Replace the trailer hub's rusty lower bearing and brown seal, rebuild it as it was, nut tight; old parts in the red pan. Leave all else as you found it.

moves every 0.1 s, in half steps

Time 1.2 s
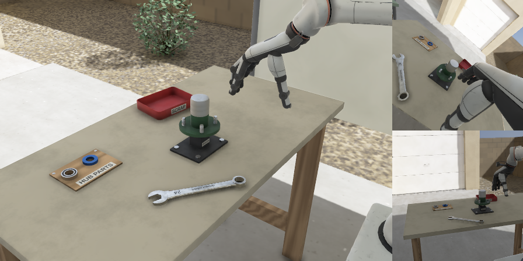C531 R545624516500600501417499556136t521485675i530648677m506649678r482650673l460647646e646556426

hold
hold
Ri501500500m501500500r500485502l500497502
Ri503500500m502500500r501441491l502469509
Ri503500500m503500500r502417458l509424494
Rr503431425l510415454
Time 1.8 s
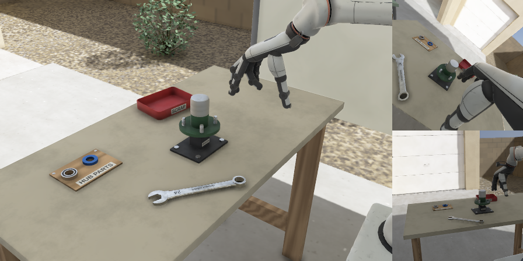C531 R545624516499600501417499556136t521485675i533648677m508649678r484572645l466587649e646556426

Rr502469435l506447436
Rl501487452
R500500500r501500492l500501479
Rr501500497l501501493
R502494499
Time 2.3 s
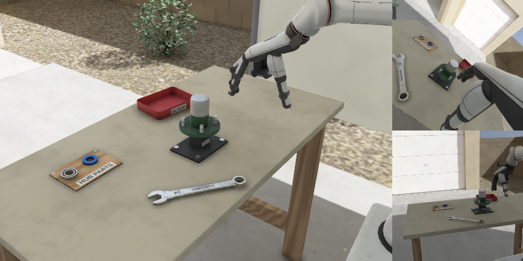C531 R545624516500600501417499556136t521484675i533648677m509649678r486557594l470555587e646556426

R502482499l501501498e500482500
R501466502e500464500
R501452502l500500499e500456500
R502446499e500460500
R502452499i501500500e500460500
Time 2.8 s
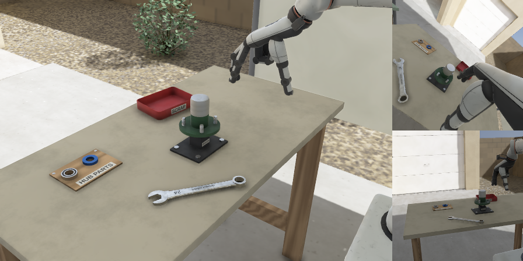C531 R545613516499600501417499556136t521484675i533648677m509649678r486557594l470555585e646548426

R500458500e500458500
R500460500e500458500
R500460500e500458500
R502464499e500458500
R502474499e500460500
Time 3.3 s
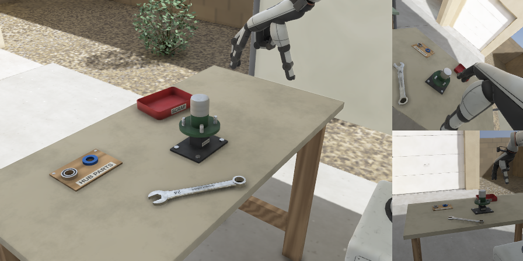C531 R545603516500600501417499556136t521484675i534648677m509649678r486557594l470555585e646537426

hold
hold
hold
hold
R501496502
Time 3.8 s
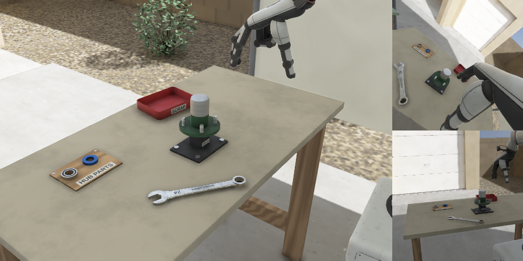C531 R545602516500600501417499556136t521484675i534648677m509649678r486557594l470555585e646534426

B501500500
B510502500
B524506500
B535508500
B537509500
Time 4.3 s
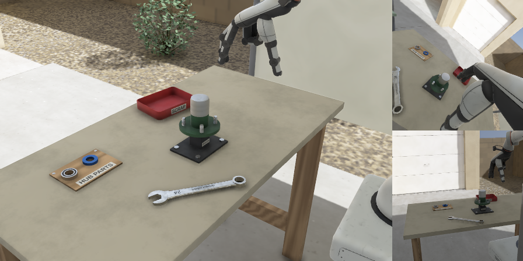C531 R534602520499600501417499556136t521484675i534648677m509649678r486557594l470555585e638534430

B529507500
B514503500
R507496497
hold
hold
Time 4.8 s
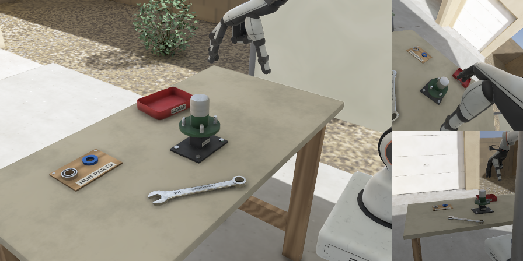C531 R530602522499600501417499556136t521484675i534648677m509649678r486557594l470555585e631534432

hold
hold
hold
hold
R490506502t500505501i500491501m500494500
R478514505500502500500t500511501i500486501m500489500
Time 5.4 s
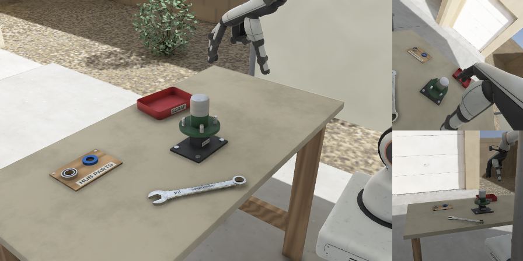C531 R529602522499600501417499556136t521486676i534645678m509648678r486557594l470555585e630534433

R466524507500504500500t500511501i500487500m500488500
R459530511500504500500t500512500i500489500m500488500
R451536512500506500500t500512500i500488500m500488500
R445540514501508502500t500512500i500488500m500488500
R443542513501506502500t500511500i500495500m500489500
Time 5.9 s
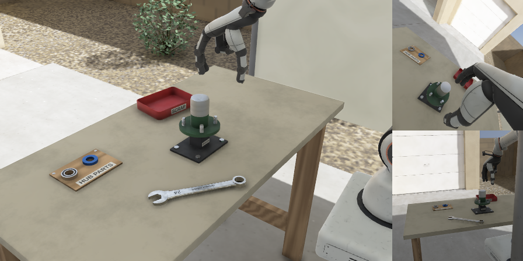C531 R516611525500600500420500560098t522506677i534623678m509627678r486557594l470555585e622533442

R444544512501506502500t500505500i500497500m500495500
R451542512t500504500m500496500
R461538510501502502500i500497500m500499500l501500499
R471530508t500509500i500494500m500495499r500501497l501501497
R480522504t500502500i500499500m500499500r500501500l501500500
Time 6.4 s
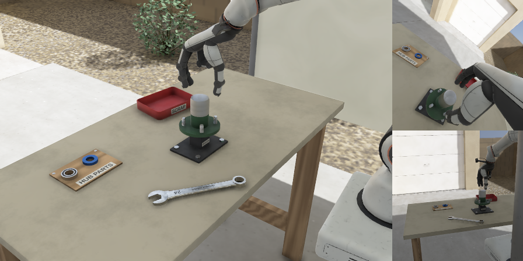C531 R504622528501600499422501563083t522514677i534618678m509620678r486557593l470556584e611533450

R490510502t500499500i500502500l500500501
Ri500503500
hold
hold
hold
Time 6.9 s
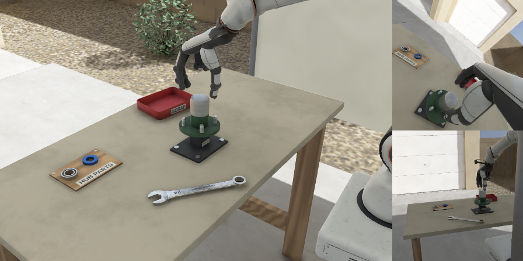C531 R502624528500600500422500563085t521514677i534619678m509619678r486557593l470556585e610533451

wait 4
R504498498
R504496498
hold
hold
hold
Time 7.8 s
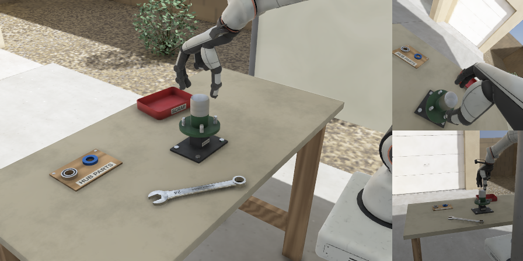C531 R502623528500600500422500563085t521513677i534619678m509619678r486557593l470556585e611533451

R504514498t500506500i500495500m500495500
R505528496
R505536496i500495500m500495500
R504538498t500504500i500495500m500495500
R504536500t499500500i500499500m500499500
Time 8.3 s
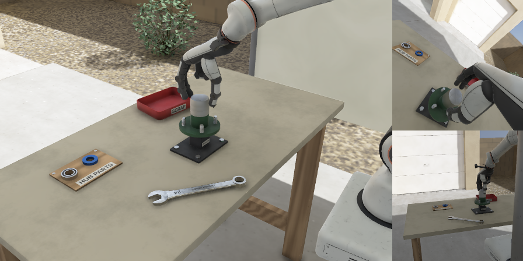C531 R503632528500600500422500563071t522520677i534612678m509612678r486557593l470556585e609534452

R504532498t500509499i500496499m500496499r500500499l500500498
R502516499t500501500i500498500m500498500r499500500l500499500
R502504499t500505500i500497500m500496500l500500499
Rt500498500i500500501m501500500r500500501l500500501
Rt500499500
Rt500501500i500497500m500497500
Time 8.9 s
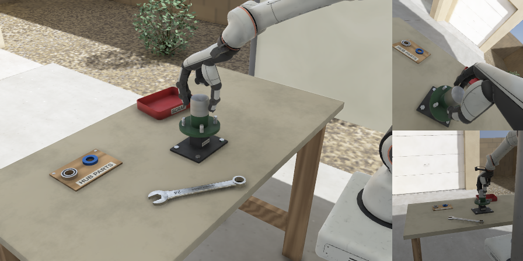C531 R503635528500600500422500563066t521523676i534610678m509610678r486557594l469555585e608534453

Rt500504500i500494499m500496500l501500500
Rt500505500i500494499m500496500
R502500499t500504500i500495500m500495500
Rt500504500i500496500
Ri500496500m500496500
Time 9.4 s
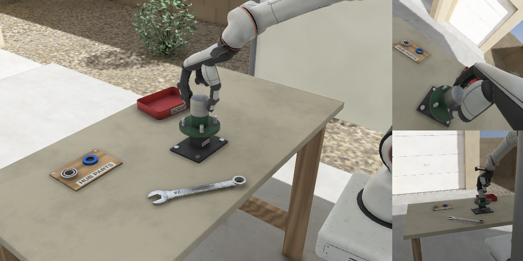C531 R503635528500600500422500563052t521528677i534602678m509602678r486557594l470556585e608534453

Rt500499500i500501500m500496500
Rt500501500i500501500m499500500
Rt501515497i499494499m500494498r500500498l500500498
Rt502530493i498486497m500488496r500500496l500500496
Rt503540489i498481496m500482494r500500496l501500496
R500490500t503538489r500500496l501501496
R500484500t504539489i498480496m499481494r500500496l501501496
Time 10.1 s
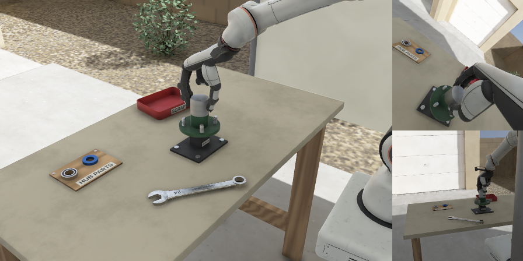C531 R503635527500600500422500563048t521531676i534601678m509601677r486557589l470556580e608534453

R500478500i498480495r500500496
R500472500r500501496l500501497
R502472499r499501496l500501497
R502464499
R503448501r499501496l500501497
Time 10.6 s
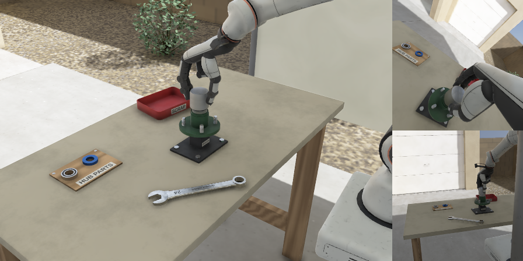C531 R503629527500600500422500563048t521531676i534600678m509600677r486558583l470558575e610533451

R506444504
R515450515
R529464527r500502499l500501499
R547480546
R561494559
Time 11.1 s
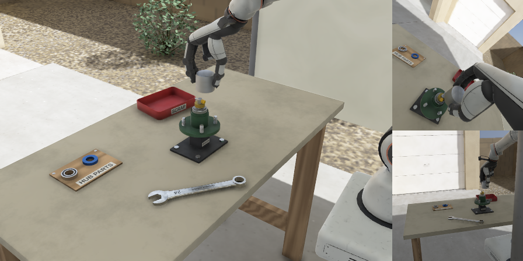C531 R509618534500600500422500563048t521531676i534600678m509600677r486560580l469559572e613533450

R561518559r500502499
R554542553
R544570543
R535588533
R526600522
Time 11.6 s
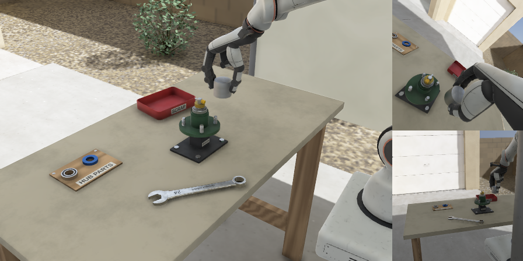C531 R522632547500600499422500562048t521531676i534600678m509600677r486561579l469559572e611534455

R519602514
R511604506
R508600503
R504584500
R502566499
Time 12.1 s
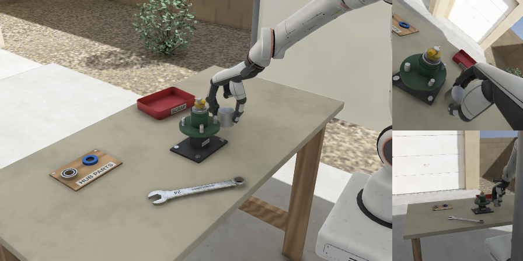C531 R525659550500600499422500563048t521531676i534600678m509600677r486561579l469559572e604537465

R501544497
R501524497
R501508497
R501500497
hold
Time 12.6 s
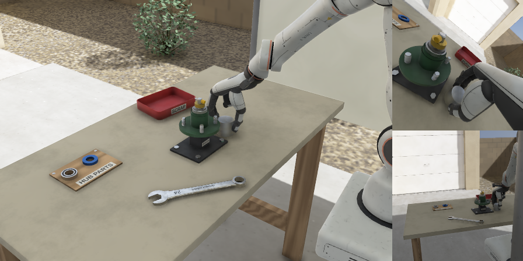C531 R525666550500600500422500563048t521531676i534600678m509600677r486561579l469559572e602538468

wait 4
Rt502520496i498490498m500491497
Rt499500500i500499500m500499500
Rt500499500i500501500m500501500
Rt500499500i500502500m500501500
Rt500499500i500502500m500502500
R500496500t500498500i500503500m500503500
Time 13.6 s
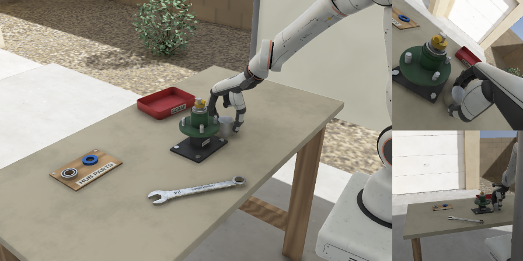C531 R525666550500600500422500563053t521528677i534603678m509603678r486561579l469559572e602538468

R502482499t500492500i500508500m500509500r500498505l501498504
R502464499t501492500i500509500m500509500l500498504
R502444499r500497509l501497508
R500434500t500498500r500499506l500499505
R500438500r500500505l501500504
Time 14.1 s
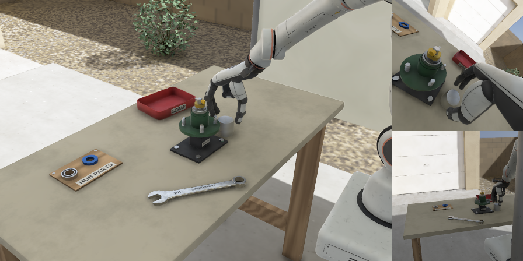C531 R525655550500600500422499563071t522520677i534612678m509612678r486558588l469556580e606536463

R502452499500500500500r500500503l501500502
R502470499t500501500r500500503l501500502
Rl500500502
Rr500499502l500500502
hold
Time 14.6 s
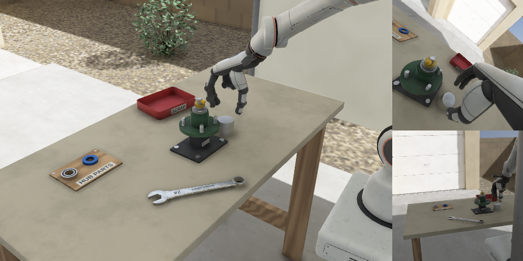C531 R525649550500600500422499563071t521520677i534612678m509612678r486558592l469556583e608535460

Rr500499502l501499501
Rl501499501
Rt500499500i499502500m500499500
Rt500491501i497511502m499487496
Rt500479502i493522502m498463472
Rt500474500i490529498m499454446
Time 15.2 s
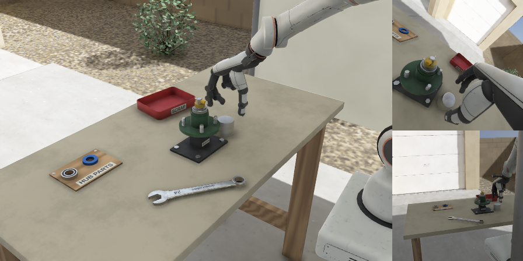C531 R525649550500600500422500563081t521505679i529631680m507583659r486557594l470555585e608535460

Rt500474497m501468440
Ri494513497m501490464
Rm501497487
Rm501499493
Ri500501500
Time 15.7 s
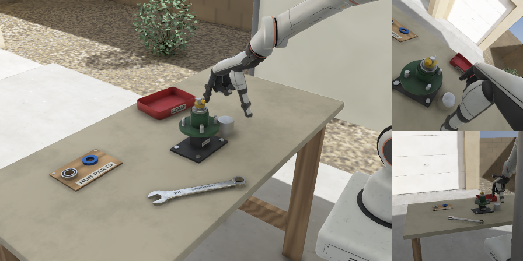C531 R525649550500600500422499563099t521485675i521648676m509562608r486557594l470555585e608535460

R502496499t500502501i500491502
R500480500500490500500t500507501i500485502
R499462498500480500500t500511501i500484501
R498454496501472502500t500513501i500488500
R498454494499468503500i500488500
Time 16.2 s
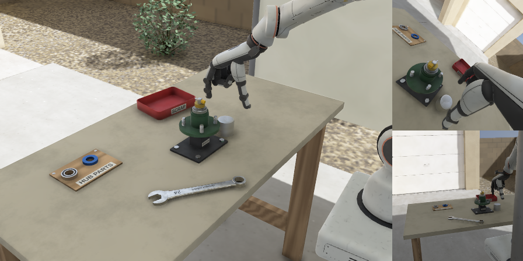C531 R524641549499600501413499549075t521499679i521628678m509562606r486557594l470555585e609535459

R495458493499466503500i500487500
R492462492499466503500t500503498i500488500
R494468490498466501500t500509499i500488493
R494468490498466501500t500511500i500488486
R490470487497466503500t500512500i502488480
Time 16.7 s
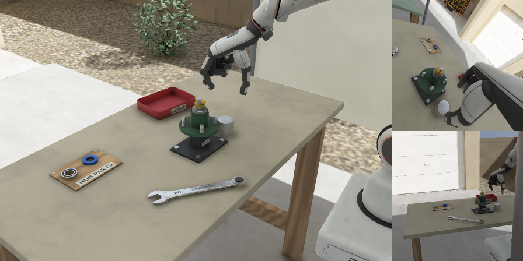C531 R522631547498600501402498519053t521510677i522606667m509562606r486557594l470555585e609535462

R488474486496466502500t500512500i502489486
R486478482498466501500t500511496i502490493
R485482480498466501500t500510492i501490499
R485484478498466501500t501511484i501495500
R483486479499468503500t502511482i501495500
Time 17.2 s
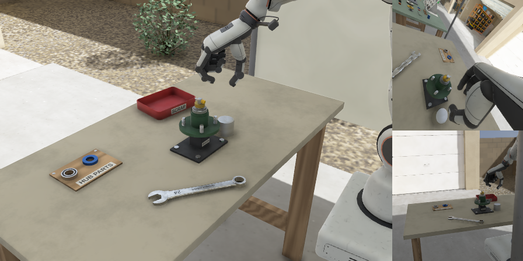C531 R518626542497600500401497486026t522529664i524592657m509562605r486557594l470555585e605537467

R481490475499466503500t502510487
R481494475498466501500t501509494i500497500
R479494474498466501500t501507498
R479496474498466501500t501505500
R477500471498466501500t501504500
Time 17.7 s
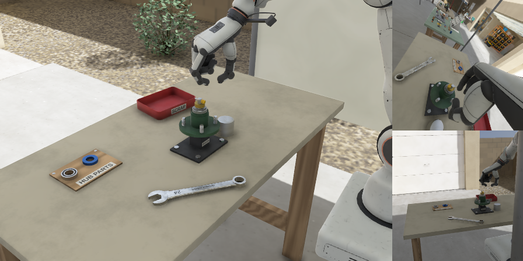C531 R512625535496600499411496455013t524541655i525589657m509562605r486557594l470555585e600540472

R476502469498468501500t500503500
R474506468498468501500t500499499i500499499
R473510466498468501500t500502498i501496498m500500498r500500498l500500499
R478520472498476501500t500499500i500499500m499500500r499500500l500501500
R489528483498488501500t500503499i500497499m500500499r500500499l500500499
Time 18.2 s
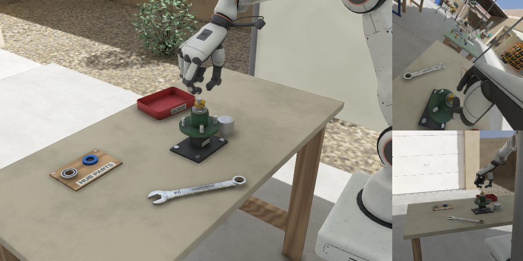C531 R505628527496600497426496432010t525543654i525587656m509561605r486557593l470556584e593544477

R496520491t500502501i500502501m500500501r500500501l500500501
hold
R502498499501500502500
hold
R502498499500500500500
hold
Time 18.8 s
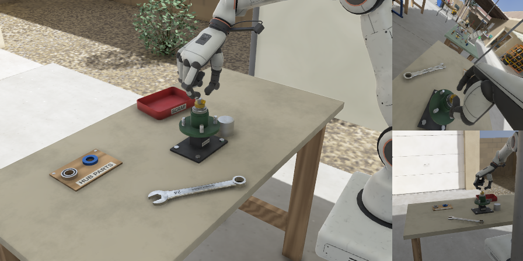C531 R504630526496600497427495432009t525545655i525589657m509561605r486557594l470555585e592544478

R502498499
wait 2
R502510499
R502522499
R503528501
R504524498
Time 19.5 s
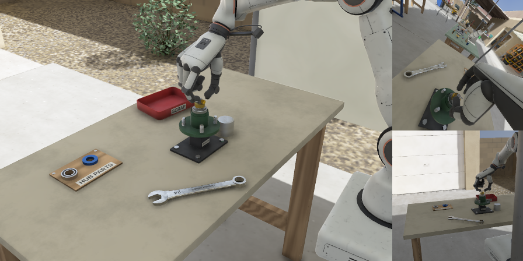C531 R504634526496600497427495432009t525545655i525589657m509561605r486557594l470555585e591545479

R504512498
hold
R502498499
hold
Rt500502500i500497500
Rt500505500i500495500
Ri500495500
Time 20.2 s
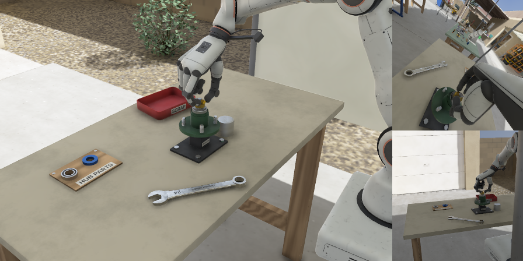C531 R504636526496600497427495432006t525547655i525586657m509561605r486557594l470555585e591545479

R502500499i500495500
Rt500502500i501495500
Rt500502500i501495500
Rt500503500i501494500
Rt500504500i500500499
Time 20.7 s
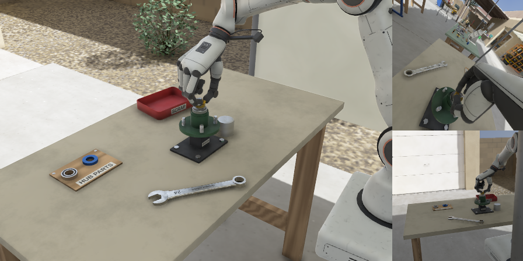C531 R504637526496600497427495432000t525551655i526580658m509561605r486557594l470555585e591545479

Rt500501499i500497498r500500499
Rt501506497i501493496m500500497r500501496l501500497
Rt501509495i502488494m500499495r500500496l501501496
Rt501511494i502487493r500500496
Rt501512495i502487494m500500495r500500496l501501496
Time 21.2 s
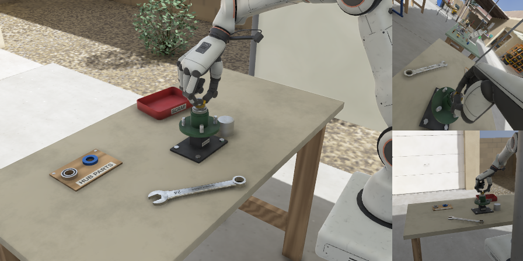C531 R504637526496600497427495432000t524553654i526579656m509561601r486557590l470556581e591545479

Rm500500495r500500496
Rt502511495r500501496l501501497
Rm500500496r500501496l500501497
Rm500500496r499501496l500501497
hold
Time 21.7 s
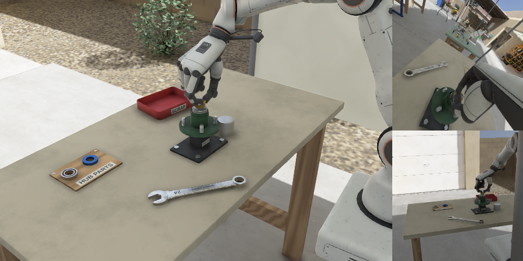C531 R504637526496600497427495432000t524553654i526578657m509561594r486558584l470558576e591545479

R506498498m500501497r499501497l500501497
R508496494
R512496493m500502498r500502498l500501498
R513498490
R515498489i503487493m500502498r500502498
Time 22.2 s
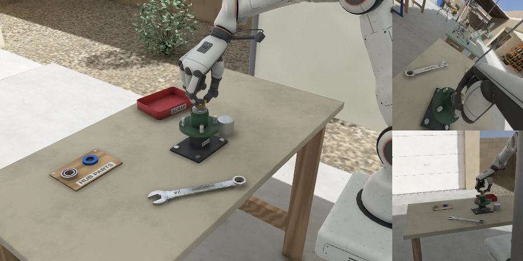C531 R505636525496600497427495432000t523553654i526579657m509563590r486560580l469559573e592544478

R515498489
R512498488
R512498488
R512498488
R513500490t504512495i501487493
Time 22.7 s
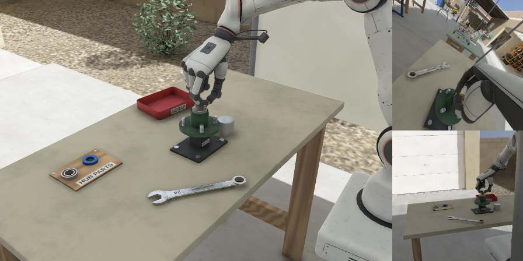C531 R508636524496600497427495432000t523553654i528578657m509564589r486561579l469559573e594543476

R513500490
R514498488
R520498485
R529498481
R549498482500496500500
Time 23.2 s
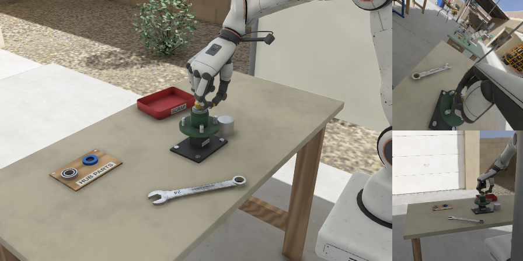C531 R512636520496600497427495432000t524553654i526577657m509564589r486561579l469559573e597541473

R569500484500494500500
R585506486500490500500
R592516488499488498500
R580538491499486498500
R563564491500484496500
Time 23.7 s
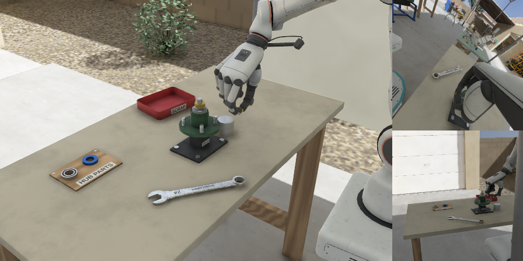C531 R533641517495600498434495425000t524553654i526577657m509564589r486561579l469559573e605537468

R544586492500484496500
R531596496500486496500
R518600497499488498500
R507594497499490498500
R504576498502494499500
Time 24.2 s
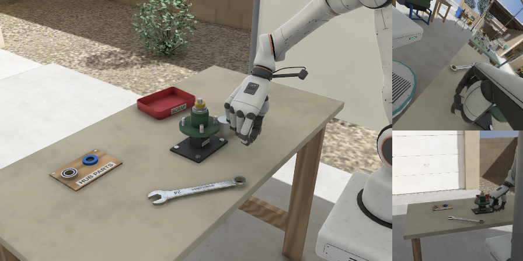C531 R541666516498600497443496418000t524553654i526577657m509564589r486561579l469559573e599542478

R502554499
R501532497
R501516497
R502506499
R502502499500500500500
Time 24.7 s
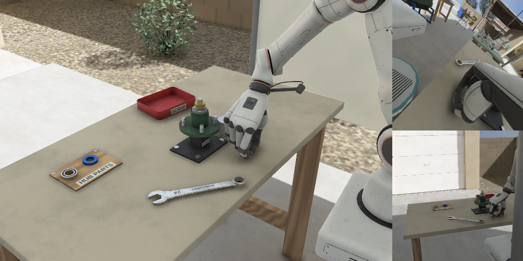C531 R541675516498600498444497417000t524553654i526577657m509564589r486561579l469559573e597545482

Rt503510496i502489494
Rt503507497i502492495m500499502r500500501
Rt502504498i501495497l501499501
R502498499t500502499i500498499m500500501l500500501
R502496499t499500500i499500500m500501499r500500499l500501500
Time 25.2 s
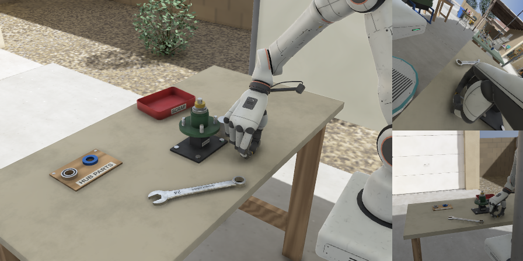C531 R541675516498600497444497417000t525552654i526578657m509563590r486561580l469559573e596545482

Rt499500500i500501500l500501499
Rt500499500i500501500
Rt500498499i500502499m500500499
R500496500t500494500i499507499m500499502r500499502l500499502
R500476500500502500500t500488500i498513499m500499507r500496504l501498505
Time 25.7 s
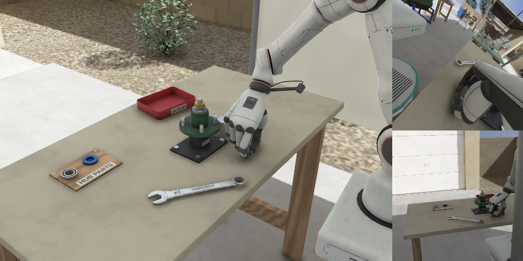C531 R541675516498600497444497417003t524549654i526582657m509564589r486560580l468560573e597545482

R500452500500506500500t500485502i498515500m500499508r500498508l501497507
R500426500500514500500t500489500i499512500m500500509r500499506l501499504
R496408502500522500500t500495500i499506500m500500508r500500504l501497505
R490398502500528500500m500499507r500500503l501498504
R486398504500532500500r500500503l501498504
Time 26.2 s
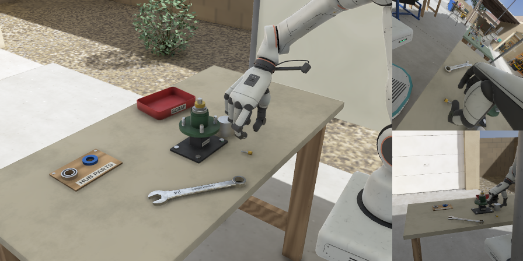C531 R539655517497600498432497427024t524535655i524598657m509563603r486557589l470555582e604538470

R478402505500536500500r500500503l501500502
R471410508498536501500m499500501r500500503l500501502
R458418513498536501500r499500503
R449430517500534500500m500500501
R433446521500534500500r500500501
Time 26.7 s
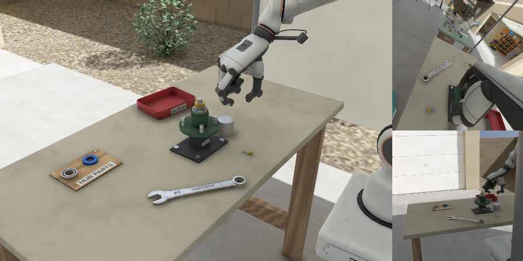C531 R530631520497600498411497454024t524535655i524598657m509562605r486557593l469556585e610534459

R417462525501534502500
R406482528501534502500
R407500527503530501500
R423518523503524503500
R447532518503516503500
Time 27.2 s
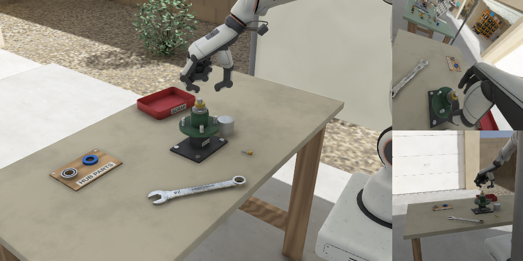C531 R506627527498600499402498481024t524535655i524598657m509562606r486557593l469556585e603536463

R473544509
R493552503502502504500
R502546499
R504532498503500503500
R504516498
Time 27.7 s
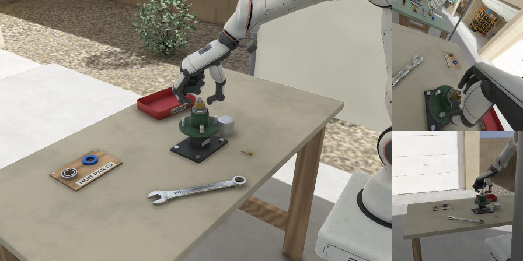C531 R503639528497600499401496485024t524535655i524598657m509562606r486557593l469556585e600538467

hold
R502498499
hold
Rt500504500i500497500
Rt501506500i501495500
Ri501495500
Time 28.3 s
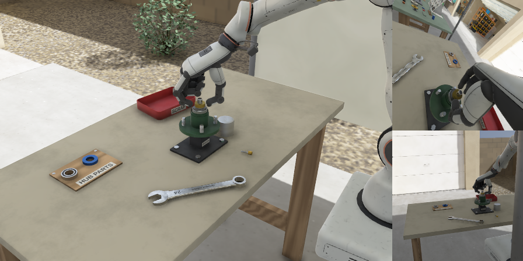C531 R503639528496600500401496485020t524538655i524596657m509562606r486557593l469556585e600538467

Rt500503500i501495500
Ri501495500
Rt500501500i500495500
Rt500502500i500498500
Rt500500499i500499499m500500499l501500499
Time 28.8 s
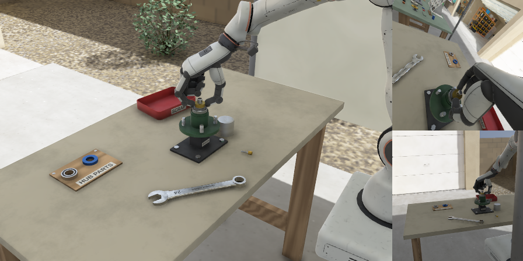C531 R503639528496600500401496485014t524541655i525590657m509562606r486557593l469556585e600538467

Rt500502498i500497498m500500495r500500496l501500496
hold
Rt500504499i500496499m500500495r500500496l501501496
Rm500500496r500500496l501501496
Ri501496499m500500496r500500496
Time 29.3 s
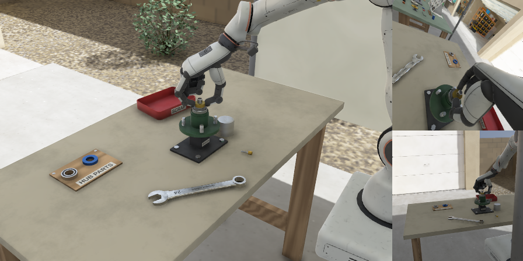C531 R503639528496600500401496485013t524541654i525589657m509562598r486557587l470557579e600538467

Rm500500496r500501496l500501497
Rm500500496r499501496l500501497
Rm500500496l500501497
R502492499m500501497r499501498l500501498
R502482499
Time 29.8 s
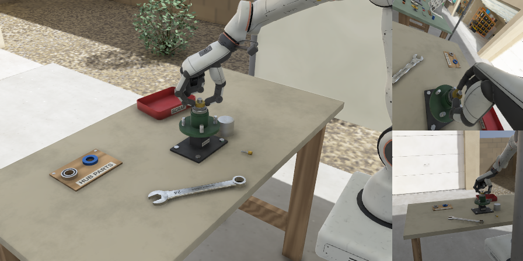C531 R503639528496600500401496485013t524541654i525589657m509563592r486558583l469559575e600538467

R502466499t501504499m500501499r500502499
R504456500500502500500
R512456504500504500500
R524464510500508500500
R546474522500514500500
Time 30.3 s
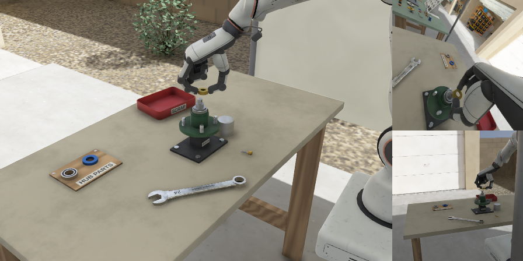C531 R506629530496600500401496490014t524541655i525589657m509563592r486559582l469559574e603536463

R572484533500518500500
R587494538498522501500
R593500542499528498500
R593508542499532498500
R590518541499532498500
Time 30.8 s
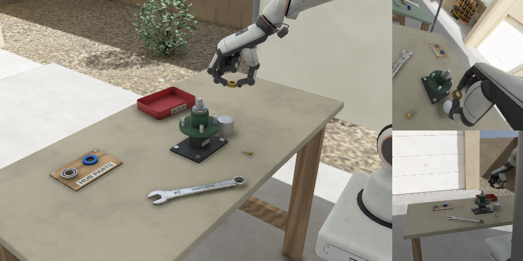C531 R530629541495600500401495515014t524541655i525589657m509563592r486559582l469559574e613534456

R585534538501534497500
R577550535501534497500
R563566528501534497500
R553580524501534497500
R542592517501532497500
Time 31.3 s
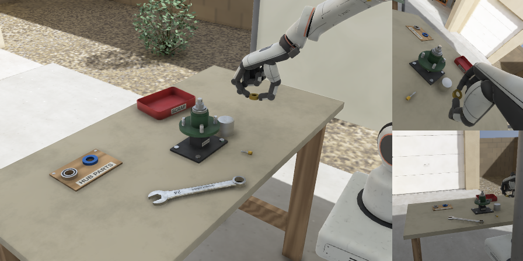C531 R547645550496600501411496545014t524541655i525589657m509563592r486559582l469559574e616533454

R531598511502530499500
R518600508504526498500
R512598504503522497500
R508582499503514497500
R506566498502510499500
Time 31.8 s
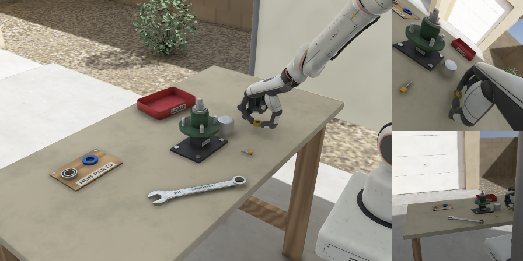C531 R552670551497600502421496562014t524541655i525589657m509563592r486560582l469559574e611535465

R501542497
R499524498
hold
R502502499
hold
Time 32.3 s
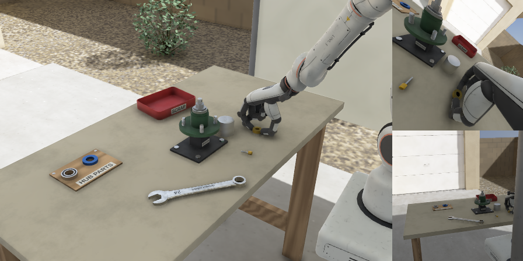C531 R552675552497600502422496563014t524541655i525589657m509563592r486560582l469559574e610537469

hold
hold
hold
R499498498
hold
R499500498
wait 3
R500498500t500502499i500498499
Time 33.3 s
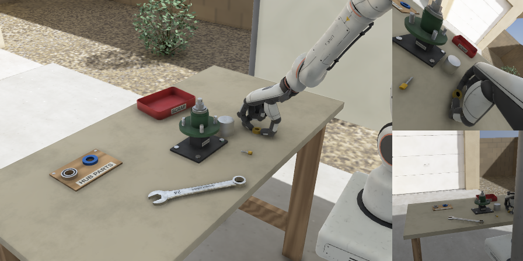C531 R551675551497600503422496563014t524541655i525589657m509563592r486560582l469559574e609537469

R500496500t499500500i500499500
Rt500499500i500501500
Rt500498500i500502500
Rt500498500i500503500
R501496497t500497500i500503500
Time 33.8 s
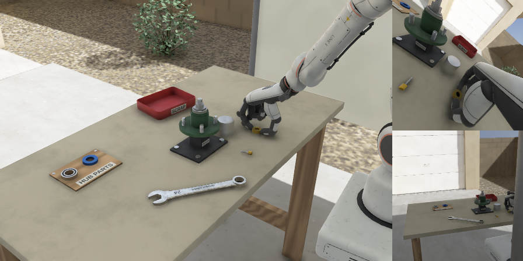C531 R551675552497600503422496563017t524539655i525591657m509563592r486560582l469559574e610537469

R502482499t499492501i499509500m500499505r500499503l500498503
R502466499t500494500m500499508l501497504
R500446500t500497500m500499510r500498509l500499503
R499434498m500500508r500499507l500500502
R500424500r500499506l500500502
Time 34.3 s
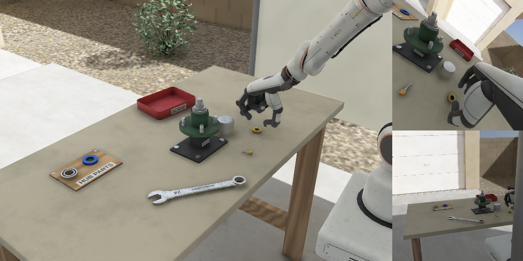C531 R551664551496600503422495563027t524533655i524600657m509562602r486557590l469557578e613534461

R502422499m500500503r500500503l500500502
R502432499r500500502l501500502
R500448500l501500502
R500472500r500500501l500500502
R500490500l500500503
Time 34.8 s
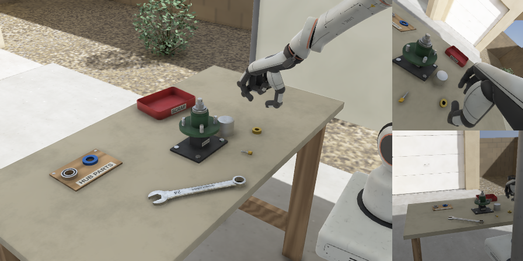C531 R552649551497600503422495563027t524533655i524600657m509562605r486557593l469556582e617533451

hold
hold
Ri499500500l501499501
Rt500497505i499505507m499500506
Rt500485516i501521518m498502528
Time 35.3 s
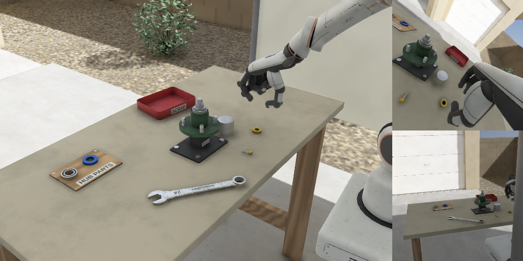C531 R551649551497600503422496563031t524531658i523604662m509561610r486557594l470555584e617533452

Rt501466521i504536520m498531559
Rt501460514i506539510m500576562
Rt499470504i507520503m502573539
Rt497486499i507509499m502544511
Rt497494498i505503499m501522500
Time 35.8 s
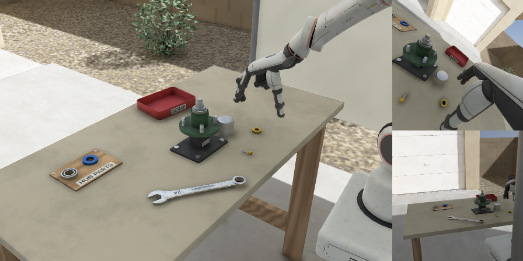C531 R551649551497600503422496563134t522486676i532645678m509638678r486557594l470555585e617533452

hold
hold
R500486500500502500500t500509501i500500499m500493499
R499472498500504500500t500515502i500494499m500488500
R497458497500506500500t500517501i500494499m500488500
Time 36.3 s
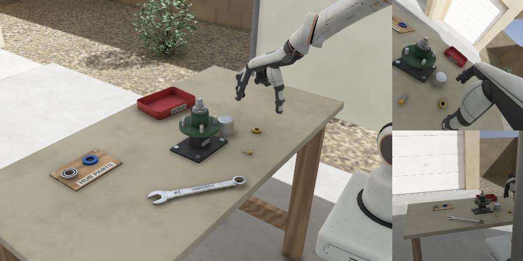C531 R551645551497600502424496564120t522496677i533637680m509639678r486557594l470555585e617533450

R494450496500508500500t500514500m500488500
R484440493500510500500t500512500i501494499m500488500
R476436488499514498500t500513500i500490499m500488500
R467440483499516498500t500514500i500489499m500488500
R459446478500518500500t500511500i500488500m500488500
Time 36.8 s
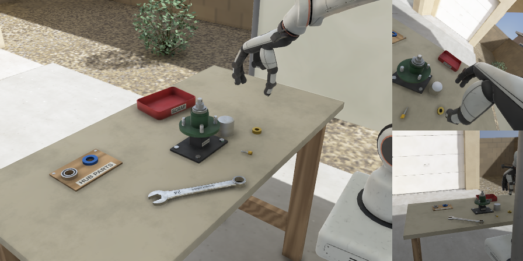C531 R545629548497600503432496574082t522518676i533624677m509620678r486557594l470555585e621533442

R449456476500518500500t500510500i500487500m500488500
R441464472500520500500t500508500i500487500m500488500
R438474471500520500500t500508500i500488500m500488500
R437482468500520500500t500508500i500488500m500488500
R437490468500520500500t500508500i500489500m500488500
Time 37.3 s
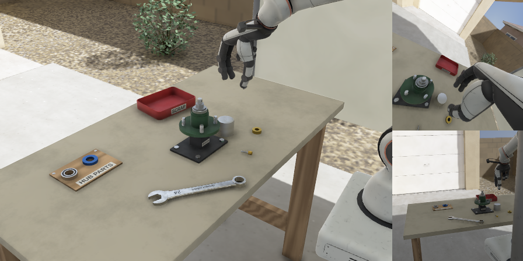C531 R528621540498600503448496585050t522531677i533603678m509600678r486557594l470555585e622533441

R435494468500520500500t500509500i500489500m500495500
R436496470498518501500t500507500i500496500m500496500
R435500468498518501500t500503500i500496500
R437502468500516500500t500499500i500500501m500499500
R440506471500514500500t500505499i500496500m500497499r500500498l500500499
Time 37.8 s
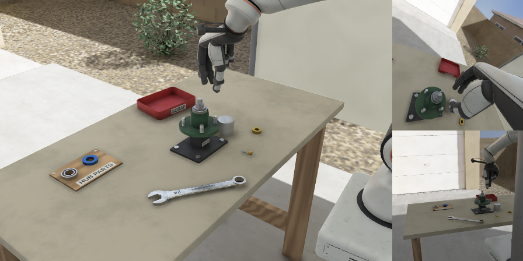C531 R510621531499600503463497593036t522537677i533596678m509594678r486557594l470555584e614533447

R451512475499510503500t500501500i500498500m500499500r499500500l500500501
R464520480499508503500t500505499i500497499m500498499r500500499l500500499
R480526489t499499501i501500500m500501501r500500501l500500501
R489532494500502500500i500501500
R497536497500502500500
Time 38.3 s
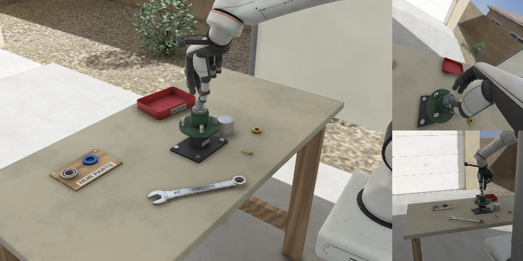C531 R503628527499600503469497595033t521539677i534594678m509594678r486557594l469555585e606534451

R501532497
R504526498
R503518501
R503512501
R502508499
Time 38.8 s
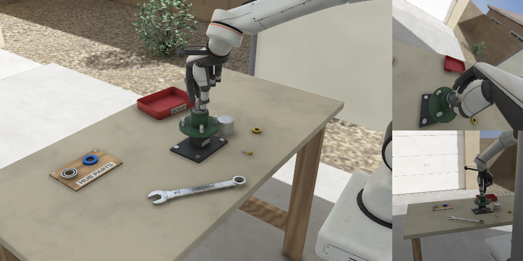C531 R503634527499600503469497595033t521539677i533594678m509594678r486557594l469555585e604534452

R502504499
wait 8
R504498500
hold
hold
hold
Rt500507499i500496500m500494499
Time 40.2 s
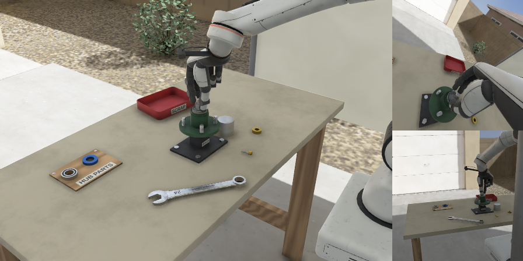C531 R503635527498600503469497595033t521539677i533594678m509594678r486557594l469555585e604534452

hold
R502500499t500506500i500495500m500495500
Rt500499500i500495500m500496500
Ri500495500m500496500
Ri500495500m500495500
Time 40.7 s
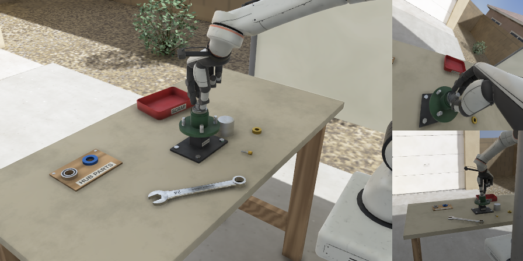C531 R503635527498600503469497595022t521544677i534587678m509587678r486557594l469555585e604534452

Ri500495500m500501500
Ri500495500
Rt501507499i499497499m500496498r500500499l501500499
Rt502518495i498492497m500489497r500500496l501501496
Rt502519494i498492496m500489496
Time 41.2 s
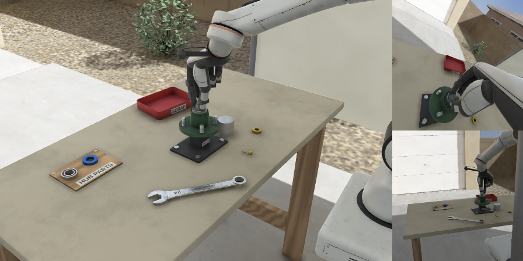C531 R503635528498600503469497595018t521545676i533583678m509586678r486557593l470556583e604534452

Rt502520494i498490496m499488495r500500496l501501496
R502498499500494500500t502523493i498489496m499486494r500500496l501501496
R502498499500486500500t503525492i498488496m499485493r500500496
R502498499500480500500t503527490i498487495m499484492r500501496l500501497
R502498499498478501500t502524492i498488496m499485493r500501496l500501497
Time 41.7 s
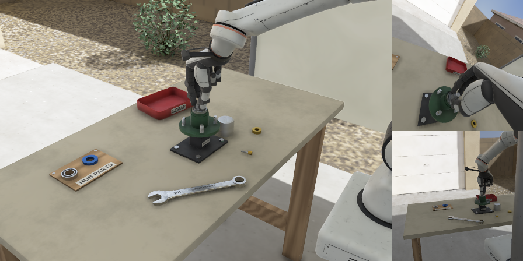C531 R503635527499600503460496592016t522547676i534583678m508586678r486557586l470557577e606534451

R500498500498476501500r500501496l500501497
R500498500500476500500t500524492m500485493r499501496l500501497
R502498499500478500500
R502498499498478501500t498524492r499502498l500501498
R500498500498476501500t498527490i498488495m500483492
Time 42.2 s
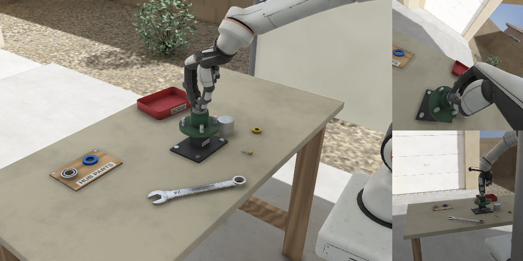C531 R503635527499600503442497581015t525547676i534582677m508585678r486559581l469559573e608534451

R500498500498476501500t498531488i497486494m500481491r500502499
R502498499498476501500t497535486i497484494m500480490r500502499
R502498499499476503500i497485494
R499498498499478503500t495534486
R499498498500478500500t494534486
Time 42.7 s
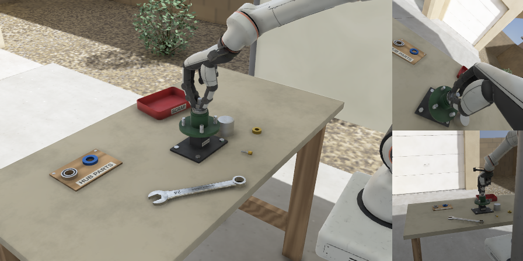C531 R503635528498600503425497567014t527548676i534582677m507584678r486561580l469560572e610533451

R499498498500476500500
R499498498498476501500t493534486
R499498498498476501500
R499498498498476501500t492534486
R499498498497476499500
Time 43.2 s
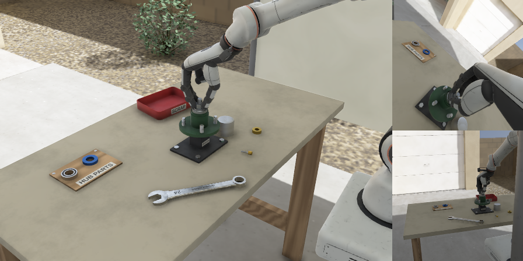C531 R503635528498600504413496549013t526548676i534581677m507584678r486561580l469560572e609534452

R499498498497476499500
R499498498496474502500t492534486
R499498498496476502500
R499498498497482499500
Rt496534486i497487495m501479489
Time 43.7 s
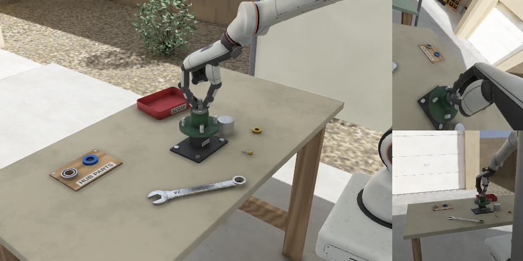C531 R503635527498600504405497530014t520548676i534580677m507585678r486561580l469560572e608534455

hold
hold
R501498502497498499500
hold
R501498502
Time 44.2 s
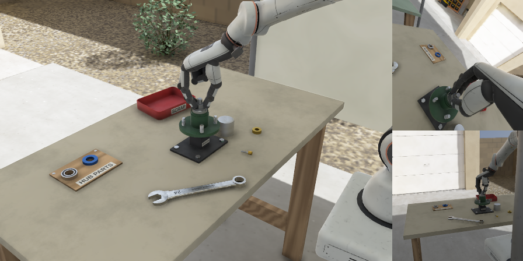C531 R503635527498600504404497529014t519547676i534579677m510586678r486561580l469560572e608534455

R501498502497488499500t498529489i497492497m498481491
R501500502498466496500t498525491i498494498m499483492
R501498502498450496500t498522492i498495498m499484492
R501498502497444497500t498520493i499496499m500485493
R501498502497432497500t498519494i499497499m499486494
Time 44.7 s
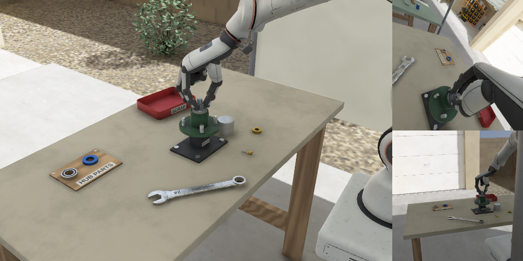C531 R503635527498600504400498497015t519546676i534580677m509586678r486561580l469560572e604536461

R501498502498426496500t498517494i499498499m499486493
R502498504499448498500
R502498504497480499500t498517495m500487494
hold
Rt497516495i499498500
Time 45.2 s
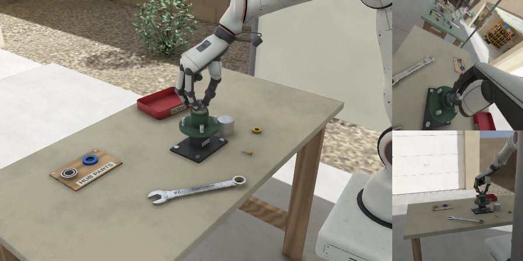C531 R503635527497600503408499461016t519546676i534580677m509585678r486561580l469560572e597539469

Rt497514496m500489495
Rt499506499i500499500m500495498
R501496502t500499500i500500499m499500500
Ri500501500m500501500
Rt500498500i500502500m500502500
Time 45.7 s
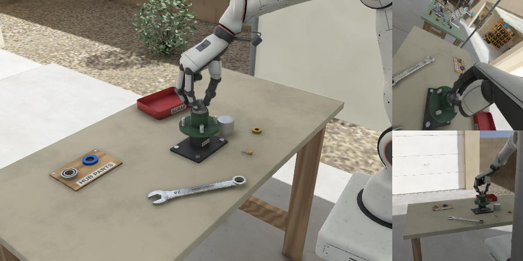C531 R503635527497600503408499461018t520544676i534581677m508586678r486561580l469560572e597540470

Rt500498500i500502500m500503500
Rt500496500i500505500m500505500r500500501l500500501
R506498489497500499500i500509500m500505500r500500504l500500504
R508496477494502500500t501499500i499510500r500499506l501497507
R495494467494504502500i500505501r500497509l500498504
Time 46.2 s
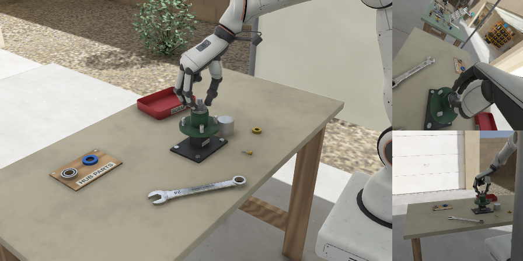C531 R503634525498600501408498461030t520540676i534591677m509592678r486560584l469559576e598539469

R479496465r500497507l501497506
R486498486500504500500t501501500r500499503l501498505
R503500518500504500500r500500503
R505498539r500500503l501500503
R494498548500502500500
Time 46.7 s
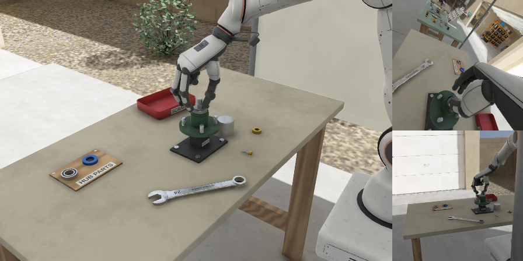C531 R501634524497600499407497464031t527540677i534592678m509592678r486558592l470555584e597539469

R479498543500504500500t493501500r500499502
R469500530t493505499
R507500532501502502500t496506499
R555500544503504501500
R556498526501504502500t501500500
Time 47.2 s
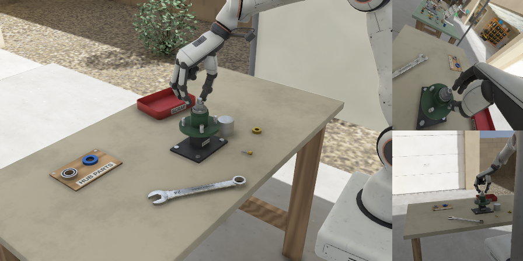C531 R502634536497600500406497467029t519542676i534592678m509592678r486557594l470556585e595542475

R517498489500504500500t502499500
R499498461
R508500447499502498500t501499500
R519500442500502500500
R522498448500502500500i499495499
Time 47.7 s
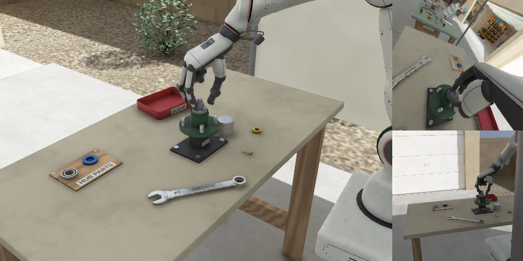C531 R506634528497600500405497470032t521541676i534594679m509594678r486557594l470556585e600538467

R523498456499502498500
R526500470499502498500i500499500m500494498
R487498484500504500500i500501500m500494498
R435496494m500494498
R440498507499502498500m500498499
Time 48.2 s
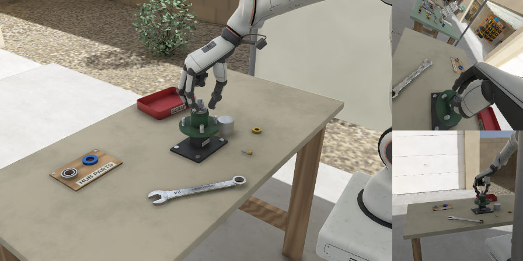C531 R503634521497600500404497473029t521541676i533592678m509591677r486557594l470556585e601537464

R487500525500504500500m500501500
R507498538499504503500
R500498548
R483498544501502502500t495501500
R473498533501504502500t494505499
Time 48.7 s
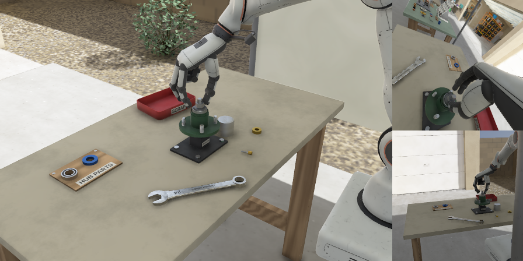C531 R499634530497600499403497476034t522537677i533592678m509592677r486557594l470556585e597540470

R509498531
R561500538503504501500
R560498519t501500500
R514496486500504500500t502500500
R495500463
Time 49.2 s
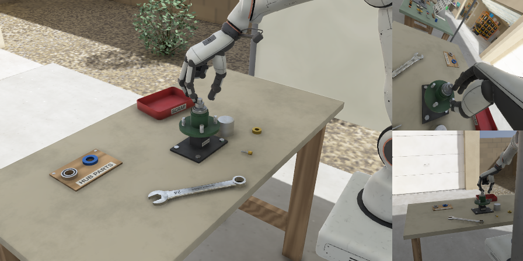C531 R505634535496600500402497480029t520541676i533592678m509592677r486557594l470556585e599539470

R505500448499502498500i501500500
R513500443500502500500
R514498444500502500500t500499500i500495499
R518498454499502498500
R525500466499502498500
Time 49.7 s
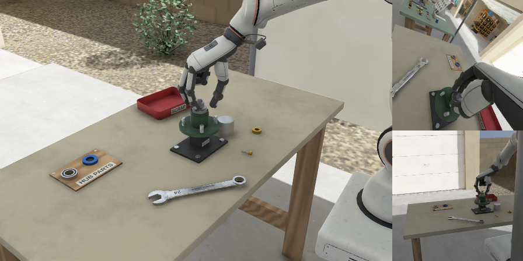C531 R507634522497600500402497482032t521541676i534592678m509596679r486557594l470556585e605535461

R487498484500502500500m500494499
R435498499498504501500i500501500m500494499
R443498515i500501500m500498500
R489500526500502500500m500501500
R512496538501504502500
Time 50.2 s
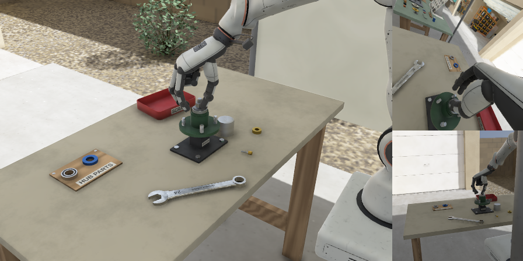C531 R500634523498600500401498485030t524541676i534592678m509591678r486557594l470556585e601537463

R505498548501504502500t497500500
R487498547t495502500
R479498537501502502500t494505499
R515498531500504500500t497506499
R565500532502504499500t499504499
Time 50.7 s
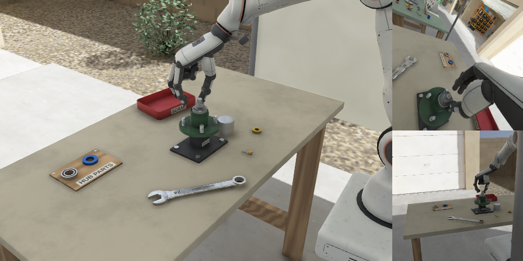C531 R499634534498600499401498488030t520541676i534592678m509592678r486557594l470556585e598539469

R559496512503504501500t501500500
R514496486501504502500t502499500
R491500463
R498500449499502498500
R506500441499502498500
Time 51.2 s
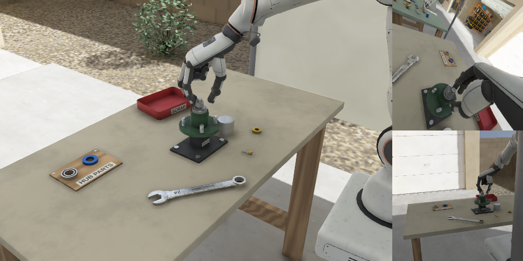C531 R505634530497600500400497491032t521541676i534596679m509592678r486557594l470556585e603537464

R509500442500502500500i500495499
R513498453500502500500
R521500463499502498500i500499500
R485498485499504498500m500494498
R434498508
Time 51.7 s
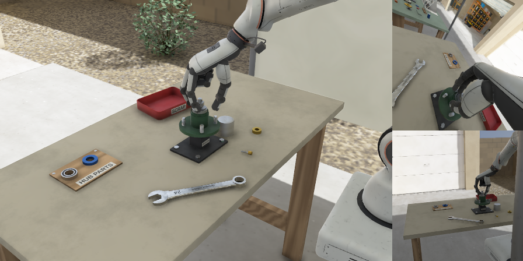C531 R506633520497600501400497495030t521541676i534592678m509593678r486557594l470556585e607534457

R444498521498502501500m500498500
R494500526498504501500m500501500
R517496536501504502500
R511496547t497499500m500501500
R492498549501502502500t494501500
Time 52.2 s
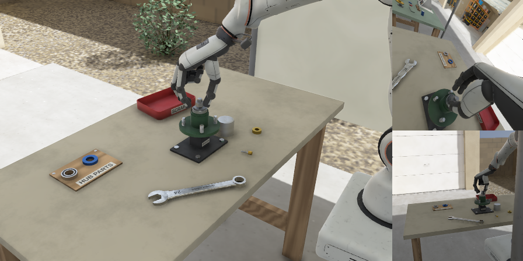C531 R501633528498600500400498497033t525537677i534592678m509592677r486557594l470556585e602537463

R479498539501504502500
R516498528t496505499
R570500523502504499500t499503499
R561496507t501500500
R511498485501502502500
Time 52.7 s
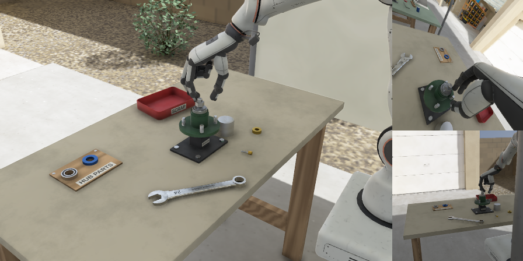C531 R508633535497600500400497501029t519541676i534592678m509592677r486557594l470556585e603537464

R487500464500502500500
R494500448499504498500t501500500i501502500
R501500439
R502500443500502500500i500496499
R508498451500502500500
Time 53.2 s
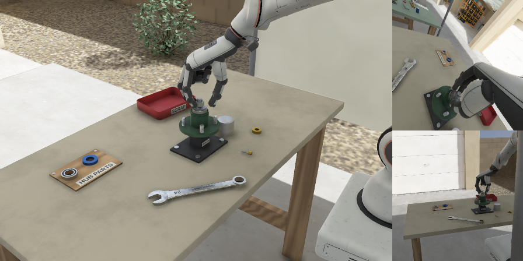C531 R505633524497600501400497504032t521541676i534593678m509596679r486557594l470556585e607535457

R520500459499502498500
R519500477m500494499
hold
Rm500495499
R503498501
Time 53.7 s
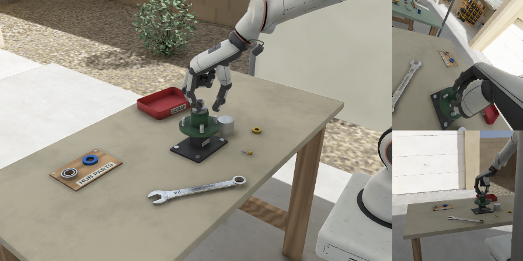C531 R508634519497600501400497505029t521541676i534592678m509591678r486557594l470556585e611534453

hold
Rm500499499
R484498504
R444496517500502500500m500500499
R431496526500504500500m500502500
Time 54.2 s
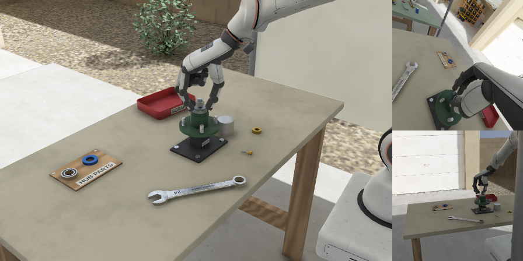C531 R500633521498600501400498506029t521541676i534592678m509590677r486557594l470556585e607534456

R470500527m500502501
R512498530501504502500m500502501
R521496539
R506498547501504502500t496501500
R488498544501504502500
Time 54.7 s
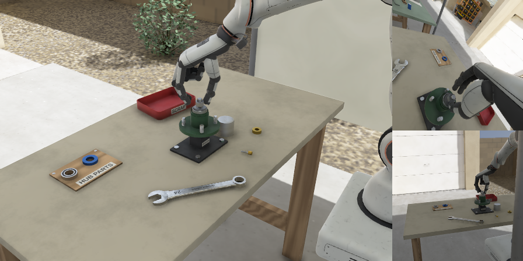C531 R500633531498600500400497509033t521538677i534592678m509592678r486557594l470556585e603536462

R499498533t498506499
R550500521501502502500t500504499
R572500507501504502500t501501499
R537496491t501499500
R494498474501504497500
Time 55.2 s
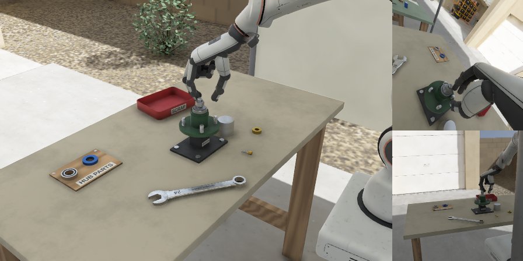C531 R507633534496600501401496512030t521541676i534593678m509592678r486557594l470556585e606535461

R484500457
R493500447500502500500i500498500
R496500443500502500500
R493498462500504500500i499496499
R488500503i500499500
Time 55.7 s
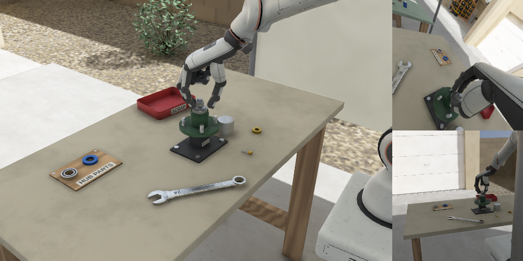C531 R504633523497600501401497515031t521541676i533591678m509594678r486557594l470556585e609534455

R488500529m500496499
R493500525
R500498506500502500500m500499500
R502496499m500501500
R501496497
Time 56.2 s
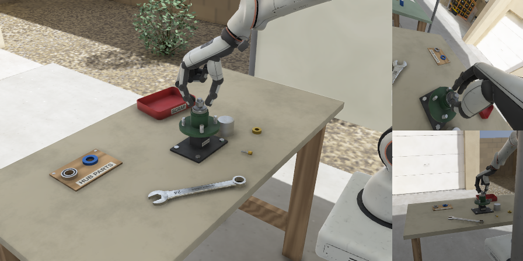C531 R503633528497600501401497516030t521541676i534592678m509592678r486557594l470556585e606535458

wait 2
Rt501501500i500498500m500499500
Rt501504500i500495500m500495500
R502500499i500495500
Rt500504500i500494500m500495500
Rt500503500i500494500m500495500
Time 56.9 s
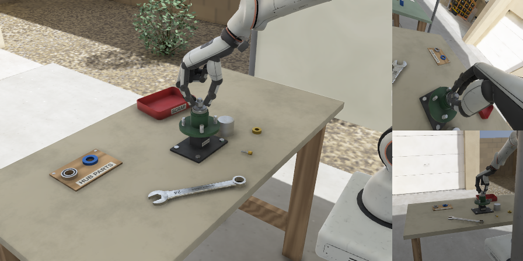C531 R503633527497600501401497516021t522544676i534586678m509587678r486557594l470556585e606535458

Rt500499500i500494500m500495500
Ri500497500m500495500
Rt500506499i499498499m499499499r500500499l500500499
Rt501514497i499496498m499497498r500500496l500500496
Rt501517495i498494497m499496497l501500496
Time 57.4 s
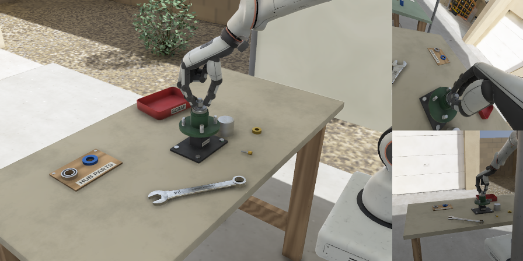C531 R503633527497600501401497516016t522546676i534582678m509584678r486557592l470556583e606535458

Rm500494497r500500496l501501496
R500494500t501515496i499492498m500493497r500500496l501501496
R500490500t501516495i499491497m500492497r500500496
R500488500r500501496l500501497
R502488499t501517495i498492497r500501496l500501497
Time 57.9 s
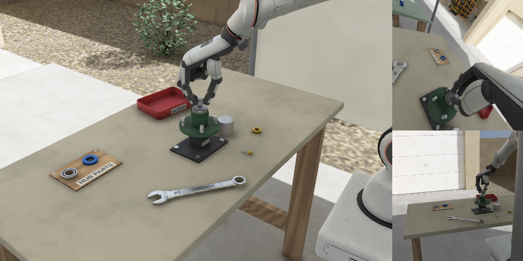C531 R503632527497600501401497516014t522547676i534581678m509584677r486557586l470557577e606535457

R502492499i498493498r500501496l500501497
hold
Rr499501497l500501497
R502498499
hold
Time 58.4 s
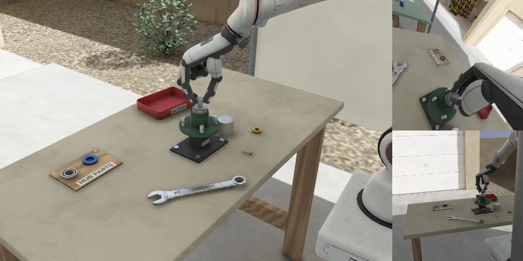C531 R503631527497600501401497516015t522547676i534582678m509584677r486558581l469559573e607535457

R502482499r500502499l500501499
R500462500
R486456497500502500500
R467464494500506500500r499502499
R439478488500510500500
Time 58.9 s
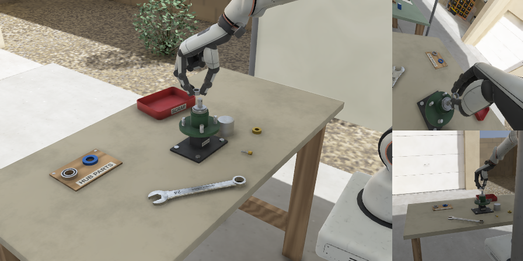C531 R499623527497600501402497518015t522547676i534582678m509584678r486560579l469560572e607534456

R413488484500514500500
R397498480500518500500
R390504480500520500500
R397518480501522502500
R402534482501524502500
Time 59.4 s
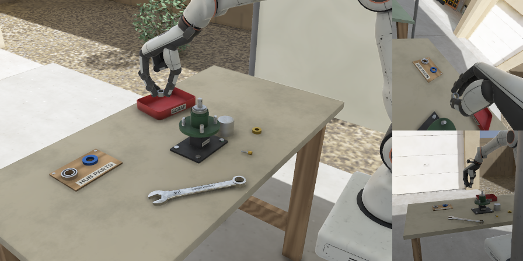C531 R472624522499600500406499535015t522547676i534582678m509584678r485561579l469560572e591539462

R413556482501524502500
R424576484503524503500
R443592489503522503500
R459598491501520502500
R474604495501520502500t500516495
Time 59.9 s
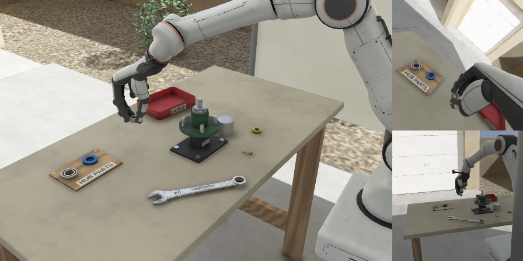C531 R453645519500600500416500554015t522547676i534582678m509584678r485561579l469560572e574549465

R485608495501518502500
R495594498501512502500
R499576498501508502500
R503552501
R504532500
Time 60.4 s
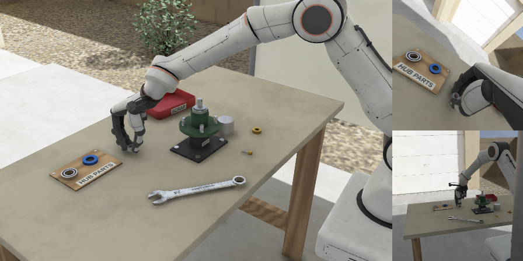C531 R450668518499600500422500563015t521547676i534582678m509584678r485561579l469560572e564556466

R504512500
hold
hold
Rt500510497i499495498m500495498
R503500501t500502500i500499500m500499500
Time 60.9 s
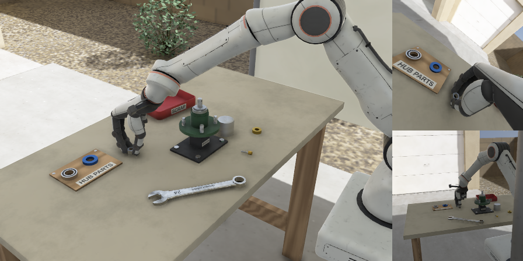C531 R450669518499600500422499563015t521547676i534582678m509584678r485561579l469560572e564556467

Rt500499500i500501500m500501500
R504500500t500499500i500502500m500501500
Rt500498500i500502500m500502500
R504496500t500497500i500503500m500502500
R503478501t500492500i500511500m500508500r500498503l501498503
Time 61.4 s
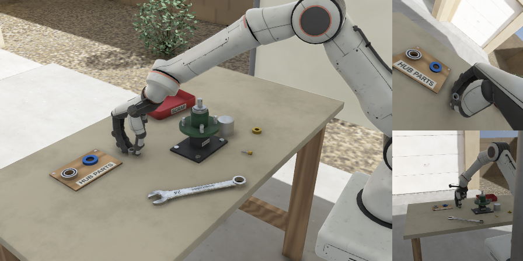C531 R451669518499600500422499563022t521543676i534585678m509588678r485561579l469560572e564556467

R503452501t500486500i500517500m500513500r500498505l500498505
R504422500t501484500i500519500m500517500r501496507l501497508
R510402502t500486500i500515500m500515500r500498508l500499505
R517392504t500493500m500509500r500500506l500500504
R526392505r500501505l501500502
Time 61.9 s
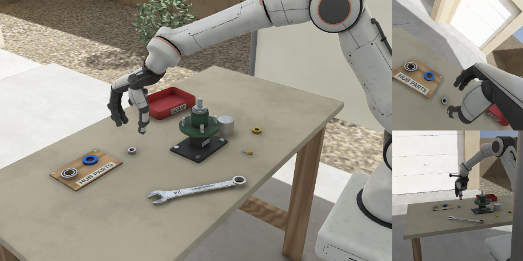C531 R453645519499600500422499563062t521525676i534608678m509608678r486558590l469557580e572549464

R537396506r500500503l501500502
R551402509r500500503l501500502
R570414512r500500502l500500502
R587430516
R598454518l501499501
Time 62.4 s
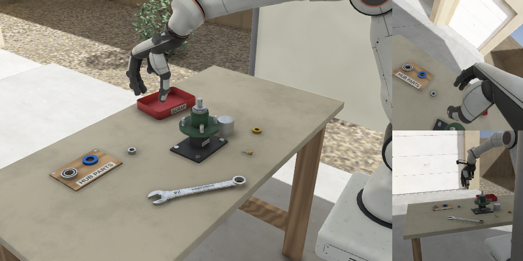C531 R470623522498600501422498563063t521524676i534609678m509609678r486558593l469557583e589540459

R607474518l501499501
R610492520
R610506520
R596526517
R576548512
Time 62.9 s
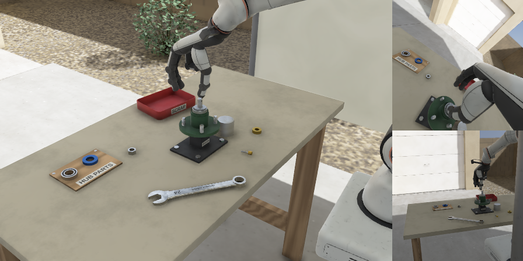C531 R497625527498600500422498563063t521524676i534609678m509609678r486558594l470556584e608534452

R552574506
R529588503
R513586501
R504572500
R502552499
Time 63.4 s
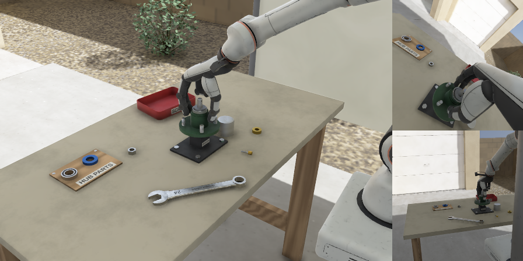C531 R503646528499600500422500563063t521524676i534609678m509609678r486558594l470556584e606534455

R502532499
R504514498
hold
hold
Rt500502500i500497500m500497500
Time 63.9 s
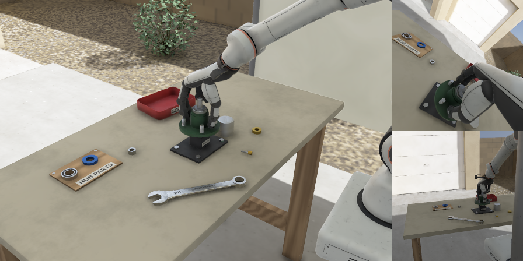C531 R503649527499600500422499563063t521524676i534609678m509609678r486558594l470556584e604535456

Rt500505500i500495500m500495500
Ri500495500m500495500
Rt500504500i500495500m500495500
Rt500503500i500495500m500495500
Rt500503500i500495500m500495500
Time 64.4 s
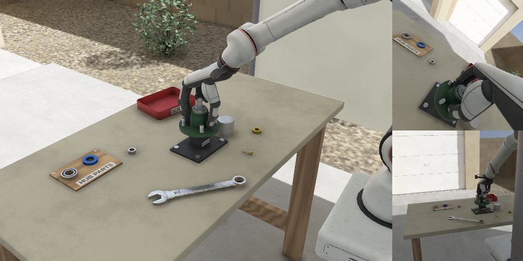C531 R503649527499600500422499563050t521529677i534601678m509601678r486558594l470556584e604535456

Rt500499500i500499500m500499500
R502500499t501513498i499494499m500494498r500500498l500500499
Rt502529493i498487497m500487495r500500496l500500496
Rt504540488i498481495m499481493r500500496l501501496
Rt504538489r500500496l501501496
R501494502t504539489i498480495m499480494r500500496l501501497
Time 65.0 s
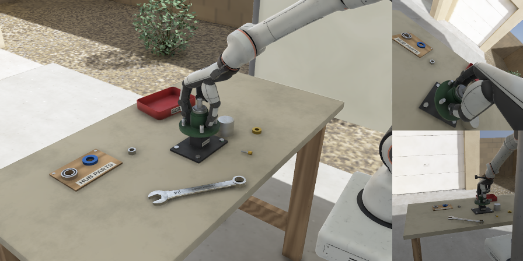C531 R503649527499600500422499563046t521532676i534599678m509599678r486557588l470557579e604535456

R501492502r500500496l501501497
R500488500500506500500t504539488m500481493r500501496l500501497
R502486499500516500500r499501496l500501497
R502484499500524500500
R502482499502526499500r499501496l500501497
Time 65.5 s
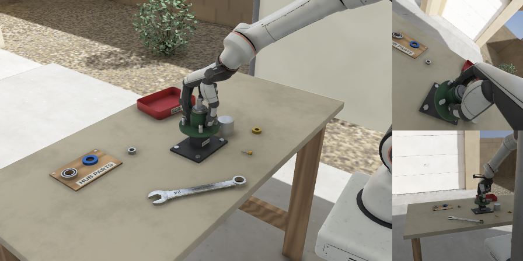C531 R503649527500600499431500572046t521532676i535599678m510599678r486558583l469558575e604535455

R500482500502528499500
R501480502503530501500
R501478502503530501500r500502498
R500478500502530499500
R500478500500528500500
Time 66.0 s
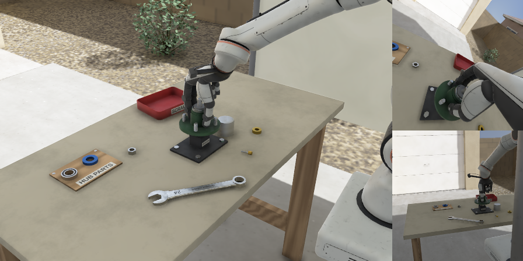C531 R503647528500600500453500588046t521532676i535599678m510599678r486560580l469559573e602535454

R500480500500528500500
R500482500502528499500
R502484499502528499500
R500484500500528500500
R501484502500528500500
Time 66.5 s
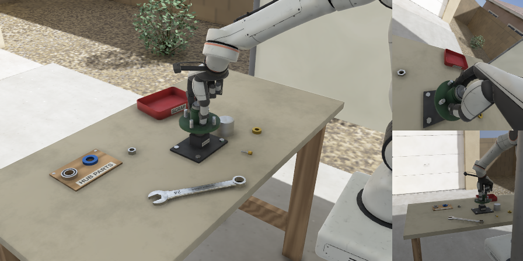C531 R503645528499600501479499598046t521532676i535599678m510599678r486560579l469559573e599536454

R500486500502528499500
R502486499499526498500
R502488499499516498500
hold
hold
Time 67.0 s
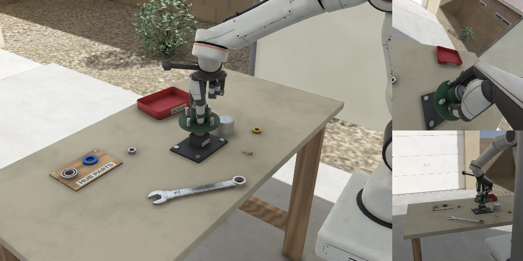C531 R503645527500600501495499600046t521532676i535599678m510599678r486560579l469559573e595537455

hold
R503484501
R503478501
R502470499
R502466499
R502450499
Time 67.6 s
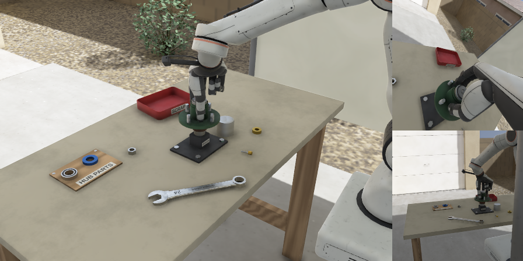C531 R503641528500600501494499600046t521532676i535599678m510599678r486560579l469559573e596537455

R502446499
R502442499
R502446499
R503446501
R503448501
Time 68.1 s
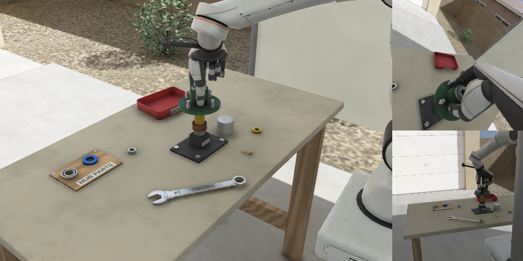C531 R503629528500600501494499600046t521532676i535599678m510599678r486560579l469559573e600535453

R502454499500498500500
R500458500500496500500
R499464498500496500500
R498468494501496502500
R491472489501494502500
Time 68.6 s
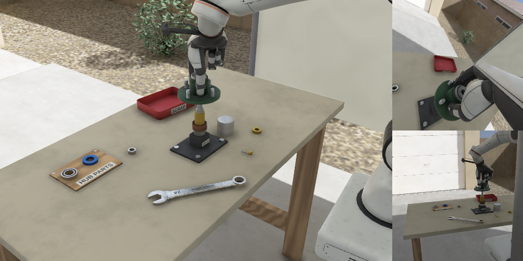C531 R502621527500600501491499600046t521532676i535599678m510599678r486560579l469559573e602535452

R484476483500494500500
R478480479500492500500
R473484477500490500500
R468484470498486501500
R465486467498484501500
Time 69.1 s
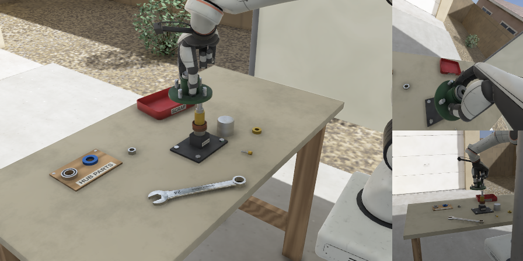C531 R495619521500600501483499598046t521532676i535599678m510599678r486560579l469559573e600535451

R461490464501482502500
R461492464501482502500
R462496466499482503500
R465502469499482503500
R469510472498480501500
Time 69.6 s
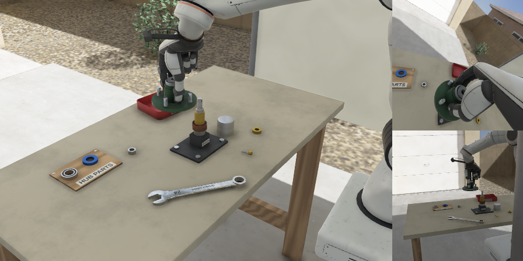C531 R484620512500600501466499594046t521532676i535599678m510599678r486560579l469559573e597536451

R473516472498480501500
R476524478499480503500
R477530477499480503500
R481538480499478503500
R483548481499476503500
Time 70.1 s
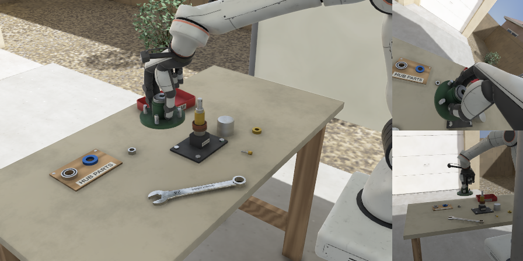C531 R476631505500600500448500585046t521532676i535599678m510599678r486560579l469559573e593537451

R486556486501474502500
R488558488499474503500
R494558490499476503500
R498554494499480503500
R499548498499484503500
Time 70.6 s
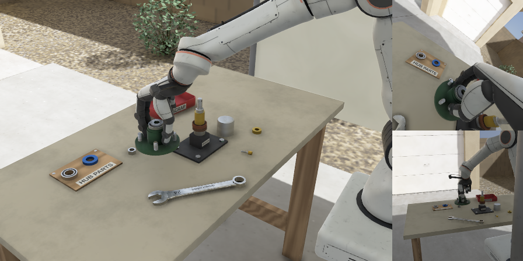C531 R472649501500600500430500571046t521532676i535599678m510599678r486560579l469559573e588539454

R500544500499486503500
R502538499499488503500
R504530498501492502500
R504524498501494502500
R504520498
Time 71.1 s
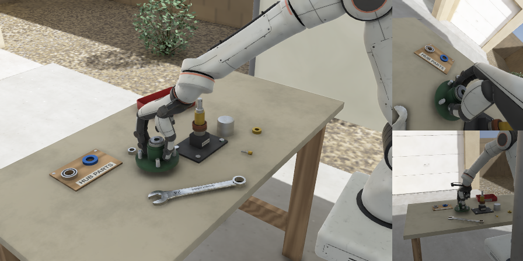C531 R472662501500600500423500563046t521532676i535599678m510599678r486560579l469559573e583541456

R503514501
R503508501
R503506501500498500500
R503502501
R503496501
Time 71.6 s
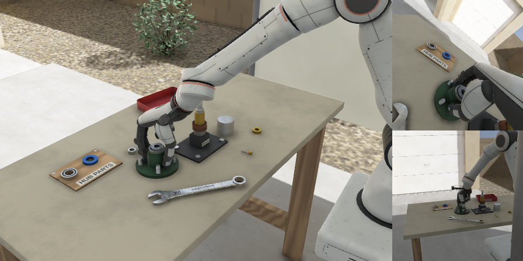C531 R472667501499600500422499562046t521532676i535599678m510599678r486560579l469559573e581543457

hold
hold
R504504500t502520496i498490498m499490497
R504502500t500499500i500499500m500499500
Ri500501500m500501500
Rt500499500i500502500m500502500
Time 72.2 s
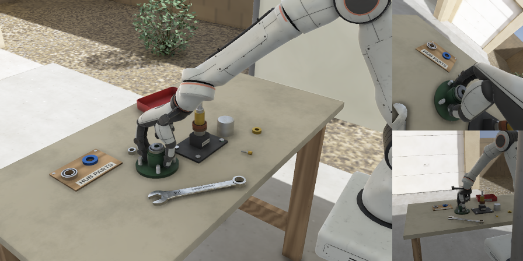C531 R472667501499600500422499562050t521529677i535601678m509601678r486560579l469559573e581543457

Rt500499500i500502500m500502500
R504498498t500498500i500503500m500503500
R504480498t500493500i500509500m500508500r500500504l500499502
R504456498i499509500m500509500r500498505l501497508
R503426501t500496500i499505500m500505500r500496506l500499506
R503410501r500498508l500499503
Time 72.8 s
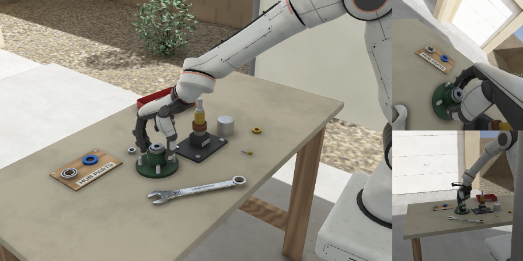C531 R472658501499600500422499562066t521523677i534610678m509610678r486558585l469557579e585541456

R506398504t500501500l501500502
R513396510r500500506l501500502
R521396519l501500502
R532400526r500500503l500500502
R547416539l500500502
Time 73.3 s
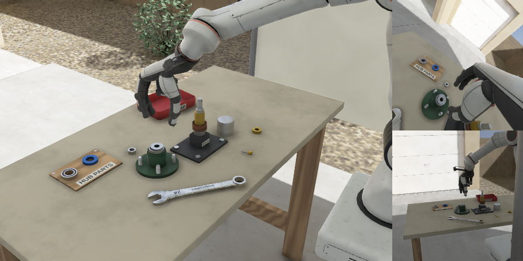C531 R476631505499600500422499562065t521523677i534610678m509610678r486557593l469557581e598536452

R560434551l500500502
R573458561
R579478565l501499501
R576502564l501499501
R569518558
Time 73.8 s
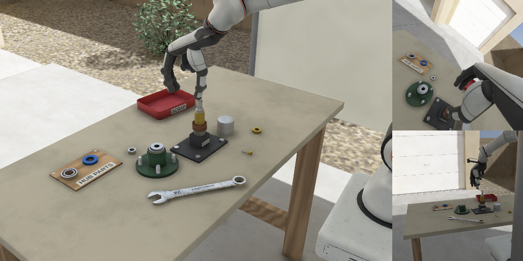C531 R495621521499600500422499562065t521523677i534610678m509610678r486557594l470556584e609533450

R554542542
R536560529
R516572513
R506574504
R502560499
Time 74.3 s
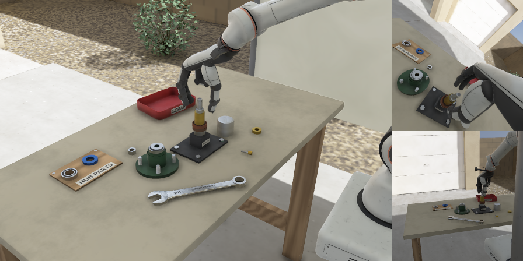C531 R503638528499600500422500562065t521523677i534610678m509610678r486557594l470556584e608534453

R504542498
R504520498
hold
hold
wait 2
Rt500505500i500494500m500494500
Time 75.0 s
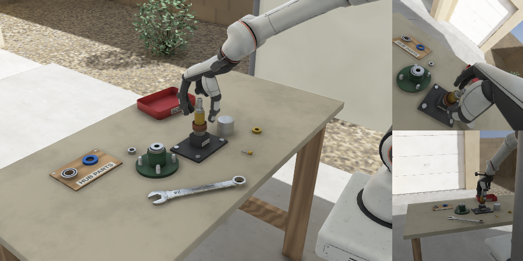C531 R503644528499600500422499562065t521523677i534610678m509610678r486557594l470556584e606534455

R502500499
Rt500505500i500494500m500494500
Rt500504500i500494500m500494500
Rt500504500i500494500m500494500
Rt500504500i500494500m500494500
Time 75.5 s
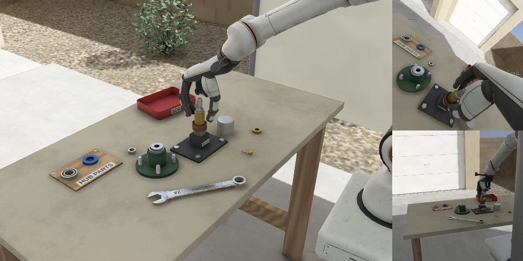C531 R503644528499600500422499562048t521530677i534600678m509600678r486557594l470556584e606534455

Rt500504500i500494500m500494500
Rt500504500i500494500m500494500
Rt500505500i500494500m500494500
Rt500505500i500494500m500494500
Rt500505500i500494500m500494500
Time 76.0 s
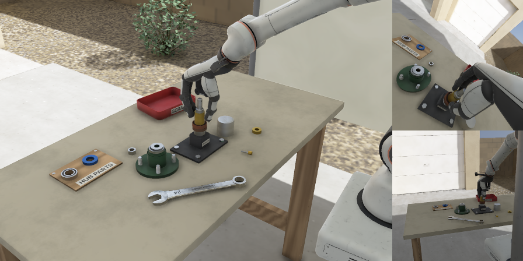C531 R503644528499600500422499562032t522537677i534590678m509590678r486557594l470556584e606534455

Rt500505500i500493500m500494500
Rt500505500i500493500m500494500
Rt500506500i500499499m500499499
Rt500507498i499495498m499496498r500500499
Rt501514496i498492497m499493496r500500496l500501497
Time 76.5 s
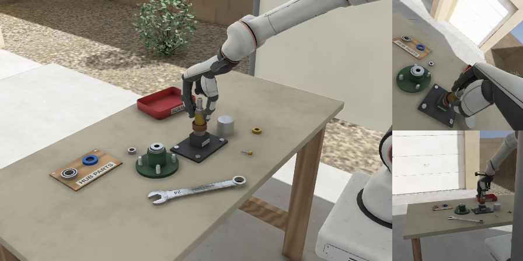C531 R503644528499600500422499562024t521541677i534587679m509587679r486557594l470556584e606534455

Rt502519494i498488496m499489495l501500496
Rr500500496l501501496
R502492499i498488496m500490496r500500496l501501496
R502484499t501518495r500500496
R502470499r500501496l500501497
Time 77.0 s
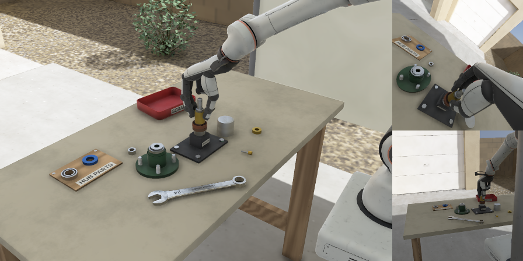C531 R503643528499600500422499562022t522542676i534585678m509585678r486557587l470557578e606534454

R502452499r500501496l500501497
R500434500
R500416500r499501496l500501497
R498418501
R496432502
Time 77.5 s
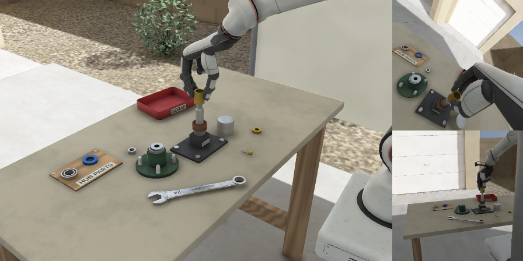C531 R503625528499600501422499562022t522542676i534585678m509585678r486558582l469559574e611533450

R479454507m499491497r500502498l500501499
R452470514
R426484520
R407494526r499502499
R399510529
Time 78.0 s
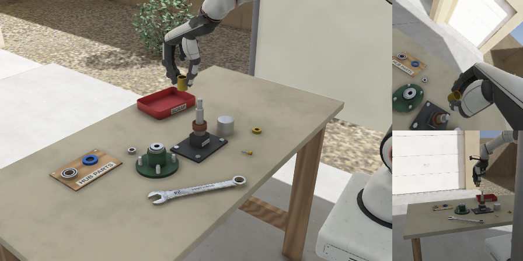C531 R487618532500600500422500562021t522542676i534585678m508585678r486560580l469560573e600536458

R403530527
R414552523
R432572519
R450590514
R463600511
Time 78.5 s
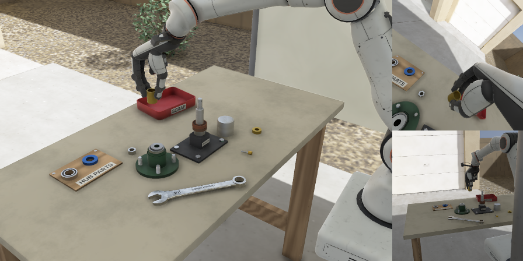C531 R465634538501600500422501562021t522542676i534585678m508585678r485561580l469560573e580546469

R477604507
R488608503
R496596502
R500578500
R502556499
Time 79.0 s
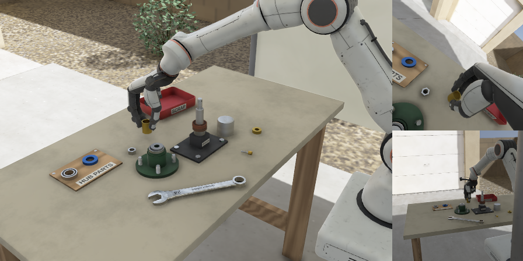C531 R461661539500600500422500562021t522542676i534585678m508585678r485561580l469560573e570554474

R504534498
R504516500
R504506500
hold
hold
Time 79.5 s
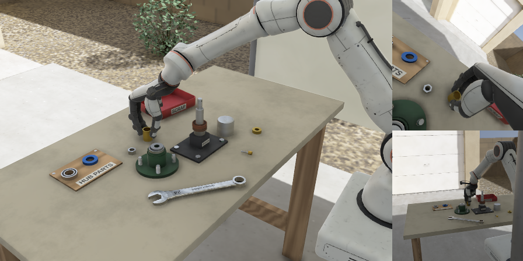C531 R461666539499600500422499562021t522542676i534585678m508585678r485561580l469560573e569555474

hold
Rt500510497i499494498m500496498
R502496499t500500501i500499500m500499500
Rt500499500i500501500m500501500
Rt500499500i500502500m500502500
Rt500499499i500503500m500502500
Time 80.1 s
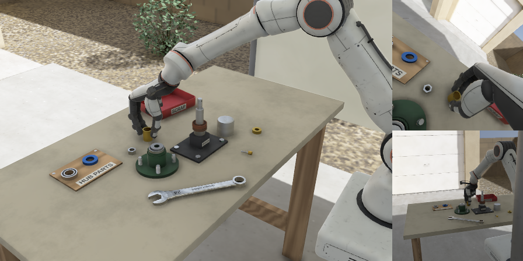C531 R461666539499600500422499562026t521540677i535587678m508587678r485561580l469560573e569555474

R503494501t500498500i500503500m500503500
R503476501t500493500i499510500m500511500r500497504l501497503
R500452500t500488500i499514500m500515500r501496505l500498504
R502424499t500487500i499516500m500516500r500497509l501497507
R506406498t500492500r500499507l501499504
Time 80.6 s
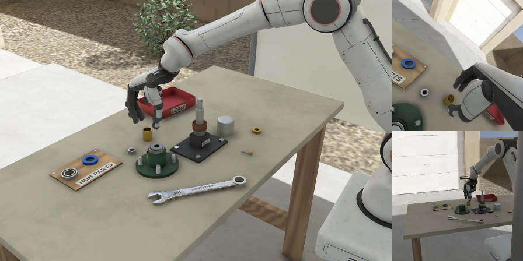C531 R461653539499600500422499562056t521527677i534604678m509604678r486557587l469557579e572552473

R514396496t500498500r500499505
R522396495500500500500r500500503l500500502
R536400492r500500503
R553404487500500500500r500500503l500500502
R572422481r500500502l501500502
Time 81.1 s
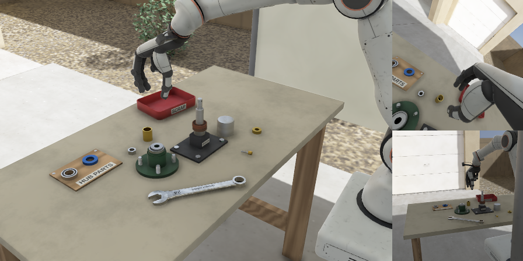C531 R471627536498600501422498563059t521526677i534607678m509607678r486557593l469556582e584543466

R588442477500500500500l501500502
R598468475l501500502
R603488472l500499502
R596510475499500498500
R584526478
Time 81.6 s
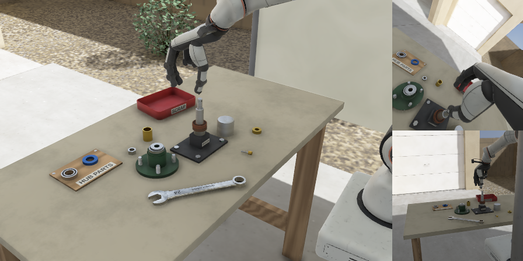C531 R496622530497600502422496563059t521526677i534607678m509607678r486557593l469555584e606534454

R560550484l501500500
R537570489
R517592495
R506598500
R502590499
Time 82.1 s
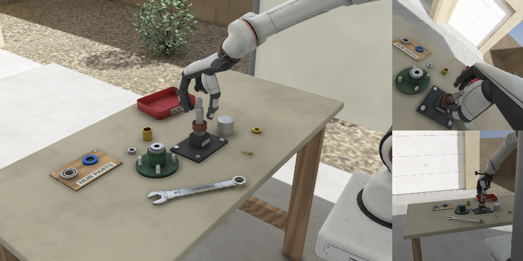C531 R502644528498600501422498563059t521526677i534607678m509607678r486557593l470555584e607534454

R502570499
R504546498
R504532498
R502514499
R502502499
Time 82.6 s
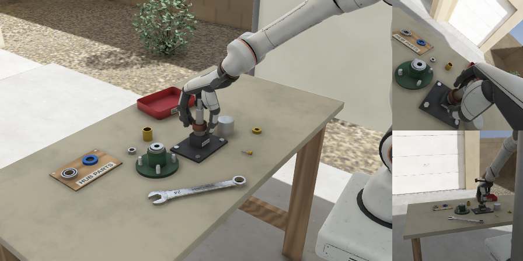C531 R502654528498600502422497563059t521526677i534607678m509607678r486557593l470555584e602536458

hold
R502498499
Rt500503500i500496500m500496500
Rt500505500i500494500m500494500
R502500499t500505500i500494500m500494500
Rt500505500i500494500m500494500
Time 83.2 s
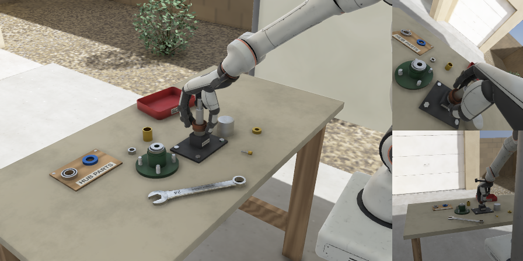C531 R502654528498600502422497563050t521530677i533602678m508601678r486557593l470555584e602536458

Rt500504500i500494500m500494500
Rt500504500i500494500m500494500
Rt500499500i500494500m500494500
Ri500494500m500494500
Ri500493500m501498500
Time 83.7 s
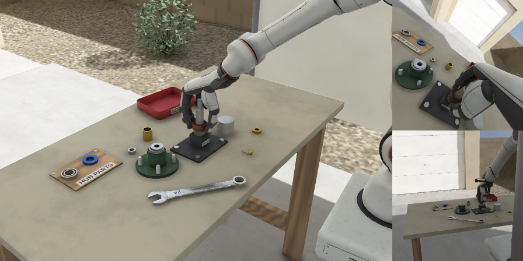C531 R502654528498600502422497563040t521531677i534593679m508593679r486557593l470555584e602536458

Rt501511498i500496499m500496498
Rt502526494i499490496m500490495r500501497l500501497
Rt503539489i497484494m499484493r500500496l501500496
R502496499t504541487i497481493m499482492r500500496l501501496
R500488500t504541487i497480494m499481492r500500496l501501496
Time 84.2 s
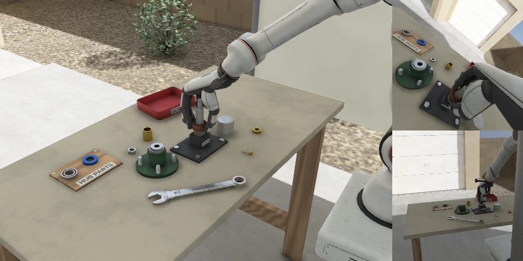C531 R503655528498600502422498563035t521535676i534592678m509592678r486557589l470556580e602536458

R501480502r500500496
R501472502r500501496l500501497
R500466500i497479493r500501496l500501497
R500462500
R500462500i497480493r500501496l500501497
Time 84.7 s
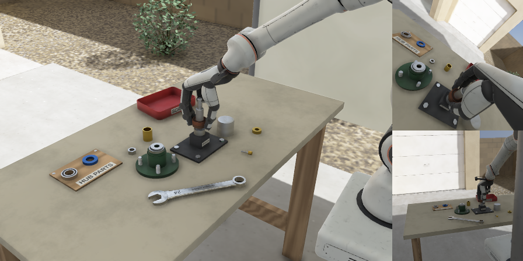C531 R503651528498600502422498563035t521535677i535592678m509592678r486558583l470558575e604535456

R500452500
R500454500
R502466499r499502498l500501498
R500474500
R500474500
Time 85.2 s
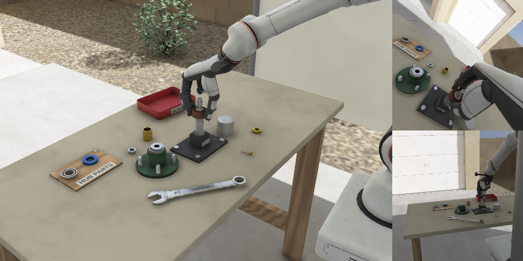C531 R502643528498600502422497563035t521535677i535591678m509591678r486560580l469560572e606534454

R502474499
R502474499
R502474499
R502472499
R502470499
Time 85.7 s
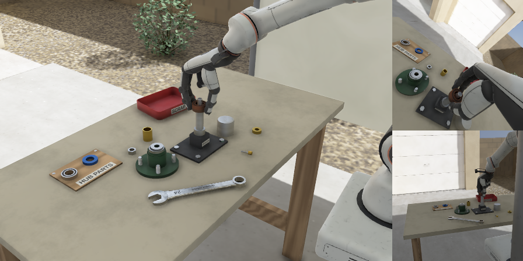C531 R502637528498600502422497563035t521535677i535591678m509591678r486560580l469560572e608534453

R500474500
R504482498
R504490498
R504484498
R502472499
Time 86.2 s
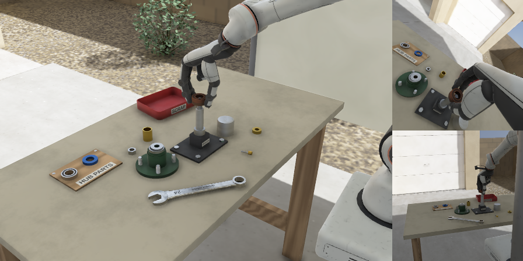C531 R502632528498600502422497563035t521535677i535591678m509591678r486560580l469560572e610533451

R500460500
R501460502
R499464509500502500500
R492470523
R486478538
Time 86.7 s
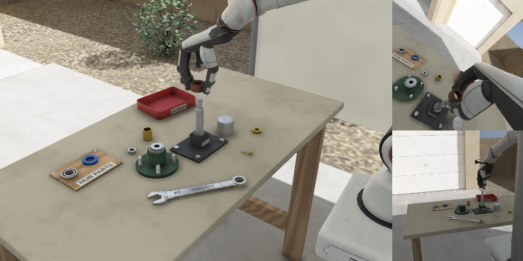C531 R501622531498600502423497563035t521535677i535591678m509591678r486560580l469560572e610533451

R478488557
R472494568500502500500
R469496576500504500500
R466496581501504502500
R466498581501504502500
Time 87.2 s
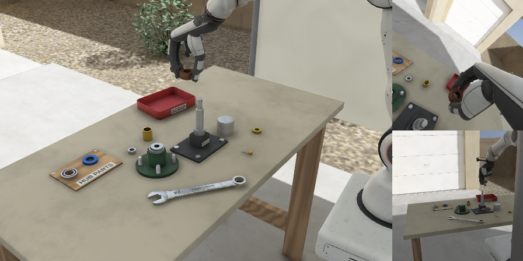C531 R492621551499600501424499565035t521535677i535591678m509591678r486560580l469560572e598538464

R467500578
R466500581503504503500
R468504580503504503500
R468508580503504501500
R467518578503504501500
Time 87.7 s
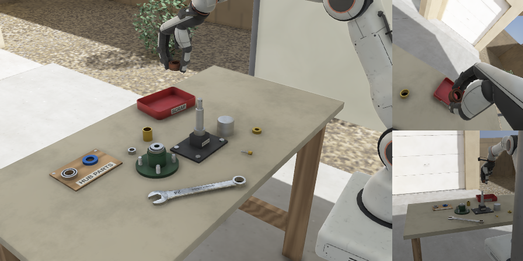C531 R483623574499600501426499567035t521535677i535591678m509591678r486560580l469560572e585548480

R468526574503504503500
R470536573503504503500
R474548567503504503500
R476558557501504502500
R480568545503504501500
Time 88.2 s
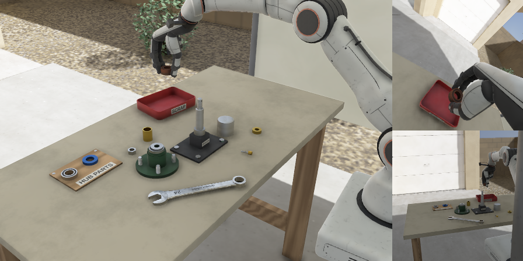C531 R475636592499600500428499570035t521535677i535591678m509591678r486560580l469560572e573566495

R486576534503504503500
R491574521
R496566512503502501500
R500556504503502501500
R500542500
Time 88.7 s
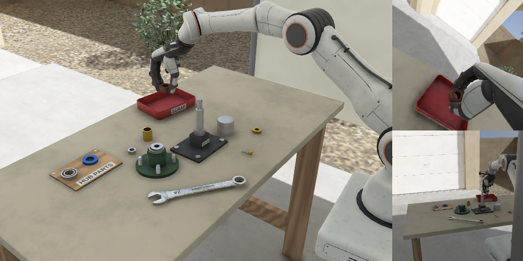C531 R473655597498600501430498571035t521535677i535591678m509591678r486560580l469560572e569575500

R502520499
hold
R501496497
hold
hold
hold
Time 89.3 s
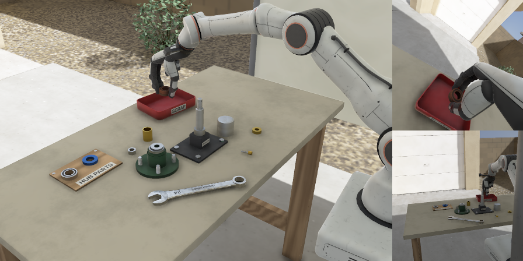C531 R473657596498600502430497571035t521535677i535591678m509591678r486560580l469560572e569575500

hold
R500510496
R497524493
R497534493
R498530496
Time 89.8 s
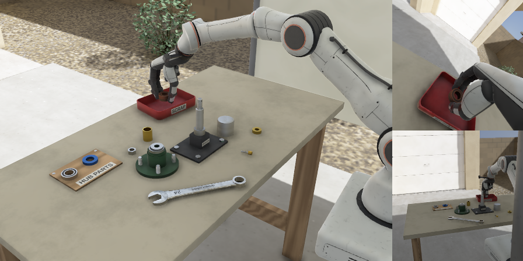C531 R472663596498600502430497571035t521535677i535591678m509591678r486560580l469560572e568576500

R501528497
R502526499
R502520499
R502510499
hold
hold
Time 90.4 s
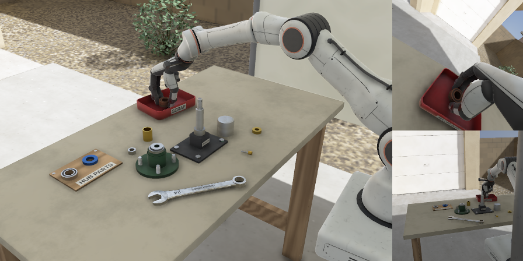C531 R472668596498600502430497571035t521535677i535592678m509591678r486560580l469560572e568578501

Rt502521495i498490498m500490497
Rt500499500i500499500m500499500
Ri500501500m500501500
Rt500498500i500501499m500501499
Rt500498500i500502499m500501499
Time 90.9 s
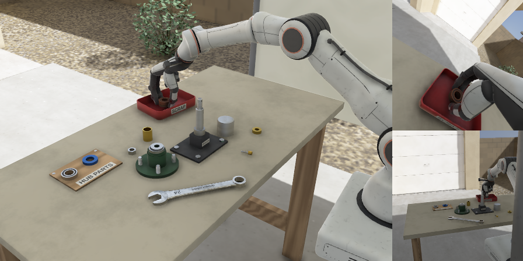C531 R472668596498600502430497571040t521533677i535594678m509594678r486560580l469560572e567578501

R503500497t500497500i500502500m500502500
R503484497t500493500i499509500m500509500r500500504l501498504
R501462497i499508500m500510500r500498505l500498504
R502436499t501499500i499505500m500506500r500496506l501497508
R502422499t501502500m500501500r500498508l500499505
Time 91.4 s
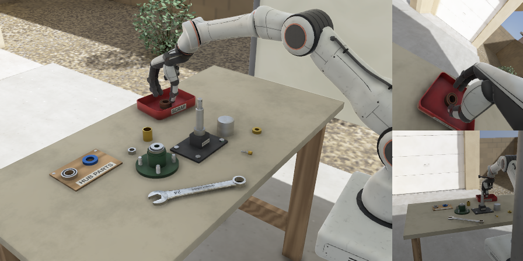C531 R472658595498600502430497571054t521528677i534603678m509603678r486557586l469557579e569575500

R502426499t500503500l500500504
R502440499t500502500r500501505l501500502
R502468499r500500503l501500502
Rr500500503l501500502
Rl500500502
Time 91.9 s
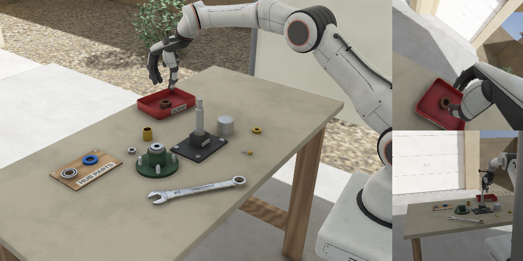C531 R472648596498600502430497571051t521530677i534602678m509603678r486557593l469557583e570573499

Rl500499502
hold
Rt500495501i499507501m500494497
Rt500482503i496522503m498476481
Rt500466501i494531501m498462456l501500500
Rt500463498i492534497m500468444
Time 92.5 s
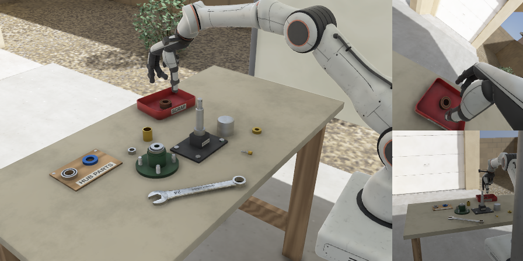C531 R472648596498600502430497571074t521504679i529630681m507569644r486557594l470556584e570573499

Rt500473496i491524495m501486457
Ri494513497m502498474
Rm501500488
Rm500500493
R500494496t500502501i500498501
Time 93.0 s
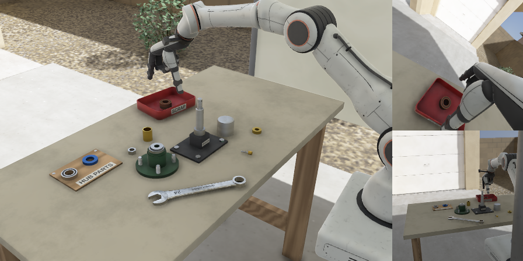C531 R472648596498600502430497571099t521485675i521647677m509562606r486557594l470556584e570573499

R495484487t500508501i500493501m500500499
R487472473t500512501i500488501
R474474448500498500500t500513501i500489501
R462486425i500488500
R454494411500498500500i500488500
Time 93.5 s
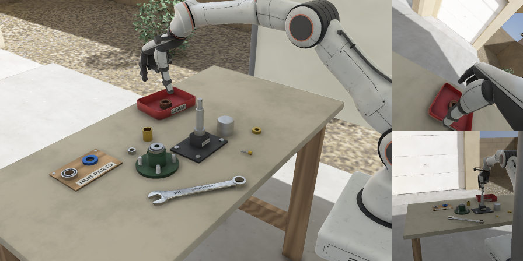C531 R465644583498600502429497570073t521501679i522630678m509562605r486557594l470556584e569568493

R450496406499498498500i500489500
R449498404499496498500t500501498i500488500
R449498404t500508499i500488498
R451498403500496500500t500510500i500488492
R452498405497496499500t500511500i501488483
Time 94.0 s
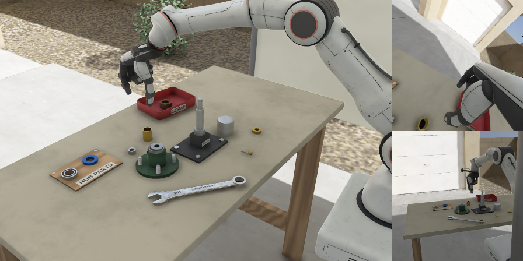C531 R451644557498600502427497568055t521509677i522609672m509562605r486557594l470556584e565563481

R449498404497496499500t500512500i500496491
R450498406500496500500t500510498i500497491
R451498403500496500500t500509494i500498495
R450498406497496499500t501510487
R449500404497496499500t501510484i500500501
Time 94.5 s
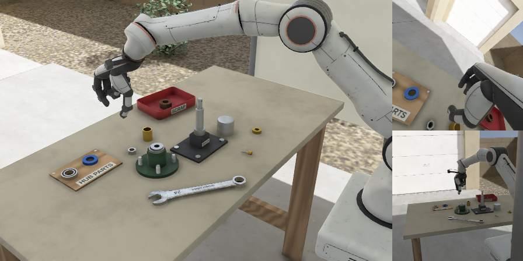C531 R436644530499600501425499566034t522527667i523602659m509562605r486557594l470556584e559563471

R451506408498496501500t501512496i501494497m500500498r500500498l500500499
R454520411498496501500t499496505i500500499m500499500r500500499l500500501
R458536420t500498499m500500501r500500501l500500501
R469558435500496500500t500500495i500501500m500500501r500500501l501500500
R480570456t500510494i501492498m500500496r500501497l501500497
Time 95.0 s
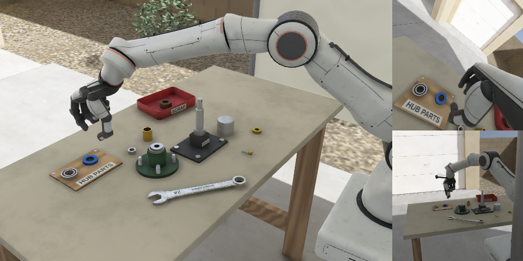C531 R425654509500600501423499563029t523531662i523601658m509562605r486557594l470556584e552568464

R491566478t500501495i500500499m500501500r500500499l501500500
R498552490t500498495i499503500m500500501r500500501l500500501
R502526499t500495497i499505501
R503508501t500498499
hold
hold
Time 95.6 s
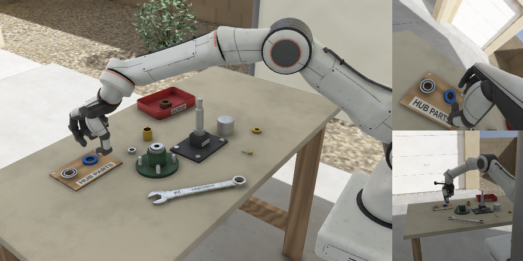C531 R424664507499600500423499563030t522531657i523602658m509562605r486557594l470556585e549571463

hold
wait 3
R498514496
R492532492
R494540492
R499532498
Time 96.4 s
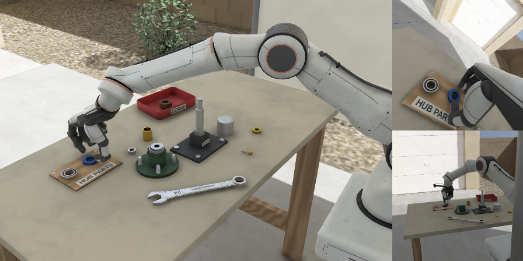C531 R422670505500600500423499563030t522531657i523602658m509562605r486557594l470556585e547575463

R503522501
R503510501
R504504498
hold
Ri500501501
hold
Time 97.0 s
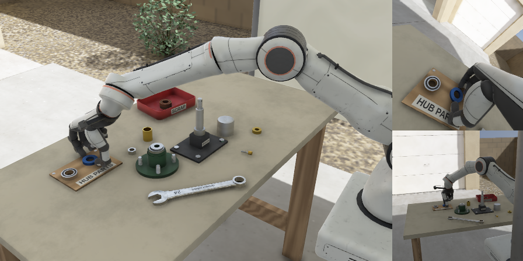C531 R422673506499600501423499563029t522531657i523602658m509562605r486557594l470556585e546576463

Rt501503498i500498499
Rt502505498i501495499
Rt501504498
Ri501495500
Ri500499500
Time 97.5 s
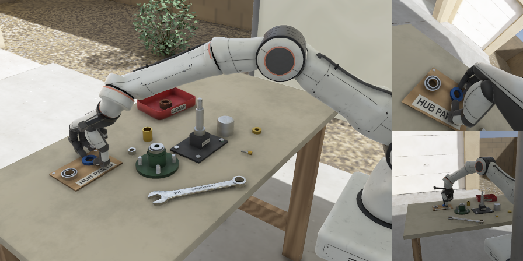C531 R422673506499600501423499563023t524535655i524597656m509562605r486557594l470556585e546576463

Rt500503499i500498499m500500499r500500499l500500499
Rt501506499i501496499m500500496r500500496l500500496
Rt501507498i501495498m500499495l501501496
Rm500500495r500500496l501501496
Ri500494499m500500495r500500496l501501496
Rm500500496r500500496
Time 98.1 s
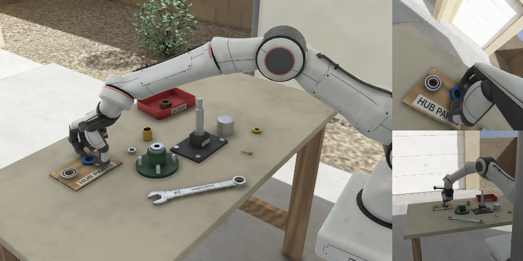C531 R422673505499600500423499563021t524537654i524597656m509562599r486557588l470557579e546576463

R503500501m500500496r500501496l500501497
Rt500505499m500500496r500501496l500501497
R503498501m500500496r500501496l500501497
R504480500m500500496r499501496l500501497
R504458500
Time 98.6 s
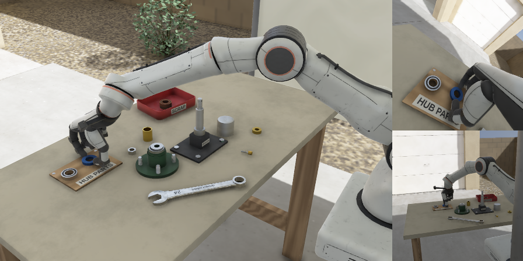C531 R422672505499600500423499563021t524537654i524596656m509562592r486558582l469559574e547575463

R505426502i501496498m500501497r499502498l500501498
R512404504t500503499i500497499m500502498
R525392507t500502499i500498499m500501501r500502500l501500501
R534394510m500500503r500500502l501499502
R549402514t500503499r500500502
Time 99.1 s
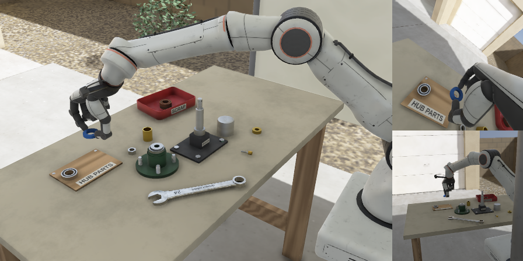C531 R427648507498600501423498563022t524536654i524597656m509563591r486560581l469559574e554564462

R564412519t501504499i501496498
R578422522t501505499m500501498r500501498l500500499
R588436524i501495499
R596452527t500506499i500495499m500501498l500501498
R603464529m500500499r500501498
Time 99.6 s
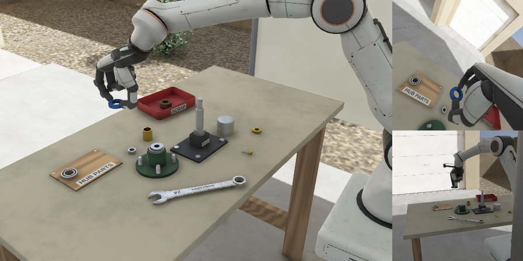C531 R448629513498600501423498563022t524537655i524597656m509564590r486560581l469559573e574547460

R605476530t501506498i501494498
R611484532t501506498m500500499
R610492530
R610496530
R613500531
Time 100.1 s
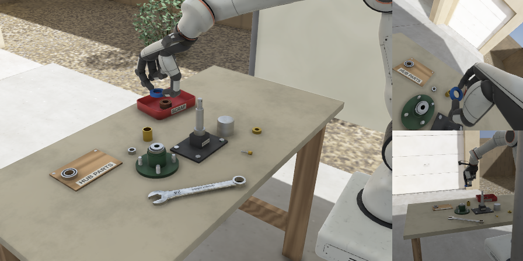C531 R477625521498600501423498563022t524537655i524596656m509564589r486561579l469560572e596537457

R610500530498498496500
R600504528
R591508525499500498500
R566520518
R541528511
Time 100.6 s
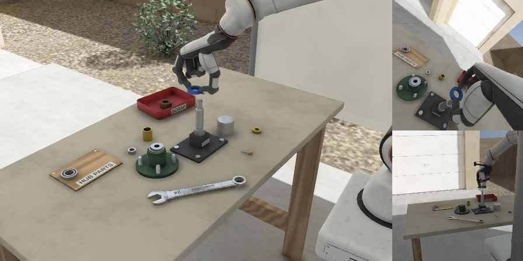C531 R502627528498600500422498563022t524537655i524596656m509564589r486561579l469560572e610533451

R518520506
Rt500504499i501496499
Rm500500501r499500501l501499501
Rt500503499i500497499m500499503r500499502l501499502
Rm500499504r500499503l501499503
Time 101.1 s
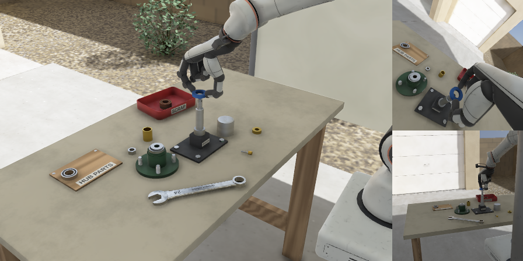C531 R504630529499600500422499563022t524537655i524597657m509563590r486560581l469559573e610533451

Rr500499503
Rm500500502l501499502
hold
hold
R502500499
R502506499
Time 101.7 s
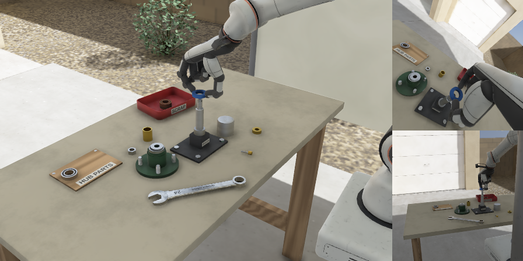C531 R504630529499600500422499563022t524537655i524597657m509563594r486559584l469558576e610533451

R501508497
R501510497
R502510499
R502510499
R502508499
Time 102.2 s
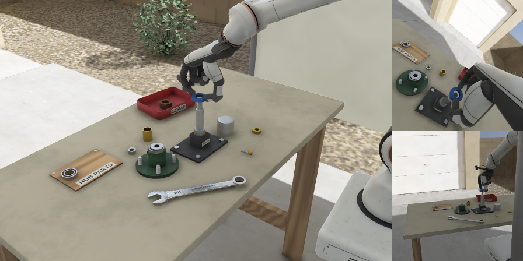C531 R503633528499600500422499563022t524537655i524597657m509563594r486559584l469558576e609534452

R502510499
R503510501
R503510501
R502508499
R502508499
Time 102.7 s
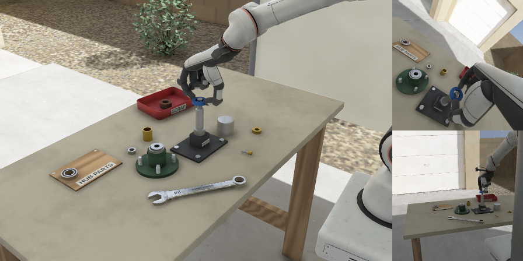C531 R504636528499600500422499563022t524537655i524597657m509563594r486559584l469558576e608534453

R502508499
R502508499
R502508499
R502508499
R502510499
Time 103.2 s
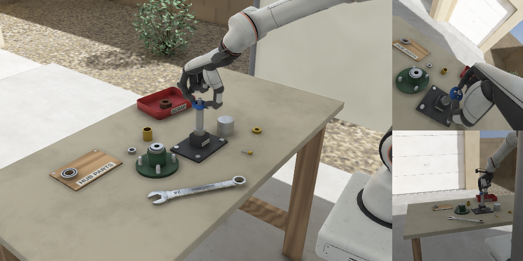C531 R503639528499600500422499563022t524537655i524597657m509563594r486559584l469558576e608534453

R502510499
R502510499
R502508499
R502508499
R503510501
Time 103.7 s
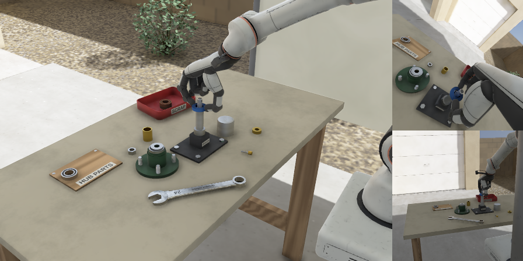C531 R503641528499600500422499563022t524536654i524597656m509563594r486559584l469558576e607534454

R502512499i501496499
R502496499t500504500m500500499r500500499l500500499
Rr500501498l500501499
Rm500500498l500501498
Rt500504499
hold
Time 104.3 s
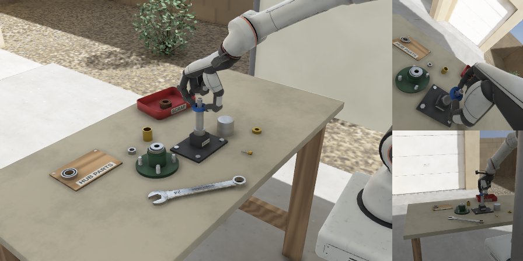C531 R503641528499600500422499563022t524536655i524597656m509563592r486560582l469559574e607534454

hold
Rt500502499i500498499
R502498499t500500501i500499500
Rt500499500i500501500
R502498499498500501500t500498500i500502500
R502494499490500508500t500497500i500502500
R503488501483500516500t500497500i500503500
R503486503479500517500t499497501i499503501m500500502r500499501l500500501
R503486501481500517500m500499507r500497504l500500504
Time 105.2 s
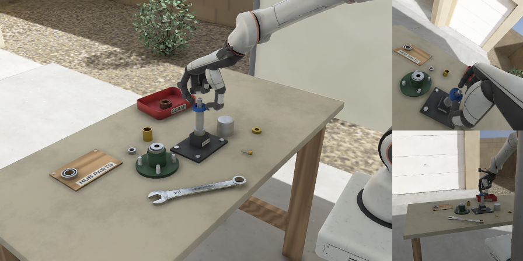C531 R503639528491599490422499563028t524532655i524601657m509563592r486560582l469559574e608534455

R500492500488500512500m500500509r500496505l500500505
Rm500500508r500499509l501498506
R502498499m500500506r500500507l501498503
Rm500499504l500500502
Rt501502499i501497499m500500503r500500503l501499504
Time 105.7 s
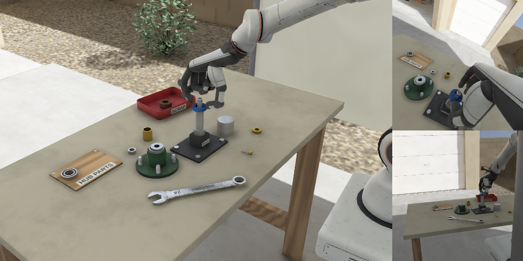C531 R503638528486598484422499563029t523531656i523602658m509562604r486557592l469557581e608534456

R502500499t501508499i501492499
Rt500502500i500498500r500500501
Rt501509497i501492497m500500497r500501497l500500498
Rt501504500i501496500m500499500r499500500l500499500
Ri501495500m500500501r500500501l500500501
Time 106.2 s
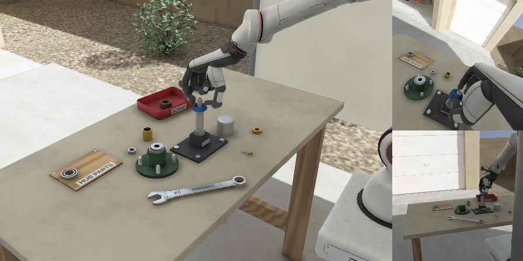C531 R503639528486598484422499563016t524540654i524593655m509562604r486557592l469556583e608534456

Rt500501501m500500502
Rt500499500i500499500
Rt500506497i501491497m500500498r500500497l501500498
Rt500501500i500499500m500500501r500500499l501500500
R502500499t500504499i500497499m500500499r500500499l501500499
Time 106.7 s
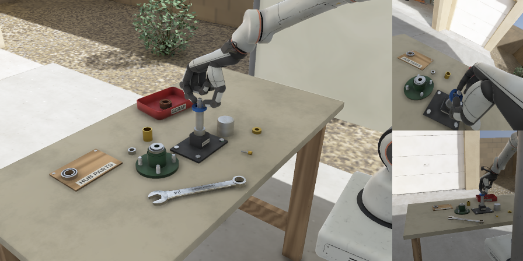C531 R503639528486598484422499563010t524543654i525588656m509562605r486557593l470556584e608534456

R502504499t500498501i499504501m500500501r500500501l500500501
R502508499
R502510499
R502510499t500499501
R502514499i500501501
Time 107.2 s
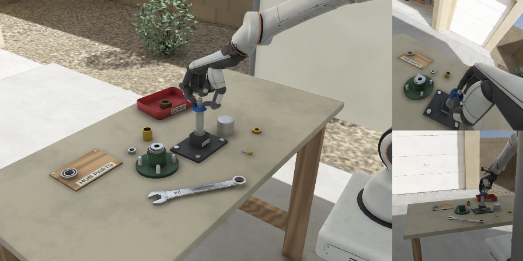C531 R503640528486598485422499563012t525543653i525590655m509562605r486557593l470556585e607534456

R502518499
R502522499t499499502
R502528499t499499503i499502502
R499526498
R501520497
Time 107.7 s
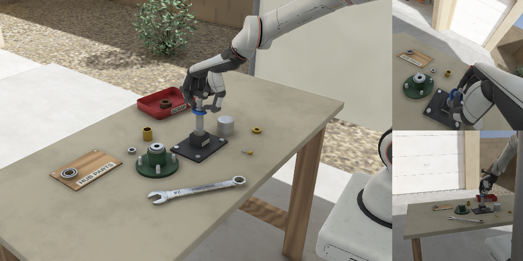C531 R503643528486598485422499563012t524542654i525590656m509562605r486557593l470556585e606535457

R501520497i499503502
R502522499t499498503
R501522497
R501522497
R501522497
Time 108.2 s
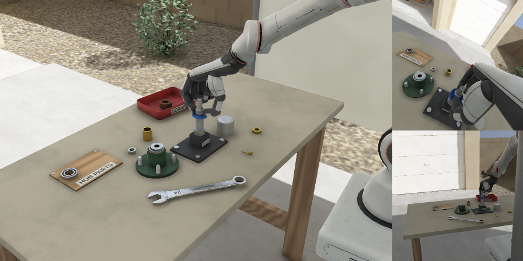C531 R503646528486598485422499563012t524543655i525591656m509562605r486557593l470556585e605535458

R501520497i499503502
R501520497
R501520497
R501522497t500497501
R502520499
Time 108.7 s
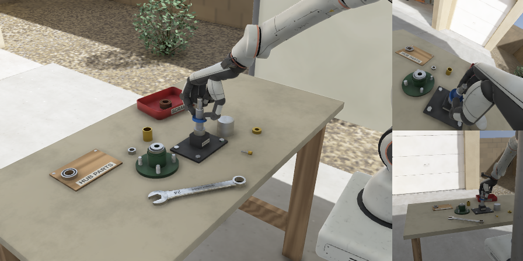C531 R503649528486598485422499563013t524542655i524591657m509562605r486557593l470556585e604535459

R502520499i499503501
R501522497
R501522497
R501520497
R501520497
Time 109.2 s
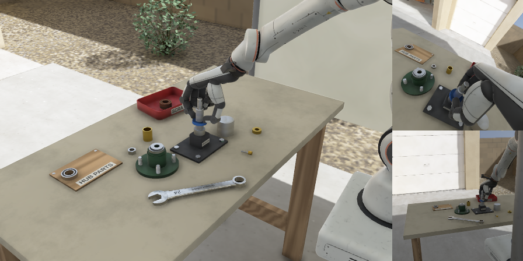C531 R503652528486598485422499563014t525542654i524592657m509562605r486557593l470556585e603536460

R501522497
R501522497
R501520497
R501520497
R501520497
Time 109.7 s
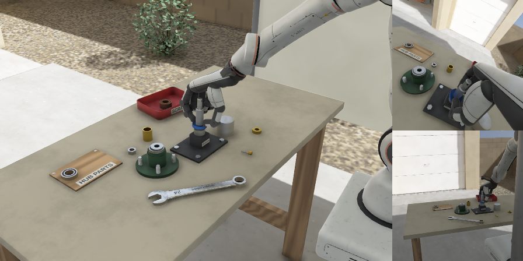C531 R503655528486598485422499563014t525542654i524592657m509562605r486557593l470556585e602536461

R501522497t499498502i499501501
R501520497
R503520497
R503522497
R503526497
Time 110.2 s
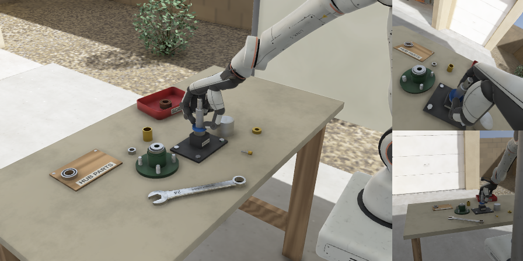C531 R503657528485598485422498563014t525541654i524592656m509562605r486557593l470556585e601537462

R503532497t499500501i500499500
R503536497t500503500i501496499m500500497r500500497l501500498
R503538497t500506500i501494499m500499495r500500496l501500496
Rt500509499i501492498r500500496
R500534496m500500495r500500496l501501496
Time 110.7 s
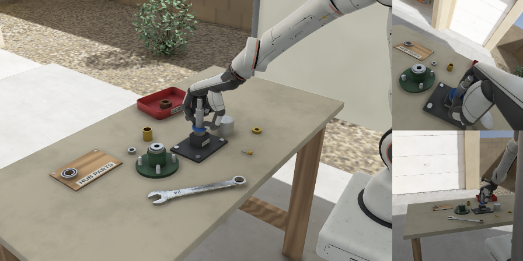C531 R503658528485598485422498563007t527545650i526586652m509561600r486557589l470556581e601537463

Rt499506501i500497500m500500495r500500496l501501496
Rt499504503i500498502r500501496
R498528496t499503502i500499501m500500498r500500498l500500498
R498510496t500501501m500500501r500500501l500500501
R498484496t500499500i500501500m500500502r500500502l500500502
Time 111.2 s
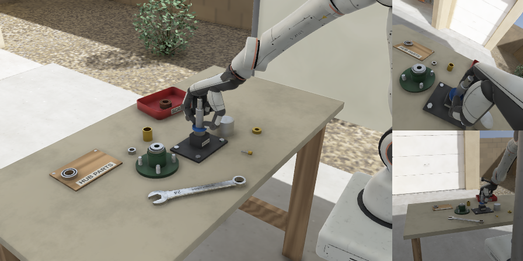C531 R503657528486598485422499563007t526545651i526587653m509561596r487557586l470557578e601537462

R498446496t500498500r500500502
R499408498t500497501i500501499
R502392499t500497501i500502499
R501398502t499493502i499507501m500500502r500500501l500499501
R500418500t498491503i498511504m500501505r499500503l500500502
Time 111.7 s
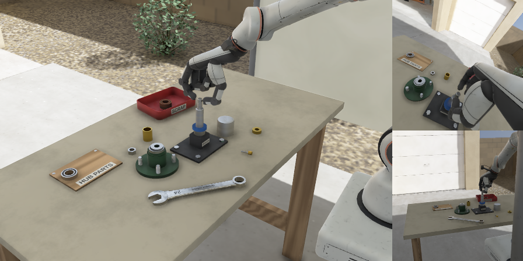C531 R503634528485598485422498563017t526538652i525592653m509561599r487557588l470556580e608534455

R493438499499500498500t498492504i498511505m500501506l500499503
R473458487501500497500t498495503r500500503
R450472478t498497502i499504502m500500503r500500503l500500503
R425486466503500497500l501500502
R410494459r500500502l501500502
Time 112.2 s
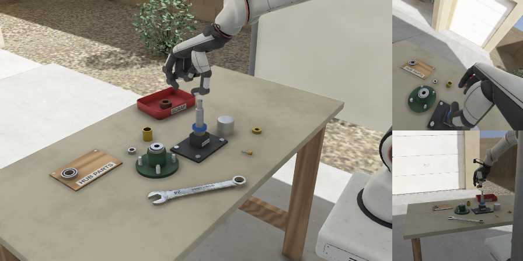C531 R490626522488598486422500563029t523531656i523602658m509561605r486557593l470556584e606534454

R404498455504500498500
R401498454506500498500
R399498455506500498500
R399498455506500498500
R404498455506500498500
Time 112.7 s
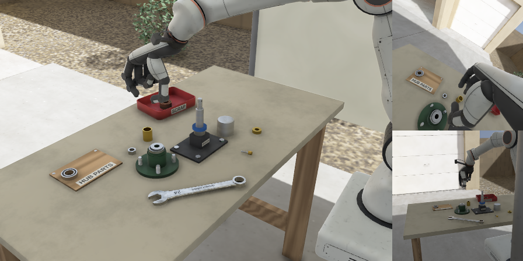C531 R462626510493599490422500563030t523531656i523602658m509561605r486557594l470556585e590539458

R404500457506500500500
R404504457504500500500
R404510457504500498500
R404518457506500498500
R407528458506500500500
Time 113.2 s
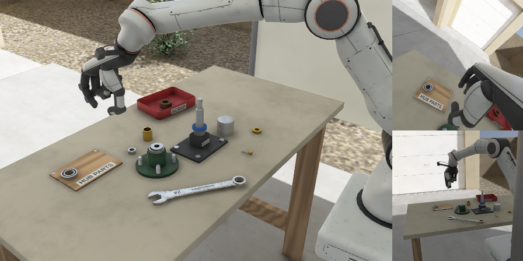C531 R435629498496600495423500563030t523531656i523602658m509561605r486557594l470556585e568551458

R415542462504500500500
R423556465504500498500
R434574471504498498500
R447586476504498500500
R466592486504500500500
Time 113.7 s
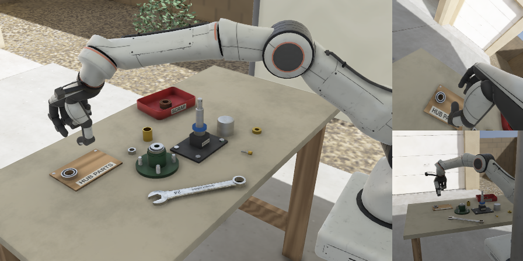C531 R416648490500600499422501563030t523531656i523602658m509561605r486557594l470556585e548571456

R479590491
R490578498
R497558499501500502500
R503528501
hold
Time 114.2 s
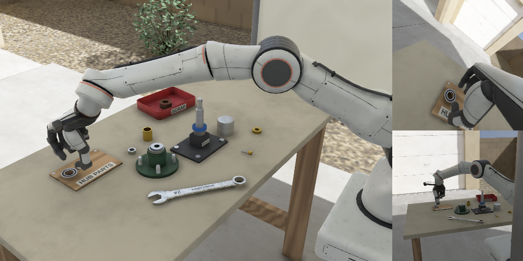C531 R413664489500600500422500563030t523531656i523602658m509561605r486557594l470556585e543579456

hold
hold
hold
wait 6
R498510496
R492522492
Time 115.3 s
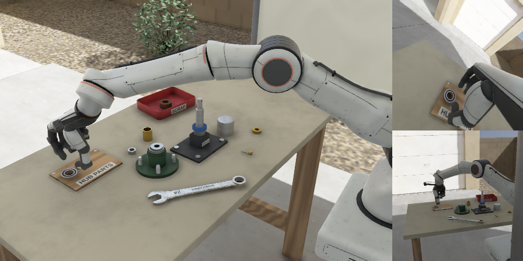C531 R413664489499600500422500563030t523531656i523602658m509561605r486557594l470556585e543579456

R494532492
R498530494
R501524497
R502516499
R503510501
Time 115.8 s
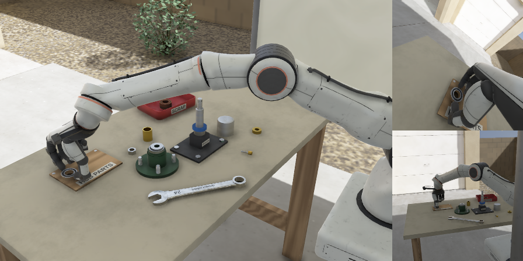C531 R412672487500600500422500563030t523531656i523602658m509561605r486557594l470556585e541583455

R503506501
R503504501
hold
Ri500501501
hold
Rt500503498i500498499
Rt501505498i501496499
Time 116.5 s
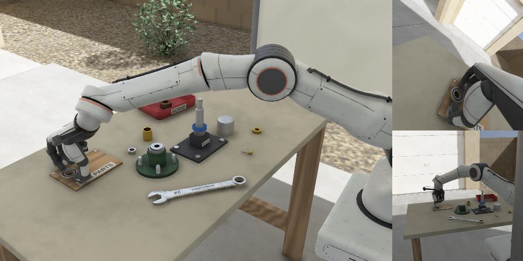C531 R412673488499600500422499563027t523532655i523600657m509561605r486557594l470556585e541584456

hold
R504502500t501504500i501495500
Rt500502500i500499500
Rt501507498i501495498m500500497r500501497l500500497
Rt501511496i501491496m500499495r500500496l501500496
Rt501512496i501489496r500500496
Rm500500495r500500496l501501496
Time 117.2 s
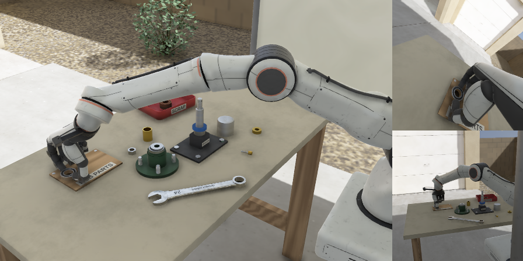C531 R412673488499600500422500563021t524537654i524597655m509561601r486557590l470556581e540584456

Rm500500495r499500496
Rr499500496l501501497
Rm500500496r500501496l500501497
Rm500500496r500501496l500501497
R502496499
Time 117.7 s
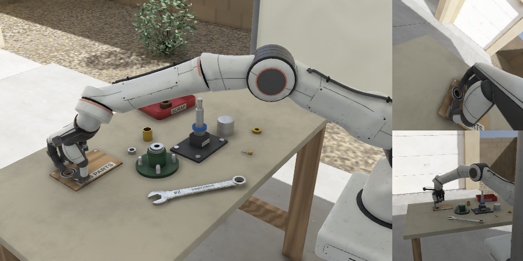C531 R412673488499600500422500563020t524537654i524597655m509561594r486557584l470558576e540584456

R502480499m500501497r499501497l500501497
R504458500
R505430502
R510412504i502489497m500502498r500502499l500501499
R519400509
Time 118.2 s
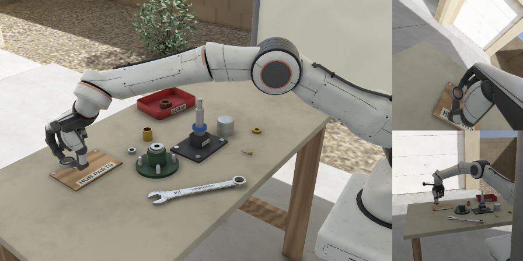C531 R413661488499600500423499563021t524537654i524597655m509563590r486559581l469559573e543579455

R531398513
R543404519r500502499
R556412525
R567424531
R577434533
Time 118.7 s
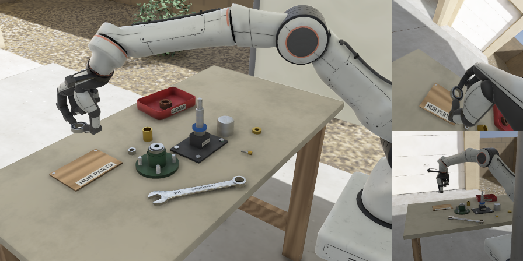C531 R425637493499600500422499563022t524537654i524597656m509564589r486561580l469559572e556561456

R584446537
R590458541
R593470542
R596478543
R597484542
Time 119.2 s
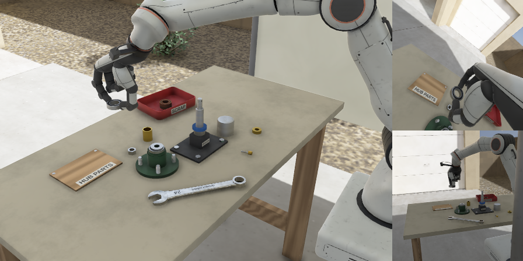C531 R449626504498600500422499563022t524537654i524597656m509564589r486561580l469559572e576545457

R598490544
R598494544
R598498544
R597498542
R600498543
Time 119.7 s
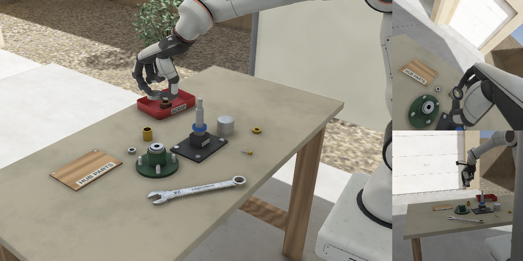C531 R475625516498600500422499563022t524537654i524597656m509564589r486561580l469559572e595537455

R596498543
R593500542
R590504541
R579508534
R555518523
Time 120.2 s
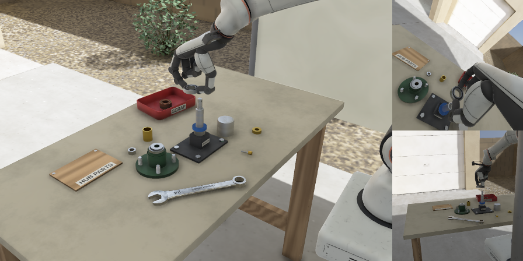C531 R499626527498600500422499563022t524537654i524597656m509564589r486561580l469559572e609534452

R533524512
R513516505
R504504500
hold
hold
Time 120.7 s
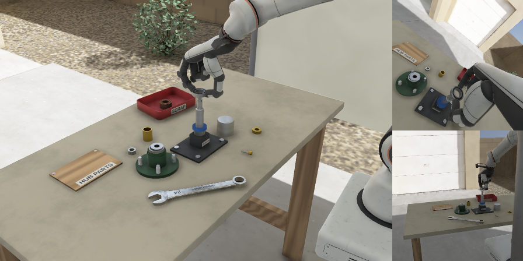C531 R504630529499600500422500563022t524537654i524597656m509564589r486561580l469559572e610533451

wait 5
R502500499
hold
hold
hold
R502500499
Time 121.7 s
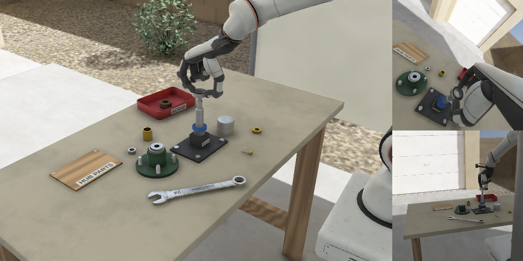C531 R504630529500600500422500563022t524537654i524597656m509564589r486561580l469559572e610533452

R501504497
R501508497
R502508499
R502508499
R502508499
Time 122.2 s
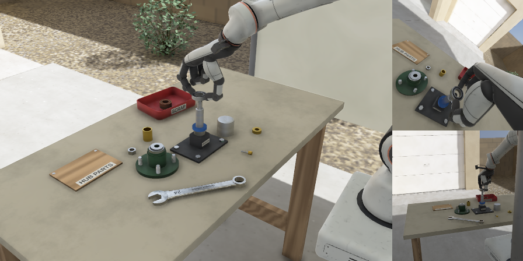C531 R504633528500600500422500563022t524537654i524597656m509564589r486561580l469559572e609534452

R502510499
R502510499
R502510499
R502508499
R504508498
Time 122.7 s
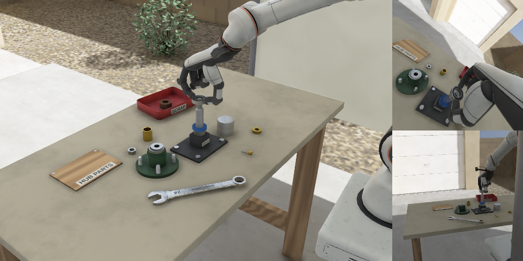C531 R504636528500600500422500563022t524537654i524597656m509564589r486561580l469559572e608534453

R502508499
R503508501
R502508499
R502508499
R502508499
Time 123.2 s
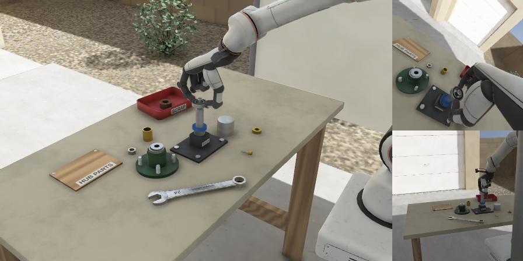C531 R504639528500600500422500563022t524537654i524597656m509564589r486561580l469559572e608534453

R502508499
R502508499
R502508499
R502510499
R502510499
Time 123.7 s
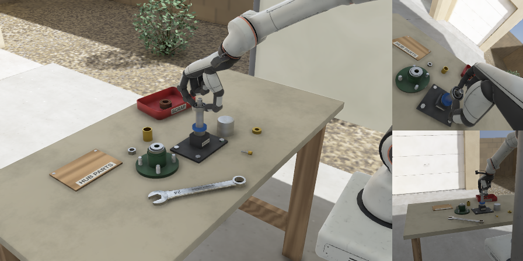C531 R504642528500600500422500563022t524537654i524597656m509564589r486561580l469559572e607534454

R502508499
R503508501
R503512501
R500512500
R500512500
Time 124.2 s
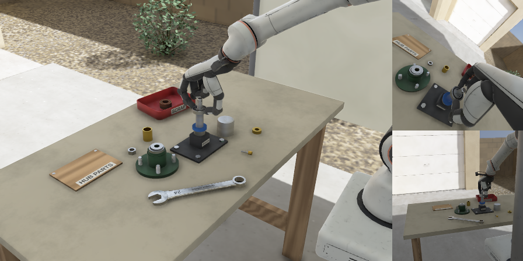C531 R504644528500600500422500563022t523537654i524597656m509564589r486561580l469559572e606534455

R502508499
hold
hold
Rt501508498i501492497
Rt500503499i500497499
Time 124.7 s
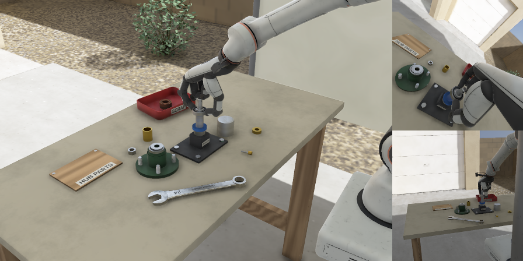C531 R504645528499600500422500563022t524537654i524597656m509564589r486561580l469559572e605534455

Rt500499500i500501500
R502498499499498503500t500499500i500501500
R502492499492498508500t500498500i500502500
R501486502484500513500t500498500i500502500
R501480502479502517500t499496502i499503502
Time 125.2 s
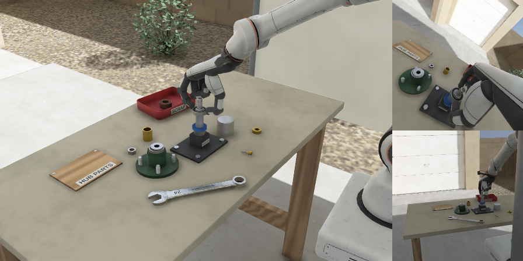C531 R503643528493599492422499563027t523534654i524600656m509564589r486561580l469559572e606534455

R500480500479500517500t499497503m500499504r500499502l500499502
R500486500488500512500m500498509r500499505l500500504
Rt500499501i500501501m500497511r500498505l501498505
Rm500499510r500497509l501497508
Rm500500507r500498507
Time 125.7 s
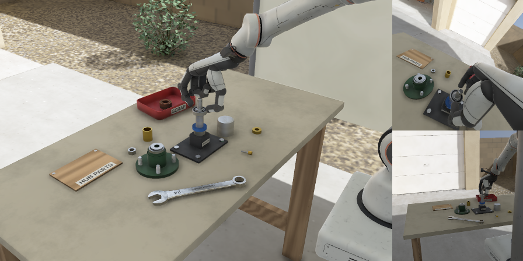C531 R503641528486598484422499563030t523531657i523602659m509561602r486558588l469556580e607534456

Rt501503498i501497498m500501505r500499508l501498506
R500500500t501509498i501492498
Rt500502500i500498500m500500501r500500502l501500502
Rt501508497i501492496m500500497r500500498l501501498
Rt500499499i500495499m499500500r499500500l500501500
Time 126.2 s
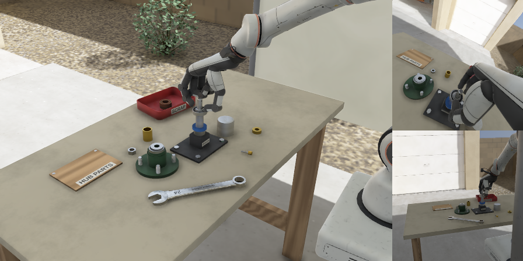C531 R502641528486598484422499563018t524538654i524594655m509562604r486557593l470556583e607534457

Rt501504500i501495500m500500501r500500501l500500501
hold
Rt500503500
Rt500501499i500497499m500501500r500500499
Rt501508497i502489496m500500496r500500496l501501497
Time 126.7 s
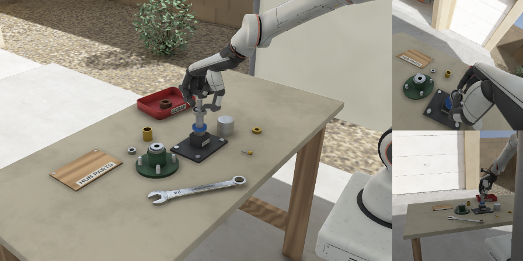C531 R502641528486598484422499563014t524541654i525591656m509562605r486557594l470555585e607534457

R502500499t500499500i500499500m499500500r499500500l501500500
R502504499t500500501i499503501m500500501r500500501l500500501
R502508499
R502510499
R502510499
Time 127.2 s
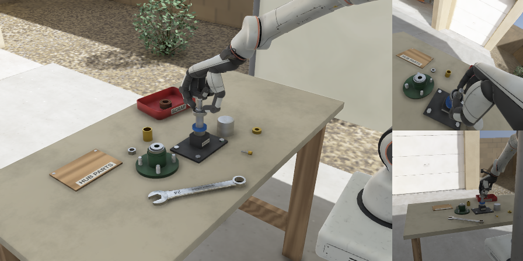C531 R503643528486598485422499563013t524543654i525591656m509562605r486557594l470556585e606535457

R502512499
R502512499t500499501
R502512499
R502512499
R502512499i500501501
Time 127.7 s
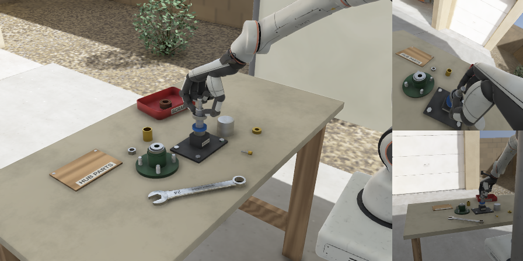C531 R503646528486598484422499563013t524542655i525591656m509562605r486557594l470556585e605535458

R502510499
R502510499
R502510499
R502512499
R502512499t500498500
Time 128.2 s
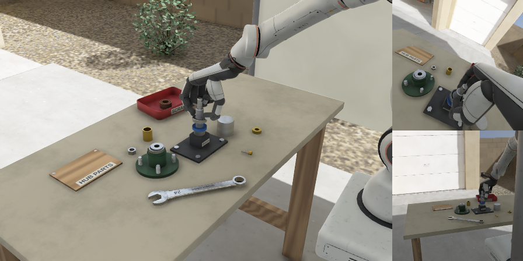C531 R503649528486598484422499563013t524542655i525591657m509562605r486557594l470556585e604535459

R502510499
R502510499i499501500
R502512499t500499501
R502512499
R502510499
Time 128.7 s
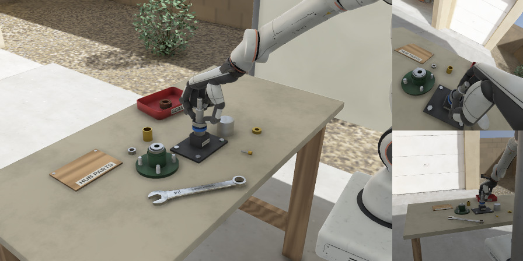C531 R503652528486598484422499563014t525541655i524592656m509562605r486557594l470556585e603536460

R502510499
R502512499
R502512499
R502512499t499500501
R502516499i500500501
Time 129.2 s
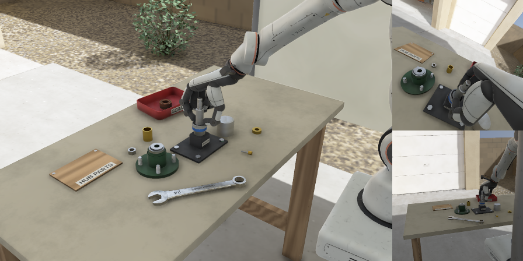C531 R503654528486598485422499563014t525541654i524592656m509562605r486557594l470556585e602536461

R501520497t499500501i500500501
R501524497t499502500i500498500m500500499r500500499l501500498
R503528497t499504499i500496499m500499495r500500496l501500496
R503532497t500505500i501495499
R501534497m500500495r500500496l501501496
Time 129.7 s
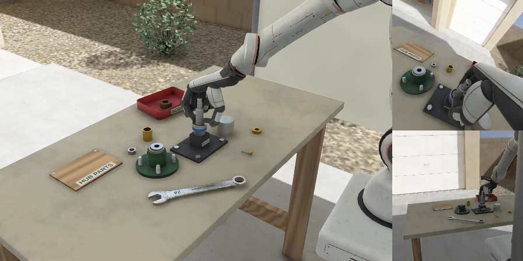C531 R503655528486598485422498563008t526544651i526587653m509561601r486557590l470556581e602536461

R501536497m500500495r500500496l501501496
R498536496i499500502r500500496
R496502502500500500500t498501503i499502502m500500496r499501496l500501497
Ri499502503m500500496r499501496l500501497
Rm500500496r500501496l500501497
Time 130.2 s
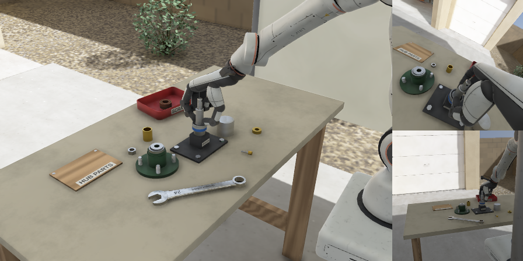C531 R503654528486598485423499563009t526544652i525587654m509561594r486558584l470558576e602536461

Rm500501496r500501496l500501497
Rl500501497
R501506502m500502498r499502498
R501508502t499500501i500502501l500501500
R500512500i500503501m500500502r500501502l501499502
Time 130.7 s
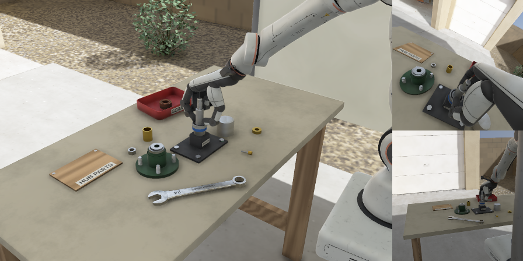C531 R503654528486598485423498563010t526544652i525587654m509563590r486560580l469559573e602536461

R500518500t499499502m500499505r500500504l501498504
R500522500i499503502m500499506r500499505l501498504
R500526500m500500506r500499505l501499504
R499530498t498498503i499504502m500500505r500499504l501499504
R499534498m500500504r500499503
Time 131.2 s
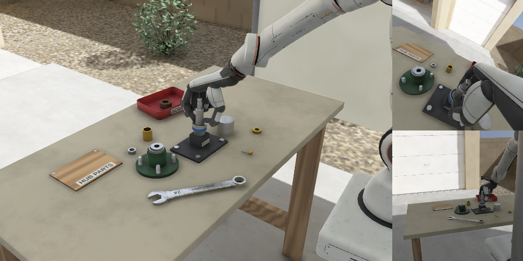C531 R503655528485598486423498563010t526543651i526587653m509562599r486558588l470556579e602536461

R501540497m500500503r500499503l500499502
R501544497i499503503l500500502
R500548496497498499500t498500504i499502503l500500501
R499502503500500500500t498502503i499500502m500500497r500501497l501501497
R498502501499500498500t498503503i499499502m500500496r500500496
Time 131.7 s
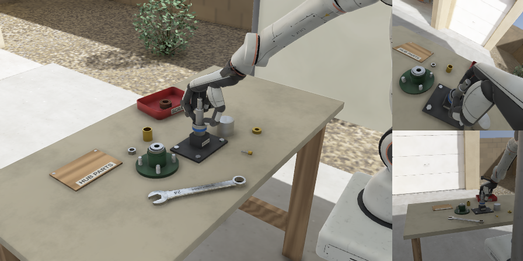C531 R503654529486598486423498563010t526543652i525588654m509562599r486558588l470557579e602536461

Rt498503502i500498501m500500496r500500496l501501497
Rt499504501m500500496r500501496l501501497
Rm500500496r500501496l500501497
Ri500499500m500500496r499501496l500501497
R500506500498500501500m500500497
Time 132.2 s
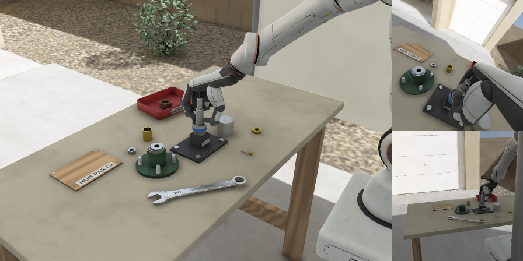C531 R503654528486598485423498563009t525544652i525586655m509562593r486559582l469558575e602536461

Rt499499504i499504503m500500501r500500501l501499501
Rt498491508i498511507m500499508r500499503l500500504
R498506501t497484511i497519510m499500513r500498509l500498505
Rt496483510i497517508m499500509
Rt497481509i497514506m500501505r500500506l501497505
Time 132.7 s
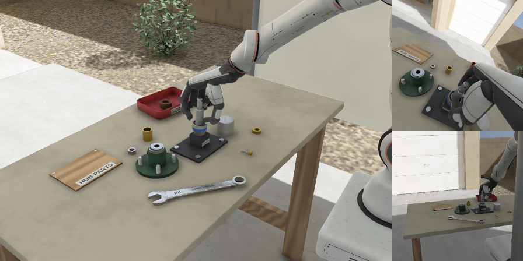C531 R502652529486598485423498563023t524539658i522604665m508562604r486557590l469556580e602536461

R503514497t495480508i499504502m500500502r500500503
R504500494t496479508r500500503l501500502
R504480494500498500500t493479507r500500502l501501502
R500448496t494492502
R500416500t498505499l500500502
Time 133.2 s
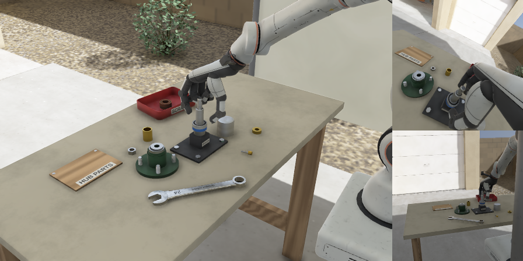C531 R502645528486598485422499563045t517519666i521607666m509562606r486557594l470555584e605535459

R502406499t503508498l500500501
R502406499t504506499
R502422499
R500440500
R500466500
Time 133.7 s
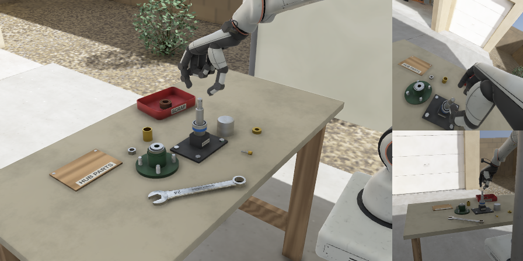C531 R503624528486598485422498563037t521526665i521607666m509562606r486557594l470555585e611533452

hold
hold
hold
hold
Rt501496504i501505505m500500506
Rt502485509i503519511m499502528
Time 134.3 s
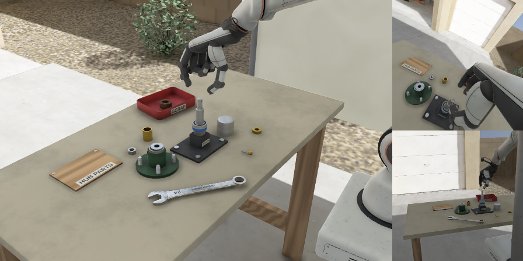C531 R503624528486598485422499563041t522524667i522611670m509561610r486557594l470555585e611533452

Rt501472511i504527511m498531558
Rt499468507i509531505m500577562
Rt496475501i508517501m501573539
Rt500487498i507508499m502553511
Rt501495499i503504499m501522500
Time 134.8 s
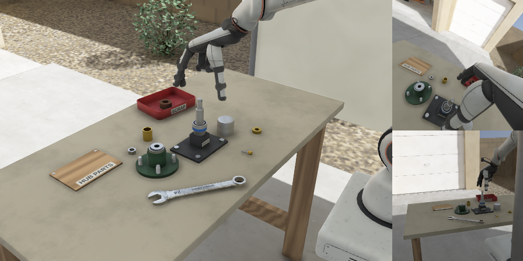C531 R503624528486598485422499563136t521486676i533645678m508643678r486557594l470555585e611533452

Ri502504499
Rt500499500
R498494501t500509501i500493501m500495500
R489482505t500511501i500488501m500489500
R473476509502500499500t500514501i500488500m500488500
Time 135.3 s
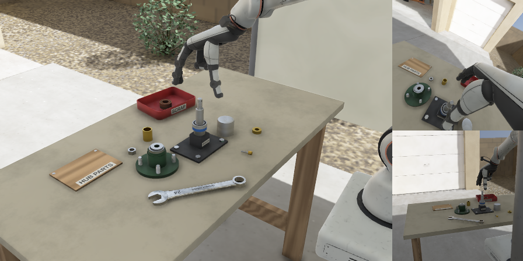C531 R501621529486598485422499563126t522493676i533638678m508641678r486557594l470555585e611533453

R450480516503500497500i500489500m500488500
R427488522505500496500i500489500m500488500
R413498525507500495500i500488500m500488500
R411508526508500494500t500502498i500489500m501488500
R411522526509500496500t500508500i500489500m501488500
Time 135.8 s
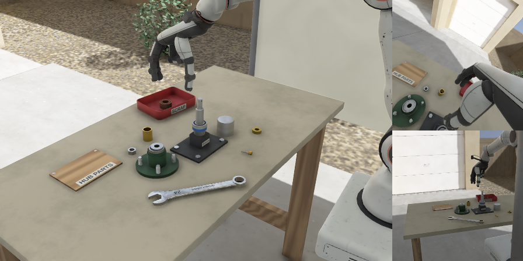C531 R479621536492599490422500563098t522502677i533620678m509622678r486557594l470555585e596538463

R419542525509500496500t500512500i500488500m500488500
R432562519509500496500t500512500i500488500m500488500
R447576513509500496500t500510500i500488500m500488500
R464586508510500498500t500511500i500495500m500494500
R476592505510500498500t500511500i500495500m500495500
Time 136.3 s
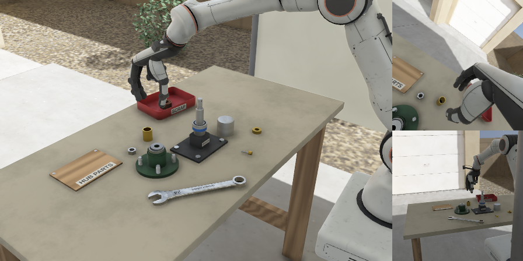C531 R464640541498600497422500562064t522520677i533604678m509605678r486557594l470555585e579548471

R486592504507500497500t500511500m500496500
R494582500506500498500t500501500i500498500m500499500
R500562500t500511498i500493499m500493498r500500497l500501498
R502542499t500503500i500499500m500499500r500500499l501500500
Rt500504500i500501500
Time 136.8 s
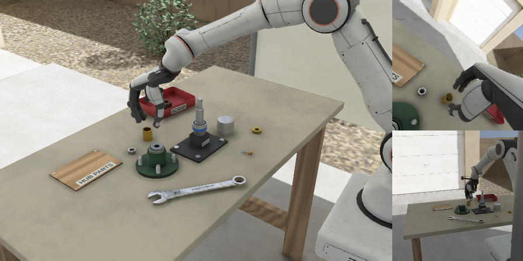C531 R462658541500600500422500562047t522531676i533599678m509600677r486557593l470556584e572553474

R504504498r500500501l500500501
Rt500501500
hold
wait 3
R497504493t500504500i500496500m500496500
R494510485i500498499m500498499
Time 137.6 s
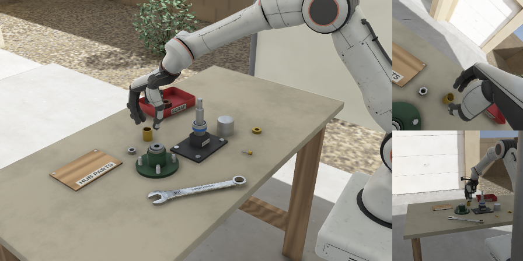C531 R462659540499600500422500562045t522533676i533599678m509599678r486557593l469556585e572553474

R495520487t501515497i499493499m500492498r500501497l501500497
R500526494t499500500i501500500m500499500r500500501l501500500
R503528497t500508498i500496499m500496499r500500499l501500499
R504524498t500509498i500494499m500495499r500501496l500501497
R502512499t501512497i499493499m499494498r500500496l501500496
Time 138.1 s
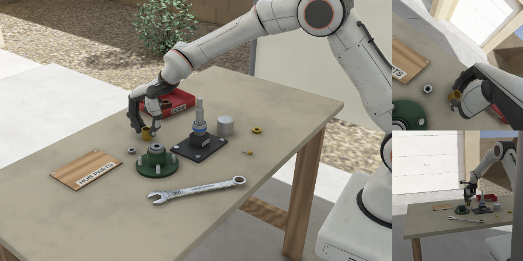C531 R461665539499600500422500562025t522546674i533592677m509592676r486558590l470556581e570555474

Rt499492502i500503501m500504501r500500503l500500502
Rt499488503i501506502m500506502r500500503l500500503
R503500501t499487503m500506502r500500503l500500503
Rt500500501i500499501m500499501r500500501
Rt500507500i500494500m500495500l500499501
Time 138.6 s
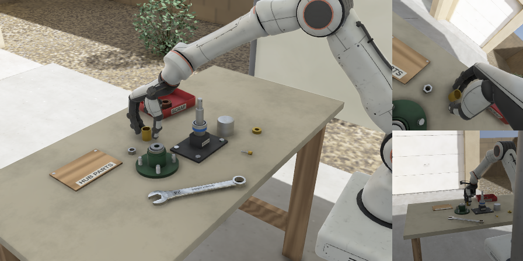C531 R461666539499600500422500562039t521536677i534596679m509597678r486557593l470556584e569555474

Rt501508500i500493500
Rt500507500i500493500m500495500
Rt500505500i500493499m500495500
Rt500505500i500492499m500495500
Rt500500499i500498499m500495500
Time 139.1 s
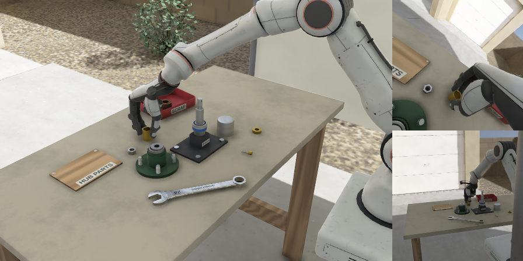C531 R461666539499600500422499562024t521543678i535588679m509589678r486557593l469555585e569555474

Rt501506498i499497499m500499499
Rt501514496i498494498m500496498r499500497l501501497
Rt502520495i498491498m500494497r500500496l501501496
R502494499t501515496i499492498m500495498r500500496
R502480499m500494498r500500496l501501496
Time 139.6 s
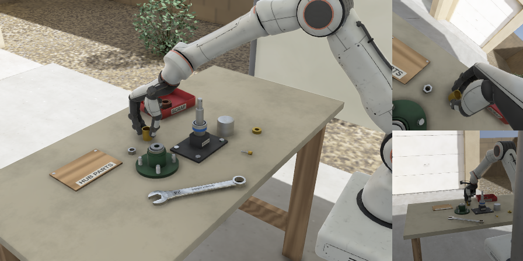C531 R461665539499600500422500562022t521545677i534588679m509589678r486557589l470556581e569555474

R502462499r500500496
R502438499i498491497r500501496l501501497
R504420498r500501496l500501497
R510406498t502516496m499493497r500501496l500501497
R514400498t502518495i498490497m499492497r499501496l500501497
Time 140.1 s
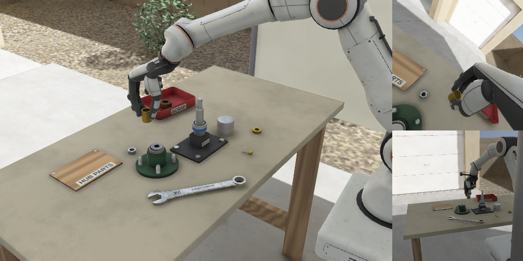C531 R462646538499600500422499563022t521545677i534587678m509589678r486558583l470558575e575550471

R522398495t502519495r499501497l500501497
R529402492m500492497r499502498
R541406489r500502498
R555418486
R572432481
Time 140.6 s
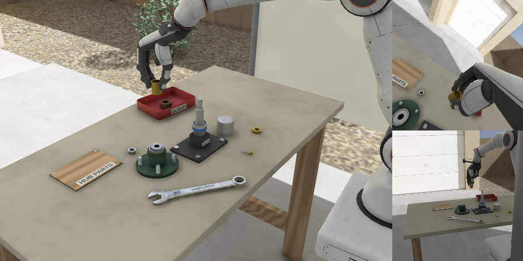C531 R473621535498600500422498563022t521545677i534587678m509589678r486560580l469559573e587542465

R584450478
R594472476
R598488475
R590502476
R578512479
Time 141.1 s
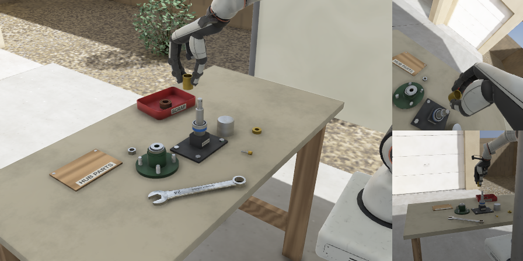C531 R497617529498600501422498563022t521545677i534587678m509589678r486560580l469559573e607534453

R557522485
R531524491
R514518496
R506506498
hold
hold
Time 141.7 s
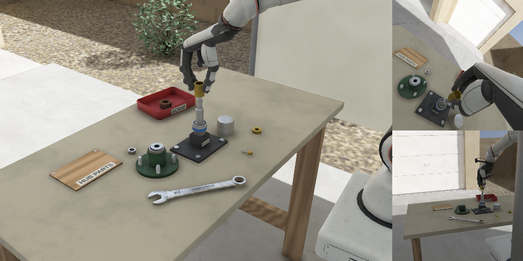C531 R503621527499600500422499562022t521545677i534587678m509589678r486560580l469559573e612533450

hold
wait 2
R502500499
R504504498
R504508498
R502510499
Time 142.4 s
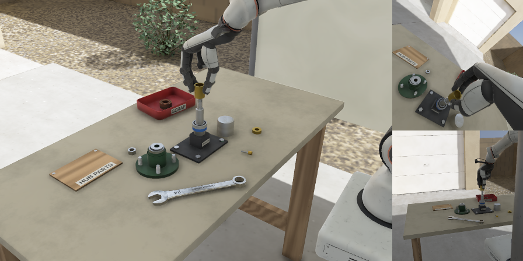C531 R503623527499600500422499562022t521545677i534587678m509589678r486560580l469559573e612533450

R502510499
R502510499
R502510499
R502510499
R502508499
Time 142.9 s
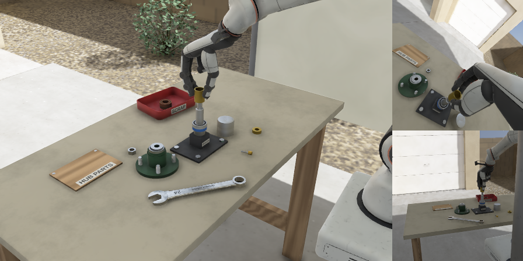C531 R503626527499600500422500562022t521545677i534587678m509589678r486560580l469559573e611533450

R502508499
R502510499
R502510499
R503508501
R503508501
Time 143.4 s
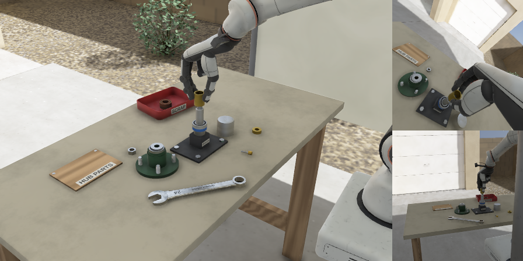C531 R503629527499600500422500562022t521545677i534587678m509589678r486560580l469559573e610533451

R502510499
R502510499
R502508499
R502508499
R502508499
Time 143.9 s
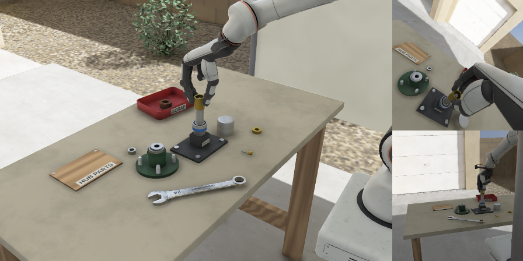C531 R503632527499600500422499562022t521545677i534587678m509589678r486560580l469559573e610533452

R502508499
R502510499
R502512499
R502510499
R502508499
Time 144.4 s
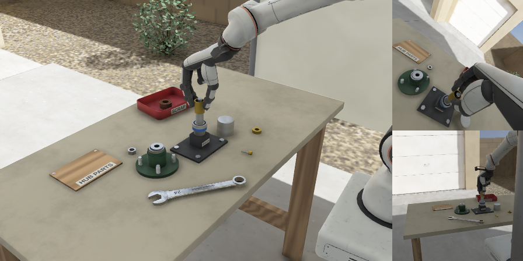C531 R503635527499600500422500562022t521545677i534587678m509589678r486560580l469559573e609534452

R502508499i498489496r499501499
R503508501
R501510502
R500510500
R502508499
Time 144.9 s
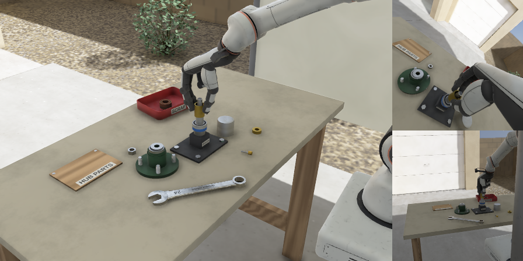C531 R503638527499600500422500562022t521545677i534587678m509588678r485561579l469559573e608534453

R502508499
R502510499
R502510499
R502510499
R502510499
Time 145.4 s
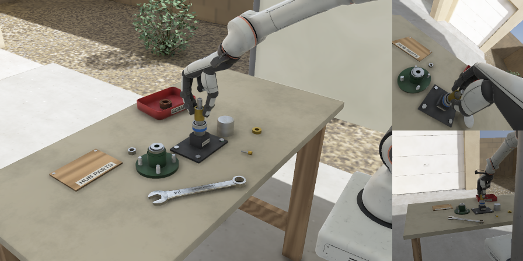C531 R503641527499600500422500562022t521545677i534587678m509588678r485561579l469559573e607534454

R502508499
R503508501
R503508501
R502510499
R500508500
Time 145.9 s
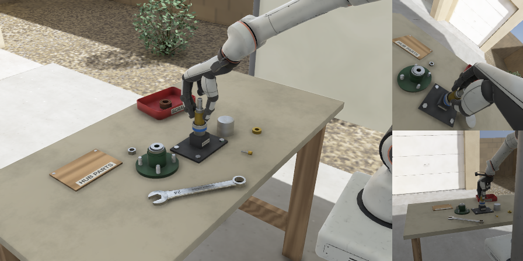C531 R503644527499600500422499562021t521545677i534587678m509588678r485561579l469559573e606534454

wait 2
R502500499t501510498i499495499m500496499
Rt500499500i500499500m500499500
Ri500501500m500501500
R502500499t500499500i500501500m500502500
Rt500499500i500502500m500503500
R502496499t500498500i500503500m500503500
R502476499t501491500i499509500m500508500r500500504l500499502
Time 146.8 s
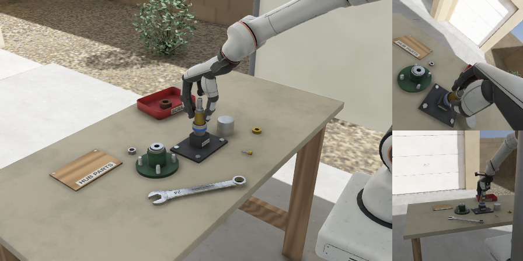C531 R503644527499600500422500562028t520541677i535590678m509592678r485561579l469559573e606534455

R501454502t501487500i499513500m500513500r500498505l501497508
R501430502t501485499i499516500m500516500r500497510l500499506
R502420499t500485499i500516500m500516500l500499503
R499424498m500509500r500501505l501500502
R495442493m500504500r500500503l501500502
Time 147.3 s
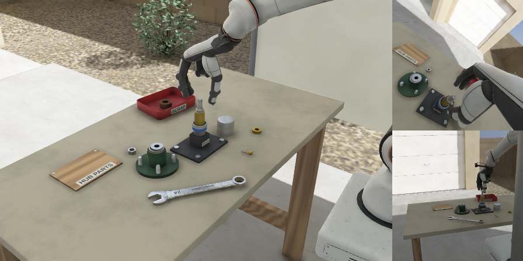C531 R503627527499600500422499563070t521521676i534612678m509613678r486558590l469557579e611533451

R477460481r500500503l501500502
R458472467l500500502
R439488452r500499502l500500502
R425498440l501500502
R421514435
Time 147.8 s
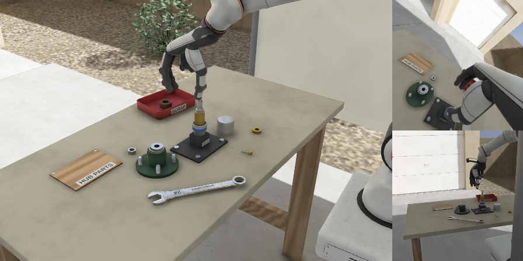C531 R490621517500600500422500563073t521519676i534613678m509613678r486557594l469557583e607534451

R428532441501498502500l501499501
R438558450l500499501
R451576460
R470590474498498501500
R485590485l501500501
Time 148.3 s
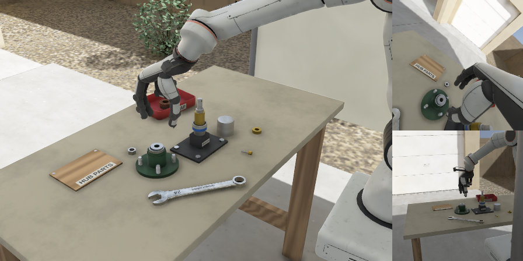C531 R474637504500600500421500562073t521519676i534613678m509613678r486557594l469556584e593537454

R495576493
R501554497
R504526500
R504508500
R504498500501500502500
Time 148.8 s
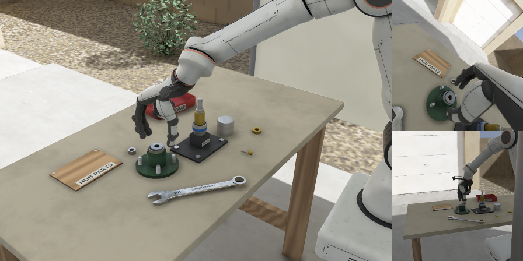C531 R473650503500600500421500561073t521519676i534613678m509613678r486557594l470556585e588539455

R503498501
hold
hold
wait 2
R497506493t500503500i500497500m500497500
R494516485t500504500i500498500m500498500
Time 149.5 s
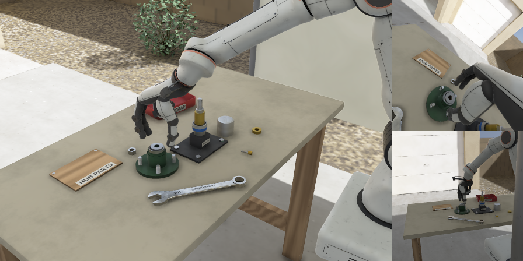C531 R472651503499600500421499561072t521520676i534613678m509613678r486557594l470556585e588539455

R495528489500498500500t501515499i499493499m500493499r500501497l500500497
R500536496t500503500i500498500m500498500r500501500l500499500
R502542499t500508499i500494499m500495499r500500498l500500499
R504540500t499495501i500501501m500501501r500500501l500500501
R504536500i500501500m500501500r500500501
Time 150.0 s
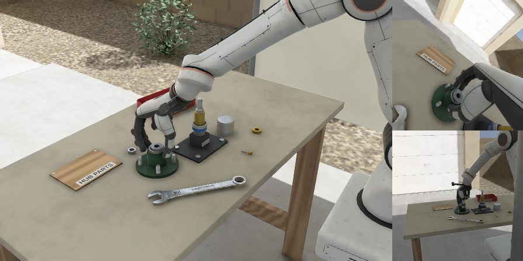C531 R471661501500600500420500561057t522528676i534606678m509607677r486557592l469555584e583542456

R503530501t500495501
R502516499t500498500i500501500l501500501
hold
hold
hold
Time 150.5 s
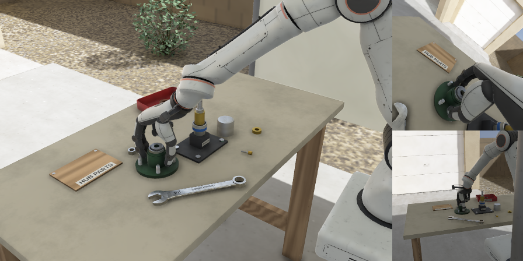C531 R471665501499600500420499561064t521524677i534609678m509609678r486557594l470555585e581543457

R503498501t500503500i500497500m500498500
Rt500506500i500495500m500496500
R503498501i500495500m500496500
Rt500505500i500495500m500496500
Rt500499500i500495500m500496500
Ri500495500m500496500
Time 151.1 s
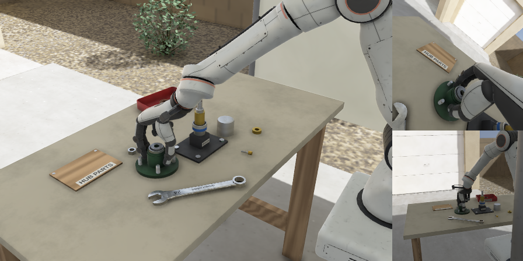C531 R471665501499600500421499561052t521529677i533601678m509603678r486557594l470555585e581543457

Ri500495500m500496500
Ri500500499m500496501
Ri500501500m500496501
Rt501508499i500495499m500498499r500500499l500500499
Rt502523496i499487498m500491496r500500496l500501497
Rt503536490i498481495m500484493l501500496
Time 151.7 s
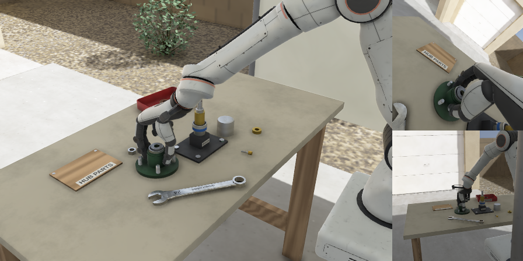C531 R471665501499600500421499561047t521530676i534598678m509599678r486557591l470556583e581543457

Rt503539488i497479494m500482493r500500496l501501496
R502494499t503539488i497478494m499481493r500500496l501501496
R502492499r500500496
R502488499r500501496l500501497
R503486501r500501496l500501497
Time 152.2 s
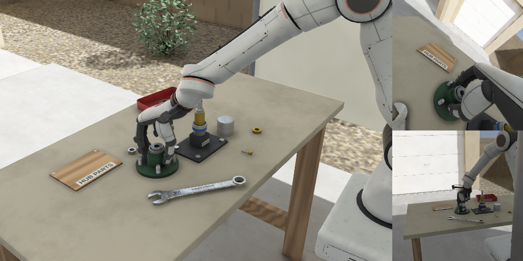C531 R472665501499600500421500561046t521531676i534598678m508598678r486558585l470557577e582542457

R501484502
R500480500r500501496l500501497
R500478500
R500478500
R500478500r499502498l500501498
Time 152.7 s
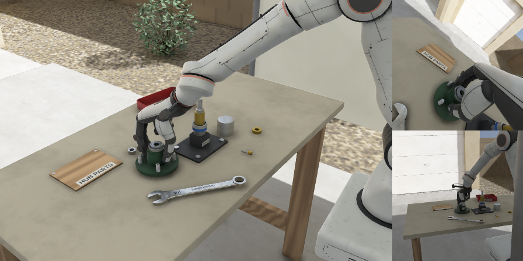C531 R471663501499600500420500561046t521531676i534598678m508598678r486559581l469559573e582542457

R502468499
R503464501
R503464501
R503464501
R502458499
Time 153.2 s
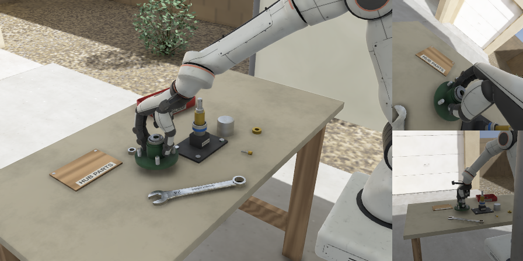C531 R471657501499600500421499561046t521531676i534598678m508598678r486560580l469560572e585541456

R503450501
R503444501
R505440502
R506434504
R509428507
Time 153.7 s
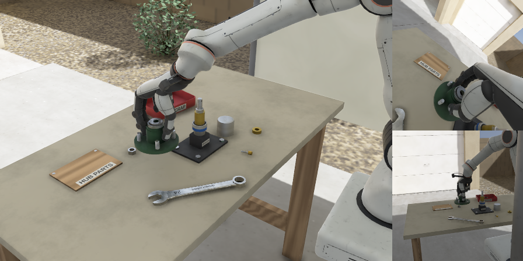C531 R472644502499600500421499561046t521531676i534598678m508598678r486560580l469560572e591538454

R512424508
R515420511500502500500
R519422514
R523428519
R524436521m500482494r500501499
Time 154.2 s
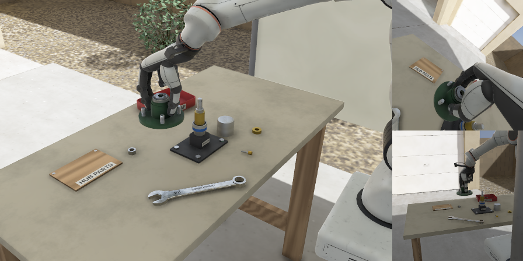C531 R477626506499600500421499561046t521531676i534598678m508598678r486560580l469560572e599536452

R529446523
R531450524
R535458527
R536464529500502500500
R541474531
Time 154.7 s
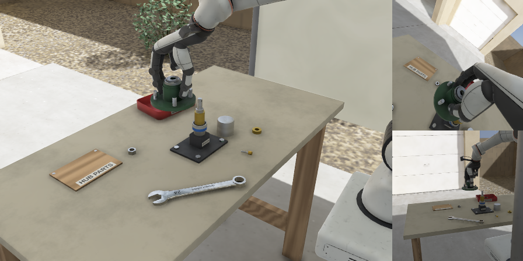C531 R485617513499600500422499562046t521531676i534598678m509599678r486561579l469560572e605534451

R544478534
R545484535
R545486535
R544490534
R541492531
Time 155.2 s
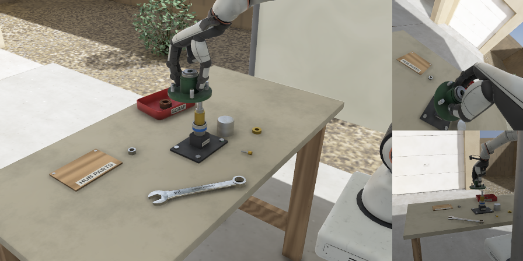C531 R497616522499600500422499562046t521531676i534598678m509599678r486561579l469560572e611533450

R534494525
R528498521
R524502516
R517504510502502499500
R511504506
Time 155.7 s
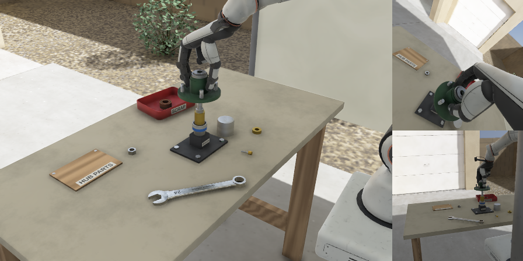C531 R503619527499600501422499563046t521531676i534598678m509599678r486561579l469560572e613533449

R506502504
R503496501500500500500
hold
hold
hold
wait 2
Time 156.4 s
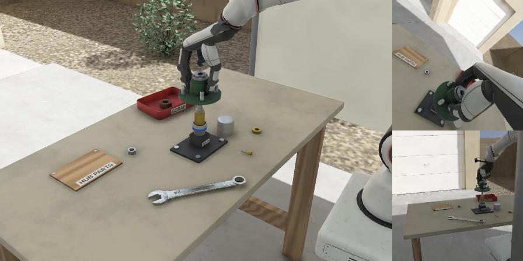C531 R503621528500600501422499563046t521531676i534598678m509599678r486561579l469560572e612533450

hold
R502502499
R502514499t505539488i497477493
R502522499
R502520499
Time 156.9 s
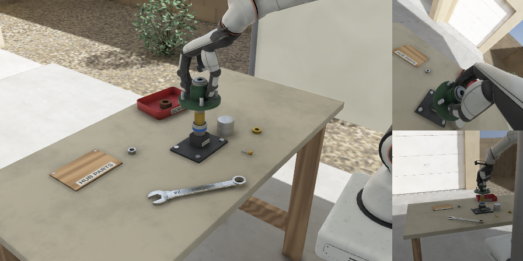C531 R503626528500600500422499563046t522531676i534598678m509598678r486561579l469560572e611533450

R502518499
R502518499
R502518499
R504518498
R502516499
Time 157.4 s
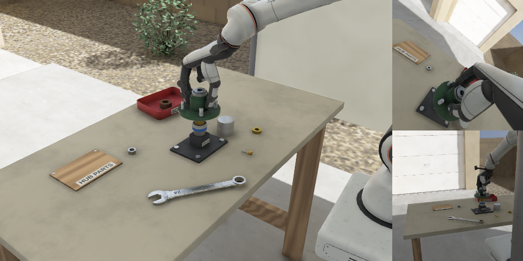C531 R503634528500600500422499563046t522531676i534598678m509598678r486561579l469560572e609534452

R504514498502500499500
R504510498
R502504499
R502502499
R502502499
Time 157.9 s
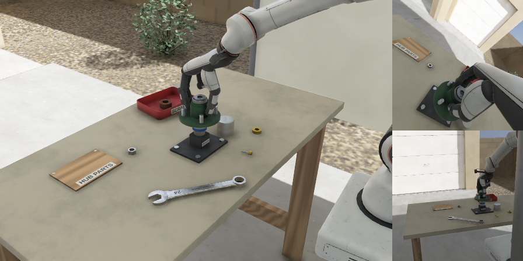C531 R503639528500600501422499563046t522531676i534598678m509598678r486561579l469560572e607534453

R502502499
R502502499
R502502499
R503502501
R503502501499500503500
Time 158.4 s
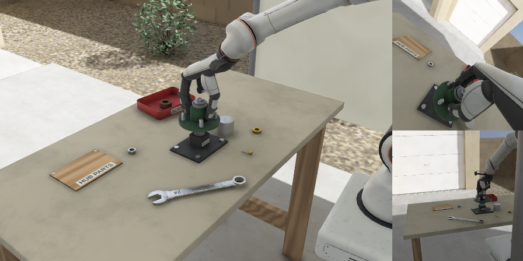C531 R503643528500600501422499563046t522531676i534598678m509598678r486561579l469560572e606534454

R503502501
R502502499
R502502499
R502502499
R502502499t503539488
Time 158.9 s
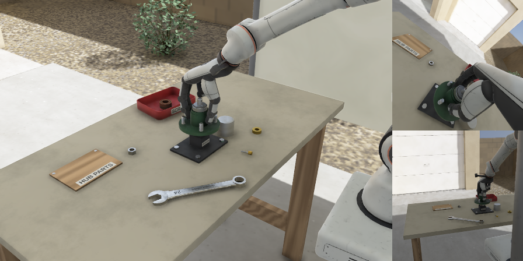C531 R503646528499600501422499563046t522531676i534598678m509598678r486561579l469560572e605535455

R502504499
R502506499
hold
hold
hold
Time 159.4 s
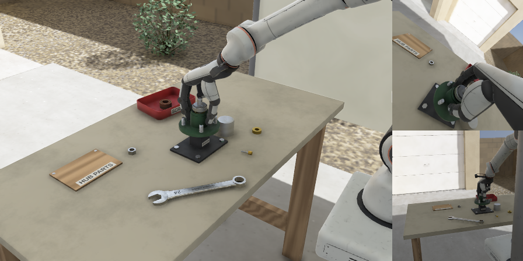C531 R503647528499600501422499563046t522531676i534598678m509598678r486561579l469560572e604535456

R504510498t502530493i498483496m500488496
R504508498t501510498i499494499m500496499
Rt500499500i500501500m500501500
Rt500499500i500501500m500501500
Rt500499500i500502500m500502500
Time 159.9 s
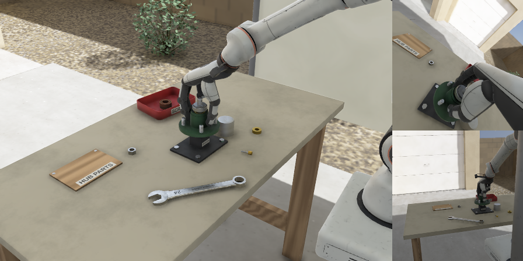C531 R502648528499600501422498563050t522527677i534599678m509599678r486561579l469560572e604535456

R504504498t500499500i500503500m500503500
R503488497t500496500i500506500m500507500r500499502l500499502
R503468497t500497500
R503458497t499500500m500503500r500497509l501497507
R503460497501500502500t500502500r500498506l502496506
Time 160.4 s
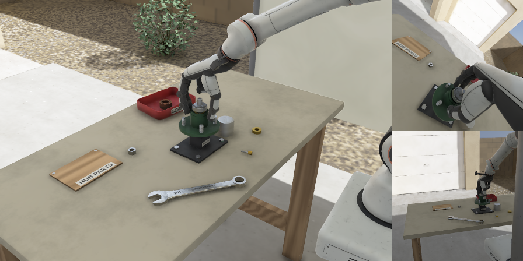C531 R503642527499600501422498563059t521525677i534605678m509606678r486558585l469557577e606534454

R503460497i499500500r500496506l501498507
R503458497501500502500r500498505l501499505
R501460497t500501500l500501504
R501466497l501500503
R502478499r500501502
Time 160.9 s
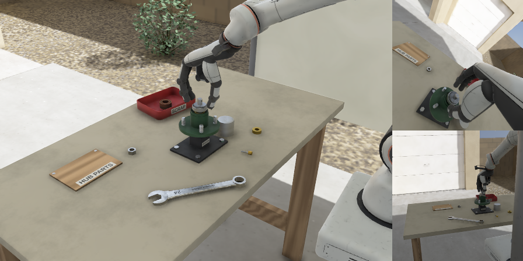C531 R503632527497600502422497563057t521527677i533606678m509606678r486556592l470556584e611533451

Rr500501502
hold
hold
Rt500505500i500494500m500494500
R502500499t500511500i500488500m500488500
Rt500512500i500487500m500487500
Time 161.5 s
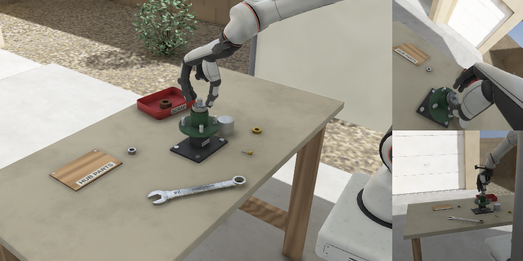C531 R503632527498600501422497563041t522535677i533597678m509597678r486557593l470555585e611533451

Rt500511500i500487500m500487500
Rt500510500m500493500
Rt500509500i500494500m500494500
Rt500502499i500497499m500497499
Rt501513496i499490498m500490497r500501497l500501497
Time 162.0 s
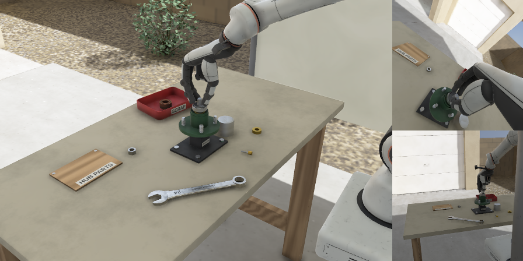C531 R503632527498600501422497563017t522547676i533585678m509585678r486557593l470555584e611533451

Rt499500500i500499500m500499500r500500501l500500501
Rt500509498i499496499m500496498r500500499l500500499
Rt501510497i499497498m500496498r500500496l500500496
Rt501511497i499495498r500500496l501501496
R502502499t500507498i500498499m500497499r500500496l501501496
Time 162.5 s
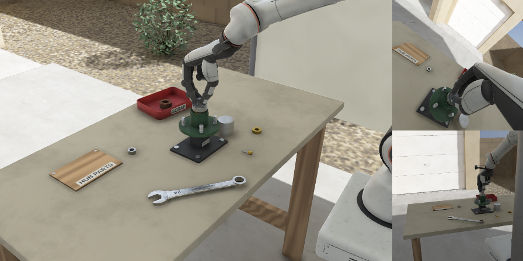C531 R503632527498600501422497563005t522553675i532579676m509581676r486557589l470556580e611533451

R500510500t500507498i500499500r500501496l501501497
R500518500t500506498l501501497
R503524501t500505499i500500501m500498500r500501496l500501497
R503530501500500500500t500502500i501502501m500500501r499501496l500501497
R502532499r499501496l500501497
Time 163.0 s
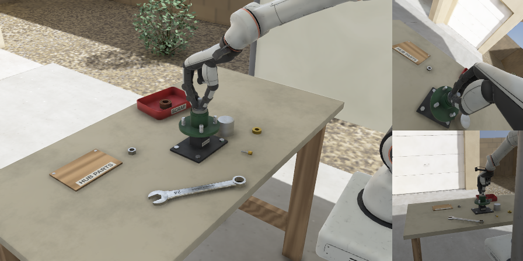C531 R503635527497600502422496563006t522552675i533577676m509580676r486558583l470558575e610533451

R500526500t499499500i501503501m500502501r499501497l500501497
R502530499t499496501i501506502m500504502r500501501l500500501
R502532499r500500505l501498504
Rt500500501i501505502m500503501r500500506l501498505
R504532498t500502500i501504502m500502501r500500503l501499502
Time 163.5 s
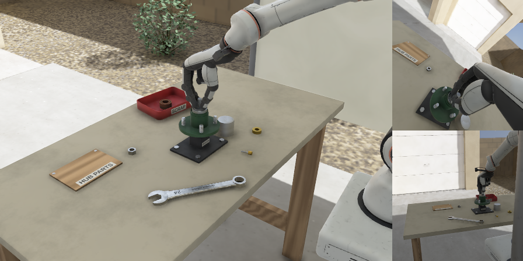C531 R503635527496600503422495563006t522551676i532577676m509580676r486558586l470557578e610533451

Rr500501499l500500499
Rr500501497l500501498
Rt500501500i500502501m500501501r500500499l500500499
R504530498t500501500i500501500m500501500r500499502l500500501
Rt500499500
Rt500498500i500502500m500502500
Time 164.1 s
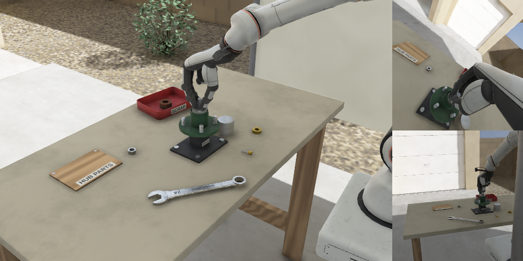C531 R503635527496600502422495563007t522551675i532577675m508580675r486558587l469557578e610533451

Rt500497500i500503500m500503500
Rt500496501i500505501m500504501
R504518498t500488501i501515502m500513502r500500503l501500502
R504500498t500478502i501523503m501522503l501498504
R502474499t500472502i501528503m501527503r500500503l501498504
R500442500t500486501i501518502m501520502r500500503l501499504
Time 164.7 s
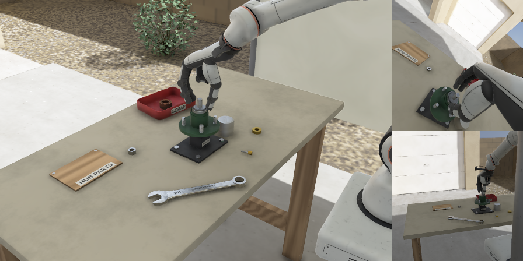C531 R503632527497600502422497563056t521527677i533603678m509606678r486558590l470555582e610533451

R502426499t500499500i501504500m500503500r500500503
R504434500t500505500i500497500m500494500l500500502
R503456501i500496500r500499502
hold
hold
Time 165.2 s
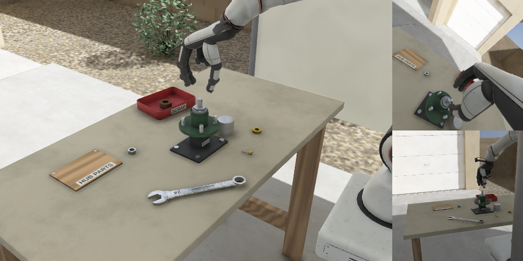C531 R503619527497600502422497563051t521530677i534603678m509603678r486557594l470555584e614533448

R502500499
hold
Rt500499501i500502501m500499499
R502500499t500489502i498514503m499486492
Rt500473502i495528502m498465467
Rt500464499i494537498m499465447
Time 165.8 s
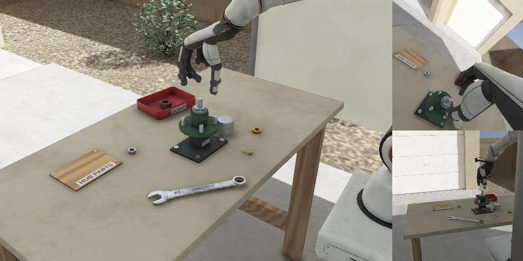C531 R503619527497600502422497563067t521511679i530625681m507575655r486557594l470555584e614533448

Rt500466497i492526497m500479447
Ri492517496m501493468
Rm501496486
Ri498503499m501499491
hold
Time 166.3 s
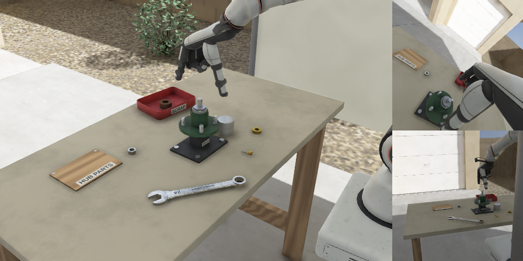C531 R503619527497600502422497563099t521484675i522648676m509561607r486557594l470555584e614533448

R497494499t500510502i500495502
R490482498t500511502i500489502
R475476497500502500500t500513501i500489502
R456480494500504500500t500510500i500491500
R438490491500504500500t500509500i500497498
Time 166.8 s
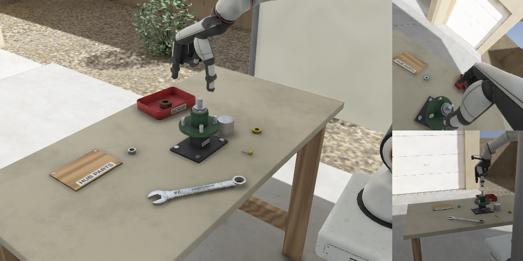C531 R496615526498600502423497564074t522501677i522631680m509562605r486557594l470555584e611533450

R426494489502506499500t500509499
R417498489501508502500t500510499i500496498
R417504489501508502500t500510500i500491500
R420512490501508502500t500511500i500489500
R422524489501508502500t500511496i500488500
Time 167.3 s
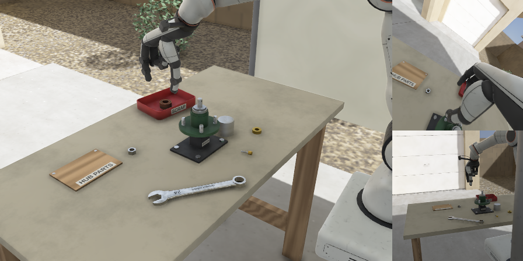C531 R473617523498600502428497570052t522517677i522620678m509562605r486557594l470555584e595537456

R429538490501508502500t500509492i500489496
R440552490502510504500t501509485i500488488
R449562491502510504500t500507486i501488479
R460570493501508502500t500504491i502490483
R471576497501508502500t501506492i502490491
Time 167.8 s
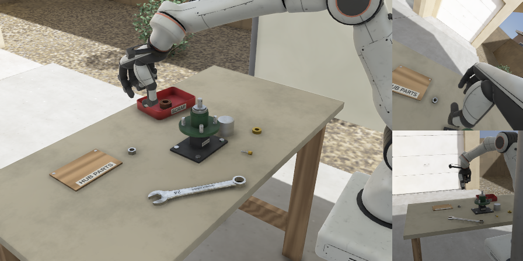C531 R458634521498600502435497576029t522530659i523600657m509562605r486557594l470555584e579545460

R478580498502508504500t502509495i501497498
R486582497502508504500t501504497i500496500
R490584498501508502500
R495580498501506502500t500499500
R497574499501506502500t500502500i500499500
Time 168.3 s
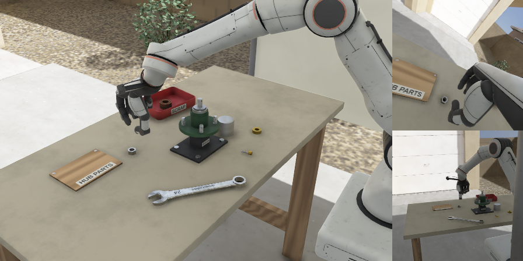C531 R453656520497600502440496580021t524536655i524595656m509562605r486557594l470555584e569551462

R502562499t500502499i500498499
R502544499t501505498i501495498m500500497r500501497l501501498
R502526499t500501500i500499500m499500500r499500500l501500500
R503512501t501501501i500502501m500500501r500500501l500500501
Rt500500501
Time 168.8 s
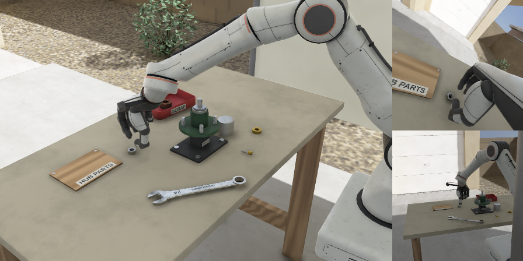C531 R453666520497600503441496581018t524539655i524594656m509562605r486557594l470555584e565555463

hold
hold
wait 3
R498510496500502500500
R494524492
R494534492500502500500
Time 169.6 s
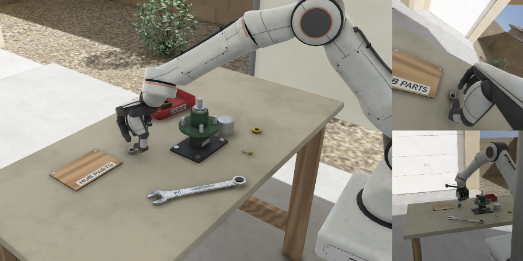C531 R452669519497600503442496581018t524539655i524595657m509562605r486557594l470555585e563556463

R497532497
R500526500
R503516501
R503510501
R503508501
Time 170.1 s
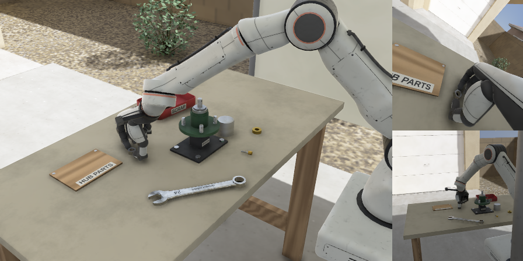C531 R451675519497600503442496582018t524539654i524595656m509562605r486557594l470555585e560559464

hold
hold
Rt500505500i500495500
hold
Ri500495500
Ri501495500
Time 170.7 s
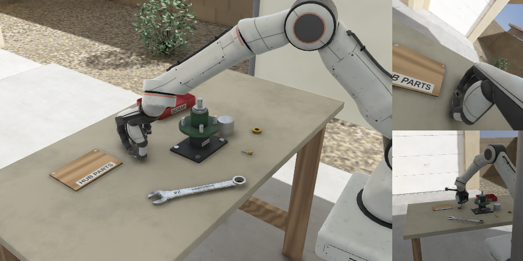C531 R451675519497600503442496582011t524544654i525590656m509562605r486557594l470555585e560559464

R504504498
Rt500502500i500496500
Ri500496501
Ri500498499
Rt502508497i502492496m500500496r500500496l501501497
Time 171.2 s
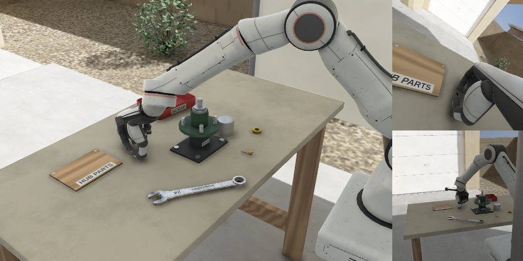C531 R451675519497600503442496582008t524545654i525586656m509562605r486557594l470556585e560559464

Rt502514493i503486492m500499495l501501496
Rt502516493i503485492r500500496
Rt502517494i503484493m500500495r500500496l501501496
Rm500500495r500500496
Rt502516494r499500496l500501497
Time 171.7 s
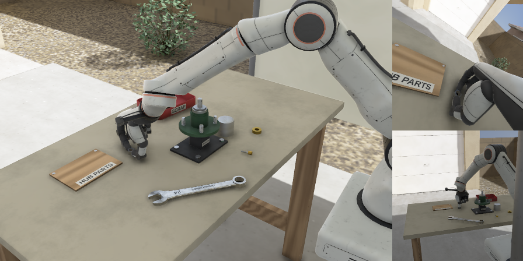C531 R451675519497600503442496582005t525547654i527585656m509561597r486557587l470557578e560559464

Ri502483492m500500496r499501496l500500497
R503492501m500500496r500501496l500501497
R503474501500496500500
R503448501500488500500m500501497r500501497l500501497
R506424500500478500500
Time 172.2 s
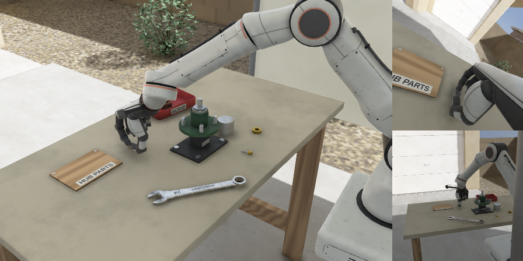C531 R451668519497600503437496578005t525547654i527585656m509562591r486558582l469559574e563557464

R509416501500470500500m500502498r499502498l500501498
R512420502500466500500
R512428504498466501500
R514434503498466501500m500501499r500502499
R517440504497466499500
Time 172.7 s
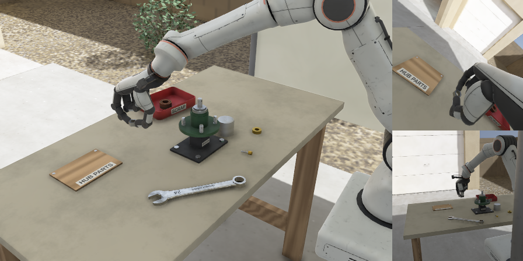C531 R454648519496600503416495554006t525547654i527585656m509564589r486561580l469560573e574548464

R521442504497466499500
R524446505498466501500
R528446506498464501500
R533450506497464499500
R535454507498466501500
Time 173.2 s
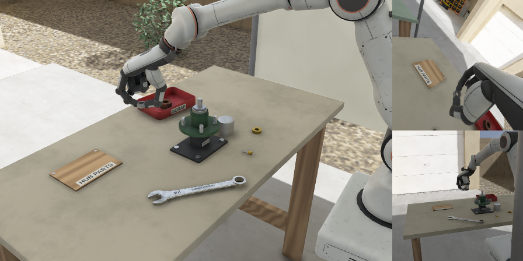C531 R462635521496600502403496524007t525547654i527585656m509564589r486561580l469560572e582544466

R540460507498466501500
R546464507496464500500
R549468508496464500500
R554474510497464499500
R558482510497464499500
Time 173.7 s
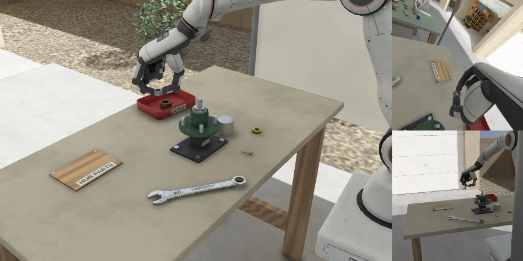C531 R474626523496600501400496491007t525547654i527585656m509564589r486561580l469560572e588542468

R561490512497466499500
R566494512497466499500
R570496512497466499500
R574500512497464497500
R581506512497466497500
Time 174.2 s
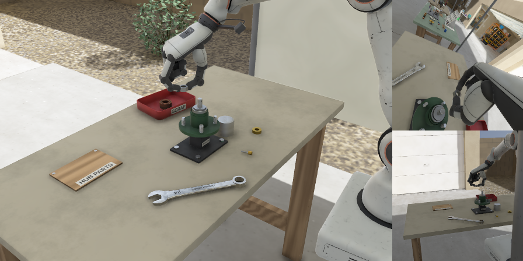C531 R492626527495600500409495459007t525547654i527585656m509564589r486561580l469560572e593542472

R574514512497472497500
R553522508498482496500
R529524503498490496500
R513514499
R506504500
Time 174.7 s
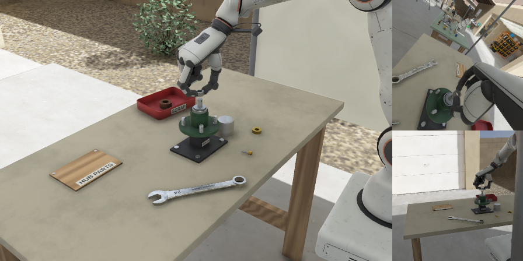C531 R502630528496600499414496449007t525547654i527585656m509564589r486561580l469560572e595542474

hold
hold
hold
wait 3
R503504497
R503508497
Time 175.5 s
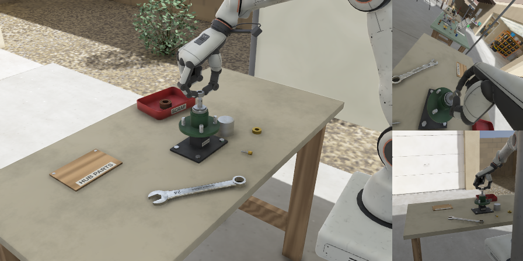C531 R502631528497600499414496449007t525547654i527585656m509564589r486561580l469560572e594542474

R502508499
R502508499
R502508499
R504508498
R504508498
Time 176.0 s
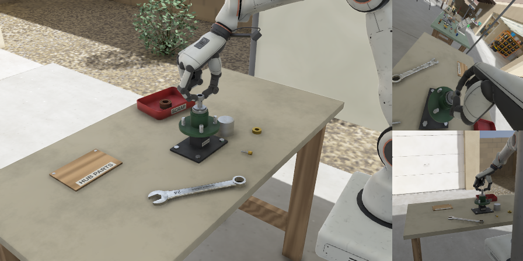C531 R502634528497600499414496449006t525547654i527585656m509564589r486561580l469560572e594542475

R502508499
R502510499
R502514499
R502508499
R502506499
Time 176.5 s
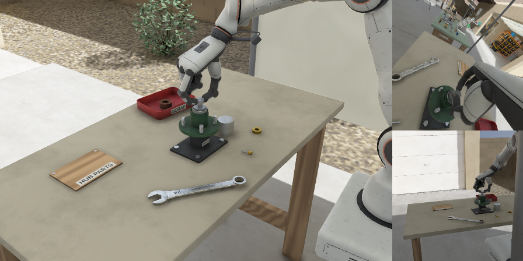C531 R502637528497600499414496449007t525547654i527585656m509564589r486561580l469560572e593543476

R504506498
R504508498
R502508499
R502508499t503516493i501483490
hold
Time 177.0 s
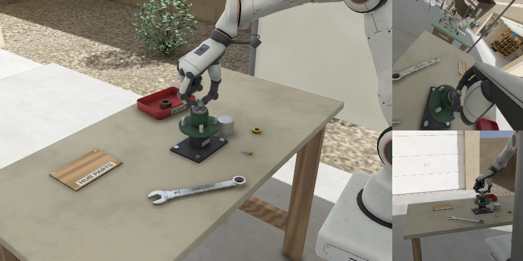C531 R502639528496600498414496449007t525547654i525585656m509564589r486561580l469560572e593543476

hold
R502504499500528500500
R504504500499558498500
R506502500497570499500
R506502500499570498500
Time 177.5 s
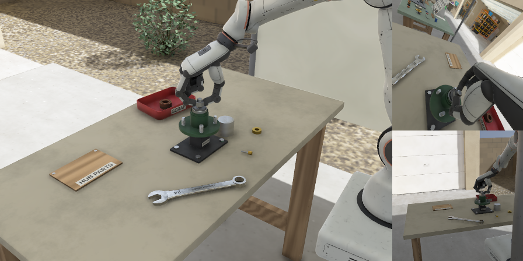C531 R502639529497600498401496487007t527546654i525585655m509564589r486561580l469560572e598539469

R506502500500566500500
R506502498500562500500
R504502498502542499500
hold
hold
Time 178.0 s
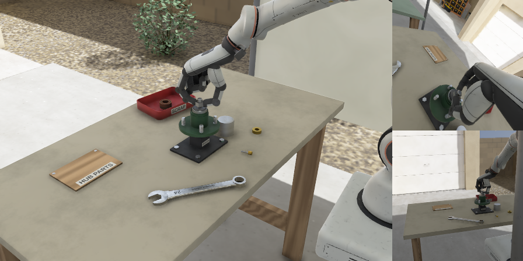C531 R503639529496600499403496524007t527546654i525584655m509564589r486561580l469560572e605535459

hold
R504500498t500510496i502490495
R504500498499500498500t500502499i500498499
Rt500499500i500501500
Rt500498500i500501500
Rt500498500i500501500
R500498496t500497500i500502500
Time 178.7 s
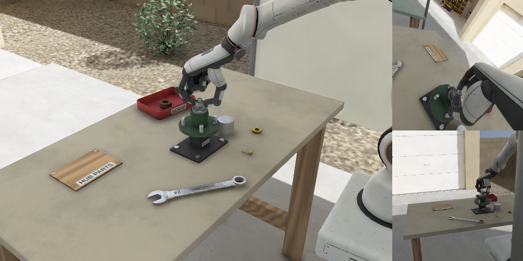C531 R503639529497600499403497524010t527544654i525587656m509564589r486561580l469560572e605535459

R499494483503498501500t500496500i500503500
R500490470505494502500t500498500
R519492466505494502500i500502500m500499502r500499501l500499501
R533498475501494502500t499500500m500498506r500497504l501497503
R520500501498494501500t498500501i499502501m500499508r500496505l500498504
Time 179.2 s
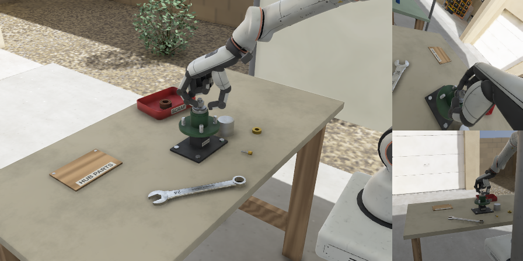C531 R506638522496600502402495520014t527541654i525590656m509563592r486560581l469558574e610534454

R497498525499494498500m500500509r500498509l501498508
R493498540499494498500m500500507
R506498552500494500500
R522502549500496500500r500500502
R523502534500496500500
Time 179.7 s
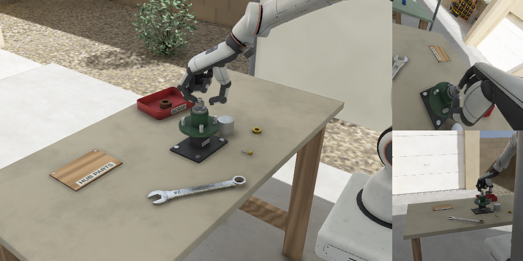C531 R507638531496600501401496514016t525541655i524596658m509562602r486558590l469556582e606535460

R477498523499494503500i500495499
R434496514500494500500i500496499
R453498496500494500500i500499499m500500502r500500501l500500501
R496498476501494502500r500500502l500500502
R514496460501494502500i500501500m500500503
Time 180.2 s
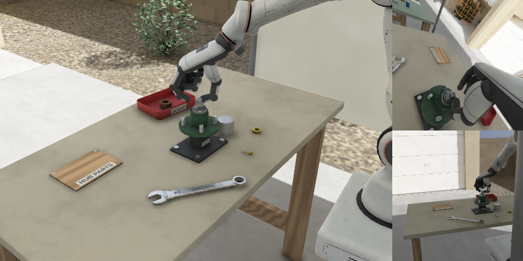C531 R500638532496600501400496508014t523541655i524591656m509562603r486557592l469556583e601537464

R503498449500494500500
R485498454500496500500
R484498466500496500500t503503499
R525500483500494500500
R568502498498494501500
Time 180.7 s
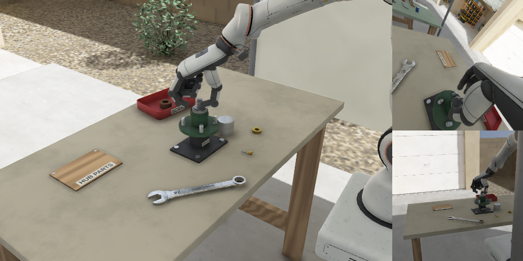C531 R501638523496600501400496503014t525541654i525592656m509562605r486557593l469556584e604535459

R550498512498494501500t499500500r500500501l501499501
R505498524498494501500
R487500538499494498500
R498500548501494497500
R515500546500494500500
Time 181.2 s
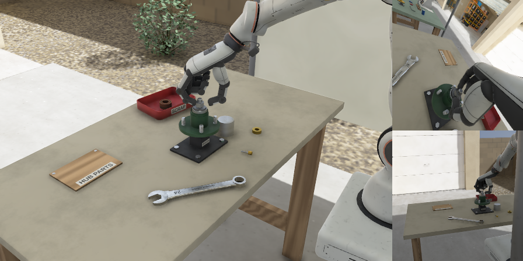C531 R505638529496600500400496496016t524541654i524595657m509562605r486557594l470555585e603536463

R516500534498494501500i500496499
R475498517500494500500
R434498502i500496499
R455498486500494500500i500499500
R505498474501494502500
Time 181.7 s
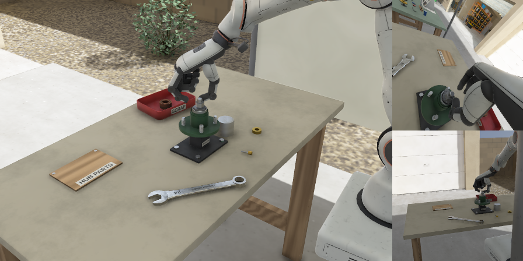C531 R498639533497600499400497491014t524541654i524591656m509562605r486557594l470555585e597539469

R521496463502494504500i500501500
R512498452501494502500
R494498453500494500500t503501500
R488498462499494498500
R527500487497494499500t502504499
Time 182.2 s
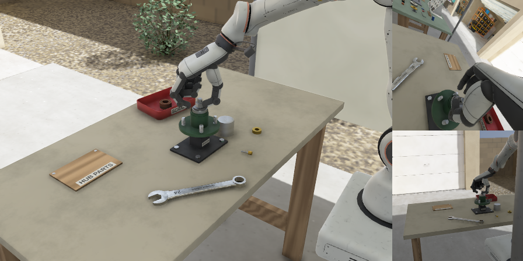C531 R500638522496600500401496485016t525540655i525592656m509562605r486557594l470555585e600537464

R569502510498494501500
R549500523499494503500t499500500
R501498523500494500500
R481500534499494498500
R489500546499494498500
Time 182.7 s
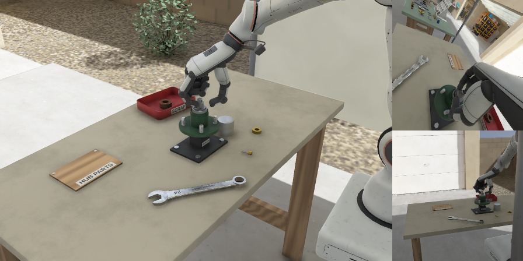C531 R505638527495600499402495479015t524541655i525594657m509562605r486557594l470555585e601538466

R506502547500496500500
R511502537500496500500i500496499
R473498513500494500500
R434496488500494500500
R456498477502494499500
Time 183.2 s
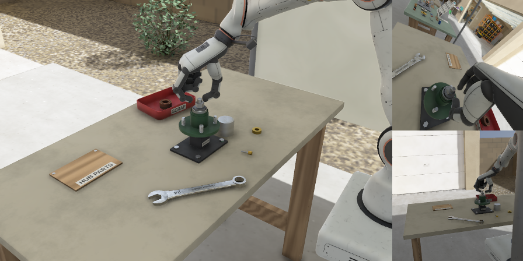C531 R499638533496600498404496474015t524541655i524592656m509562605r486557594l470555585e595542474

R507498475503494501500i500501500
R529496466501494502500
R522498454499494503500
R502500452500494500500t503502499
R497498460500494500500t503503499
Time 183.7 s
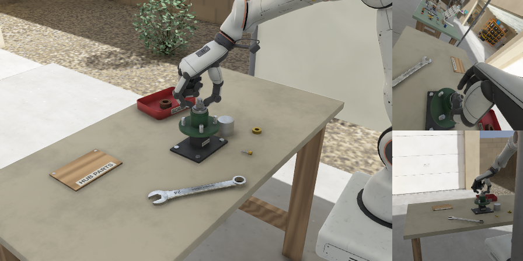C531 R501638524496600499405496468018t524538655i524592656m509562605r486557594l470555585e598539469

R531500491498494501500t502504499
R566502523498494501500
R543500532498494501500t499500500
R497498523499494498500
R475500530501494497500
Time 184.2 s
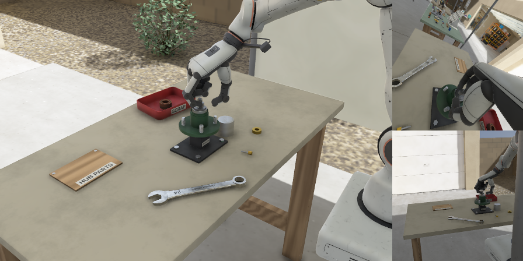C531 R507639526495600498408495462014t525542654i525592656m509562605r486557594l470555585e599539470

R479500543501494497500
R498500546500496500500i500497500
R504502535500496500500
R470498506500494500500
R436498477500494500500i500497499
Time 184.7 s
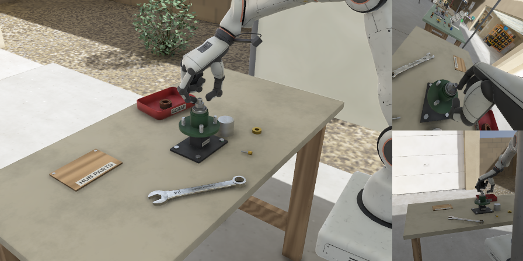C531 R502639534496600498410496457014t524541654i525592657m509562605r486557594l470555585e593544478

R464498470500494500500i500499499
R512498476501494502500i500501500
R534496473501494502500i500501500
R528498458500494500500
R511498452500494500500t503501500
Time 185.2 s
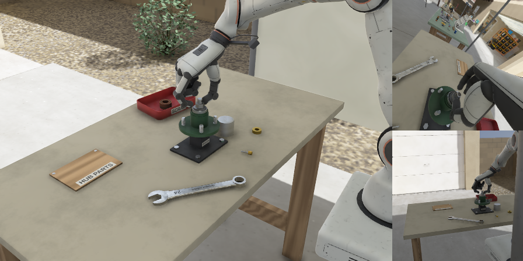C531 R501639526496600499412496452016t522539655i525592656m509562605r486557594l470555585e594542474

R505498459498494501500
R531500496498494501500t503504499
R559502534500494500500t501502499
R537500537498494501500
R491500521497494499500t499500500
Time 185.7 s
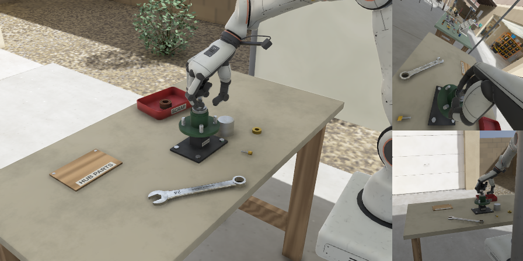C531 R509639526495600498415495447014t526542654i525592656m509562605r486557594l470555585e596541474

R471500523499494498500
R472500537502494499500
R489500546502494499500
R502502540500496500500i500497499
R506502526500498500500
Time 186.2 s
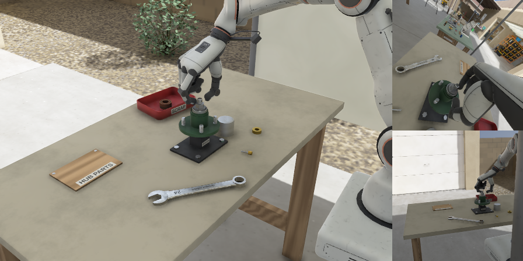C531 R504639535496600497419496442015t525542654i524594657m509562605r486557594l470555585e590547482

Ri500497499
Ri500498500
Ri500500501
hold
Ri500501500
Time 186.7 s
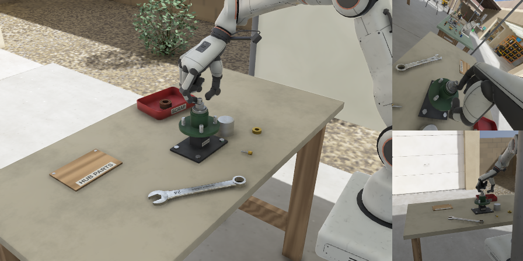C531 R504639536497600498419496442014t525542654i524592657m509562605r486557594l470555585e590547483

R481496486500498500500
R447496461500496500500
R451496455500494500500
R495498472502494499500
R532496483501494502500
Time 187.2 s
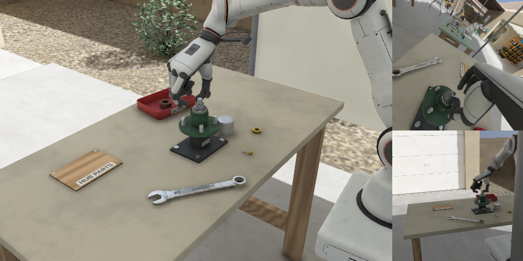C531 R498639529497600498422497438015t522541654i524592657m509562605r486557594l470555585e587548481

R541498472499494503500
R531500459498494501500
R512498456500494500500t503502500
R507500471499494498500t503503500
R517500504499494498500t502503499
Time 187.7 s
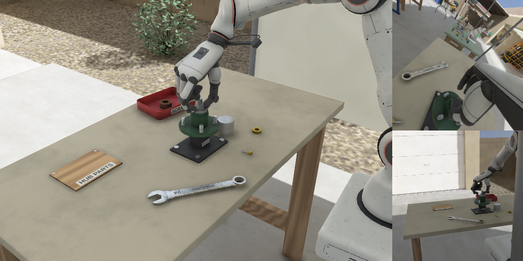C531 R503639521497600498426496433015t525541655i524592657m509562605r486557594l470555585e591544475

R515500531498494501500t500501500
R496500538498494501500t499500500
R486500530
hold
hold
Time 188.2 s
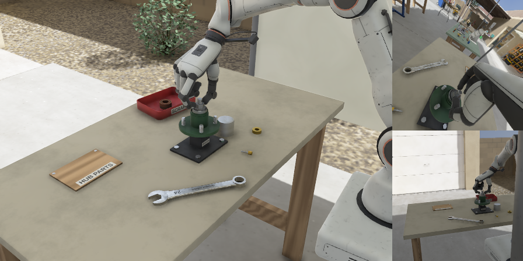C531 R502639528497600497428496431014t524542655i524592657m509562605r486557594l470555585e588547481

hold
R502498499
Rt500504500i500495500
hold
Rt500504500i501495500
Rt500503500i501495500
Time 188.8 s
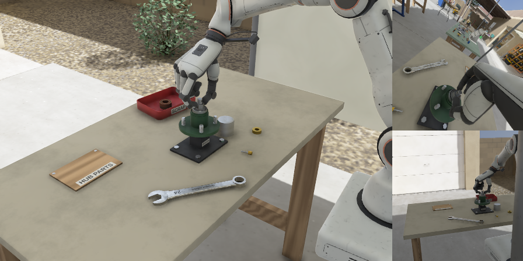C531 R502639528497600497428496431009t524545655i525588657m509562605r486557594l470555585e588547481

Ri501495500
Rt500501498i500496498
R502500499t501510495i502489494m500500497r500500496l500501497
Rt502519490i503481489m500499495l501500496
R502498499500508500500t502521490i504480488r500500496l501501496
R502498499500522500500t503523489i505478488m500500495r500500496l501501496
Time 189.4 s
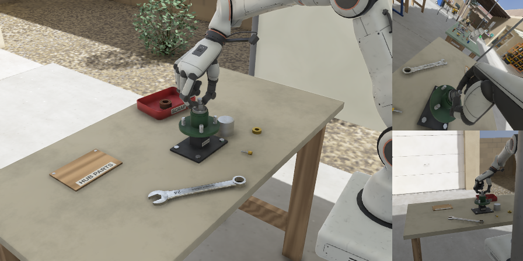C531 R502639528497600497426496433005t524546654i525585656m509561601r486557590l470556581e589547481

R503498501500532500500m500500495r500500496
R503498501500536500500r500501496l500501497
R503498501500536500500m500500496r499501496l500501497
R503500501500536500500m500500496r499501496l500501497
R503500501500536500500
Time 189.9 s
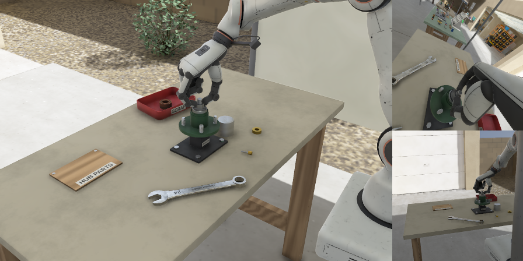C531 R502639528497600497408496460005t523546654i525585656m509562593r486558584l470558576e595542474

R503500501500536500500m500501497r500501497l500501497
R503500501500536500500
R503500503499536498500m500502498r500502498l500501498
R503500503499538498500
R503500503500538500500
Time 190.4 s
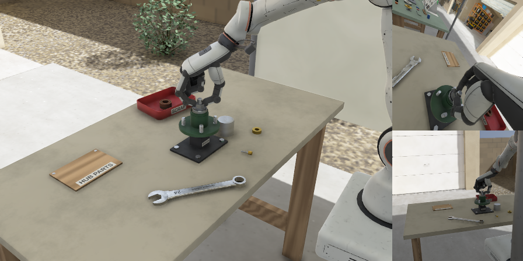C531 R503639528497600496400497494006t523547654i526585656m509564590r486560580l469559573e600538466

R504500500502536499500m500501499r499502499
R504500500501536497500
R505500502499536498500
R505500502499538498500
R505500502501538497500
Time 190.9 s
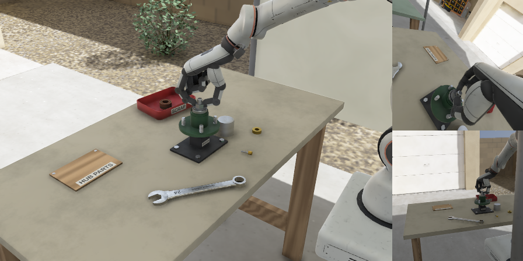C531 R503639528497600497404498529007t522547654i526585656m509565589r485561580l469559572e605535459

R504500500501538497500
R506500500499536498500
R507500501499536498500t507523488
R507500501499538498500
R506500500500536496500
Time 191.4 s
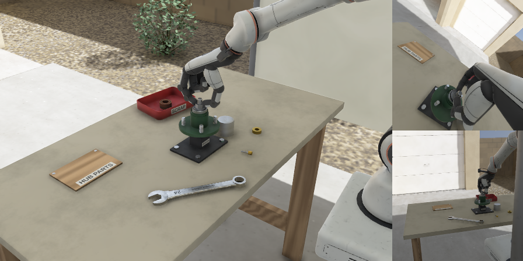C531 R503639528496600497420499560007t522547655i526585656m509565589r485561580l469559572e608534454

R506502500498536496500
R506502500498538496500
R506500500499534498500
R506500500499524498500
R507500501499516498500
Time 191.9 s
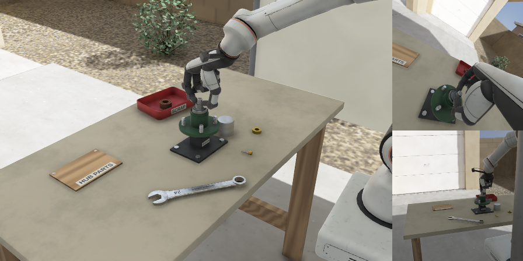C531 R503639528496600497439500580007t521546655i526585657m509565589r485561580l469559572e607534452

R507502501499516498500
R507502501498516496500t509524488
R503498501500496500500
hold
hold
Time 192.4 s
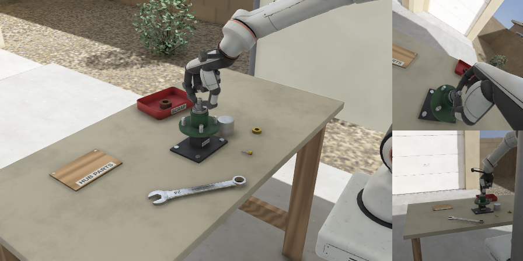C531 R503639528496600497441499581007t521547655i526585657m509565589r485561580l469559572e607534452

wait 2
Rt507516493i502486493
R502496499t501504499i500496499
Rt500499500i500501500
Rt500498500i500502500
Rt500498500
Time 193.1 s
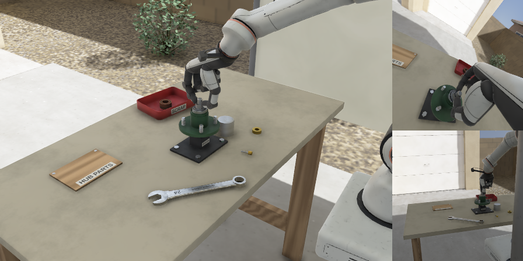C531 R503639528496600497442500581009t521545655i526586657m509565589r485561580l469559572e607534452

R503494501t501497500i500503500
R502478499t501494500i499507500m500499504r500499502l500499502
R502458499t501489501i498511499m500499508r500500505l501496504
R504450500t501492501m500499508r500498505l500499506
R511454506500498500500t501496500i499505500m499500508r501495506l501499504
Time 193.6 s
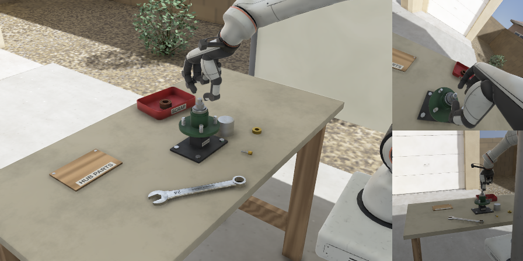C531 R504630528496600497442499581025t523534656i524598656m509563597r486560585l469557577e610533451

R532466515500496500500m499499507r500496506l500501505
R555474527500496500500t501500499m500499507r500498505
R575486536502494499500l501500502
R589496543502490499500r500500503l501500502
R595502547502490499500
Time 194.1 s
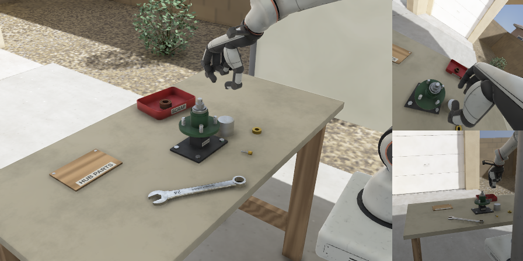C531 R521626537496600498436499577025t524534655i524598657m509562605r486556592l469557582e617533446

R595508547502490499500r500501502l500499502
R592520544502488499500r500501502
R587534542504488498500
R578554537504488498500l501499501
R567570531504488498500
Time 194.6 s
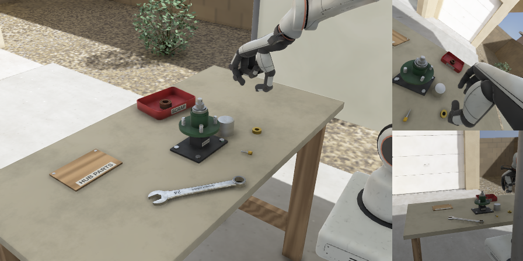C531 R545636549496600500428497570025t524534655i524598657m509562605r486557594l469556584e619533445

R554586525503488497500
R540592518504490498500
R525596509504492498500
R515590505504494498500
R507574501502496499500
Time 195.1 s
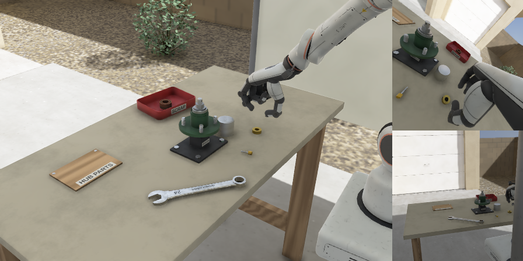C531 R553661553497600502423496564024t524534655i524598657m509562605r486557594l470555584e614534458

R504552498502496499500
R501526497
hold
hold
hold
hold
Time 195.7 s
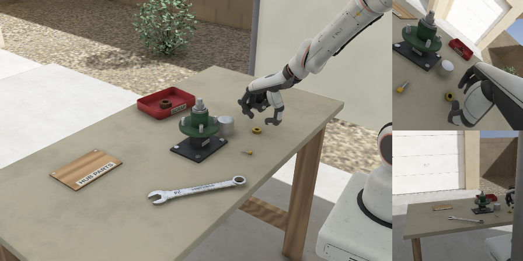C531 R553666553497600503422496563024t524534655i524598657m509562605r486557594l470555584e612535463

hold
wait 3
R498500501
hold
R499498498
R501498497
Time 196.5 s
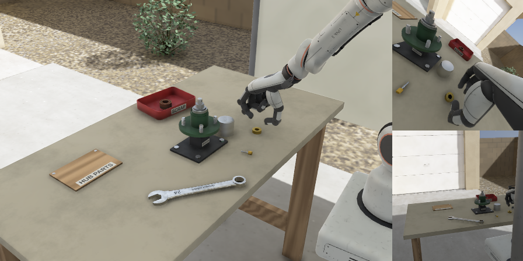C531 R553666553497600503422496563024t524534655i524598657m509562605r486557594l470555584e612535463

hold
R499502498
R498512494
R496524491
R496532491
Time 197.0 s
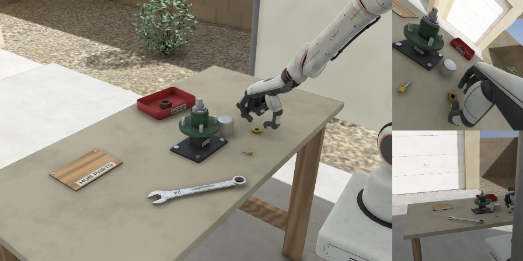C531 R552669552497600502422496562024t524534655i524598657m509562605r486557594l470555584e612535464

R498534494
R498528496
R501518497
R502512499
R502508499
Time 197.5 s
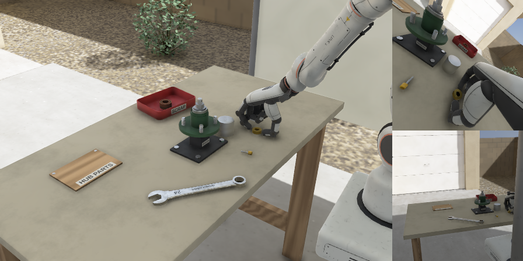C531 R551675551497600503422496563025t524534654i524598656m509562605r486557594l470555584e609537469

hold
Ri499501500
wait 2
Rt501506500i501496500
R500504500
Ri501495500
Rt500502501i500496501
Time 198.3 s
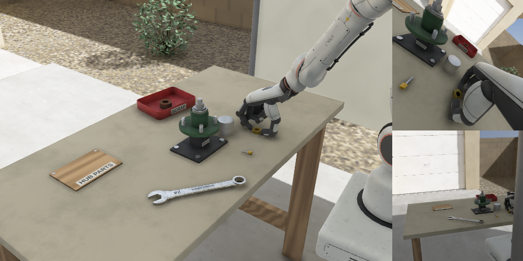C531 R551676551497600503422496563018t524539654i525595656m509562605r486557594l470555584e609537469

Ri500496501
Rt500501501i500496501
Rt500503500i500495500
Ri500495500
Rt500499500i500499500
Rt500501499i500499499m500500498r500500497l500500498
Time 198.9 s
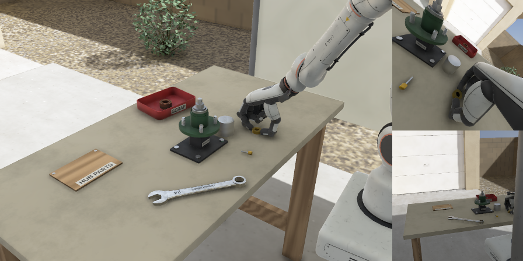C531 R551675552497600503422496563014t524541654i525590656m509562605r486557594l470555584e609537469

Rt500501500m500500496r500500496l501501497
Rt500502500i500498500m500500495r500500496l501501496
Rm500500495r500501496
hold
Rm500500498r500501497l500500498
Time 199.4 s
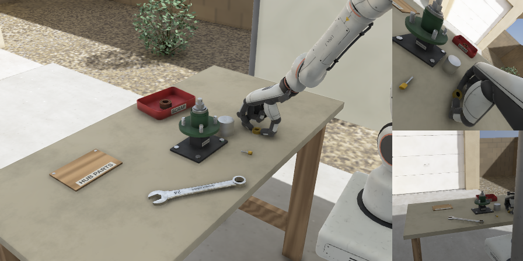C531 R551675551497600503422496563014t524541654i525590656m509562598r486558588l470556580e609537469

R501494497
R501474497
R499446498
R497420499
R494406496
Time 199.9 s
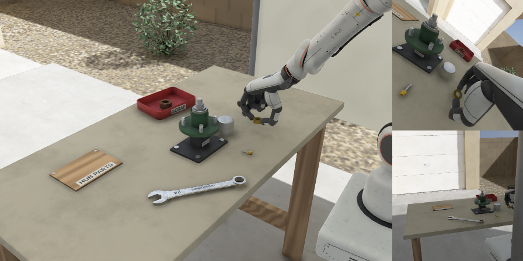C531 R551663551497600503422496563014t524541654i525590657m509562598r486558587l470556578e612535461

R486396493
R478394489
R468398485
R455404480
R441414472
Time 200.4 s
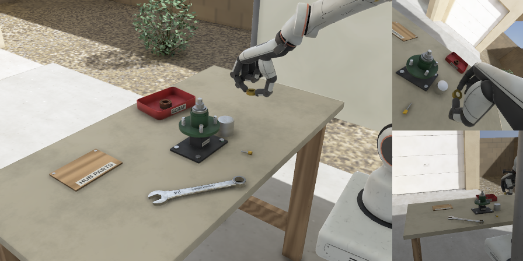C531 R542635547497600503422496563014t524541654i525589657m509562598r486558587l470556578e619533446

R425428466
R416452459
R406470457
R404486455
R405498455
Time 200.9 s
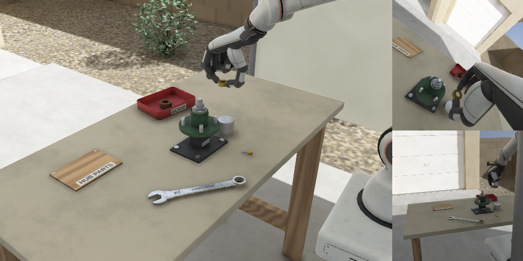C531 R518626535498600503422497563014t524541654i525589657m509562598r486558587l470556578e618533446

R410506455
R426512463
R453522476
R478524488
R494514496
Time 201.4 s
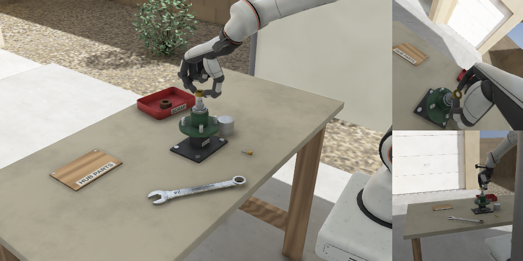C531 R503630528498600503422496563014t524541654i525589657m509562598r486558587l470556578e611533451

hold
hold
hold
hold
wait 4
R504498500
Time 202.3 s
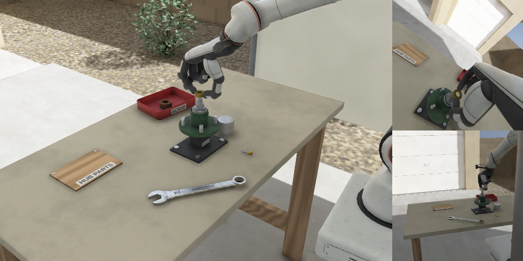C531 R503630528497600502422496562014t524541654i525589657m509562598r486558587l470556578e611533451

hold
hold
hold
R500502500
R499504498
R499506498
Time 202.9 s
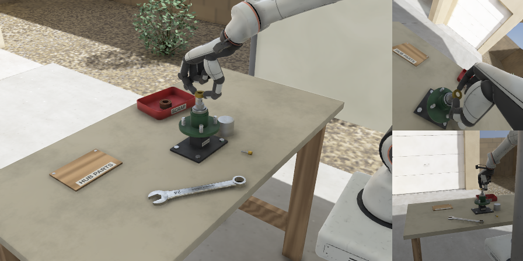C531 R503631528497600502422496562014t524541654i525589657m509562598r486558587l470556578e611533451

R500508500
R500510500
R502508499
R502508499
R502508499
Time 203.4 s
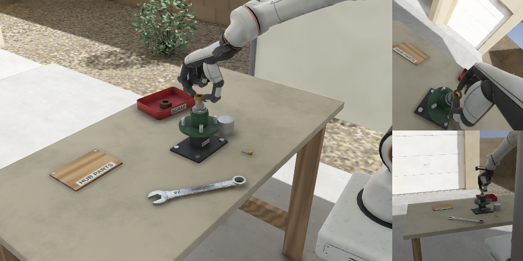C531 R503634528497600502422496563014t524541654i525589657m509562598r486558587l470556578e610533451

R502510499
R502508499
R502508499i500497499
R502510499
R502510499
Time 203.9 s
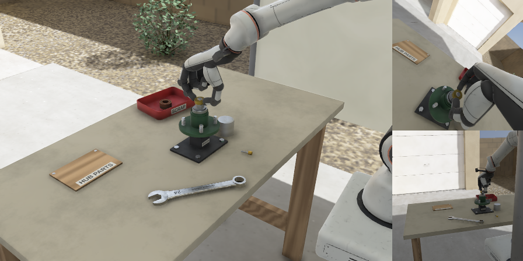C531 R503637528497600502422496562014t524541654i525589657m509562598r486558587l470556578e609534452

R503508501
R503508501
R502508499
R502506499
R502502499
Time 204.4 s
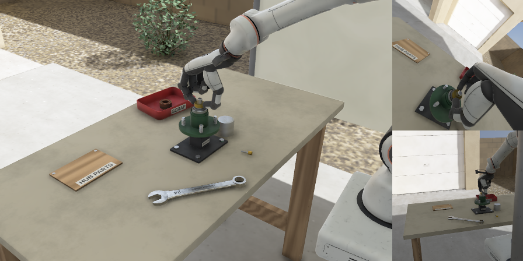C531 R503639528497600502422496562014t524541654i525589656m509562598r486558587l470556578e608534453

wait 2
R502498499t500501500i500499500
R502496499t500501500i500499500
Rt500499500i500501500
Rt500498500i500502500
Rt500497500i500503500
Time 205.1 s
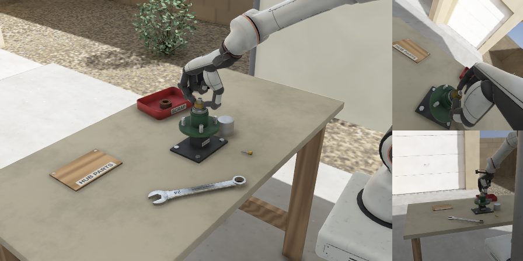C531 R503639528497600502422496562015t524539655i525590657m509562598r486558587l470556578e608534453

Rt500497500i500503500
Rt499496500i499506500m500500503r500500502l500500502
Rt500498500m500500505r500500503
Rm500500506l501499504
Rr500500503l501499504
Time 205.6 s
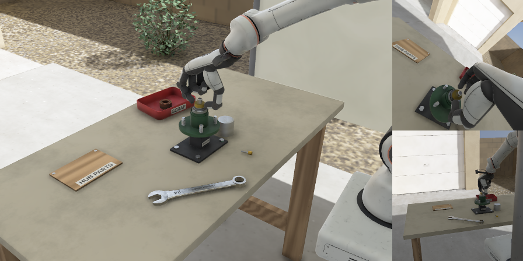C531 R503639528497600502422496562023t524535655i524597657m509562603r486558589l469556581e608534453

Rm500500502r500500503
Rm500500501r500500503l500500502
Rr500499502
hold
R502494499t500503500i500497500
R502476499t500506500i501495500
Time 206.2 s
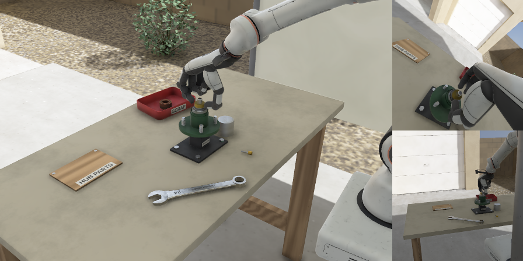C531 R503639528497600502422496563022t524536655i524597657m509562605r486557593l470555584e608534453

R502458499t500505500
R504450500500506500500t500504499i501496498m500500499r500500499l501500499
R510452498500510500500t500499500i500499500m500500501r499500500l501500500
R528464490500518500500t500499499i500497499m499500500
R547476483500526500500t501504498i501493498m500500497r500501497l500501498
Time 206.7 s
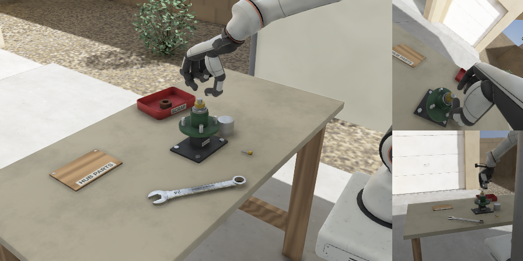C531 R506628527496600503427496569015t524540654i525592656m509562605r486557593l470555584e614533448

R559486480500530500500t500501500i500499500m500500501r500500501l500500501
R559494480499532498500t500500501i499503501m500500502r500500501l500500501
R556500479499534498500
R553502480501534497500
R550504484500534496500
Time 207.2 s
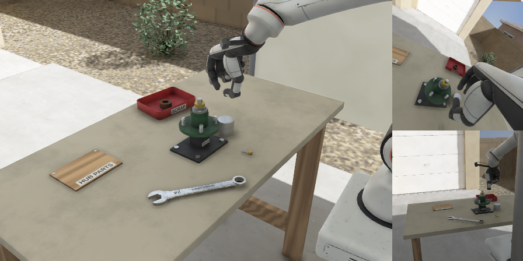C531 R521626522496600504451495587014t524542654i524592657m509562606r486557594l470556585e626533440

R548508485498534496500
R543514484499532498500
R543518484499534498500
R541522485498534496500
R538528488498534496500
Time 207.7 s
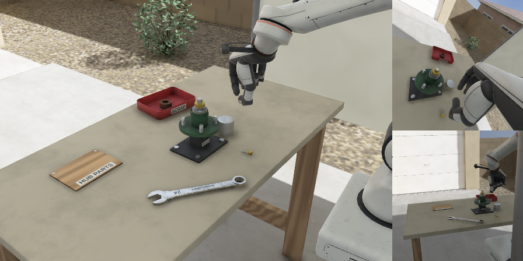C531 R533630518497600504482496598014t524541654i524592657m509562606r486557594l470556585e631533438

R532532489501534497500
R530536490501534497500
R528540490499534498500
R525544492497534499500
R520548492498534496500
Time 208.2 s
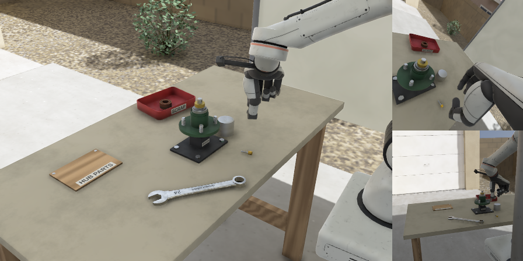C531 R540639515498600504515496599014t524541654i524592657m509562606r486557594l470556585e626533441

R517550493498534496500
R516554496499534498500
R514558496500534500500
R509564496500532500500
R507568497499530498500
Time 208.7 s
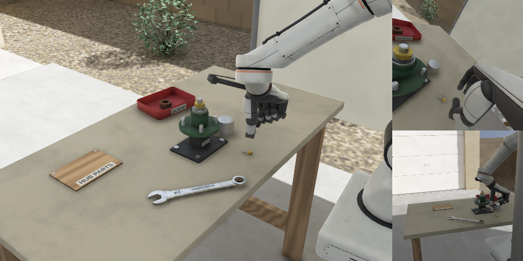C531 R544655514500600504546496589014t524541654i524592657m509562606r486557594l470556585e611533447

R506562500499522498500
R504548500500514500500
R502526499
R502506499
hold
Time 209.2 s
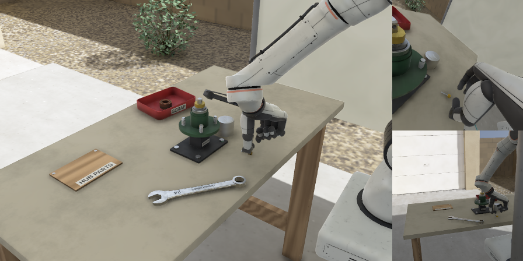C531 R545666514501600504556496583014t524541654i524592657m509562606r486557594l470556585e601535452

hold
hold
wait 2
R493512505
R487524510
R489532509
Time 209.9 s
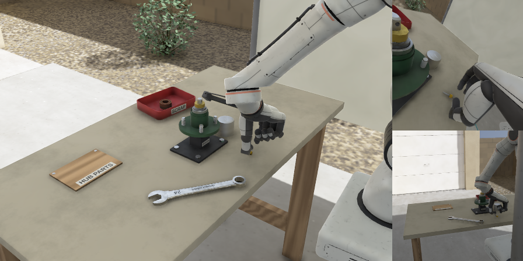C531 R543669515502600503556496583014t524541654i524592657m509562606r486557594l470556585e598536453

R493532505
R497526503
R498520501
R502512499
R502508499
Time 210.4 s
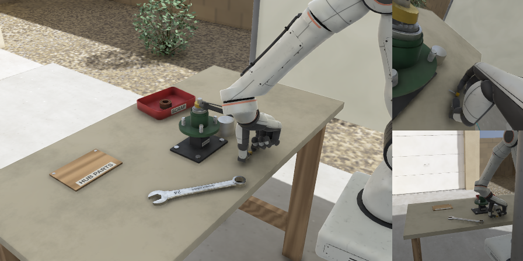C531 R542676516502600504556496583014t524541654i524592657m509562606r486557594l470556585e592538455

R503504501
hold
Rt500500501
hold
R502502499t500503501i500498501
R502500499t500505500i500495500
R503496501
Rt500503500i501495500
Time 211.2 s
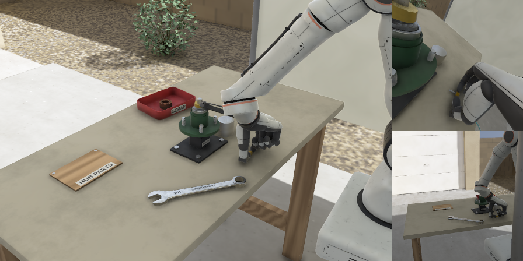C531 R542675516501600504556496583008t524545654i525589657m509562606r486557594l470556585e592538455

Ri501495500
Rt500502500i501495500
Rt500503500i500495500
Rt500503500i500495500
Rt500504500i500495500
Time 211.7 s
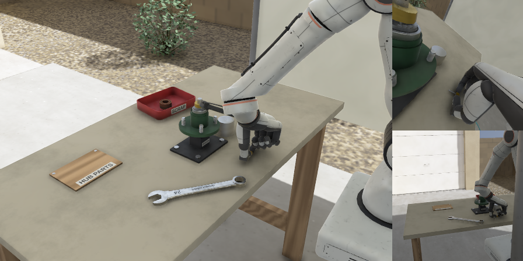C531 R542675516501600504556496583001t524549655i526582657m509562606r486557594l470556585e592538455

Rt500504500i501495500
Rt500504500i501494500
Rt500500499i500498499
Rt501502498i501497497m500500498r500500498l501500498
Rt501505497i501495496m500499495r500500496l501500496
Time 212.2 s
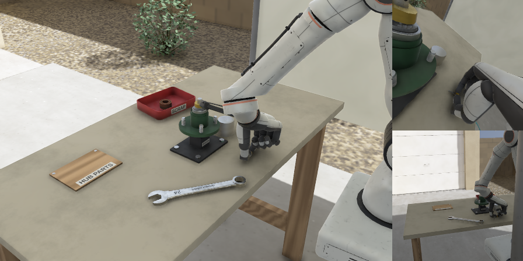C531 R542675516501600504556496583000t524551655i526578657m509562605r486557593l470556584e592538455

Rt501506497r500500496
Rt501507497i501494497m500500495r500500496l501501496
Rm500500495r500500496l501501496
R500496500t501506498r500501496
R500480500m500500496r500501496l500501497
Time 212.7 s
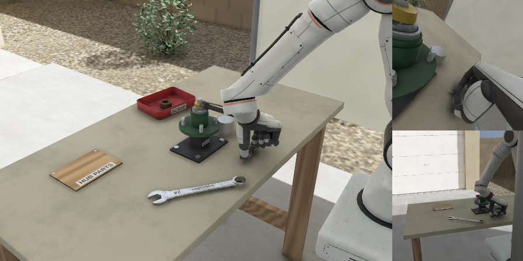C531 R542675516501600504556496583000t524552654i527577656m509561597r486557586l470557578e592538455

R502460499m500500496r500501496l500501497
R502436499500502500500
R500416500500504500500m500501496r500501497l500501497
R496404500501506502500
R489400500501508502500m500501497r499502498l500501498
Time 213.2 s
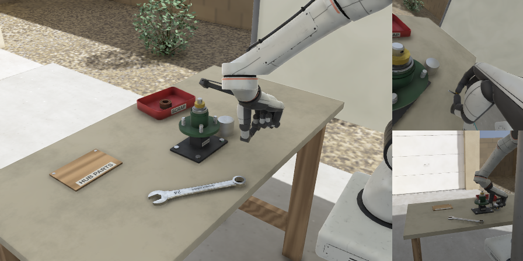C531 R541656516500600504558496582000t525552654i527577656m509562591r486558581l469558573e604534450

R477400503501510502500m500502498r499502498
R465406504501510502500
R451426503500510500500r500502499
R439450504500508500500
R427476506501506502500
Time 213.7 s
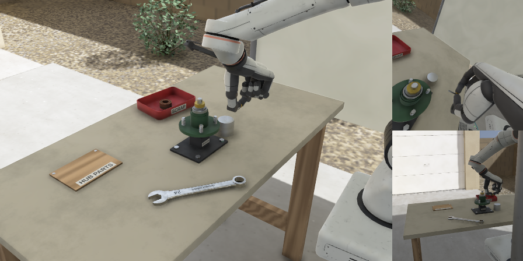C531 R530634516499600505565497576000t525552654i527577656m509564589r486561580l469559572e603534450

R425496507501506502500
R440510506
R460516503501502502500
R483510501
hold
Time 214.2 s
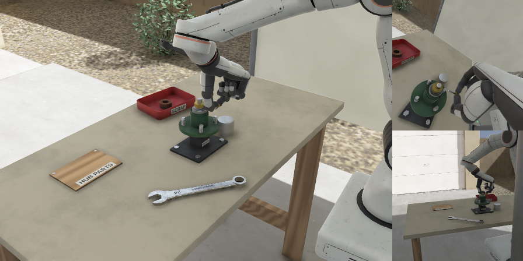C531 R516636517499600506567497574000t525552654i527577656m509564589r486561580l469559572e590538454

hold
hold
hold
hold
hold
R497500503
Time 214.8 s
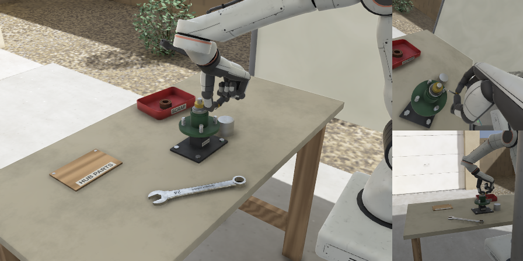C531 R516636517498600506567497574000t525552654i527577656m509564589r486561580l469559572e591538454

R492500508
R490498508
R490498508
R490498508
R492500508
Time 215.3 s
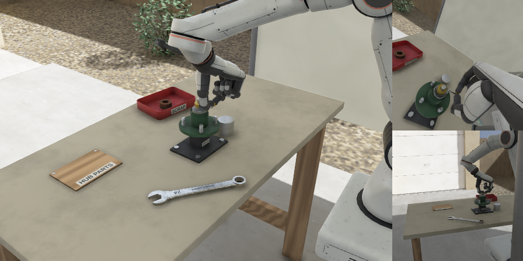C531 R513636520498600506567497574000t525552654i527577656m509564589r486561580l469559572e588539455

R492498508
R492498508
R494498507
R497498503
R499498503
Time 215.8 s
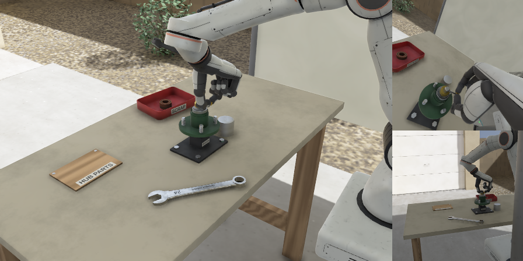C531 R511636521498600506567497574000t524552654i527577656m509564589r486561580l469559572e585540456

R497498503
Rt502507497i500494498
hold
hold
hold
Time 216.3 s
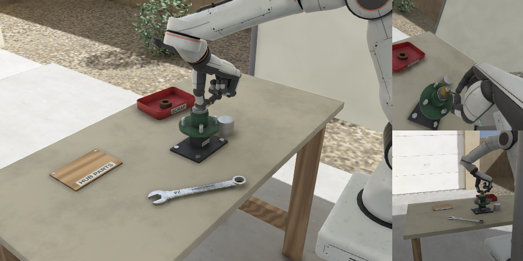C531 R511636522498600506567497574000t524552654i526578657m509564589r486561580l469559572e585541456

hold
Rt503509496i502491495
Rt503511495i502489494
Rt503512495
hold
R501498502i502489494
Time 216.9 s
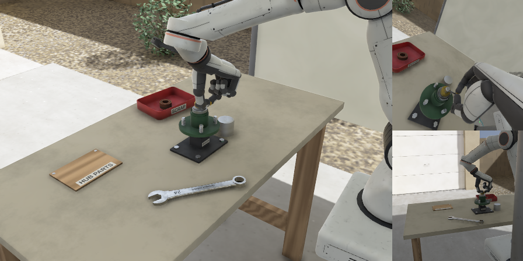C531 R511636522498600506567497574000t524553654i526577657m509564589r486561580l469559572e585541456

hold
R499500503
hold
R500500504
hold
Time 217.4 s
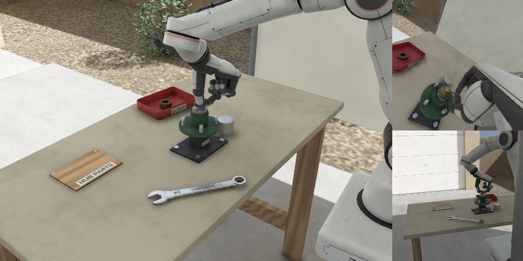C531 R510636522498600506567497574000t524553654i526577657m509564589r486561580l469559572e585541456

R497500503
R497500503
hold
R498498505
hold
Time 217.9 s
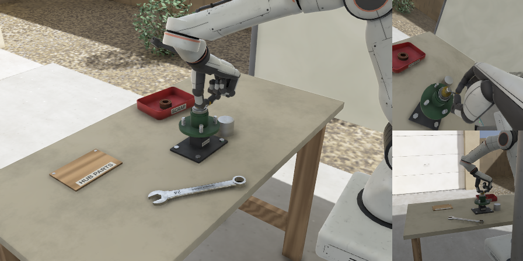C531 R510636522498600506567497574000t524553654i526577657m509564589r486561580l469559572e584541457

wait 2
R499498503t502506497i501494497
Rt499500500i500499500
Rt500499500i500501500
R499498503t500498500i500501500
Rt501498499i500502499
R504498498t501497500i500503500
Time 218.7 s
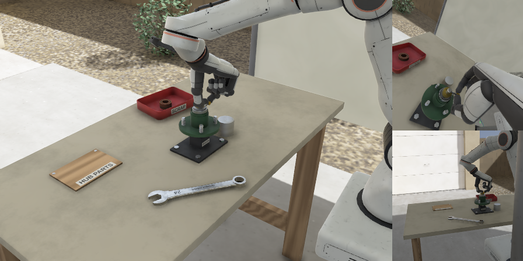C531 R509635523498600506567497574000t524551654i526579657m509564589r486561580l469559572e584541457

R511498491499502498500t500495500i499508499m500499506r500497504l501498504
R518500482497506497500t500497501i499506500m500499508r500496505l500498504
R520506481496506495500m500499508r500498508l501497505
R516510487496504495500m500500505r500499505l501499507
R510508494m500500503
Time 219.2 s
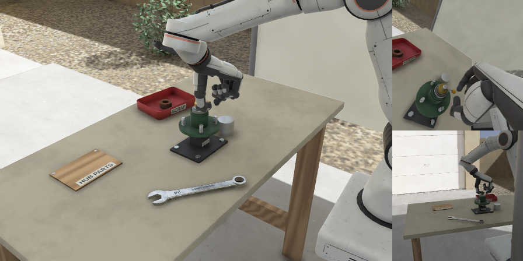C531 R513637519501600503570497571007t524547655i525586657m509562598r486558588l470556579e584541456

Rm500500503r500500503l500500505
R504500500500502500500m500500503r500500503
Rm500500503r500500503
R502498499m500500503r500500503l501500501
Rm500500503
hold
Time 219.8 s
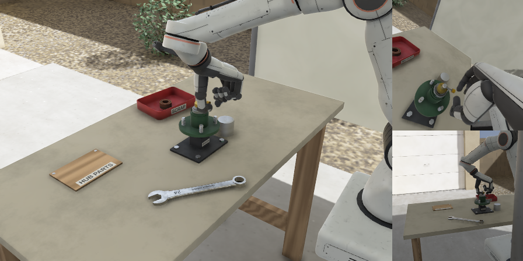C531 R513637519502600503571497571006t524547655i525587657m509562604r486557593l470556584e584541456

Rm499500502
Rt501505500i501495500
R503500501
Ri500494500m500500501
Rt499503500i500494500
Rt499503500i500494500
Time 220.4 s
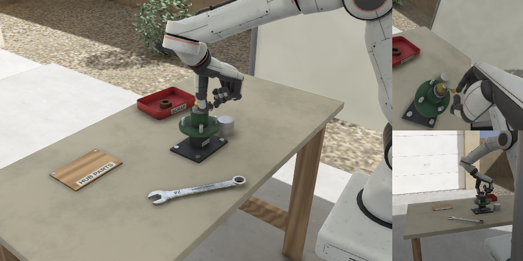C531 R513638519502600503571497571000t525552655i526581657m509562605r486557593l470556584e584541457

Rt500503500i501494499
Rt501504500i501495499
Rt500504500
R500498500t500504500
R497498503t500501499i500498499
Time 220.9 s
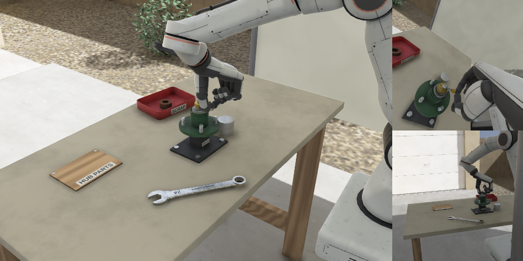C531 R513637519502600503571497571000t524557655i527575657m509562605r486557593l470556584e584541457

R494498507t500502498i500496498m500500497r500500498l500500498
R493498509m500500496r500500496l500500496
R492498508t501503498i501495498m500500496
R490496508t501506497i501493496m500500495r500500496l501501496
R489498511t502509496i502490495r500500496l501501496
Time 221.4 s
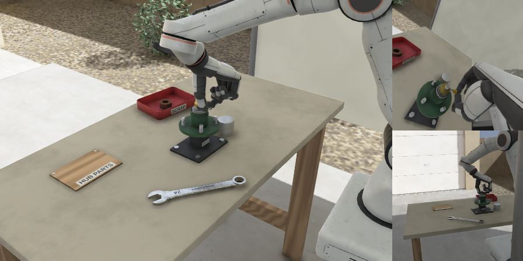C531 R512637520502600503571497570000t524557654i526574657m509562600r486557589l470556580e582542457

R488498514m500500496r500501496
R488498512m500500496r499501496l500501497
R488496512m500500496r499501496l500501497
R489496511m500500496r499501496l500501497
R489496511m500500496l500501497
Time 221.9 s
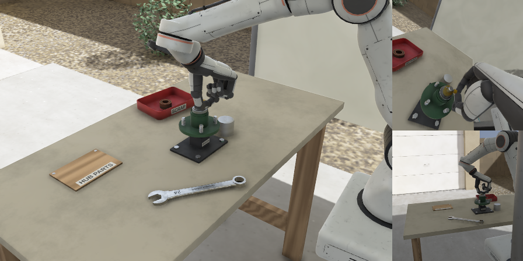C531 R509638522502600503571497570000t524558654i527574657m509562594r486558582l469558575e580544459

R488496512m500501496r500502498
R488496512r500502498l500501498
R489496511500498500500m500502498
Rr500502499
hold
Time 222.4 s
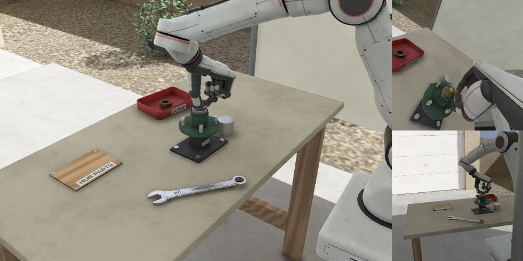C531 R508638523502600503571497570000t523558654i526575658m509564589r486560579l469559572e579544459

R501498502500500500500
hold
hold
hold
hold
hold
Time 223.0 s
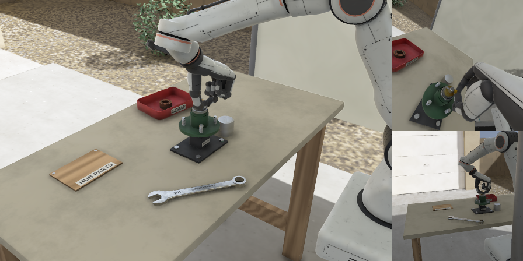C531 R508638523501600503571497570000t523558654i527574657m509564589r486561579l469559572e579544459

R508494494500488500500t502506497i501493495m500500501l500500501
R520492485500478500500t501499498i500501497m500501504r500498505l502497503
R527486480500476500500t501488502i499512499m500496509r500495508l501498506
R525482483500478500500t501485501i498516500m500498513r500497512l501498507
R515486489l500499505
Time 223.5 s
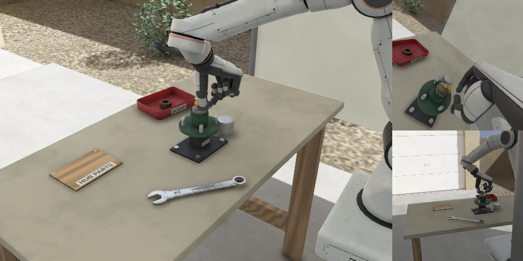C531 R513636519501600503558497581003t525548655i526584656m509561598r486557588l469557578e589539455

R505494496500496500500t500494500i499506501m499501507r500500506
Rl500500502
Rl501500502
Rm500500501l501500502
Rl500500502
Rl500500502
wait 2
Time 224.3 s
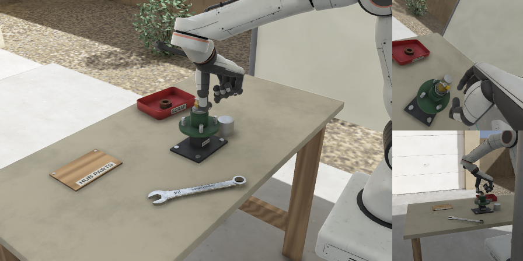C531 R513635519501600503557497582012t525542655i525591657m509562605r486557594l470556584e590539454

Rt500496505i499505506m500500506
Rt500481517i497524519m499503527
Rt500461522i504543521m497533559
Rt501453514i507543512m499575563
Rt498464503i506528501m498572539
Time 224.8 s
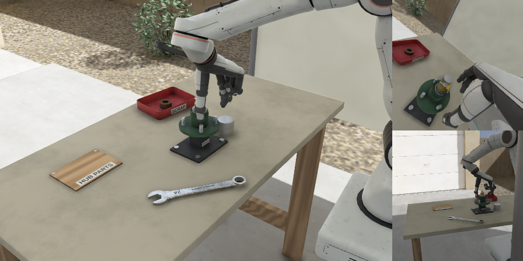C531 R513635519501600503557497582108t525497678i529639679m506614675r486557594l470556584e590539454

Rt497482498i506510499m503543511
Rt497492498i505506498m503523500
Ri504504499
hold
R503492501500498500500t500509502i500493501m500494500
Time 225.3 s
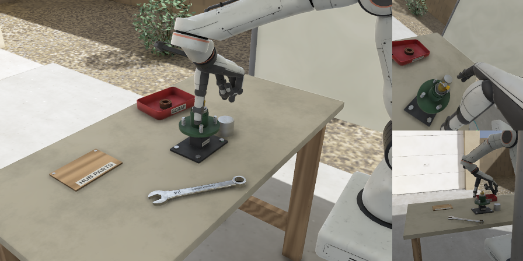C531 R513635519501600503557497582136t522485675i534649677m509649678r486557594l470556584e590539454

R504472505500490500500t500515501i500486501m500488500
R506454510500480500500t500516501i500487500m500488500
R511446521500472500500t500511500i500490500m500488500
R516452533500466500500t499511500i500489500m500488500
R519464540498464501500t500513500i500488500m500488500
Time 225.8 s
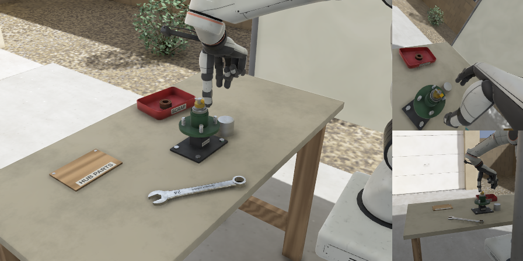C531 R515624525501600503535497594099t521507677i534627678m509628678r486557594l470556584e599536452

R520476544498464501500t500512500i500489500m500488500
R521486545500466500500t500509500i500490500m500488500
R520492544501466502500i500497500m500497500r500500499
R519498542501464502500t500498500m500499500r499500500
R519502540501466502500t500499500i500499500m500499500
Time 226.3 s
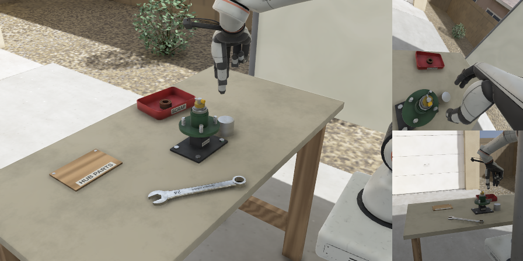C531 R520621536500600502502498600080t521516677i534618678m509618678r486557594l470556584e609533450

R519510540501466502500t501512499i499492500m500492499r500501498l501500499
R518516538500466500500t500503500i500497500m500497500r501500500l501500501
R516522534500464500500r500500501
R512528530501464502500r500500501
R513532525501466502500
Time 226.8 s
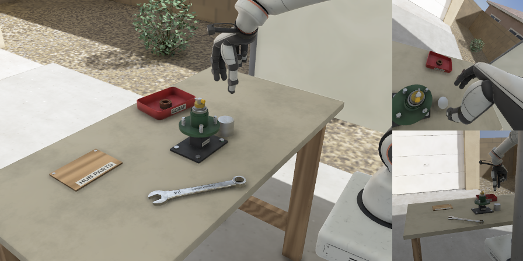C531 R523627546501600501468499595074t521519677i534614678m509614678r486557594l470556585e612533450

R512538523499466503500t500499500
R510542520499464503500
R509546516499464503500
R507548512501466502500
R506550510501468502500
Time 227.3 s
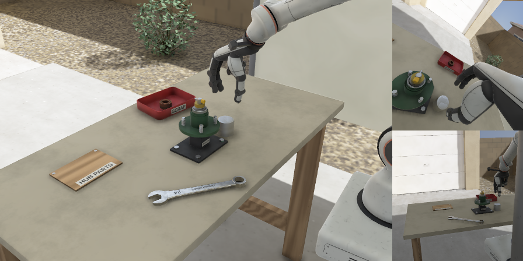C531 R525639551500600501438499579074t521519677i534614678m509614678r486557594l470556585e611534454

R505552507499470503500
R504554505499472503500
R503556503499476503500
R503554501499484503500
R502540499498490501500
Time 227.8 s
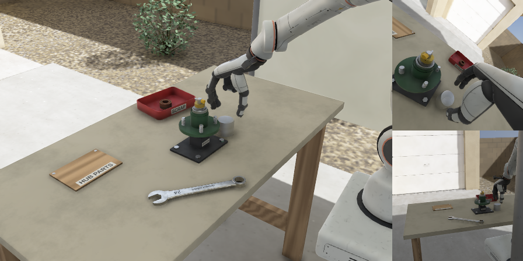C531 R526653552500600500422500563074t521519677i534614678m509614678r486557594l470556585e607536463

R501518497
R501502497501500502500
hold
R502498499
hold
hold
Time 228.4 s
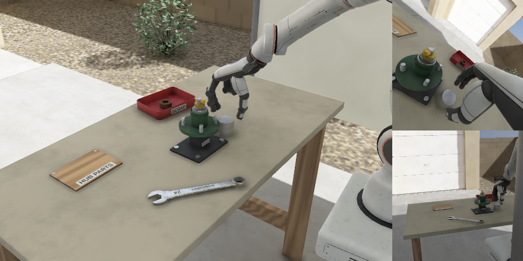C531 R526654552499600501422499563074t521519677i534614678m509614678r486557594l470556585e606536464

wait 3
R501498497
hold
hold
R498500496t500501500i500499500m500499500
R495508489
R492516482t500509499i500496499m500496499r500500498l500500498
R494528485t500502500i500498500m500498500r499500500l500499500
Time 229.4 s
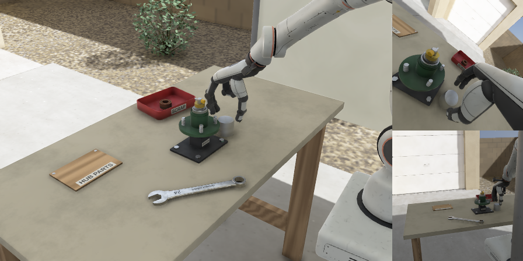C531 R525656550499600501422499563070t521521677i534613678m509613678r486557593l470556585e605536464

R498538494t500506500i500497500m500497500r500500499l500500499
R502540499t501515498i499492500m500492499r500501497l500500497
R502532499t500502500i500499500m500499500r500500501l501500500
R502518499t500495500l500500502
R501506497t499489501l500500502
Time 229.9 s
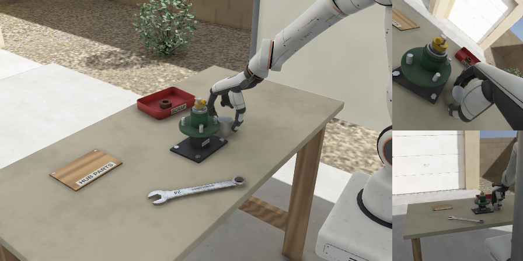C531 R524665549499600500422499563060t522528676i533609678m509609677r486557593l470555584e602538468

Rt500495500
hold
Rt500504500i500498500m500498500
Rt500506500i500495500m500495500
hold
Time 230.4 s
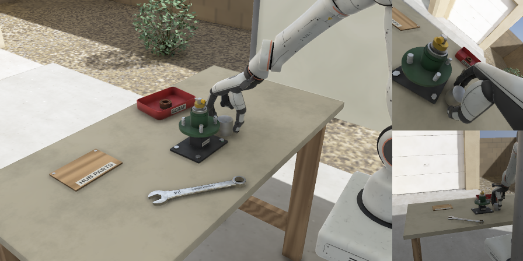C531 R524665549499600501422499563061t521526676i534608678m509608678r486557594l469556585e602538468

Rt500504500i500495500m500495500
Rt500503500i500496500m500501500
Rt500503500i500496500
Rt500503500i500496500
Rt500506499i500497499m500496499r500500499
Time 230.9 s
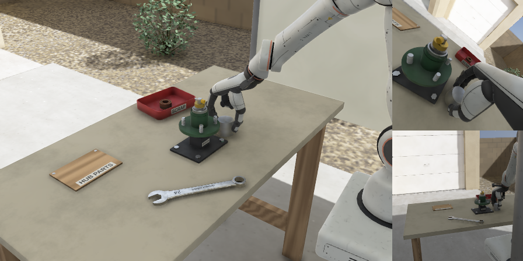C531 R524665549499600501422499563054t521530677i534602678m509607678r486557594l469556585e602538468

Rt502521496i499491498m499488497r500501496l501500497
Rt503534490i498484496m499482495r500500496l501501496
R500494500t504537489i498481496m499483495r500500496
R500478500t503537489i498479495m500481495r500500496l501501496
R502456499r500500496
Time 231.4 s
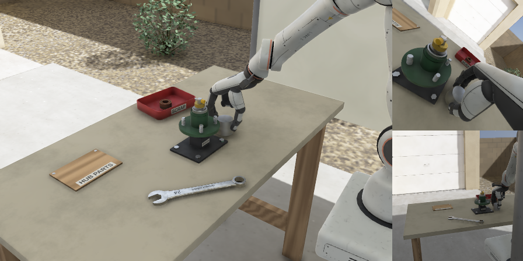C531 R524664549499600501422499563047t522533676i534601678m508603677r486557589l470557580e603537467

R501428497r500501496l501501497
R499406498r500501496l500501497
R494392496
R492392490r500501496l500501497
R485390485
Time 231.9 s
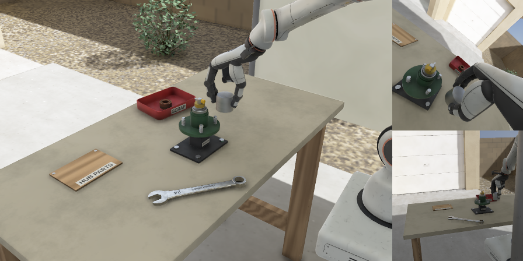C531 R523640548499600501422499563047t521533676i535600678m509602678r486558583l470558575e610534456

R478392479r499501497l500501497
R469406467
R458422457r499502498
R447448444
R440476438
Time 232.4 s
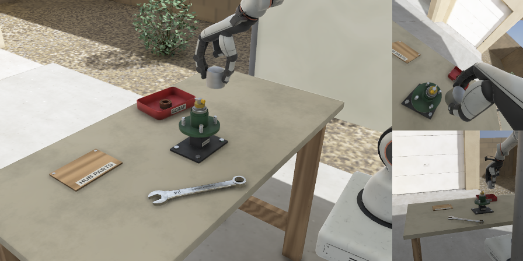C531 R513617538499600501422499563047t521533676i535600678m509602678r485560580l469559572e614533449

R443500441
R453516450
R473532470
R490546487
R498550496
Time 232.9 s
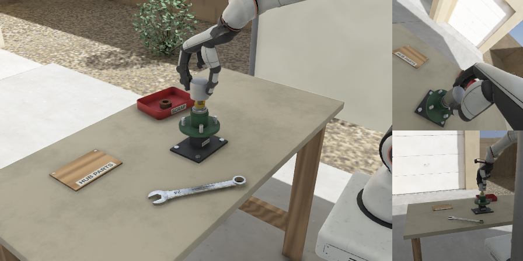C531 R503624527500600501422499563047t521533676i535600678m509602678r485560579l469559572e611533450

R502546499
R502528499
hold
hold
R504496500t504538488m499482494r500501500
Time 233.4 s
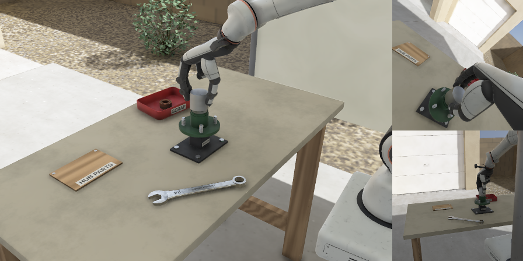C531 R502631527499600500422499563047t521533676i535600678m509602678r485560579l469559572e610533451

hold
hold
hold
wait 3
R503496501
hold
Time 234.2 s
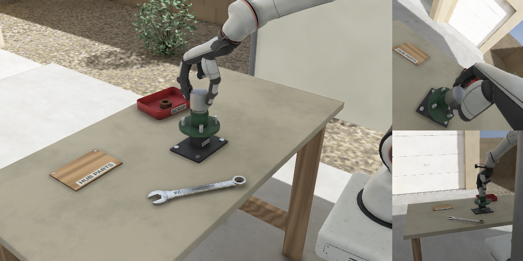C531 R503630527499600500422499563047t522533676i535601678m508602678r486561580l469559572e610533451

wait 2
R501500497
R500502496
R500504496
R501506497
R502508499
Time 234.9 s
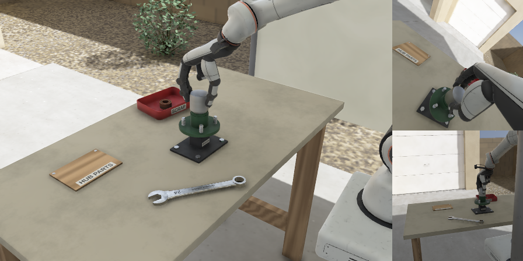C531 R503632527499600500422499563047t522533676i535601678m508602678r486561580l469559572e610533451

R502508499
R502508499
R502508499
R502498499
hold
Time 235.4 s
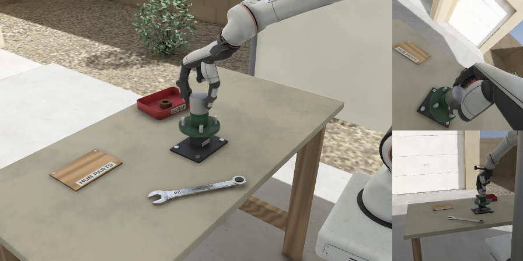C531 R502633527499600500422499563047t522533676i535601678m508602677r486561580l469559572e609534452

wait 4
R503500501
R503504501
R502504499
hold
R503504497
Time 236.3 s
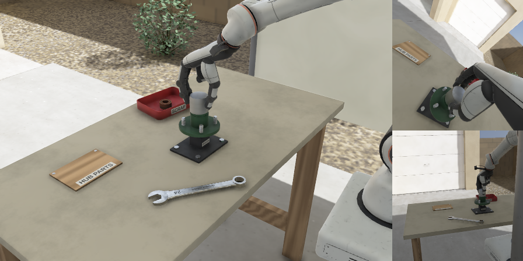C531 R502633527499600501422499563047t522533676i535601678m508602677r486561580l469559572e609534452

hold
R506502498
hold
R503496501
hold
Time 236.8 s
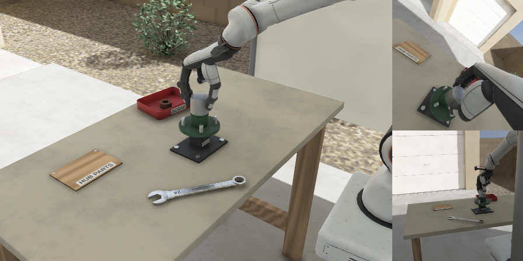C531 R503634527499600500422499563047t522533676i534601678m508602677r486561580l469559572e609534452

R501496502
R501496502
R498498501
hold
R501496497
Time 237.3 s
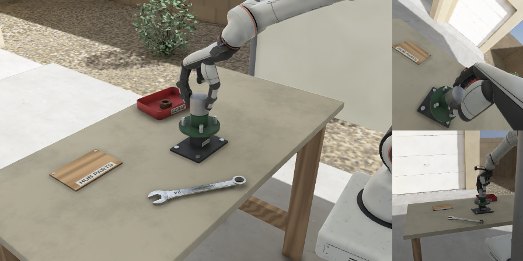C531 R502634527499600500422499563047t522533676i534601678m508602677r486561580l469559572e609534452

hold
hold
R502498499t503537489i496480495m500481493
hold
hold
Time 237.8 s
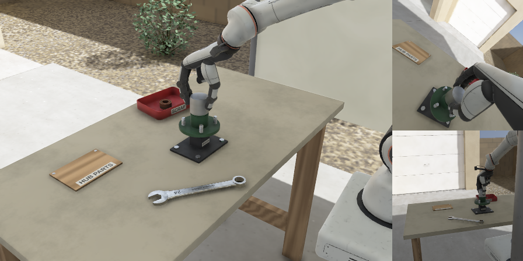C531 R502634527499600500422499563047t522533676i533601678m508602677r486561580l469559572e609534452

R502502499
R502508499
R502510499
R502510499
R502514499
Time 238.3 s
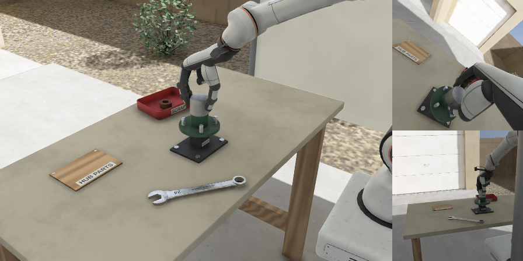C531 R502635527499600501422499563047t522533676i533601678m508602677r486561580l469559572e609534452

R502518499
R502522499
R502526499
Rt503538488i499481495m500483495
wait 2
R502512499t501520496i498491498m500491498
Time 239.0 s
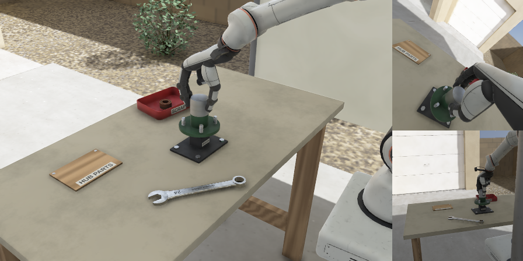C531 R503635527499600501422498563047t522532676i534599677m509601677r486561580l469559572e608534452

R501500497t500500501i499500500m500499500
R501498497t500499500i499501500m500501500
R502500499t500499500i500501500m500501500
Rt500499500i500502500m500502500
R502496499t500498500i500502500m500502500
R502482499t500491500i500509500m500509500r500499502l501498504
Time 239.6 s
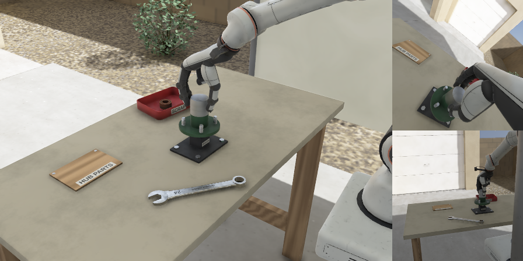C531 R502635527499600500422499563054t522529677i534603678m508605677r486561580l469559572e609534452

R502462499t500488500i500512500m500513500r500497509l500498504
R502446499m500509500r500499507l501497508
R502440499t500496500r500499504l500499505
R508442494r500500503l500500504
R520450485m500500501l501500502
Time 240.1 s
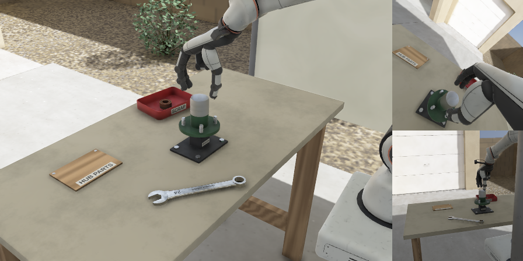C531 R503622526499600501422499563077t521517677i534615678m508616677r486558588l469556580e613533449

R539448473r500500503l501500502
R551450462r500500503l501500502
R558452457r500500503l500500502
R557460459
R548468465r500499502l501499501
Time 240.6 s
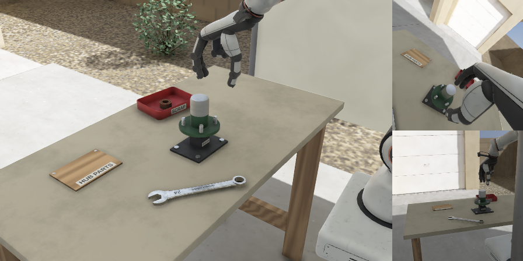C531 R516609517498600501422498563077t521517677i534615678m508616678r486558592l469556584e628533438

R535478475l501499501
R519488488
hold
hold
hold
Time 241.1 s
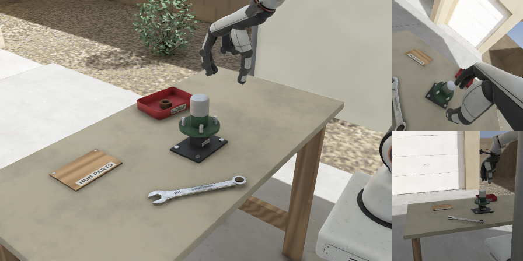C531 R521606513499600501422499563077t521517677i534615678m508616678r486557594l470555585e632534434

hold
hold
hold
hold
hold
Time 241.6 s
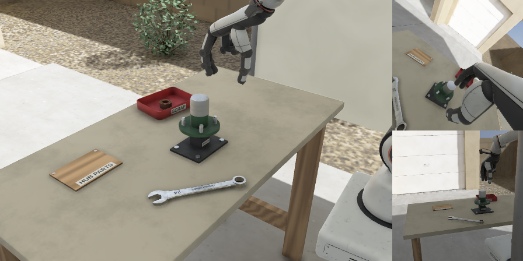C531 R521606513499600500422499563077t521517677i534615678m508616678r486557594l470555585e632534434

hold
hold
hold
hold
hold
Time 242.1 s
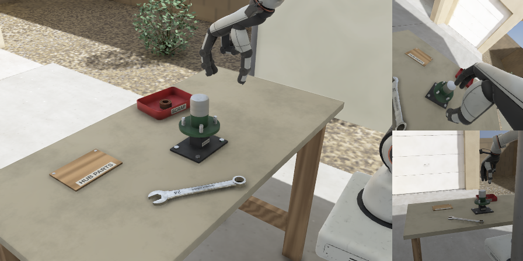C531 R521606513499600500422499563077t521517677i534615678m508616678r486557594l470555585e632534434

done
